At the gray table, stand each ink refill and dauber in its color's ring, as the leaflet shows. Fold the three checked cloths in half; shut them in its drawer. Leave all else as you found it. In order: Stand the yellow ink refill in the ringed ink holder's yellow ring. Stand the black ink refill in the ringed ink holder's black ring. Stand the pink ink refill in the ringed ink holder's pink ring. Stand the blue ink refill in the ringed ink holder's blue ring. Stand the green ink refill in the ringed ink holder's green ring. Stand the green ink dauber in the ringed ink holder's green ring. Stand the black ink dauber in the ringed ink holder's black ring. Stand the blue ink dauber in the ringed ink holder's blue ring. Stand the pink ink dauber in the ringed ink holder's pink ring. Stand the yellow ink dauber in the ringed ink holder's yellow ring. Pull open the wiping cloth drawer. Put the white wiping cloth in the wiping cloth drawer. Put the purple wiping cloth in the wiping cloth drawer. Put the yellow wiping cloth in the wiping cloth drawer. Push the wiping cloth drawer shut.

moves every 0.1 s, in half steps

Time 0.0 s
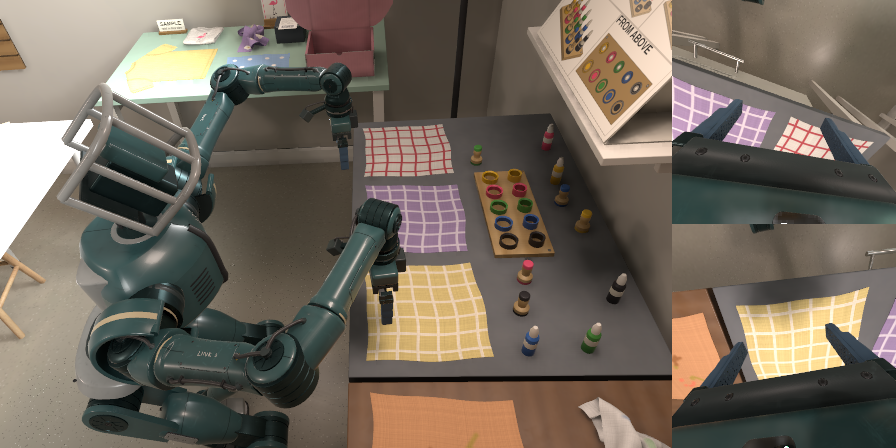C543 R505702409499600500491500600110e466659347 L486696528501600500490500600110e417654553

hold
R500494500 L500494500
R500480500e500482500 L500480500e500482500
R500464500e500464500 L500464500e500464500
R500452500e500454500 L500452500e500454500
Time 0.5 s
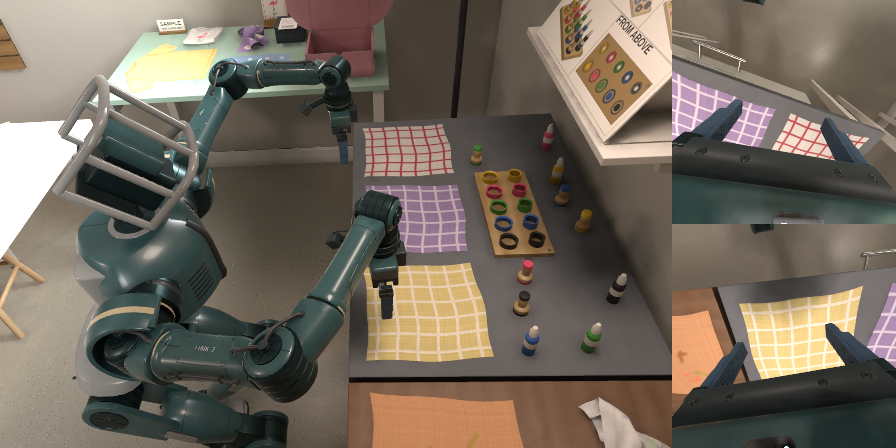C543 R505696409500600500491500600110e466655347 L486690528501600500490500600110e417650552

R500450500e498454501 L500450500e502454499
R500454500e498456501 L500454500e502456499
R500464500e500460500 L500462500e500460500
R500478500e500470497 L500478500e500468503
hold
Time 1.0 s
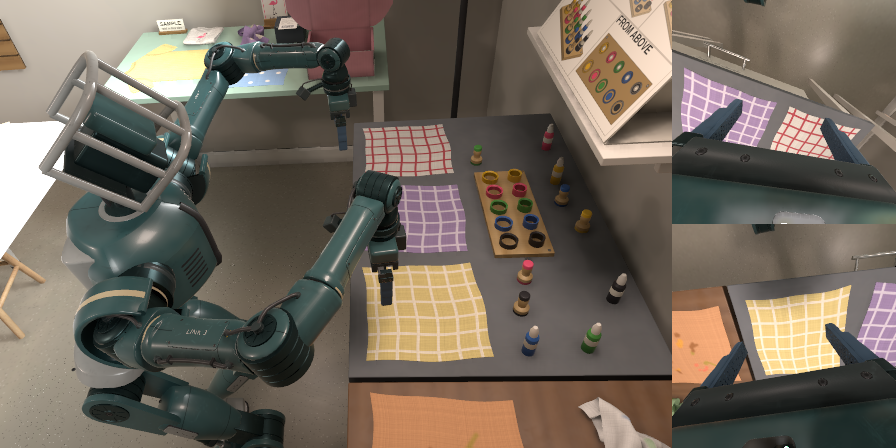C543 R505686409500600500491500600110e466644347 L486681528501600500490500600110e417639552

hold
hold
hold
hold
B501501500
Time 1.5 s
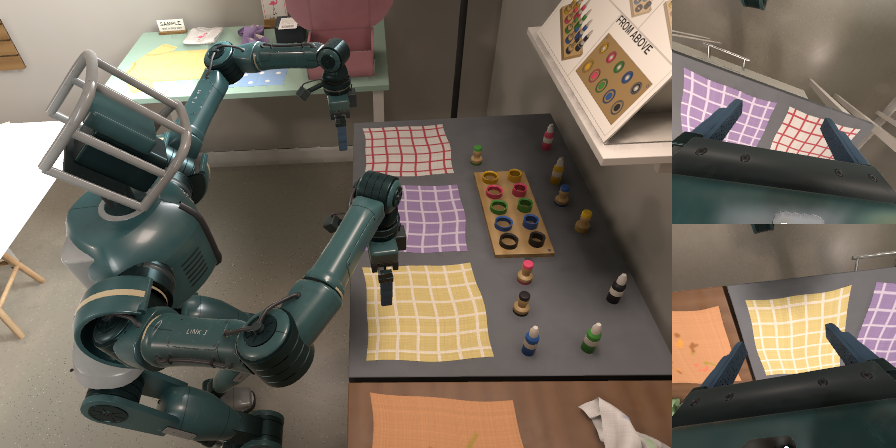C543 R505687409499600500491500600110e466644347 L486681528501600500490500600110e417639553

B505504499
B510509497
B515514495
B520519494
B525523493
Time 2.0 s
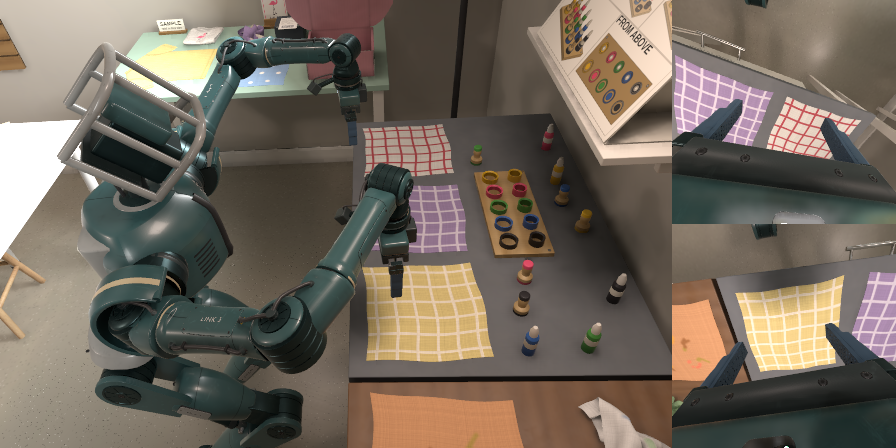C543 R511687415500600501492499600110e471644352 L494681533501600500492500600110e424639558

B529527492
B533530491
B536532490
B538534489
B540536488
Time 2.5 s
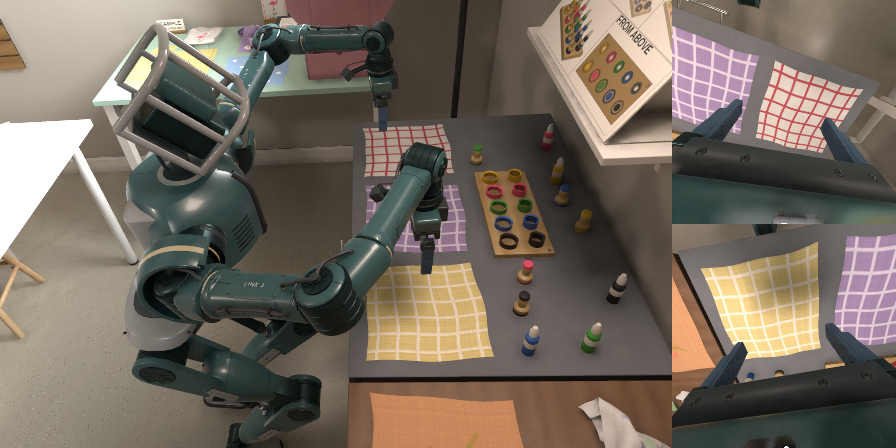C543 R528687428500600501496499600110e484644367 L515681548501600500496500600110e444639574

B541538488
B541538488
B541537488
B540536489
B538535489
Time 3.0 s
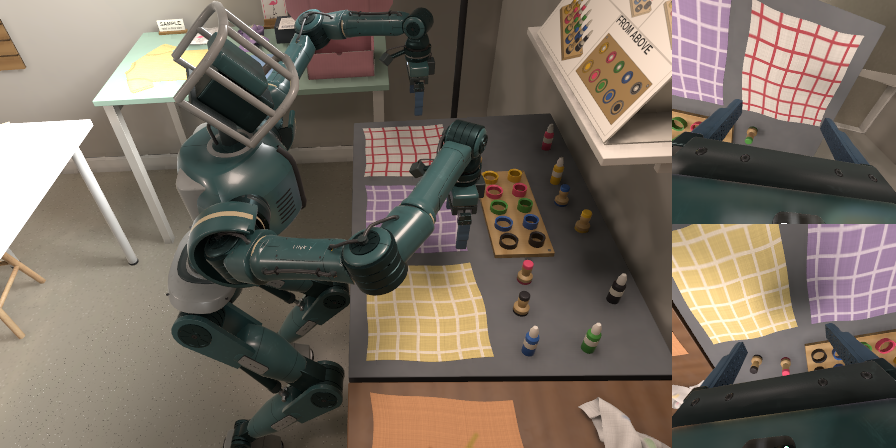C543 R548687444499600500500500600110e502644384 L540681563501600500500500600110e471639593

B536533490
B533530490
B529526492
B525523493
B521519494
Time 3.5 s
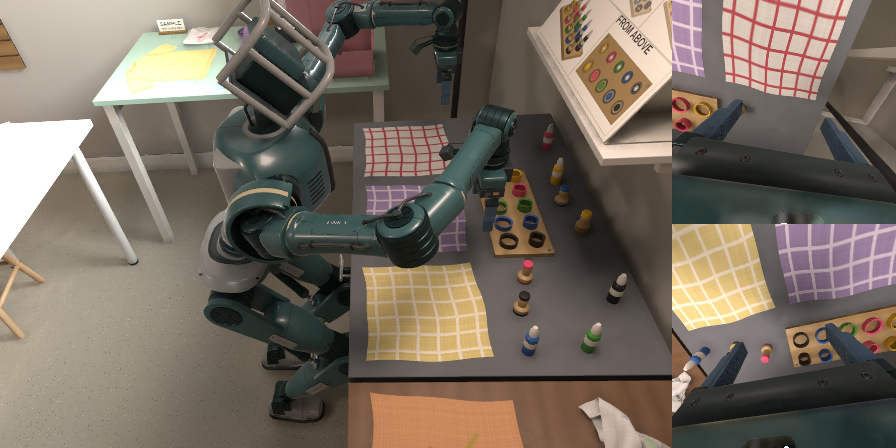C543 R563687454500600500504500600110e516644396 L559681574501600500503500600110e492639606

B516515495
B511510497
B505505499
hold
hold
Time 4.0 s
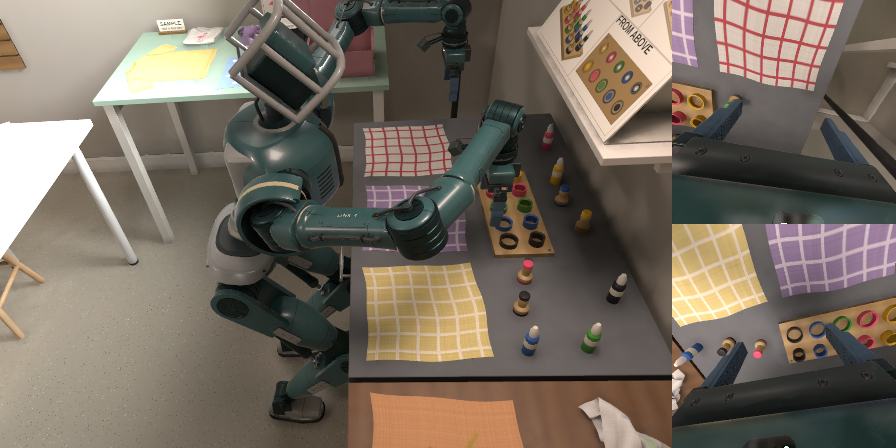C543 R567687457500600500504500600110e520644400 L563681577501600500504500600110e498639610

hold
hold
R500500500500502500500 L500500500500502500500
R502500499500504500500 L502500499500504500500
R502502496502506499500 L503502498502506499500
R504502495502508499500 L504504495502508499500
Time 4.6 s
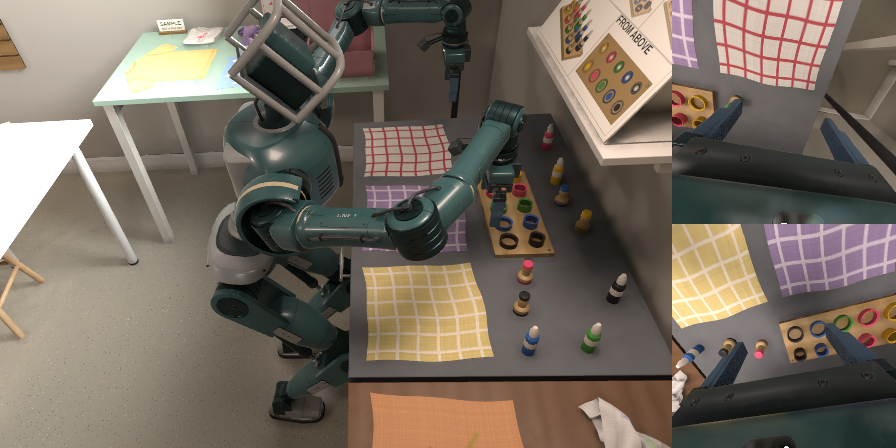C543 R567687456500600501507499600110e520644400 L564681576501600500506500600110e498639610

R504502495502512499500 L505504494502512499500
R505504494503516498496 L507506492502516499496
R507504492502520496500 L508508491502518496500
R507504490502522496500 L507508490502520496495
R508504491504524495500 L507506490502524496500
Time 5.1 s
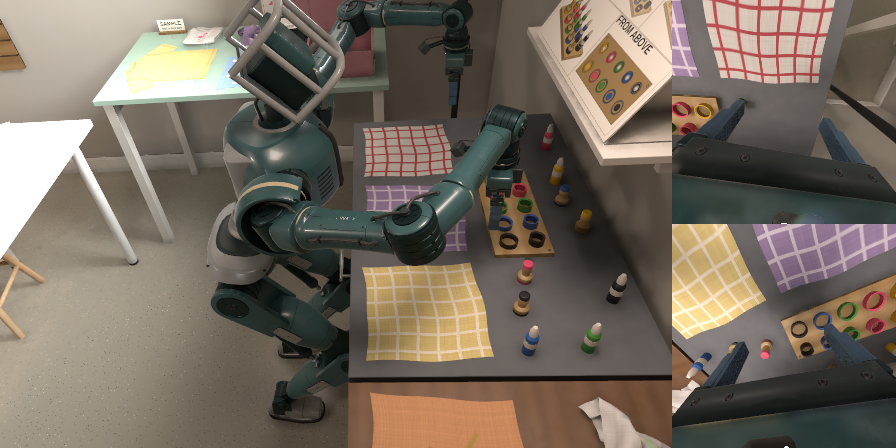C543 R568688455503600502522497597106e519645398 L565683574503600502521497598105e500639610

R510506490505526496496 L510506487505526496500
R510506487505528496500 L513508487505526496500
R510506487504528495500 L515510486504528495496
R510506487504530495500 L513510485504532495500e505496494
R512504486504532495495 L512510483504532495497
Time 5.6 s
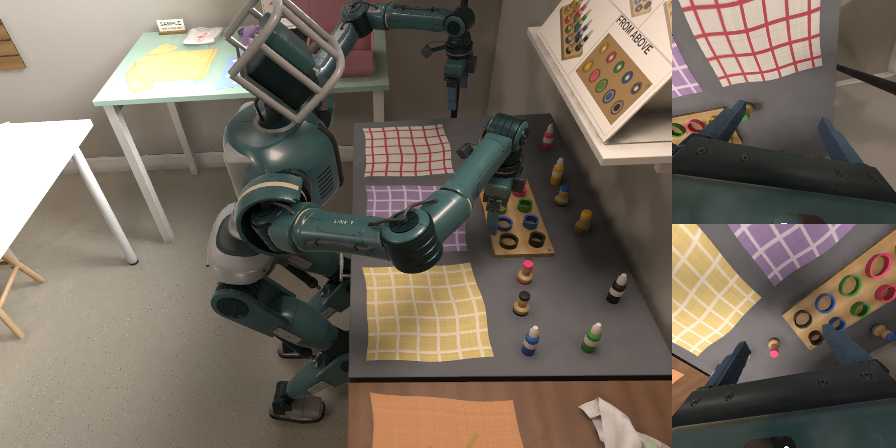C543 R571689452508600505546492588102e517646395 L569685571508600504545493589101e502639608

R513504485505534494500 L514510482504534495500
R513506485505536494497 L515510483504534495500
R512508483506536495500 L517510482505534494500
R512508483505536494500e491496489 L517510479505536494495
R513508485505538494500 L517512479504538495500
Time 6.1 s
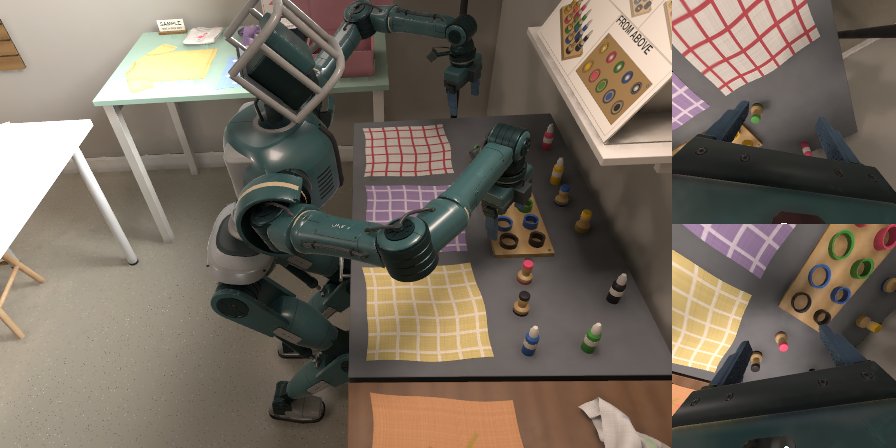C543 R574691447515599506572485568094e515646391 L573687566515599505570486570093e505640606

R515506483505538494495 L517512482504538495497
R517506482505538494500 L515512481505538494500
R515506483505536494500 L517510477505536494500
R513506485505536494500 L519510478505536494500e510498490
R515506483506536495495 L518510481505538494496
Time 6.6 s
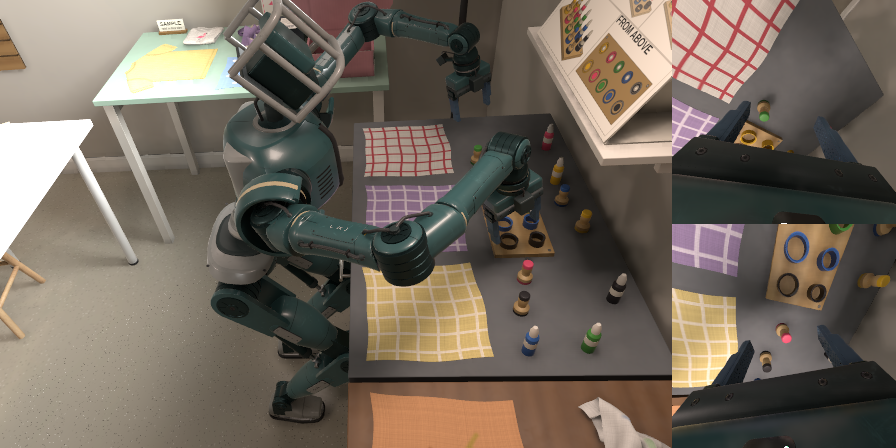C543 R578693443522597504590478539089e513647389 L578690560521598503589479541090e508641604

R515506483506536495500 L517510479505538494500
R517506482504536495500 L517508479504536495497
R515506483504534495500 L517508479504534495500
R515504486505534494496 L517508479504534495500
R515504486505532494500e498494501 L517508479504532495500
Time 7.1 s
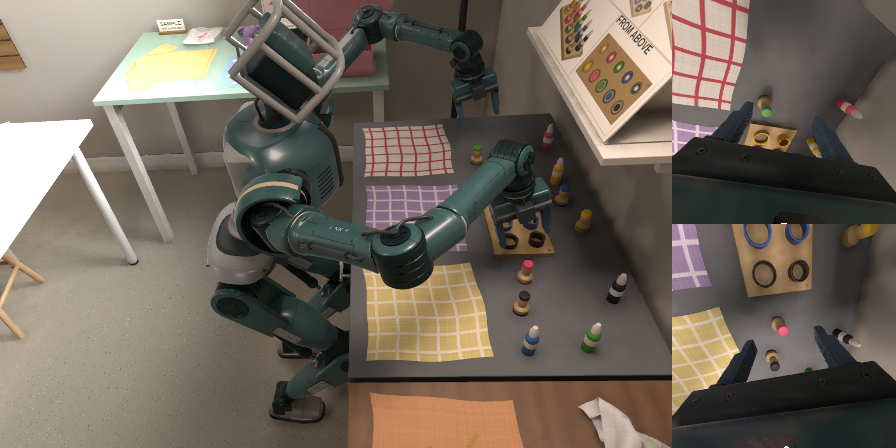C543 R582694438527596500596473507080e513647388 L582693555527596499596473509083e511642603

R515506486504530495500 L518506481504530495496
R516504488506528495500 L517506482506530495500e510496487
R519504488511528494496 L518506481508530494500
R520504487515528493500 L518506481511528494500
R521504489515530493500 L521506481512528493497
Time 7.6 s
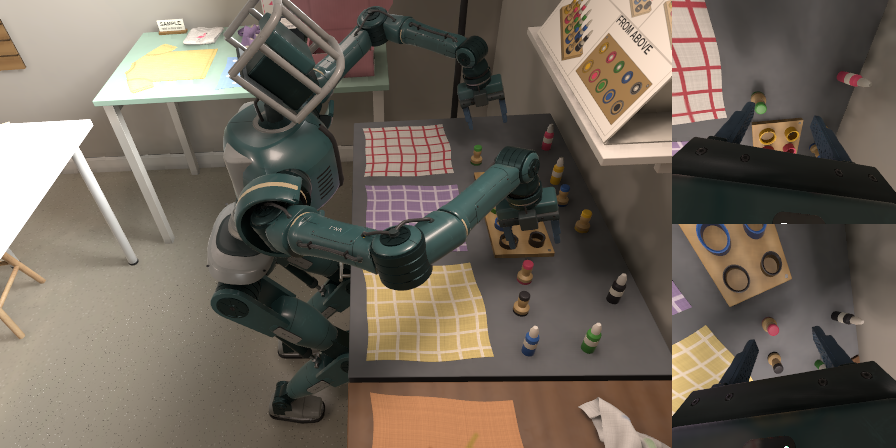C543 R587696435532595500593469479076e512648388 L587694550531595498593470480079e514643599

R523504487515532493500 L523504480512530493500
R526504488515532493496 L524504479512530493500
R527504486515532493500 L525506476514532492500
R530504487515532493497 L526506475514534492495
R530504487514534492500 L526506475514534492500
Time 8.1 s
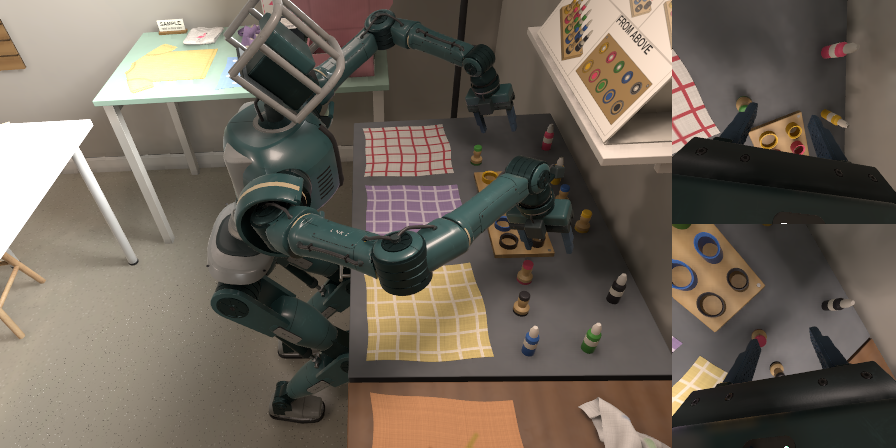C543 R594697432538593503580469448069e513650387 L594696544537593500581468451071e519643594

R532504486515534491500 L529506475514534492500e515496476
R532504486517534492500 L530504474514534489500
R532502486517534492496 L529502472514534489496
R533502487515534493500 L530504474514534492500
R533504487515534493500 L530506474514534492500
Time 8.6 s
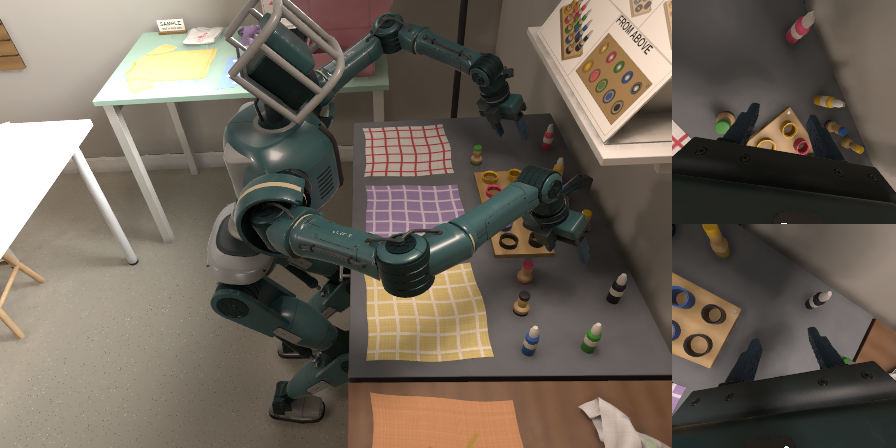C543 R602698428545589502556474422065e514652388 L602697537544590500558471424067e523644588

R533504487515532491500 L530506474514534492500
R532502486514532492496e506500508 L529504472514534492496
R532502486515532493500e509498511 L529504472514532492500
R530504487515530493500 L530504474514532492500
R530504487512528493500 L529504475514530492500
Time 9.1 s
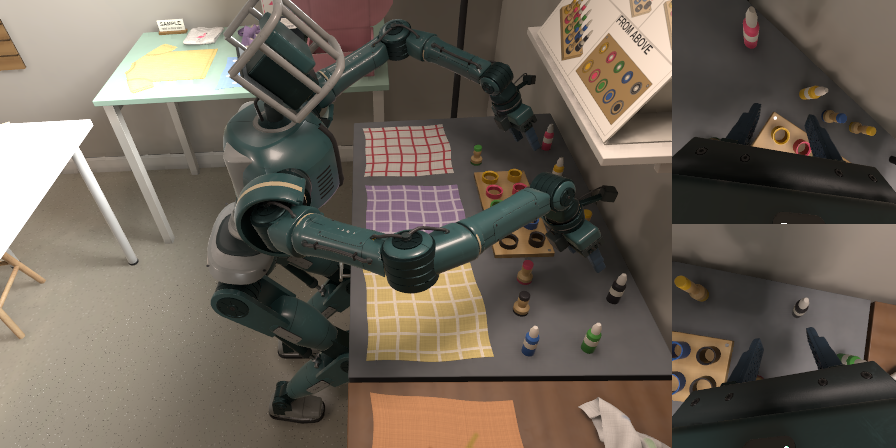C543 R611699424551586500529483406061e517653391 L610698530550587497530480407063e527646581

R529502488512526493497 L526504475512530493497
R527502489512526493500 L526502475511528491500
R524502489511524494500 L526502478511526491500
R523502490509522495500 L524502479511526494500e509502478
R523502490509520495500 L523502480511524494497
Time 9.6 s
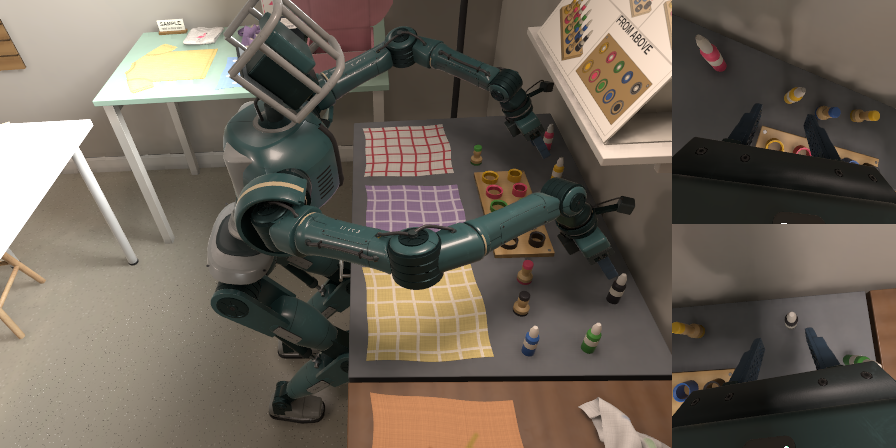C543 R618699421555584497506493400058e519655394 L617699524554584494505490401060e531648575

R520502493509518495500 L520502480508522494500
R517502492508516497497 L519502483508520494500
R514502495505512496500 L516502485506518495500
R512500496503510498500 L513500487506514495500
R508500497503508498500 L511502489505512496500
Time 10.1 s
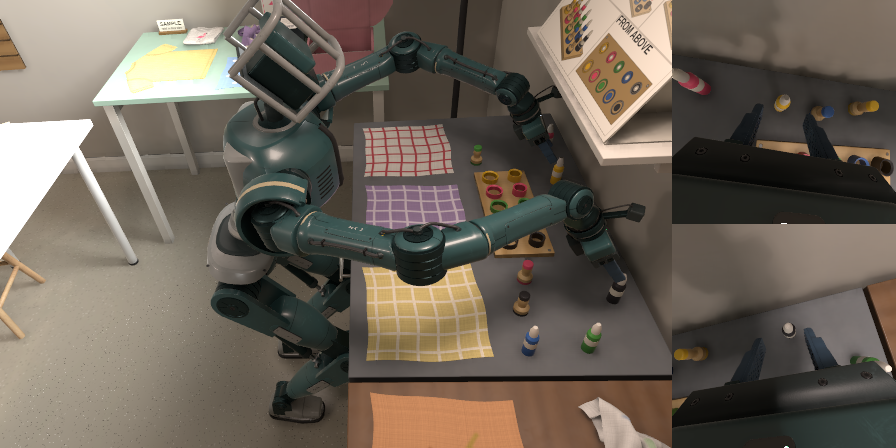C543 R622700419557582494492499400055e521656397 L621699520556582490487497401057e532650571

R504500499 L510502490504510499500
R502502499 L506502495504506499500
L503500498502504499500
L502498499
hold
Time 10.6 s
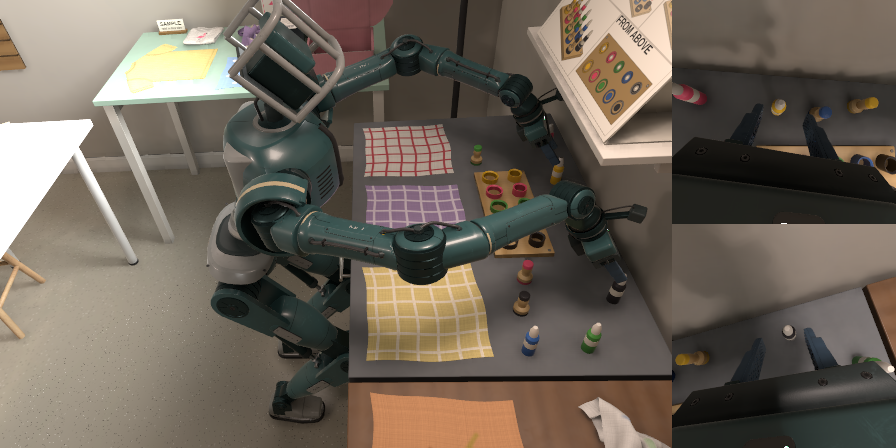C543 R623700419557582494490500400055e521656397 L623700518556582489481500402057e533651570

hold
hold
R502506499 L503504500500500500497
R504512499501500502497 L506510501
R508522497 L508518501
R512526496 L510522503
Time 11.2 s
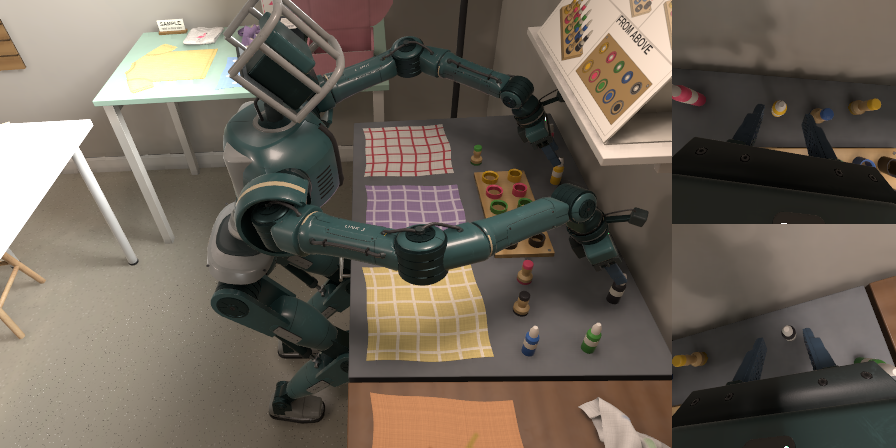C543 R624702419557582495490500400052e522657397 L624702519556582489481500402054e534652569

R514532495 L512524503
R515534496 L515526503500500500496
R512530496 L512524503
R510526497499500498496 L510522500
R509522498 L509520498
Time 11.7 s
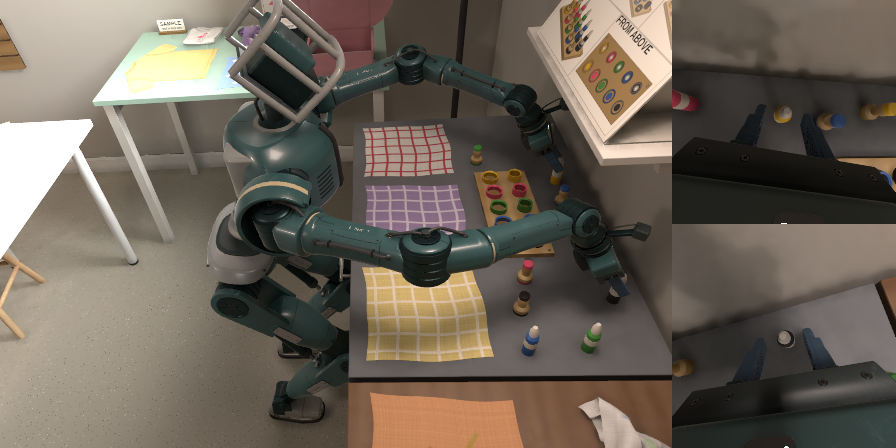C543 R627710417557582494490500400050e524662400 L627708519556582489481500402050e535657567

R509522498500500500496 L509520498502500499497
R509520498 L507520500
R507516500 L507516500499500498500
R506514501 L506514498
R503510500 L503508498
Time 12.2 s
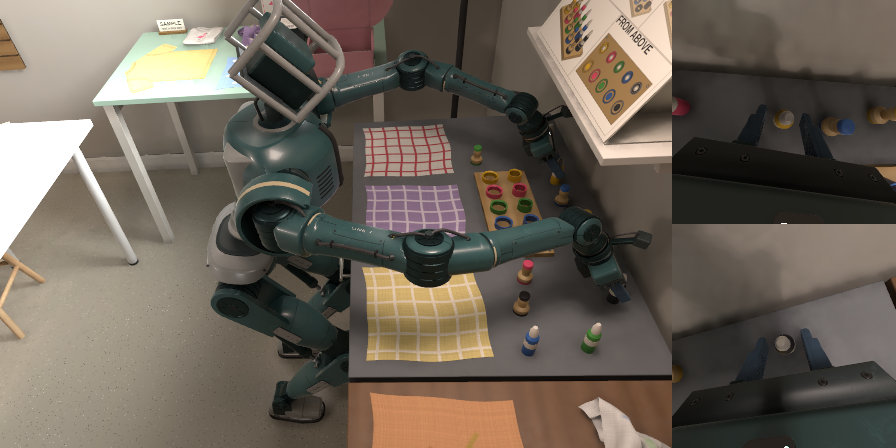C543 R629715417557582494490500400046e526665402 L629713519556582489481500402047e536660565

L502504499
R500500500
hold
R500500500500500500496 L500500500500500500496
hold
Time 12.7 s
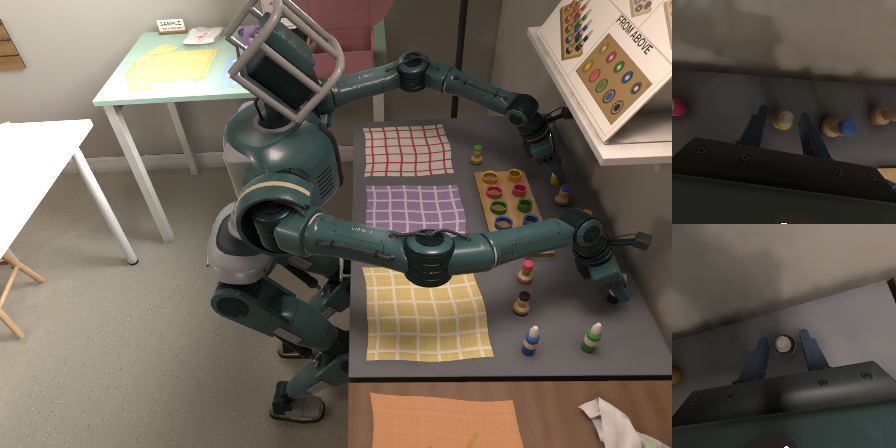C543 R629716417557582494490500400042e526665403 L630713519557582489481500402043e536660565

R500500500500502500496 L500500500500500500496
hold
R500498500500500500496 L500500500500500500496
hold
R500500500500500500496 L500500500500500500496
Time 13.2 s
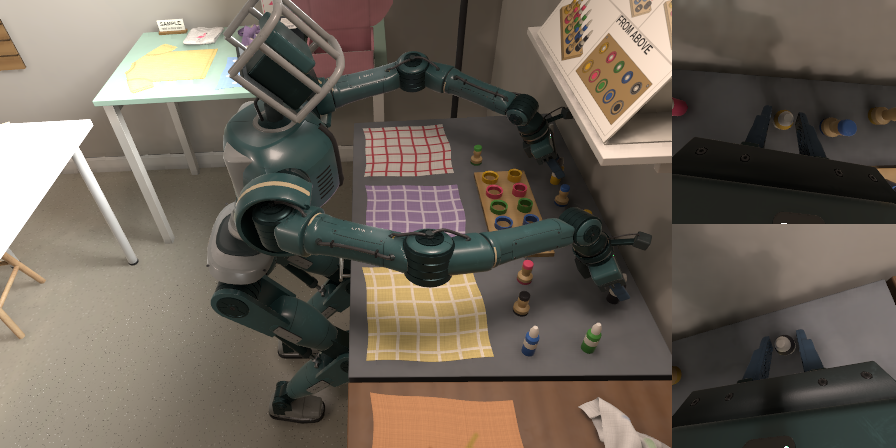C543 R629715417557582494490500401031e526665403 L630713519557582489481500402031e536660565

hold
R500500500500500500496 L500500500500500500496
hold
R500500500500500500496 L500500500500500500496
hold
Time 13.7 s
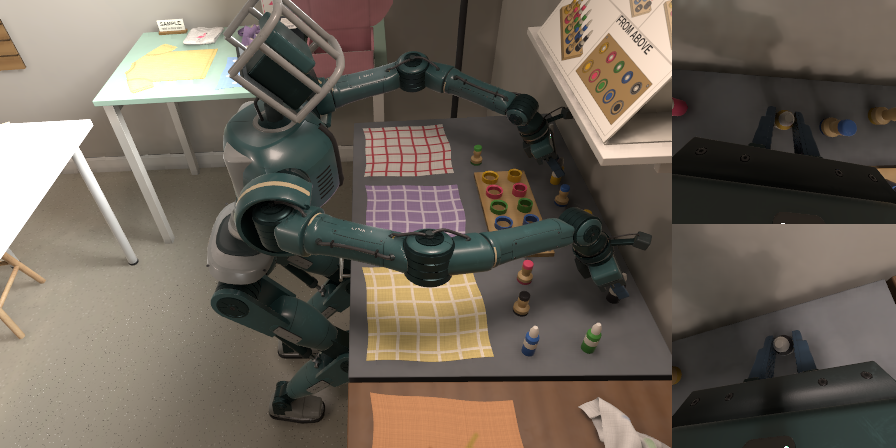C543 R629715417557582494490500401024e526665403 L630713519557582489481500402024e536660565

R500500500500500500496 L500500500500500500496
hold
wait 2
R500492500 L500492500e499486496
R500484500 L498484501e499484498
R500472503 L497472500
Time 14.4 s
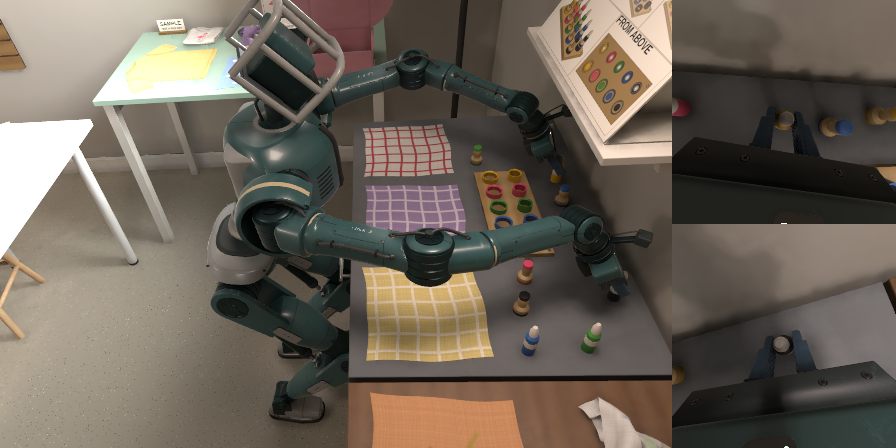C543 R629713417557582494490500401024e526664403 L629711519556582489481500402024e536658564

R498466504 L496468501
R496468508 L493466500
R492472509 L488470501
R484476522500496500500 L477474503
R474478538500494500500 L464476505
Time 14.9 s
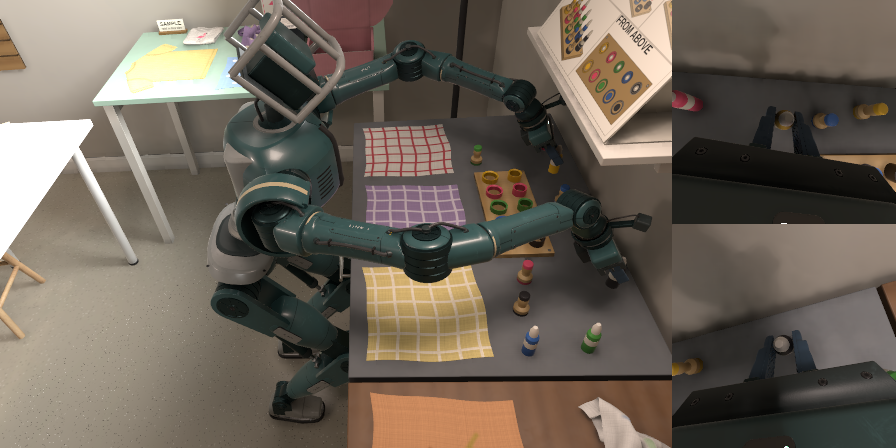C543 R627706421557582495491500400024e525660401 L625703519557582489481500402024e534654568

R463482554500494500500 L452480507501500502500
R456486561500492500500 L449484506
R454488565500492500500e489476489 L451492505e481474535
R456492561501492502500e492480493 L455500504
R460496559501492502500e496484498 L455504504
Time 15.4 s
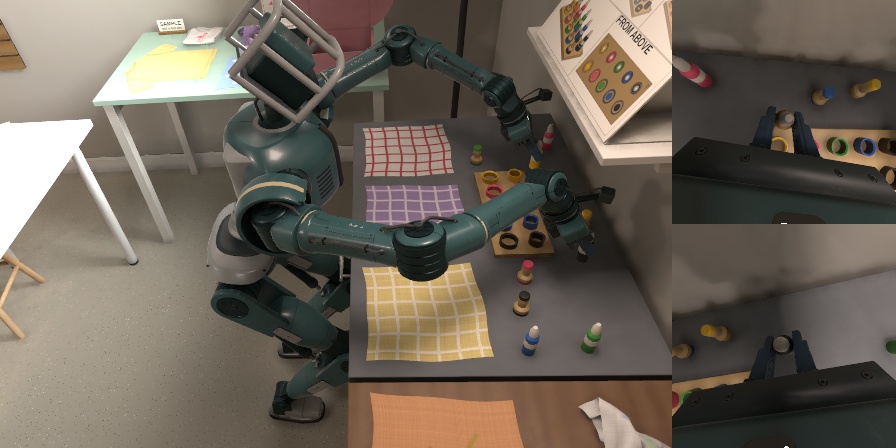C543 R616702437557582499498500400024e522655398 L613700520557582489481500402024e530647577

R463500554500494500500 L455506504
R465502552500494500500 L458506505
R463504554500492500500 L464506502
R463504554501492502500 L473508501500500503500
R465504550500494500500 L481506502
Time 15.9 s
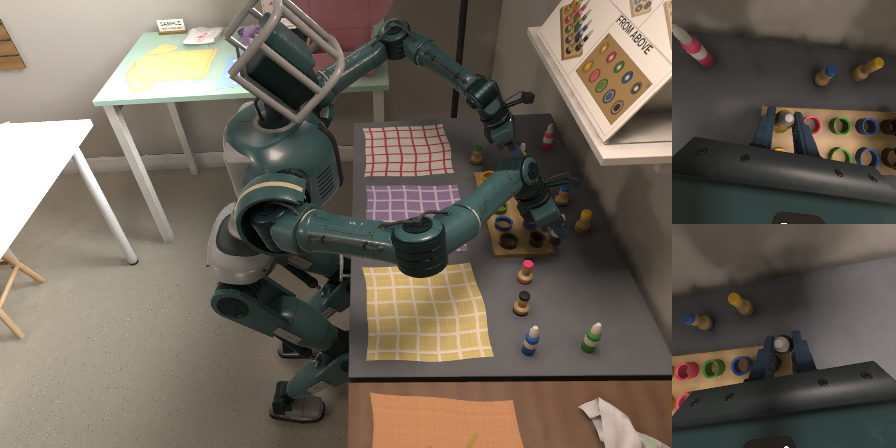C543 R606703451557582502504500400024e521653398 L603702521556582489481500402024e526646583

R470506543500496500500
R474506538500496500500
R482504526501496502500 L500500500
R488502517
R493502508
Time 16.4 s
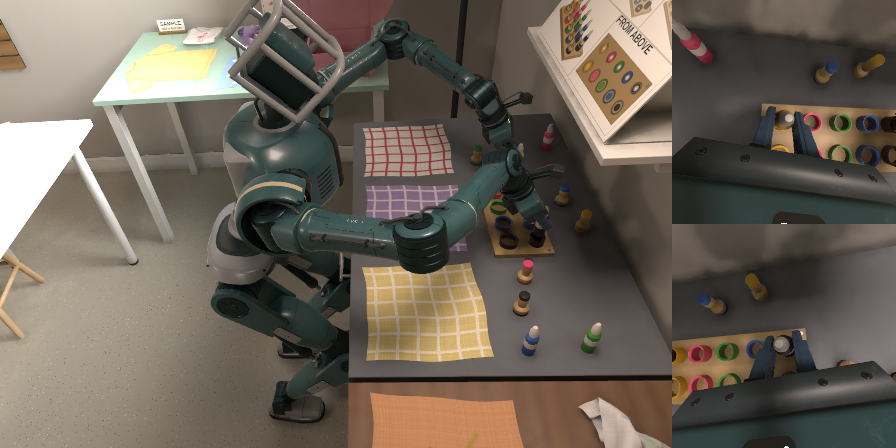C543 R601704459557582504507500400024e522652399 L603702521556582489481500402024e526646584

hold
R500500500
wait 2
R500502500 L500502500
R500504500 L500504500
R502508499 L500506500
R502508499 L500508500
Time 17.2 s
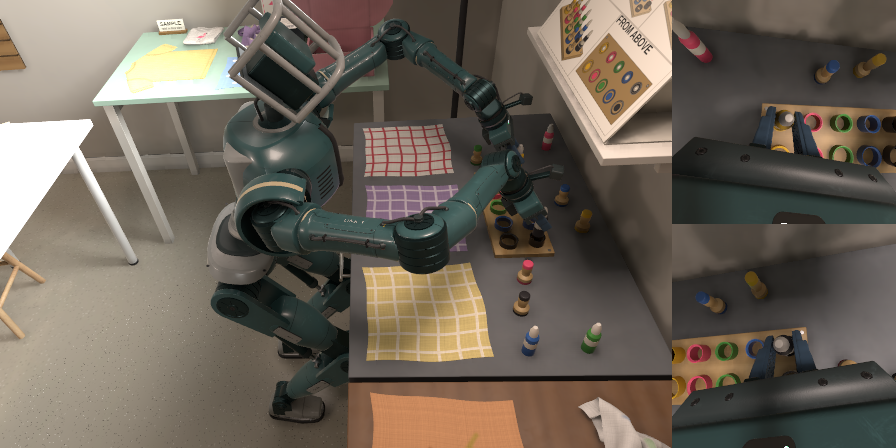C543 R601705459557582504507500400024e522652400 L603703521556582489481500402024e526646584

R499510498 L500512500
R500514500 L500514500
R500518500 L500516500
R500518500 L500516500
R500518500 L500518500
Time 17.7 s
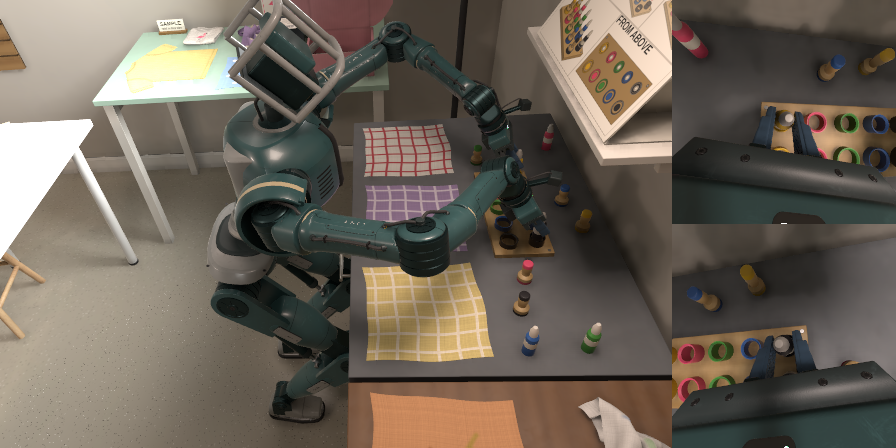C543 R601710459557582504507500400024e522654399 L603707521556582489481500402024e527648584

R500516500 L500516500
R500512500 L500512500
R500508500 L500508500
hold
hold
hold
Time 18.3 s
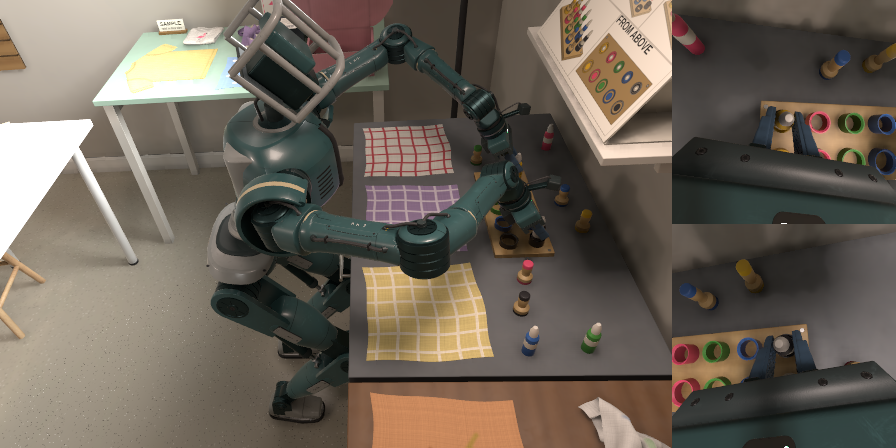C543 R601712459557582504507500400024e523656399 L603709521556582489481500402024e527649584

R500500500500500500518 L500500500500500500518
hold
hold
hold
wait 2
R498496501 L497496500
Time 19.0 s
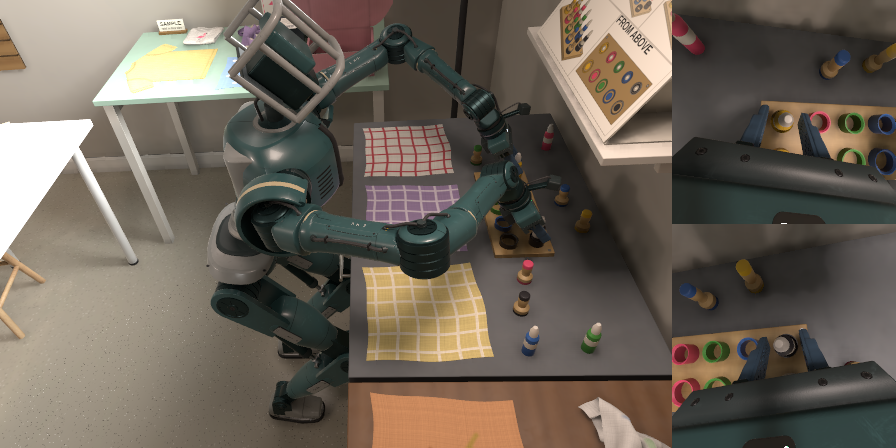C543 R601712459557582504507500400042e523656399 L603709521556582489481500402042e527649584

R497486500 L496486501
R494472499 L491472502
R492460499e492474496 L488462501e488474504
R487456500 L490458503e488474504
R486458498 L491458502
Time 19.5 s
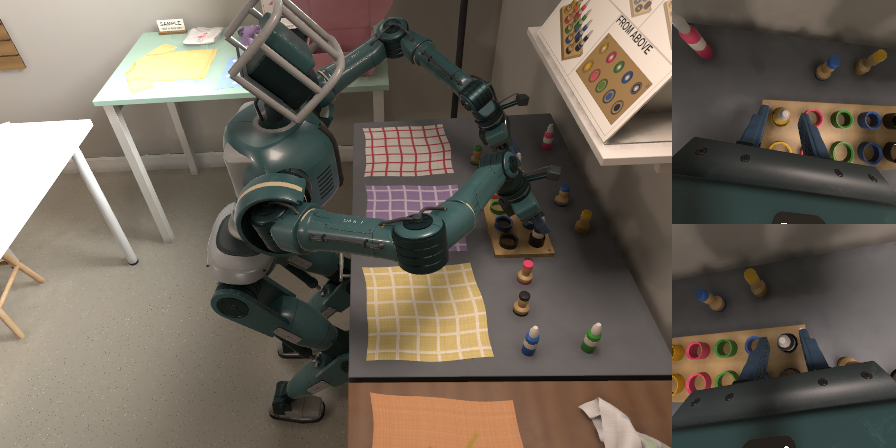C543 R599704459557582504507500400042e521651399 L601702521556582489481500402042e525645585

R486464495 L494464505
R487470490 L497470510
R484476482 L502474516
R484480472 L501478522
R483484468 L502486526
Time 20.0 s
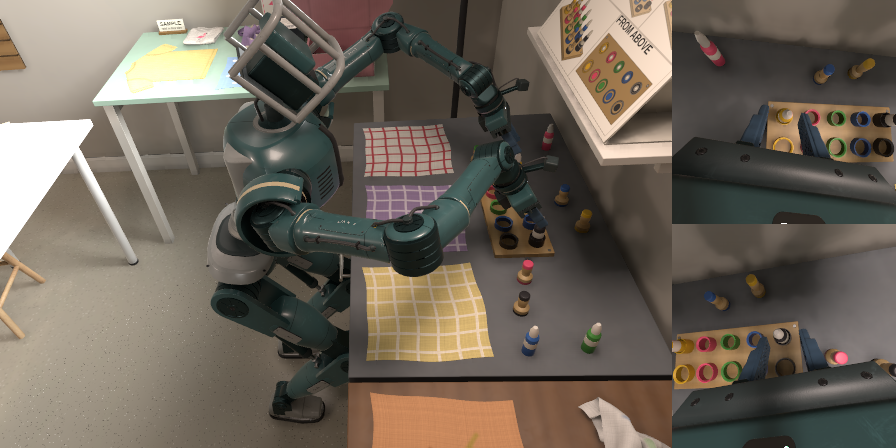C543 R595697455557582504507500400042e517648394 L600694525556582489481500402042e522642588

R482492463 L505492529
R480498457500502500500 L513498533500496500503
R479502446499504498500 L525504539500494500500
R476504435499508498503 L535508546500492500500
R473506425498510501500e456504453 L546510553500492500500e502510503
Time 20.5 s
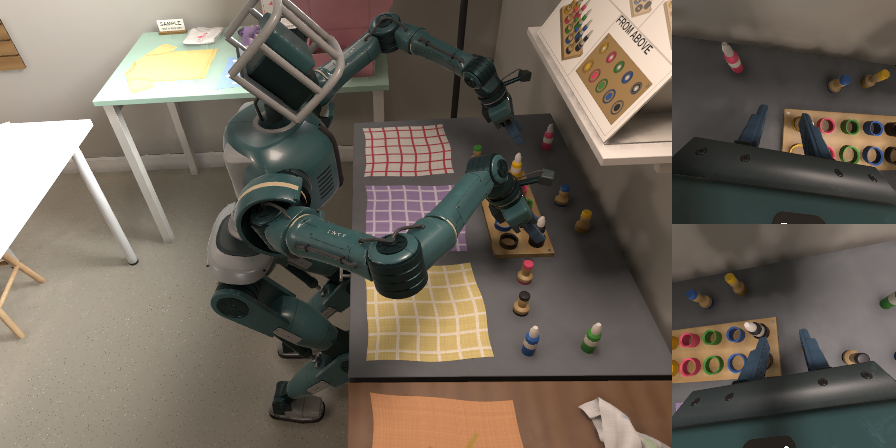C543 R589696442558581502504500400045e509649384 L605694534556582491485500401045e521645591

R472506418500512503500e451506452 L553510555500490497504e508512497
R472508411500514500500e445512451 L558510556500488497500e513514490
R471510406500516500504e443516453 L560512555500486500503e515516483
R471508406500516500500 L560510552500488500500
R472508408500516500500 L555510549502488499500
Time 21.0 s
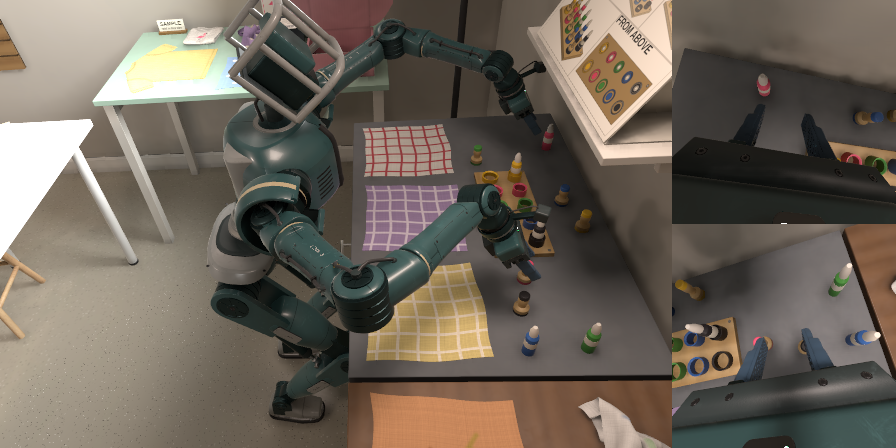C543 R581698419557582495491500400049e495653371 L620697549557582497495500400052e524649589

R473508410498516501500 L550510542502490499500
R473508415498516501504 L540506532500492497503
R476508423500516500500 L527504522499494498500
R479508430500514500500 L514502512500496500500
R484506439500512500500 L506502505
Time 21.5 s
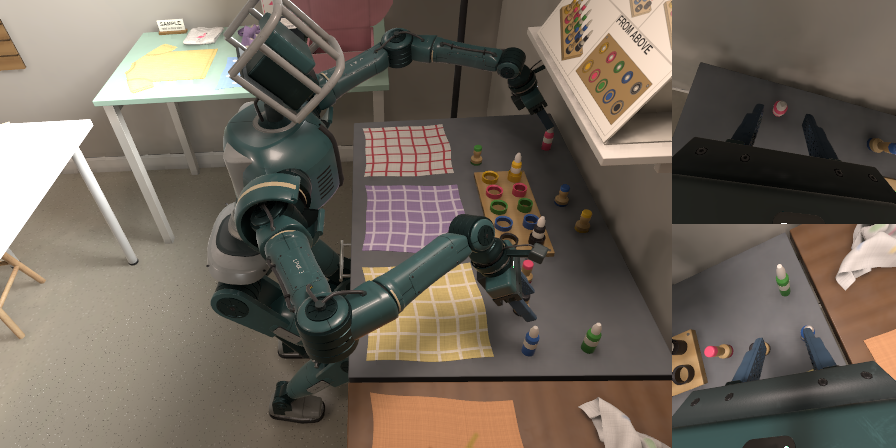C543 R574700397556582487478500403053e481659363 L629699557557582501502500400055e528652584

R487504454500508500500
R491502469498506501500
R495502484498504501503
R498500494500502500500
hold
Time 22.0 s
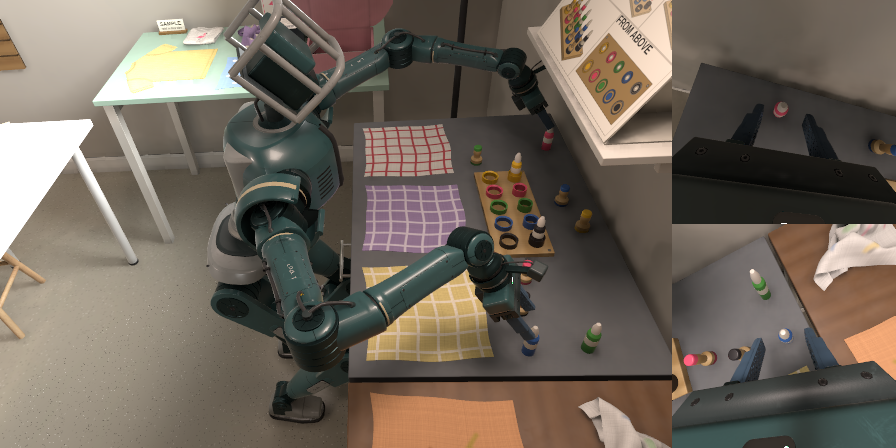C543 R572701390555582484473500404056e477661362 L629699557557582501502500400055e528652584

hold
hold
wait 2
R502506499 L503504500
R503512500500500500497 L504510499500500500497
R506518501 L507518500
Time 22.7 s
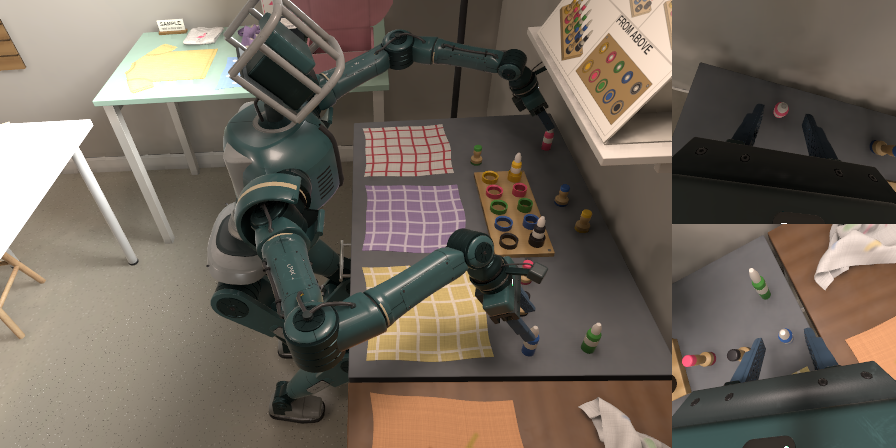C543 R573702390555582484473500404053e477661362 L629700557557582501502500400052e528653583

R507524500500500500496e504494502 L508524501500500500497
R509528498e507498502 L510528503
R509528498e506504501 L510530500
R507528500e506506501 L510526500
R507524500500500500497e507502502 L508524501500500497497
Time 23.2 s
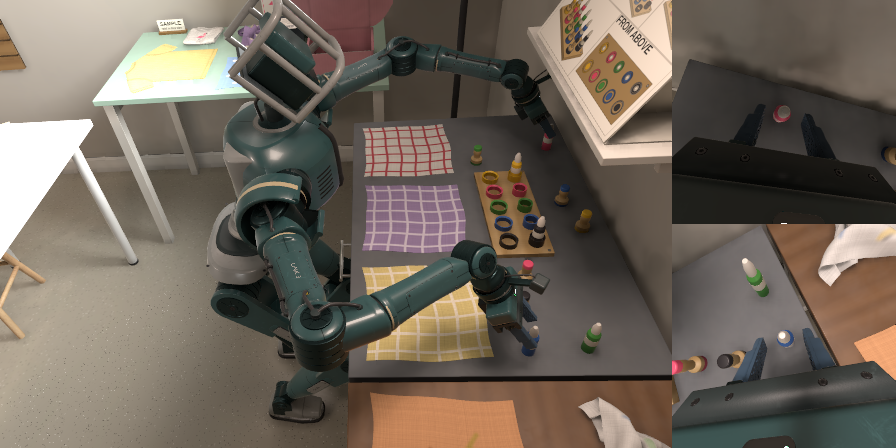C543 R575710389555582484473500404048e479661362 L632708557557582501502500400048e530657581

R509522498 L508520501
R509520498 L508520501500500500500
R509520498 L509518498
R507518500 L507518500
R506512498 L506512501
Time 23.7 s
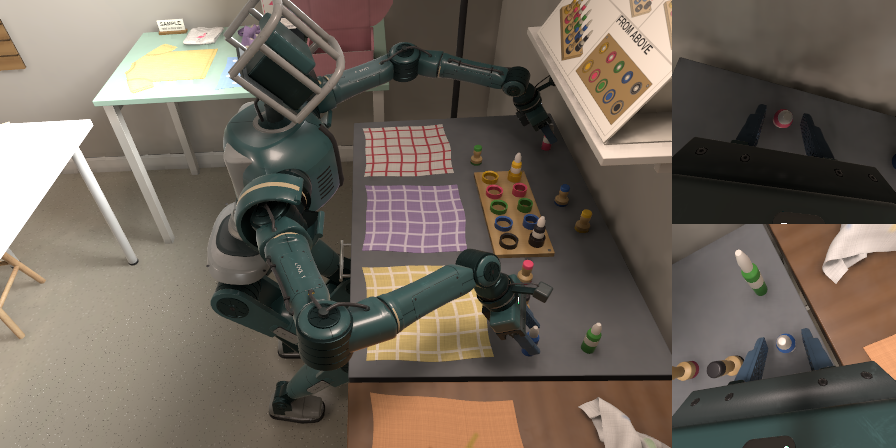C543 R577715389555582484473500404048e481662363 L634713558557582501502500400048e532660579

R503508498500500500497 L506508501500500500497
R502504499 L503504498
hold
L500500500
R500500500500500500496 L498500501500500500496
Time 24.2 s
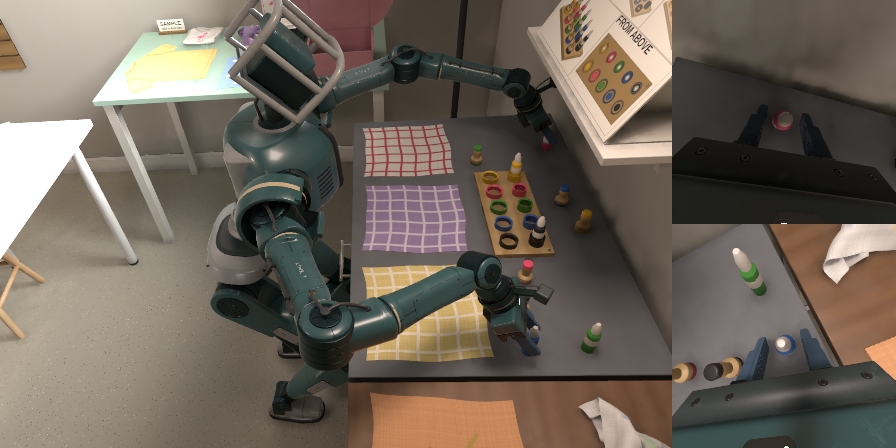C543 R577715389555582484473500404041e482662363 L635713558557582501502500400042e532661578

hold
R500500500500500500496 L500498500500500500496
hold
R500500500500500500496 L502500499500500500496
L500500500
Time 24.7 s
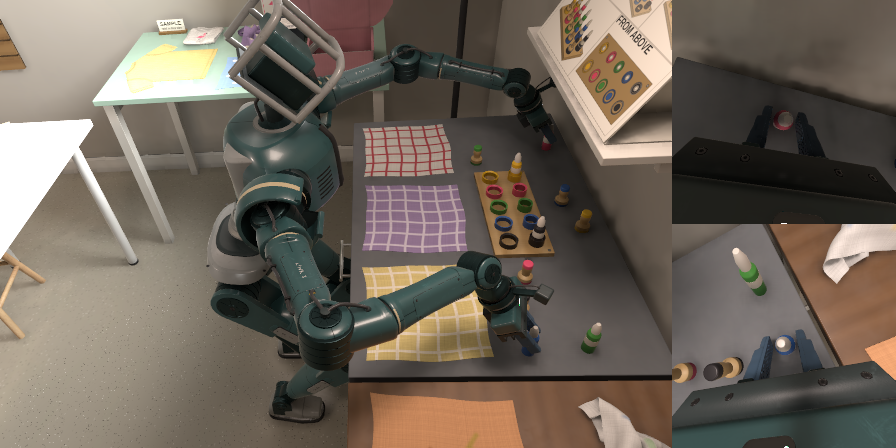C543 R577715389555582484473500404033e482662363 L635713558557582501502500400033e532661579

R500500500500500500496 L500500500500500500496
hold
R500500500500500500496 L500500500500500500496
hold
R500500500500500500496 L500500500500500500496
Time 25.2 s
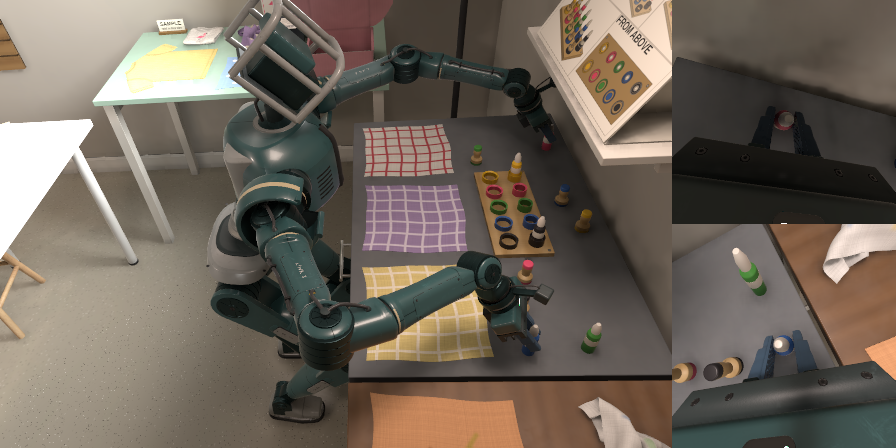C543 R577715389555582484473500404024e482662363 L635713558557582501502500400025e532661579

hold
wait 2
R500492500500500500496 L500500500500500500496
R501482502
R501470504500498500500
R502462506500496500500
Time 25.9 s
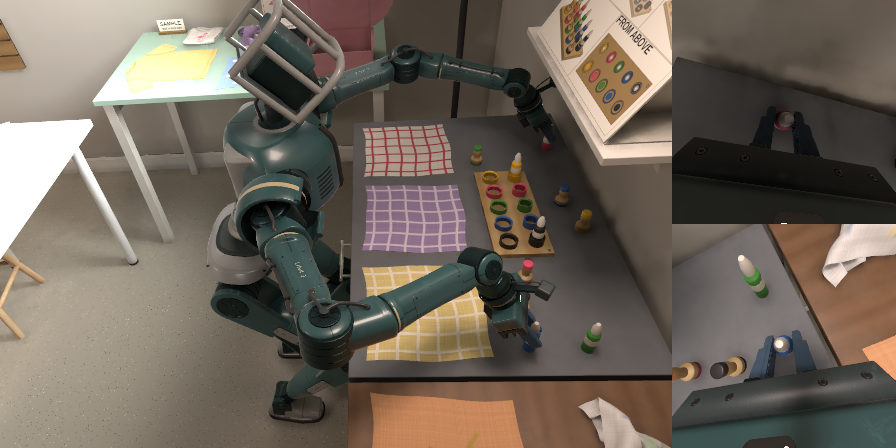C543 R577712389555582484473500404023e481661363 L635713558557582501502500400024e532661579

R502458506
R505458509500496500500
R505462516500496500500
R507464525500494500500
R510466540500492500500
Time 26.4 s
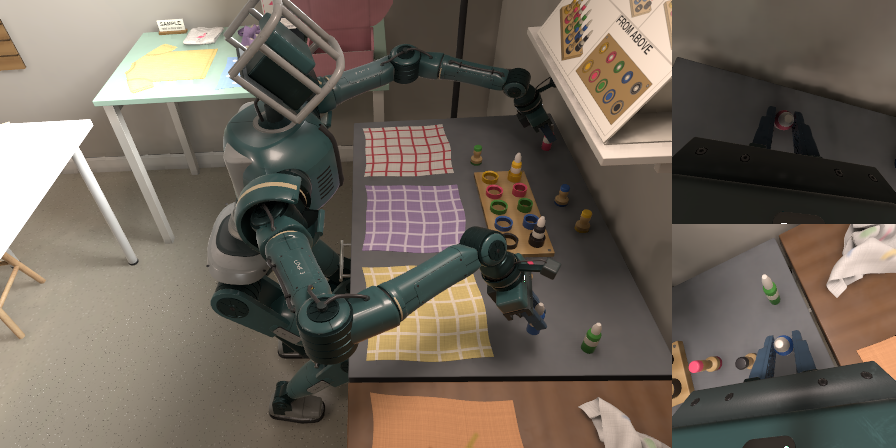C543 R578701393556582487477500403023e483659364 L635713558557582501502500400024e532661579

R513468553500492500500
R513472563500492500500e532474518
R514478567500490500500e534472522
R512486571500490500500
R512494574500490500500
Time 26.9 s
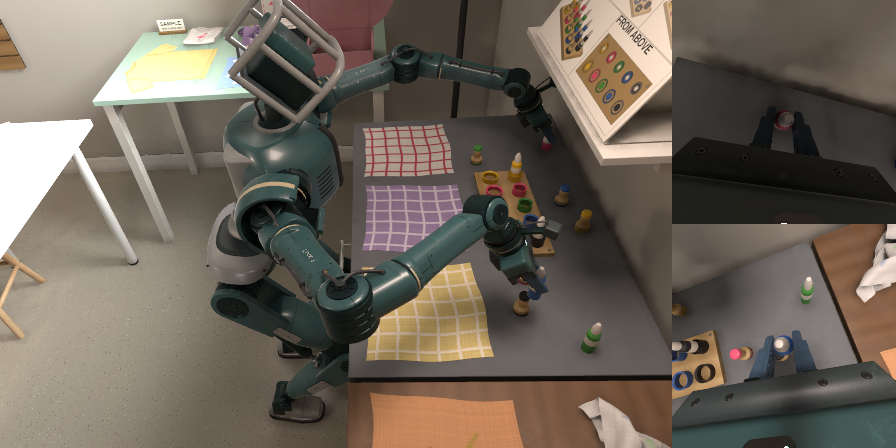C543 R582695409557582491485500401023e492653369 L635713558557582501502500400024e532661579

R511498580500490500500
R510500588502492499500
R509500594502492499500e550480542
R512498597500490500500e552478548
R512498597500490500500e550478552
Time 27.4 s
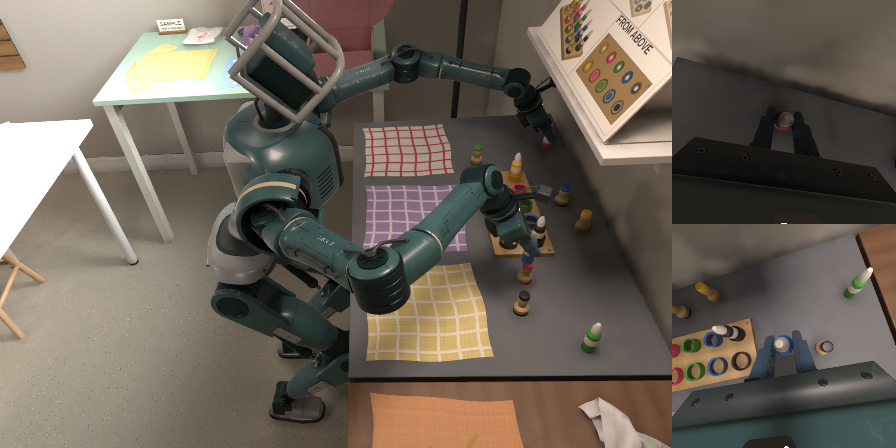C543 R585694433557582496494500400023e504648379 L635713558557582501502500400024e532661579

R510500595500492500500
R511500587500492500500
R512500581500492500500
R513502573503490500500
R514504567502490499500
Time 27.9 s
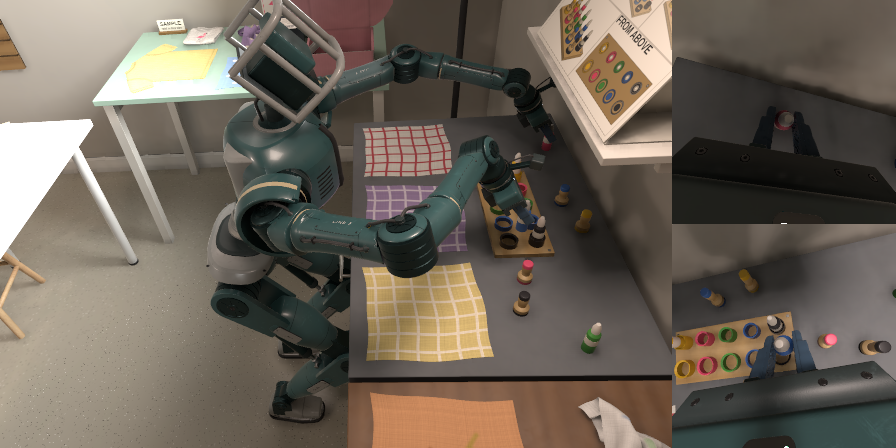C543 R588694454557582500500499400023e516646393 L635713558557582501502500400024e532661579

R518506562500490500500
R522510561500490500500
R523514553502490499500
R520516543502492499500
R519518528500494500500
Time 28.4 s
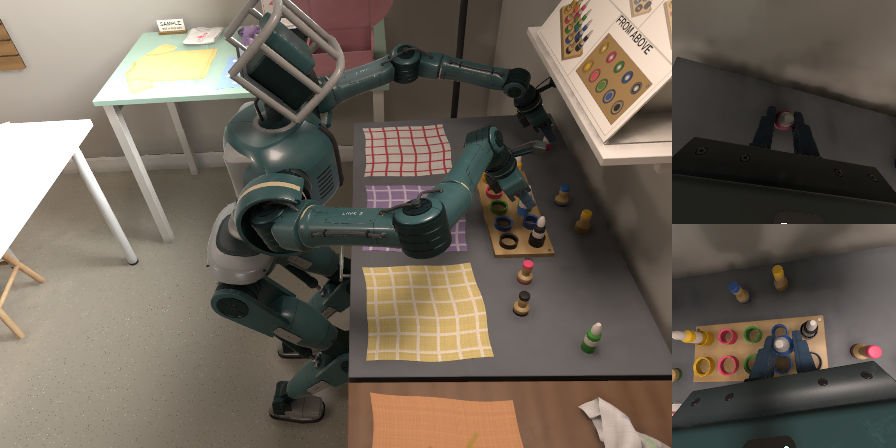C543 R594698470557582506510500400023e523648404 L635713558557582501502500400024e532661579

R519516518500496500500
R520518510500496500500
R519518505500496500500e507506512
R519518505
R516516505500498500500
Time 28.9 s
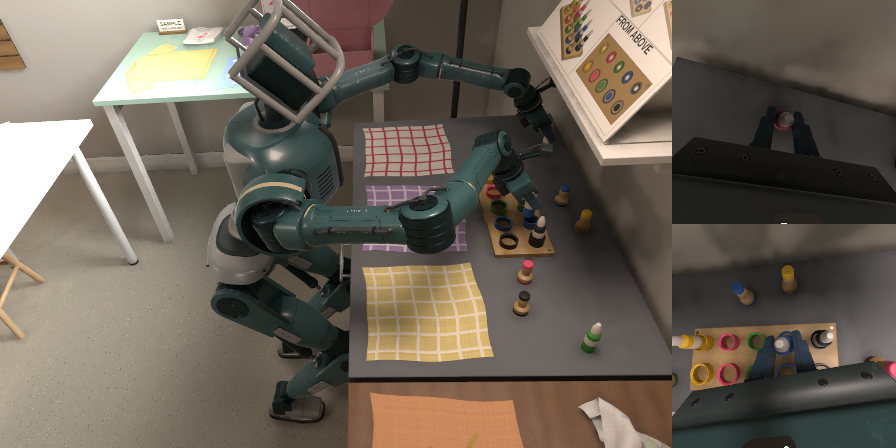C543 R599702473557582507513500401023e526650409 L635713558557582501502500400024e532661579

R512514503
R508510501
hold
hold
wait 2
R500502500
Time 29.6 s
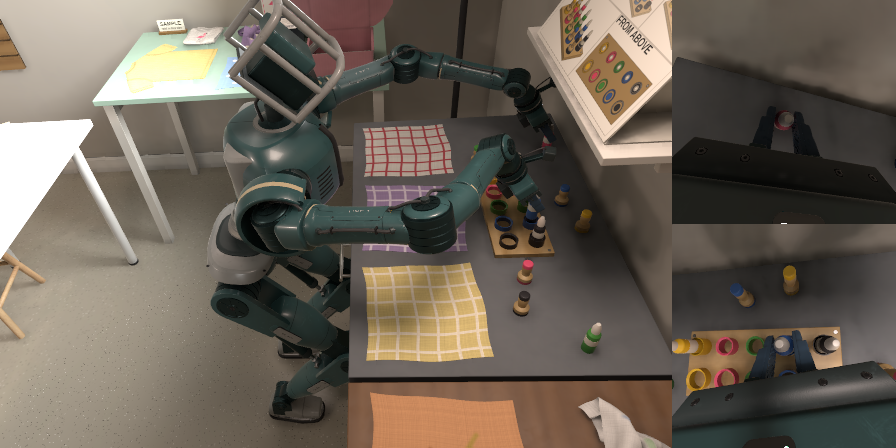C543 R601704474556582508514500401023e526652410 L635713558557582501502500400024e532661579

R502504499
R502508499
R503508500
R502510499
R500514500
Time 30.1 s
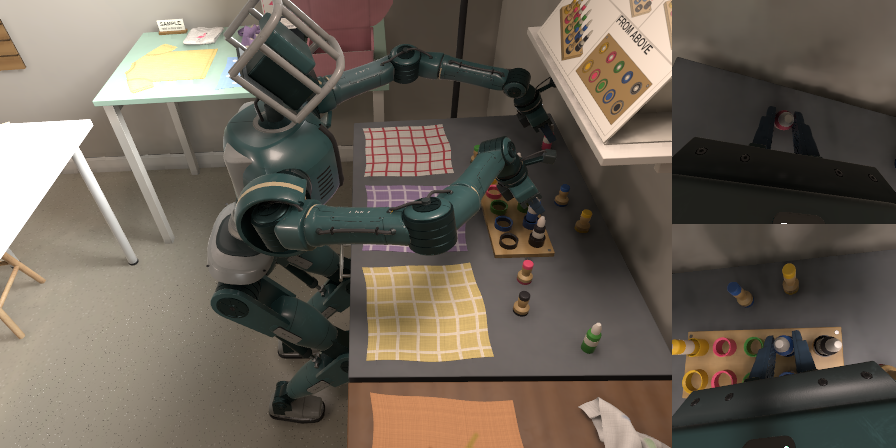C543 R601707474556582508514500401023e527653410 L635713558557582501502500400024e532661579

R500516500
R500518500
R500516500
R500516500
R500512500
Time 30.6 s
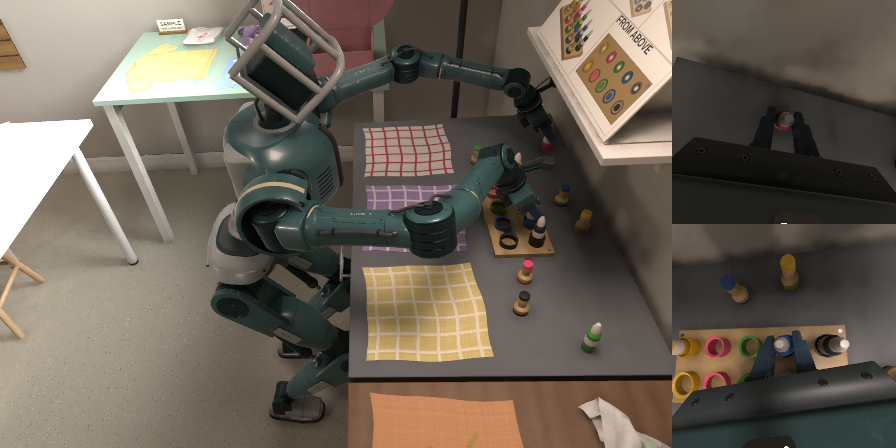C543 R601711474556582508514500401023e527655410 L635713558557582501502500400024e532661579

R500508500
hold
R500502500500498500500
hold
R500502500500500500500
hold
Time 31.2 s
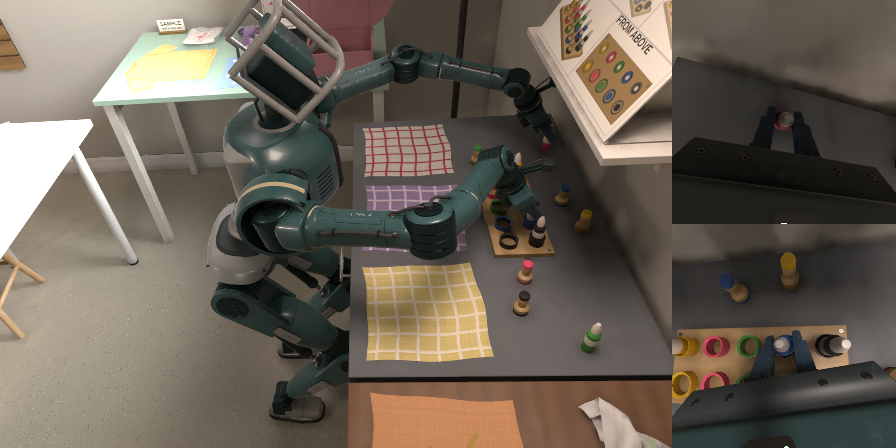C543 R601712474557582508514500401023e527655410 L635713558557582501502500400024e532661579

hold
R500502500500500500514
hold
R500500500
hold
hold
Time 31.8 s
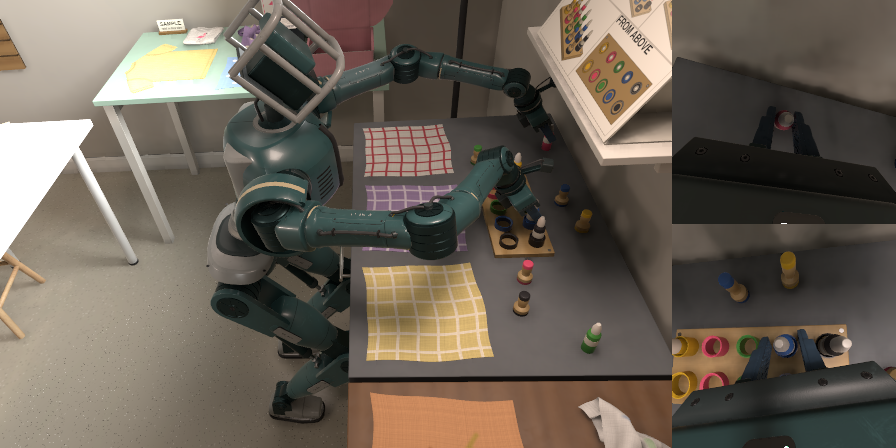C543 R601712474557582508514500401037e527655410 L635713558557582501502500400024e532661579

R497490500
R494480499
R492466499
R492458499
R489456499
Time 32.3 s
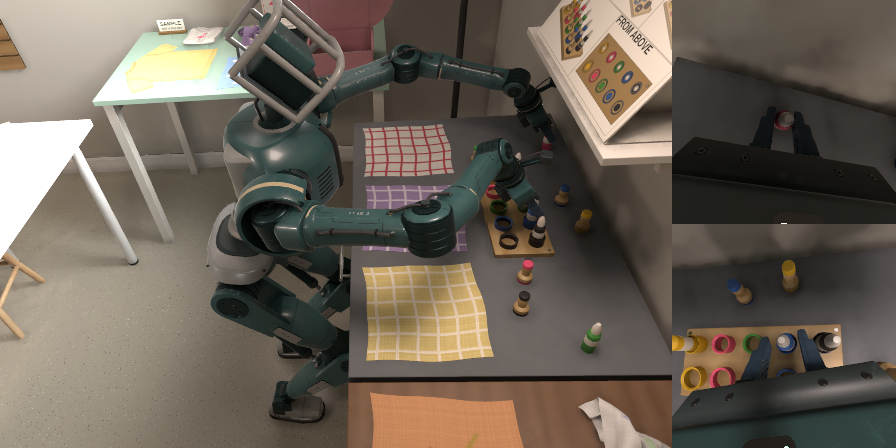C543 R600705473557582508514500401037e526652408 L635713558557582501502500400024e532661579

R488462497
R488464494 L499492498
R490470490 L499484498
R490476487 L498472497e496480501
R489480483 L495464494500502500500e496474501
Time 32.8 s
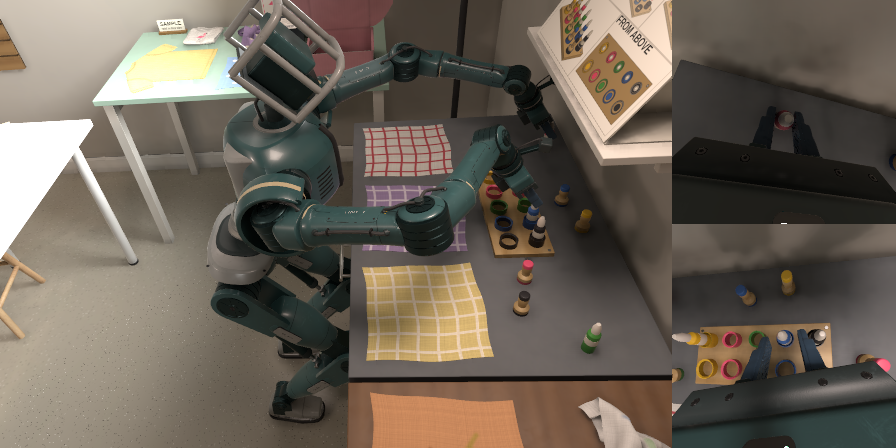C543 R597697472557582508514500401037e524648406 L634710557557582501502500400024e532659579

R493488475 L493462490
R497494467500502500500 L491464489500502500500
R502498453500508500500e484494472 L491468482500504500500
R504498436500512500500e479494466 L487474470500504500500
R505500421500514500500 L480476455500504500500
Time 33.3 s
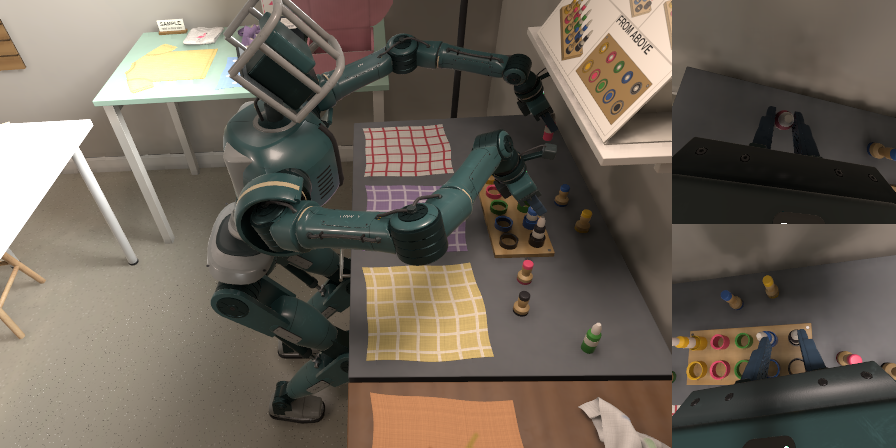C543 R596695461557582505510500400037e520647398 L632701553558582499499500400024e531654579

R506502412500516500500 L476478443500506500500
R507500411500516500500 L474480434500508500500
R505500415498516501500 L475484431500506500500
R507500417498514501500 L474492434500506503500e503482480
R506502420500512500504 L475496438500506503500
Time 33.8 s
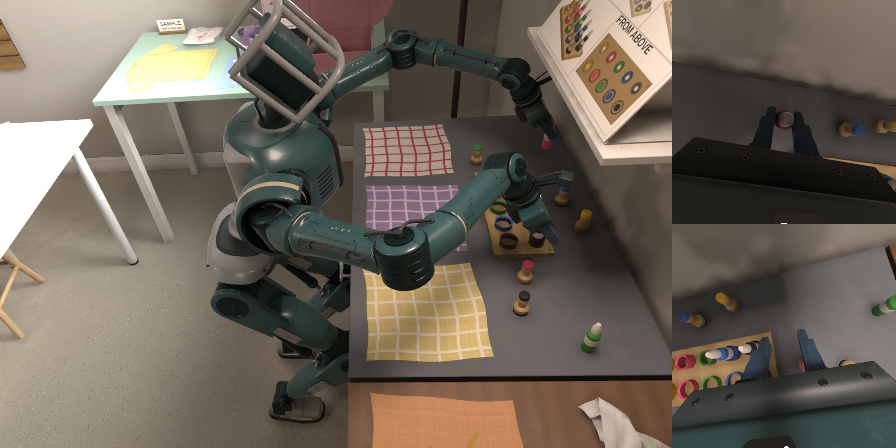C543 R598695438557582497496500400037e513649388 L625697536557582496494500400024e530649576

R507504417500512500500 L476500440500506500500
R506508412500510500505e470506468 L477502437500506500500
R507510411500510500500 L478500439500506500500
R506510410499510498503 L477500437500506500500
R506512412500510500500 L476502443500506500500e503488478
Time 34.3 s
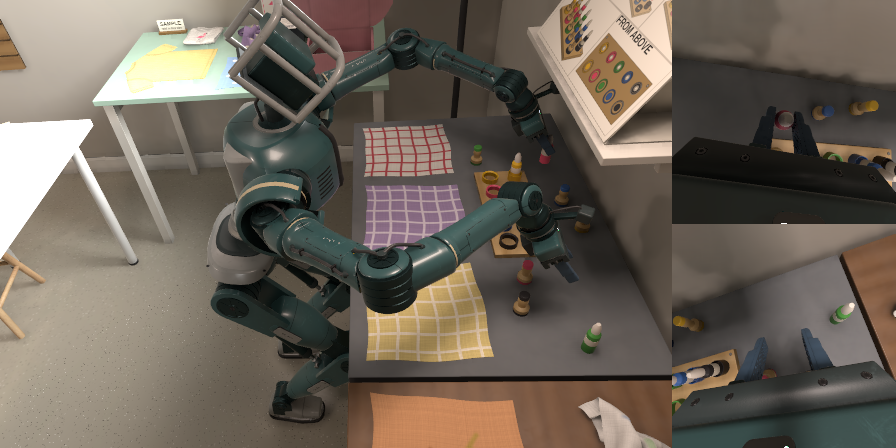C543 R599697415557582492486500401048e505652379 L619696519557582493488500401024e532647571

R507512417500510500504 L477502450500506500500
R506512422500510500500 L477502460498506501500
R505512431500508500500 L477504467498506501500
R505510441500506500500 L475508474500506500500
R504508449499506498503 L473508478500506500500
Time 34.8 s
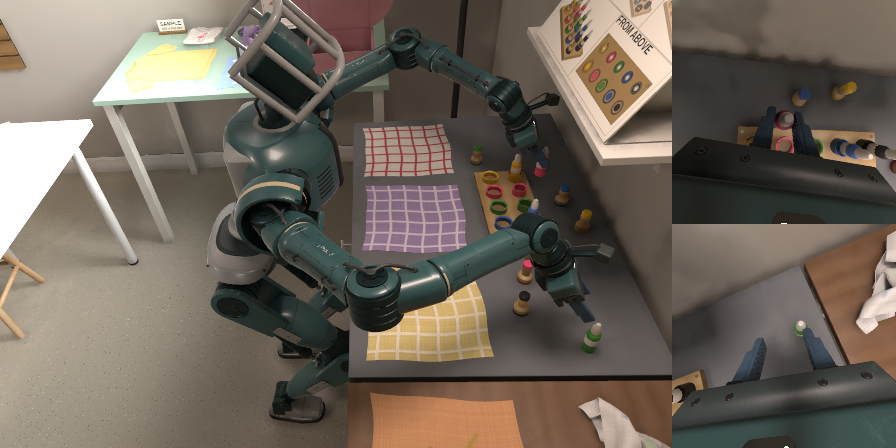C543 R601700395556582488479500402052e501655374 L613697508556582490483500402024e532645568

R502506466 L472510484500504500500
R501504479498504501500 L474510490500504500500
R501500489 L474512495500504500500
R500500497500500500500 L474512500
L477510500500502500500
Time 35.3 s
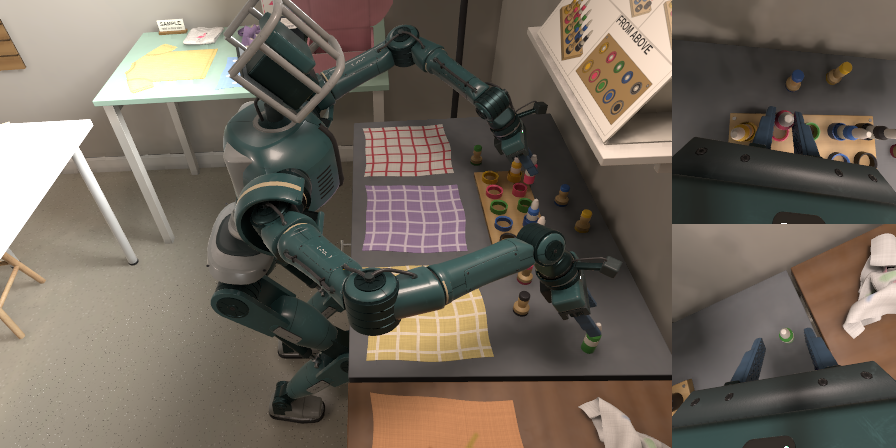C543 R601701390556582486476500403055e500656373 L606700506556582488479500402024e531645571

L478508501e495492509
L483508501500502503500e495492506
L487506500
L494504499500502500500
hold
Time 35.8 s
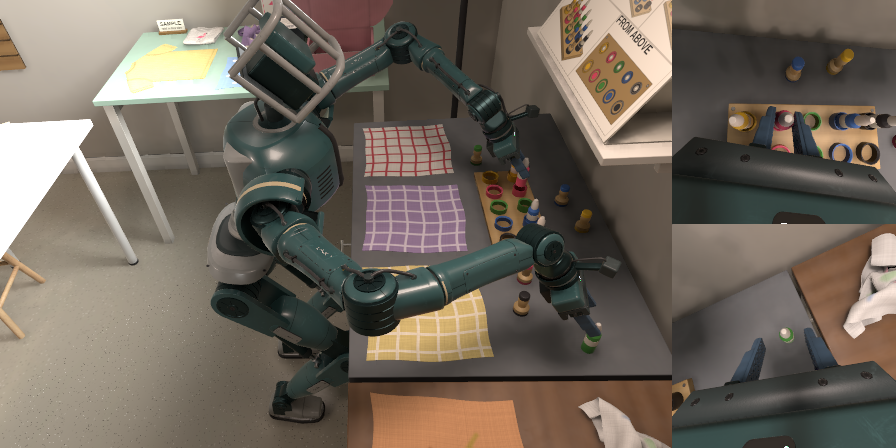C543 R601701390556582486476500403055e500656373 L602702506556582487478500403024e530644573

hold
R502504499 L500502500
R504510499500500500497 L500504500
R506518498 L500506500
R507524500 L500508500
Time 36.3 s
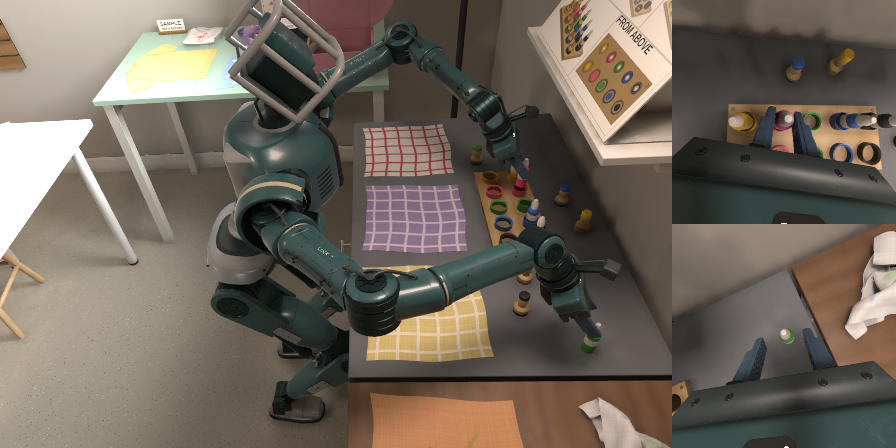C543 R602703390556582486476500403052e500657374 L602703506556582487477500403024e530644573

R507528500 L500512500
R510530500 L500514500
R509526498 L499516498
R509524498500500500496 L499518498
R509522498 L500518500
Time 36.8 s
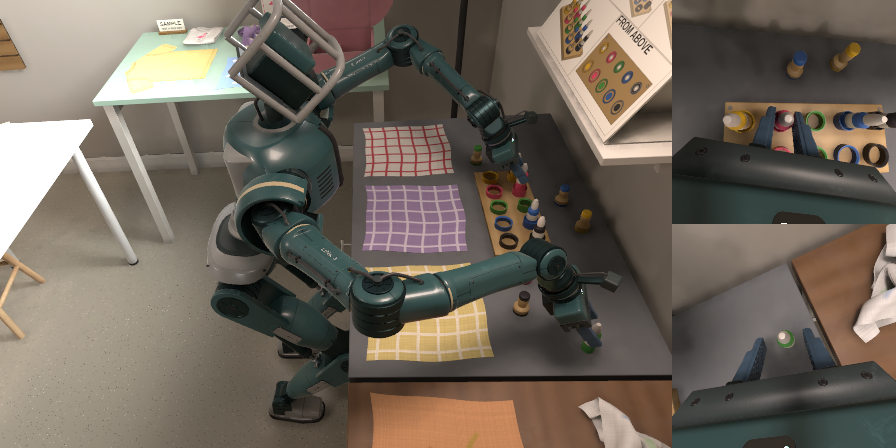C543 R604710389556582486476500403051e502660375 L602707506556582487478500403024e531646573

R509520498e508498507 L500516500
R508518497e506500505 L500512500
R507516500 L500508500
R504514499 L500504500
R504508499 L500502500
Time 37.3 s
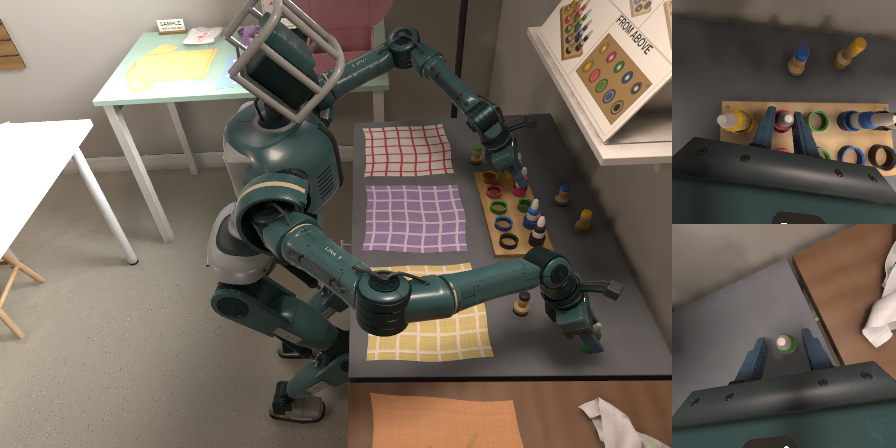C543 R606715389556582486476500403048e504661376 L602709506556582487477500403024e531647573

R502504499500500500497
hold
R500500500500500500496
hold
R500500500500500500496
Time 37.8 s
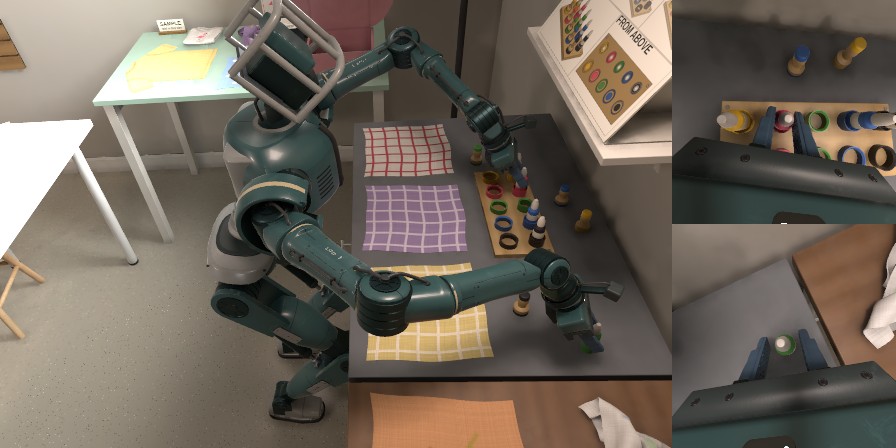C543 R606715389556582486476500403041e504661376 L602709506556582487477500403024e531647573

hold
R500500500500500500496
hold
R500500500500500500496
hold
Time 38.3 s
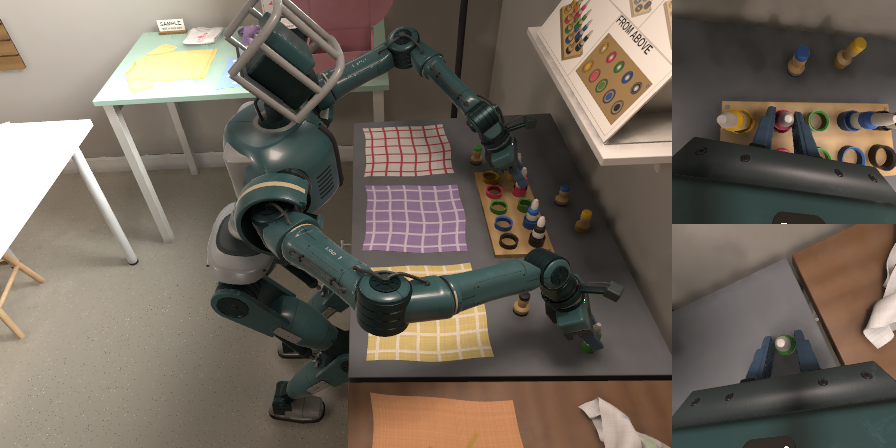C543 R606715389556582486476500403029e504661376 L602709506556582487477500403024e531647573

R500500500500500500496
hold
R500500500500500500496
hold
R500500500500500500496
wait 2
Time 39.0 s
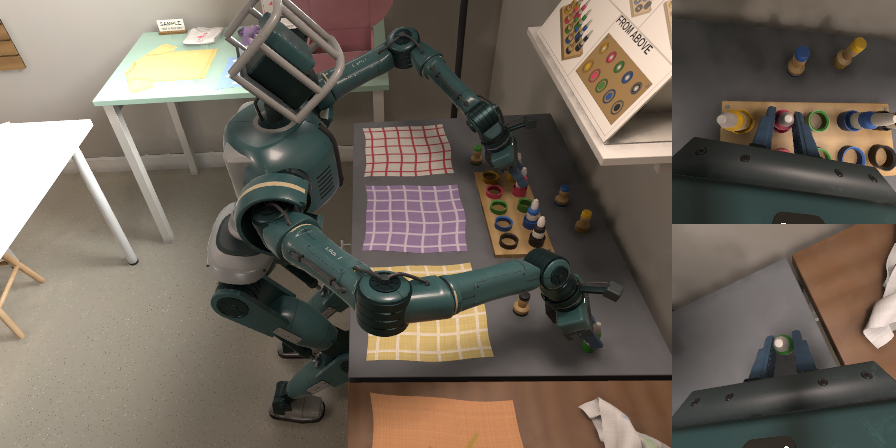C543 R606715389556582486476500403024e504661376 L602709506556582487477500403024e531647573

L500502500500500500514
hold
hold
hold
R501496502 L500494500
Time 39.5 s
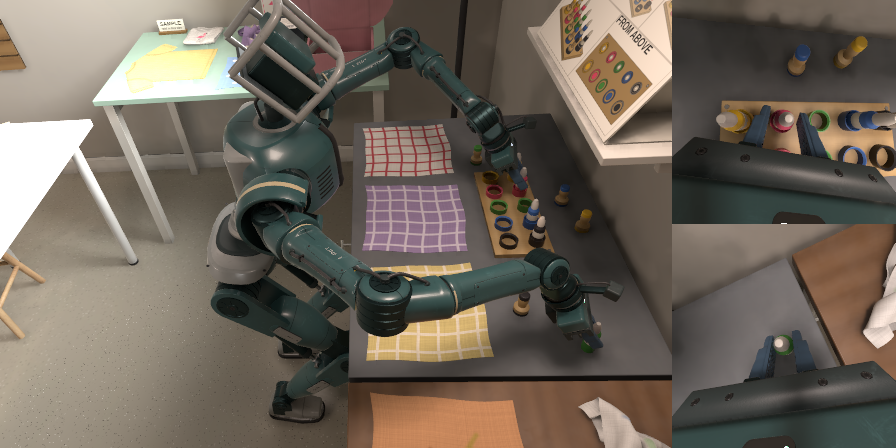C543 R606715389556582486476500403024e504661376 L602710506556582487477500403038e531647573

R501488502 L498486501
R500474503 L494472502
R496462505500498500500 L491462502
R496458508 L488456501
R496458511500498500500 L490456503
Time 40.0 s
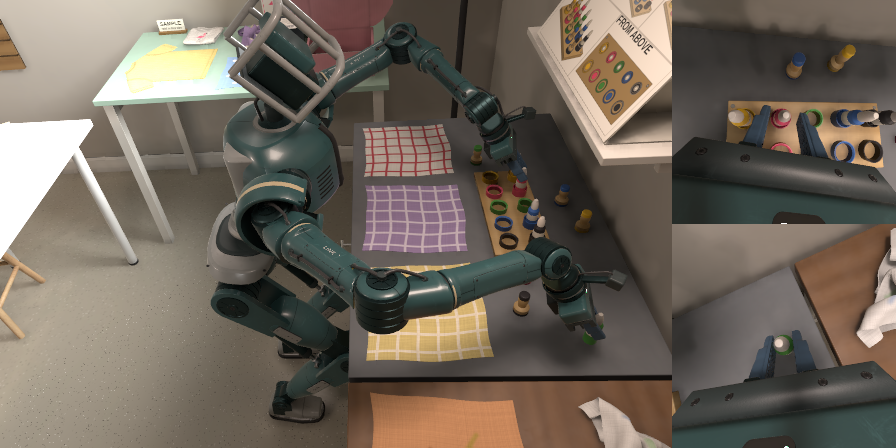C543 R606708390556582487477500403024e504659376 L601702506556582487478500403038e529644574

R495462519500496500500 L486464505
R492466532500496500500 L485468507e487478510
R487468548500494500500 L483474511
R482470565500494500500 L481478517
R480474576500494500500 L477484523
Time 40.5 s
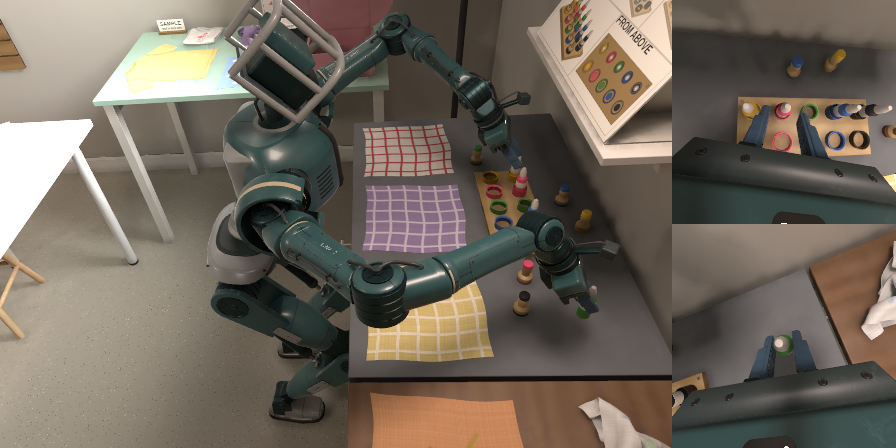C543 R603699400557582489481500402024e503655376 L596694509556582487477500403038e526639578

R479478581500492500500e507478512 L475490527
R478484580500492500500 L473498534
R477490575501494502500 L471502545501500502500
R474494575501494502500 L469502554
R473496576500492500500 L468506560
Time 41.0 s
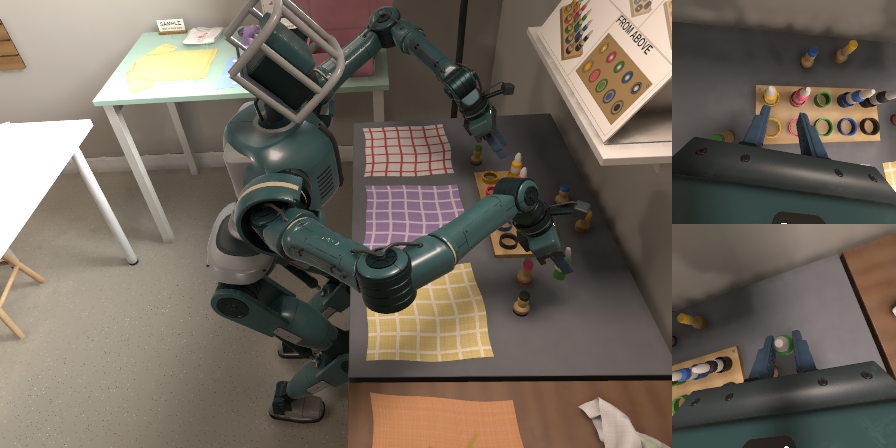C543 R597695421557582493488500401024e506651380 L589693519556582487477500403038e520639589

R473496576500492500500 L468506563e461506558
R473496576500494500500 L470506563e459506555
R473498576500494500500 L474508558498498501500
R477498578500492500500e522482531 L481512550500498503500
R484500578501492502500 L484516545501496504505
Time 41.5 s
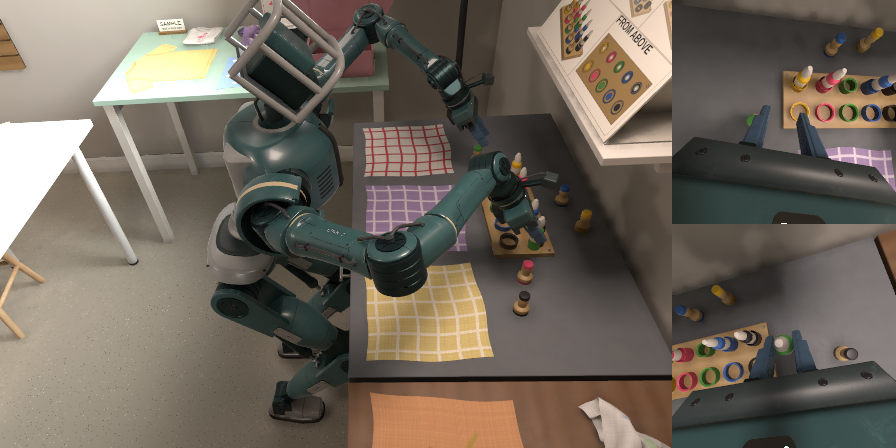C543 R590694441558582496494500400024e511647386 L581695534556582487478500402038e510642603

R489500577501494502500 L485520542502492506500
R494502578501494502500 L488524540502488509505
R498502580500494500500 L488528537502486509500
R502502582500494500500 L492526532502486509500
R503502583502492499500 L493518523502488506500
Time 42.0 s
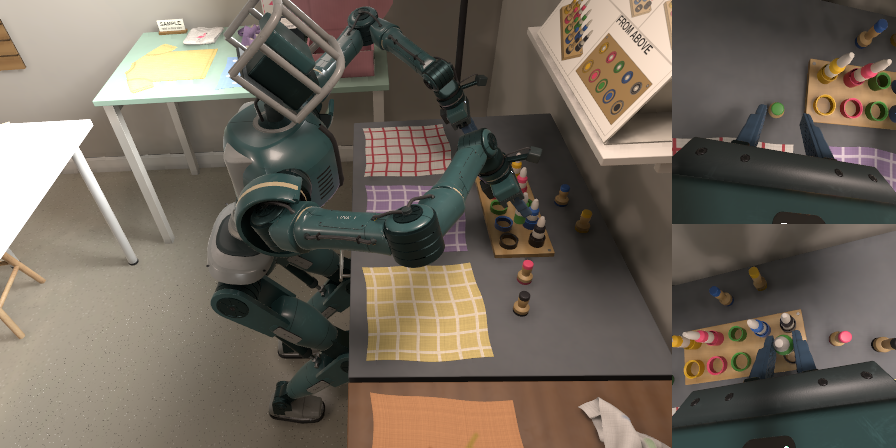C543 R589695462557582499500500400024e519645399 L578701545551586494488500401048e506645608

R501506580502492499500e527492558 L497510512501492504500
R500506576500494500500 L499504506
R503504566500494500500 L500500503500500500503
R503508553500492500500 L500500500
R509510541502492499500
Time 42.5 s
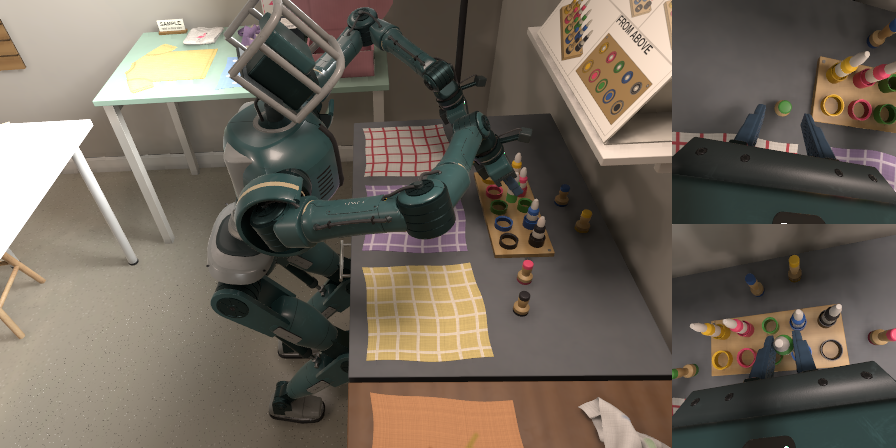C543 R589696481557582503506500400024e525645413 L577703546550586495491500400051e506646608

R517512535502492499500
R523516530500492500500
R525518523500494500500
R527516515500496500500
R526516508500496500500
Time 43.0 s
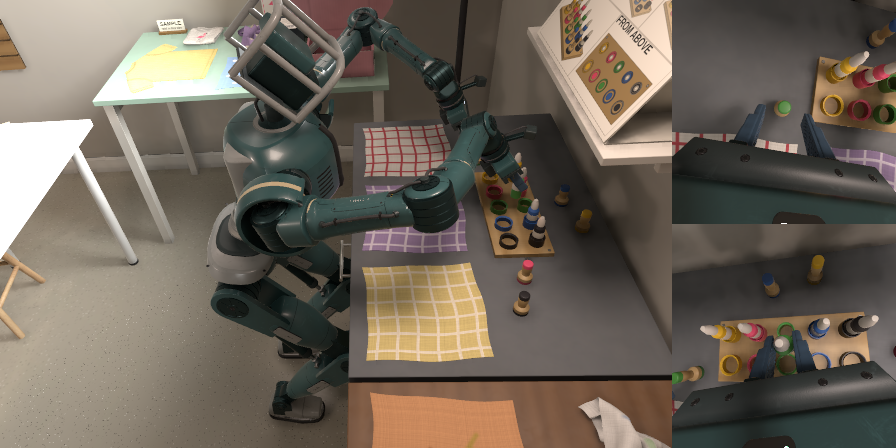C543 R595700488557582507512500401024e528648419 L578703546550586496491500400051e506646608

R524516505
R522518503500498500500
R521514501
R516510501502498499500
R510506500
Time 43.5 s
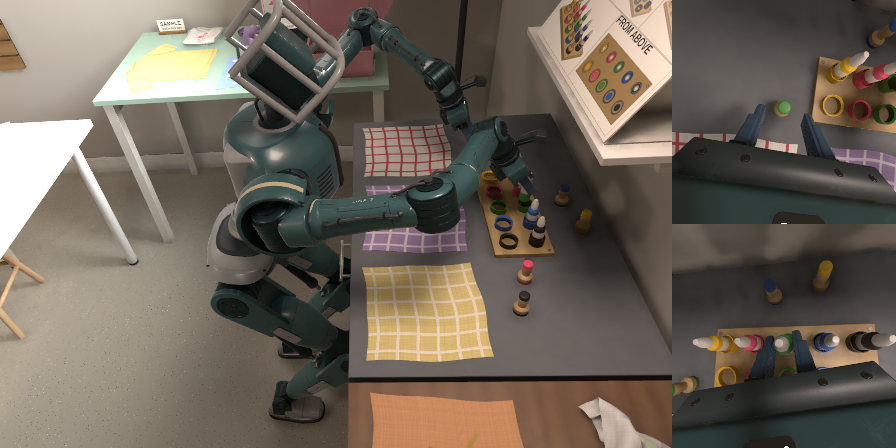C543 R601704489556582508514500401024e530652422 L578703546550586496491500400051e506646608

hold
hold
R498500501
hold
L500502500
R502502499 L502506499
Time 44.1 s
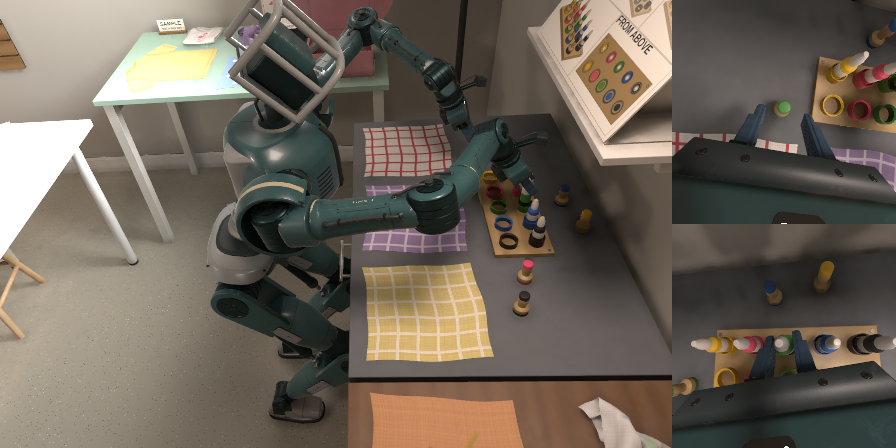C543 R601705489557582509514501401024e530652422 L578703546550586496491500400051e506646608

R503506500 L504510499
R503508500 L507514500
R501510502 L509520498
R500512500 L509522498e510500493
R500514500 L509522498
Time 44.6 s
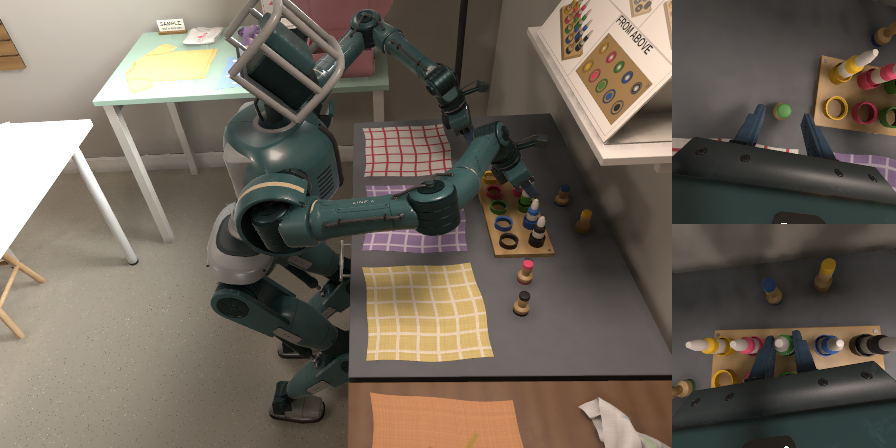C543 R602707489557582509514500401024e530653422 L579707546550587496491500400051e508647607

R499516498 L509520498
R498518501 L509520498500500500497
R500518500 L507520500500500500497
R500514500 L507520500
R500510500 L507520500
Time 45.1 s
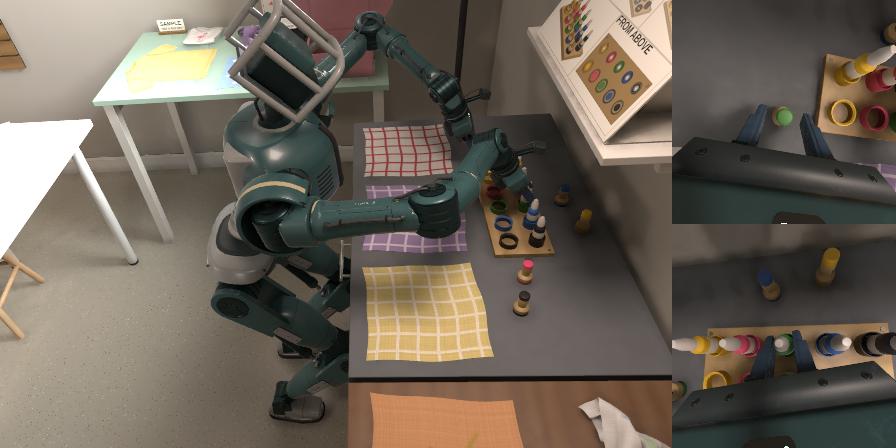C543 R602711489557582508514500401024e531655422 L582712546550586496491500400048e510648606

R500506500 L504516499
L503510500
L503506500
hold
R500502500498500501500
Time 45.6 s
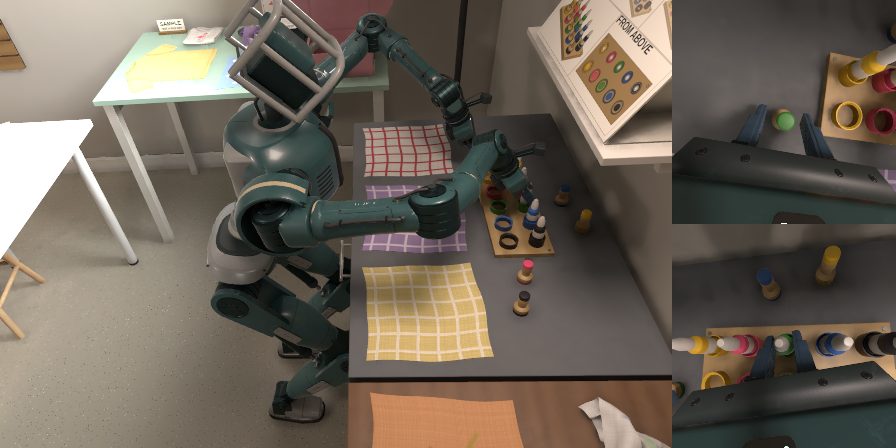C543 R602712489557582509514500401024e531656422 L583715546550586496491500400048e511649605

L500500500500500500496
hold
L500500500500500500496
hold
R500502500500500500500 L500500500500500500496
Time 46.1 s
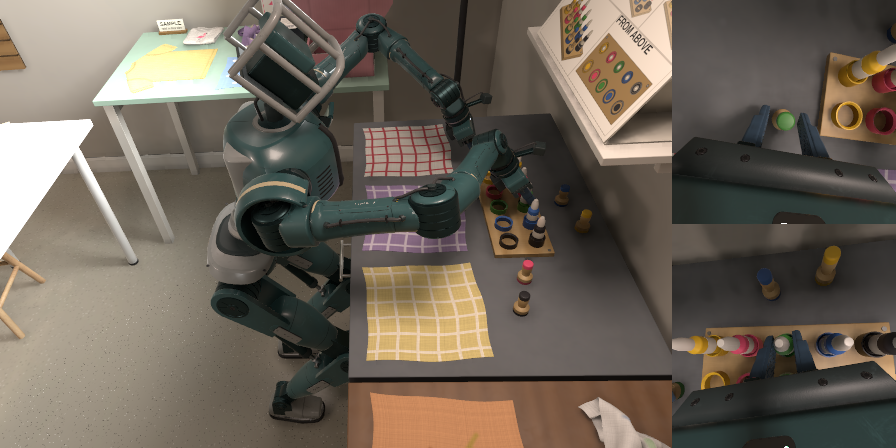C543 R602712489557582508514500401024e531656423 L583715546550586496491500400040e511649605

hold
L500500500500500500496
hold
L502500499500500500496
hold
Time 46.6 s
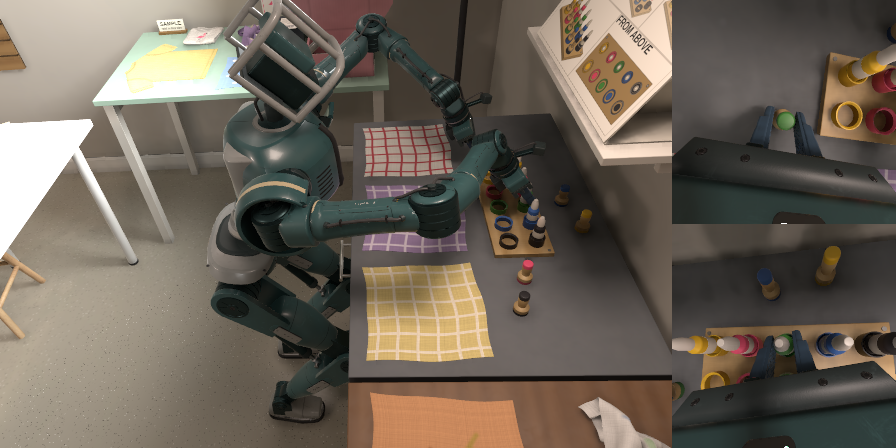C543 R602712489557582508514500401024e531656423 L583715546550586496491500400028e511649605

L500500500500500500496
hold
L500500500500500500496
hold
L500500500500500500496
hold
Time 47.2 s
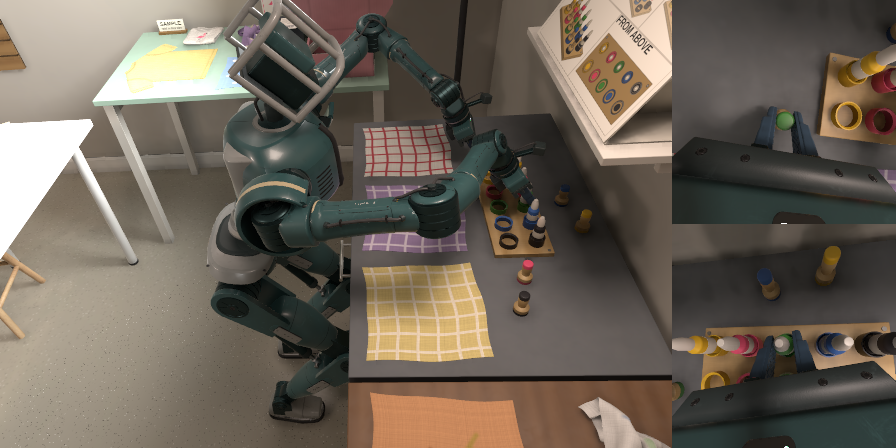C543 R602712489557582508514500401024e531656423 L583715546550586496491500400021e511649605

hold
hold
R500502500500500500514
hold
hold
hold
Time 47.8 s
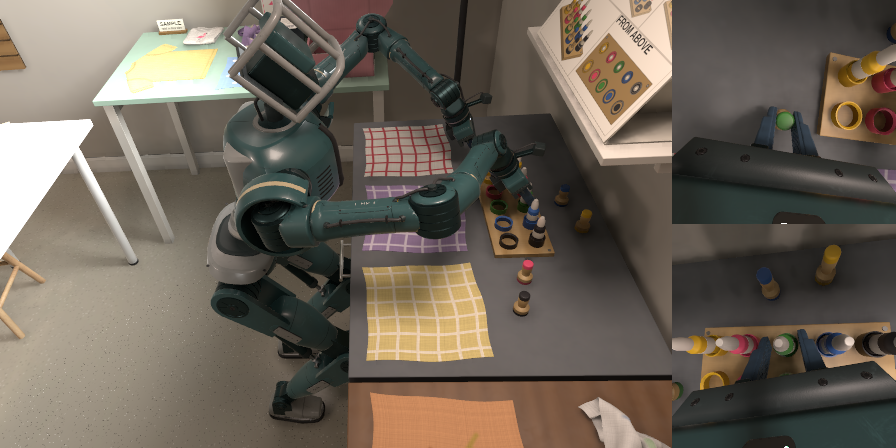C543 R602712489557582508514500401038e531656423 L583715546550586496491500400021e511649605

R500494500
R497486500
R494474499
R492462499
R490456497
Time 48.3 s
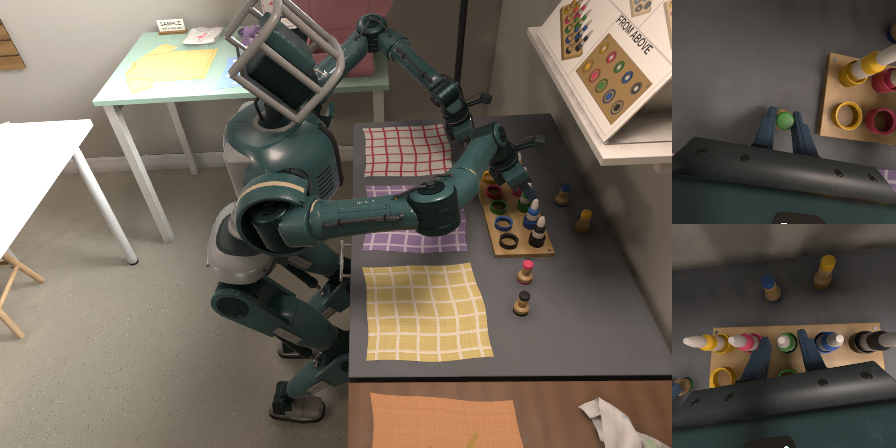C543 R600706489557582508514500401038e530653422 L583715546550586496491500400021e511649605

R488458497
R485462497
R484468495
R478474491
R475478487
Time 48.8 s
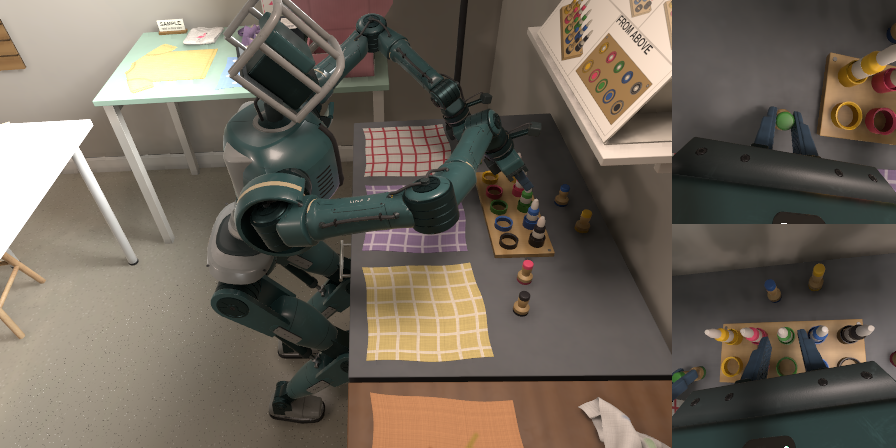C543 R596697487557582508514500401038e528648418 L583715546550586496491500400021e511649605

R474482482e486480475 L502496499
R475488477 L500488497
R477496467 L500478497
R480500457498504501500 L501468494500502500500
R482502443500506503500 L501466492
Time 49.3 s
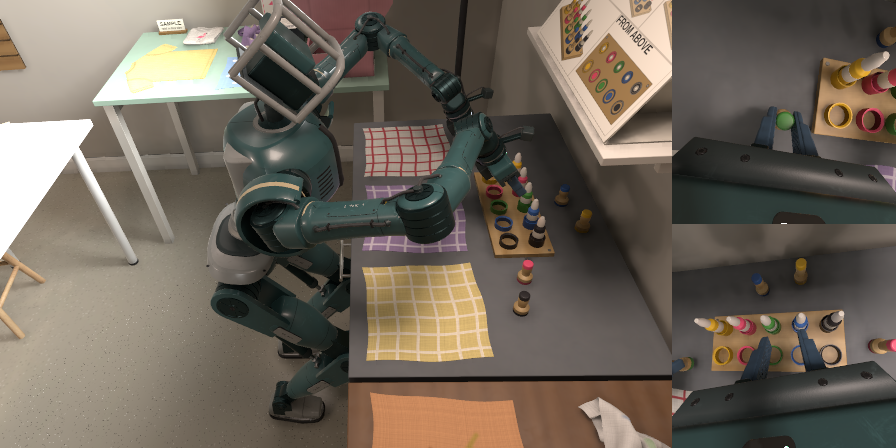C543 R589695479557582507513500401038e525645410 L583710545550586495491500400021e511648605

R480500432500508503500 L501470489500502500500e501482492
R482500421500508503500 L501474482501504502500e505480486
R484500414500510503500 L502478470500504500500
R483502409500510503500 L503482458500504500500
R484502407498512504500e458502439 L504484449500506500500
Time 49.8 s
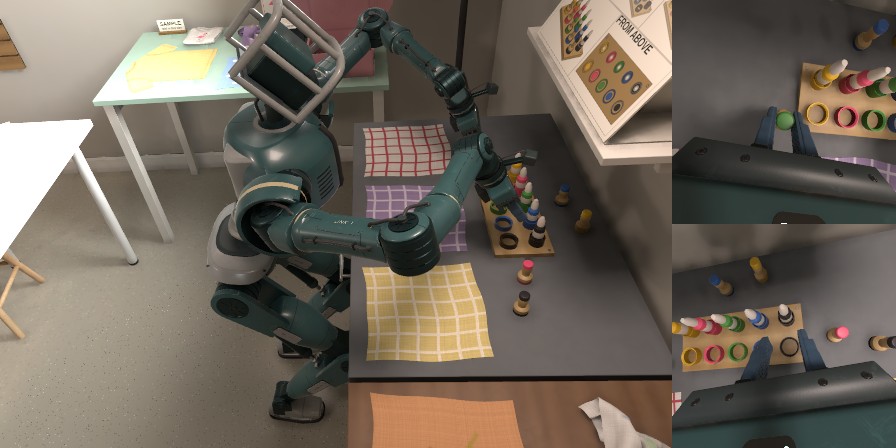C543 R584695457555583502504500400038e516646394 L583704537549587494487500401021e513644601

R483504409499512506500e457502445 L503486442500508500500
R485502415501510504500 L502492440500506500500
R484504424500508503500 L504498439500506500500
R486506430500508503500 L504500436499506498500
R486510435500508503504 L503500432499506498500e528490451
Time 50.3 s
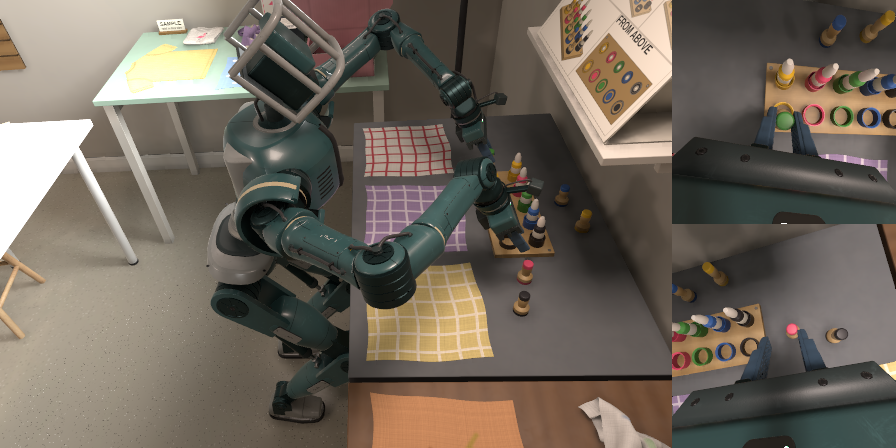C543 R580696436553585498496500400038e505648380 L584702521549586491481500402021e520641590

R484516434500508503500 L504500429500506500500e527488444
R484520434500506503507 L504502429500506500500
R486522435500506503500 L503502435500506500500
R486524440500506503503 L502502443500506500500
R487524447500506503500 L502502450
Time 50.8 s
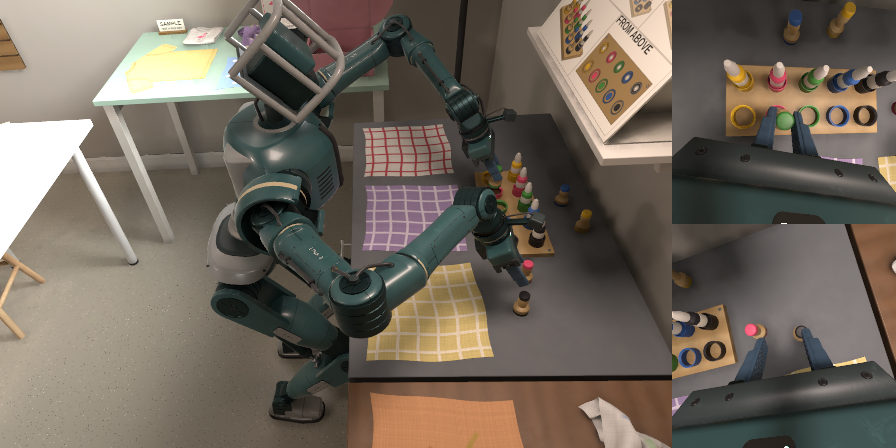C543 R576702419550586495490500401048e495654371 L585703503548587489476500403021e527640577

R491520459 L501504456499502498500
R494514472498502501500e481500489 L501506459499502498500
R497508482e492500496 L502508463
R498502494500502500500e496500498 L500508467500502500500
L499508473500502500500
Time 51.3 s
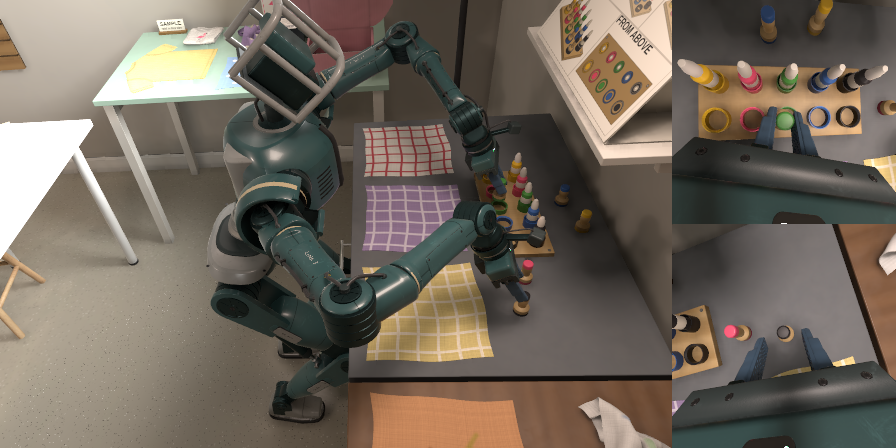C543 R575705413550587494488500401048e491655368 L586704494549586488475500403021e530641568

L501506482
L500504490
hold
hold
hold
R503504500 L502502499
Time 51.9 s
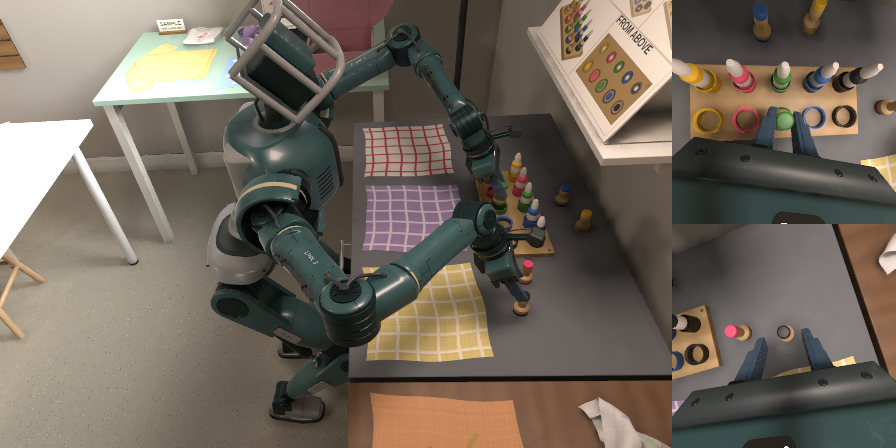C543 R575705414550587494488500401048e491655368 L586705491549586487475500403021e531642565

R504508499 L503504498
R506512501 L503506498
R508516501 L502508499e501498494
R510520503 L500510500
R508522501 L500512500
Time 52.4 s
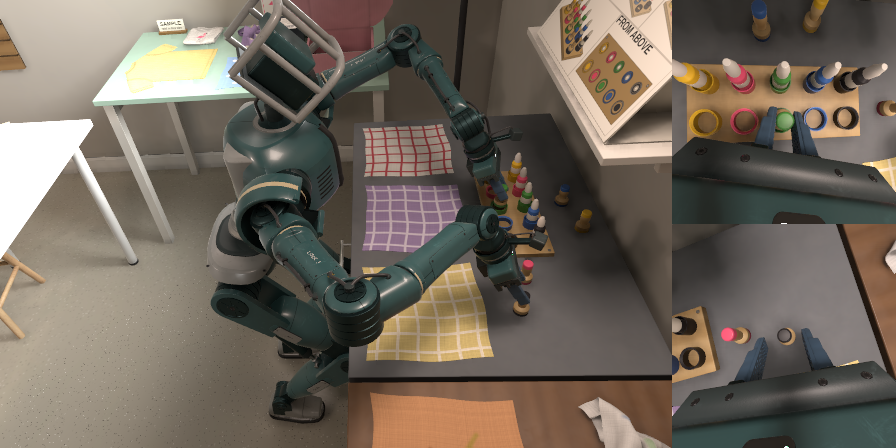C543 R577708414550587494488500401048e493656369 L586707491549586487475500403021e531642565

R508522501 L499514498
R507520500 L499514498
R507520500 L500514500
R507520500 L500516500
R509520498 L500518500
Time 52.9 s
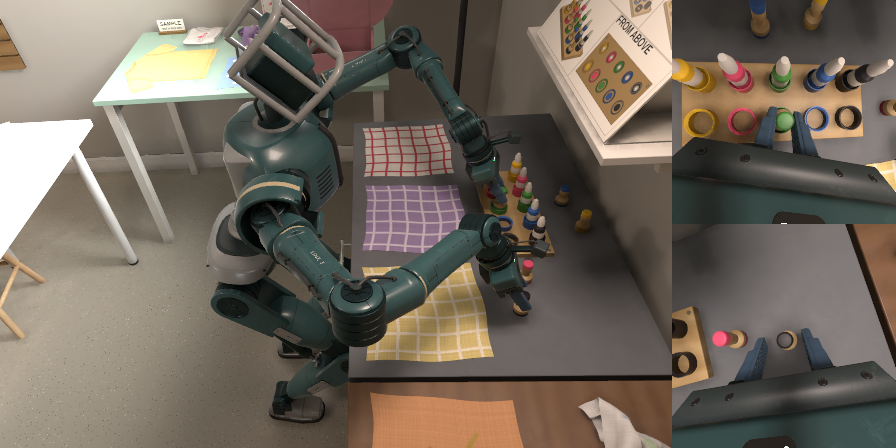C543 R579714414550586494488500401048e495658370 L586709491549586487475500403021e532643564

R509520498500498500497 L501520502
R507516500 L501518502
R504510499500500500500
R503506500
hold
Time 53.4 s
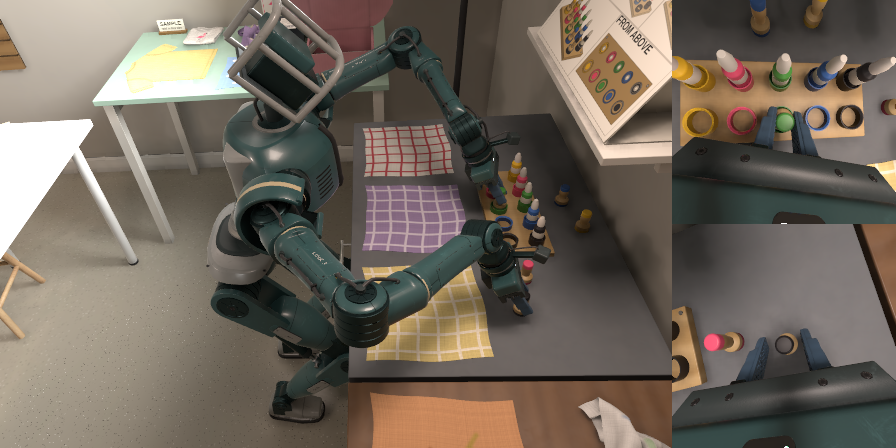C543 R580717414550586494488500401045e496659370 L586709491549586487475500403021e532644565

hold
R502502499500500500496
hold
hold
R502500499501500502496
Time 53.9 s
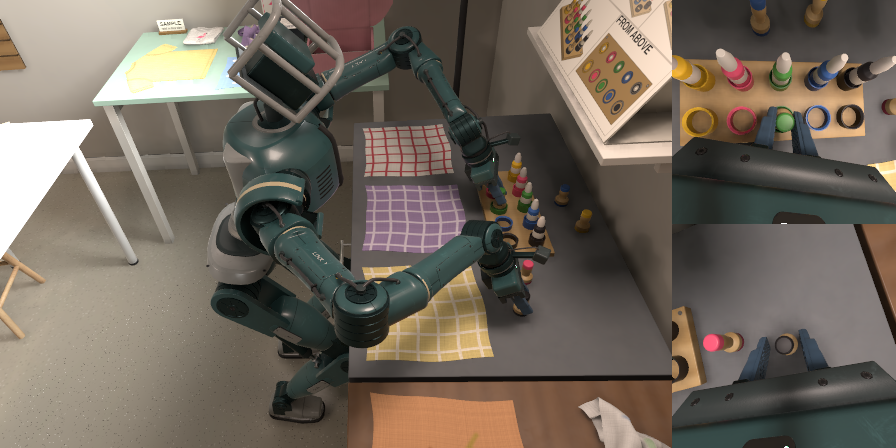C543 R580717414550586494488500401041e496659370 L586711491549586487475500403021e532644564

hold
R500498500500500500496
hold
R501502502500500500496
R500500500
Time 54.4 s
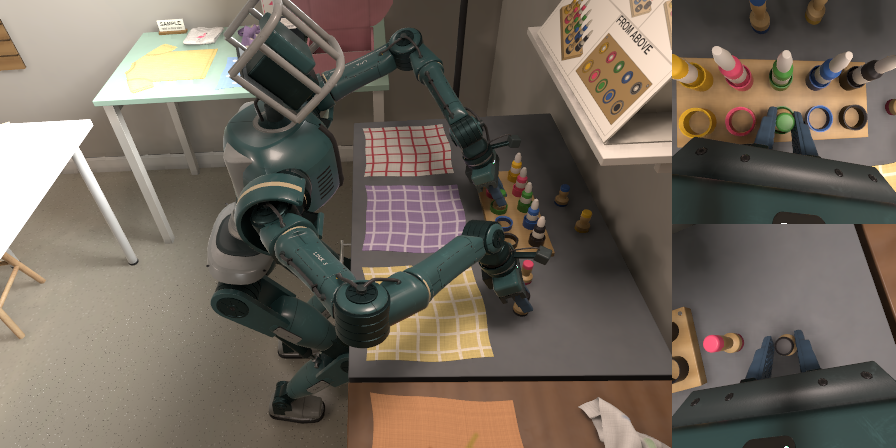C543 R580717414550587494488500401029e496659370 L586711491548587487475500403021e532644564

R500500500500500500496
hold
R500500500500500500496
hold
R500500500500500500496
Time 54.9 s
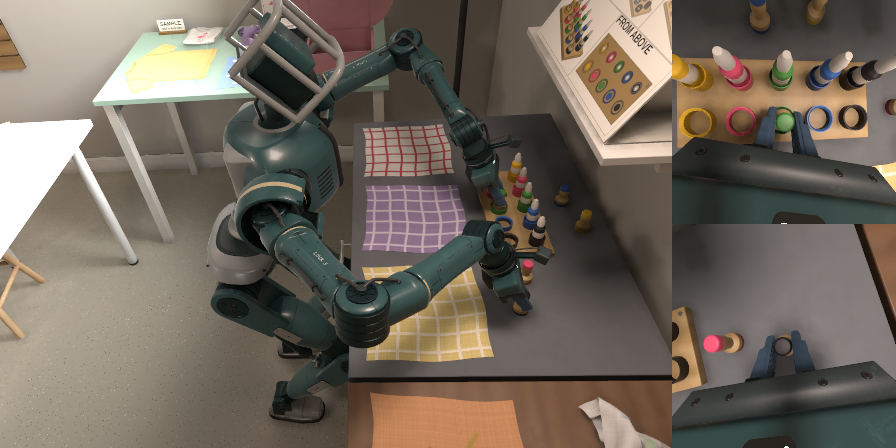C543 R580717413550587494488500401021e496659370 L586711491548587487475500403021e532644564

hold
hold
hold
hold
L500500500500500500515
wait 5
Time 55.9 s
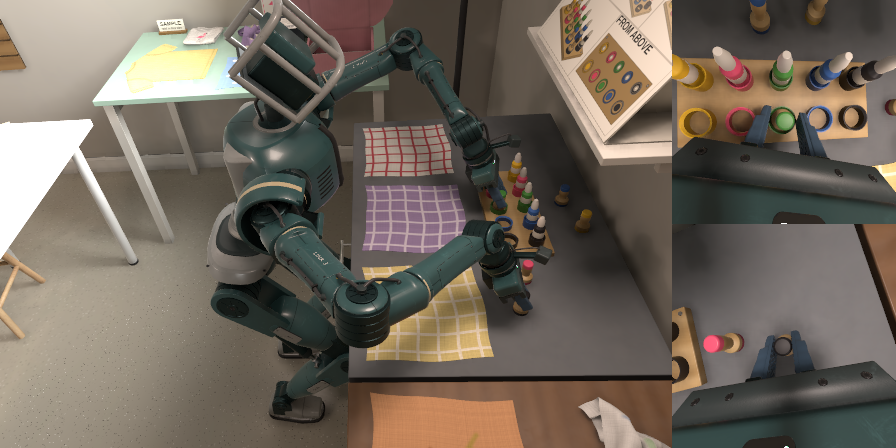C543 R580717414550587494488500401021e496659370 L586711491548587487475500403036e532644564

L500496500
L497490500
L493482500
L490472503
R498496501 L490466503
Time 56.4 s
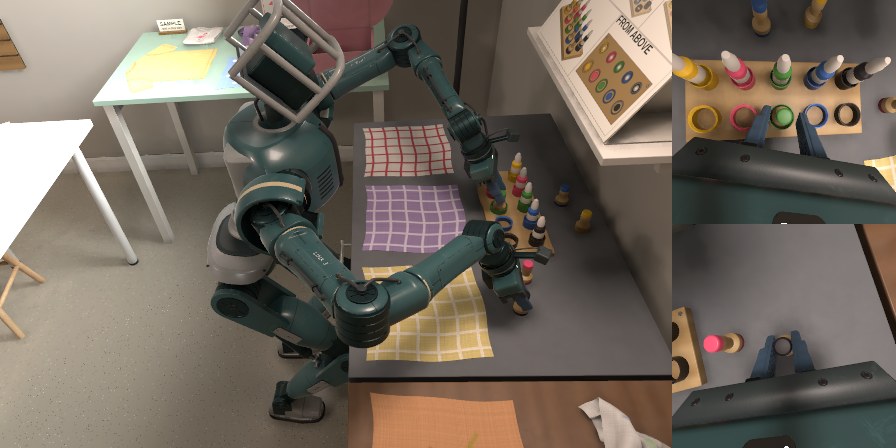C543 R580717414549587494488500401021e496659370 L584706491549586487474500403036e531642565

R498490501 L491464502
R498480501 L497466502e491480505
R498472501500498500500 L501466504e491480502
R497464502 L506466505500496500500
R498462504500498500500 L510466507499494498500
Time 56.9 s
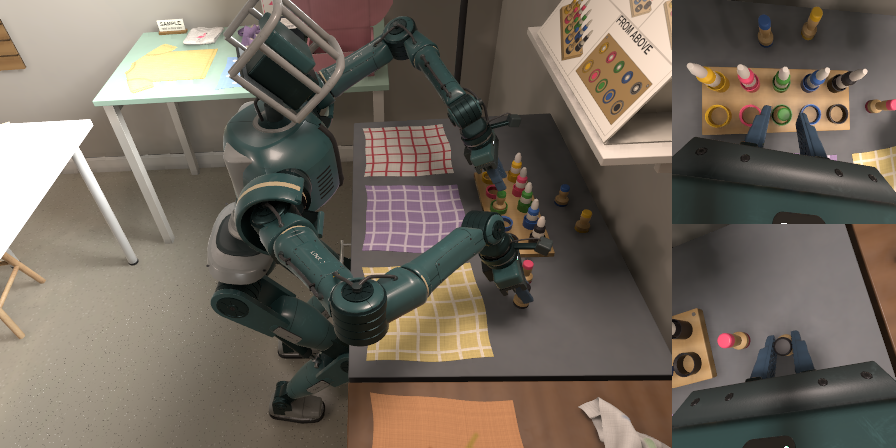C543 R579710414550587495489500401021e495657370 L584697492549587488476500403036e529638566

R497462510500496500500 L515468506500494497500
R495464516500496500500 L519474508500492497500
R492466529500496500500 L523484507500492500500
R490466543500494500500e514476515 L530492510500492500500
R493472553498492501500 L540500510500492500500
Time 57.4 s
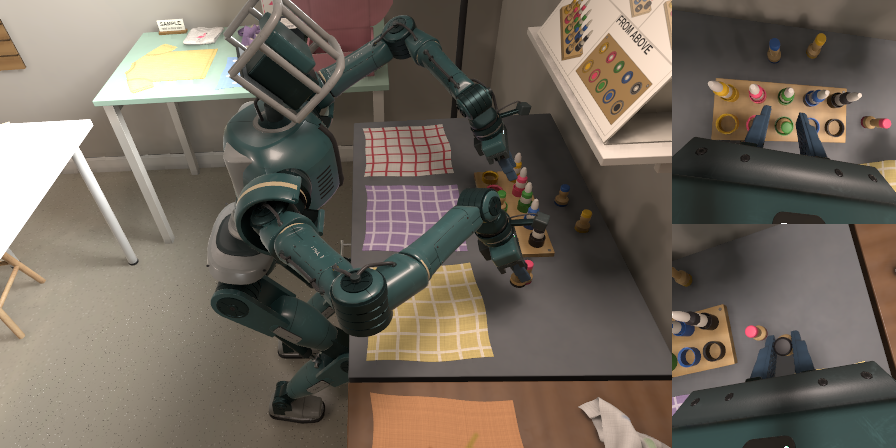C543 R578701422550587497494500400021e496653371 L591692495550586491483500401036e529637565

R495482556498492501500 L553502510499492498500
R500492558500494500500 L563500510500492497500
R502498562502494499500 L569498510500492497500e511514469
R506502566502492499500 L565498508500492500500
R508504570500492500500 L558500506500494500500
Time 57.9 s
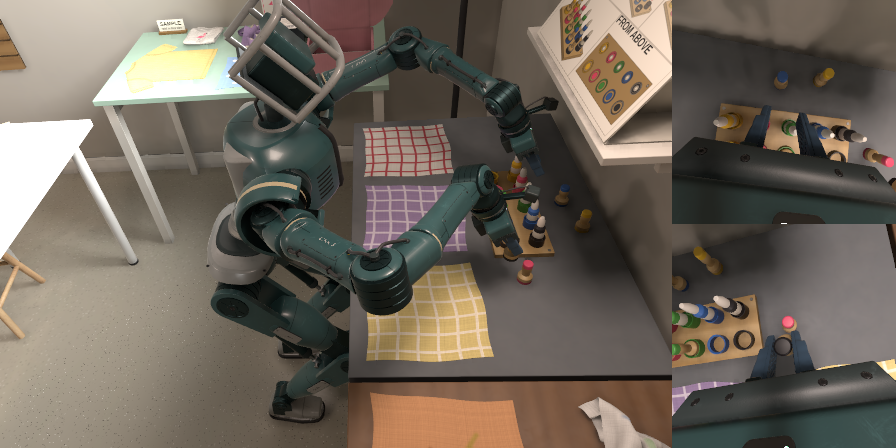C543 R578699438550587500501500400021e504650378 L607693497551586495490500400036e532641559

R510504568500492500500e539486541 L548504503500496500503
R510504563500494500500e535488539 L541510501
R510504553502496499500e530492535 L536516500500498500503
R510506543502496499500 L534524499
R511512534500496500500 L533528500500498500504
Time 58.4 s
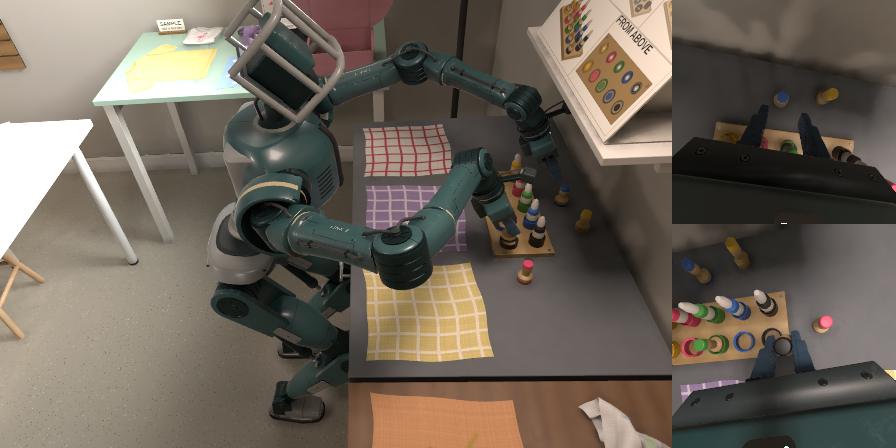C543 R581701453550586503505500400021e513648388 L617697498550587496492500400046e535647551

R512518529 L528528501
R512524526500498500500 L523524500
R511524524 L514518499
R510522520500498500500 L507512500
R507516512500498500500 L503504500
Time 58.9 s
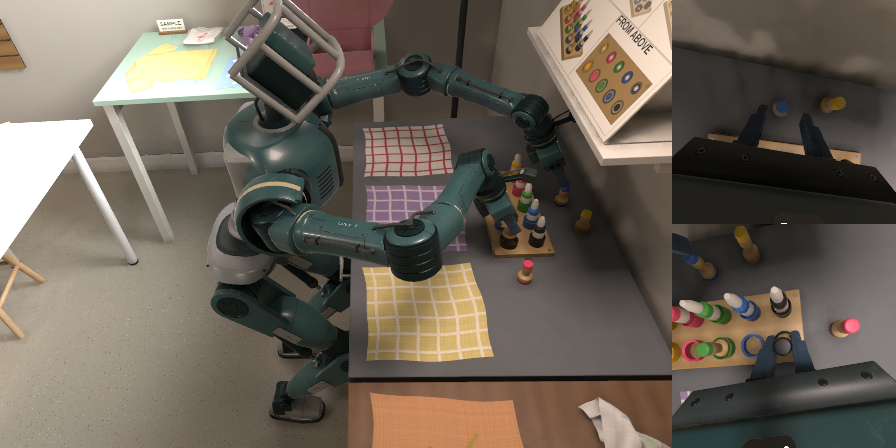C543 R584707459550587503507499400021e518650394 L622702498550587496493500400046e536653547

R505510506 L501500502500500500503
hold
hold
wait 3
R500502500 L502502499
R500504503 L504508499
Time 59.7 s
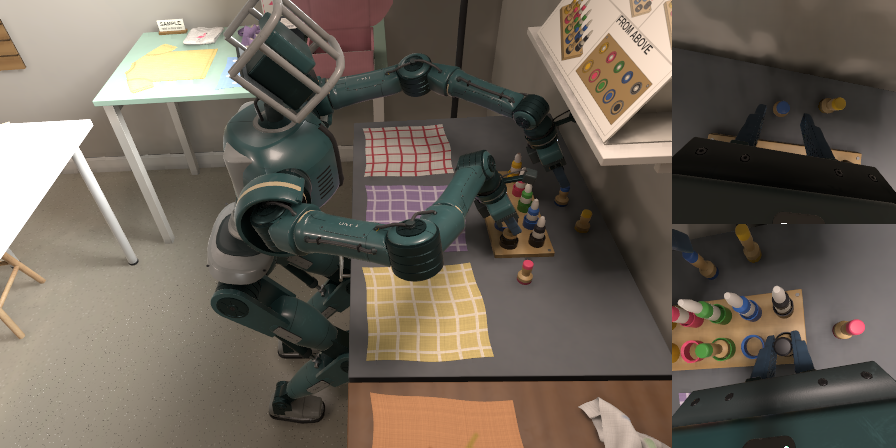C543 R584708459550587503507500400021e518650394 L622702498550587496493500400049e536653546

R500506503 L504514499
R500508503 L507520500
R500510500 L509522498
R500512500 L509522498
R500512500 L507522500
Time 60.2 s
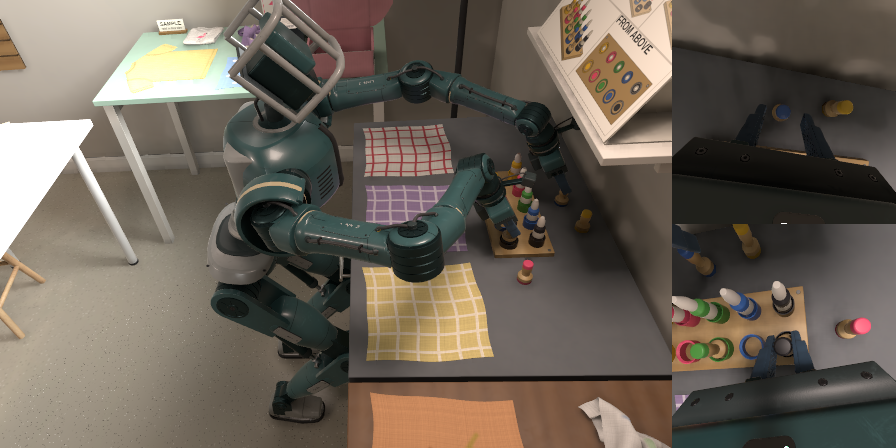C543 R584710460550587503507500400021e519652395 L624708498550587496493500400049e537657544

R500514500 L507520500
R500514500 L507520500
R500512500 L507520500500500500497
R500510500 L507520500
R500506500 L507516500
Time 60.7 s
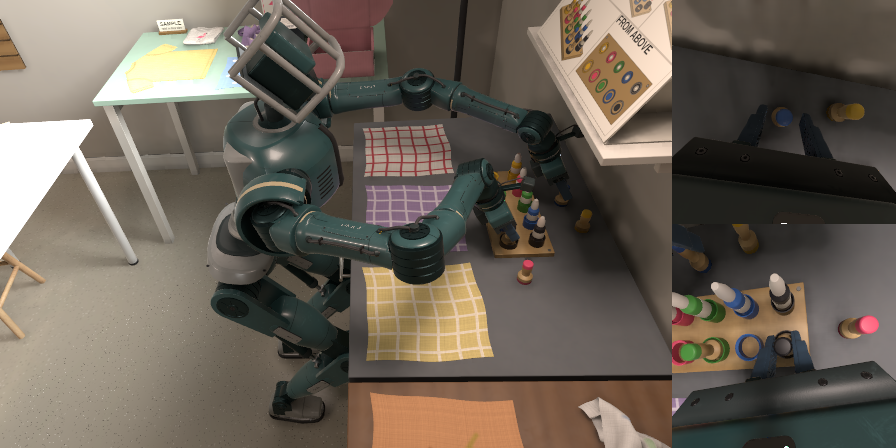C543 R584713460550587503507499400021e520653395 L626713498549587496493500400046e537661542

L506514498
R500502500 L504510499
hold
hold
L500500500499500498496
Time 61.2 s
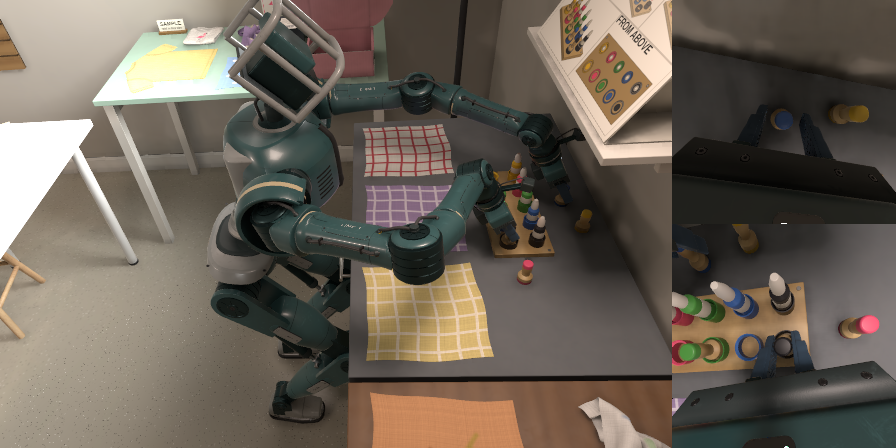C543 R584713460550586503507500400021e520653395 L627715498549587496493500400046e537663540

hold
L501500502500500500496
hold
L500500500500500500496
hold
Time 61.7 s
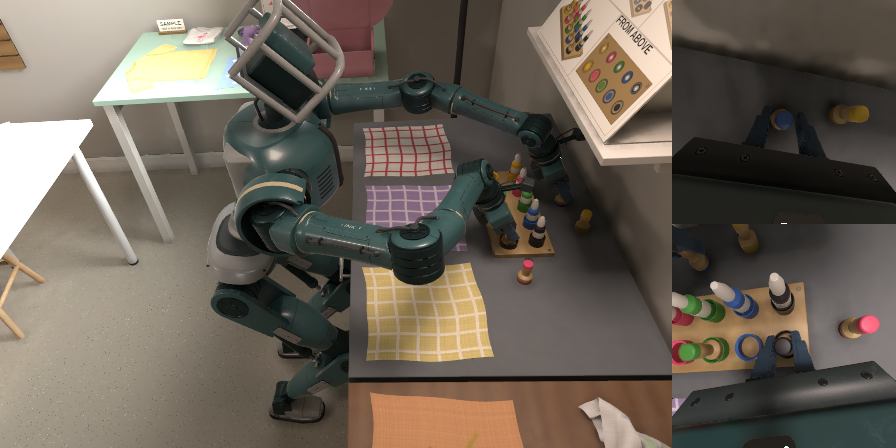C543 R584713460550586503507500400021e519653395 L627715498550587496493500400034e537663541

L500500500500500500496
hold
L500500500500500500496
hold
L500500500500500500496
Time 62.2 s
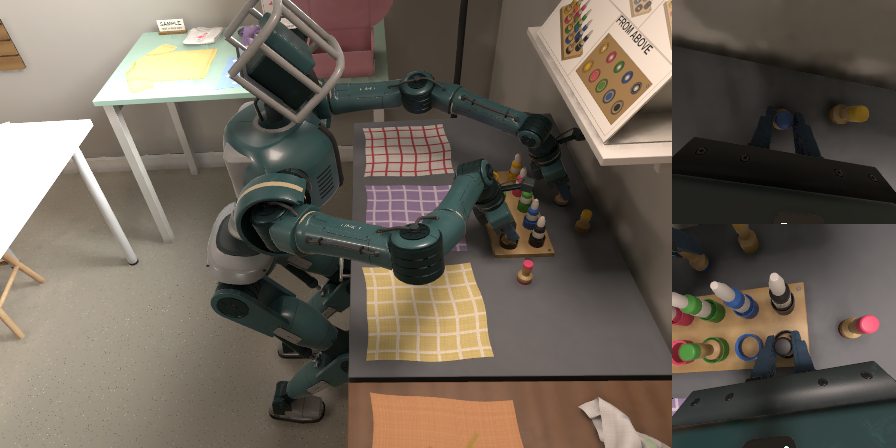C543 R584713460550586503507500400021e519653395 L627715498550587496493500400022e537663541

hold
L500500500500500500496
hold
hold
L500502500500498500506
hold
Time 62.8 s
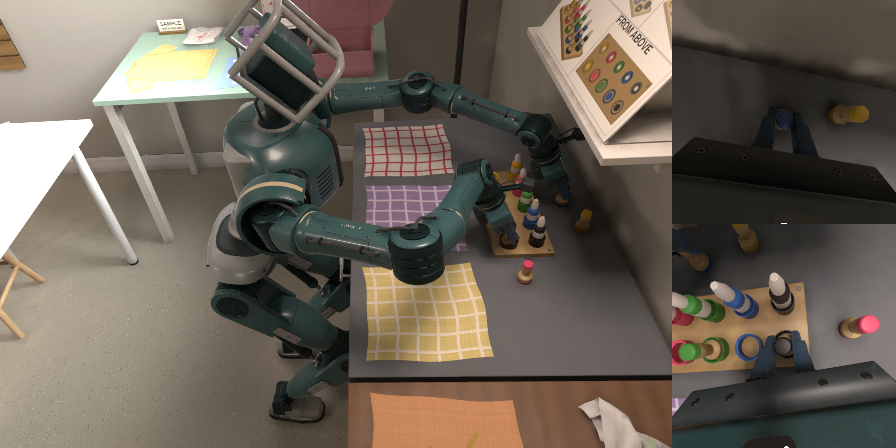C543 R584713460550586503507500400021e519653395 L627715498550586497494500400021e537662541

hold
R500502500500500500515
hold
hold
hold
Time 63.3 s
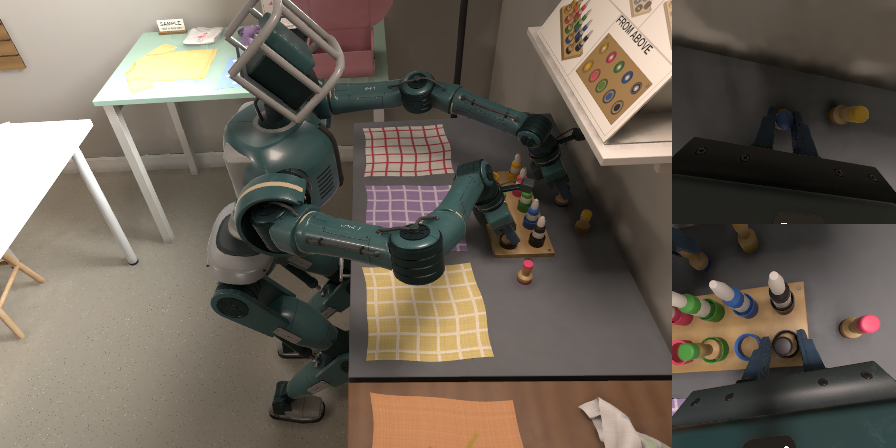C543 R584714460550586503507500400036e519653395 L627715498550586497494500400021e537662541

R500496500
R500490500
R497480500 L500500500
R494470499 L499494498
R492462499 L496486501500502500500
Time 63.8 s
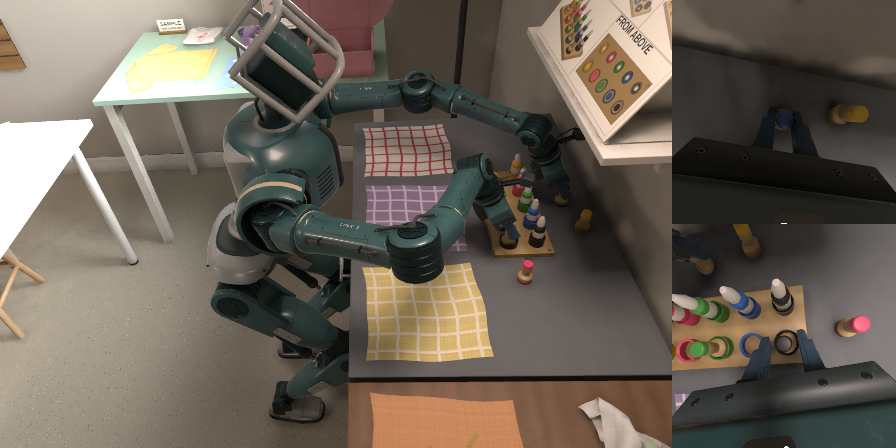C543 R584709459550586503507500400036e519652394 L626714498550587496493500400021e537662541

R487460500e490476497 L493472500e497474510
R487464500e489476496 L490464503
R487474493 L487462500
R486480488 L486464501501502502500
R484484482 L480460500501504502500
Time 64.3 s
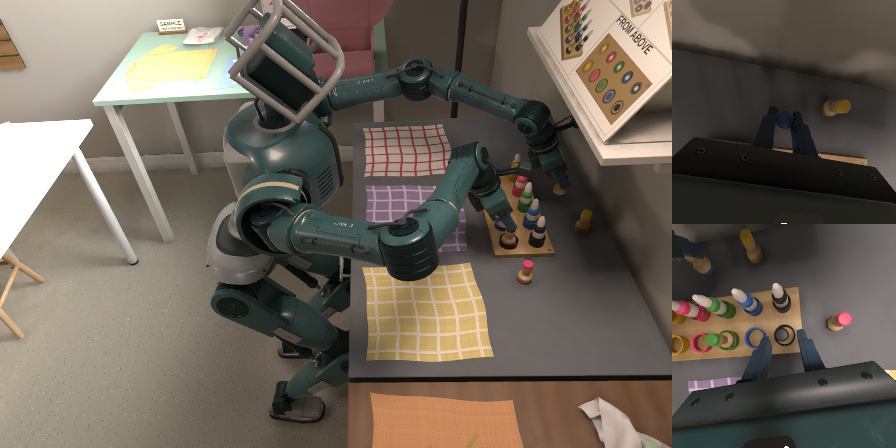C543 R580701458550586504507500400036e516647392 L623705498550587496492500400021e536655545

R485488477 L476454501
R490494470 L473454501500504500500
R496498465500500500503 L470456500498504501500
R502504460 L467460500498504501500
R507508454500500500504 L466464498500504500500
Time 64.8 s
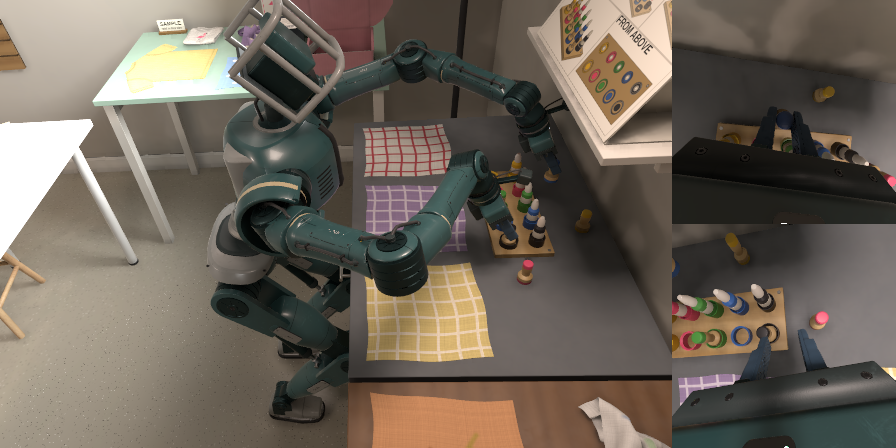C543 R578700449550586504508500400043e511648385 L615693498550586494488499401021e534647552

R513514447498498501500 L466472498501504502500
R514516446498498501503 L466480496501504502500e491476517
R514516449 L467486490500504500500e490476513
R513514455 L466486486500504500500
R512510466 L464492482500504503500
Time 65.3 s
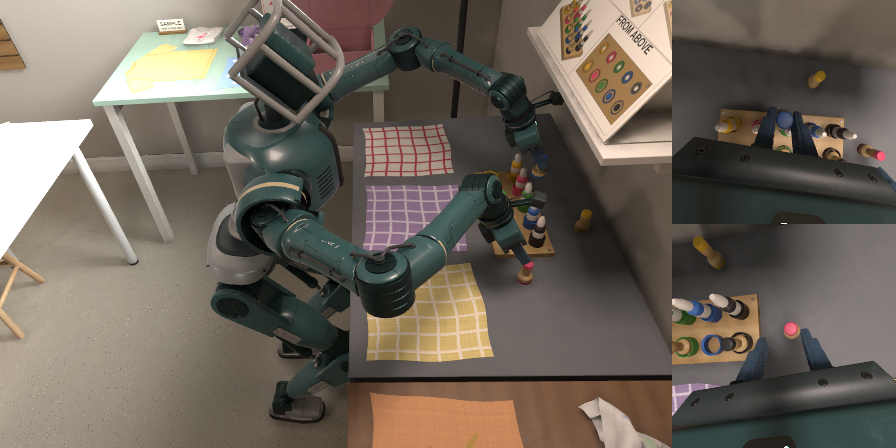C543 R582704436550587504508500400046e505652379 L606688495550586492484500401021e532641557

R507506477500498500500 L461496479500504503500
R503504488 L456500473500504500500
L453502465500504500500
L451504459500504500500
L453506458500504500500e495486484
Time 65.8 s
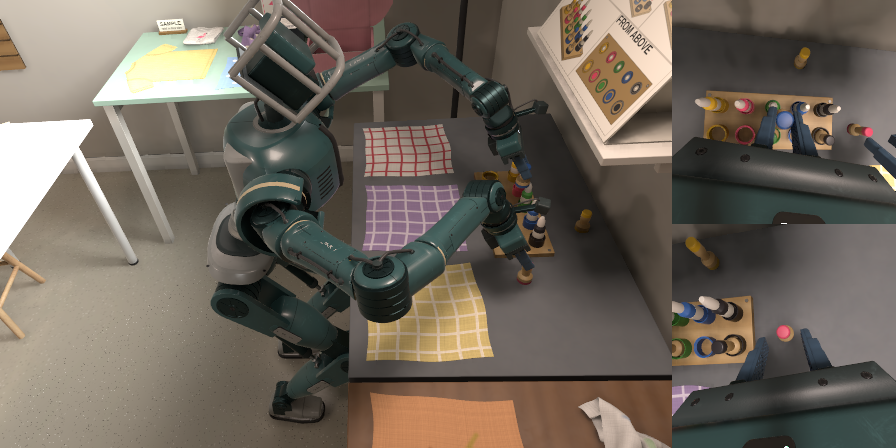C543 R582705434550587504509500400046e504654377 L594688486549586490481500402021e531638557

L458508462500504500500e495486484
L467510470501504502500
L476514475500506503500
L481518479498506501500
L487522483
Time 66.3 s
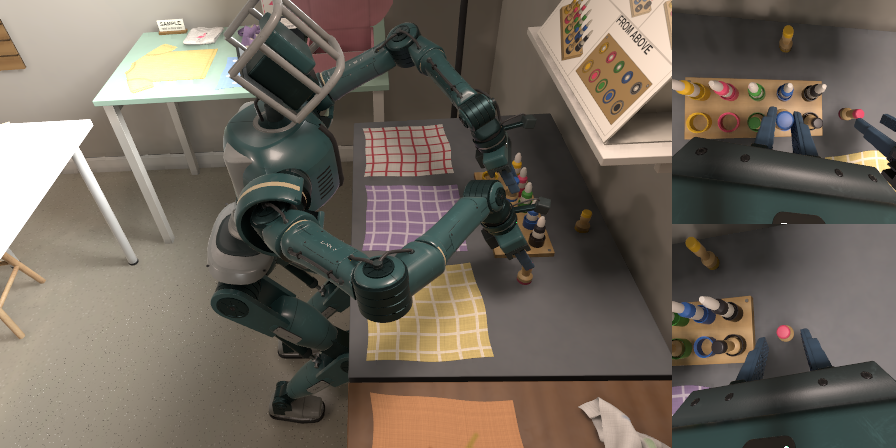C543 R582705434550587504509500400046e504653377 L587692479548587488476500403021e530637553

L489526486500504500500
L491528489
L494528492500504500500
L496528495
L498528497500502500500
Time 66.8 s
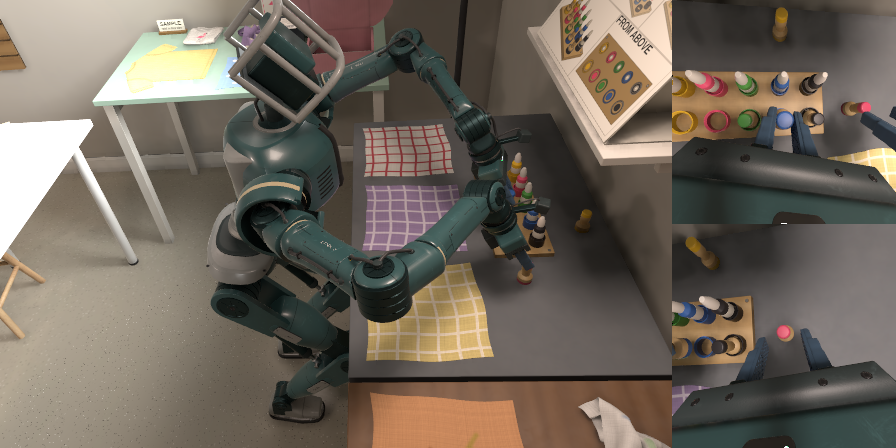C543 R582705434550587504509500400046e504653377 L585699477548587487474500403021e532640552

L499530498500502500500
L499528498500502500500e503506498
L499522498
L499514498
L500508500
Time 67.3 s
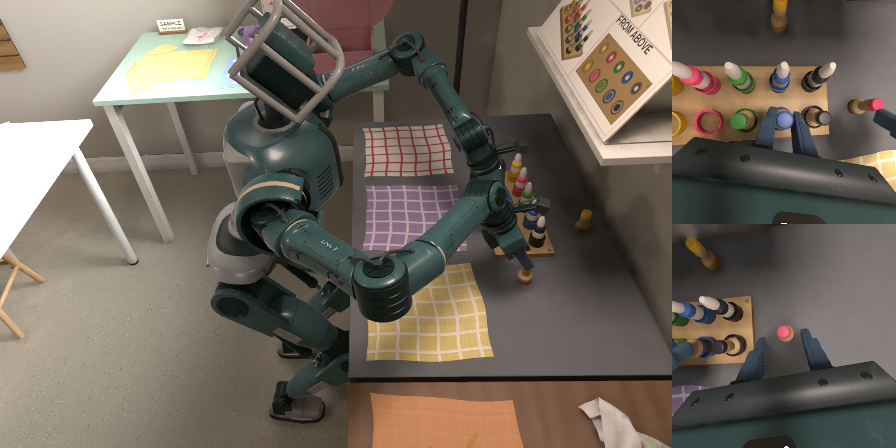C543 R582705434550587504509500400046e504653377 L585705476548587486473500404021e533642552

hold
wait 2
R501502502 L500502500
R504506502500500500503 L499504498
R507514502 L499508498
R507518502 L499510498
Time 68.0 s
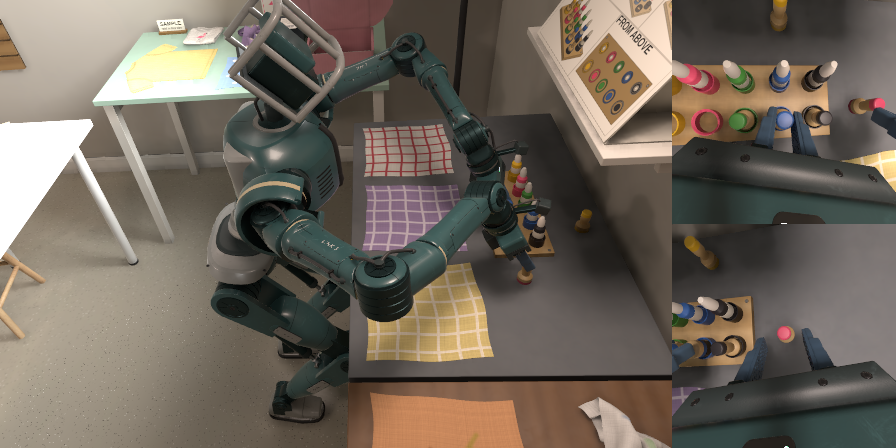C543 R583706434550587504509499400049e505654378 L585706476548587486473500404021e533642551

R508522504 L499510498
R508522504 L499512498
R508522501 L500514500
R508520501e508502507 L500514500
R508520501e508502507 L498516501
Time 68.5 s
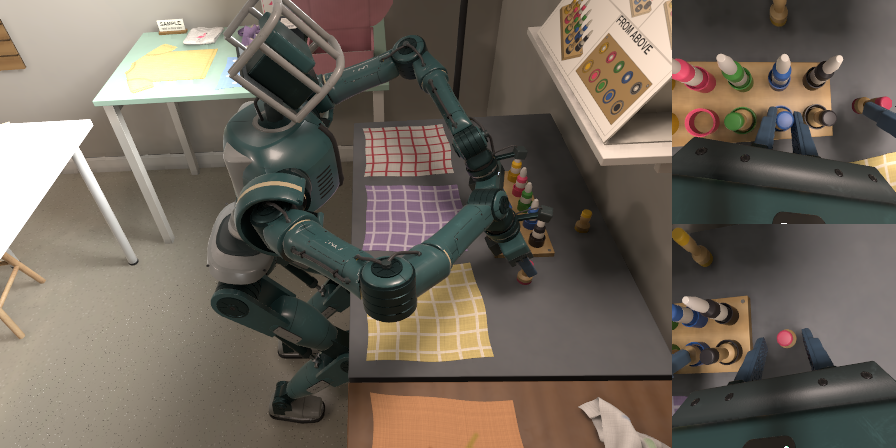C543 R585712435550587504509499400049e507656379 L585709476548587486473500404021e534644551

R508518501502500499497e506506505 L500514500
R506520501e505506504 L500510500
R506518501500500500500e505506504 L500506500
R506514501 L500506500
R506510501
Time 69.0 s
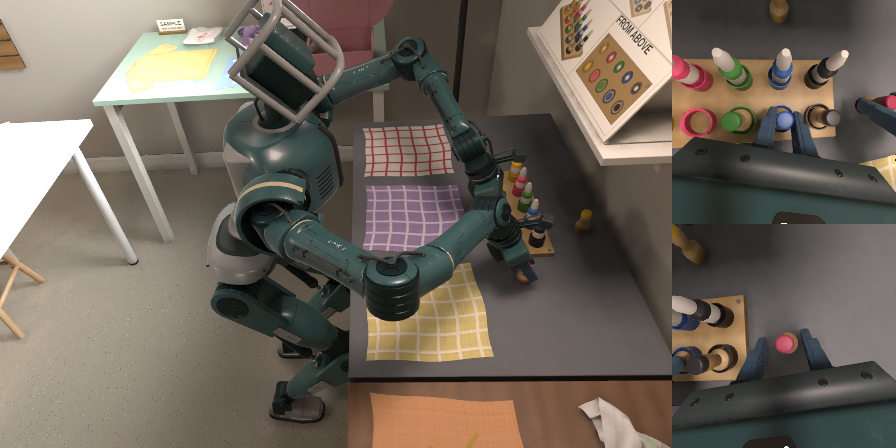C543 R587717435550587504509500400046e508657380 L585711476548586486473500404021e534645551

hold
R500502500
R500500500500500500496
hold
R500500500500500500496
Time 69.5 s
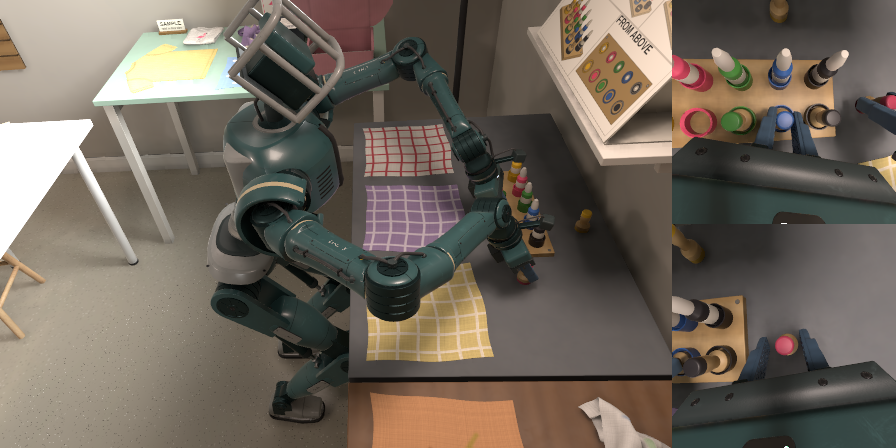C543 R587717435550587504509500400042e508657380 L585711476548586486473500404021e534645551

hold
R500500500500500500496
hold
R500502500500500500496
hold
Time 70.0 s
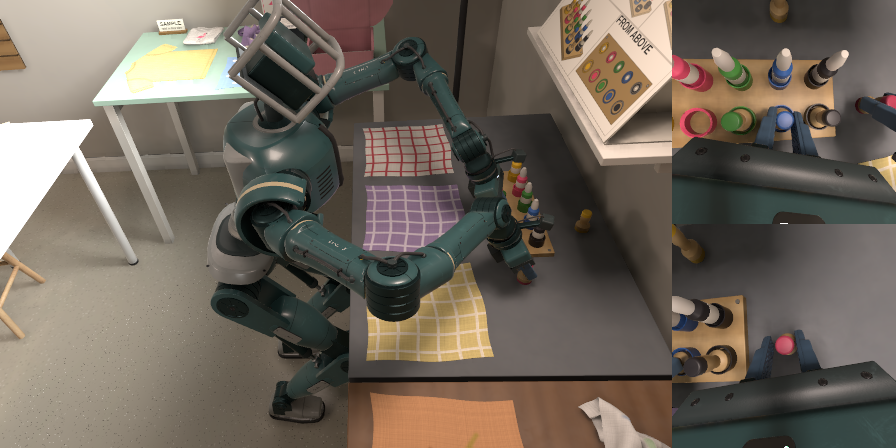C543 R587717435550586504509500400030e508657380 L585711476548586486473500404021e534645551

R502502499500500500496
R502500499
R500500500501500502496
hold
R500500500500500500496
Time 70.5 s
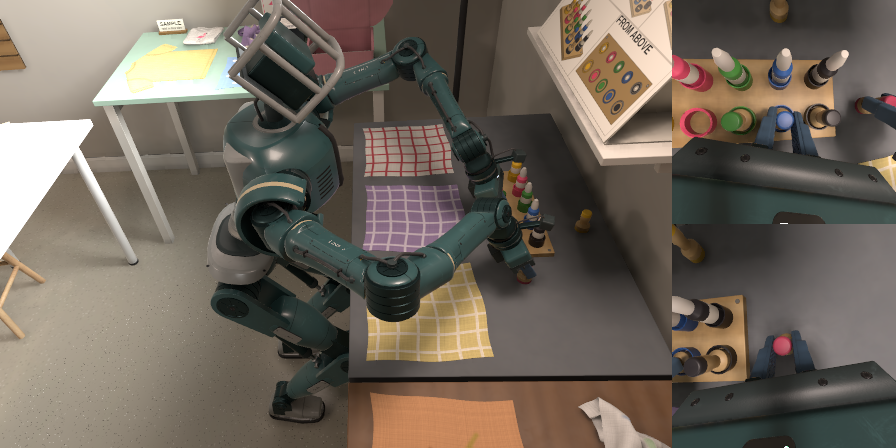C543 R587717435550587505509500400022e508657380 L585711476548586486473500404021e534645551

hold
hold
hold
R503500500500500500506 L500506500500500500515
hold
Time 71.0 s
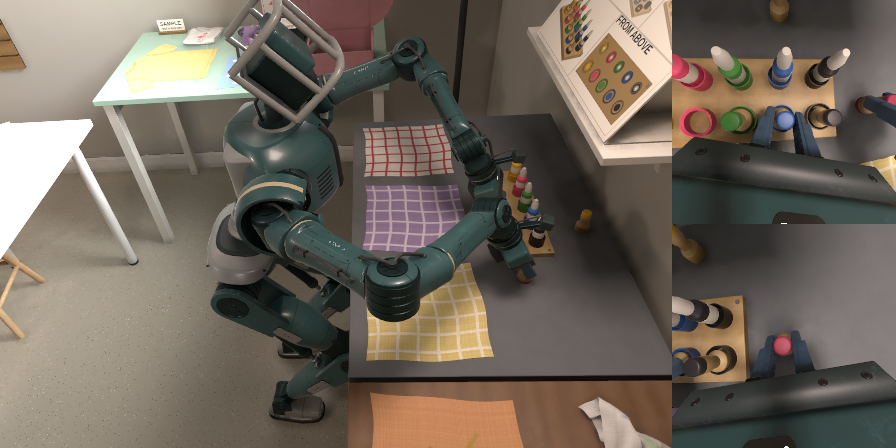C543 R588717435550587504509500400021e508657380 L585711476548586486473500404031e534645551

hold
hold
L500496500
L498492501
L498482501
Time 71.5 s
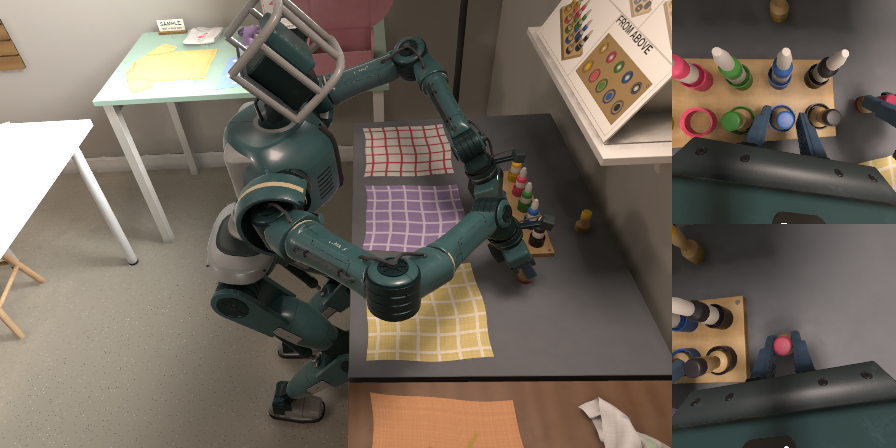C543 R588717435550587505509500400021e508657380 L585710476548586486473500404036e534645551

L496474501
L494468502
L492468503
L491470502e492480503
L491474502e492480503
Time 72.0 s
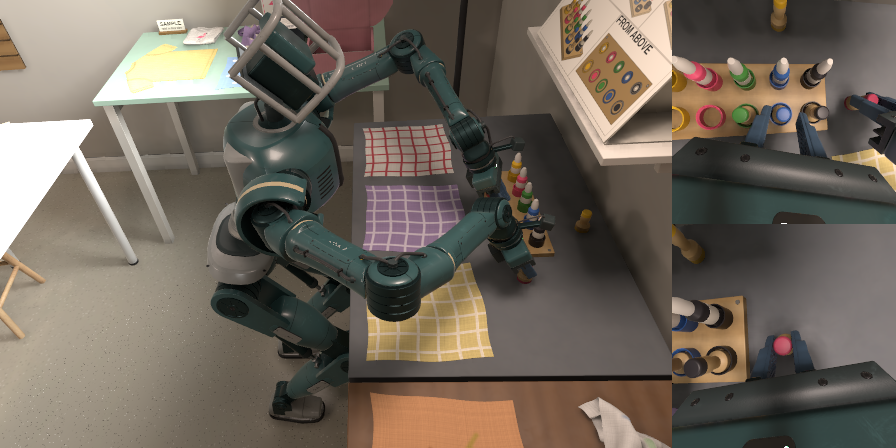C543 R588717435550587505509500400021e509657380 L583702476549586486473500404036e532641553

L488480504
L488484507
R498496501 L486486511
R497490500 L483490513
R497478500 L481492515
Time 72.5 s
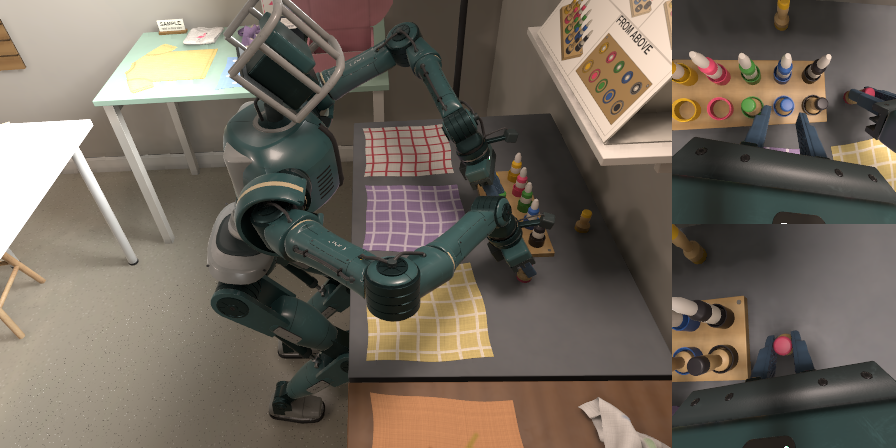C543 R587716435550587505509500400021e508657380 L579699479549586486473500404036e531637556

R496466501 L482492516
R493458500 L485492519501500502500
R493458500500498500500 L485496524500498503500
R492460503 L488498530498492504500
R489462511500498500500 L490498536496488505500
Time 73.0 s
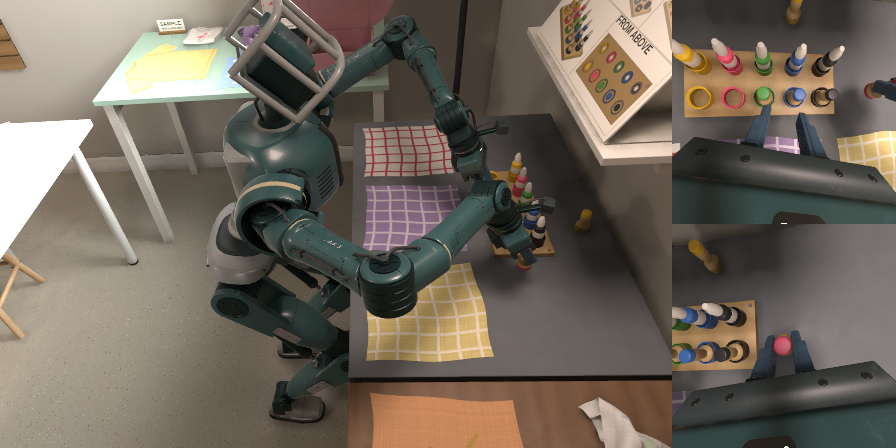C543 R585705436550587505510500401021e506653379 L575697485547587487476499403036e529635562

R485464524 L490496543496484505500e488490534
R481464537500496500500 L489498549496482508500e485490537
R481468545 L489498554495478509500
R483474551500496500500e515478523 L492498559493474510500
R487482555e519476528 L492498562493472510500
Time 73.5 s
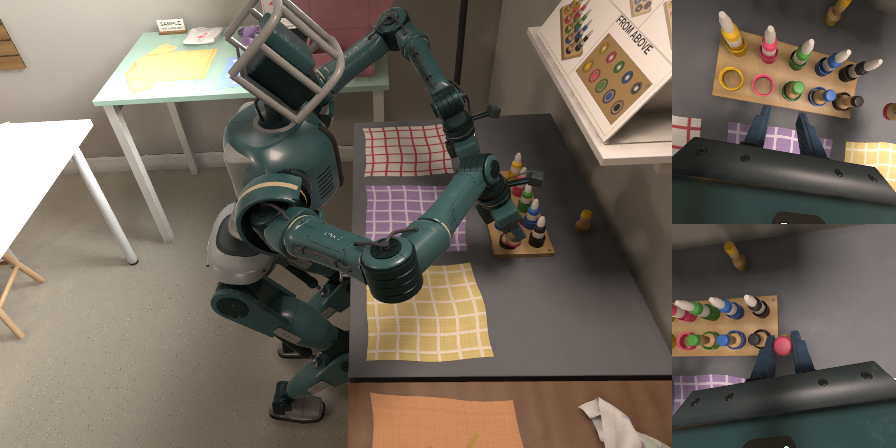C543 R581697447550587507513500401021e508649383 L572696499543590491496492400036e526634572

R493490556500496500500 L490500563491470512500
R497496558 L492500565493470513500
R499500564500496500500 L492498565493470513500
R498500570500496500500 L492498565493468513500
R499500574500496500500 L494500565491468512500
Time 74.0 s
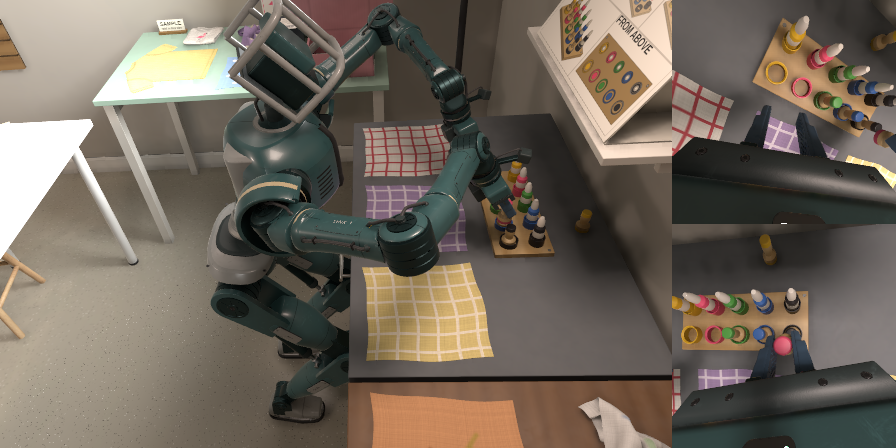C543 R580696464549587508516500401021e516645393 L570696516535594494525485404036e521636585

R499498574 L495500562491468512500e476504541
R499500574500496500500 L492500559491470512500e475504540
R500500573 L493500556493472510500e477506535
R502500572502496499500 L494502555496472511500
R501500567e520492555 L497500555497470510503
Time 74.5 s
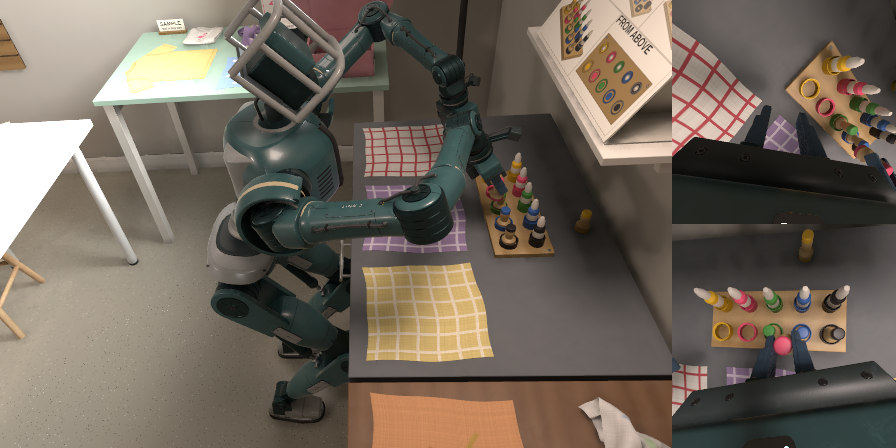C543 R580696483549587509519500402021e523644408 L568696532526596496552483416036e514638596

R503502563500496500500e516492553 L497500555497468510500
R505504562500496500500 L497500558497468510503
R508508562501496502500 L495500559497466510500
R512510559 L495500562497464510503
R513512550502496499500 L495500562497462510500
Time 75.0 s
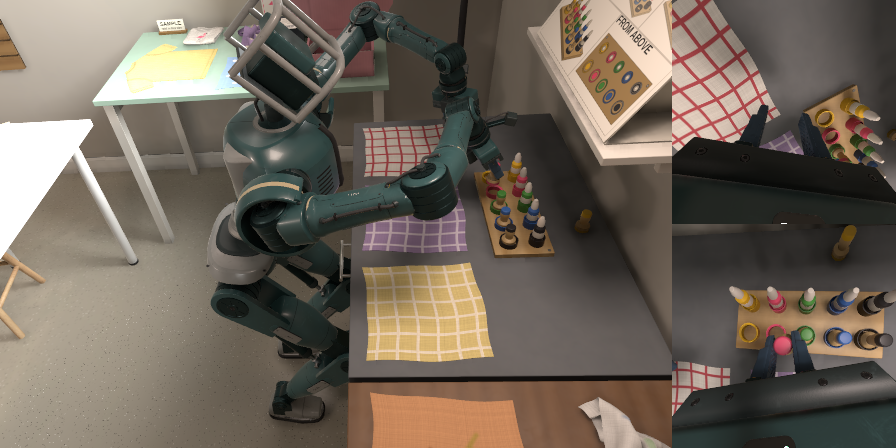C543 R582698499548587511522500402021e528644423 L566697548518598500577486437044e509640603

R511514537 L495500562497462510504e477504523
R509516521500498500500 L496500561497464510500e477502520
R507518512500498500500 L495500559497464510504
R506524508 L497500558499464511500
R506528505 L496500554497466510503
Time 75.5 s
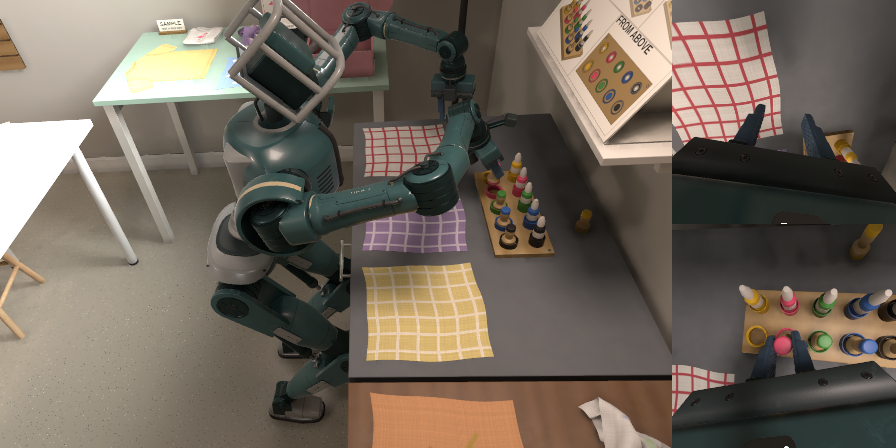C543 R585703504548587512524500403021e530647429 L565697564509600501594492467055e503642609

R507528502 L498500550497470510500
R505522504500498500500 L497500545499472508503
R502516503 L496500541499474506500
R501510502 L497498535499478506500
R500504500 L498498530499482506500
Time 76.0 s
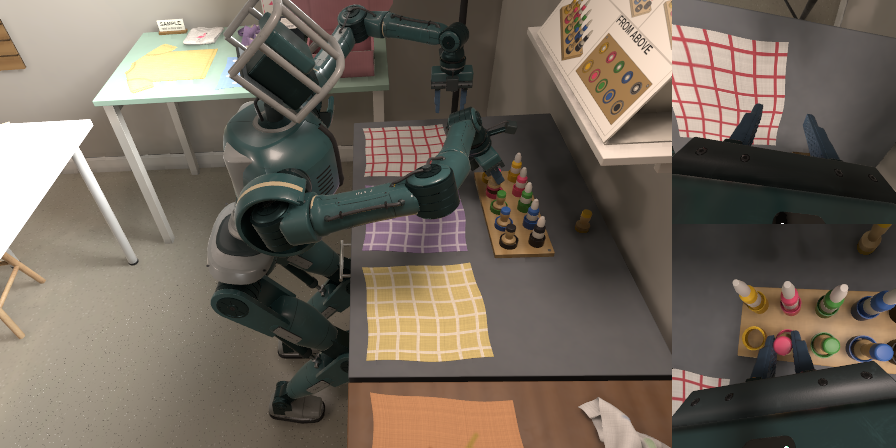C543 R586707505548587512525500403021e531650430 L564696575502600501599498490058e500645612

L499500521498486504500
L499502516500490503500
L500500507501494502503
L501500502
L500500500500500500500
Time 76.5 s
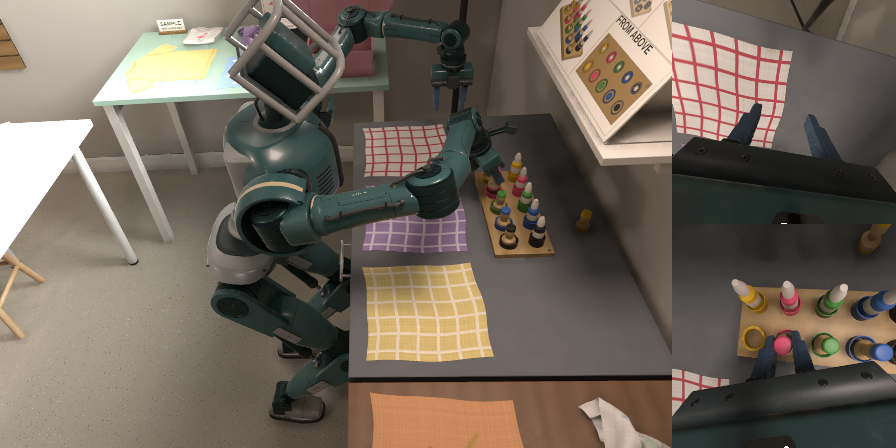C543 R586708504548587512525500403021e531650430 L564697577500600500600500497061e499646613

hold
hold
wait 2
R503502500
R503504500
R503508500
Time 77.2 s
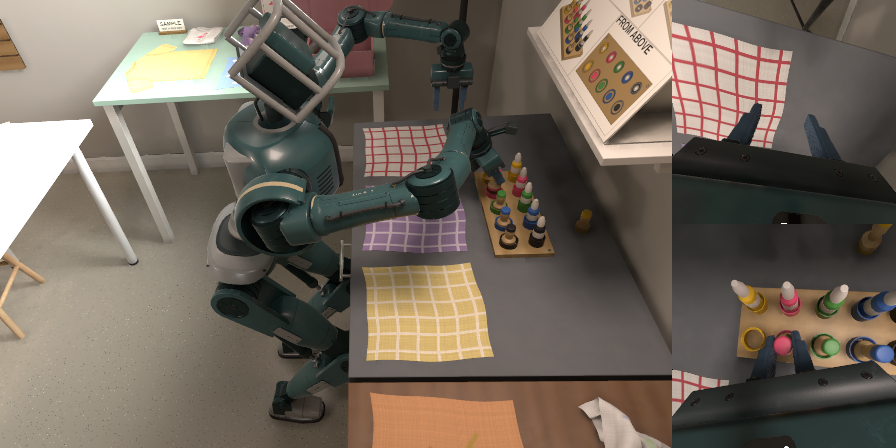C543 R586708505548587512525500403021e531650430 L564697577500600500600500497061e499646613

R501508502
R501510502
R500512500
R500514500
R500512500
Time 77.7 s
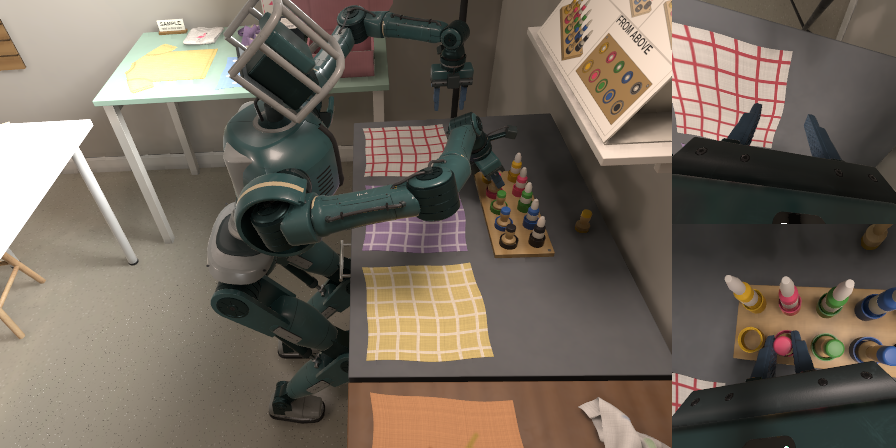C543 R586711505548587512525500403021e531652430 L564697577500600500600500497061e499646613

R500512500
R500512500
R500510500
hold
R500502500
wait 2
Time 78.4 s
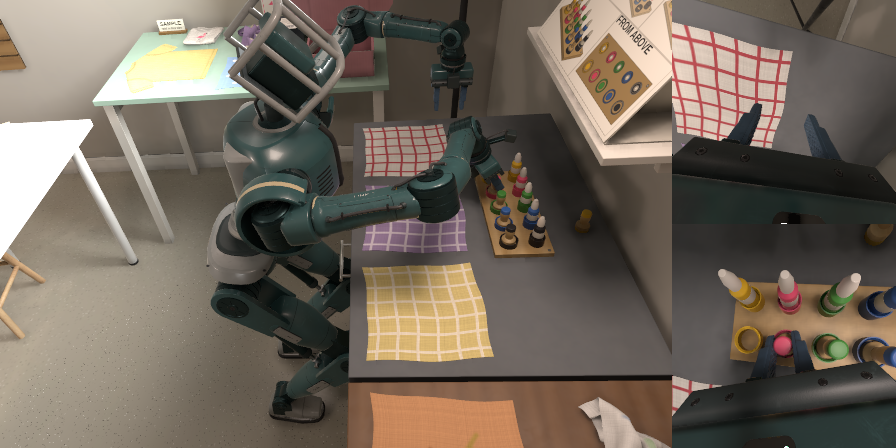C543 R586713505548587512525500403021e531653430 L564697577500600500600500497061e499646613

R500502500500500500515
hold
hold
hold
R497496500
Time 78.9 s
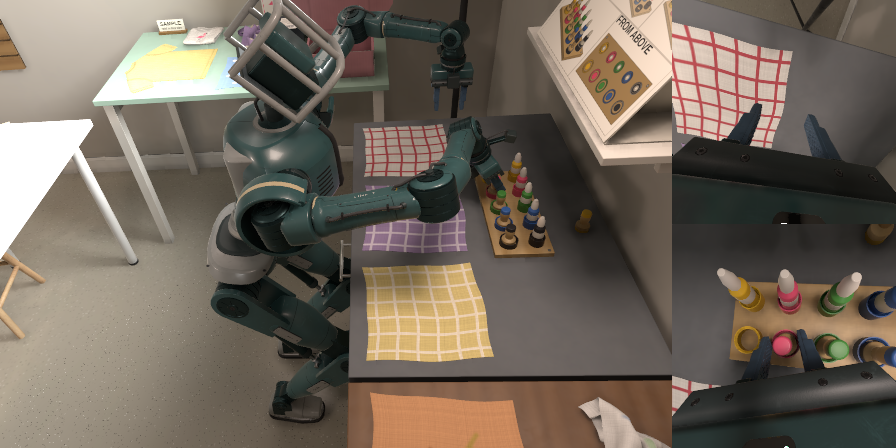C543 R586714505548587512525500403036e531653430 L564697577500600500600500497061e499646613

R494488499
R494478499
R492470499
R490464497
R492464496
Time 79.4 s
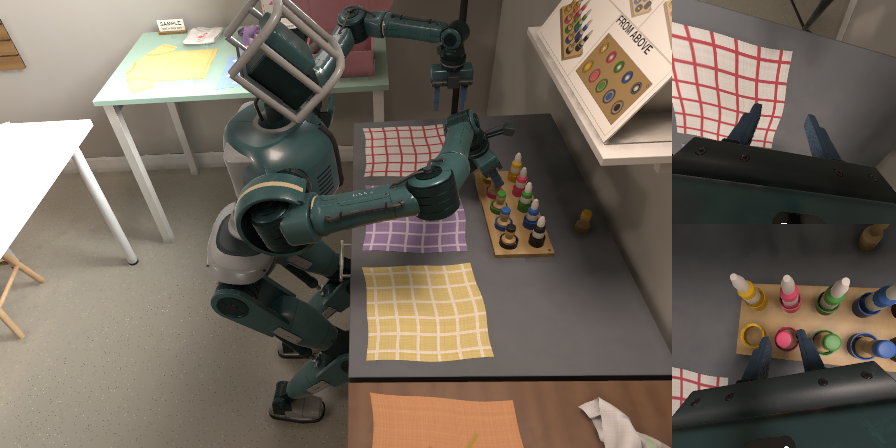C543 R584708504548587512525500403036e530650429 L564697577500600500600500497061e499646613

R496464495
R501466494
R508466491500502497500
R513466490
R517470489500502497500
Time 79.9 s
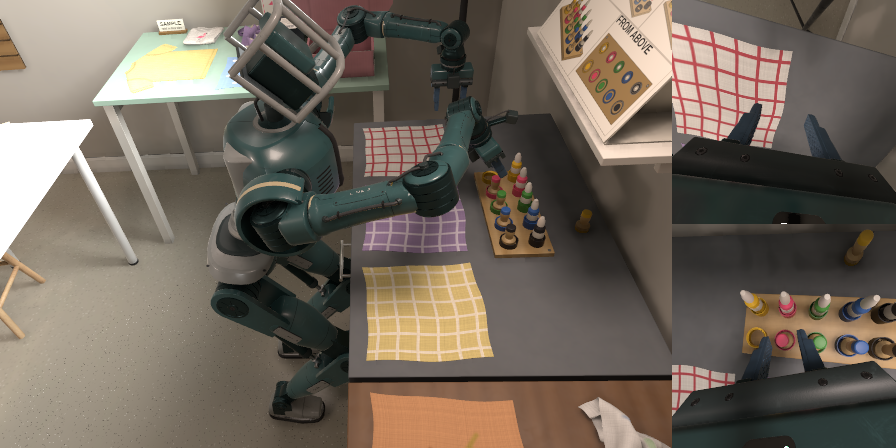C543 R585698502550586512524500403036e529646427 L564697577500600500600500497061e499646613

R520476487500502497500
R524484479501502494500
R529492472501504494500
R535496463500504497500
R543498454500504497500
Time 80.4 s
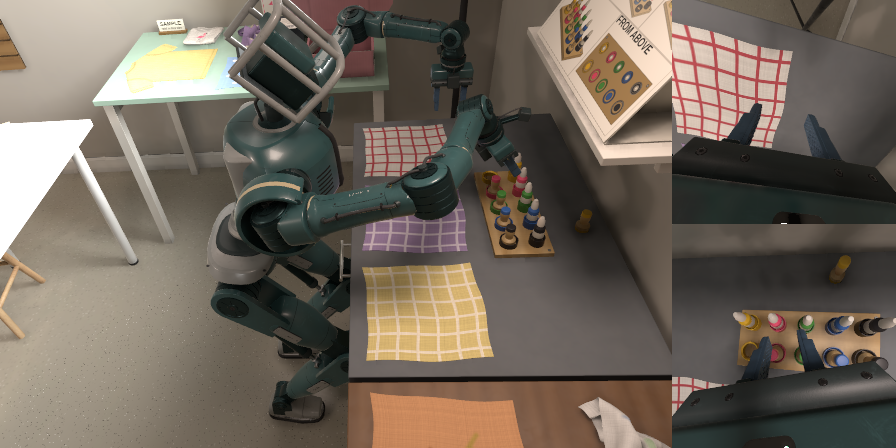C543 R592694496553584511522500402036e529646424 L564697577500600500600500497061e499646613

R550498447502506496500e497504477
R553500444502506496500e496504478 Le499492498
R553498444500504497500
R551500448500504497500
R550500457500504497500
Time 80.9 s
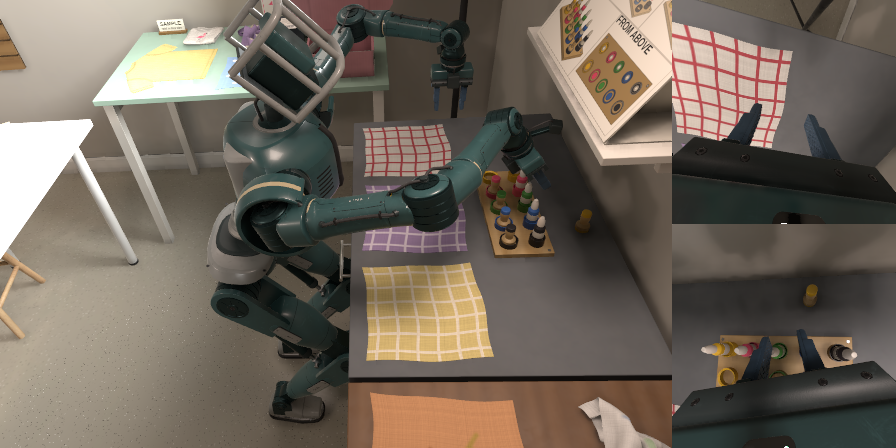C543 R606694482556583510517500401036e528648419 L564697577500600500600500497061e499645613

R546502467
R543506474499502498503
R543516477
R543524480500502500506
R542530483
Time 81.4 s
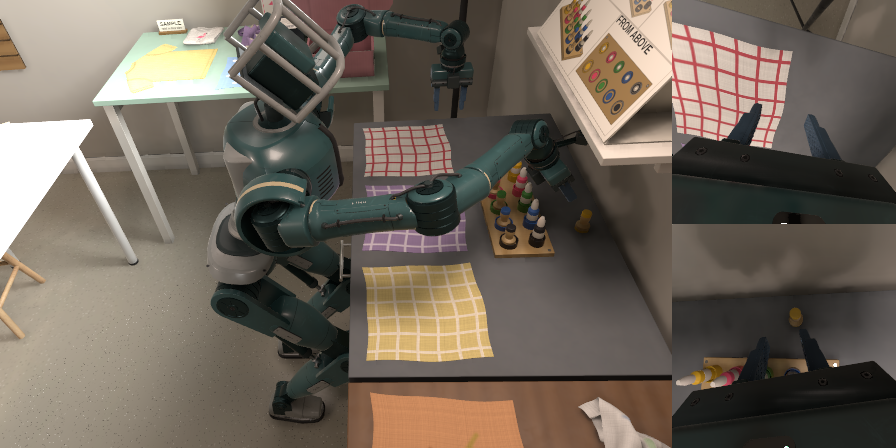C543 R618697474556582509515500401042e530653421 L564697577500600500600500497061e499645613

R541530484502502499504
R536530485
R527524489499500498500
R520518493
R510510497
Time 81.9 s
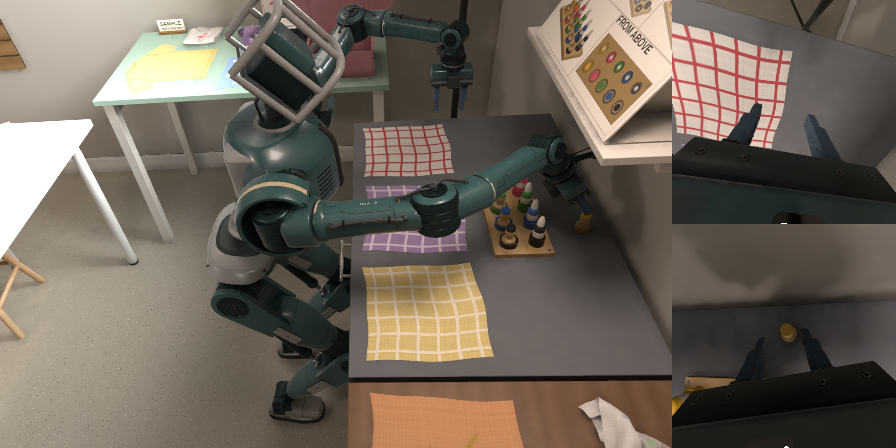C543 R626704471557582508515500401046e532659426 L564697577500600500600500497061e499645613

R504506499
hold
hold
hold
R502502499
R504506499500502500503
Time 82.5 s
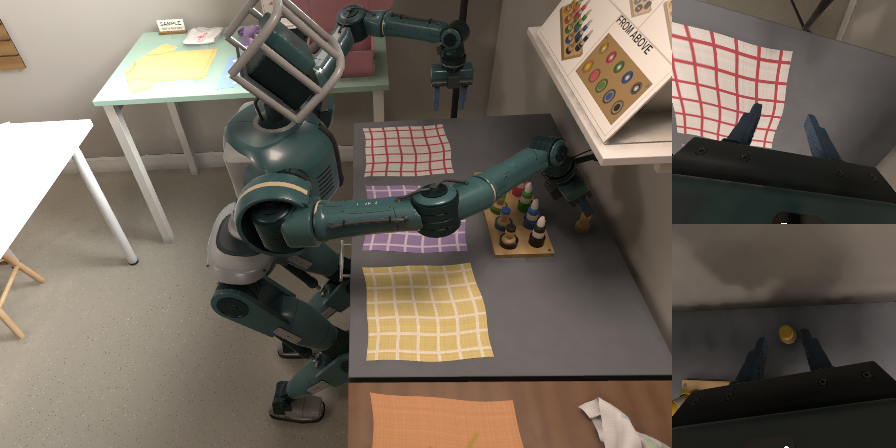C543 R627705471557582508515500401047e532659427 L564697577500600500600500497061e499645613

R506514501
R508518501500500500500
R510522500
R510524500
R508522501
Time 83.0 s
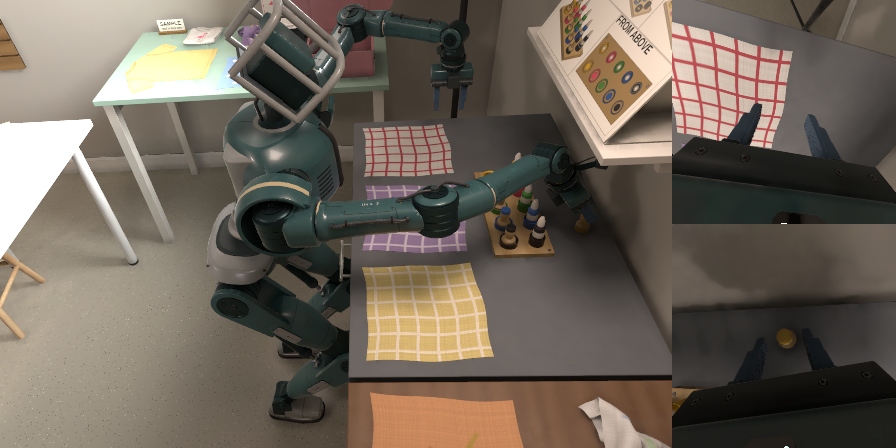C543 R629710471557582508514500401049e533663430 L564697577500600500600500497061e499645613

R510518503
R510520503
R508520501500500500497
R508518501
R507518502
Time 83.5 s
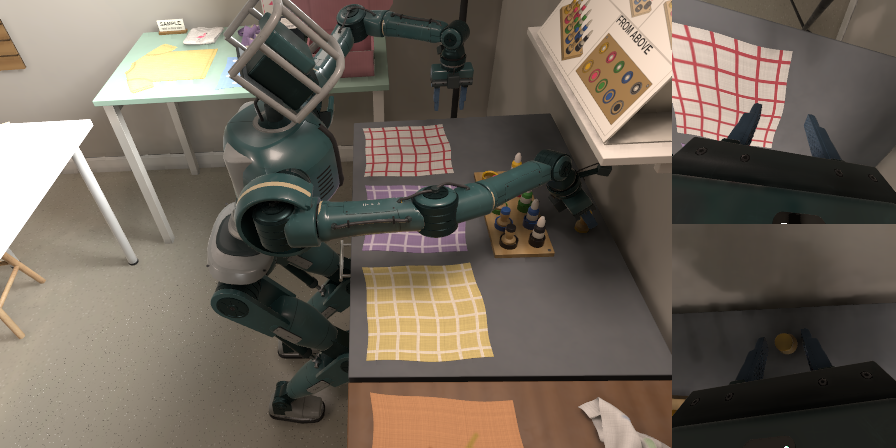C543 R632715471557582508514500401046e533666434 L564697577500600500600500497061e499645613

R506514501
R504508499
R503504500
hold
hold
R500500500500500500496
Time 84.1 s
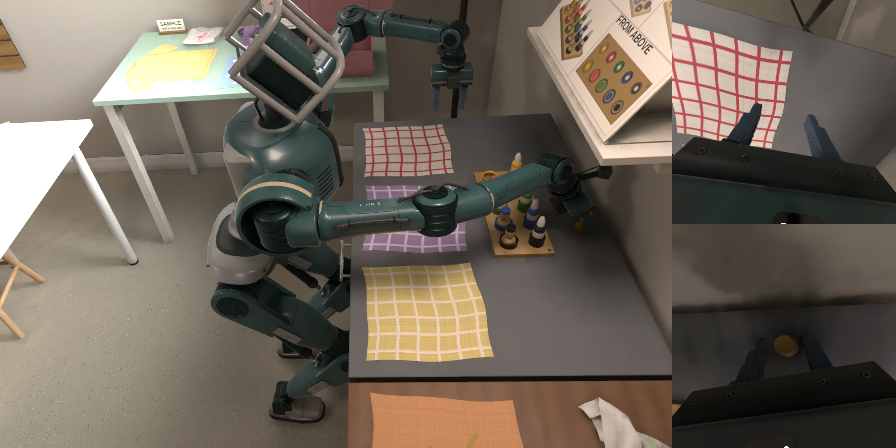C543 R632717471557582508514500401046e533668436 L564697577500600500600500497061e499645613

hold
hold
R500500500500500500496
hold
R500500500500500500496
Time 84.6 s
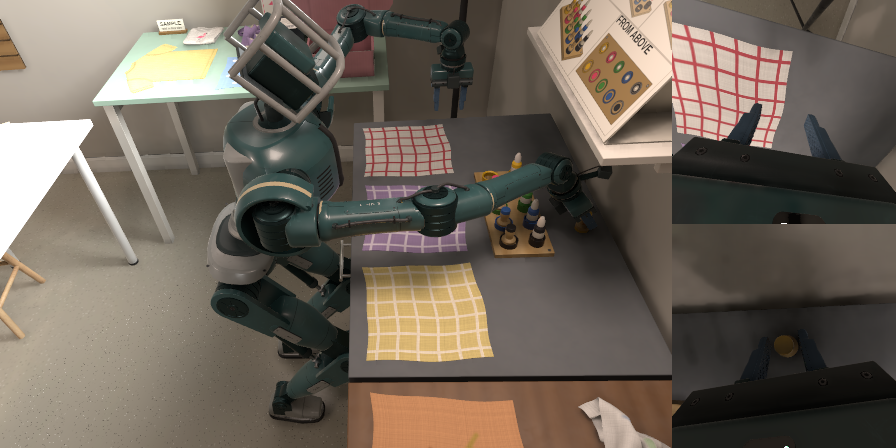C543 R632717471557582508514500401038e533668436 L564697577500600500600500497061e499645613

hold
R499500498500500500496
hold
R500500500500500500496
hold
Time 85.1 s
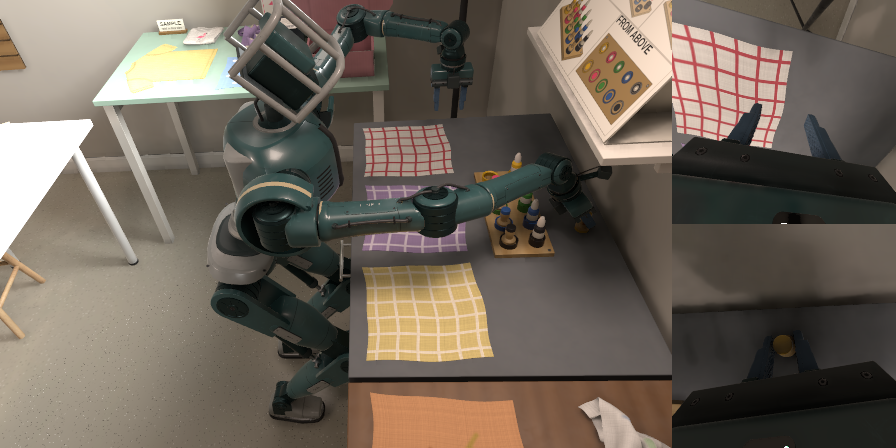C543 R632717471557582508514500401026e533668435 L564697577500600500600500497061e499645613

R500500500500500500496
R500500500
R500500500500500500496
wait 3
R500500500500500500496
hold
hold
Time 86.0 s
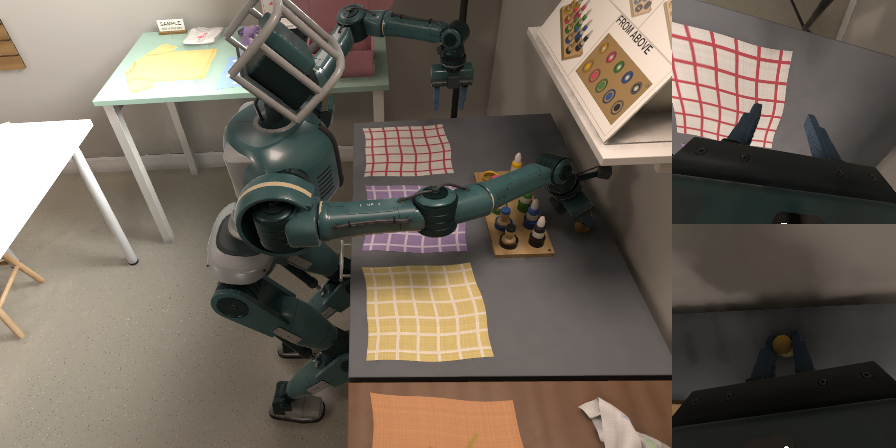C543 R632717471557582508514500401021e533668435 L564697577500600500600500497061e499645613

R498492501
R494482502
R490470503
R488464504
R485460507500498500500
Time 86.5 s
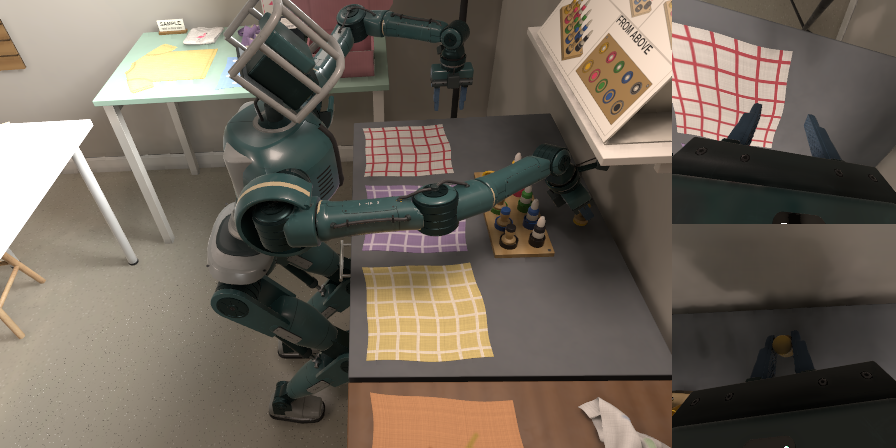C543 R630711472557582508514500401021e533664433 L564697577500600500600500497061e499645613

R482458509
R476456511
R470452513500498500500
R465452517
R462452519501496502500
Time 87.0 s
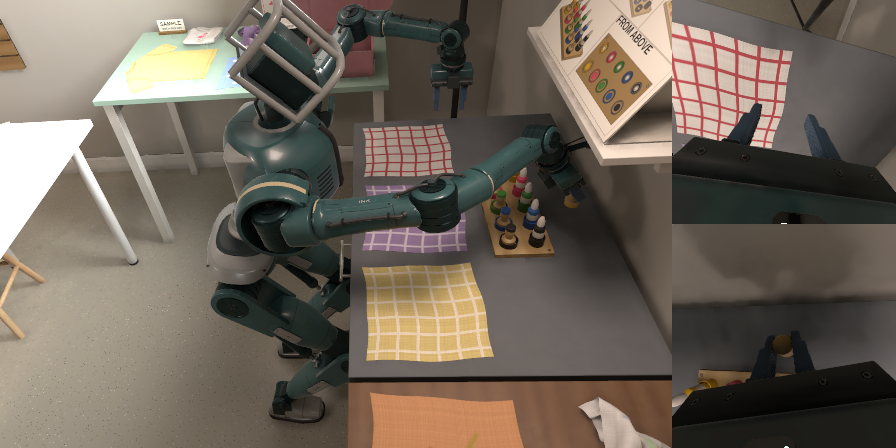C543 R622698476557582509516500401021e532656427 L564697577500600500600500497061e499645613

R460458523
R458464525500498500500
R460474530500498500500
R463480534498496501500
R463486541
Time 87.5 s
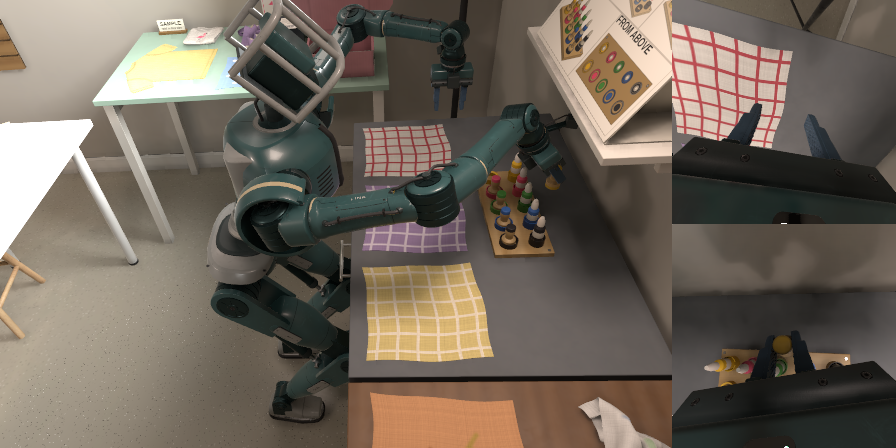C543 R612691484556582511519499402021e530649424 L564697577500600500600500497061e499645613

R463488546500498500500
R463492551500498500500
R465494552500496500500
R463498554
R462500552501498502500e497484525
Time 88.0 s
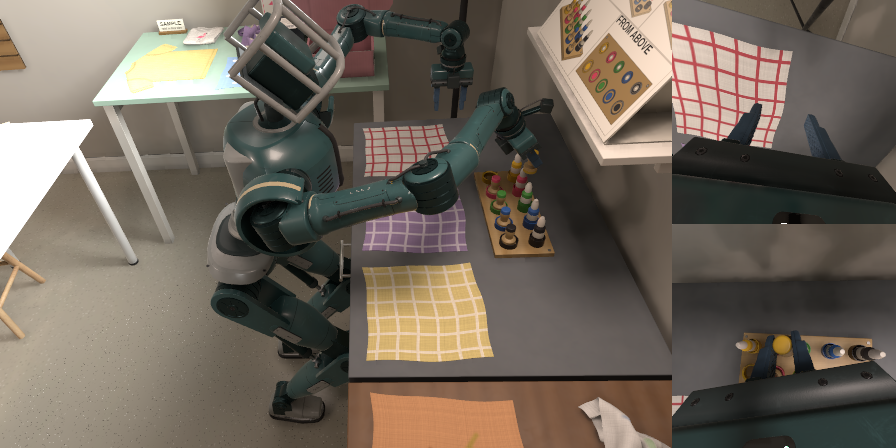C543 R602689498556582512521500402021e529646429 L564697577500600500600500497061e499645613

R460502556501498502500
R461504558500496500500
R463508556
R465508552500498500500
R469510544500498500500
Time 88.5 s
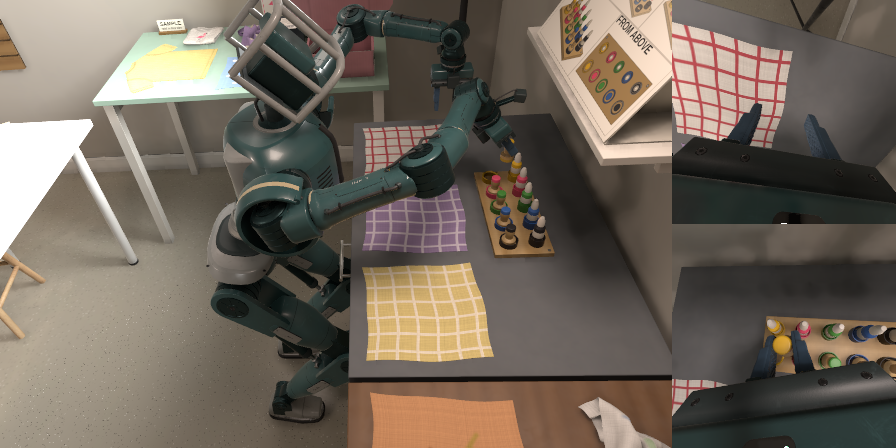C543 R592690512556582513523500403021e529644437 L564697577500600500600500497061e499645613

R476510534500496500500
R482514526
R484518522
R486524518500498500500
R488526514500496500500
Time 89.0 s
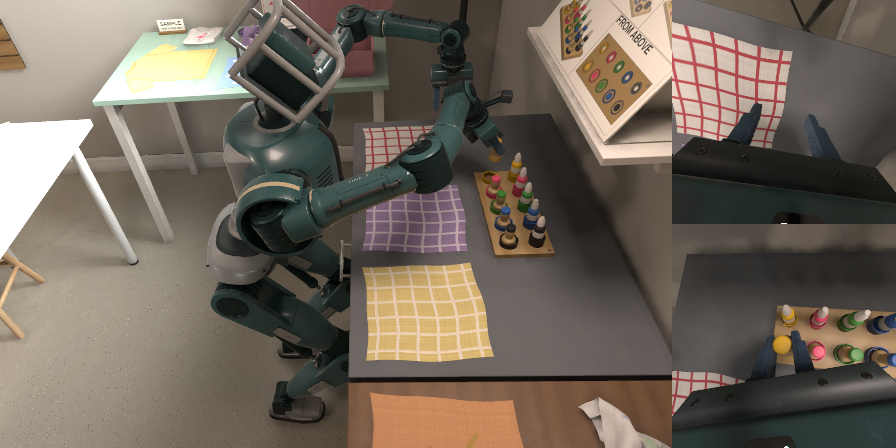C543 R588695518555582514526499403021e529645442 L564697577500600500600500497061e499645613

R493526510
R495526506500498500500
R498528504
R498530501500498500500
R501530502
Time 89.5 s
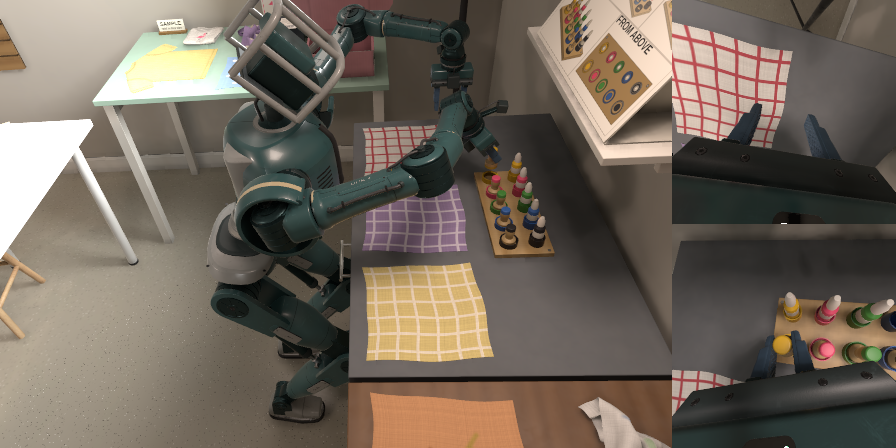C543 R587703520555582515528499404021e530648442 L564697577500600500600500497061e499645613

R500528500
R500522500
R500516500
hold
hold
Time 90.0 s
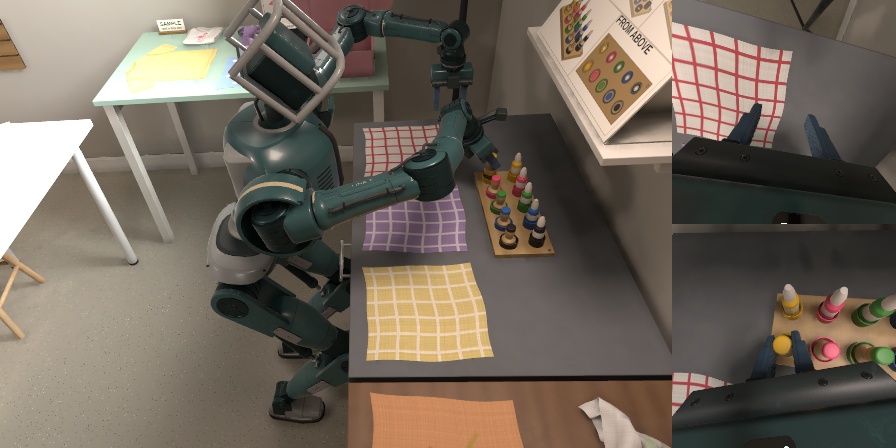C543 R587707520555582515528499404021e531651442 L564697577500600500600500497061e499645613

hold
R500502500
R501504502
R501506502
R500508500
R500510500
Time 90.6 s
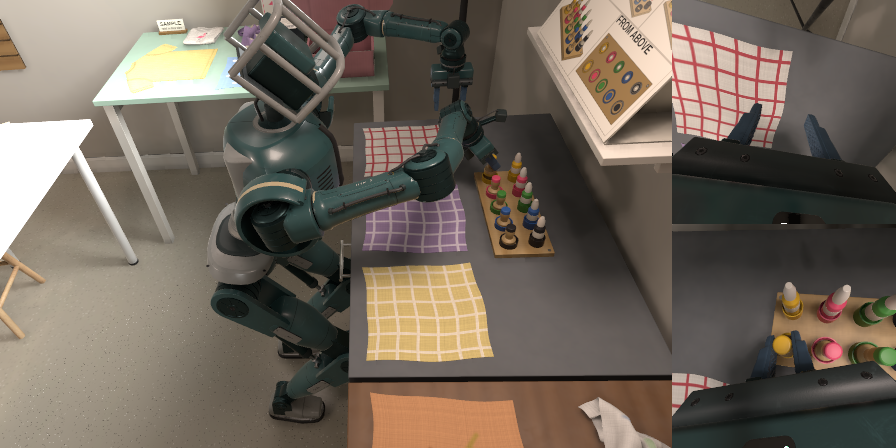C543 R587709520555582515528499404021e531651443 L564697577500600500600500497061e499645613

R500512500
R500512500
R499514498
R500512500
R500512500
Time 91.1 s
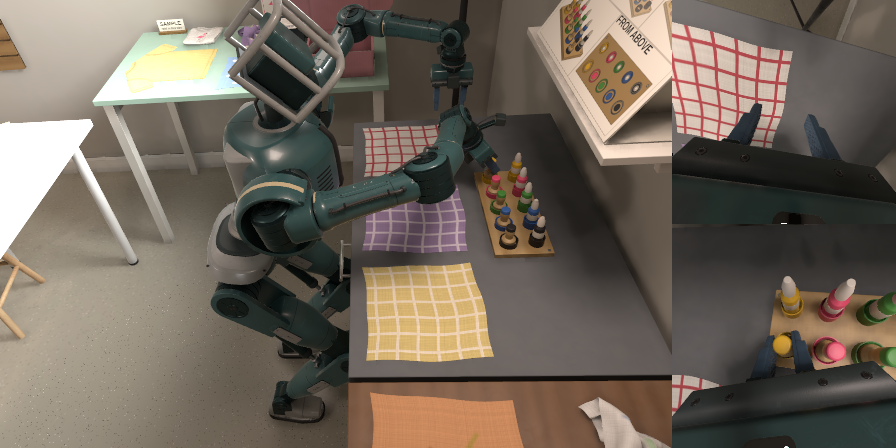C543 R587711520555582515528499404021e531653443 L564697577500600500600500497061e499645613

R500512500501500502500
R500508500
hold
hold
hold
R500500500500500500515
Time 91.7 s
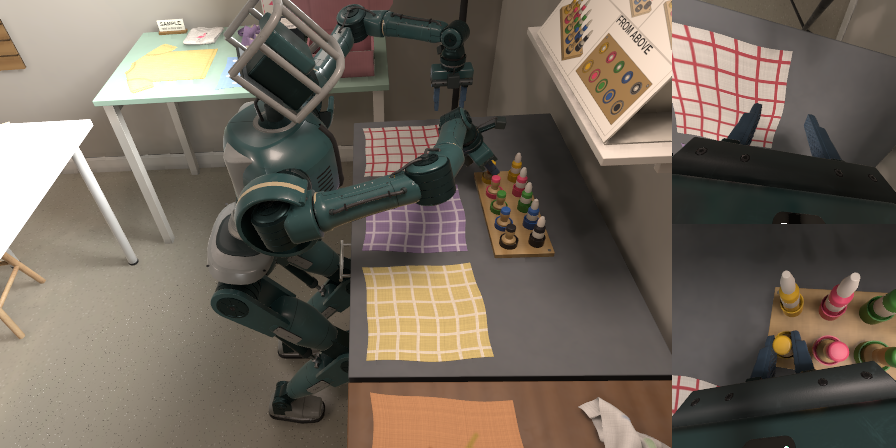C543 R587713520555582516528500404021e531654443 L564697577500600500600500497061e499645613

hold
hold
hold
R500494500
R497488500
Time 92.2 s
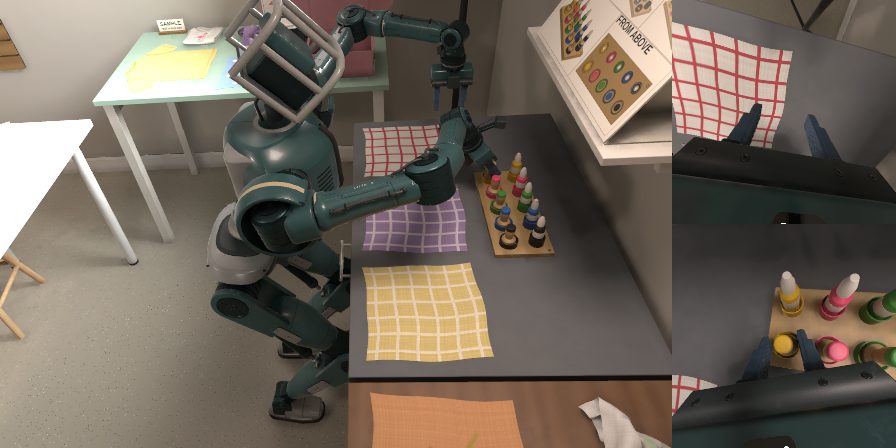C543 R587712520555582516528500404036e531654443 L564697577500600500600500497061e499645613

R496478498
R492468496
R489462496
R488462497
R485468497
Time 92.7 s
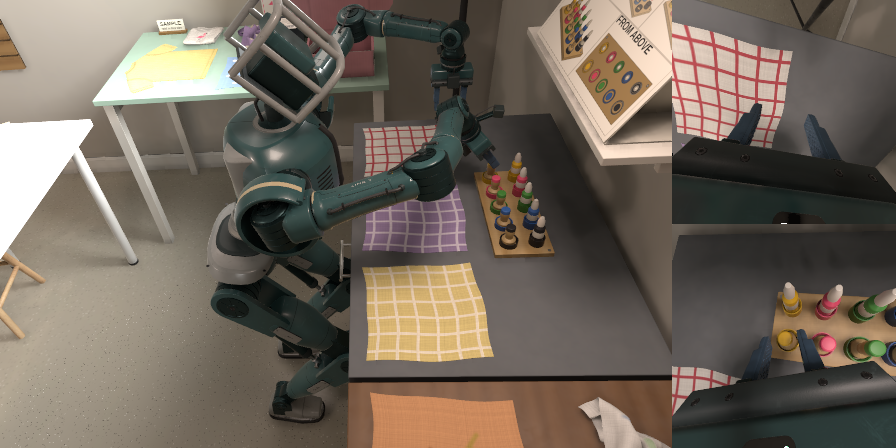C543 R584704519555582516528500404036e530649441 L564697577500600500600500497061e499645613

R481474495
R474480495
R468482494
R467486493
R473490491e493480488
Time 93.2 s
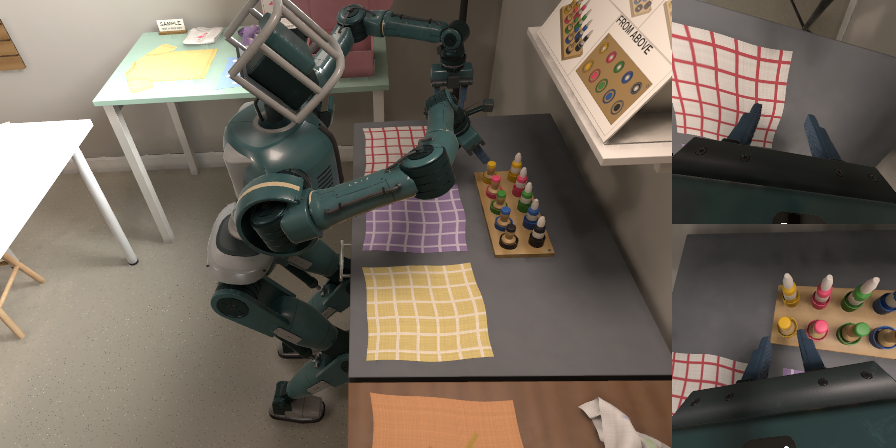C543 R577699517555582516528500404036e529645437 L564697577500600500600500497061e499645613

R480494487497496500500
R485496481493492500500
R489496476489488499500
R490496470485484497500
R490496465482480496500
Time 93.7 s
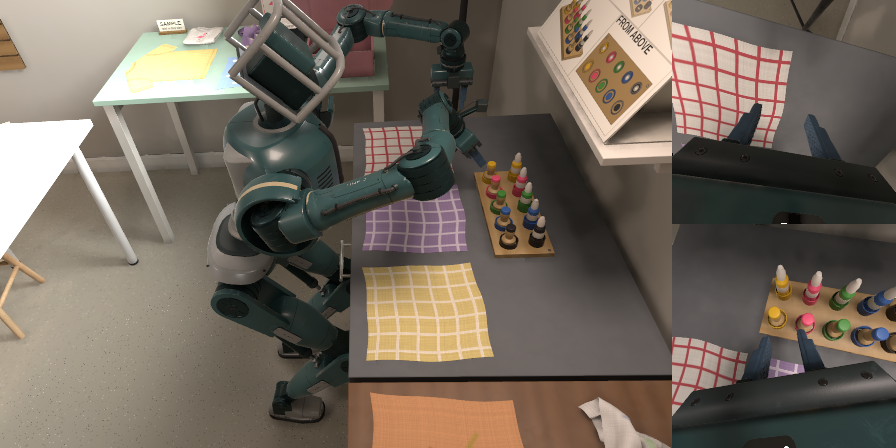C543 R573697511555582514537491408036e528641432 L564697577500600500600500497061e499645613

R491496462479478499500
R491498459476476498500
R493498458475472497500
R493498455474472495500
R495498454475472497500
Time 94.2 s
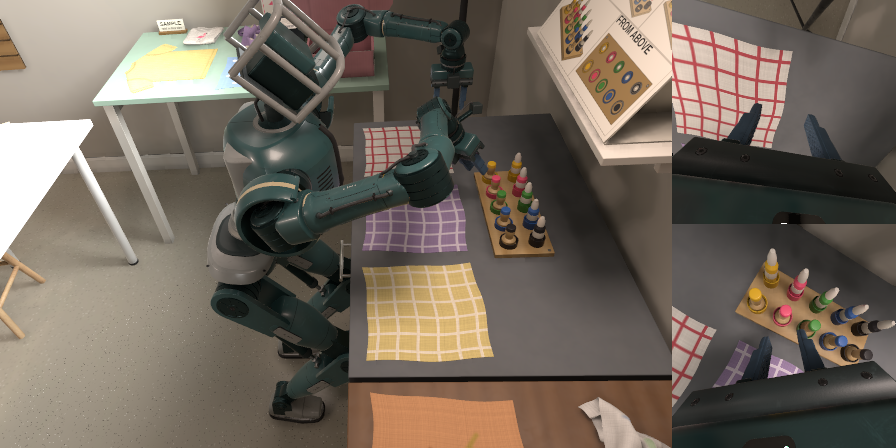C543 R571697500555583509557470424036e525638424 L564697577500600500600500497061e499645613

R496500455476474495500
R497500457478476497500
R499500456478476497500
R502502453478476497500
R505504448476474495500
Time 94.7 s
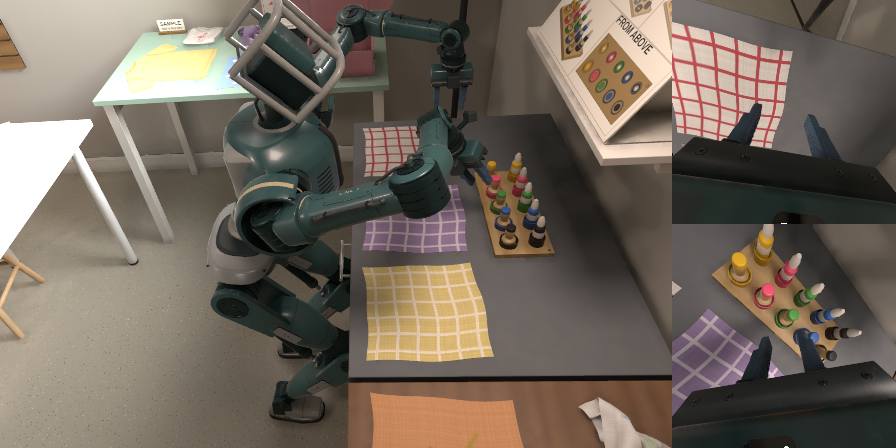C543 R570697488556583505572455447036e523636416 L564697577500600500600500497061e499645613

R509504445475474497500e483490465
R509506443475474497500
R509506443475472497500
R509508443476474495500
R510508444476476495500
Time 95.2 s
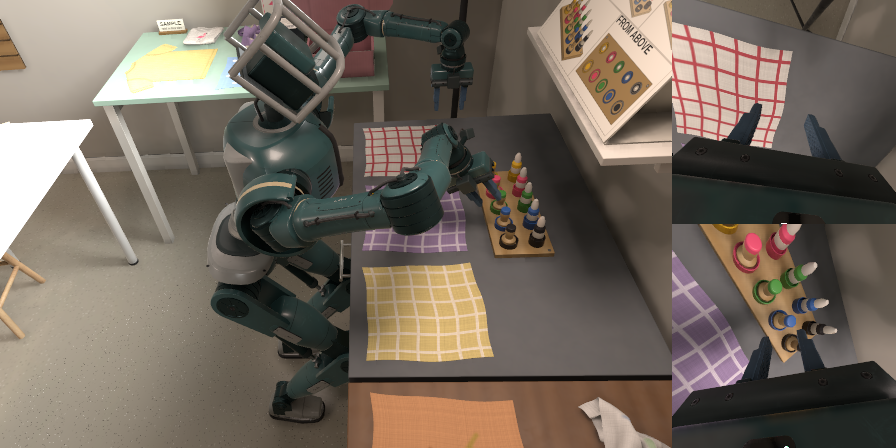C543 R573699473558581500579443478036e518635405 L564697577500600500600500497061e499645613

R511506451479478496500
R508506458483480498500
R507504467486484498497
R506504478489490499500
R503502488
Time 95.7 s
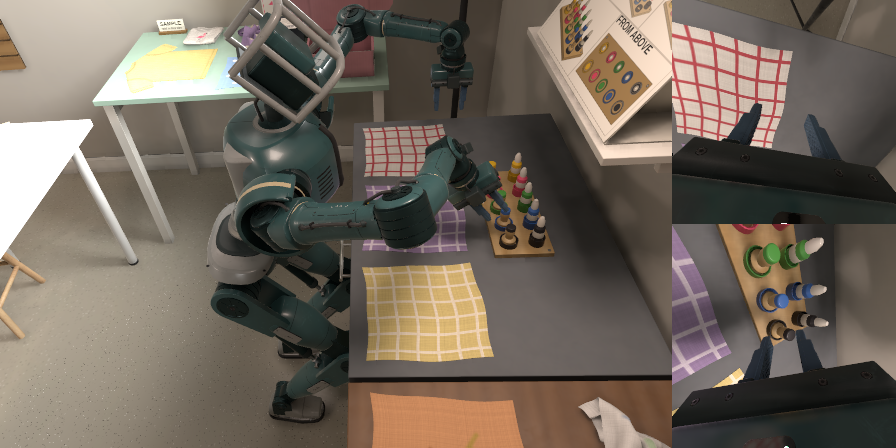C543 R575700464560580498580440497033e515636399 L564697577500600500600500497061e499645613

hold
R500500500500500500500
hold
R500500500
hold
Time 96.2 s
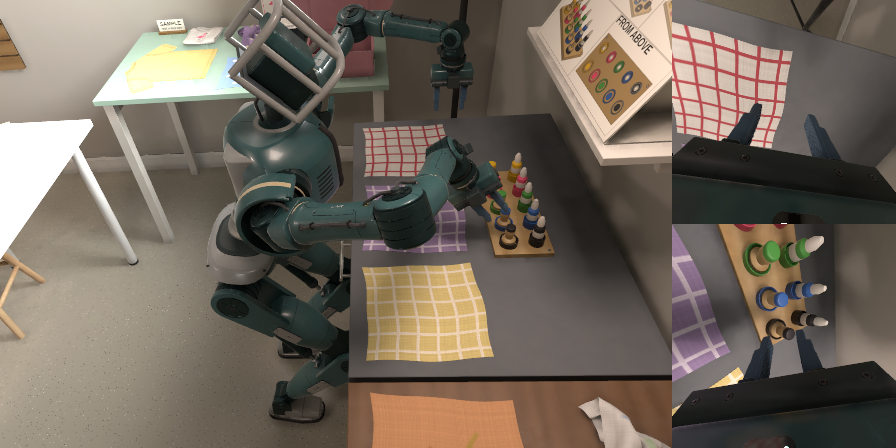C543 R575700463560580498580440497033e515636398 L564697577500600500600500497061e499645613

hold
hold
B498500500
B492500500
B484501500
B476502500
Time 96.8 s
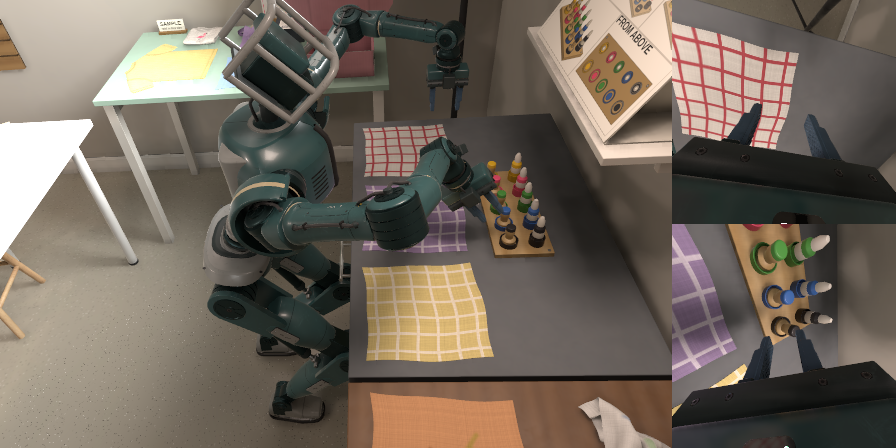C543 R570700464560580498580440497033e511636398 L560697578500600500600500497061e496645613

B468503500
B461504500
B454504500
B447504500
B442505500
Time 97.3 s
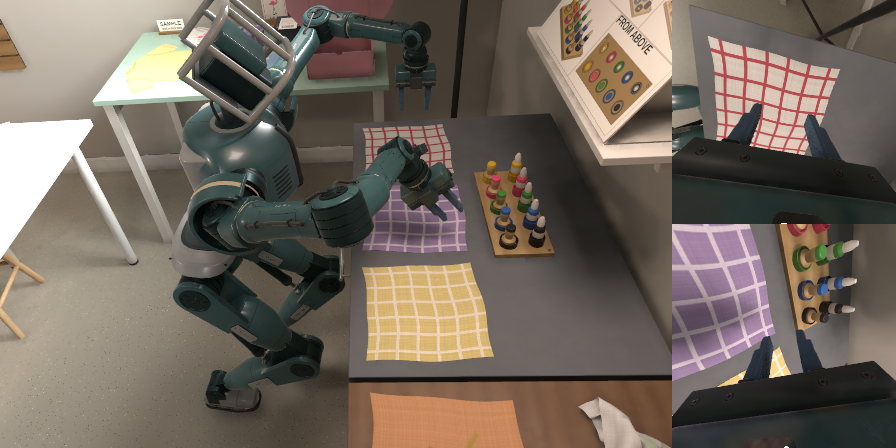C543 R547700467560580498580440497033e490636401 L536697581500600500600500497061e474645616

B438506500
B434506500
B431506500
B428506500
B428506500
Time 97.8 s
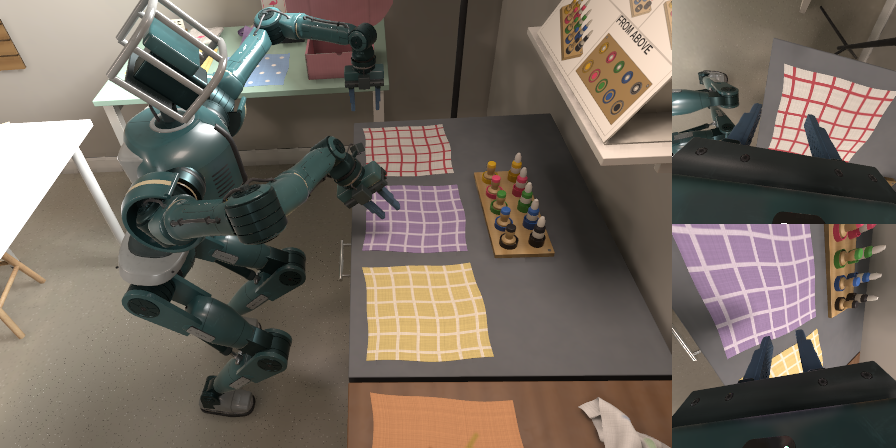C543 R511700471560580498580440497033e454636406 L500697586500600500600500497061e438645620

B428506500
B430506500
B431506500
B433506501
B437505501
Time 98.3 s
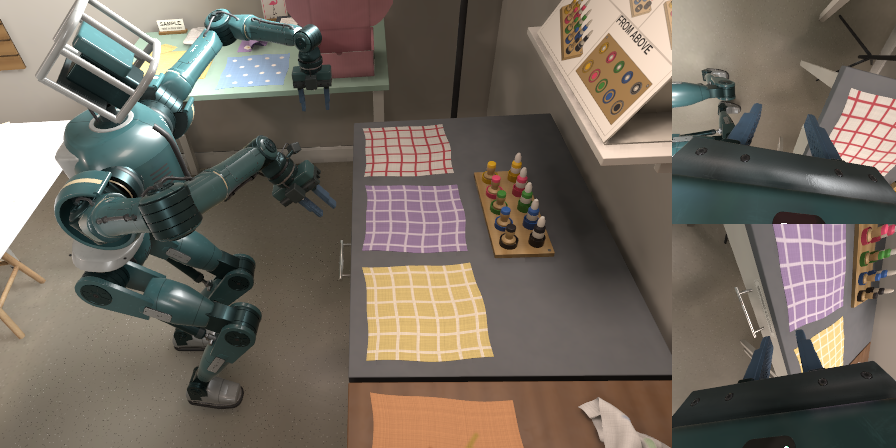C543 R474700476560580498580440497033e417636411 L463697590500600500600500497061e401645625

B443505500
B448505500
B454504500
B461503500
B469502500
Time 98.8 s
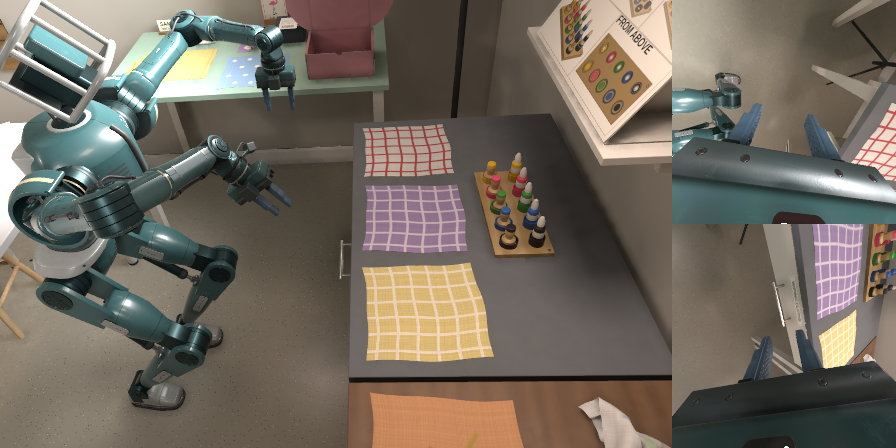C543 R449700479560580498580440497033e391636414 L438696593500600500600500497061e374645629

B477502500
B485502500
hold
hold
hold
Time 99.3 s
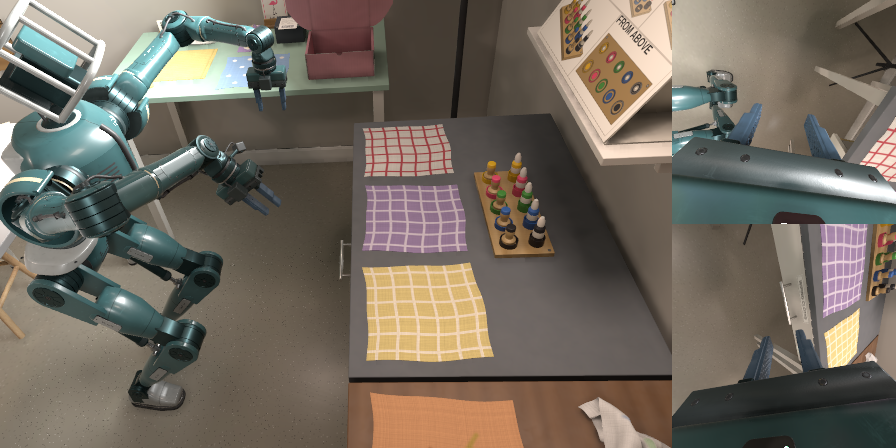C543 R444700480560580498580440497033e384636415 L433697594500600500600500497061e368645630

hold
hold
hold
R507508500
R514518499
R526532498
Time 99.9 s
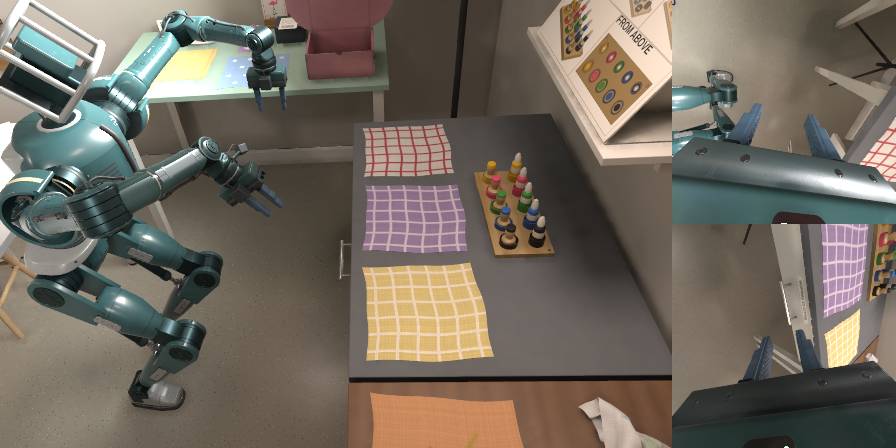C543 R445702480560580498580440498033e385637415 L433697594500600500600500497061e368645630

R536542498
R546554497
R552560498
R552562498
R550562497
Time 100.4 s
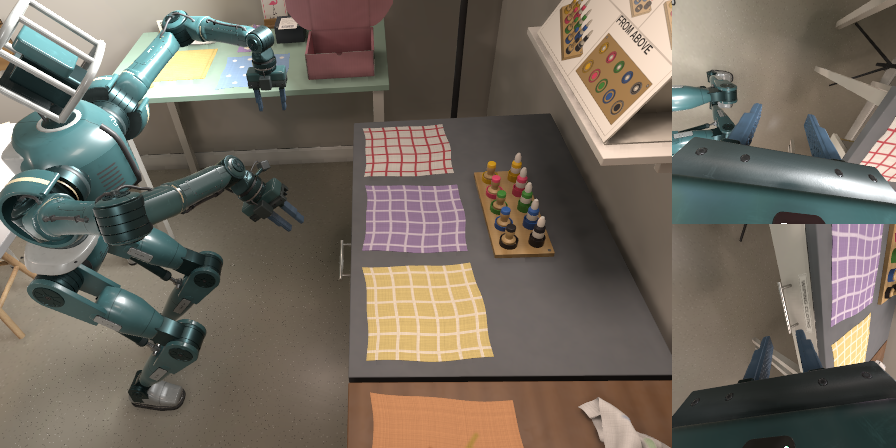C543 R457716479560580498580440497033e391646419 L433697594500600500600500497061e368645630

R549560498e521534521
R544554499
R536546500
R529540498
R526538498
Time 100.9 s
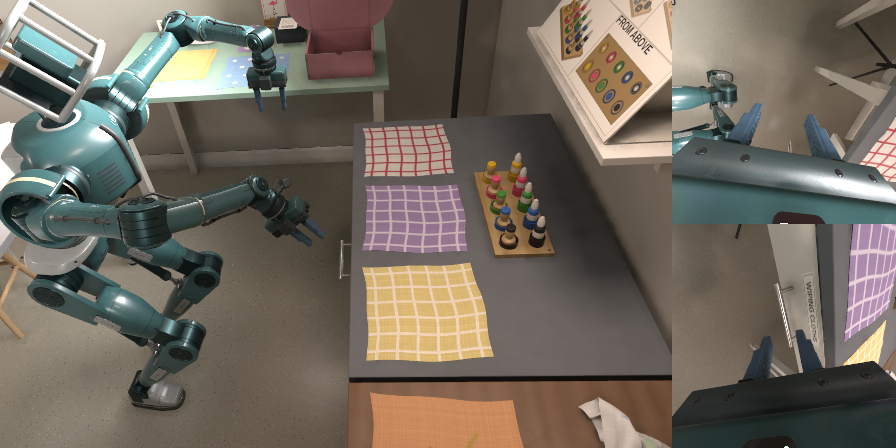C543 R468730479560580498580440497033e396655425 L433697594500600500600500497061e368645630

R526536500
R524536502
R523534500
R519530498
R517524499
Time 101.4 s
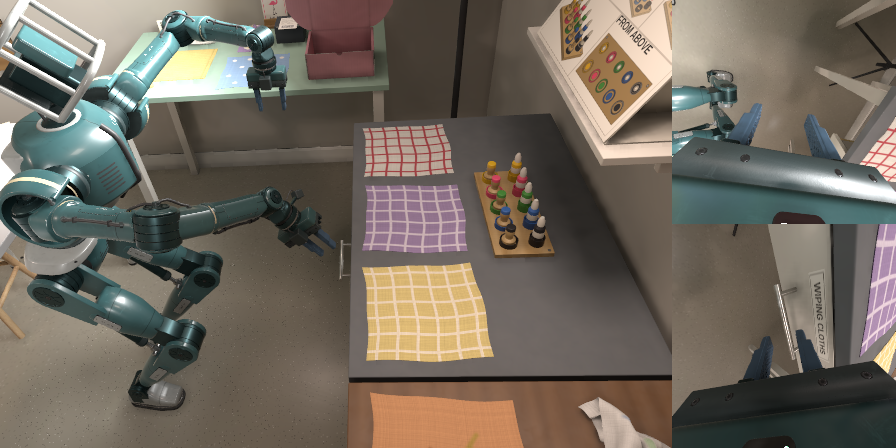C543 R474739479560580498580440498033e398662429 L433697594500600500600500497061e368645630

R513516500
R507512500
hold
hold
hold
R504506499
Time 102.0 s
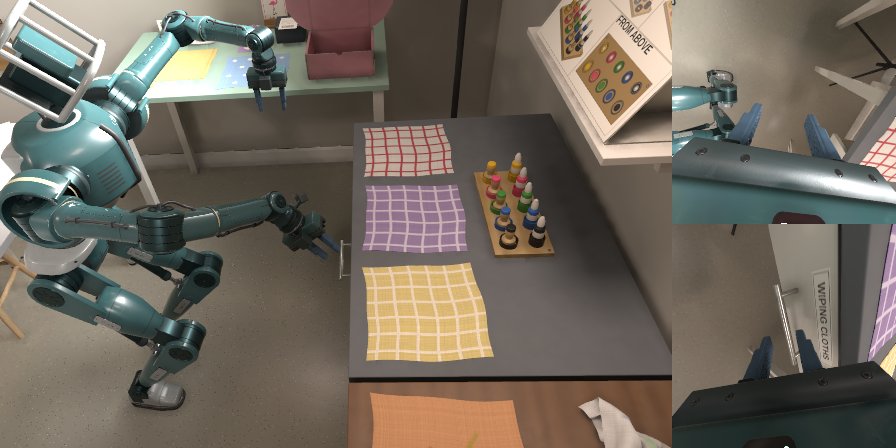C543 R476742479560580498580440498033e399664430 L433697594500600500600500497061e368645630

R510512497501500502497
R516520495
R518522494
R519522495
R516520498
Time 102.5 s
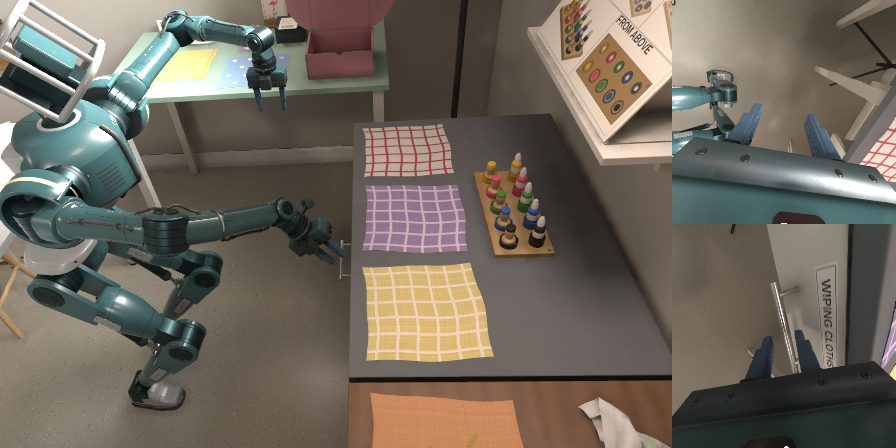C543 R480746477560580498580440497030e400669432 L433697594500600500600500497061e368645630

R514518499
R512516499
R510514500
R510512500
R507510500
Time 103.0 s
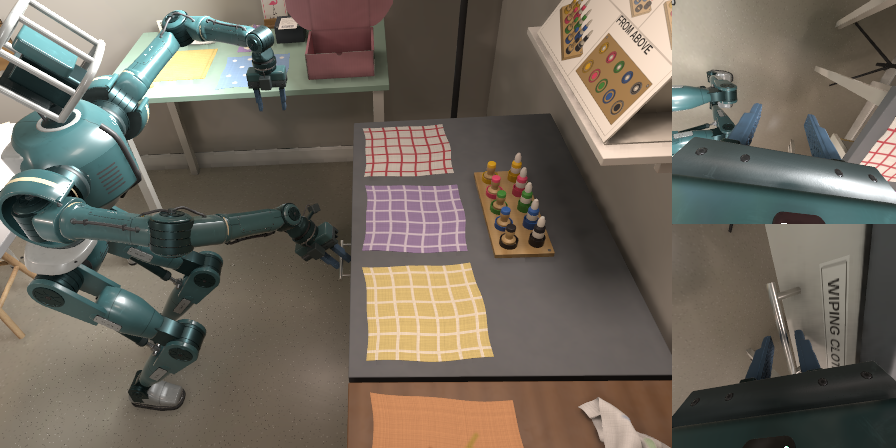C543 R484751477560580498580440497030e400672435 L433697594500600500600500497061e368645630

R504506499
hold
hold
R500500500500500500492
hold
hold
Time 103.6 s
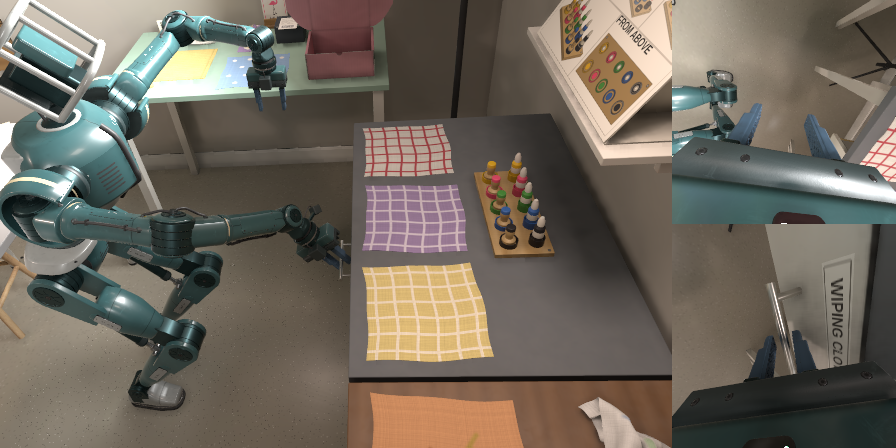C543 R484751477560580498580440497022e400673435 L433697594500600500600500497061e368645630

R500500500500500500492
hold
R500500500500500500494
hold
R498504501500500500496
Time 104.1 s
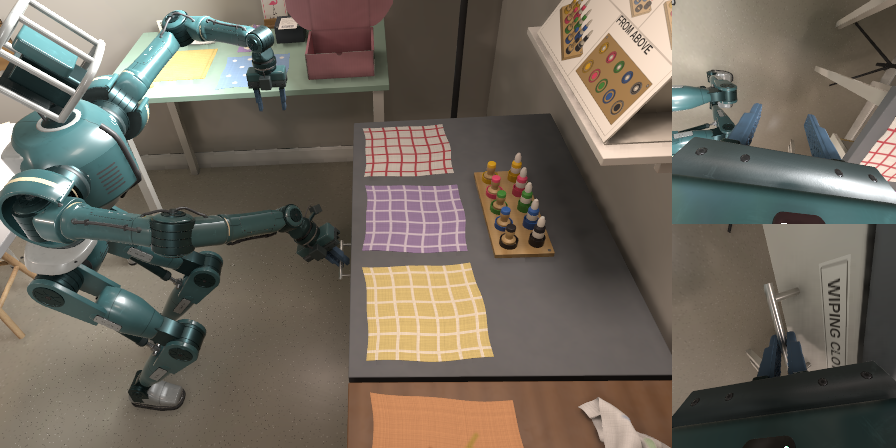C543 R484751477560580498580440497010e401673435 L433697594500600500600500497061e368645630

hold
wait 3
R496504501
R493504500
R487504500
R483502501
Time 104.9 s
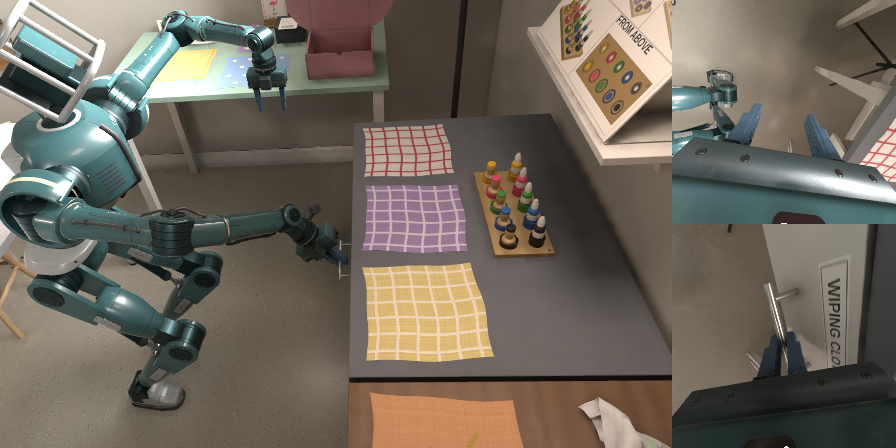C543 R483751477560580498580440497009e400673435 L433697594500600500600500497061e368645630

R478502501
R476502501
R473502501e500486490
R473502501
R468502502
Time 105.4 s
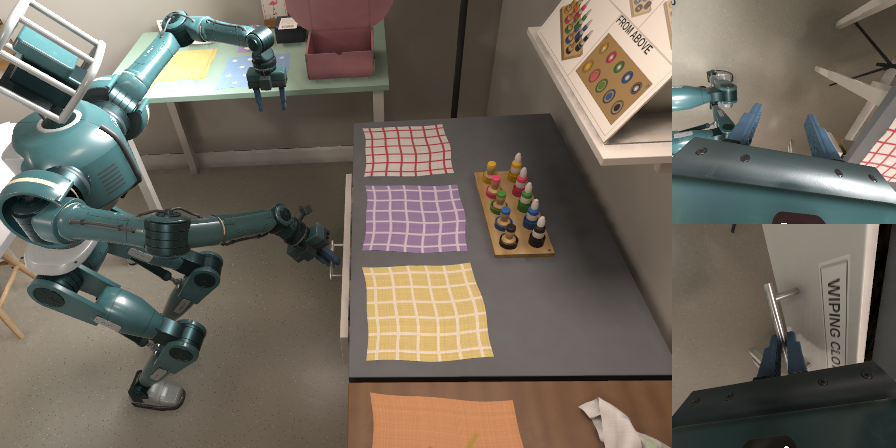C543 R477751477560580498580439497009e400670432 L433697594500600500600500497061e368645630

R463502501
R457502500
R454502500
R450502501
R447502500
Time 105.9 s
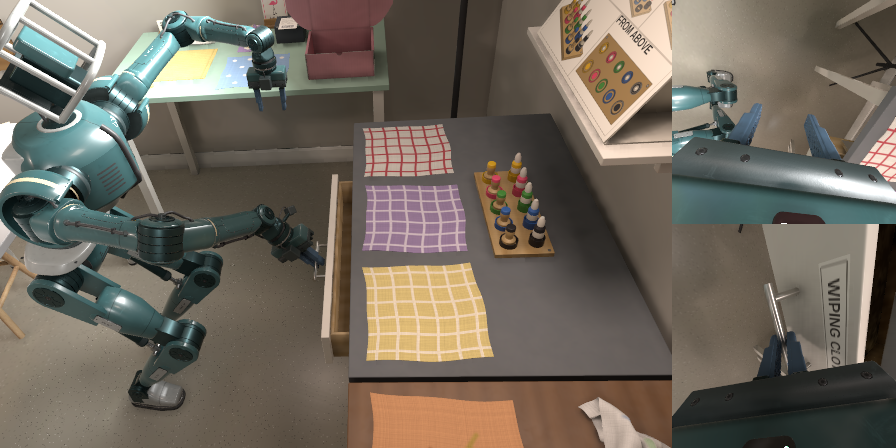C543 R466751478561580498580439497009e398668426 L433697594500600500600500497061e368645630

R447502500
R449502499
R449502499e493492485
R449502499e493494485
R450502498e493494485
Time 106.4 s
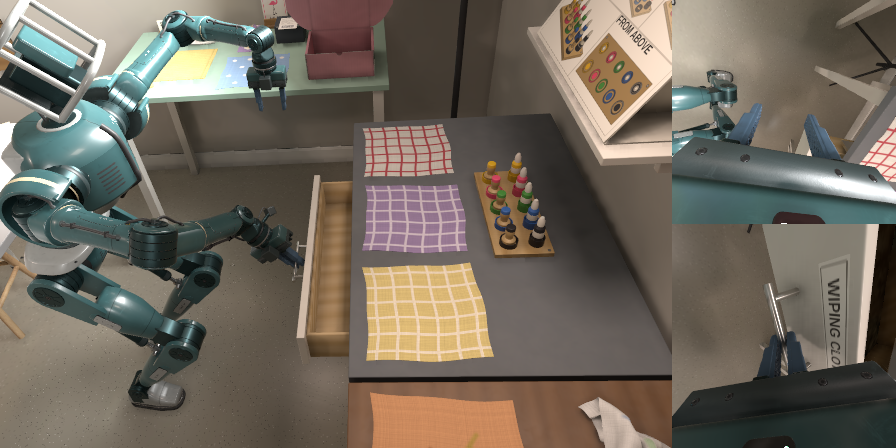C543 R453751478560580498580440497009e396667421 L433697594500600500600500497061e368645630

R453502498e495494491
R458502497e495498491
R460502498
R468502497
R472502496
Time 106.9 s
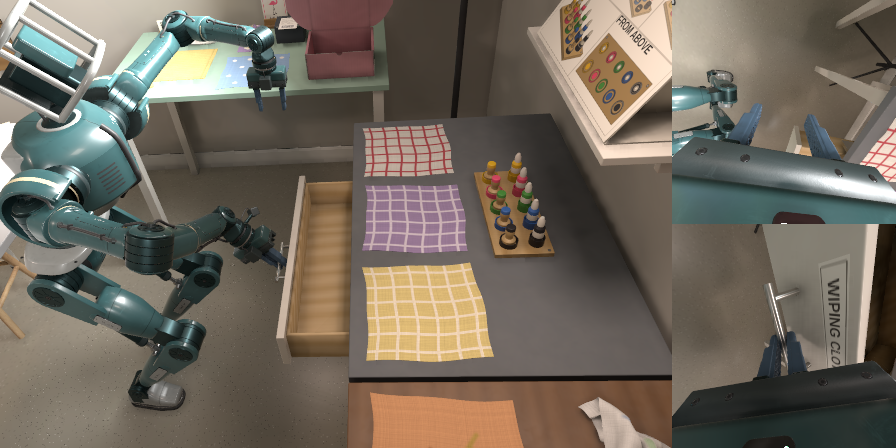C543 R442751479560580498580440497009e395667419 L433697594500600500600500497061e368645630

R472502496
R472502496
R475502497
R479502496
R485502497
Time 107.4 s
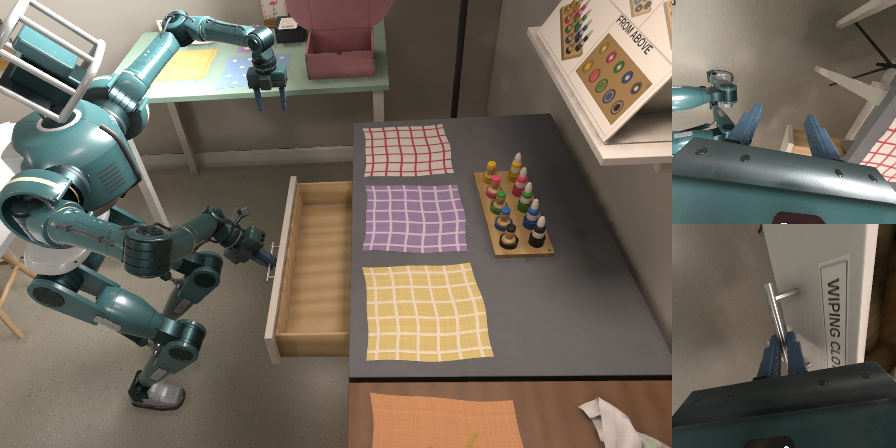C543 R436751479560580498580440497009e394667418 L433697594500600500600500497061e368645630

R489502496
hold
hold
hold
R495502496498500501505
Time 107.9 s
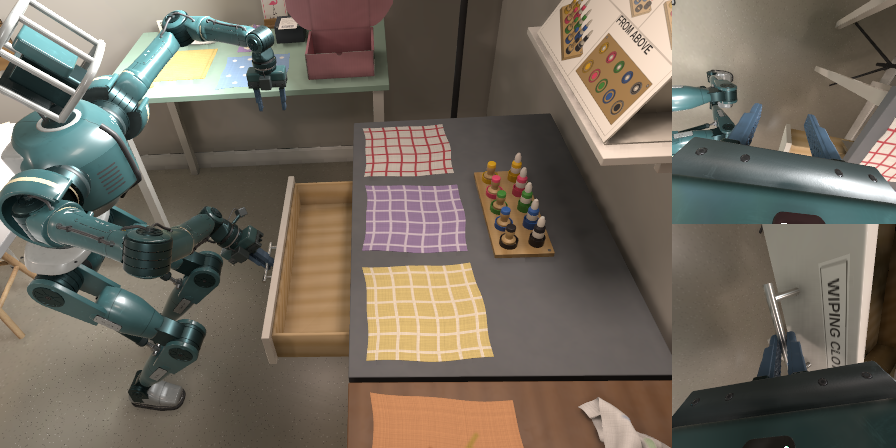C543 R434751479560580498580440497009e394668418 L433697594500600500600500497061e368645630

R489502496
R482500496
R479500496
R475500497e500494500
R475500497
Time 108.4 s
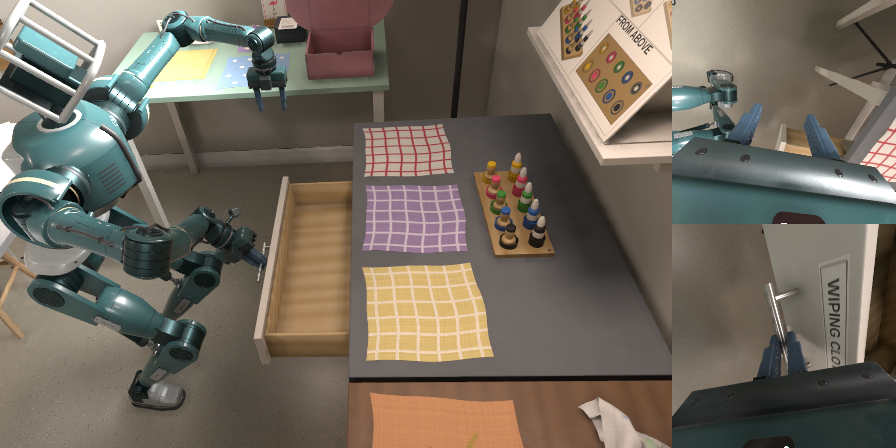C543 R430751479560580498580440497010e394668417 L433697594500600500600500497061e368645630

R473500498
R473500498
R475500497
R478500497
R480500497
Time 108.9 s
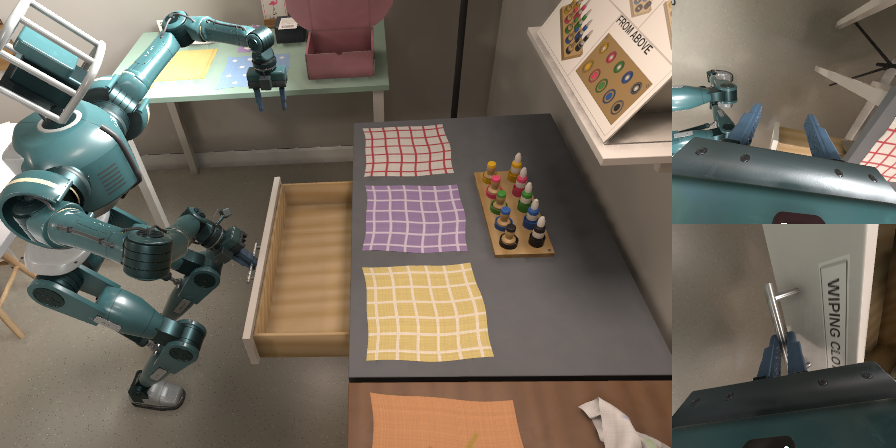C543 R423751480560580498580440497010e394668417 L433697594500600500600500497061e368645630

R480500497
R480500497
R479500499
R479500499
R480500497
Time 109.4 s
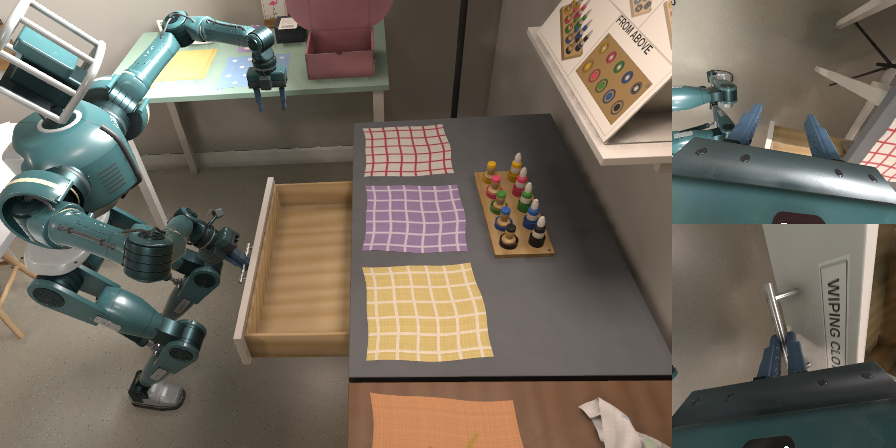C543 R418751480560580498580440497010e394670417 L433697594500600500600500497061e368645630

R483500498500500500500
R483500498
R486500498
R489500499
R490500497
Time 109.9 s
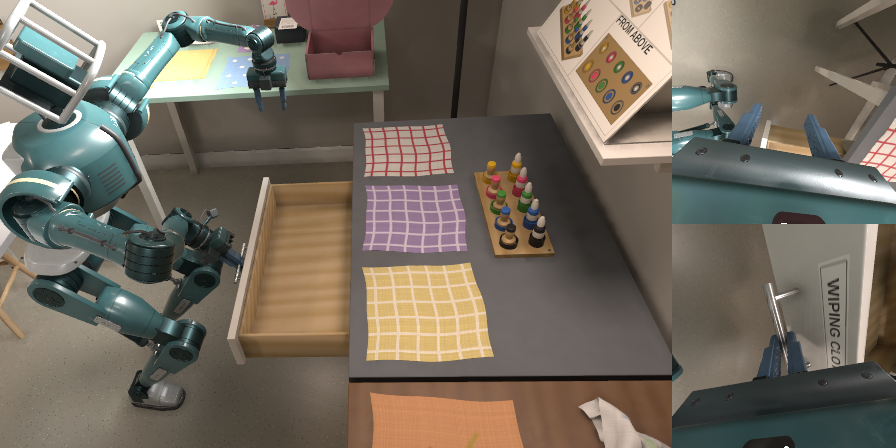C543 R415751480560580498580440497010e394671417 L433697594500600500600500497061e368645630

R492500499
hold
hold
hold
R499500498498500501520
hold
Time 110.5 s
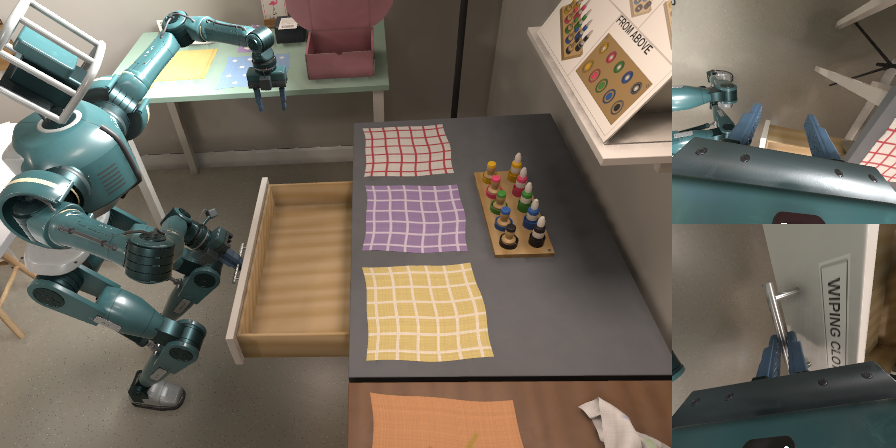C543 R414751480560580498580440497016e394671417 L433697594500600500600500497061e368645630

hold
R502500499
hold
hold
R498496501
R493492500e501490502
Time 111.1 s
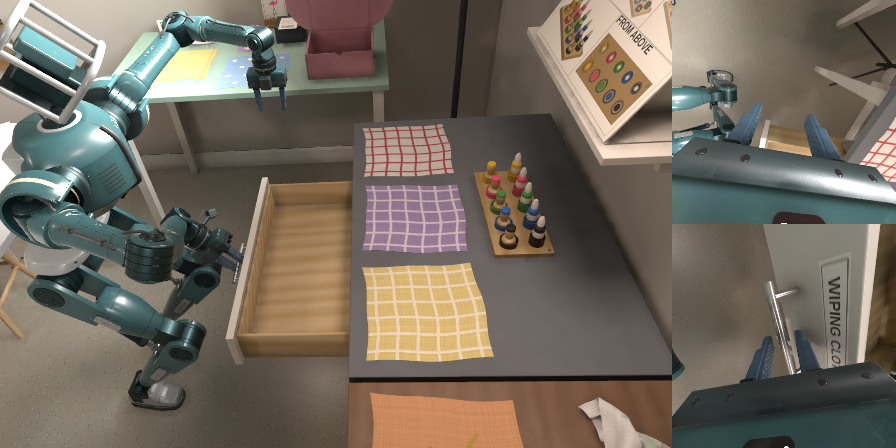C543 R414751480560580498580440498030e394671417 L433697594500600500600500497061e368645630

R488484501e501486502
R484474499e499482498
R483468501
R487468500
R490466500501500504500
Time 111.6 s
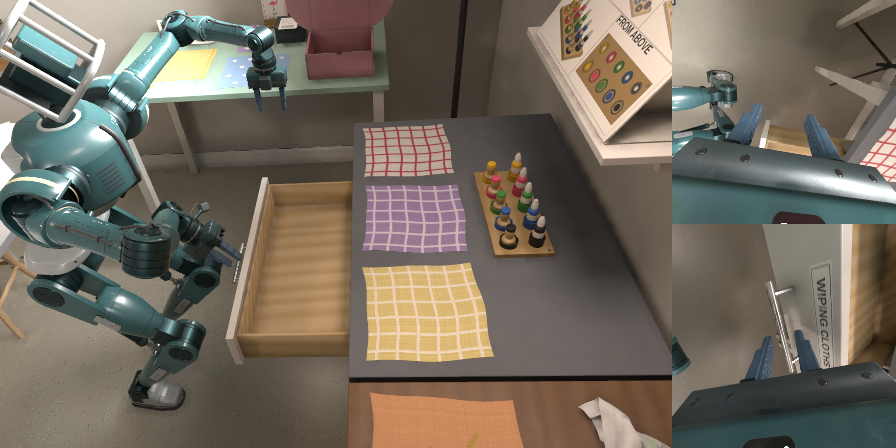C543 R410745480560580498580440497030e394666417 L433697594500600500600500497061e368645630

R490462500500500510500
R490460500501500517500
R490460500499500521500
R492458499500500523500 L500500497
R492456499501500524500 L504502492
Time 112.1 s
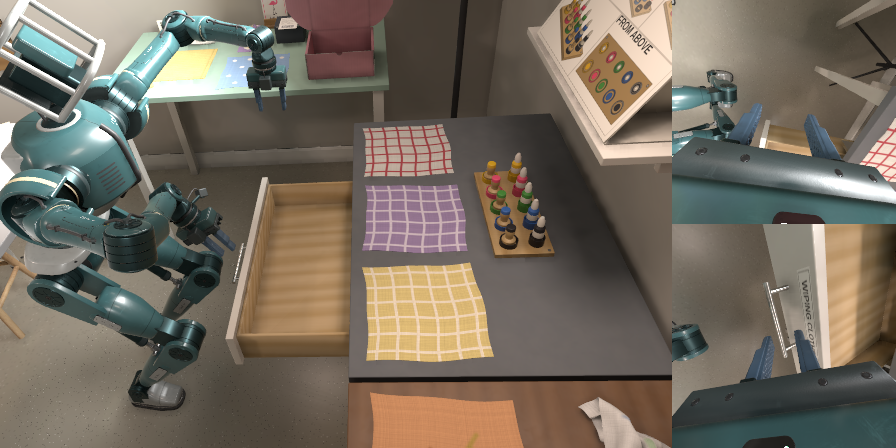C543 R408734480547588498588453497030e390657413 L433697594500600500600500497061e368645630

R492456499501500524500e479458486 L509502485
R493460500501500524500 L515504476
R498462501500500523500 L519508465500500500497
R507462500499500521500 L524508456
R523462500500500520500 L528508451
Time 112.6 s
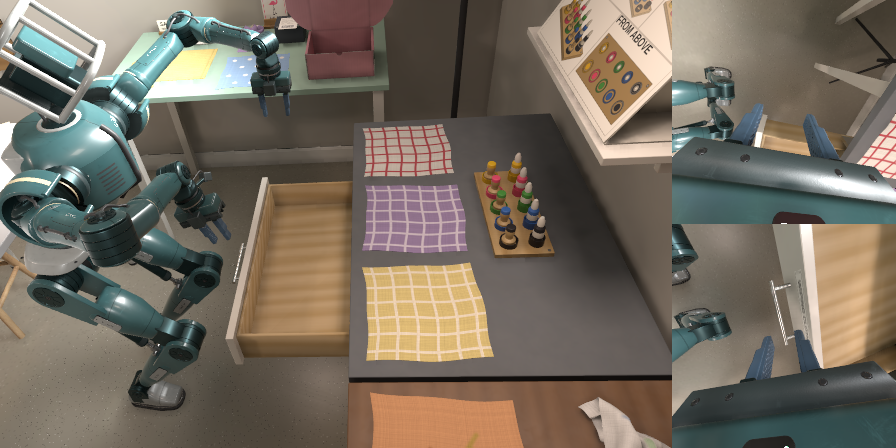C543 R407723480527596499596473497030e386648410 L437698587500600500600500497058e374643625

R540462502502500519500 L531510446
R552462503501500517500 L535512438e543488454
R562464502499500518500 L537514434e545488447
R567468502499500516500 L538514431e546494445
R570476502500500513500 L539514430499500498497e546502442
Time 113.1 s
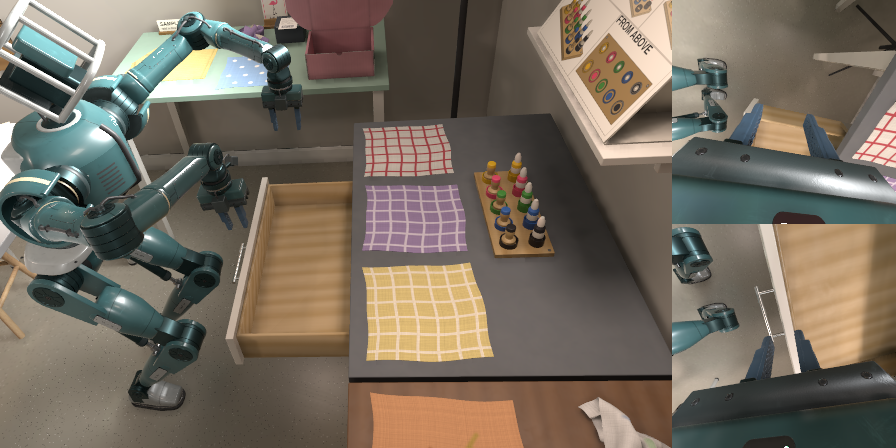C543 R421713481511599500599489497030e387647413 L446701571500600500600500497058e386641612

R568482500500500510500 L542512427e545504437
R566490500499500508500 L542514427e544506433
R566498497499500506504 L541514428
R572500498501500504500 L539514430
R576500497500500503507 L539512432500500500497
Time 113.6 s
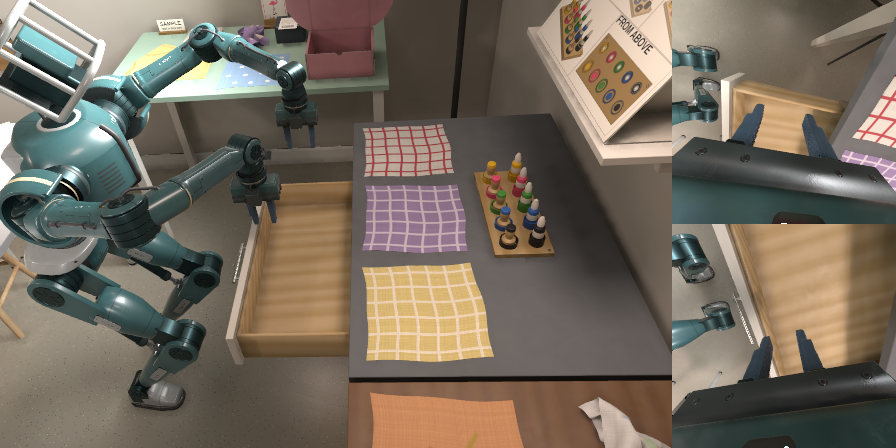C543 R439710480503600500600497497034e393649421 L457705552500600500600500497055e397644594

R579500497500500503500 L537510436
R579502497501500502506 L533510442500500497500
R576502497500502500500 L528510448
R570500499500502500504 L526508455e513512442
R563500500498500501500 L521506461
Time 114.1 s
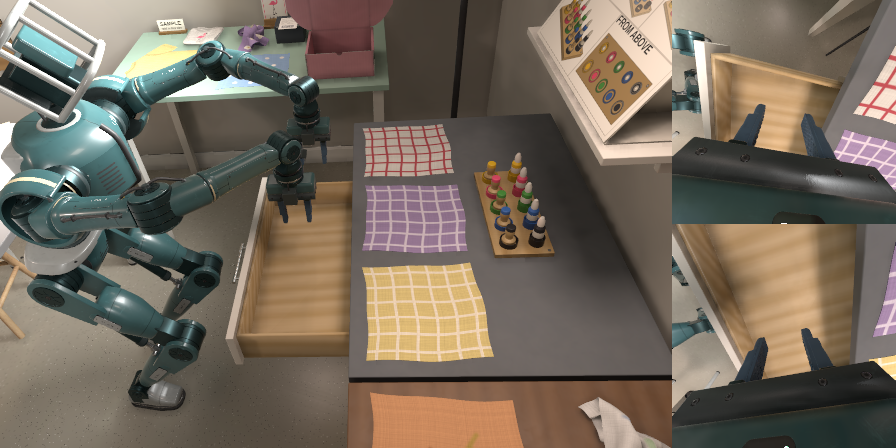C543 R459710480500600500600500496048e399654435 L466707537500600500600500497052e403649577

R549500498 L518504471
R533500500 L511504481
R520500500 L505502491
L502500496
hold
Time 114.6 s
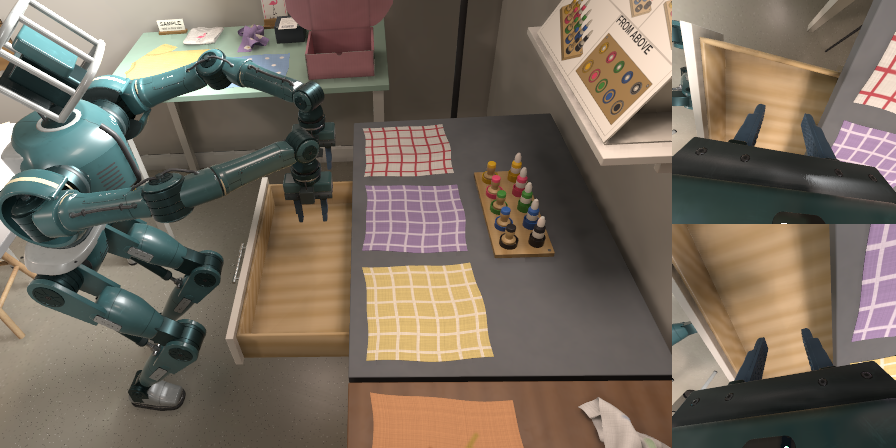C543 R467710480500600500600500497048e401657445 L469708532500600500600500497052e405651570

hold
hold
B502501500
B505504500
B509509500
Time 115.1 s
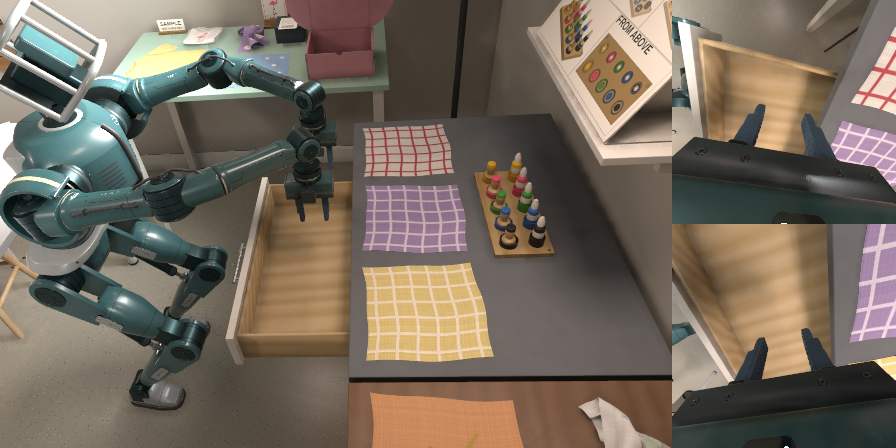C543 R468710480500600500600500497048e402657445 L470708533500600500600500497052e405651571

B514515501
B519520501
B524523501
B528527501
B531530501
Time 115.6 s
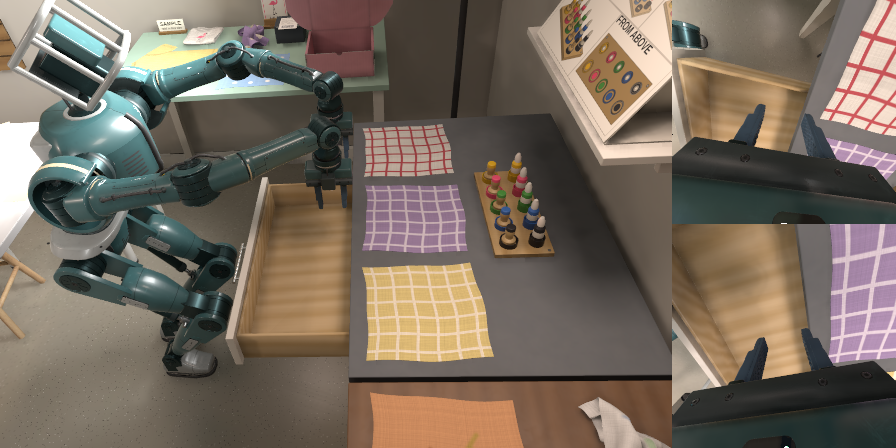C543 R481710492500600500600500497048e413657456 L482708545500600500600500497052e416651581

B533533501
B535535501
B537537501
B538538502
B538538502
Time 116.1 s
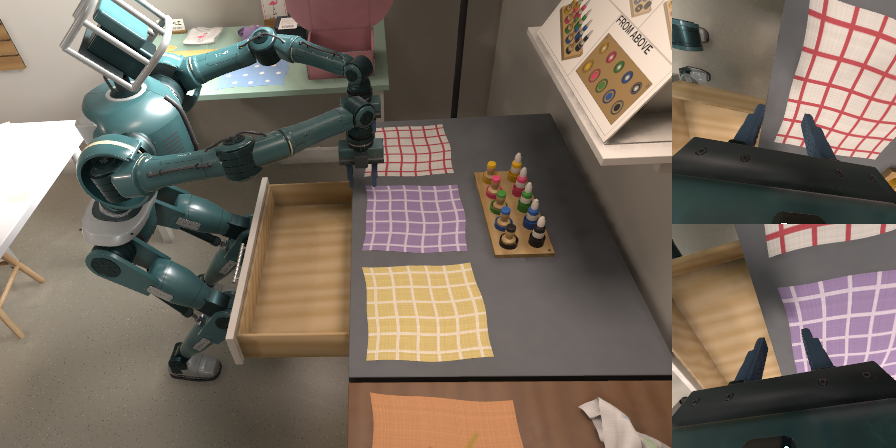C543 R501710512500600500600500498048e433657475 L502708565500600500600500498052e436651600

B537537501
B536536501
B534534501
B532532502
B529529501
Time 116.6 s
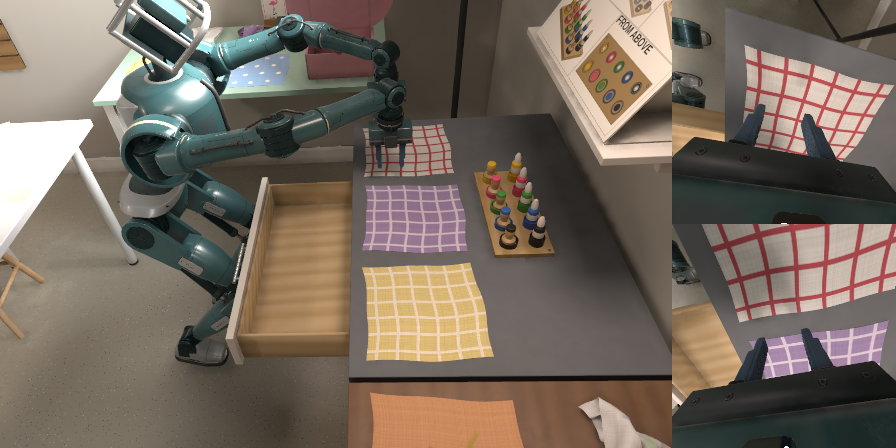C543 R520710531500600500600500498048e453657493 L521708583500600500600500499052e455651619

B525525501
B521521501
B517517501
B513512500
B507507500
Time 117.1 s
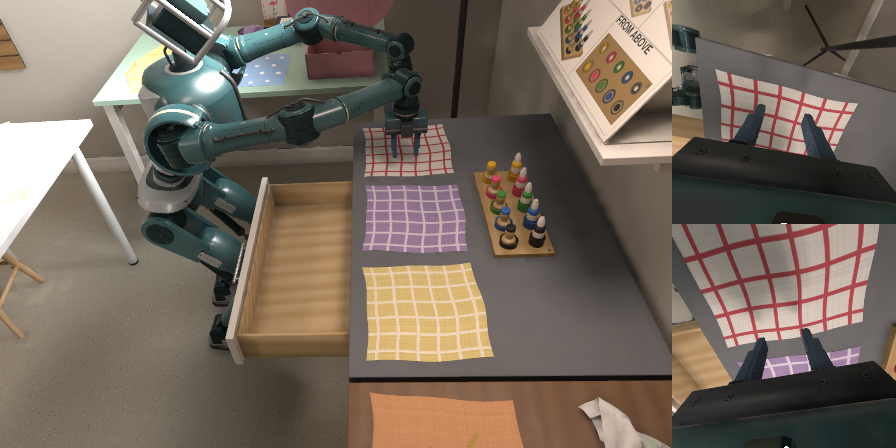C543 R530710540500600500600500498048e464657504 L531708593500600500600500499052e466651629

hold
L499498498
hold
hold
hold
R502506499 L502506499
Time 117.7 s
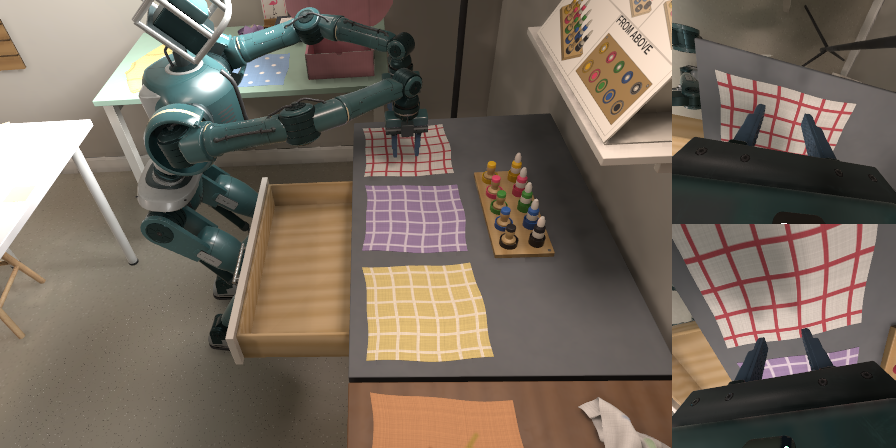C543 R530710540500600500600500498048e465657504 L531708593500600500600500499052e466651630

R502512496500500500503 L503512500
R504520495 L506522501500502500500
R504526492500502500500 L508528501
R505532494 L509534498500502500500
R504534492 L507534500
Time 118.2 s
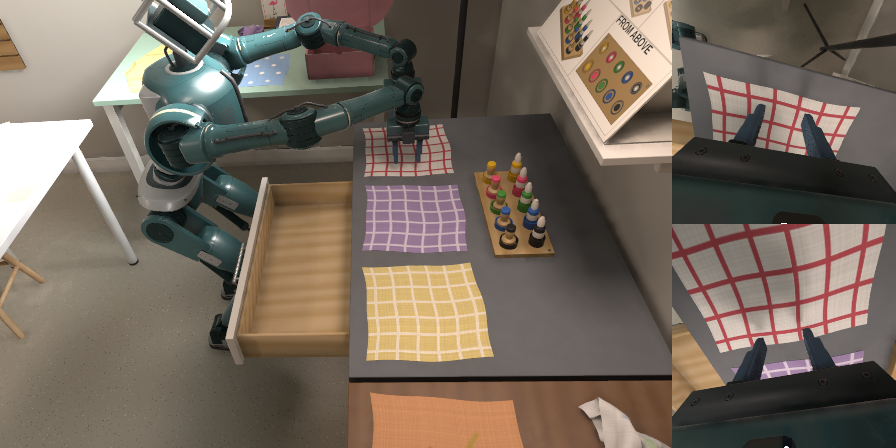C543 R531716539500600500600500498051e465660504 L532714593500600500600500498052e467655628

R504528495 L506532501500502500500
R502524496500502500500 L504526499
R502518499 L502518499
R500514500 L501512502
R500510500 L501510502
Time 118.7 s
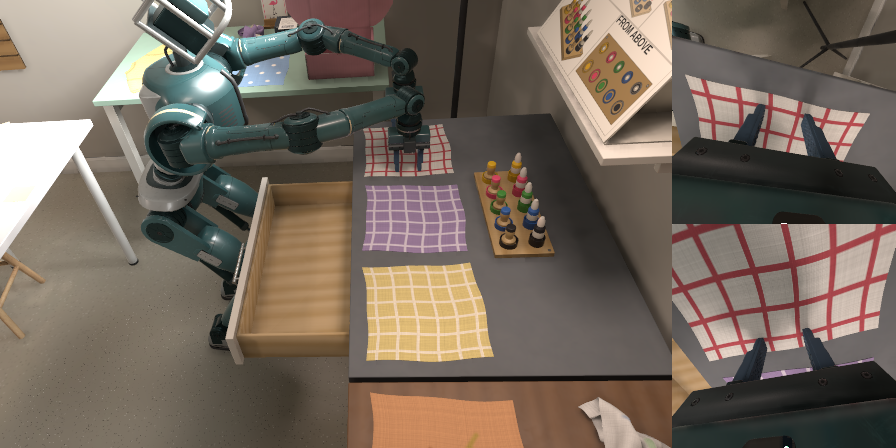C543 R532722538500600500600500497051e465663504 L533720593500600500600500497052e468659628

R500510500 L500512500
R502510499 L500510500
R500508500 L500508500
R500508500 L500506500
R500510500
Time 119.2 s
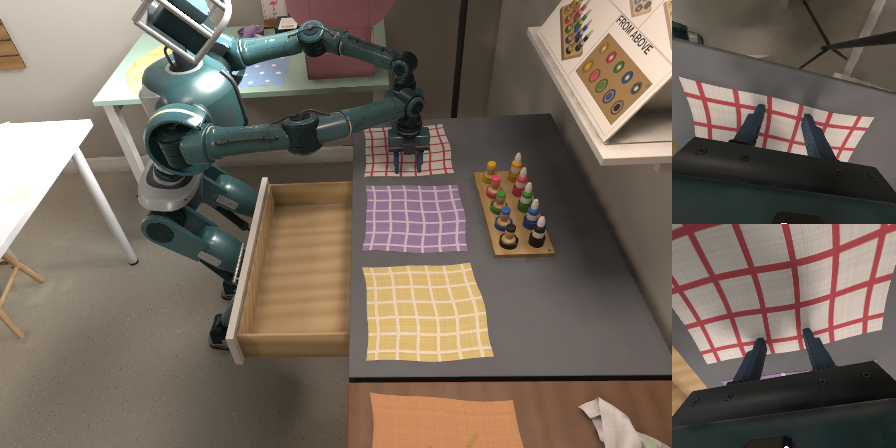C543 R532723538500600500600500497051e465663504 L533722593500600500600500497052e468660628

hold
hold
R500506500500500500494 L500504500500500500494
R500504500
L502504499500500500494
R502504499500500500494 L502504499500500500494
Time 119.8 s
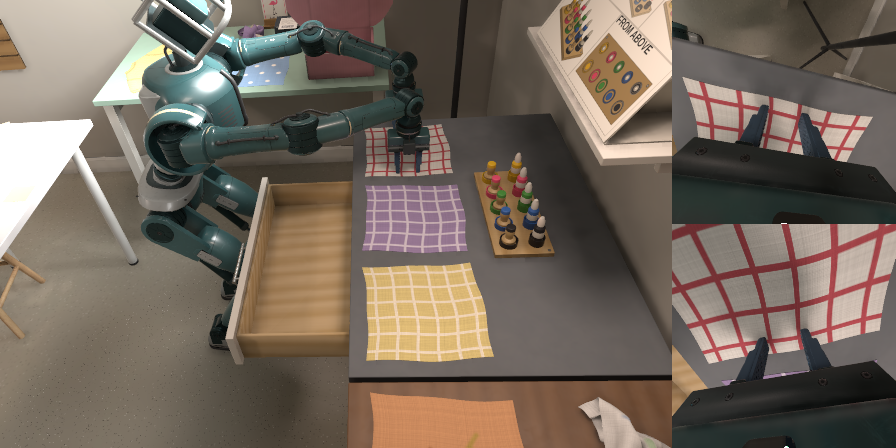C543 R531723538500600500600500497041e465663504 L533722593500600500600500497040e468660628

hold
R500504500500500500497 L500504500500500500497
hold
L503504500
R502504499500500500495 L503504500500500500495
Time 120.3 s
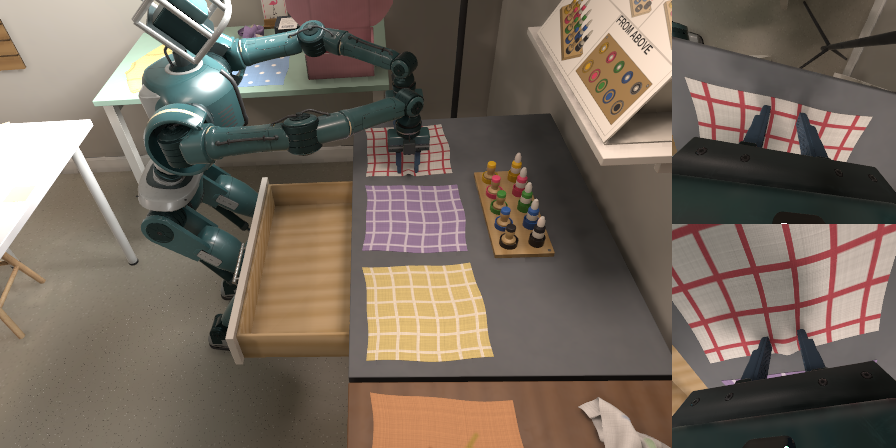C543 R531723538500600500600500497033e465663504 L533722593500600500600500497034e468660628

hold
L500504500
hold
hold
R500504500500500500494 L500504500500500500494
hold
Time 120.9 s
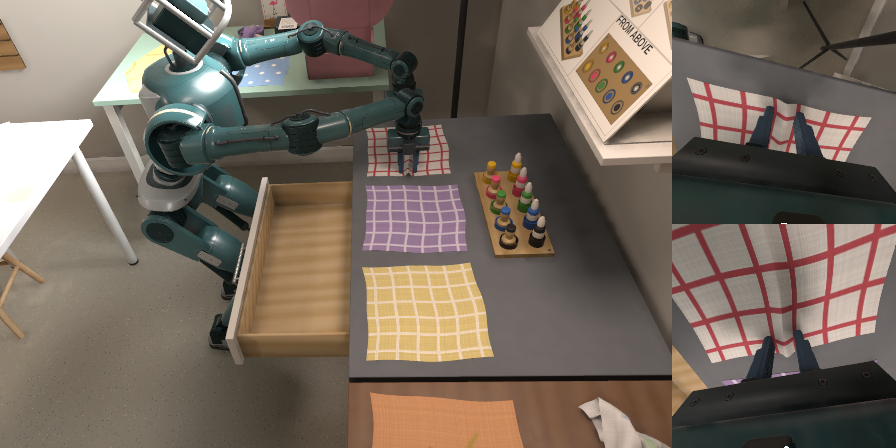C543 R531723538500600500600500497027e465663504 L533722593500600500600500497027e468660628

R502504499500500500497 L503504500500500500497
hold
hold
hold
R502504499500500500495 L500504500500500500495
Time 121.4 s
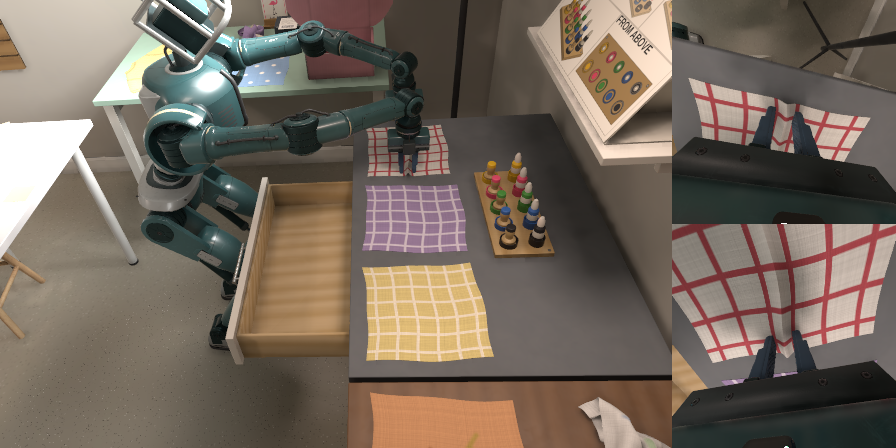C543 R531723538500600500600500497020e465663504 L533722593500600500600500497021e468660627

hold
hold
hold
R500504500500500500494 L501504502500500500494
hold
R502504499500500500497 L501504502500500500497
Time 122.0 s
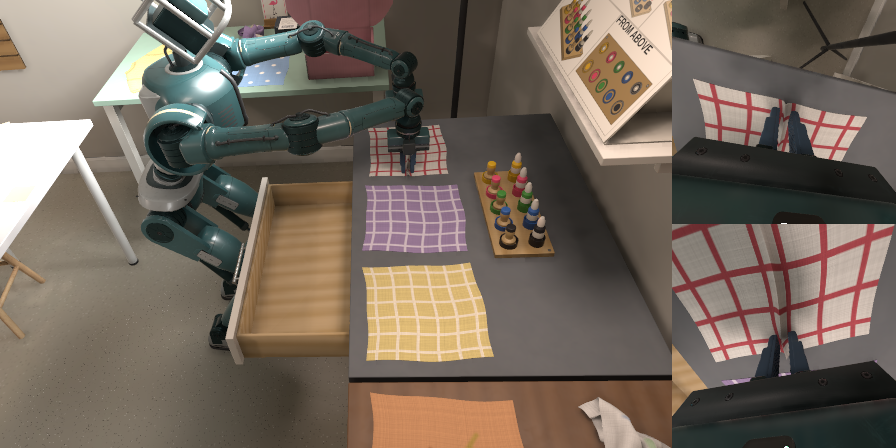C543 R531723538500600500600500497013e465663504 L533722593500600500600500497014e468660628

hold
R502504499500500500497 L500504500500500500497
hold
L503504500500500500497
hold
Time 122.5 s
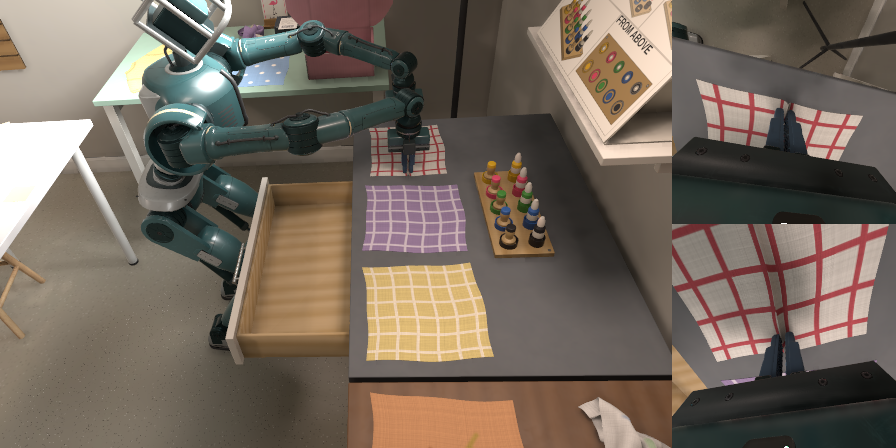C543 R531723538500600500600500497006e465663504 L533722593500600500600500497003e468660628

R500504500500500500497 L500504500
hold
L500504500500500500497
hold
R502504499500500500497
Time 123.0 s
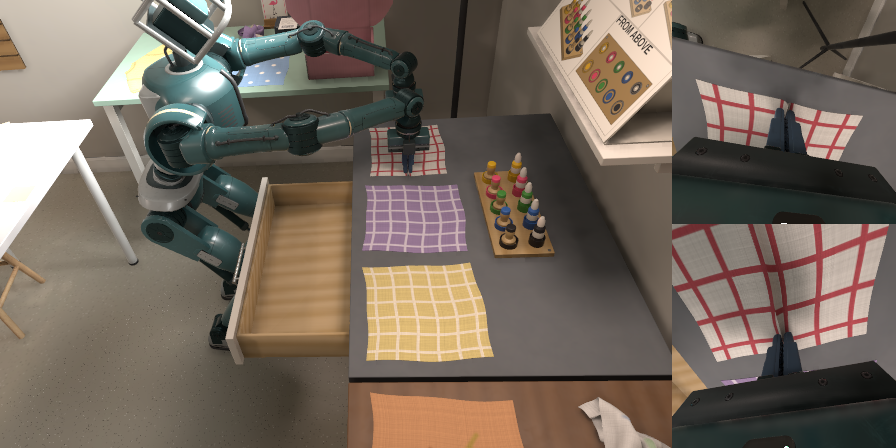C543 R531723538500600500600500497002e465663503 L533722593500600500600500497002e468660628

L500504500498500501504
hold
R500504500500500500504 L500504500500500500500
hold
hold
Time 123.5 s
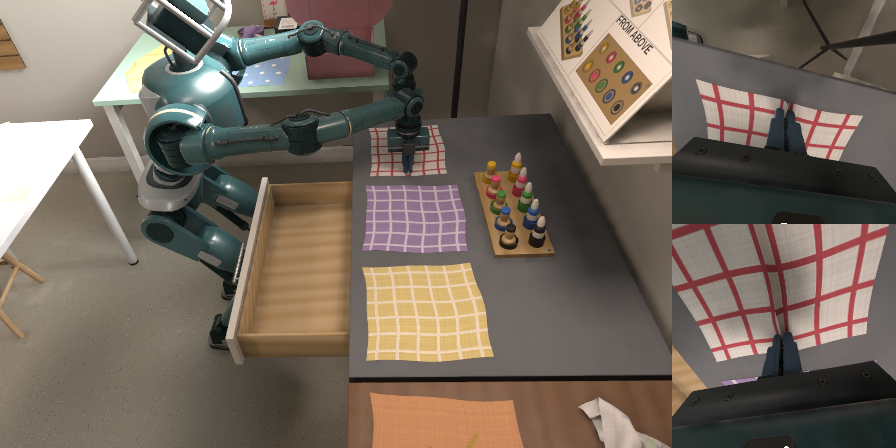C543 R531723538500600500600500497002e465663503 L533722593500600500600500497003e468660628

hold
R500502500 L500500500
R500496500 L500496500
R500490500 L500490500
R500482500 L500482500
R500476500 L498476501e499482498
R500474500 L498474501
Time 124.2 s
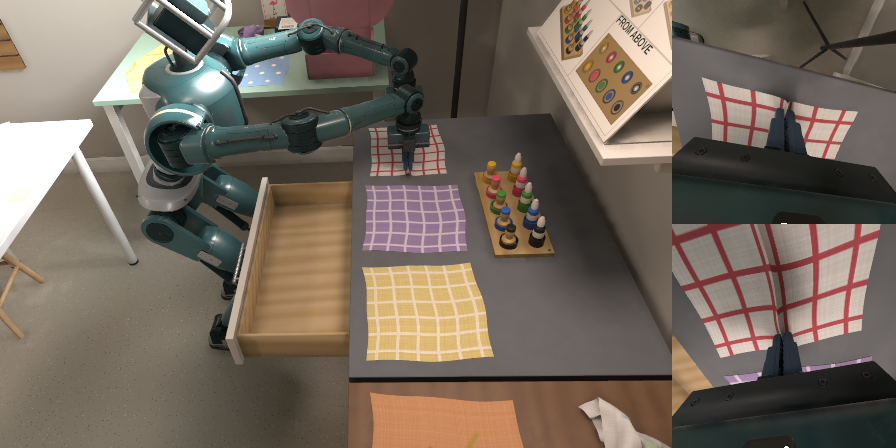C543 R531720538500600500600500497002e465662503 L533719593500600500600500497003e468658628

R498472501 L500472500
R498472501 L500474500
R497474500 L498474501
R497474500 L497474500
R497474500 L496474501
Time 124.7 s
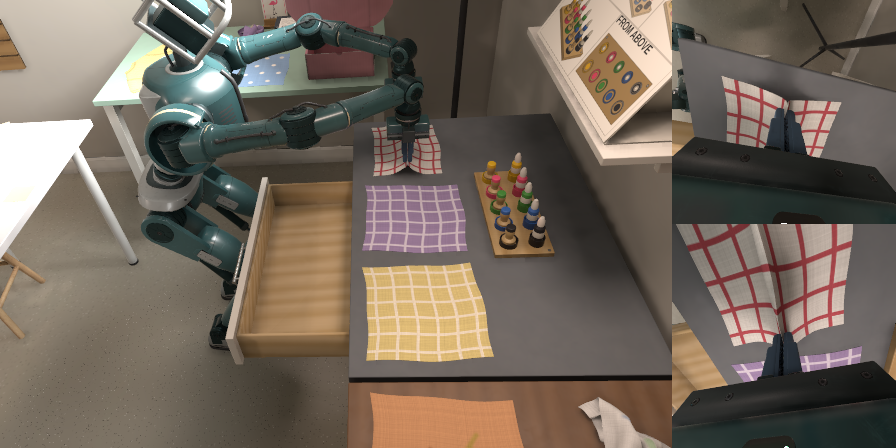C543 R531713538500600500600500497002e465658503 L533712593500600500600500497003e467654628

R494472499 L494472499
R492472499 L493470500
R490470500 L490470500
R488472501 L488472501
R486472501 L486474501
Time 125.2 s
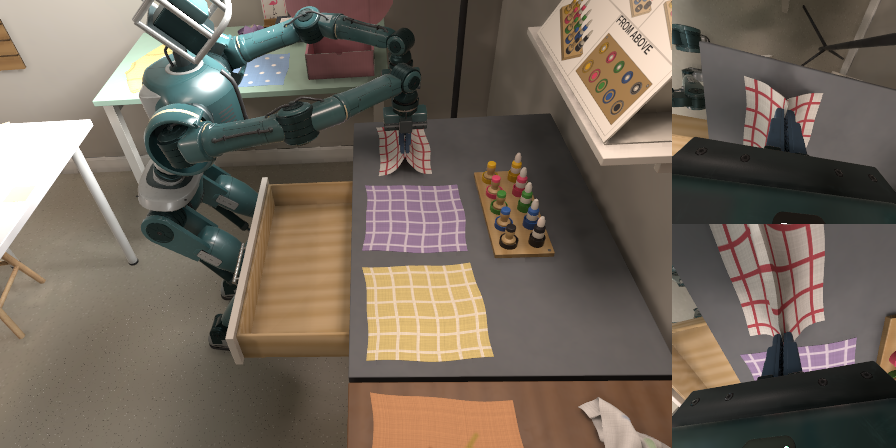C543 R529705538500600500600500497002e464654501 L531704593500600500600500497003e466650630

R484478499 L484478502e493476513
R484484499 L483484501
R483490501 L483490501
R478494501 L478494501
R473496501 L474496502
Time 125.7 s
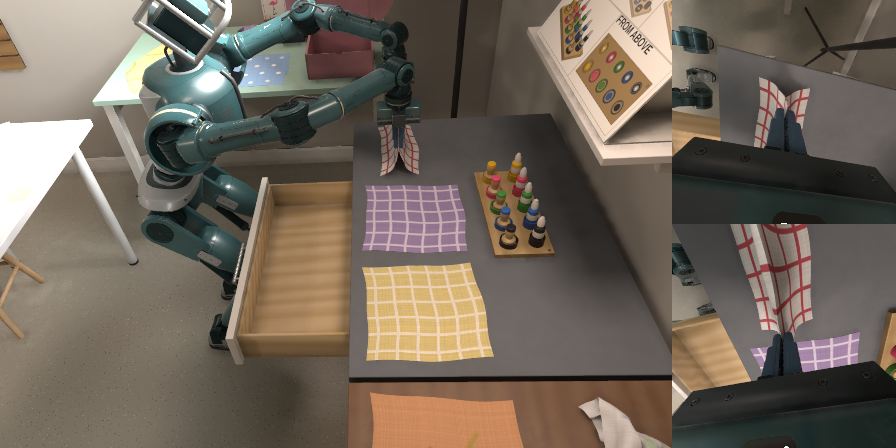C543 R524701538500600500600500497002e462651496 L526700593501600500600499497003e464645635

R467496500 L468498502
R463496501 L463498501
R460498500 L458498502500500503500
R458498502 L457498503
R460500500 L460498503e485482527
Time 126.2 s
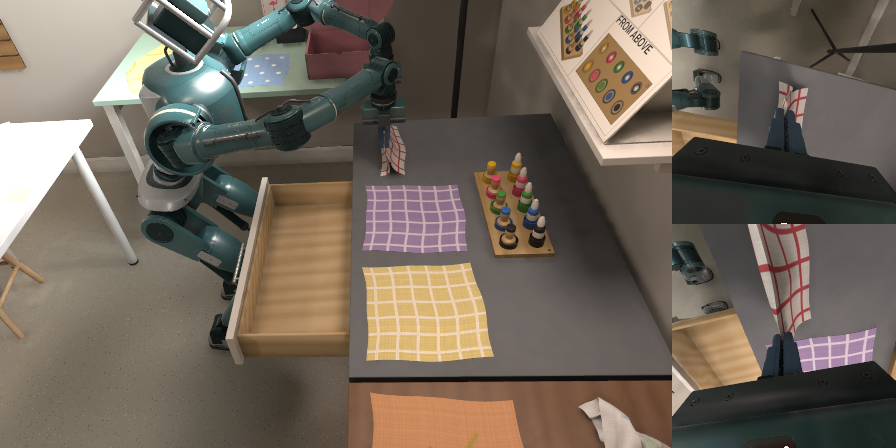C543 R514700539500600500600500497002e459649488 L516700593500600500600500496003e461641643

R464498500e487488477 L464500502e486482521
R469498499 L468500502
R477500500 L478500501
R486500501 L486500501
R493500500
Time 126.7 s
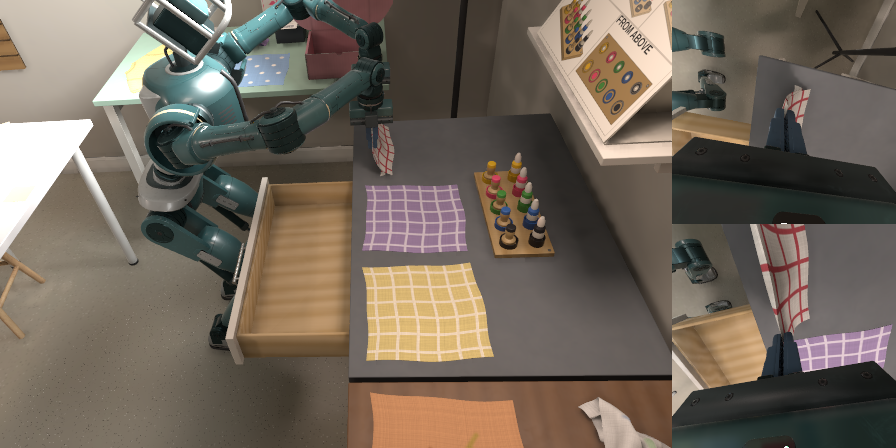C543 R507700539500600500600500497002e457647483 L509700593500600500600500496003e458638648

hold
hold
hold
R494500499 L494500502
R489500499 L488500501
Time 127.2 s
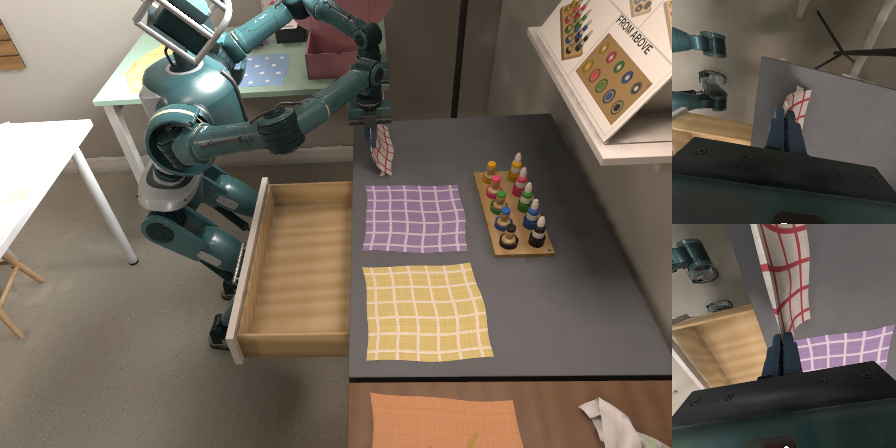C543 R506700539500600500600500497002e457647483 L508700594500600500600500496003e458638648

R480498500 L478498501
R473498501 L471498502
R464498500 L464498502
R459500499 L458500502
R454500500 L454500503e483484521
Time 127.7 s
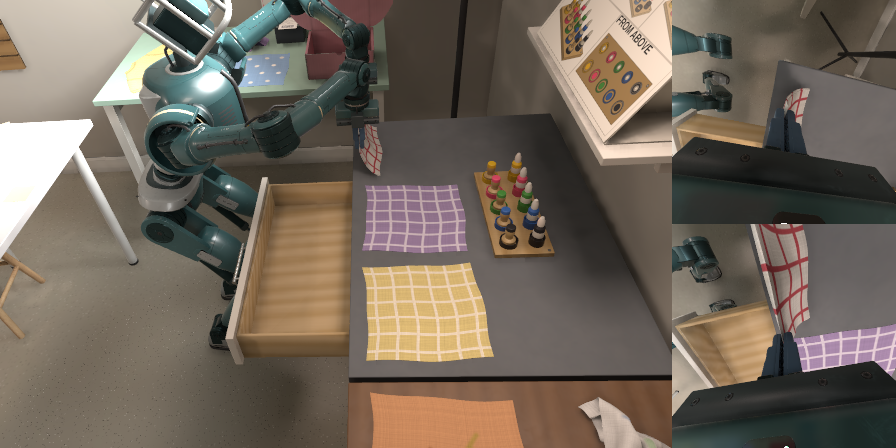C543 R497700539500600500600500497002e455646479 L499699594501600500600499496003e456637653

R453498501 L452498504501498502500
R456498501 L455498504
R457500500 L457500503
R462500499 L461500502
R467498500 L467498503
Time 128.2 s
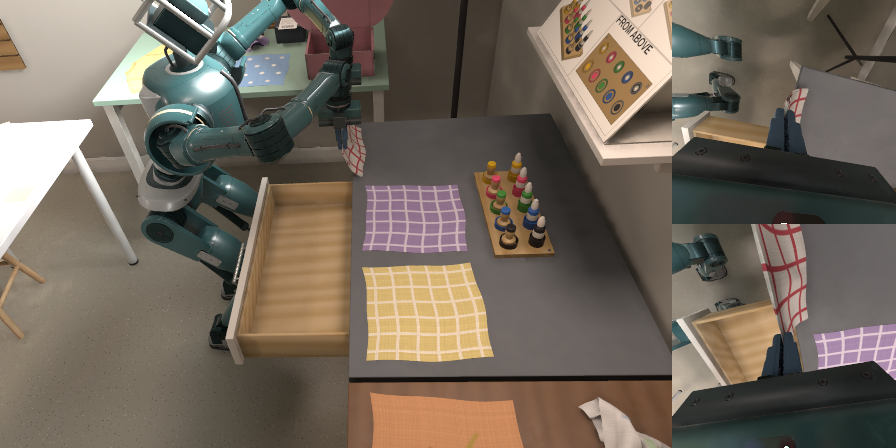C543 R486700539500600500600500497002e451644474 L487699594500600500600500497003e452634658

R477498500 L477500503
R484500499 L484500502
R492500499
hold
hold
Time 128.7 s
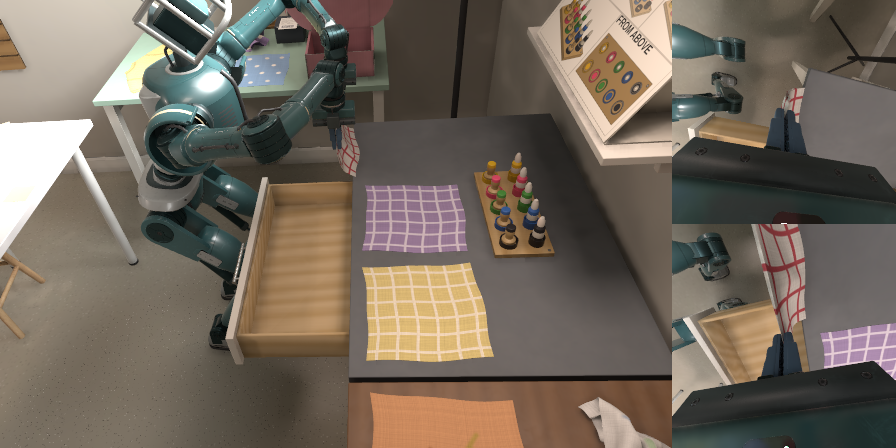C543 R483700540500600500600500497002e451644472 L485699594500600500600500497003e451633659

hold
hold
hold
hold
hold
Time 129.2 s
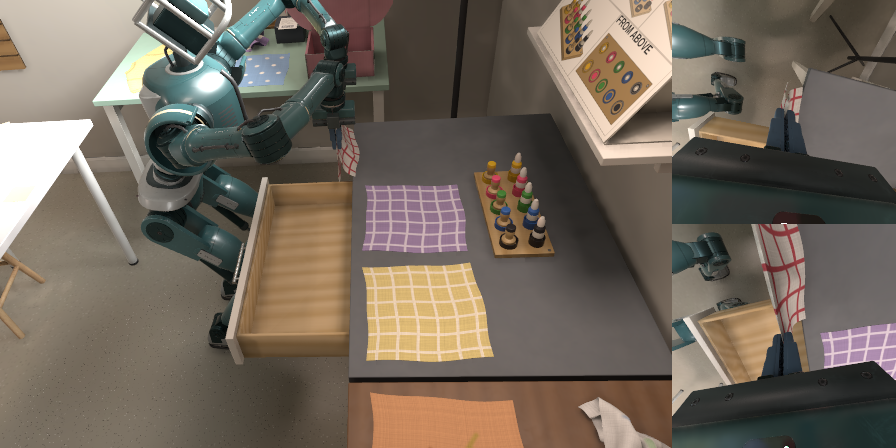C543 R483700540500600500600500497002e451644472 L485699594500600500600500497003e451633659

hold
B500498500
B500495500
B499491500
B499486500
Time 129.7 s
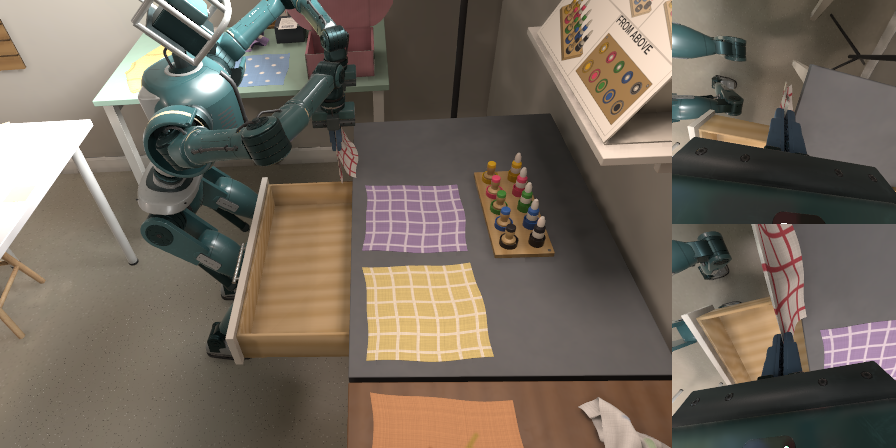C543 R482700537500600500600500497002e450644470 L484699592500600500600500497003e450633657

B500481500
B500477499
B499474499
B499471500
B499468500
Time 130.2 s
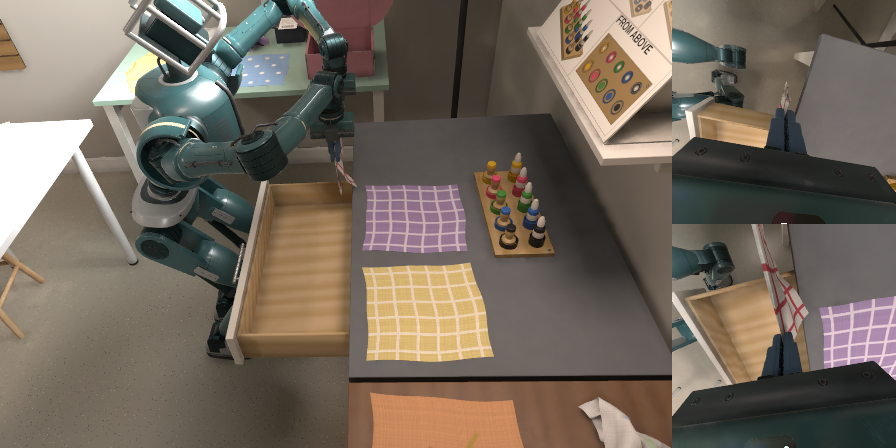C543 R482700524500600500600500497002e450644458 L484699578500600500600500497003e450633645

B500465499
B499464499
B499463500
B499462500
B499461499
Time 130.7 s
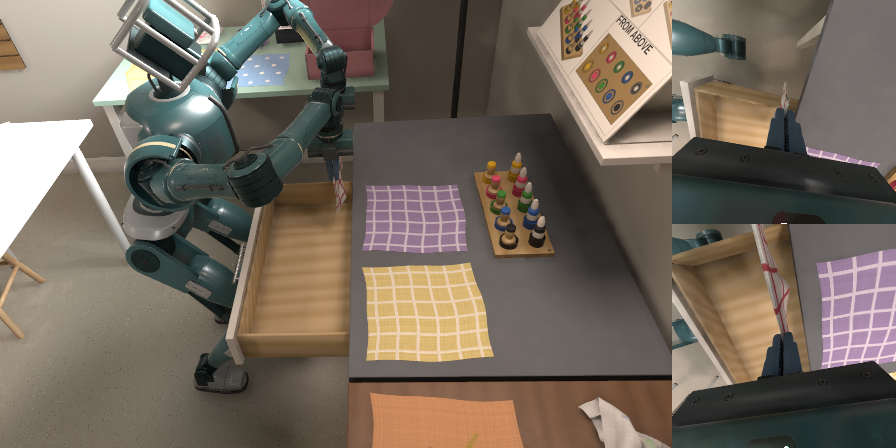C543 R481700504500600500600500497002e449644438 L483699558500600500600500497003e449633625

B499461499
B499463499
B500466500
B500468500
B499470500
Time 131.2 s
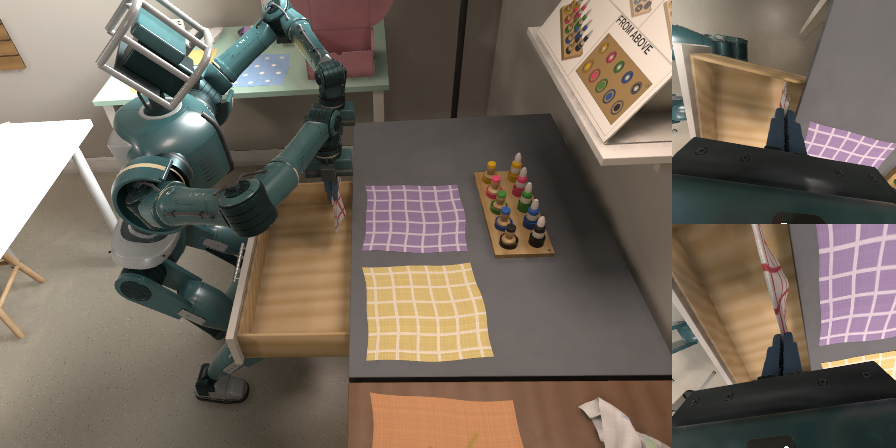C543 R480700485500600500600500497002e448644419 L482699539500600500600500496003e448633606

B499473499
B499476499
B500481500
B500485500
B500490500
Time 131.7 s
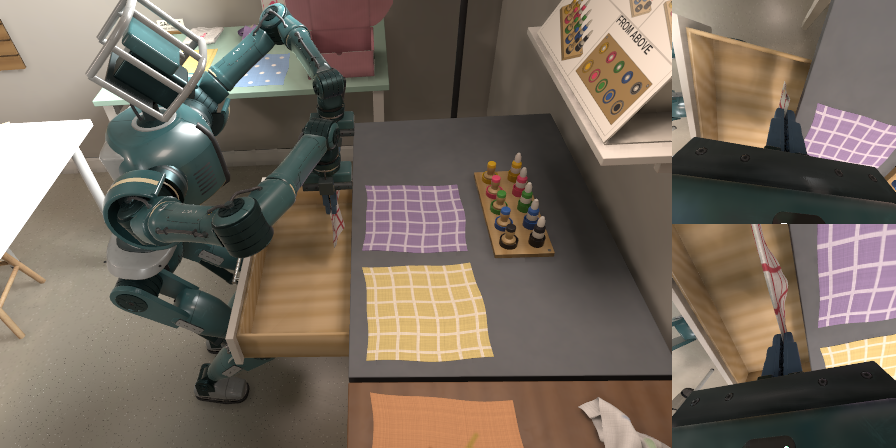C543 R479700474500600500600500496002e447644407 L482699528500600500600500496003e448633594

B500494500
hold
hold
hold
hold
hold
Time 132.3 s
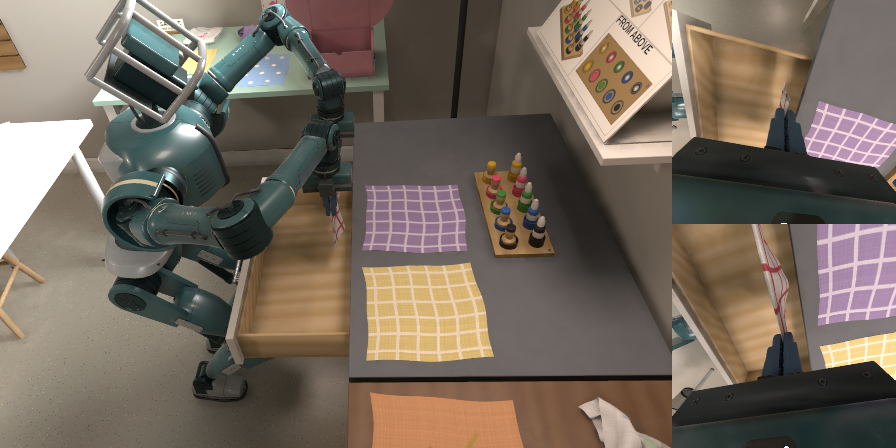C543 R479700473500600500600500496002e447644406 L481699527500600500600500496003e448633593

R500500500500500500500 L500500500
hold
hold
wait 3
R501504502 L502504503
R504510505 L503510508
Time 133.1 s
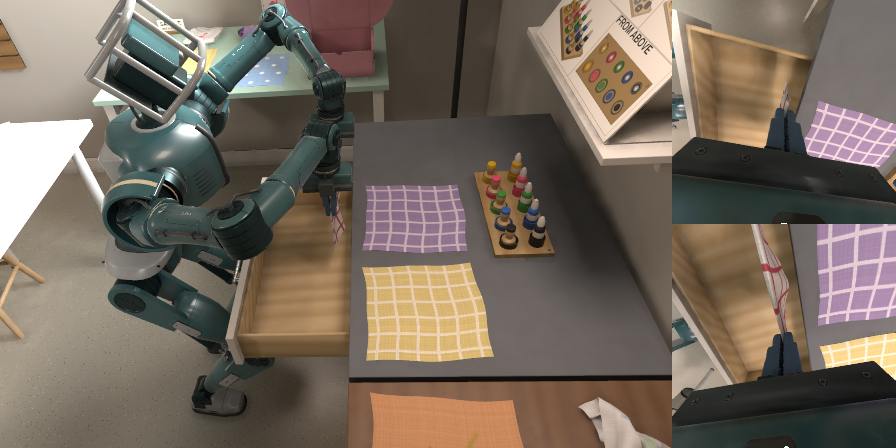C543 R479700473500600500600500496002e447644406 L482699527500600500600500496003e448633592

R506518511 L504518512
R507524515 L505526516
R509532518 L507532520499500498500
R510538520500500497500 L509536521
R511540521 L510540523500500497500
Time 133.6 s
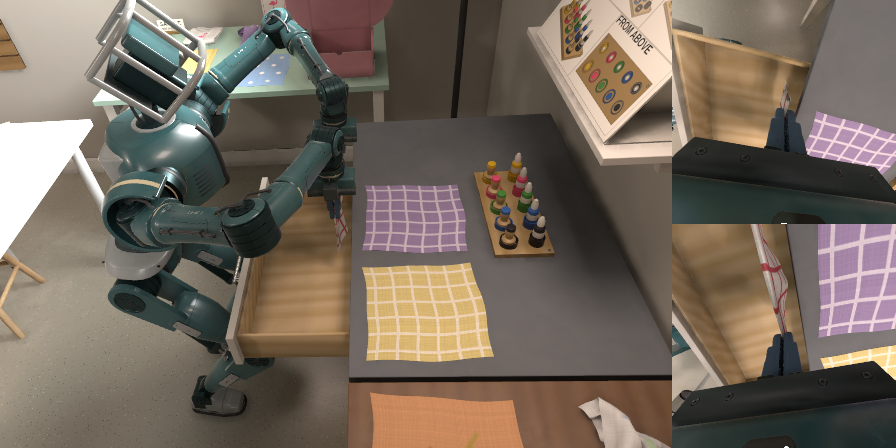C543 R481706476500600500600500496002e450647409 L483705531501600499600499497003e448637596

R510542523500500497500 L507542522
R510542520 L509542521e500514510
R508542517500498497500 L508542517500500497500
R506538511 L507538512
R503536508500500497500 L503534510500500497500
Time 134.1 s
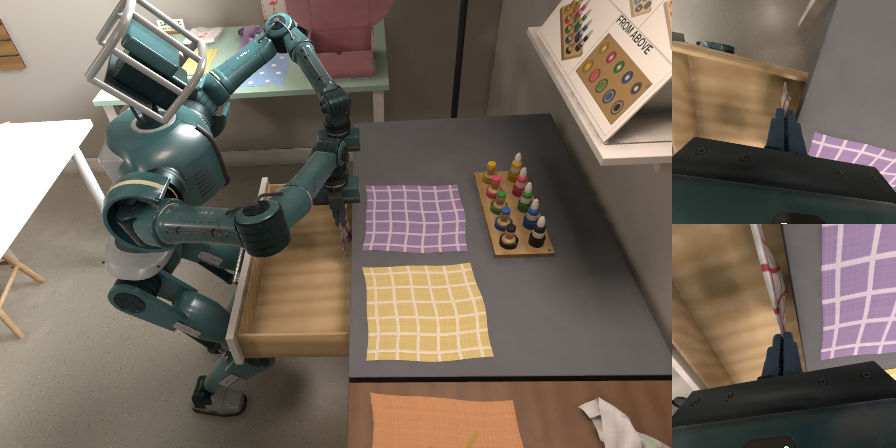C543 R484718482502600500600498497002e454652414 L485717536503600500600497496003e449642598

R501530504 L499530506500500497500
R498528501499500496500 L497528502500500497500
R494526499499500496500 L496526501500500497500
R494526499499500496500 L493526500499500496500
R493524500499500496500e501500502 L493524500501500494500
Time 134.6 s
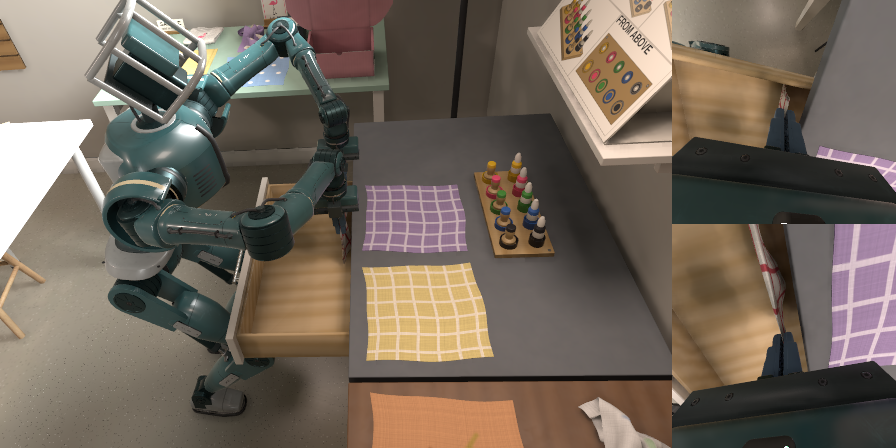C543 R483726482506600500600494497002e455655414 L485725537505600499600495497003e450645599

R490522500501500494500 L491522502501500494500
R489520499 L488522501499500496500
R487522500499500496500 L486522501499500496500
R483520501498500494500 L481520502501500494500e497494502
R476518501501500494500 L477518503501498494500
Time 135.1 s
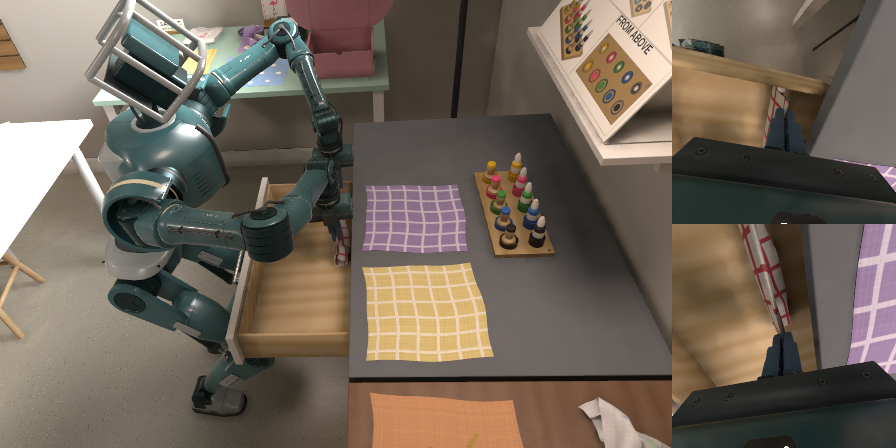C543 R480731483510599499599490497002e455656414 L481731537510599499599490497003e450646600

R472516499501500494500 L471516502501500494500
R469516499500500493500 L468516502501500494500e497516512
R467516500500500493500 L466516501501500494500e498526517
R470516500501500494500 L467516503499500496500
R473518501499500496500 L471518502499500496500
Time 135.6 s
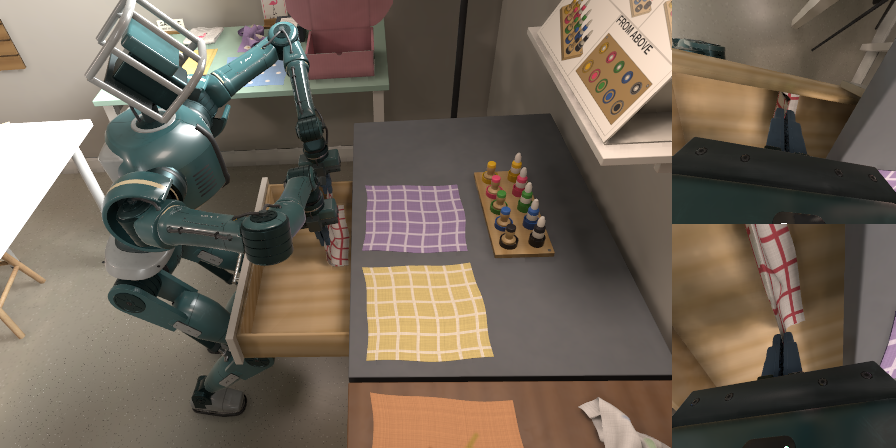C543 R472736483516599500599484497002e454657413 L473735537516599499599484497003e449649603

R474520500499500496500 L474520502501500494500
R476522501499500496500 L476520501501500494500
R476522501499500496500 L476522501501500494500
R476524501499500496500 L477524503
R477524500499500496500 L477526503500500497500e504528505
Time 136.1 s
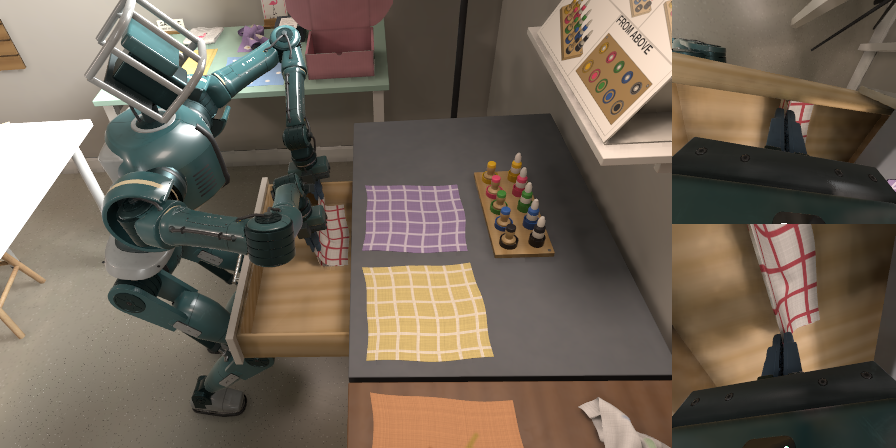C543 R465742483520598499598480497002e455660414 L467741537520598499598480497003e450652603

R477526500499500496500 L476526501499500496500e501542512
R477524500501500494500 L478526501499500496500
R480522500 L481522502501500494500
R483522501500500497500 L481520502
R484520499 L483520501500500497500
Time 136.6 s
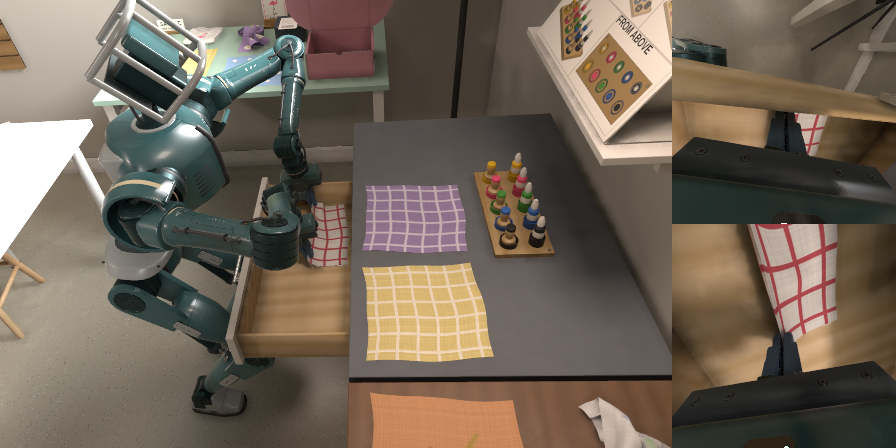C543 R460748483524597500597476497002e457665416 L462747537524597499597476497003e451660604

R487516500500500497500e503508508 L488516501
R492510499e502502509 L491510502
R494506499499500498500 L493508500
L496504501500502497500
hold
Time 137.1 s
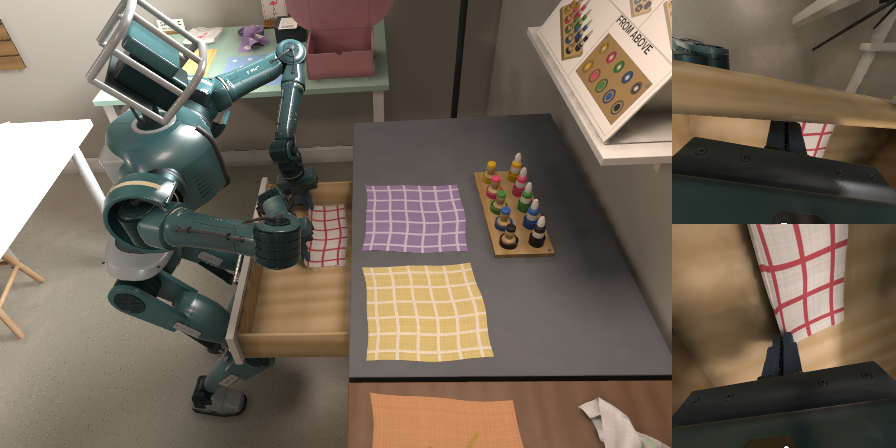C543 R458751483526597499597474497002e457666417 L459750537526597499597474497003e451663604

L501500502500500500500
R500502500
hold
hold
R500500500500500500528 L500500500502500499528
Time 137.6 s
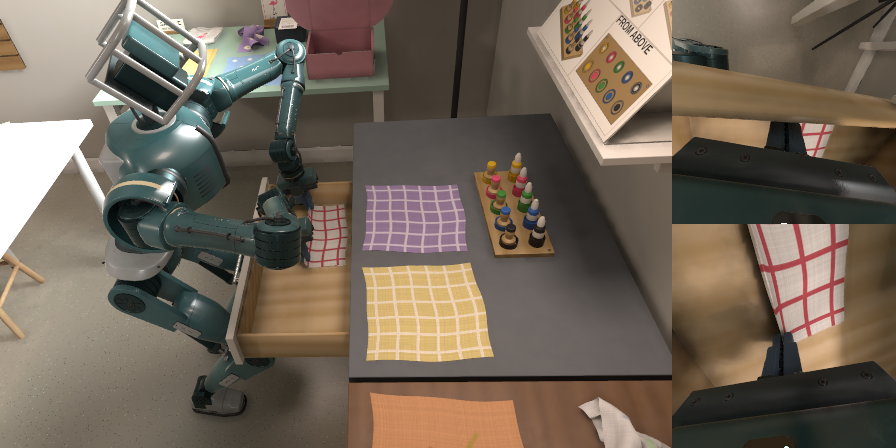C543 R458751483526597499597474497002e457666418 L459750537526597499597474497003e451663604

hold
L500500500500500500500
hold
hold
hold
R500498500
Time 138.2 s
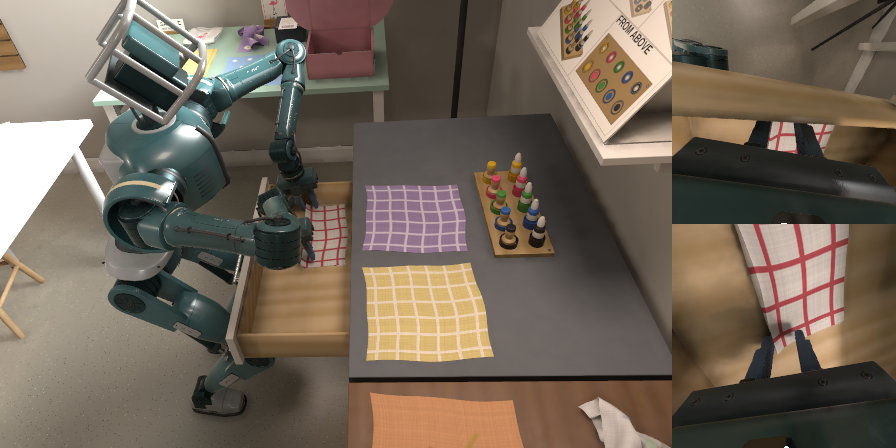C543 R458751483526597499597474497030e457666418 L460750538526597499597474497031e451663604

R497496500 L496496501
R494492499500500500506 L493490500501500502506
R490484500 L490484500500500503500
R488478501500500503507 L489480499500500503509
R490474500499500506500 L490476500501500504500
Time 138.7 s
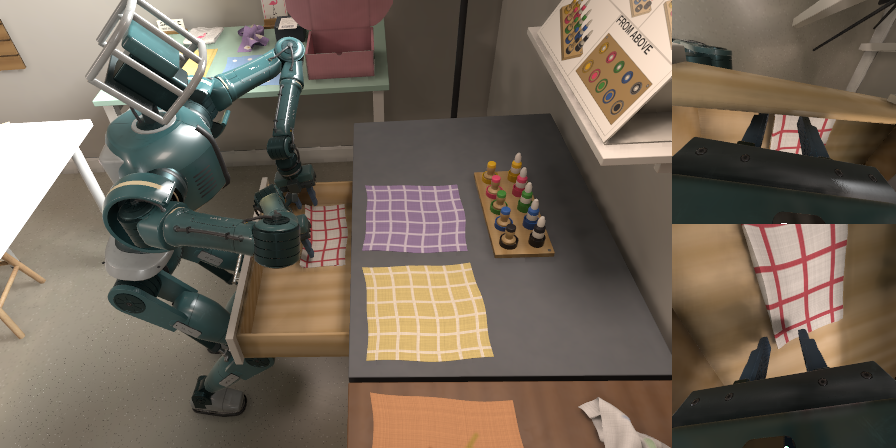C543 R456748483525597499597475497040e457664417 L458747538525597499597475497040e450661605

R493472498499500506503 L493472500501500504503
R497468500499500506500 L497466500499500506500
R503460500500500507503 L504460499499500508503
R510452500500500510500 L512452499500500510500e488462507
R516446498501500512500 L516446498501498512500
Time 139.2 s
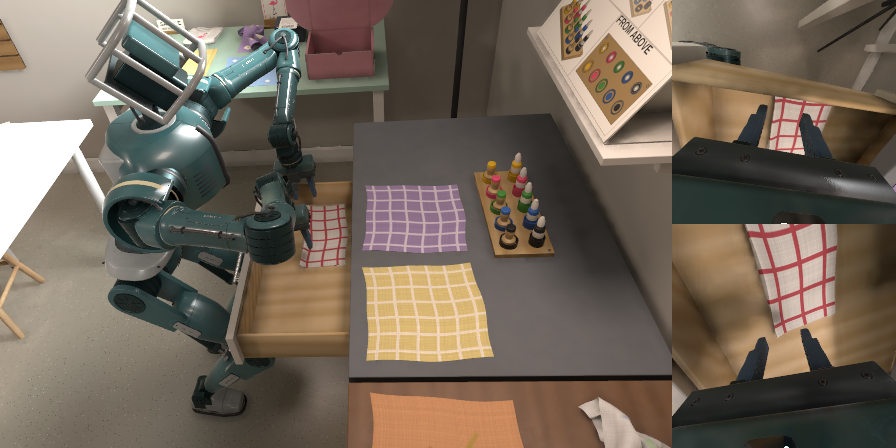C543 R456738483518598499598482497046e455658414 L457737538518598499598482497046e447654607

R520442500501500512500 L522442499501498512500
R524442499500500513504 L524440499500500513504
R527444499499500511500 L527442499499500511500
R529448498500500510500 L530450497500500510500
R536454495499500508500 L536456495502500509500
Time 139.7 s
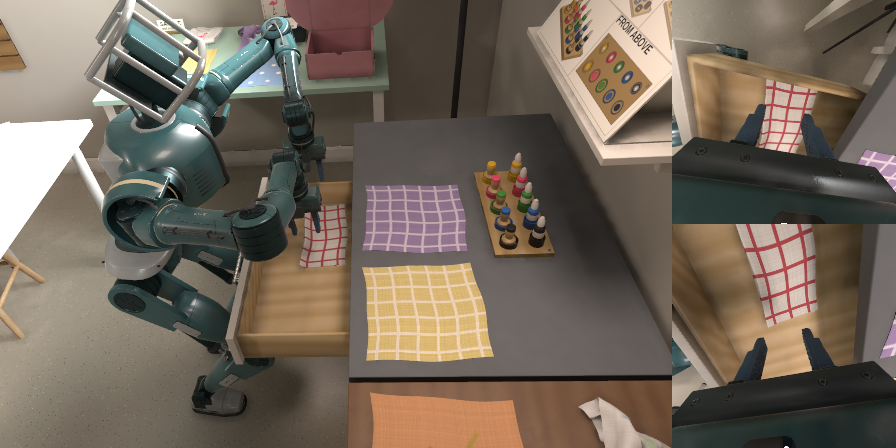C543 R462723483508600500600492497050e452651411 L464722537507600499600492497050e444647608

R544458491499500508500 L545458490500500507500
R555460486500500507500 L556458487500500507500e512482476
R562462482499500506500 L563460484e517482467
R568466480499500506500 L569466478501500504500e522488463
R571472481 L571474478e527496456
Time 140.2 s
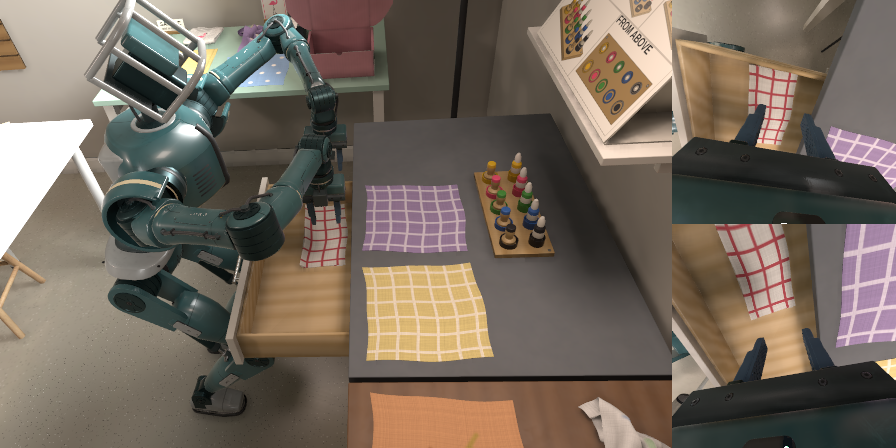C543 R477712479501600500600499497050e451649410 L478711534501600500600499497050e448643601

R570484479 L571486478e527502456
R568494480500500500500 L570494479500500500500e527508459
R570500479 L573500480e527508454
R574502478 L577502479
R576502477 L580502476
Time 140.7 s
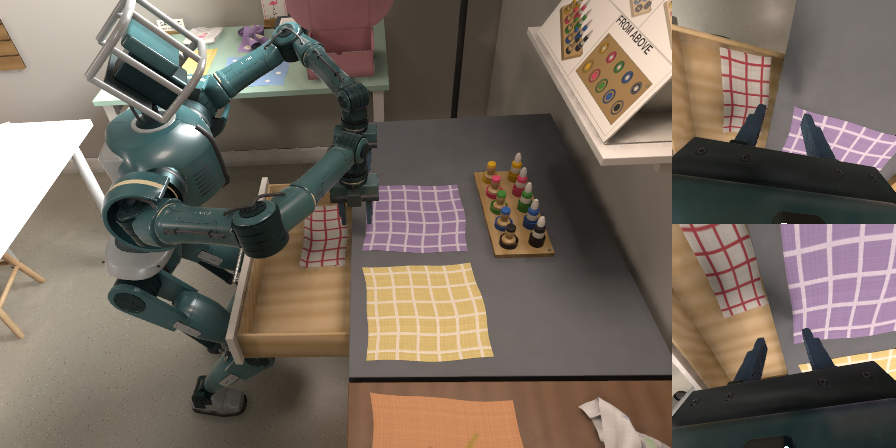C543 R496710474500600500600500497050e453651413 L498709528499600500600501497050e456645588

R579502477 L585500475
R579502477 L585502475500500497500
R577502479 L585502475e524520426
R573502480 L579502477e520518421
R565502480 L574500478
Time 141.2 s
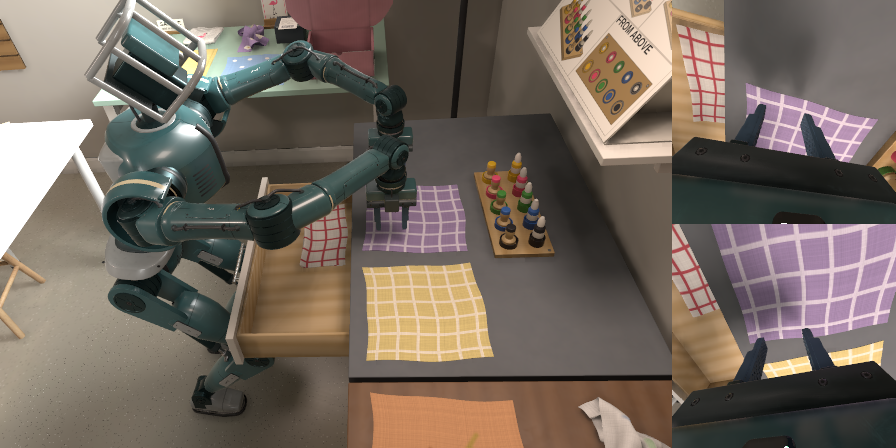C543 R516710468500600501600500497050e457655422 L519709522499600500600501497050e463651569

R557502482 L564502481500500497500
R547500486 L553500484
R534500492 L537500489
R521502494 L525500493500500497500
R510500497
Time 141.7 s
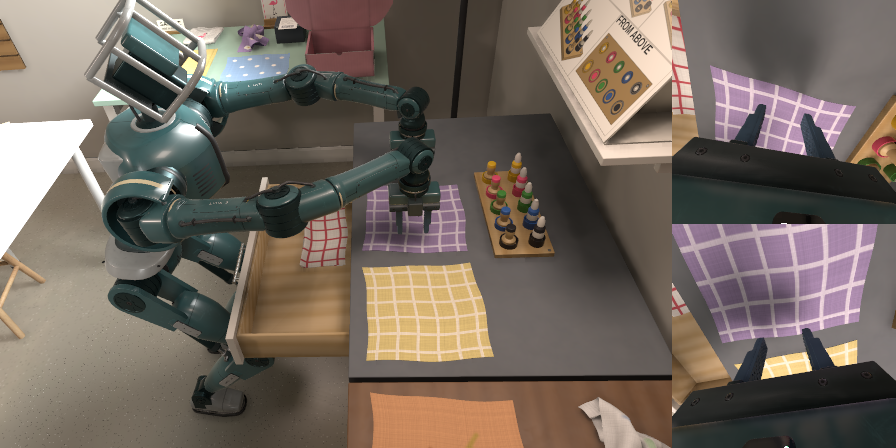C543 R527711464500600501600500497050e460657431 L531710519499600500600501497050e464658551

R504500499498500501500 L504498499
hold
hold
R500504500 L500506500
R500510500 L500512500
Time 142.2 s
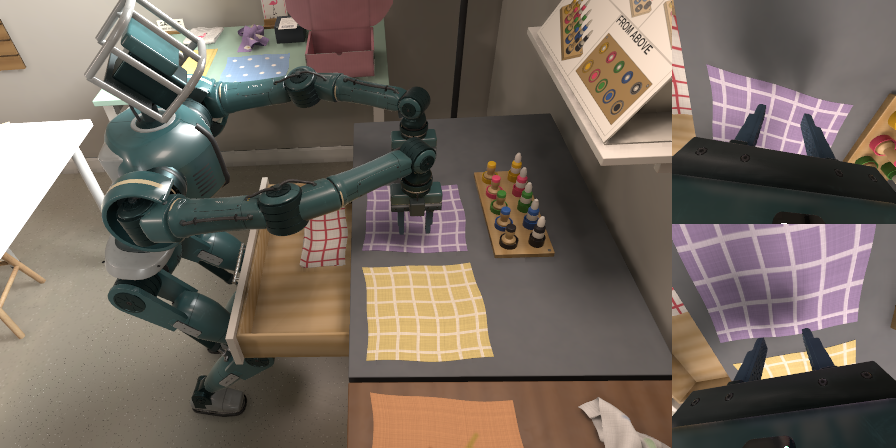C543 R528711464500600500600500497050e460658432 L532710519500600500600500497050e464658551

R500520500 L501520502
R500526500 L500524503
R499530498 L498528501
R499528498 L500530500
R500526500 L500528500
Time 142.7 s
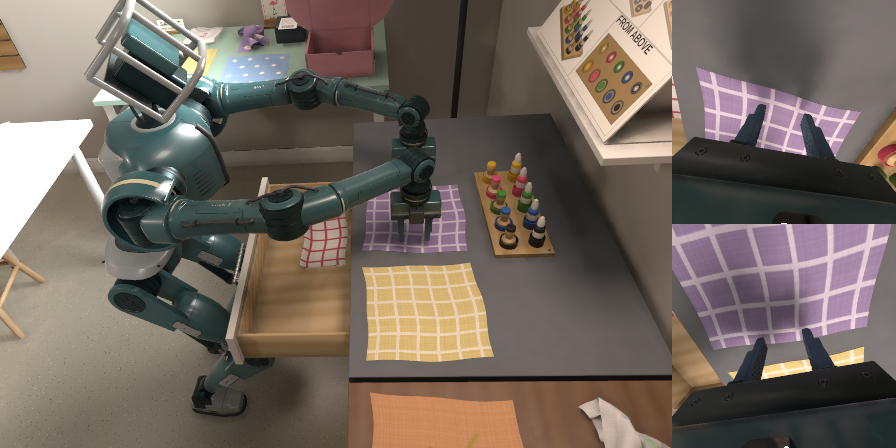C543 R528717464500600500600500497050e461661431 L532717519500600500600500497050e465661552

R498522501 L498522501
R498518501 L500516500
R500512500 L500514500
R502512499 L500512500
R500510500 L500510500
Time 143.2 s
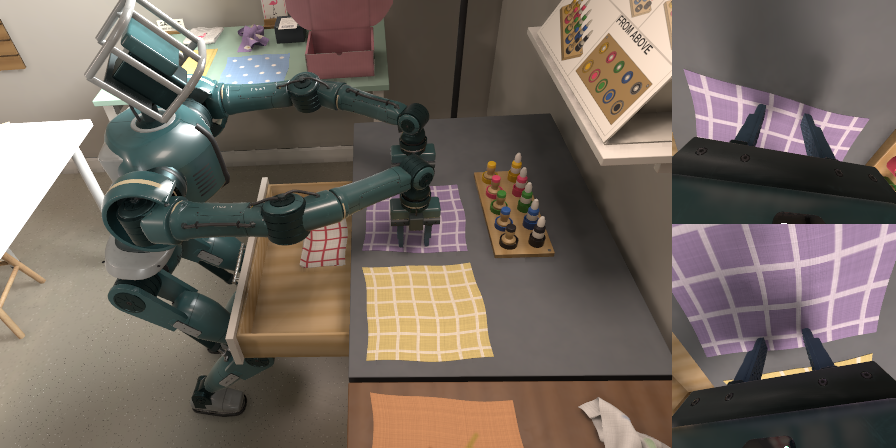C543 R527722464500600500600500497050e461663431 L532721519500600500600500497050e465663553

R500510500 L500508500
R500508500 L499508498
R500506500 L500506500
L500504500
hold
hold
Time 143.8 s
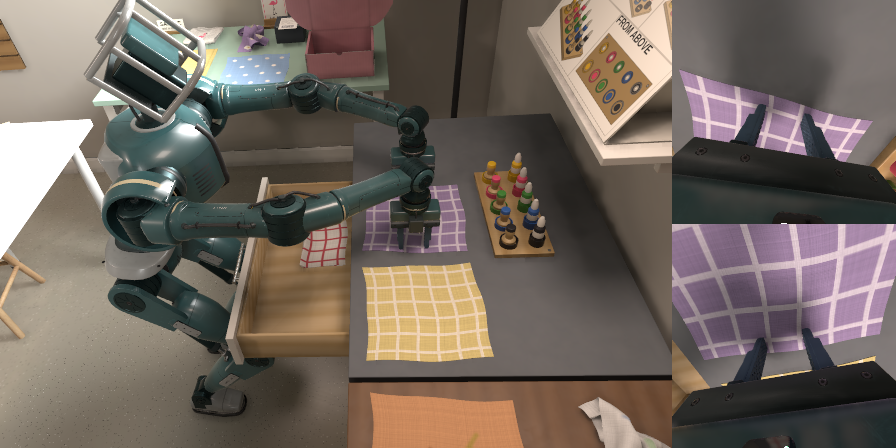C543 R527723464500600500600500497050e461664431 L532723519500600500600500497050e465664553

R500504500500500500495 L500504500500500500496
hold
L500504500500500500497
hold
R501504502500500500494 L503504500500500500495
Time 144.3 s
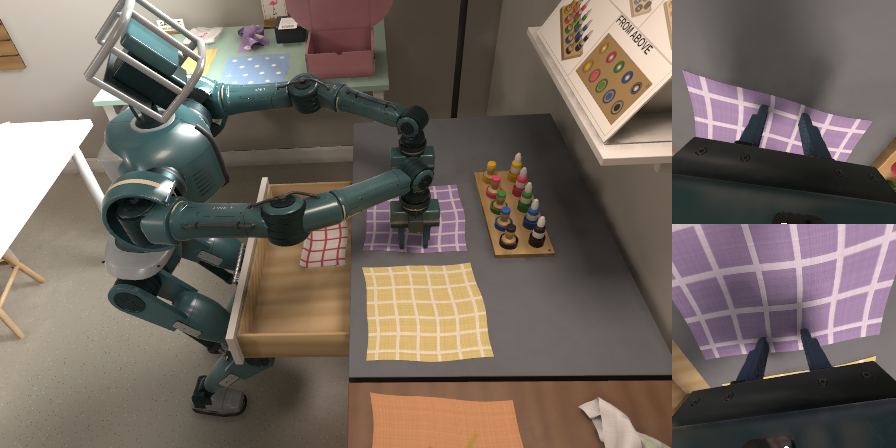C543 R527723464500600500600500497045e461664431 L532723519500600500600500497044e465664553

hold
R500504500502500499497
hold
R503504500500500500495 L502504499500500500494
hold
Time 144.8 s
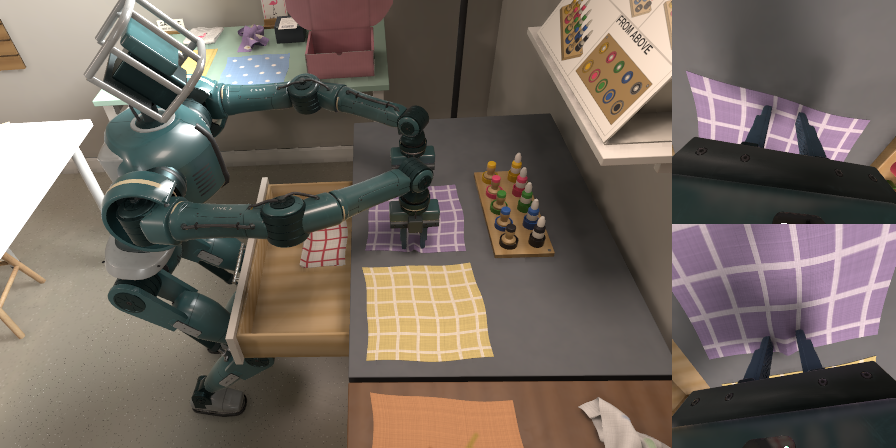C543 R527723464500600500600500497032e461664431 L532723519500600500600500497033e465664552

L500504500500502500497
hold
R501504502500500500494 L500504500500500500495
hold
hold
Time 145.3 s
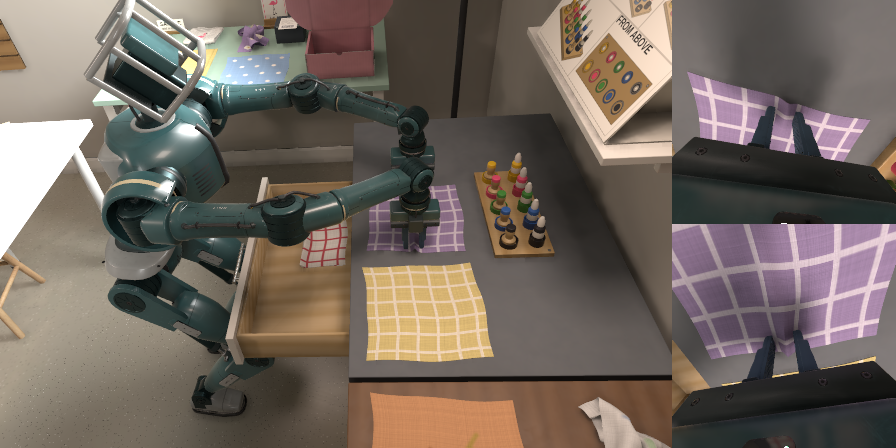C543 R527723464500600500600500497026e461664431 L532723519500600500600500497026e465664553

hold
R500504500500500500494 L503504500500500500494
hold
R502504499502500499497 L500504500500500500497
L500504500500500500490
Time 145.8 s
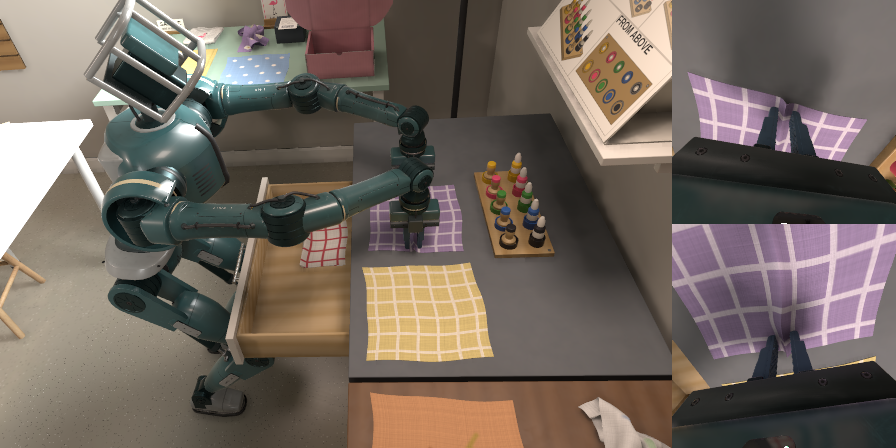C543 R527723464500600500600500497018e461664431 L532722519500600500600500497013e465664553

hold
L500504500500500500509
hold
hold
hold
hold
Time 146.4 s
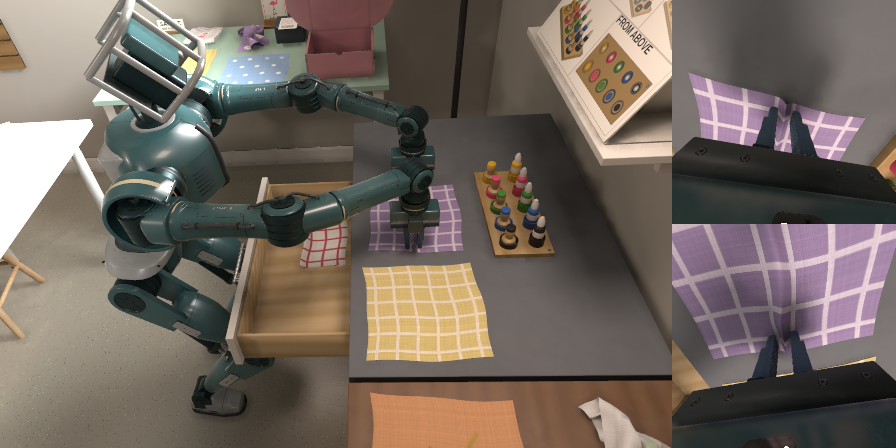C543 R527723464500600500600500497018e461664430 L532723519501600500600499497019e465664553

R502504499500500500495 L500504500501500502494
hold
R500504500500500500497
hold
R501504502498500501497 L500504500500500500495
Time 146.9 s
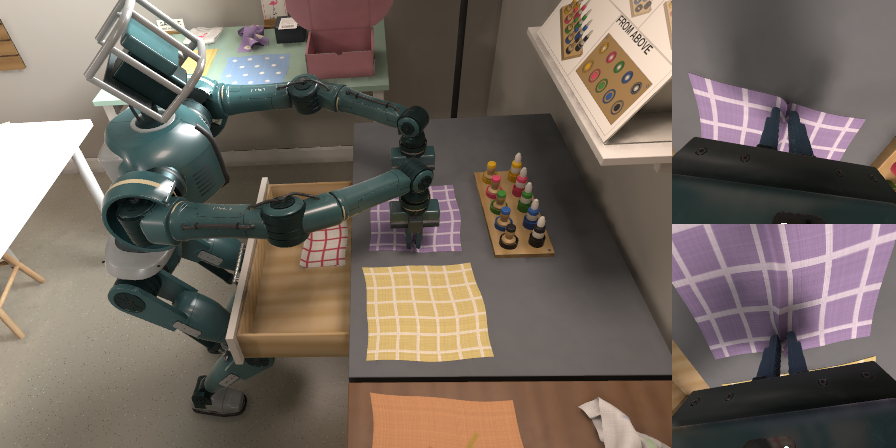C543 R527723464500600501600500497011e461664430 L532723519500600500600500497013e465664552

hold
R500504500500500500500
hold
R500504500500500500497 L501504502500500500497
hold
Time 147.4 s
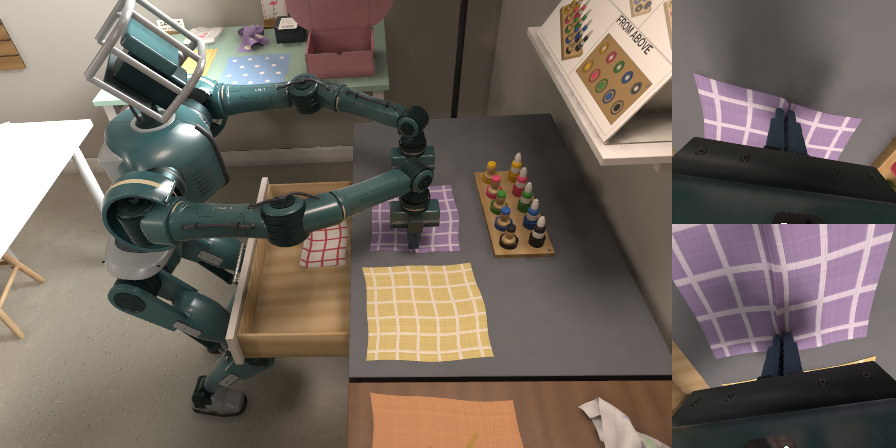C543 R527723464500600500600500497002e461664431 L532723519500600500600500497003e465664553

hold
hold
L501504502500500500497
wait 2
R500502500 L501500502500500500504
R500498500 L501496502
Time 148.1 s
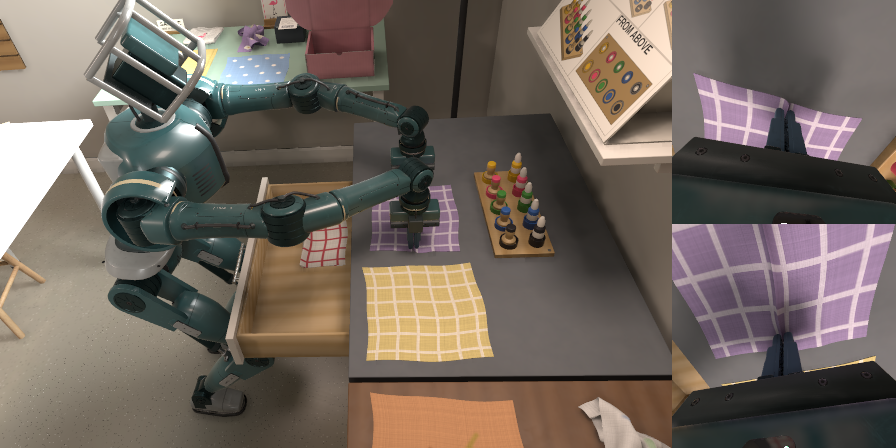C543 R527723464500600500600500497002e461664431 L532722519500600500600500497002e465664553

R500490500 L500490500
R500480500 L500482500
R500474500 L500476500
R497474500 L500474500
R497474500 L499472498e498482497
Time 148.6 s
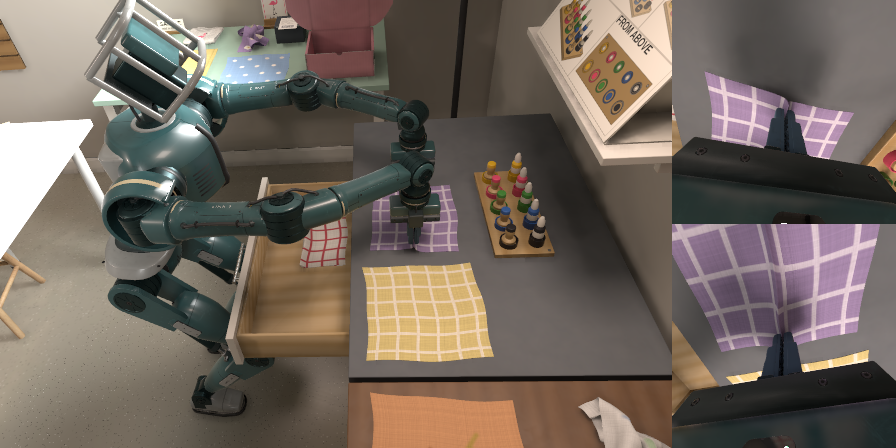C543 R527718464500600500600500497002e461661430 L532718519500600500600500497003e465662553

R499472498 L497472500e497478500
R499474498 L497474500
R498474501 L497474500
R496474501 L496474501
R494472499 L493472500
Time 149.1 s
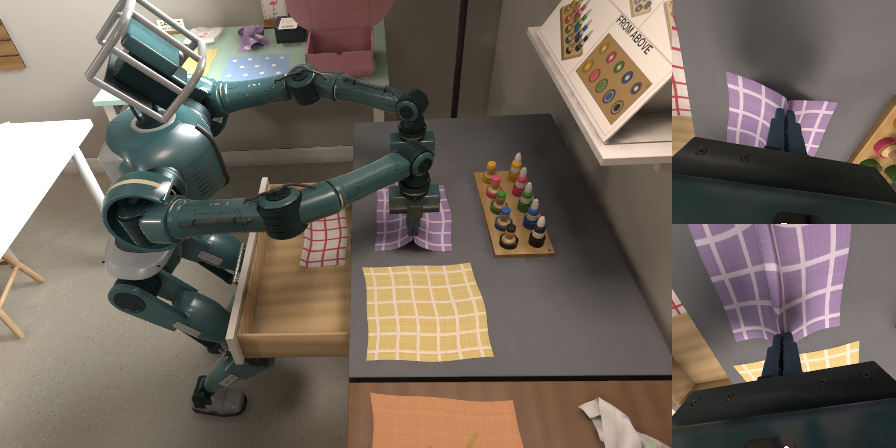C543 R527711464500600500600500497002e460658430 L531711519500600500600500497003e465657553

R493470500 L491470502
R493470500 L488470501
R490472500 L486472501
R487474500 L486474501
R487478500 L483480501
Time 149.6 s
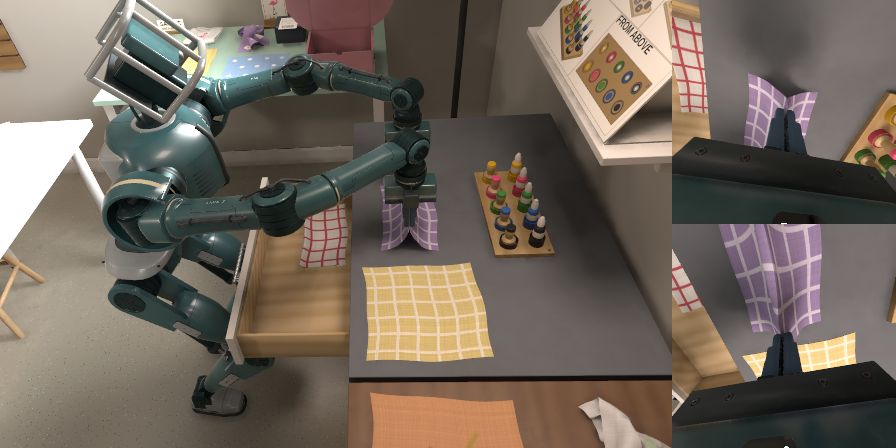C543 R524704464500600500600500497002e459654428 L528703519500600500600500497003e464652557

R484484499 L480484500
R480490500e492484483 L477490503
R477492503 L474494505500500503500e494482528
R470494508 L466496508
R463498508 L459498509
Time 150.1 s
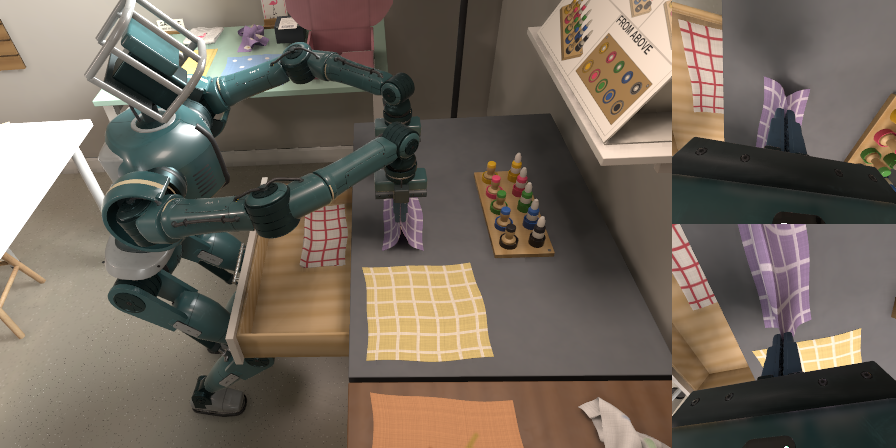C543 R518701465500600500600500497002e457650423 L521700520500600500600500497003e462647565

R456498511 L451498512
R453498514 L449500516
R453498514 L449498516
R455498514 L452498517e485484542
R458498515 L455498517e484484538
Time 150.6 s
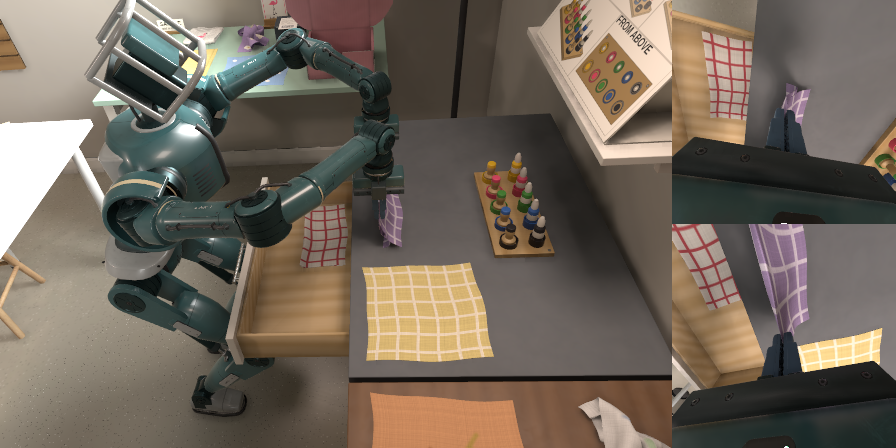C543 R506700468500600500600500497002e454648416 L508700523500600500600500497003e458643579

R458498515 L458500517e484488535
R459500516 L458500517
R459500516 L458498517
R458498517 L457498520
R457498520 L457498523
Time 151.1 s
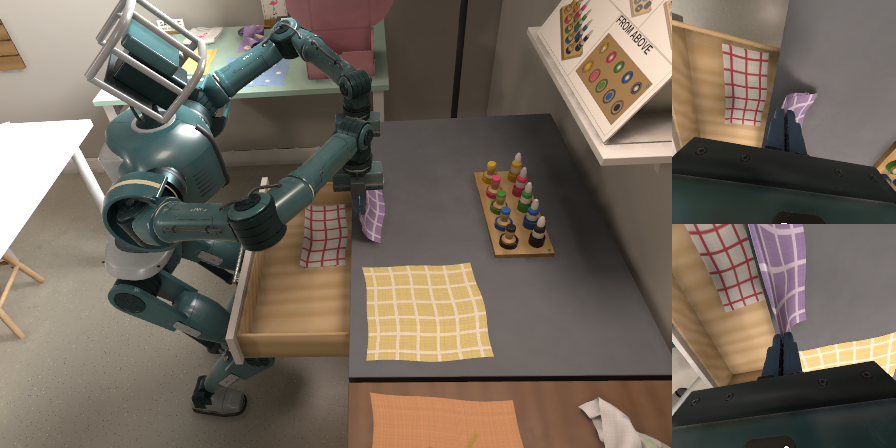C543 R495700473500600500600500497002e452647413 L497699528501600500600499497003e454641589

R457498520 L459500522500500503500
R459500519 L460500520
R463500518 L463498521e481490527
R466500518 L466498521
R469500516500500500500 L471500518
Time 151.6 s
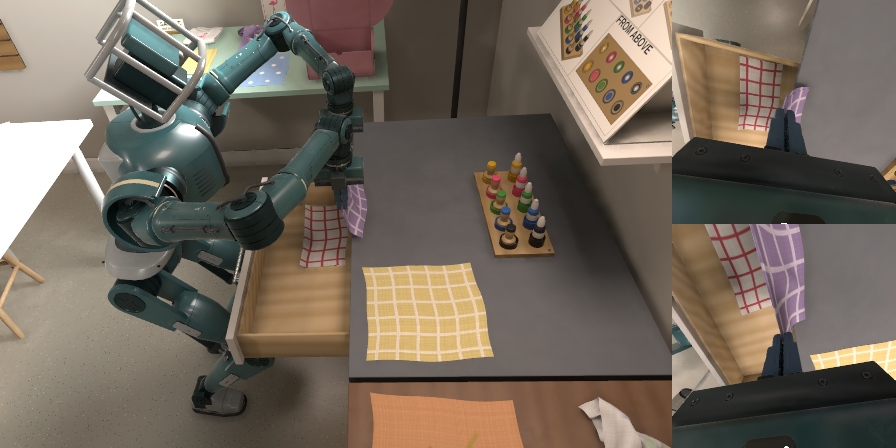C543 R485700478500600500600500497002e451645412 L486699533500600499600500497003e449640597

R474500512 L475500514
R483498508 L485500509
R491498505 L490500507
R497500502
hold
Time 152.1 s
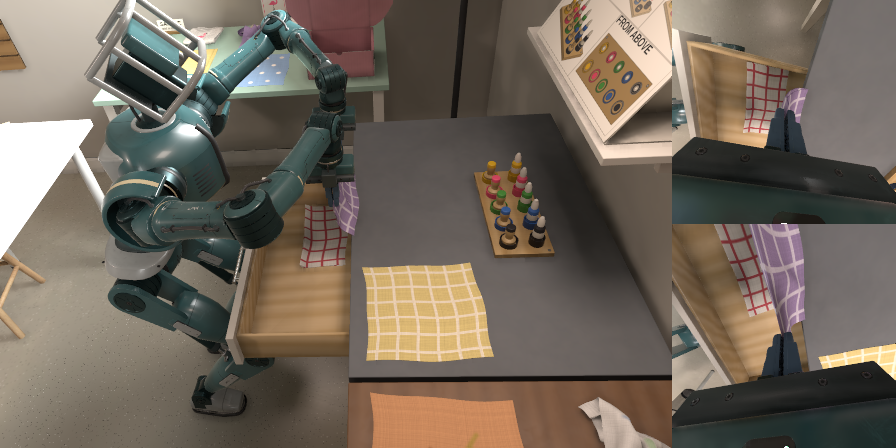C543 R481700481500600500600500497002e451645412 L482699535500600499600500497003e447640600

hold
hold
hold
hold
hold
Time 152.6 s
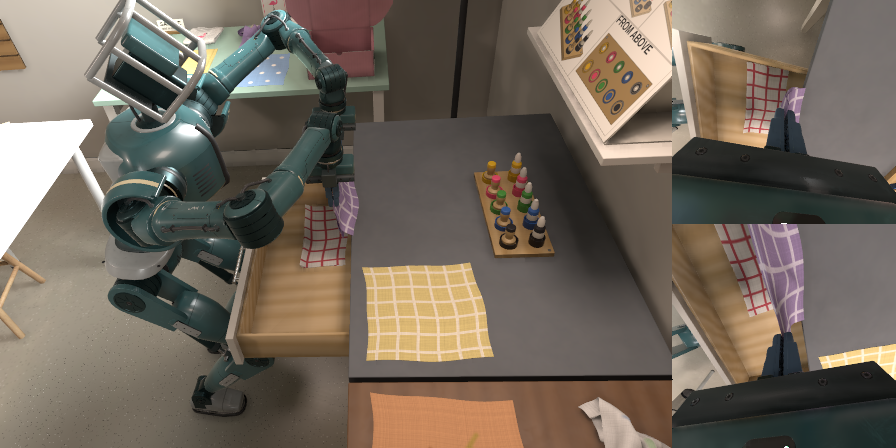C543 R481700481500600500600500497002e451645412 L482699535500600499600500497003e447640600

hold
B500499500
B500496500
B500492500
B500487500
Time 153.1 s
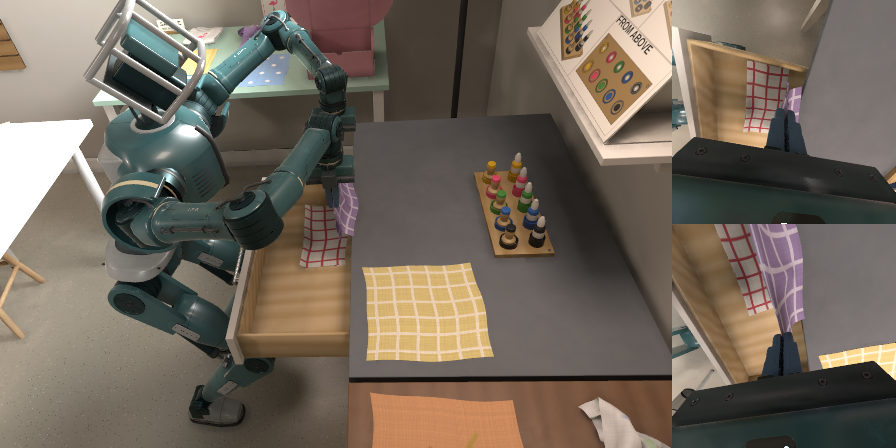C543 R481700479500600500600500497002e451645411 L482699534500600499600500497003e447640599

B500482500
B500478499
B500474499
B501471499
B501468500
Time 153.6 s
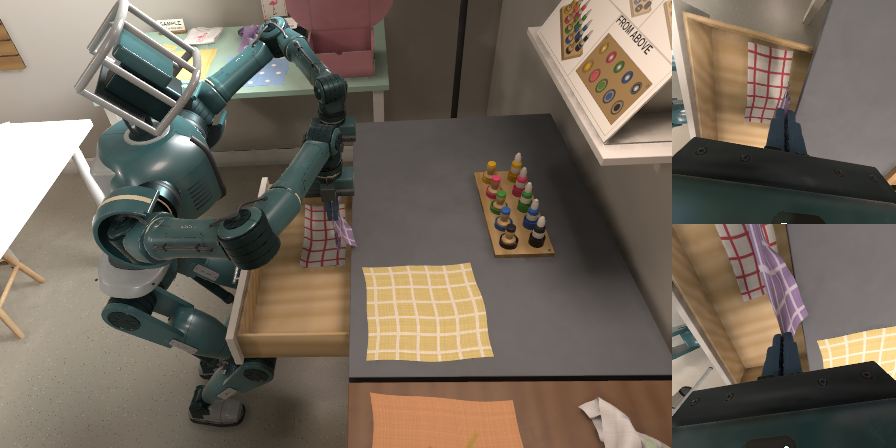C543 R480700467500600500600500497002e450645399 L482699521500600499600500496003e447640586

B500466500
B500464499
B500463499
L500500500 B501462499
B501461500
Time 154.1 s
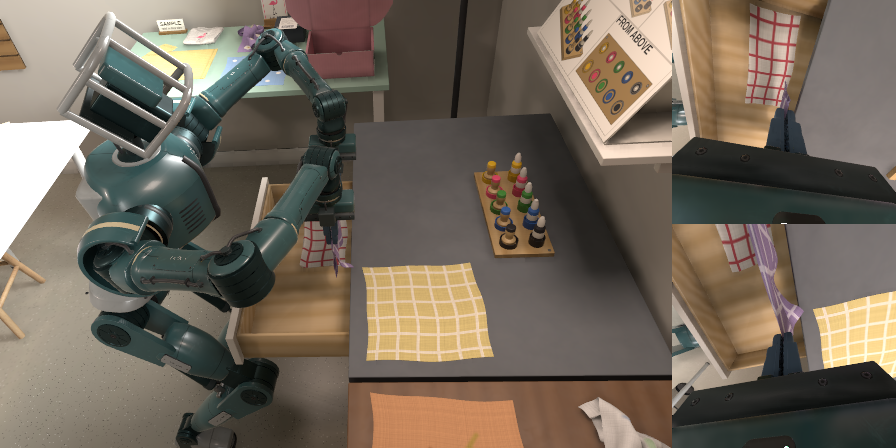C543 R480700447500600500600500497002e450645379 L482699502500600499600500496003e446640567

B500461499
B500462499
B500465499
B500467500
B500469500
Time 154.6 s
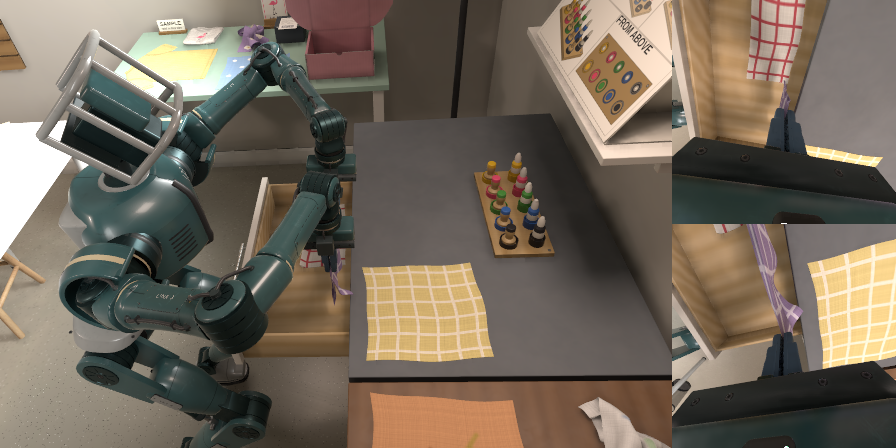C543 R479700427500600500600500496002e449645359 L481699482500600500600500496003e446640547

B501471499
B501475499
B500479500
B500483500
B500488500
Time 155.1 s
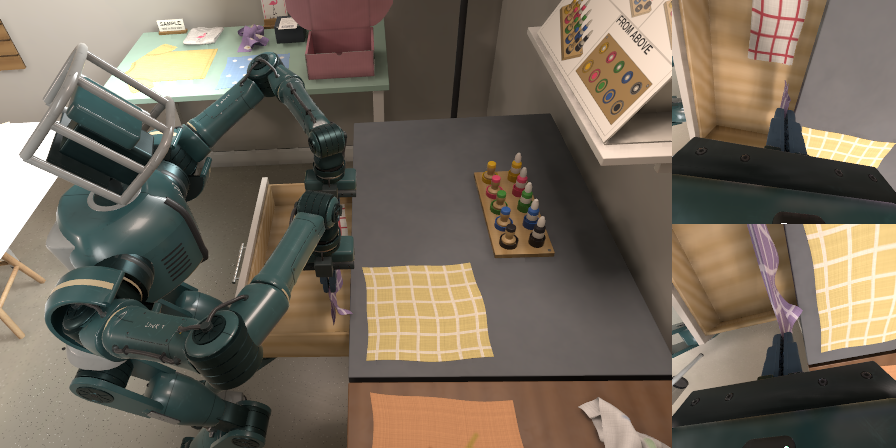C543 R479700414500600500600500496002e448645347 L481699469500600500600500496003e446640534

B500492500
hold
hold
hold
hold
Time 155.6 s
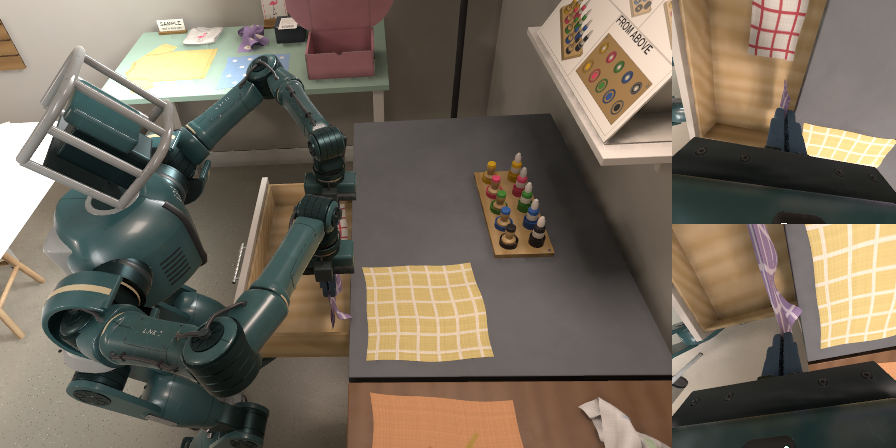C543 R479700413500600500600500496002e448645345 L481699467500600499600500496003e446640532

hold
R496500505 L496500505
R493502510 L493502510
R491502517 L489502519
R487502523 L487502523
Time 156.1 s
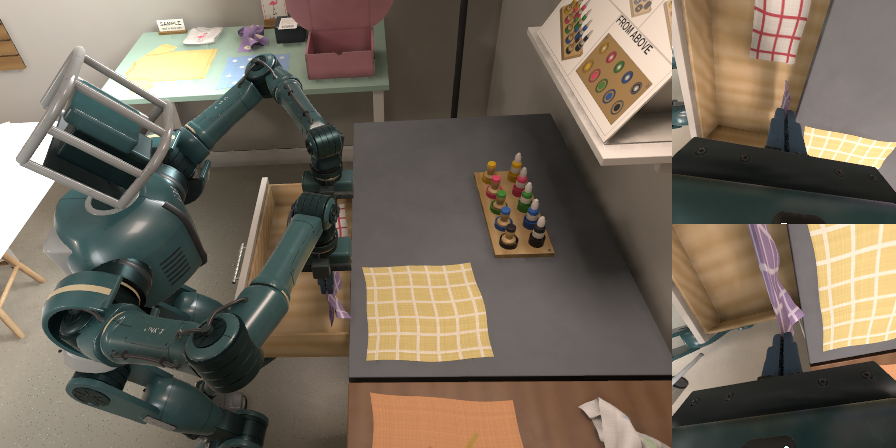C543 R477700415500600500600500496002e449644346 L479699470500600500600500496003e445640535

R485504527 L485504527
R487506525 L485504527
R489506519 L489506521500498500500
R493506513500498500500 L493506513
R498512507 L498510507
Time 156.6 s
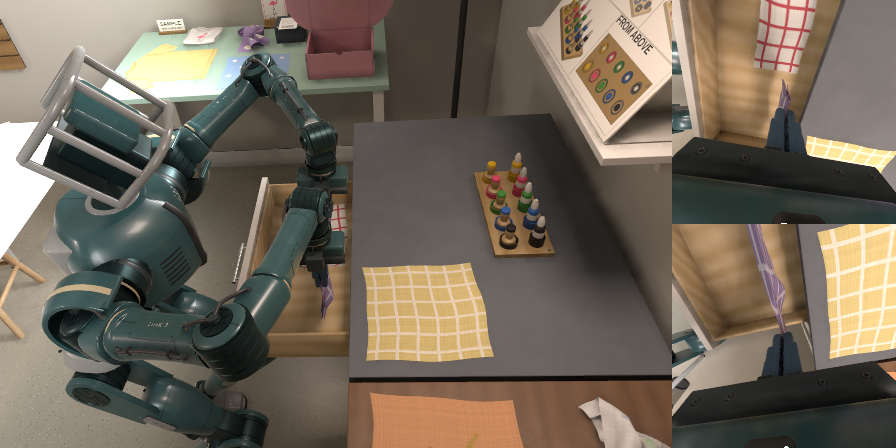C543 R475701421500600500600500497002e451644350 L476701475500600499600500497003e441642540

R504518502 L502516503502500499500
R507526500500500497500 L508526501
R512532499 L510532500
R514536499 L513538500500500497500
R514538499500500497500 L516540501e509510495
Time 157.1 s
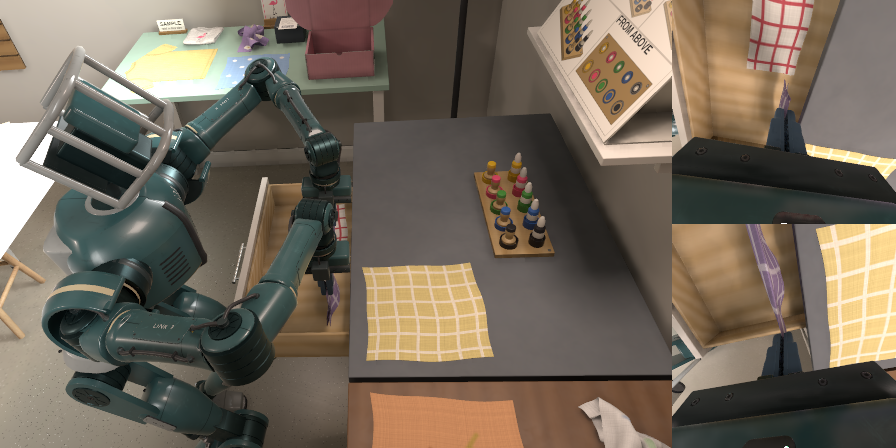C543 R477709421501600500600499497002e452648350 L479709475502600500600498497003e443645540

R514540499 L516540501500500497500e510510493
R514540499 L514540499e509512495
R514538499 L514538499
R514532499500500497500 L513530500500500497500
R510522500 L508524501
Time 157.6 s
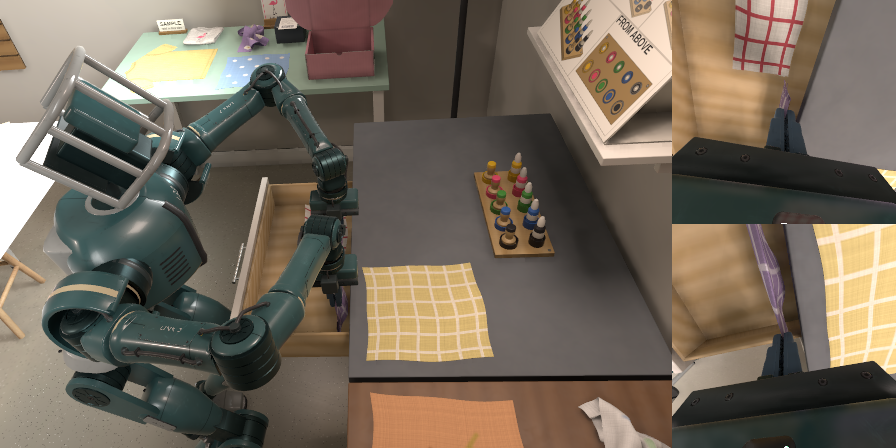C543 R481719420503600500600497497002e454653351 L483718475503600500600497497003e445648538

R506514501 L506514501
L503506500
hold
R499500498 L500500500
hold
hold
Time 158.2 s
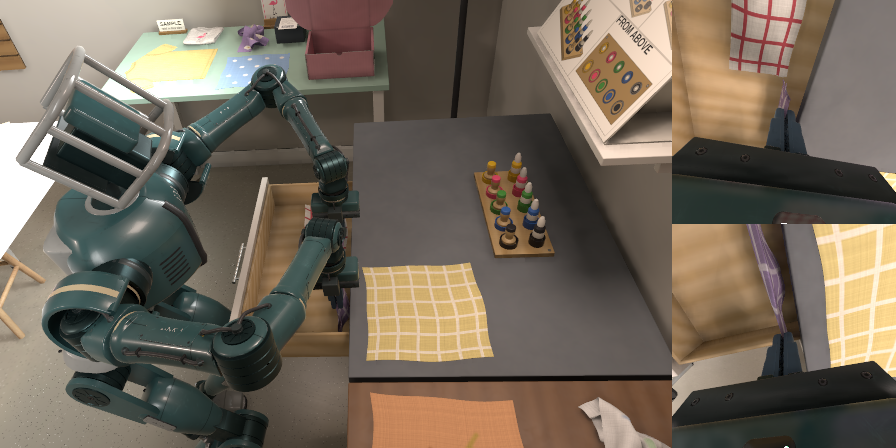C543 R481720420503600500600497497002e454654351 L483720475504600500600496497003e446649538

hold
hold
R502500499
L500502500
R500504500 L500504500
R497508500499500498500 L498508501
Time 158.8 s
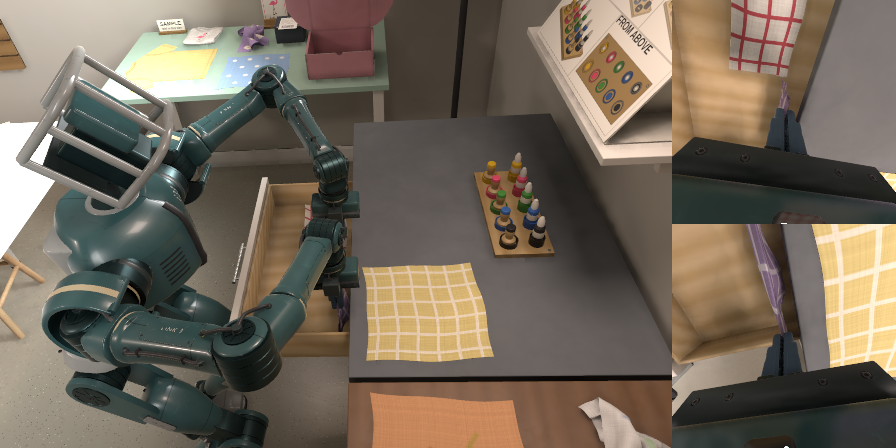C543 R482721420503600500600497497002e454654351 L483720475503600500600497497003e446649538

R497516500 L498514501499500498500
R497520500500500497500 L496520501
R496524501500500497500 L494524502500500497500
R494526499500500497500 L493526500
R493526500500500497500 L493528500500500497500
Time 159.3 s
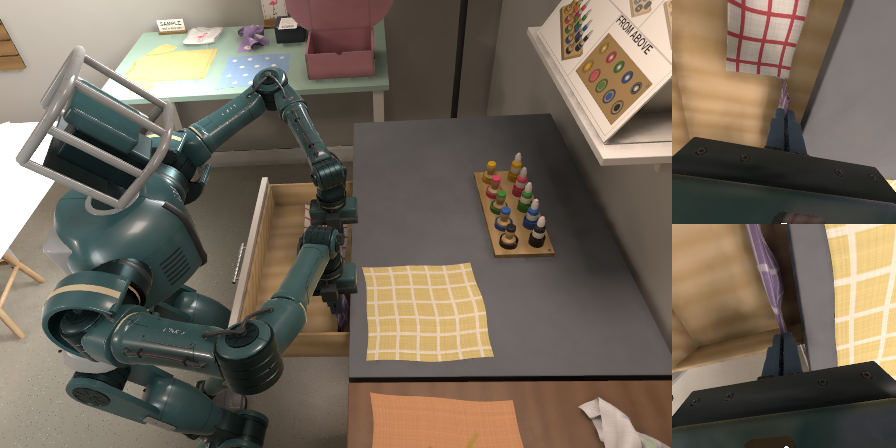C543 R480726420506600500600494497002e454656351 L482725475505600500600495497003e446652539

R493524500500500497500 L493526500500500497500
R490522500499500496500 L491522502499500496500
R486520501e500498500 L486518501499500496500
R480516500500500497500 L478516501
R474516500500500497500 L474516502500500497500e495496504
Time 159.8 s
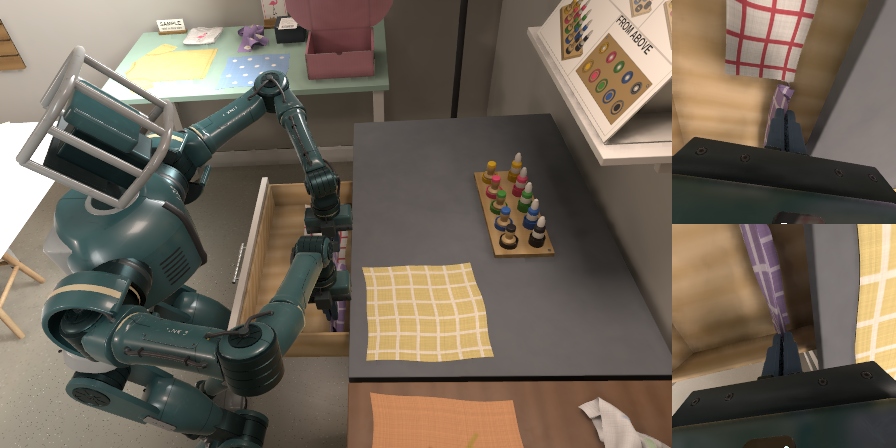C543 R477732421508600500600492497002e455658351 L479731475508600499600492497003e446654540

R470516500499500496500 L470518503500500497500e493498508
R468516502499500496500 L468516502502500496500
R468516502 L467516503500500497500
R470518500500500497500 L471516502500500497500
R474518500 L474518502500500497500
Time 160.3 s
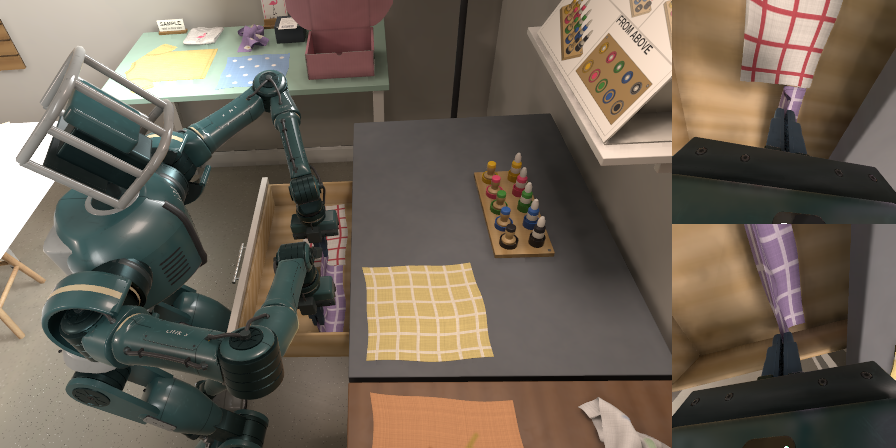C543 R469736421512599500599488497002e455659351 L471736475512599500599488497003e444655542

R477518500500500497500 L476518501500500497500
R477520500500500497500 L476520501500500497500
R477522500499500496500 L477522503500500497500
R477522500 L477522503500500497500
R477522500 L477522503500500497500
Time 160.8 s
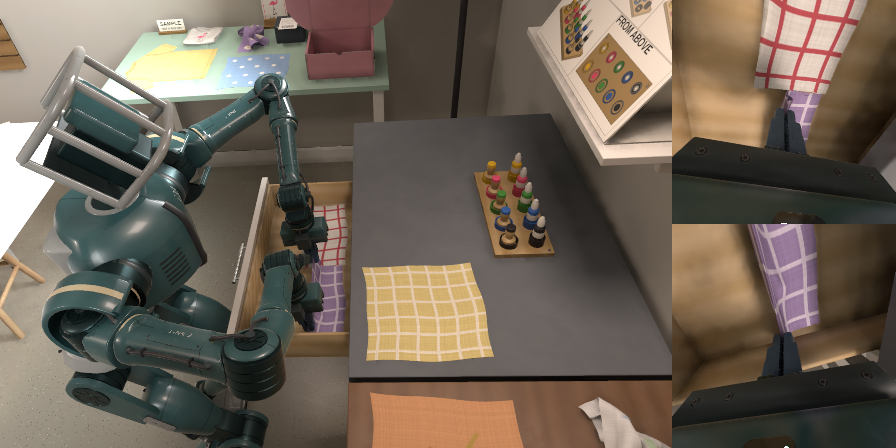C543 R463742421515599500599485497002e455661351 L465741475514599500599486497003e444658543

R480522500500500497500 L478522501500500497500
R480522500 L480522503
R480522500 L481522502500500497500
R482520499499500498500 L483520501
R484516499 L486516501
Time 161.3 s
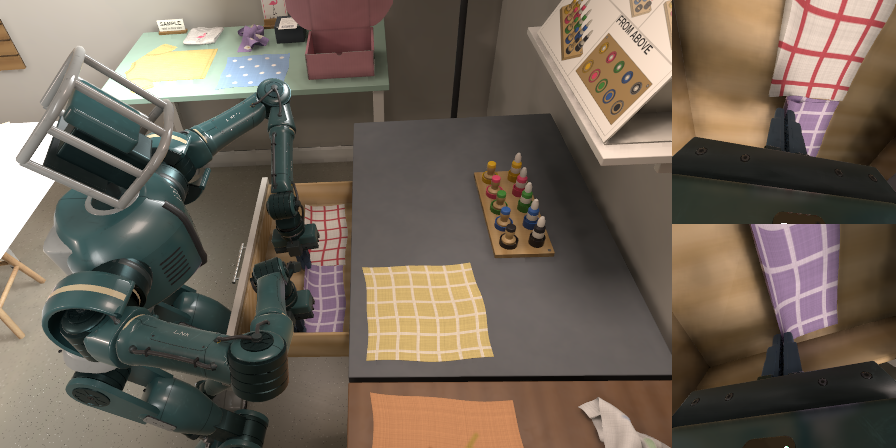C543 R458748421516599500599484497002e456665353 L460747475517599500599483497003e445661543

R490514500499500498500 L488514501
R493510500 L491510502499500498500
R494506499 L496506501
hold
L498502501
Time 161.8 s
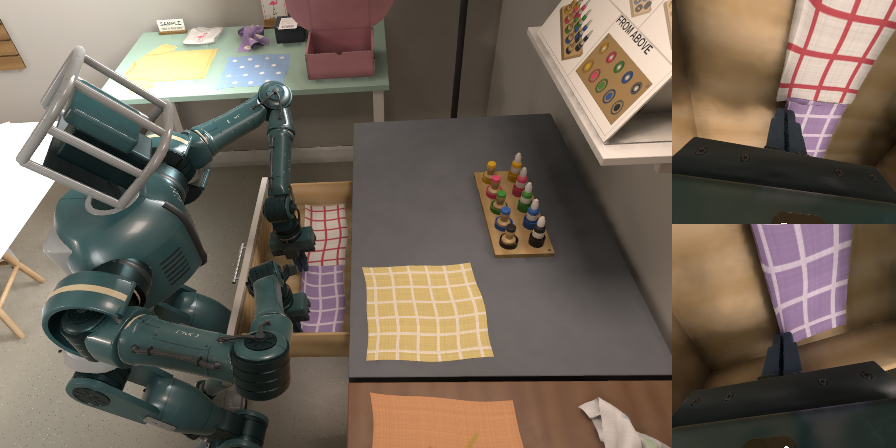C543 R456750421517599500599483497002e456666354 L458749476517598499598483497003e445663543

hold
hold
R502500499500500497528 L500500500502500499528
hold
R499500498500500500500
hold
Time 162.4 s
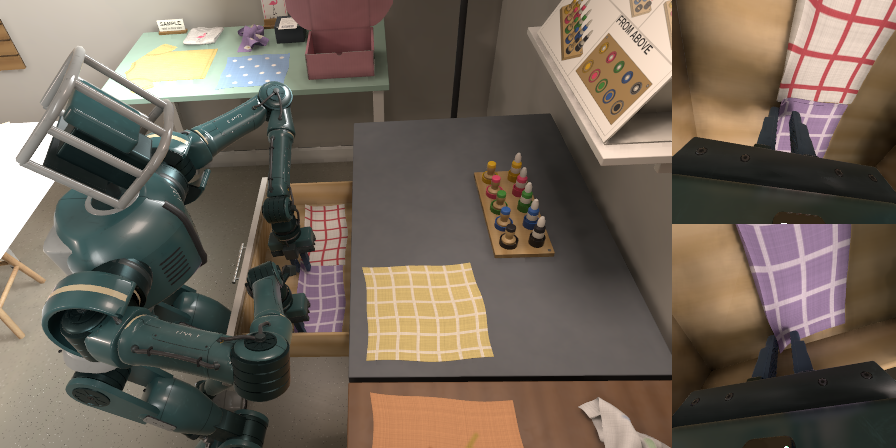C543 R456750421518598500598482497023e456666354 L458749476518598500598482497022e445663543

hold
hold
hold
R498496501 L498496501
R494492502500500500505 L496492501500500500505
R490486500e500486503 L490486500e497488502
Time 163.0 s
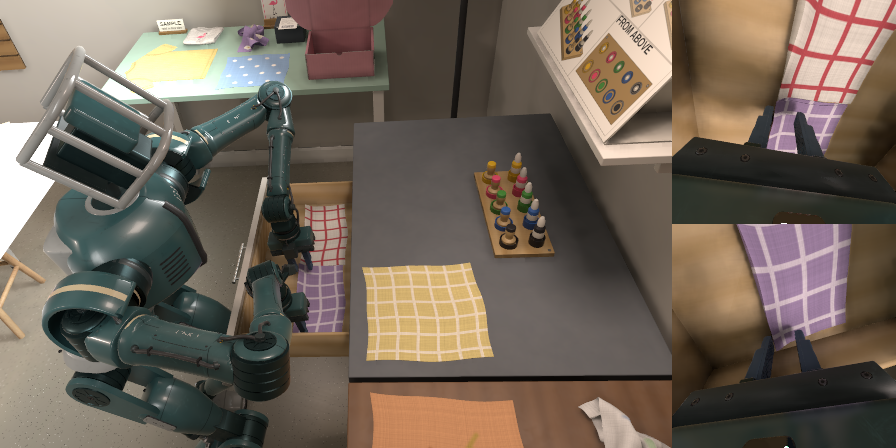C543 R455749421517598500598483497034e456666354 L457749476518598500598482497033e444663543

R487482500500500500506 L487480500500500500507e495486504
R487478500 L487476500e493484508
R490474500500500500503 L491474502501500502503e494484505
R497468500 L497470500e494480505
R503464500500500503503 L504464499500500503503e491478502
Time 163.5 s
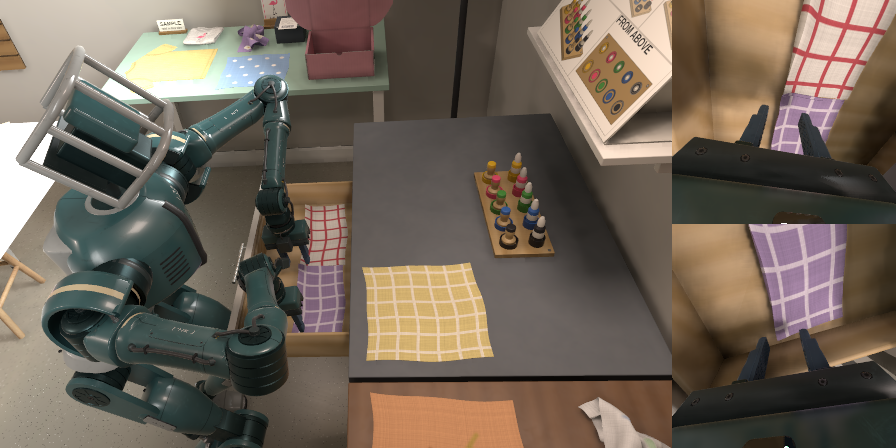C543 R453743421518598500598482497043e456661353 L455742476517598500598483497043e443658544

R510456500500500507500 L510456500499500506500
R514448499499500508500 L514450499499500508500
R519446498500500510500 L519444498500500510500
R522444499500500510504 L523442497500500510504
R526446498500500510500 L527446499500500510500
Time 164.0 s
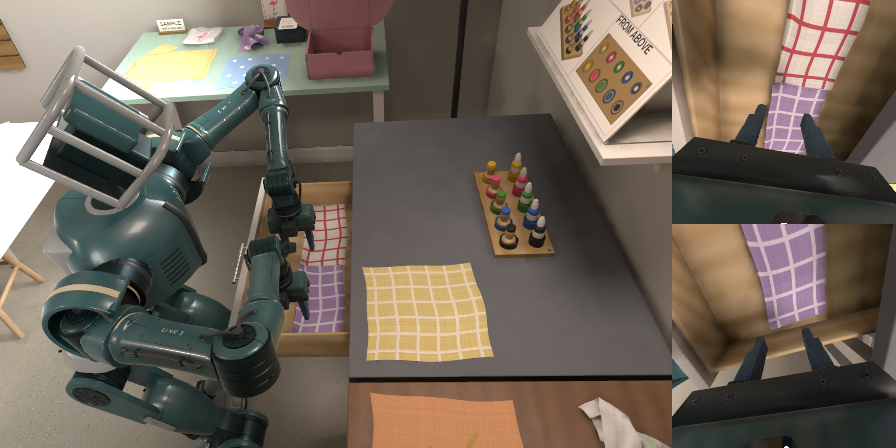C543 R457729421510599500599490497050e453654349 L458728476510599499599490497050e440652546

R529450498499500508500 L529450498502500509500
R535454496499500508500 L535454493500500507500
R540458492 L540458490500500507500
R548460483499502506500 L551460484e516478472
R557460476499502506500 L559460475501500504500e524476462
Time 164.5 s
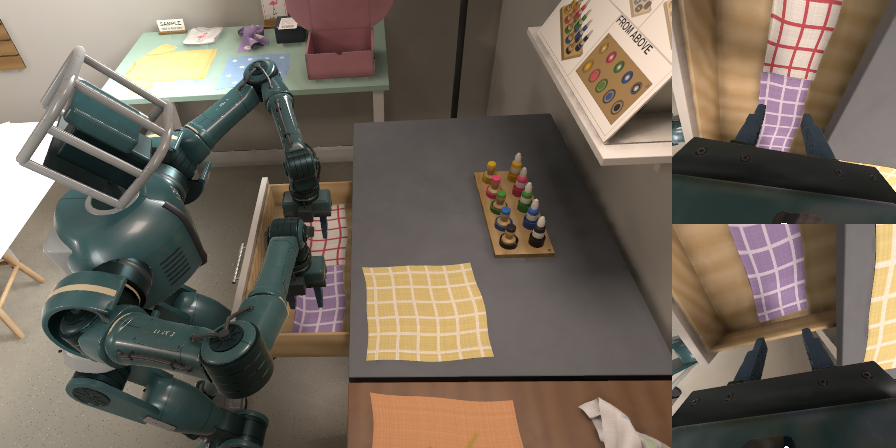C543 R466717419503600500600497497050e451651347 L468716474503600500600497496050e441647542

R564464468501500504500 L564466468e530482454
R567470466500500503503 L567472466500500503503e533490452
R567480466 L567480466e532492450
R567488469500500500500 L566488467
R564496468 L564496468
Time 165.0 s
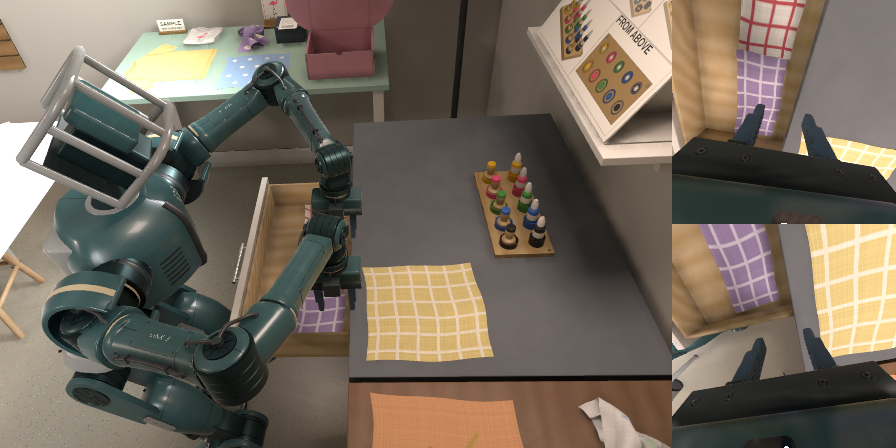C543 R484710411500600500600500497053e450651344 L485709465500600500600500496053e450644529

R567500469500500500500 L565500470
R571502468 L568502468
R573502467 L572502465
R572502465 L573502464e527510434
R573502464 L573500464
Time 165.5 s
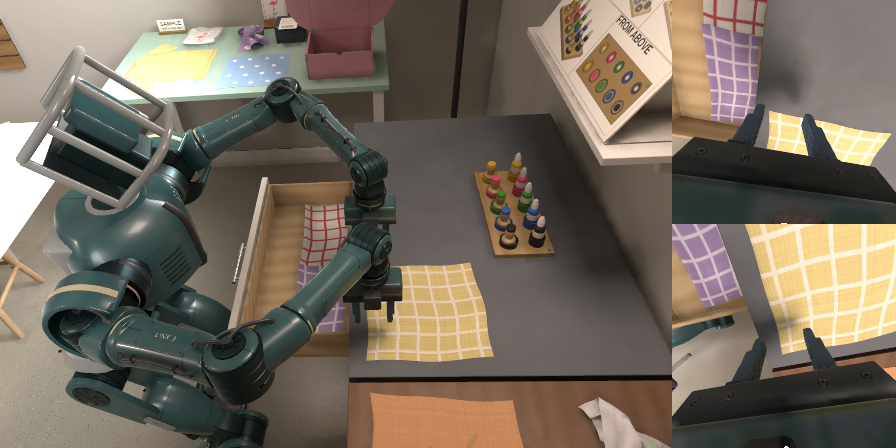C543 R502710402500600500600500497053e452654347 L504709456499600500600501496053e458647514

R573500467 L572500465500500497500
R570502469 L568502468
R564502471 L562502470
R559502472 L558500471500500497500
R550500477 L550500477
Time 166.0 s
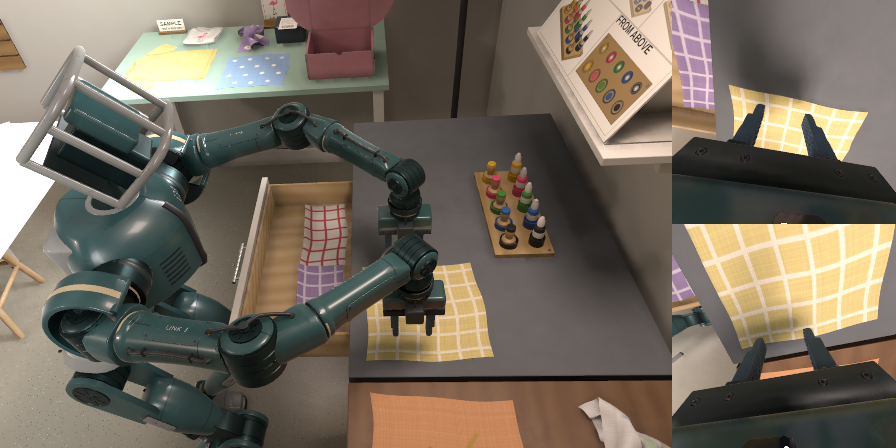C543 R520710393500600501600500497053e456657355 L521710448499600500600501497053e463653494

R540502480 L541500481
R527500486 L529500485
R518500491 L520500490
L509500495
hold
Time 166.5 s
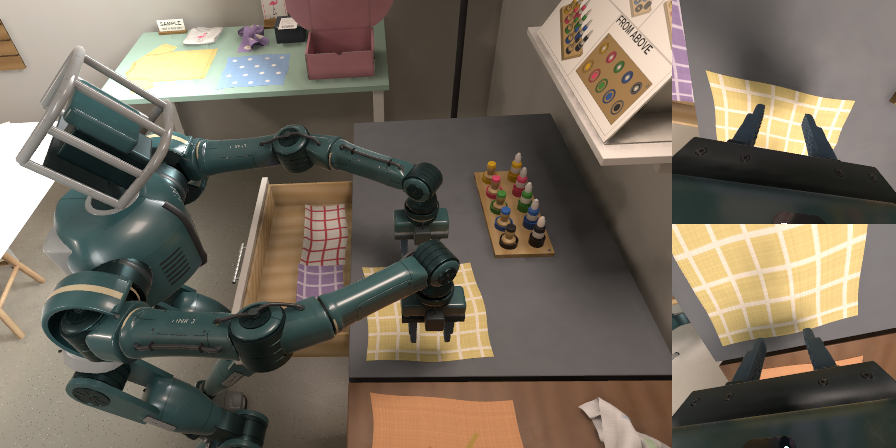C543 R527710390500600501600500497053e458658361 L528710445499600500600501497053e463658481

R500500500
hold
hold
R501506502 L500504500
R501512502 L500510500
R500520500 L500520503
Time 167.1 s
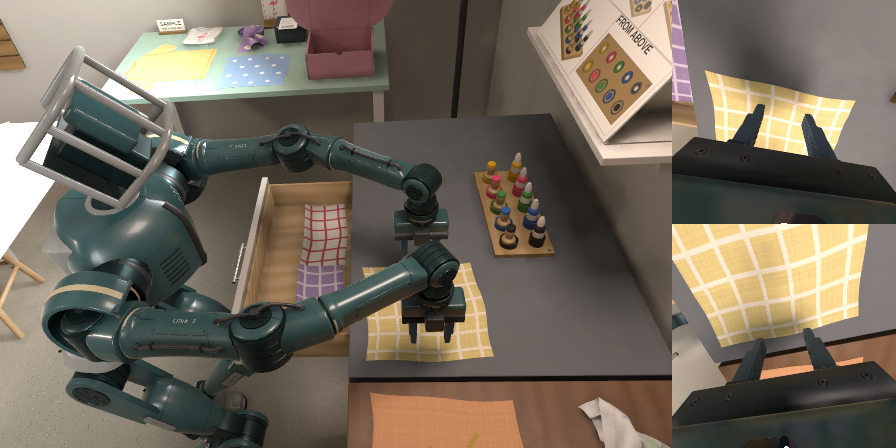C543 R527712390500600500600500497053e458659361 L528711445500600500600500497053e463658482

R500524500 L500526503
R498528501 L500530503
R498528501 L500530500
R500526500 L500526500e498504504
R500522500 L498522501
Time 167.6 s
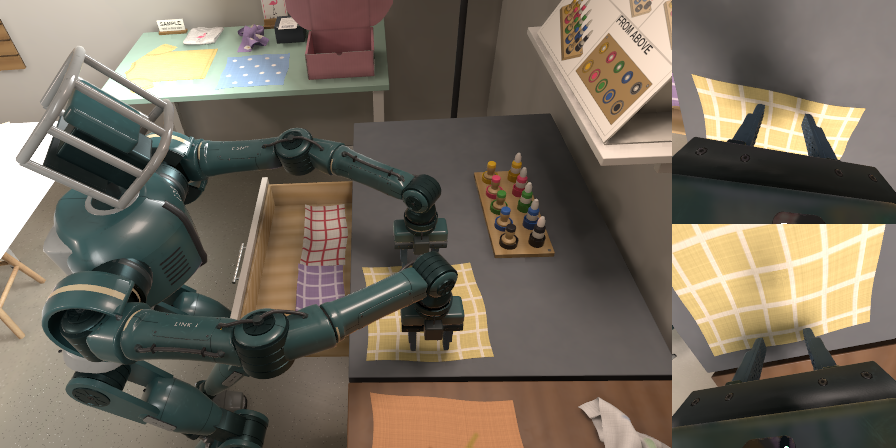C543 R527718390500600500600500497053e458662361 L528718445500600500600500497053e464661483

R498518501 L500516503
R500514500 L501514502
R500512500 L500512500
R500510500 L499510498
R500510500 L500508500
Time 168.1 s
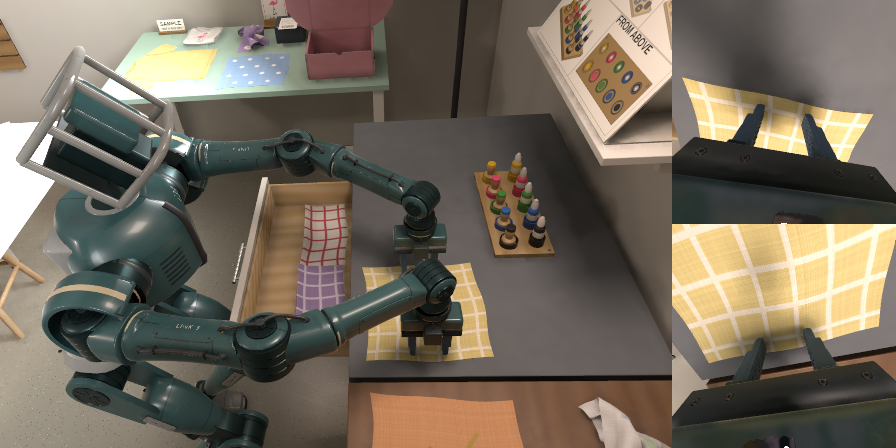C543 R527722390500600500600500497053e458664360 L528722445500600500600500497053e464662484

R500508500 L500508500
L500506500
R500504500500500500497 L500504500500500500497
R500504500500500500496
hold
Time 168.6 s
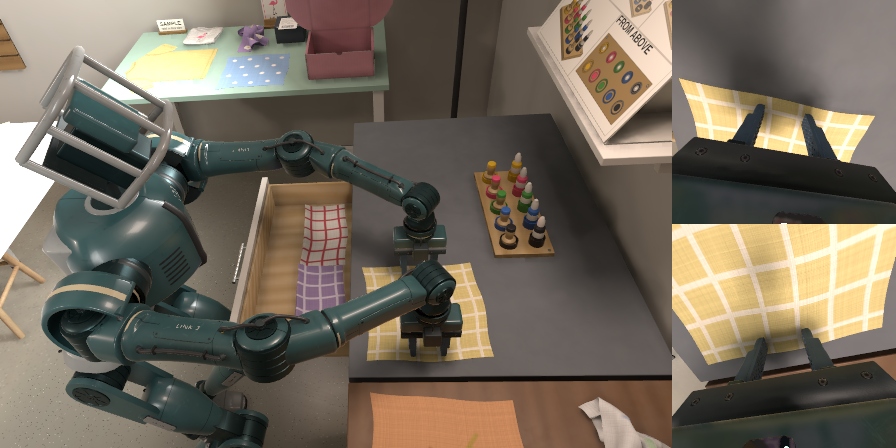C543 R527723390500600500600500497049e458665360 L528722445500600500600500497053e464663484

R502504499500500500503 L500504500500500500496
L500504500500500500509
hold
hold
hold
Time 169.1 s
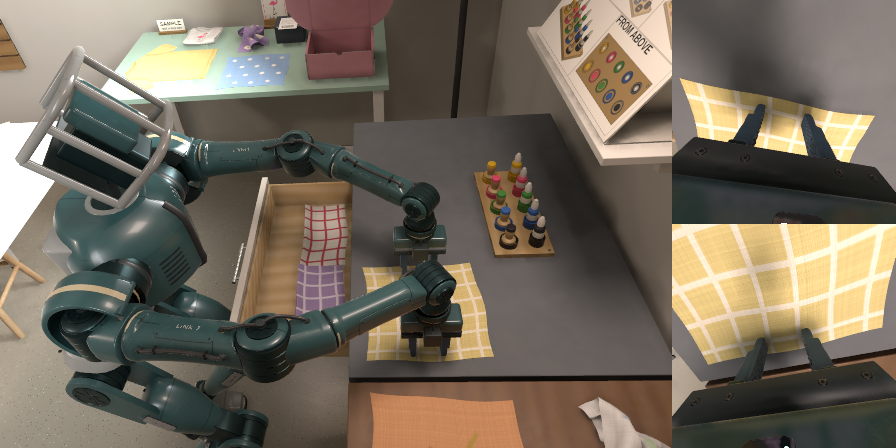C543 R527723390500600500600500497050e458665360 L528722445500600500600500497052e464663484

hold
R500504500
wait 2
R500504500500500500494 L500504500500500500494
hold
R502504499500500500497
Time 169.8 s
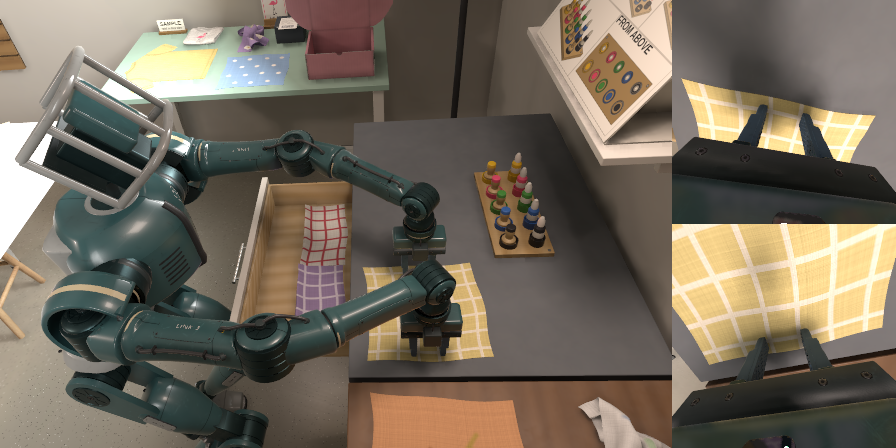C543 R527723390500600500600500497046e458665360 L527722445500600500600500497046e464663484

hold
R502504499500500500495 L502504499500500500494
hold
L502504499500500500497
hold
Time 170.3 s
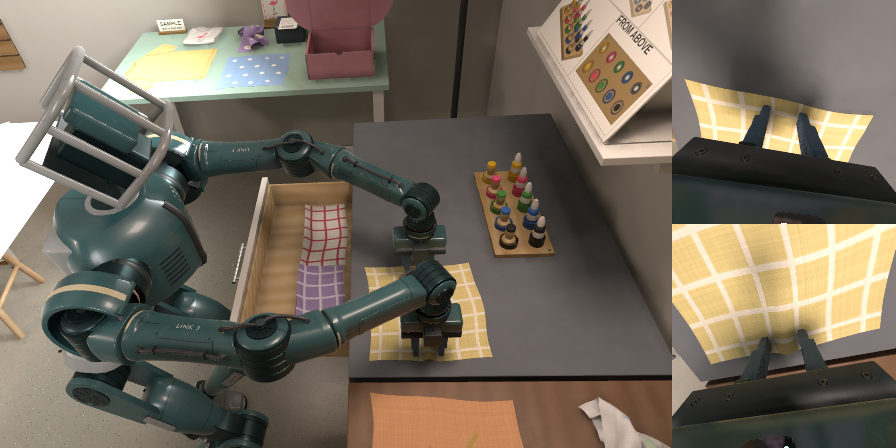C543 R527723390500600500600500497039e458665361 L528722445500600500600500497038e464663483

hold
hold
R502504499500500500494 L500504500500500500495
hold
L503504500500500500497
R500504500500500500497
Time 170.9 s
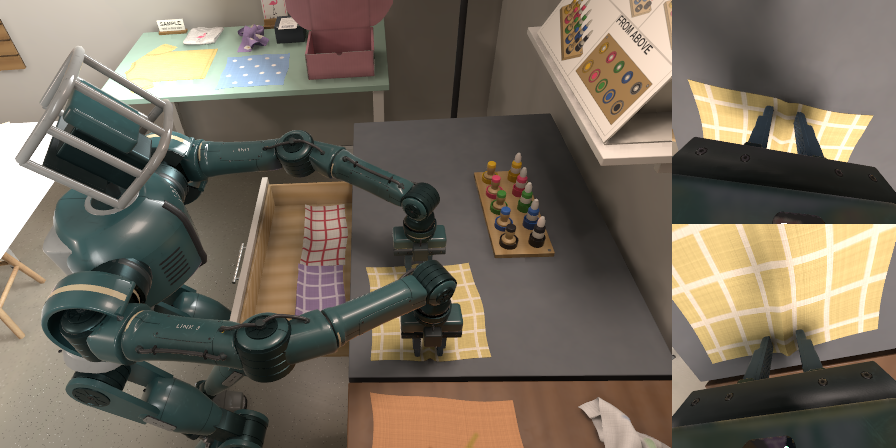C543 R527723390500600500600500497033e458665361 L528723445500600500600500497030e464663483

hold
hold
R502504499500500500495 L500504500500500500496
hold
L500504500500500500497
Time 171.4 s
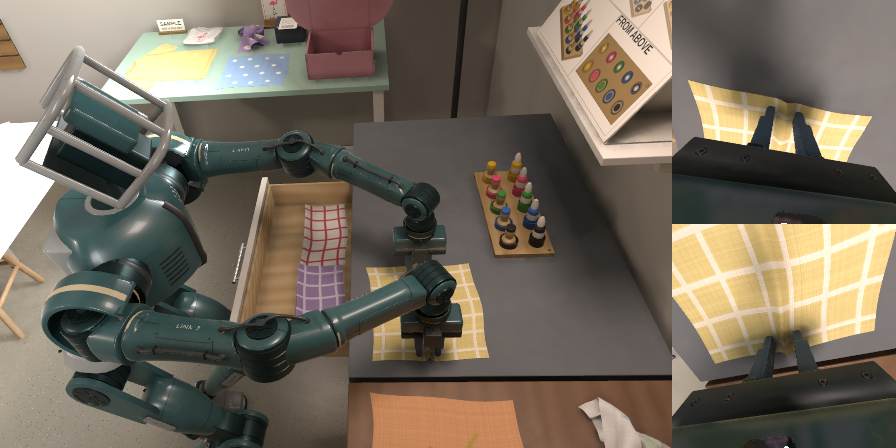C543 R527723390500600500600500497026e458665360 L528722445500600500600500497027e464663483

hold
hold
R500504500500500500494 L501504502500500500495
hold
R502504499500500500497
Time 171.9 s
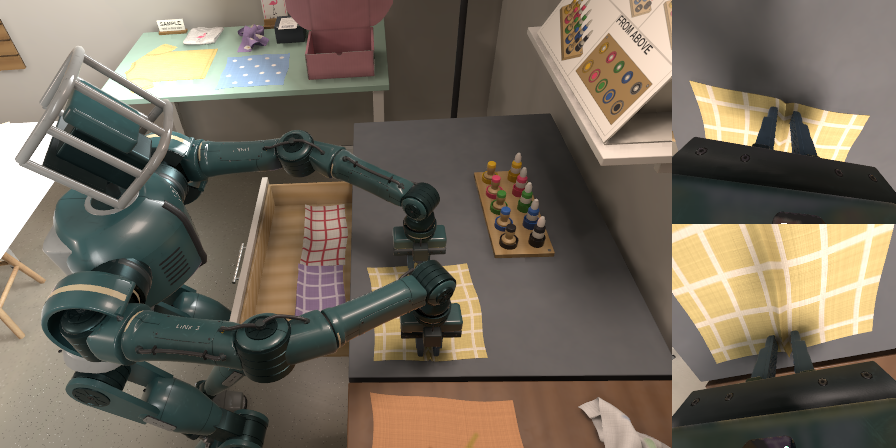C543 R527723390500600501600500497020e458665360 L528722445500600500600500497019e464663484

hold
hold
R502504499500500500495 L500504500500500500494
hold
L500504500500500500497
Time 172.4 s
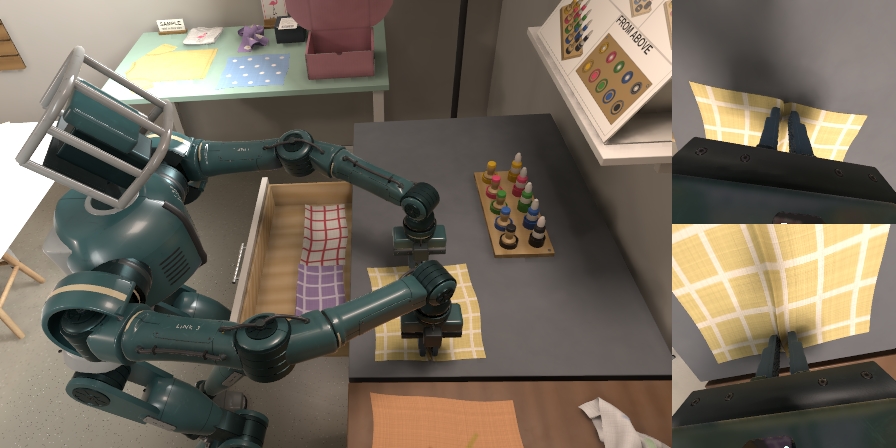C543 R527723390500600501600500497013e458665360 L528722445500600500600500497014e464663484

hold
hold
R500504500500500500495 L500504500501500502497
hold
hold
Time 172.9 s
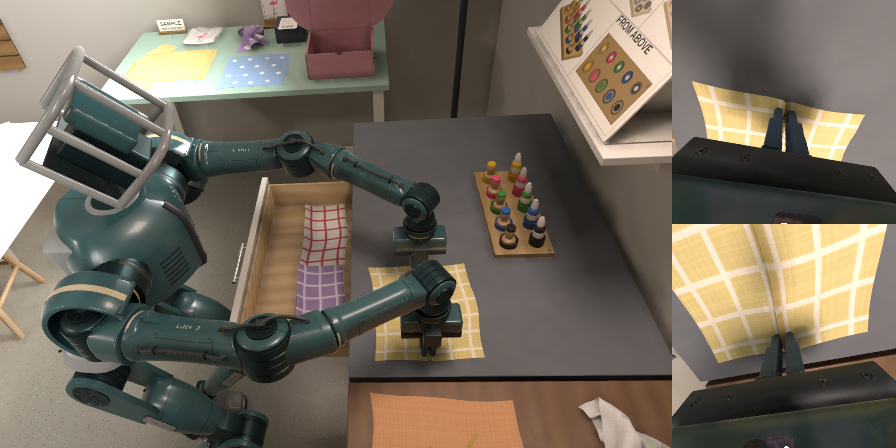C543 R527723390500600501600500497006e458665360 L528722445500600500600500497006e464663484

hold
R502504499500500500497 L500504500500500500497
hold
hold
hold
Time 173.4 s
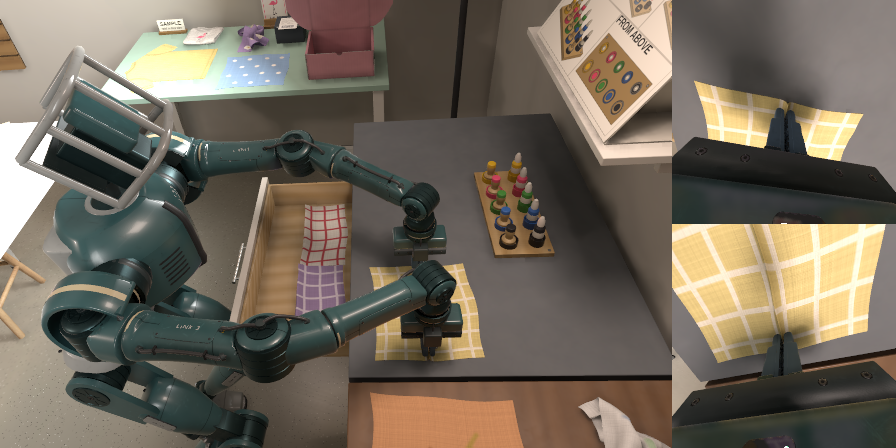C543 R527723390500600501600500497002e458665360 L528722445501600500600499497003e464663484

R500504500500500500497 L500504500500500500497
hold
hold
R500500500498500501504 L500500500501500502504
R500496500 L500496500
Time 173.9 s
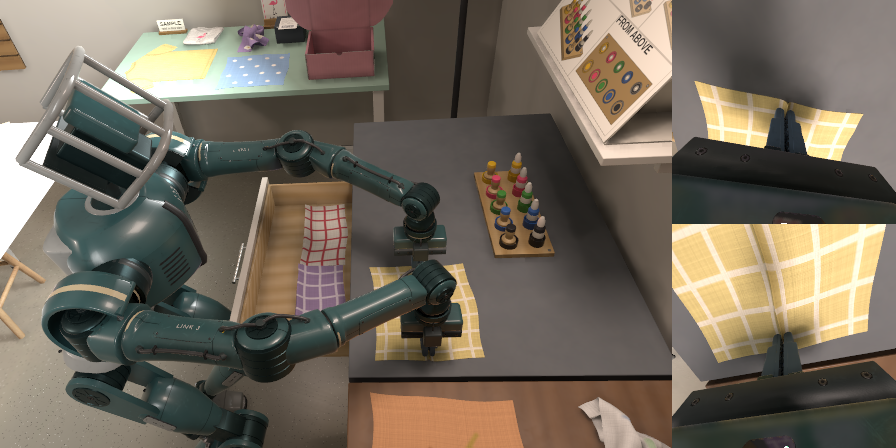C543 R527723390500600500600500497002e458665361 L528722445500600500600500497003e464663484

R500488500500500500500 L500488500
R500480500 L500480500
R499474498 L498474501
R499472498 L497474500
R499472498 L499472498
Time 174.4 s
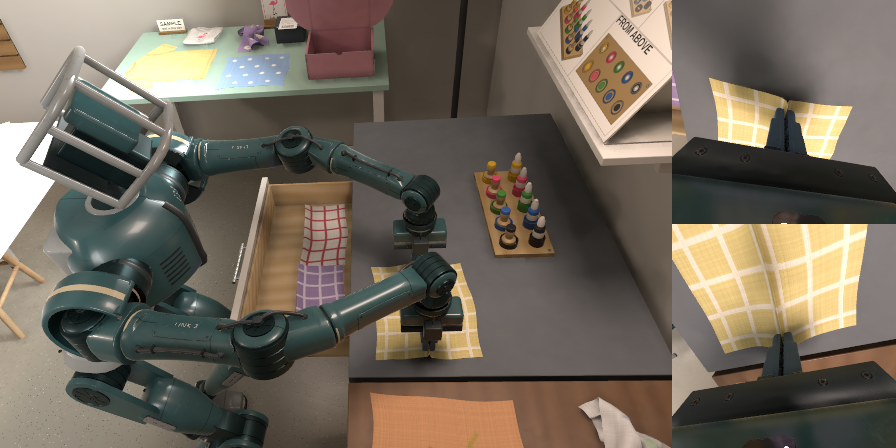C543 R526717390500600500600500497002e458662360 L527717445500600500600500497003e464660484

R500472500 L500472500
R498472501 L500472500
R496474501 L496474501
R494474499 L494474499
R494472499 L494472499
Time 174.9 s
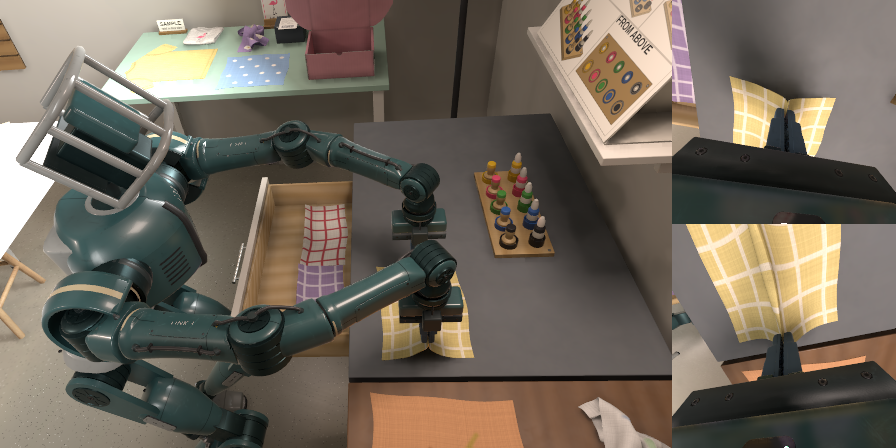C543 R526710390500600500600500497002e457658360 L527709445500600500600500497003e463657484

R490472500 L493472500
R487472500 L488472501
R487472500e493476490 L487474503e497476515
R487474500 L486476501e495478516
R483478501 L486480501e495480516
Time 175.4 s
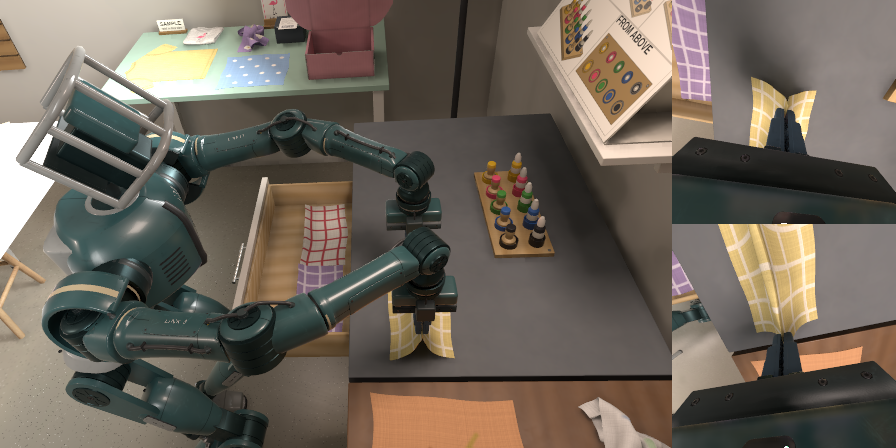C543 R522703390500600500600500497002e456653357 L523702445500600500600500497003e462651487

R480484500 L483482501
R476488501 L475486504
R469490506 L469490506498500501500
R460492508 L462494509
R453492511 L454494513
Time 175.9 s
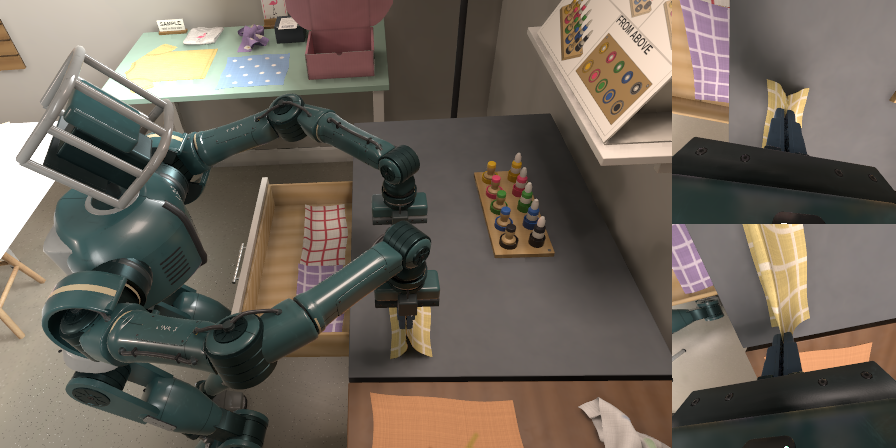C543 R514700392500600500600500497002e453650350 L515699447501600500600499497003e461647496

R450494513 L451494515501500502500
R451494515 L452496517e486480544
R457494513 L457496516
R461492515 L459494516
R464492515 L462492516
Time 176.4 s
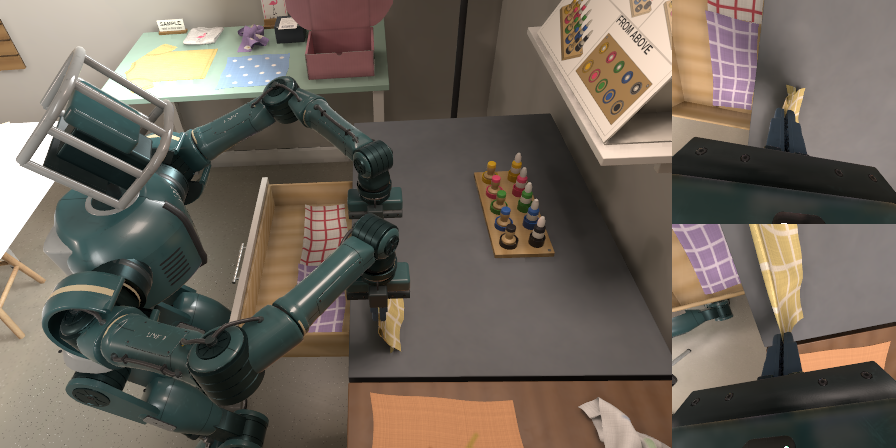C543 R502698396500600500600500497002e449648344 L504698450501600500600499497003e458642508

R463492518 L465490520
R463492518 L466490521
R465490520 L464490522
R467490520 L466492521
R471492518 L470492520e485488527
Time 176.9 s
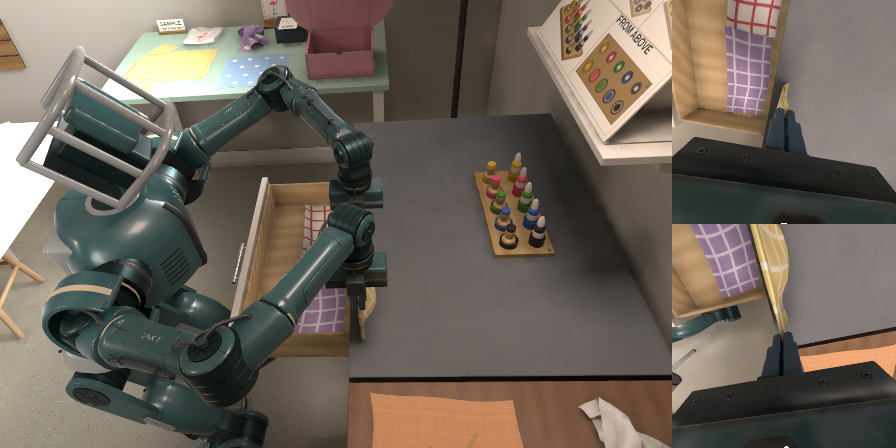C543 R493696401500600500600500497002e447646342 L494695456501600500600499497003e454640517

R474494515 L475492520500500503500e487488523
R478494514 L479494516
R486494511 L484496512
R490496507 L490498507
L495498504
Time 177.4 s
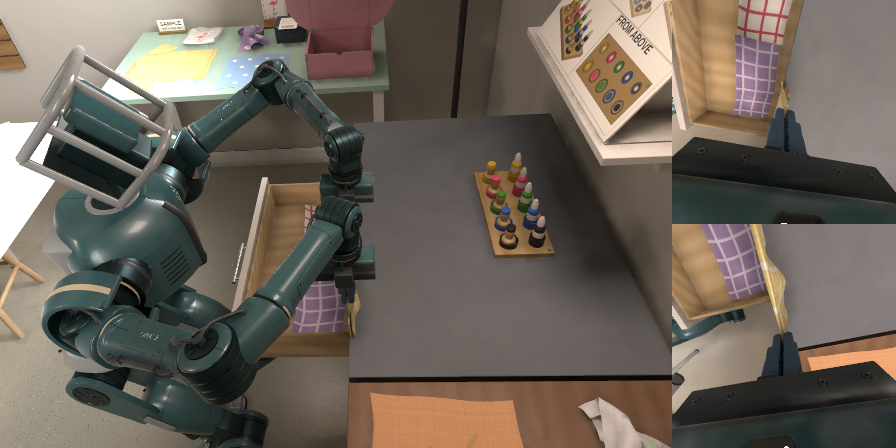C543 R488694404500600500600500497002e447645342 L490694459500600500600500497003e451638522

hold
hold
hold
hold
hold
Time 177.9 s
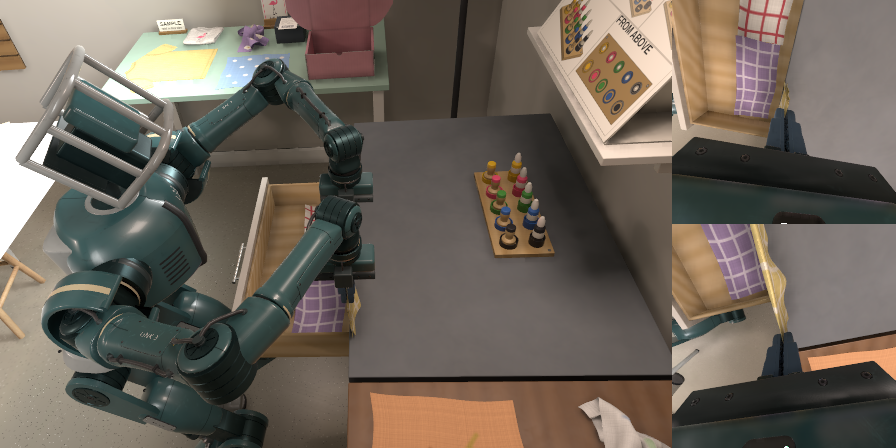C543 R488694404500600500600500497002e447645342 L490694459500600500600500497003e451638522

hold
hold
hold
hold
B497502500
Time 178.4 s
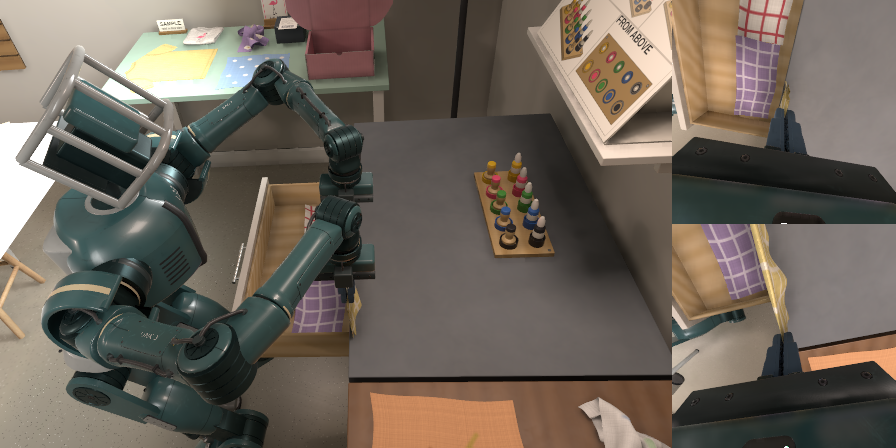C543 R488694404500600500600500497002e447645342 L490694459500600500600500497003e451638522

B488505500
B475510500
B462516500
B453520500
R498498501499500498500 B447522500
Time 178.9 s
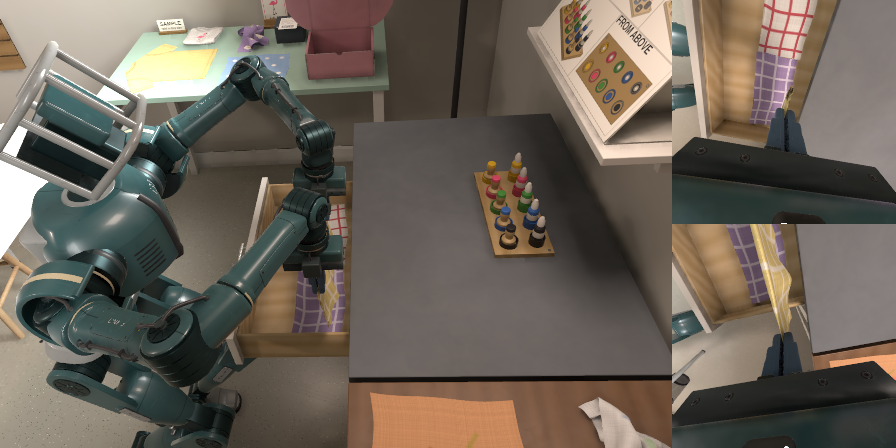C543 R471694412500600500600500497002e433645349 L473694467500600500600500497003e437638529

B442524501
B441525501
B443524500
L501500502 B449521500
B457518500
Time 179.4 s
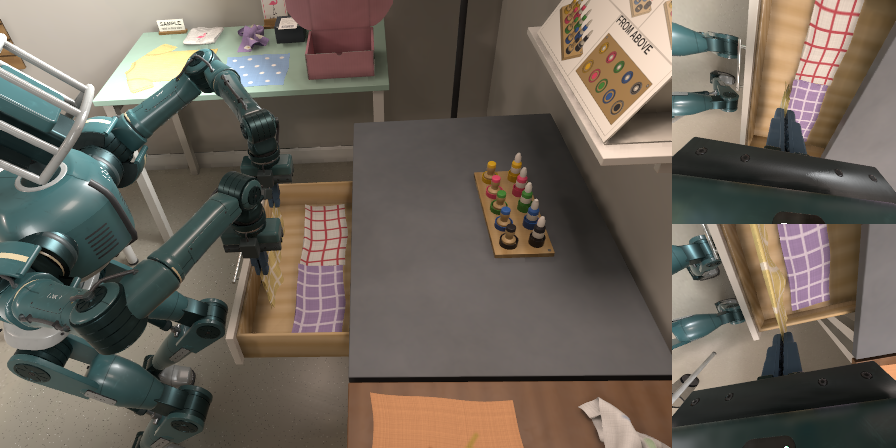C543 R442694426500600500600500497002e403644363 L443694480500600500600500497003e407638543

B467514500
B478509500
B491504500
hold
hold
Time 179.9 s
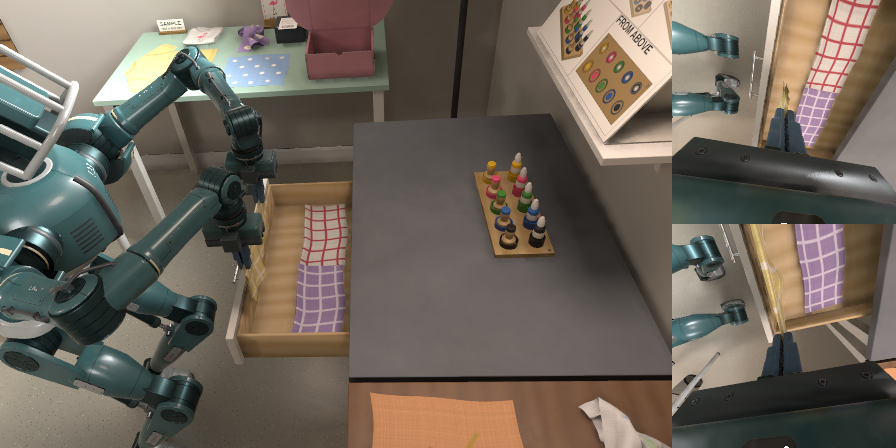C543 R435694429500600500600500497002e393644367 L436694484500600500600500497003e397638547

hold
hold
hold
hold
R500500500 L500500500
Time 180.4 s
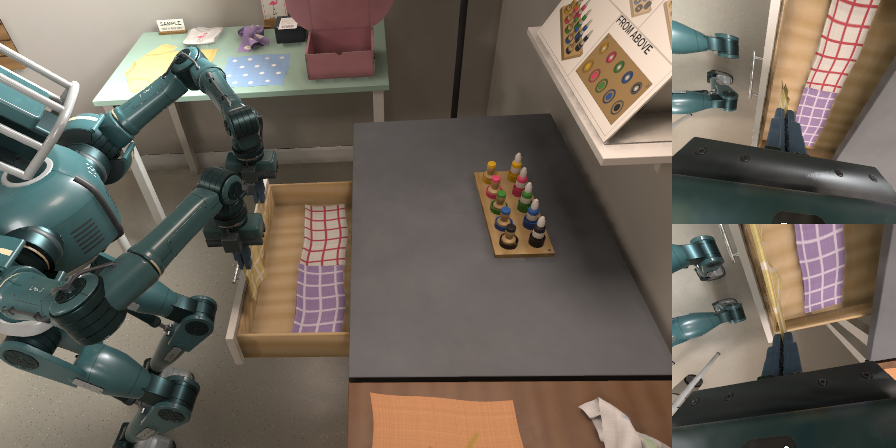C543 R435694429500600500600500497002e393645367 L436694484500600500600500497003e397638547

hold
hold
hold
hold
hold
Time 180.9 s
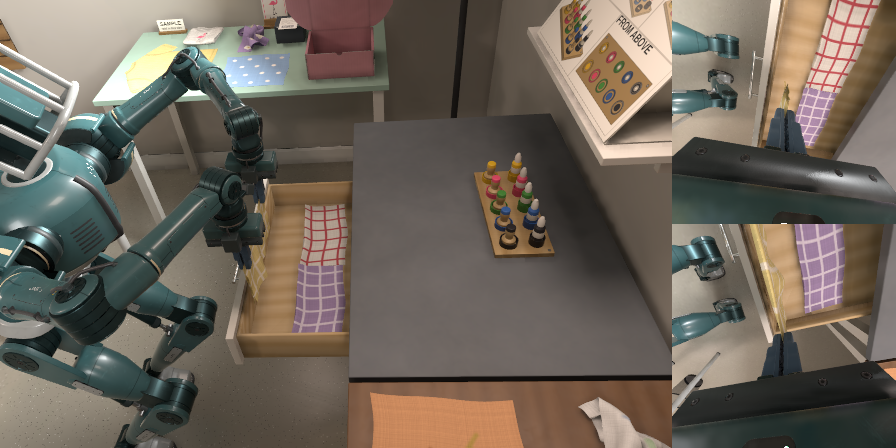C543 R435694429500600500600500497002e393645367 L436694484500600500600500497003e397638547

hold
R500504500 L498504501
R497510500 L498510501
R494520499 L496520501
R494528499 L494528499
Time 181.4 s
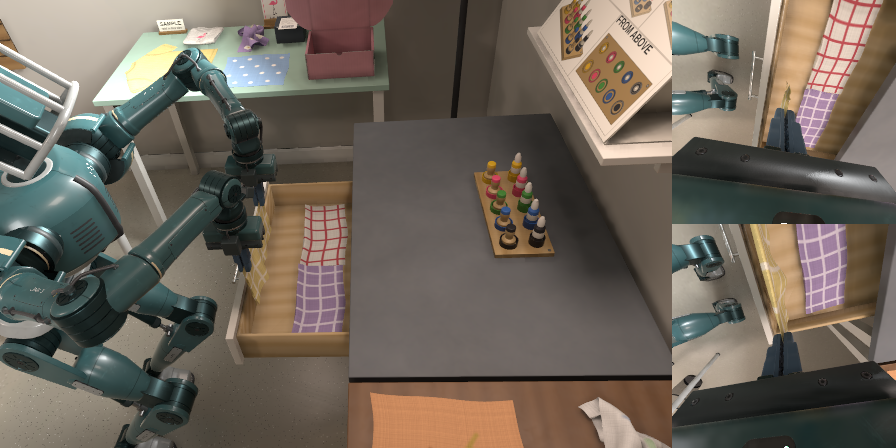C543 R434697429500600500600500497002e393645367 L436697484500600500600500497003e397639548

R494534499 L493534500
R493540500 L493540500
R493546500501500502500 L491544502
R492548499 L491548502500500503500
R492550499 L491550502e504514502
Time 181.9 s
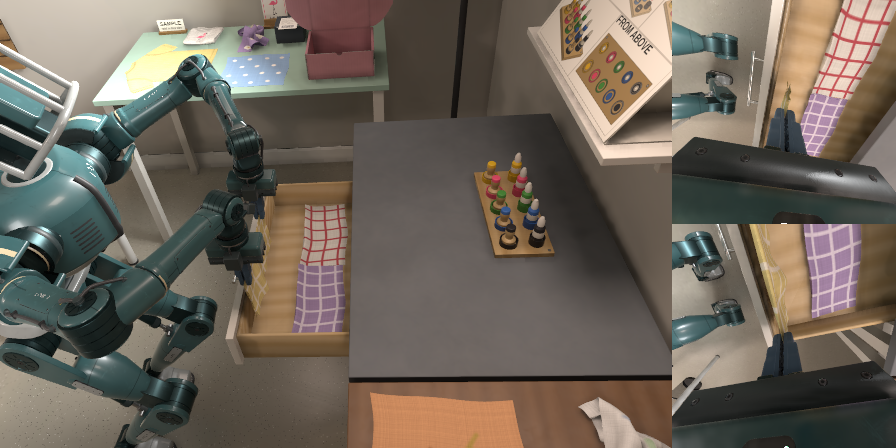C543 R432709429499600500600501497002e394651365 L434708484499600500600501497003e399644549

R492550499 L491550502
R493548500498500501500 L493546500
R493544500 L494544502
R496540501 L494540502
R497534500501500502500 L497534500501500502500
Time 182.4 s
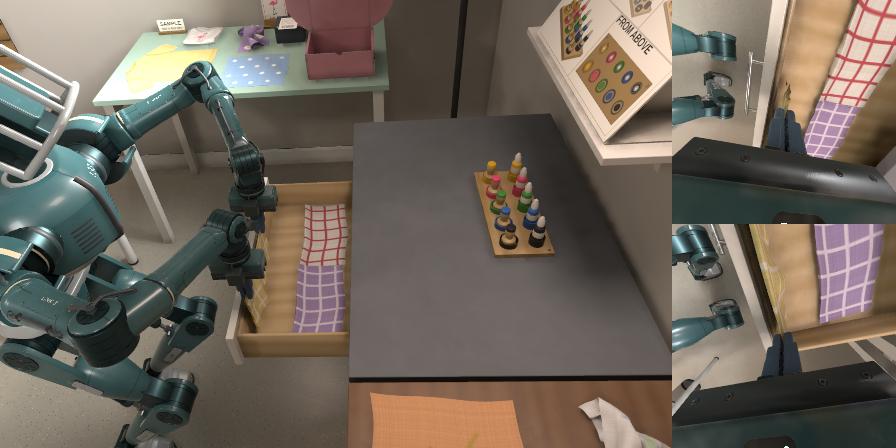C543 R430721429499600500600501497002e395656365 L432720484499600500600501497003e400648549

R500528500 L500528500
R502524499500500503500 L503526500501500502500
R504522499 L504522502500500503500
R507522500500500503500e505506506 L506520501501500504500
R509520498501500504500e505506506 L507520500501500504500
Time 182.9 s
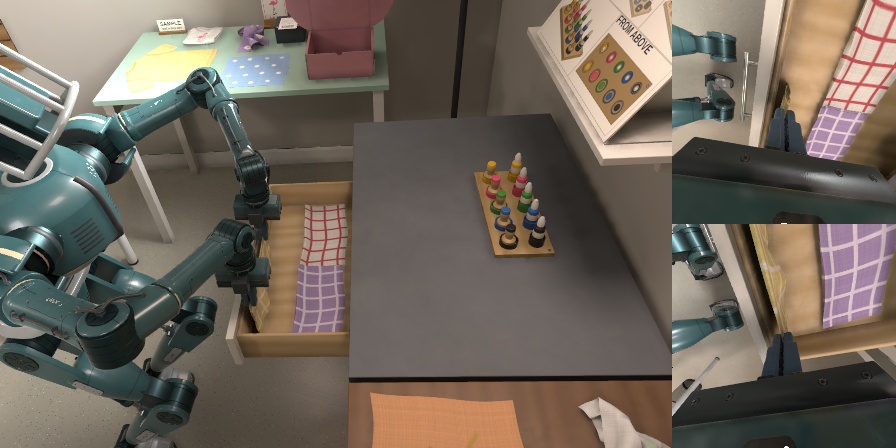C543 R431727429496600500600504497002e396659366 L433726484496600500600504497003e402652548

R509518498499500506500e505510506 L510520500501500504500
R510520500499500506500e507508512 L513518500499500506500
R514518499499500506500e508510514 L514518502
R520516500501500504500 L520518500501500504500
R524516499501500504500 L524518499501500504500
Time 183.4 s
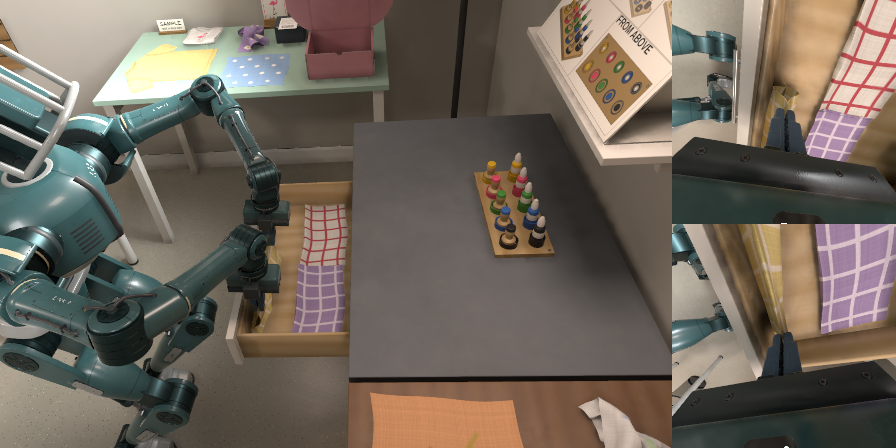C543 R435732429491600501600509497002e398662369 L437731484491600500600509497003e404656545

R529518498499500506500 L529518498501500504500
R532518498 L532516498501500504500e509510478
R532518498500500503500 L532516498501500504500
R530516500501500504500 L532516498500500503500
R527516499501500504500 L527516499500500503500
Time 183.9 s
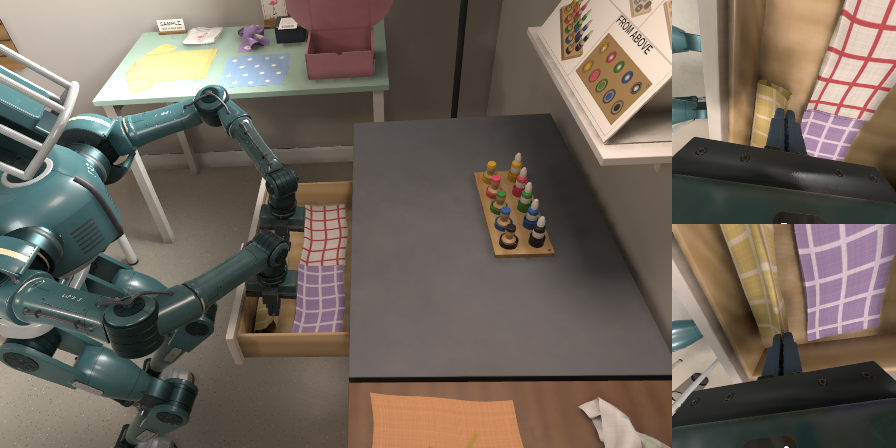C543 R443736429486599501599514497002e401666374 L445736484487599500599513497003e407660539

R524518499500500503500 L524516499500500503500
R523518497500500503500 L523518497500500503500
R523518500500500503500 L523520500501500504500
R523520500501500504500 L523520500
R523522500500500503500 L523520500500500503500
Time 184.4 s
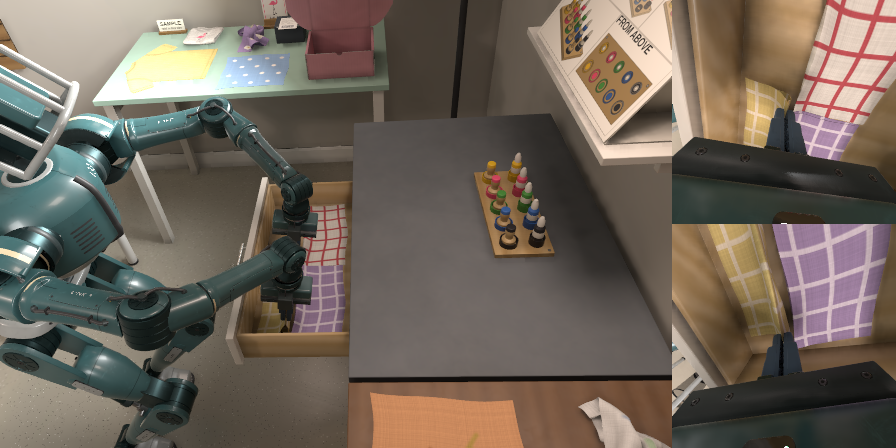C543 R450741429483599501598517497002e403671381 L451741484483599500599517497003e409666534

R522522499500500503500 L523520497500500503500
R520520500500500503500 L522520499
R520518500500500503500 L519520498501500502500
R517518499500500503500 L517518499500500503500
R514516499500500503500 L514514499500500503500
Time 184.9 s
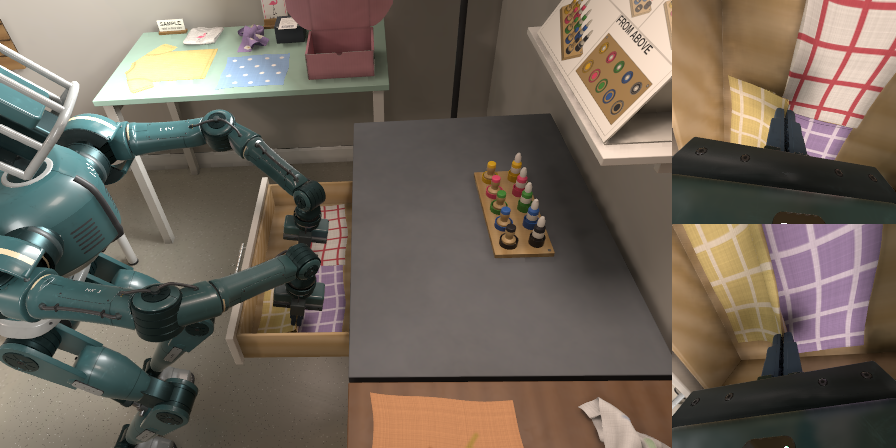C543 R455747428480598501598520497002e405675388 L457746484480598500598520497003e410671527

R510514500 L513512500501500502500
R507510500 L509508498
R506506501 L506506501
L503504500
hold
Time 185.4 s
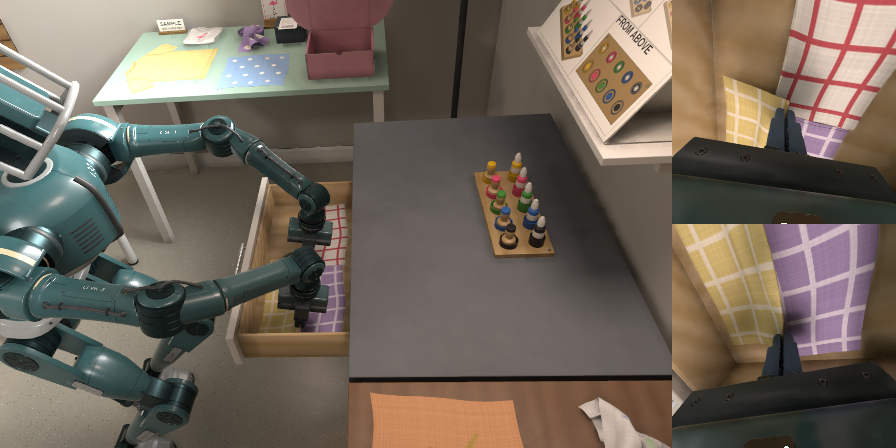C543 R456749429480598501598520497002e405677391 L458748483480598501598520497003e410674524

hold
hold
hold
R502500499
hold
R502500499
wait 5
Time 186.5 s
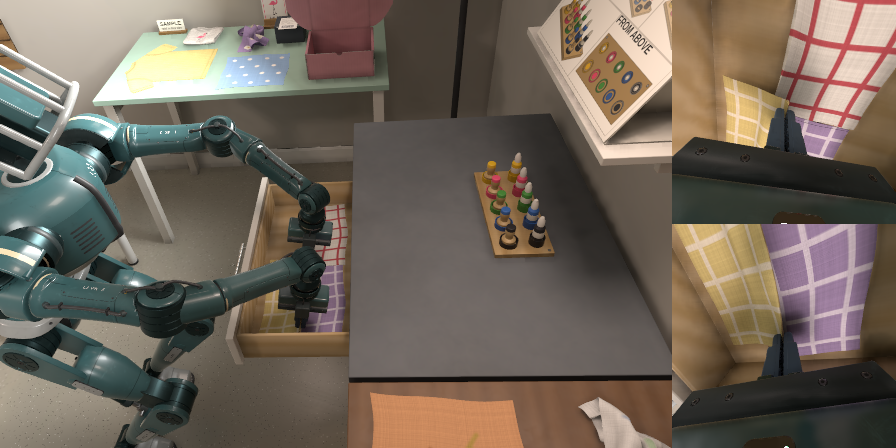C543 R457749428480598501598520497002e405677391 L458748483480598501598520497003e410674524

R500500500500500503528 L500500500500500500528
hold
R498500501500500500500
hold
hold
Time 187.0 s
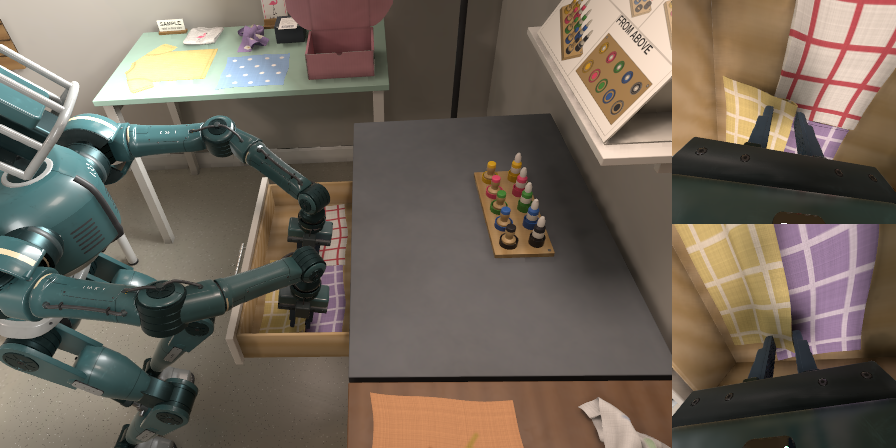C543 R456749428479598501598521497029e405677391 L458748483480598501598520497031e410674524

hold
R503498500 L502498499
R506494501 L504494499
R510488500500500497507 L507488500499500498507
R512482499 L513482500
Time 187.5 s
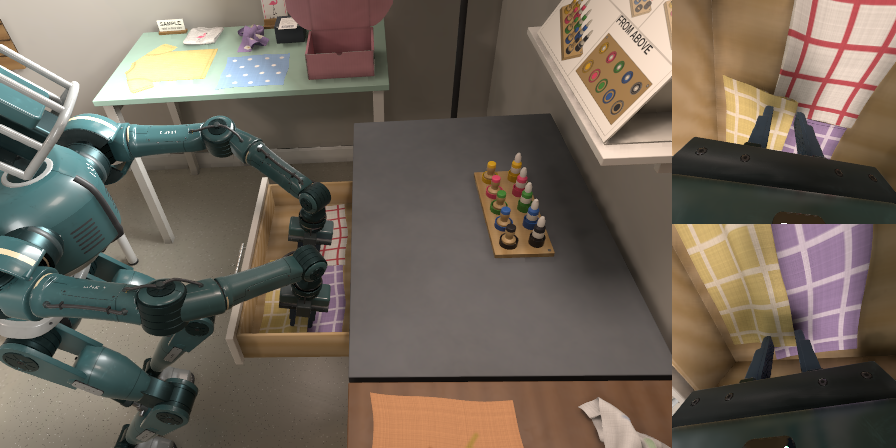C543 R458747428480598501598520497032e405677392 L459746483480598500598520497032e410673523

R512476499500500497508 L513478500500500497508
R511474501499500496500 L512476499501500494500e502480499
R506470501499500496500 L506470501e499472508
R497466500500500493500 L500462500501500494500
R492460499500500490500 L491458502500500493500
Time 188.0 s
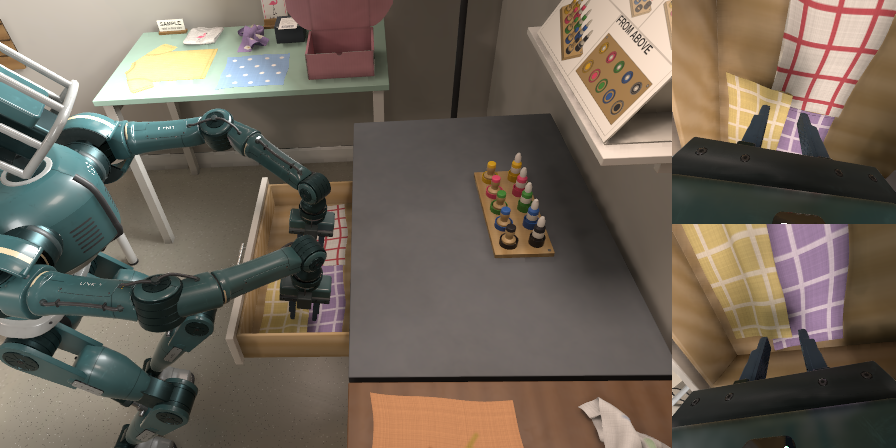C543 R459740428484599500599516497040e405672390 L461739483484599501599516497040e410668524

R484452499500500490500 L486450501498500491500
R480446500500500490500 L481446502498500491500
R476446501500500490500 L476446501500500490500
R474450500500500490500 L473452501500500490500e485456537
R476454498500500493500 L470460500500500490500e484458532
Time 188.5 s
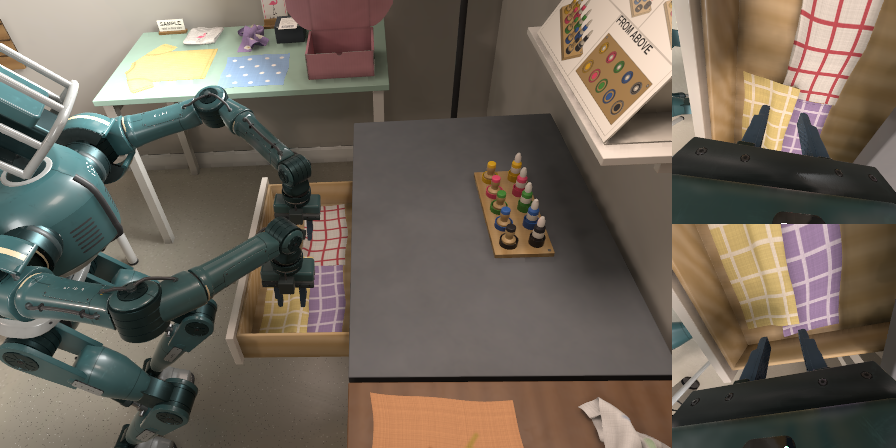C543 R454726429494600500600506497040e402662379 L456725483494600500600506497040e407657535

R475458491499500496504 L463468501499500488497
R474458482500500497500 L453472501499500486500
R472458471500500497508 L442474500499500483500
R471458462500500497500 L435474497500500480500
R470460458500500497506 L435478497499500483496e474464535
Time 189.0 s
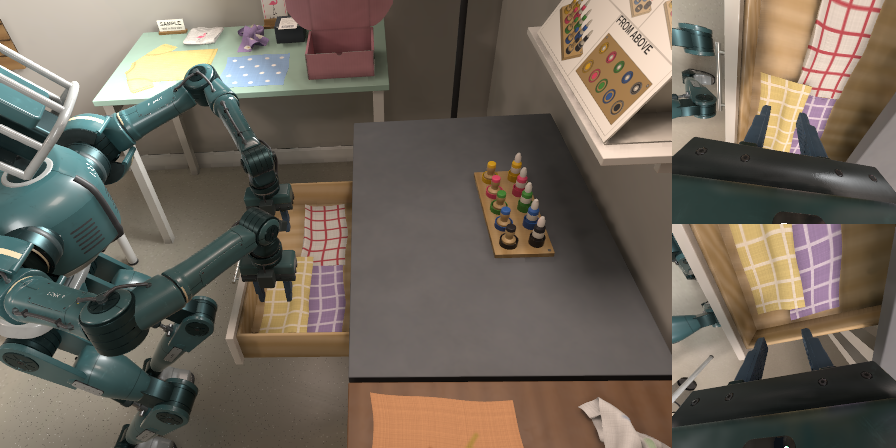C543 R447715423498600500600502497048e397656368 L443718483510600500600490497037e401648546

R470464455 L440482498501500484500
R471468456499500498504 L450486498500500487500
R475472458e468480462 L463490498498500491500
R480478467 L477494500499500496500
R487484477
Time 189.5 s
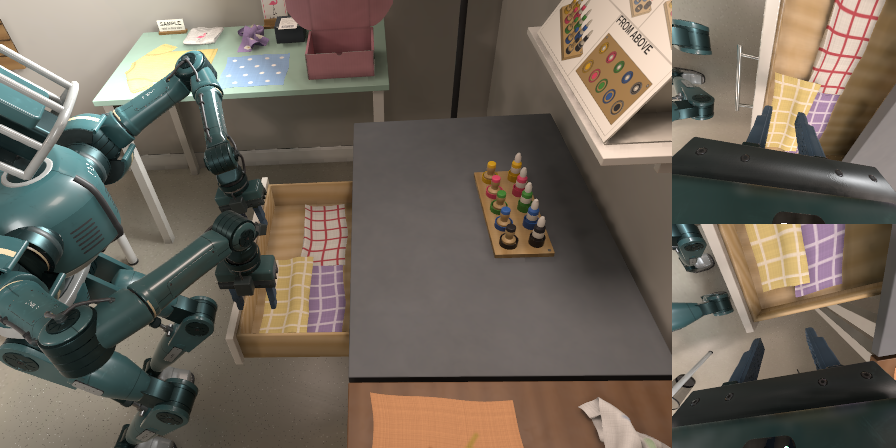C543 R440707412500600500600500497058e389651357 L431714482521598499598479497033e397642551

R493492488500500500500
R498496494
hold
hold
hold
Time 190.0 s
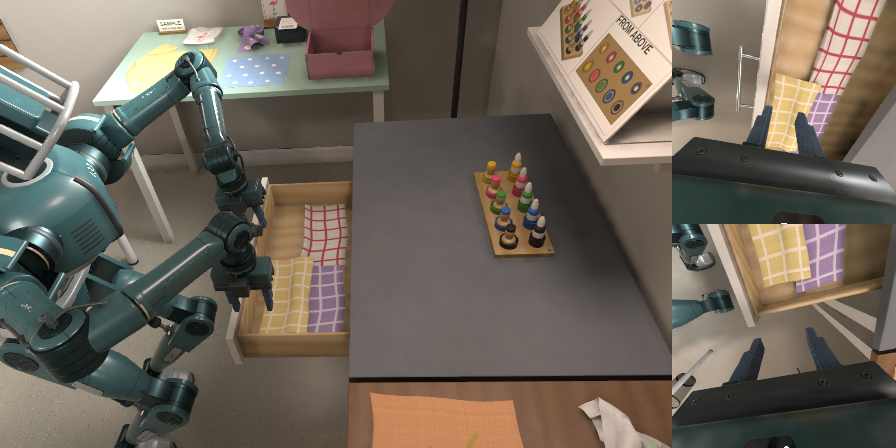C543 R439706410500600500600500497058e388651356 L431714482521598499598479497033e397642551

L492502499499500496500
L480506500500500490500
L466512501501500484500
L456518501500500480500
L447522500499502476500e496490498
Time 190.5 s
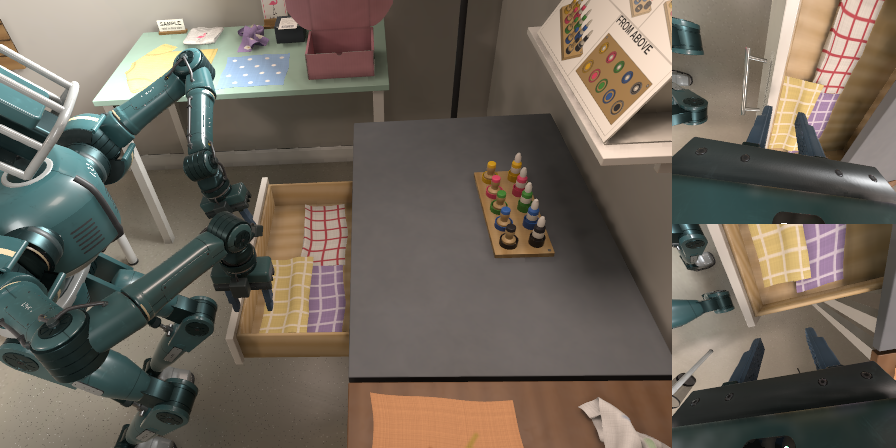C543 R439706410500600500600500497058e388651356 L423717482533594499594467497033e396641553

L444524500499502476500e501492489
L447528500500500477500
L456530501500500477500
L467530500499500483500
L479530499500500487500
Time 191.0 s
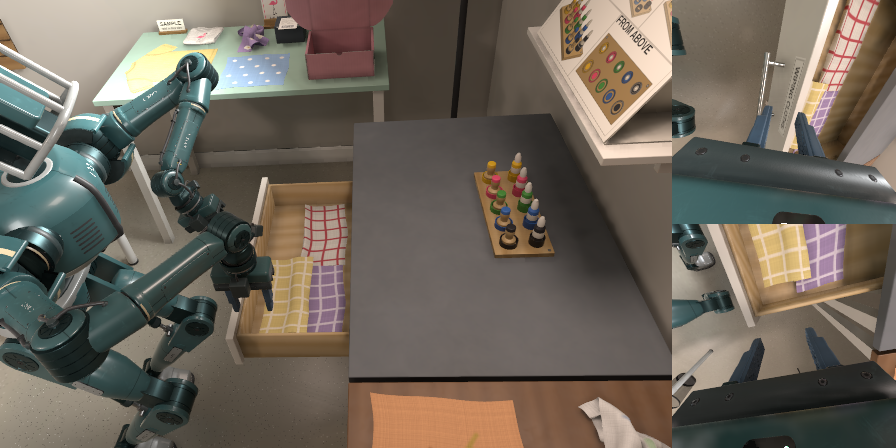C543 R439706410500600500600500497058e388651356 L412724482551586498586449497033e399642548

L486536501500500490500
L490542500500500490500
L490546500500500493500
L493546500500500493500e519538473
L496544501500500493500e517536477
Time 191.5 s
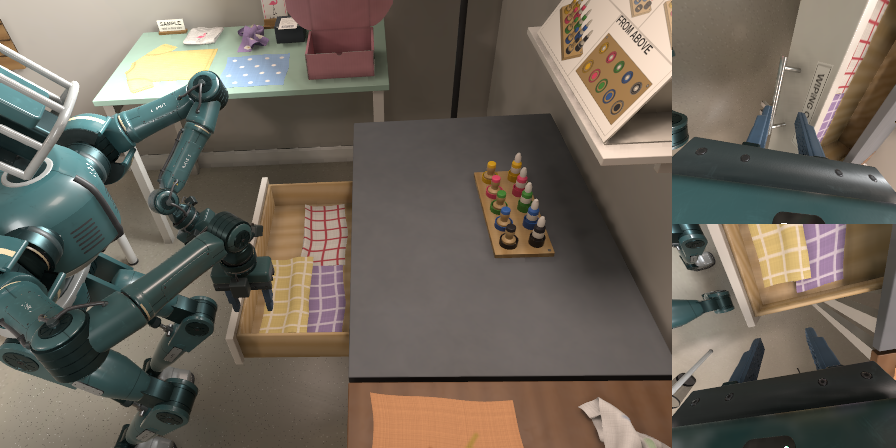C543 R439706410500600500600500497058e388651356 L409736482558581498581442498033e404651541

L496540501501500494500e515534476
L496530501500500497500
L497520500500500497500
hold
hold
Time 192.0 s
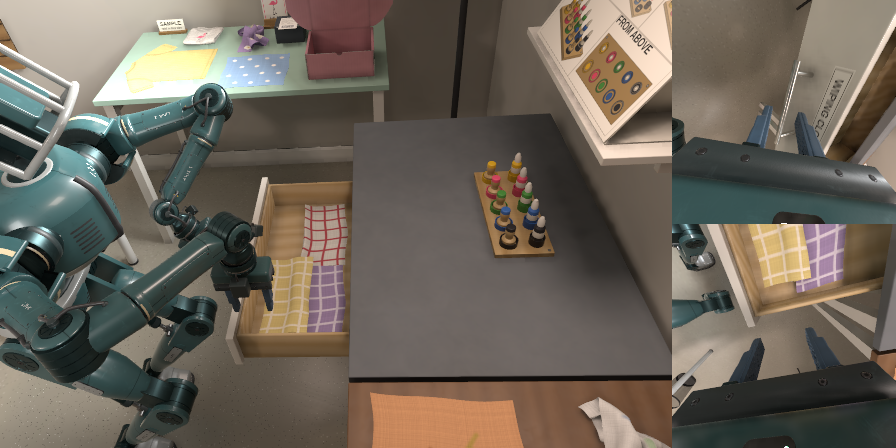C543 R439706410500600500600500497058e388651356 L409742482560580498580440498033e407658537

L500500500
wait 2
L503504500
L507508500500500500497
L512512499
L514516499e500522513
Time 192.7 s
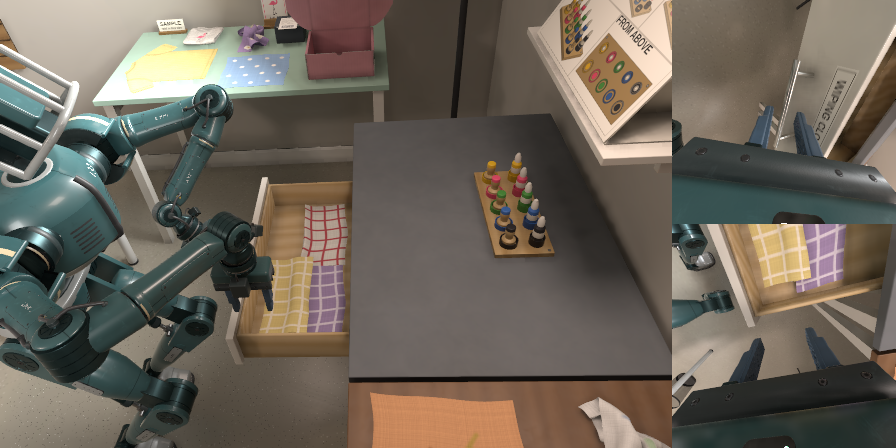C543 R439706410500600500600500497058e388651356 L410744482560580498580440498030e407659537

L513516500e499528518
L513514500e498528517
L510512497e499522516
L509512498e498524514
L507512500e499520511
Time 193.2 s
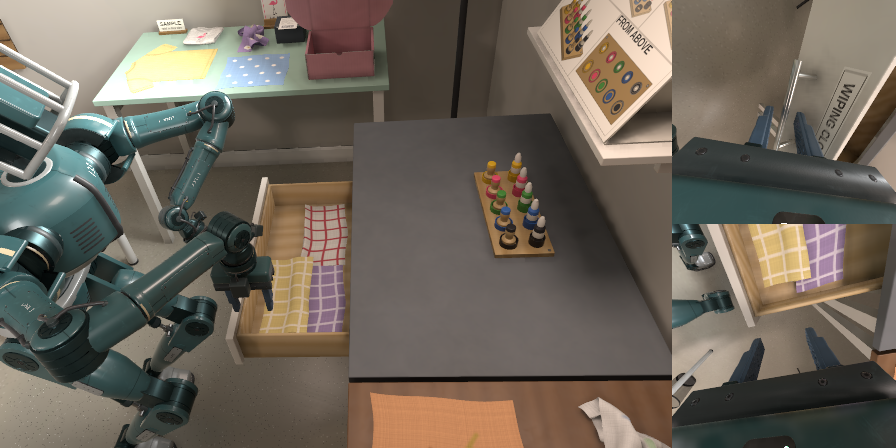C543 R439706410500600500600500497058e388651356 L413747482560580499580440498030e407666541

L507512500e499518511
L506508498e499514508
L503504500e499506506
R500502500
L500502500
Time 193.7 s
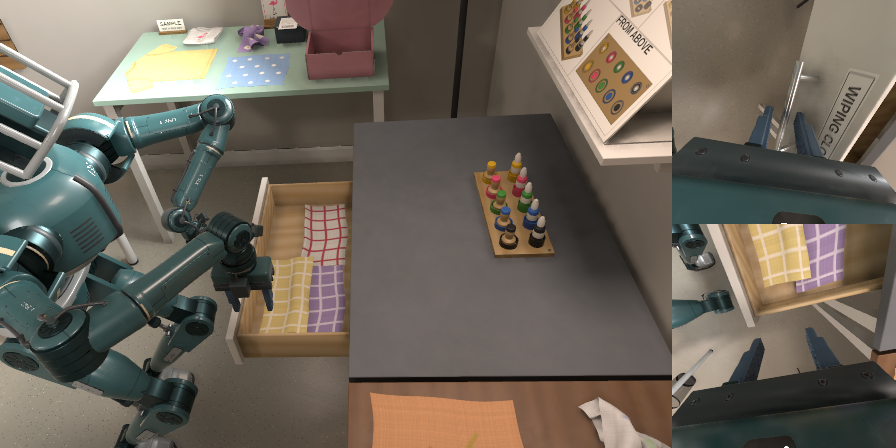C543 R439706410500600500600500497058e388651356 L415749482560580499580440498030e406669543

hold
L500500500500502500495
hold
L500500500500500500495
hold
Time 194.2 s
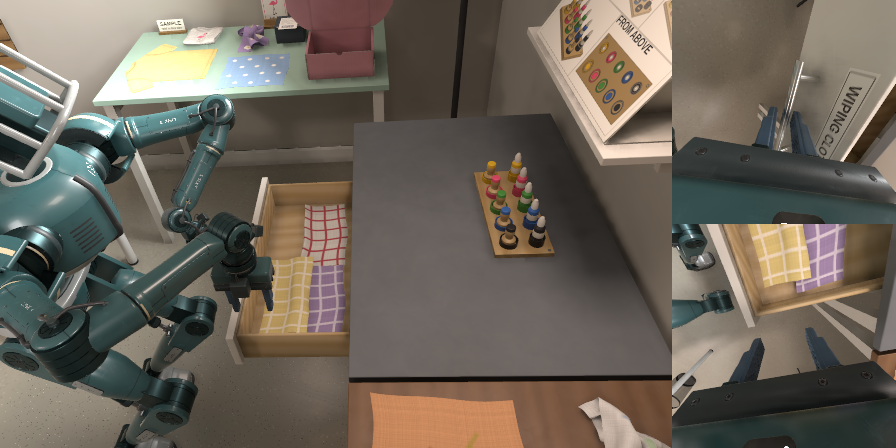C543 R439706410500600500600500497058e388651356 L415749482560580498580440497020e406669543

L500500500500500500495
hold
L500500500500500500495
hold
L499500498498500501497
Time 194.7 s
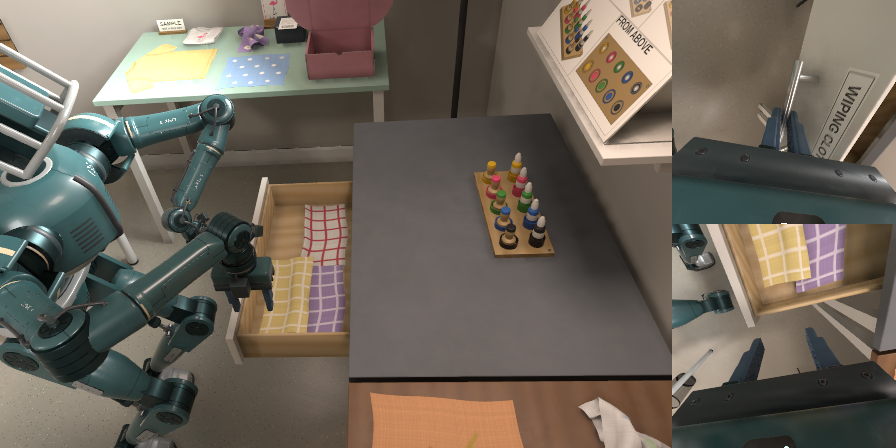C543 R439706410500600500600500497058e388651356 L415749482561580498580439498010e406669543

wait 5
L502500499
L504500499
L512500499
L519500498
L524500499
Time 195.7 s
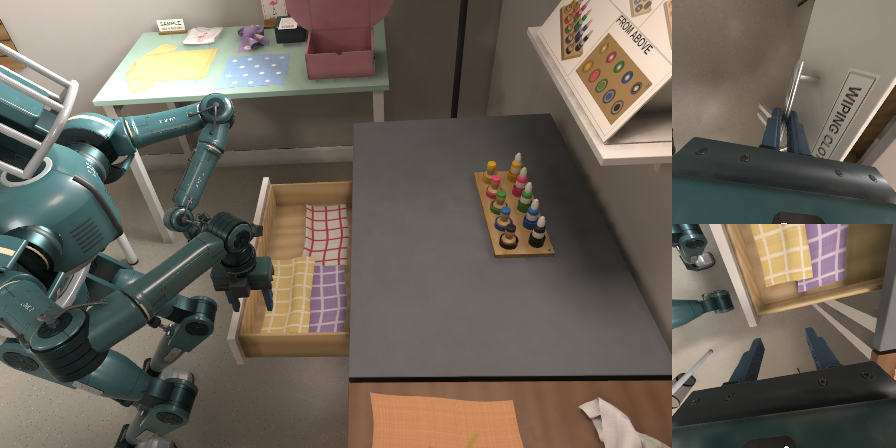C543 R439706410500600500600500497058e388651356 L416749482560580498580440498010e406668544

L526500498
L526500498
L529500498
L532500498
L536500498
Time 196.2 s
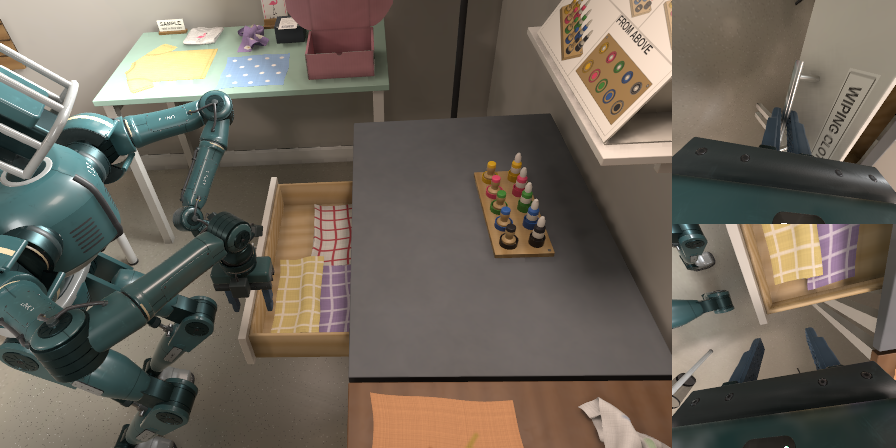C543 R439706410500600500600500497058e388651356 L423749482560580498580440498010e405667545

L540500497
L546500497e500486497
L550500497
L555502496
L555502496
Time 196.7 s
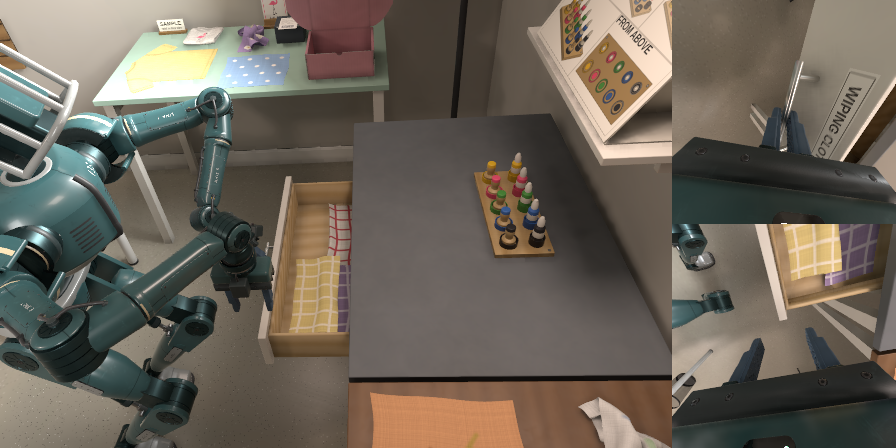C543 R439706410500600500600500497058e388650356 L434749481560580498580440498010e405665545

L556502495
L558502493
L559502495
L561502494
L560502492e505496486
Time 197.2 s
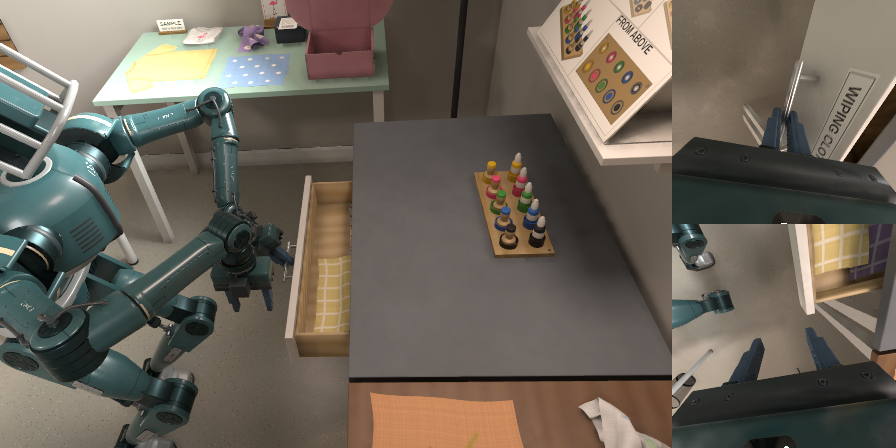C543 R439706410500600500600500497058e388651356 L449749481560580499580440498010e406664543

L558502493e505496484
L557500492499502498500e505498484
L554500491
L552500493
L548500491
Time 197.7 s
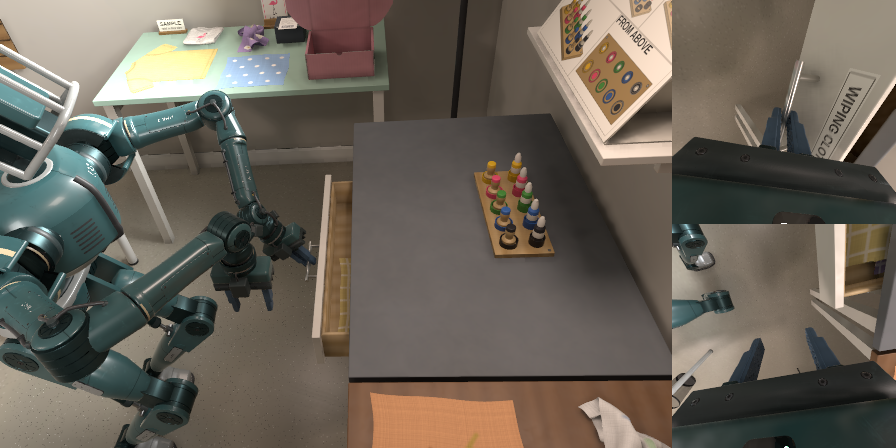C543 R439706410500600500600500497058e388651356 L464749481560580499580440498010e407664539

L547500492
L541500491
L537500489
L530500490
L525500490499502498500
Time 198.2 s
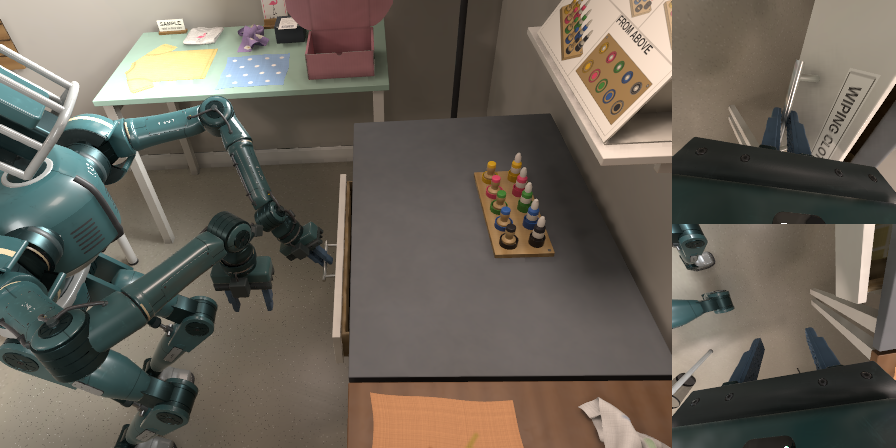C543 R439706410500600500600500497058e388651356 L474749480559580499580441498010e408666535

L521500491
L520500490
L518500491499502498500e503498485
L517500489e503500485
L515500491
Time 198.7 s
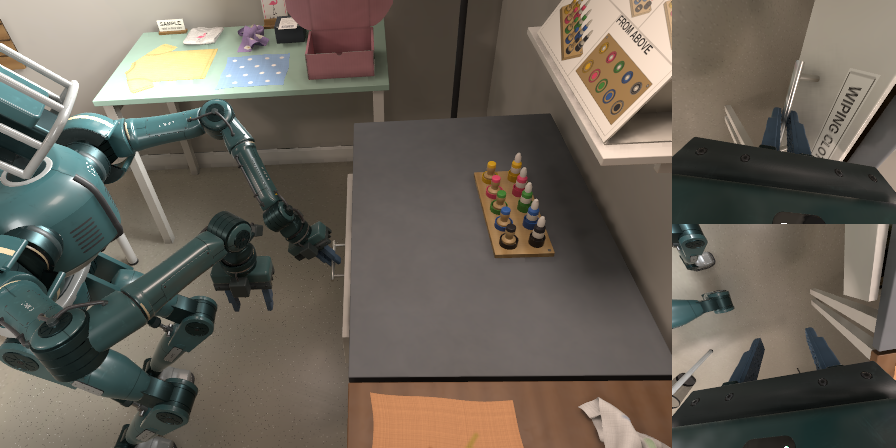C543 R439706410500600500600500497058e388651356 L480749480560580499580440498010e409667532

L515500491
L514500489
L514498489
L511498489
L511498489
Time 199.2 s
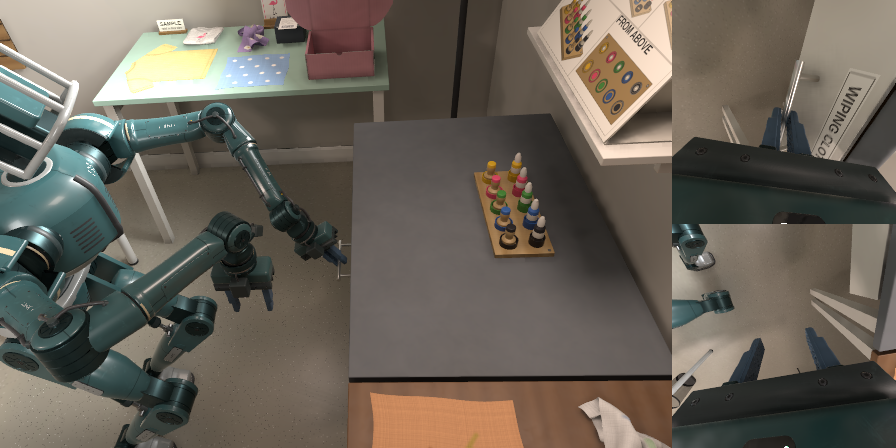C543 R439706410500600500600500497058e388651356 L483749480560580499580440498010e409668531

L509498488
L507498490
L504498489499502498500
hold
hold
L504498495499502498518
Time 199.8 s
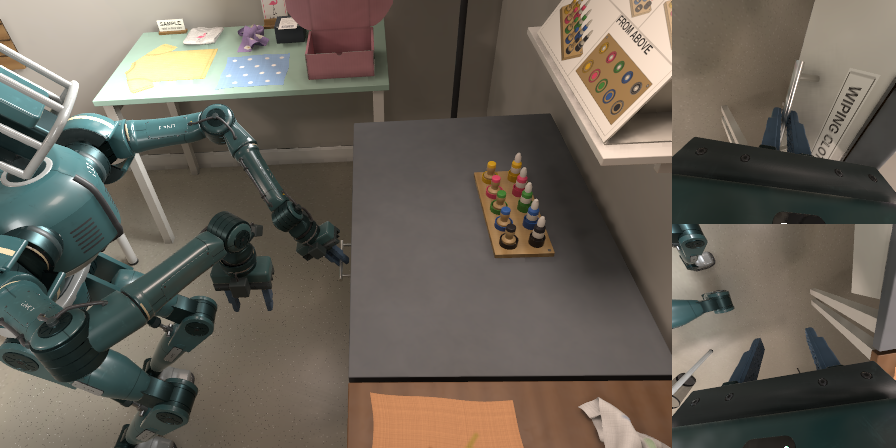C543 R439706410500600500600500497058e388651356 L484749480560580499580440498010e410669530

L499498498
L496494501
L489492506500500500509
L485482504
L481474502
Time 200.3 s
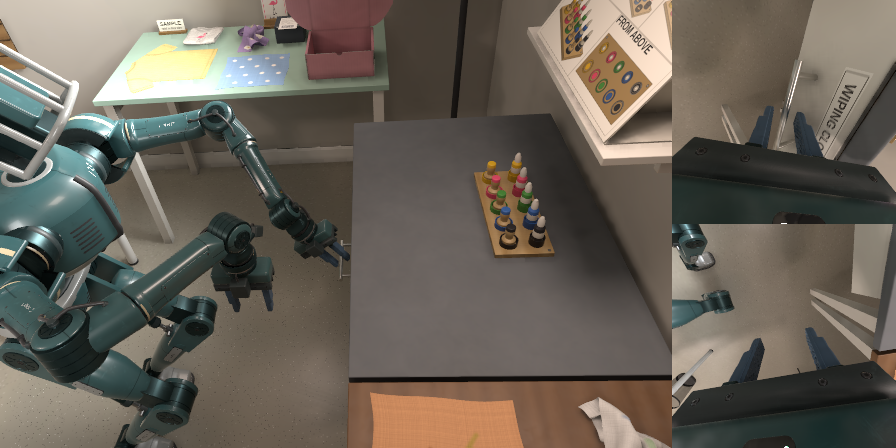C543 R439706410500600500600500497058e388651356 L483747480560580498580440498029e409667532

L477470500
L474468502500500500505
L471466505500500503500e492466519
L466464508501500504511
L460460513502500509500
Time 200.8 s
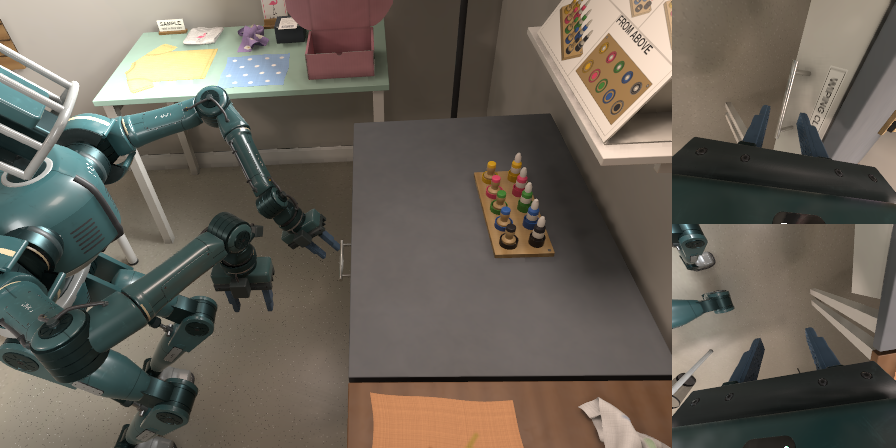C543 R439706410500600500600500497058e388651356 L475738481559580498580440497043e407659537

L453454518501500512515
L449450522500500513500
L444448523499500516519
L442448527501498517500
L442448527502498519520e471458535
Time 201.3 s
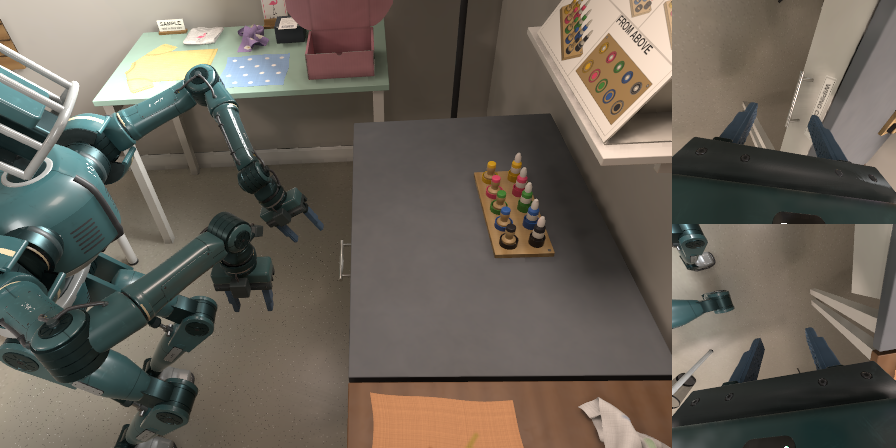C543 R439706410500600500600500497058e388651356 L461724487550587498587450497073e401649548

L445452524501500517500e472464532
L450454523501500517514e472470532
L457460523501500514500
L462466519503500513504
L473478514500500510500
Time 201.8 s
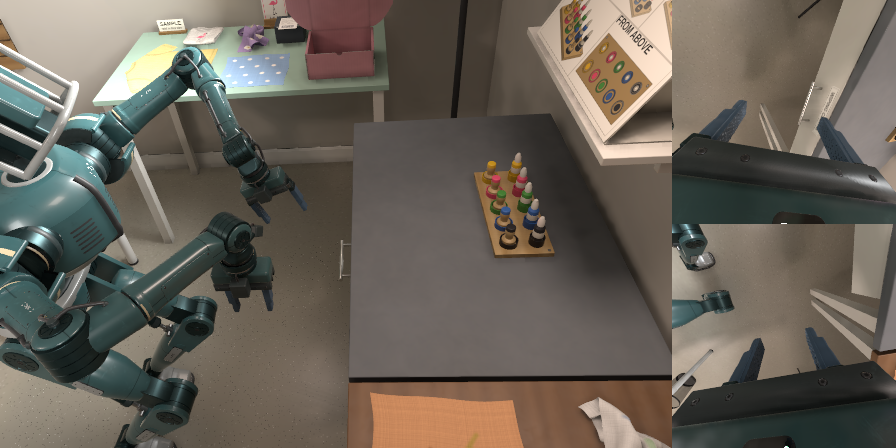C543 R439706410500600500600500497058e388651356 L448713493537593499593463497100e394641556

L483486508500500507500
L491494505
hold
hold
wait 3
L503500500
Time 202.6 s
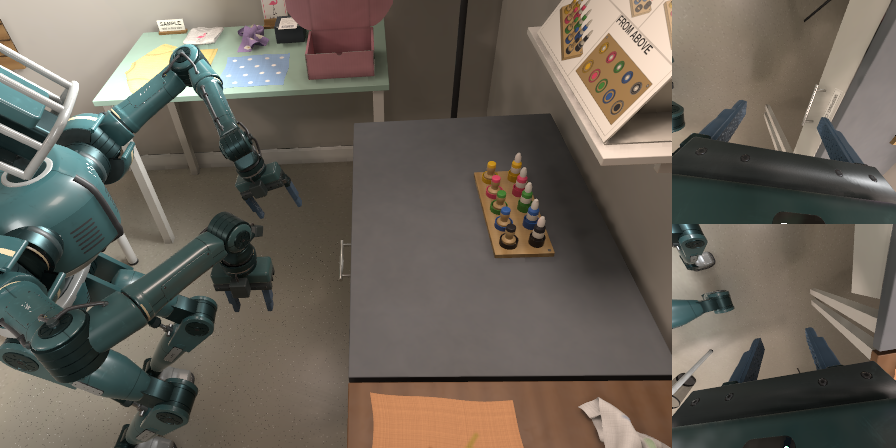C543 R439706410500600500600500497058e388651356 L446711494534594499594466497100e393641557

hold
hold
hold
hold
hold
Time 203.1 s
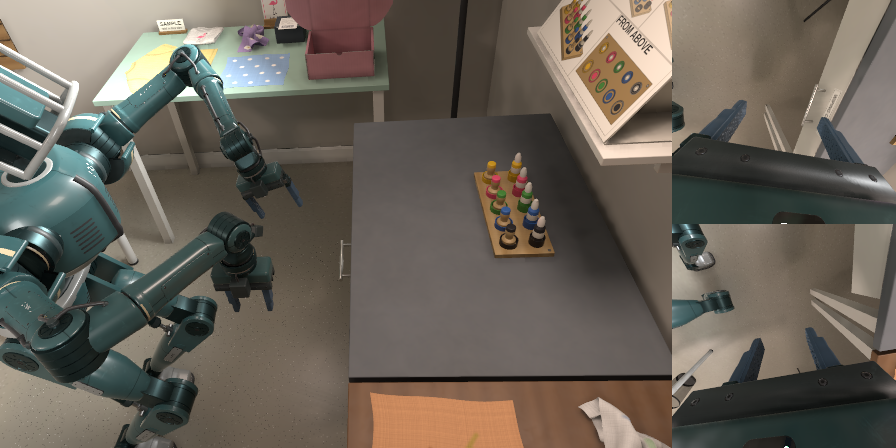C543 R439706410500600500600500497058e388651356 L446711494534594499594466497100e393641557

hold
hold
hold
hold
hold
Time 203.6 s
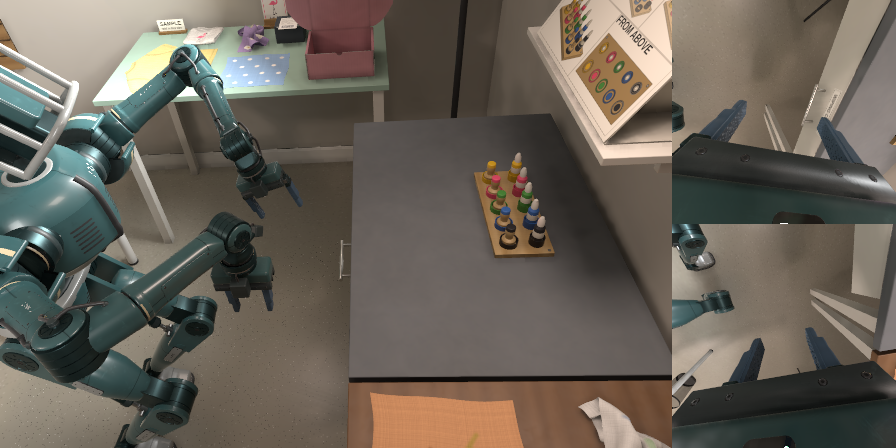C543 R439706410500600500600500497058e388651356 L446711494534594499594466497100e393641557

done
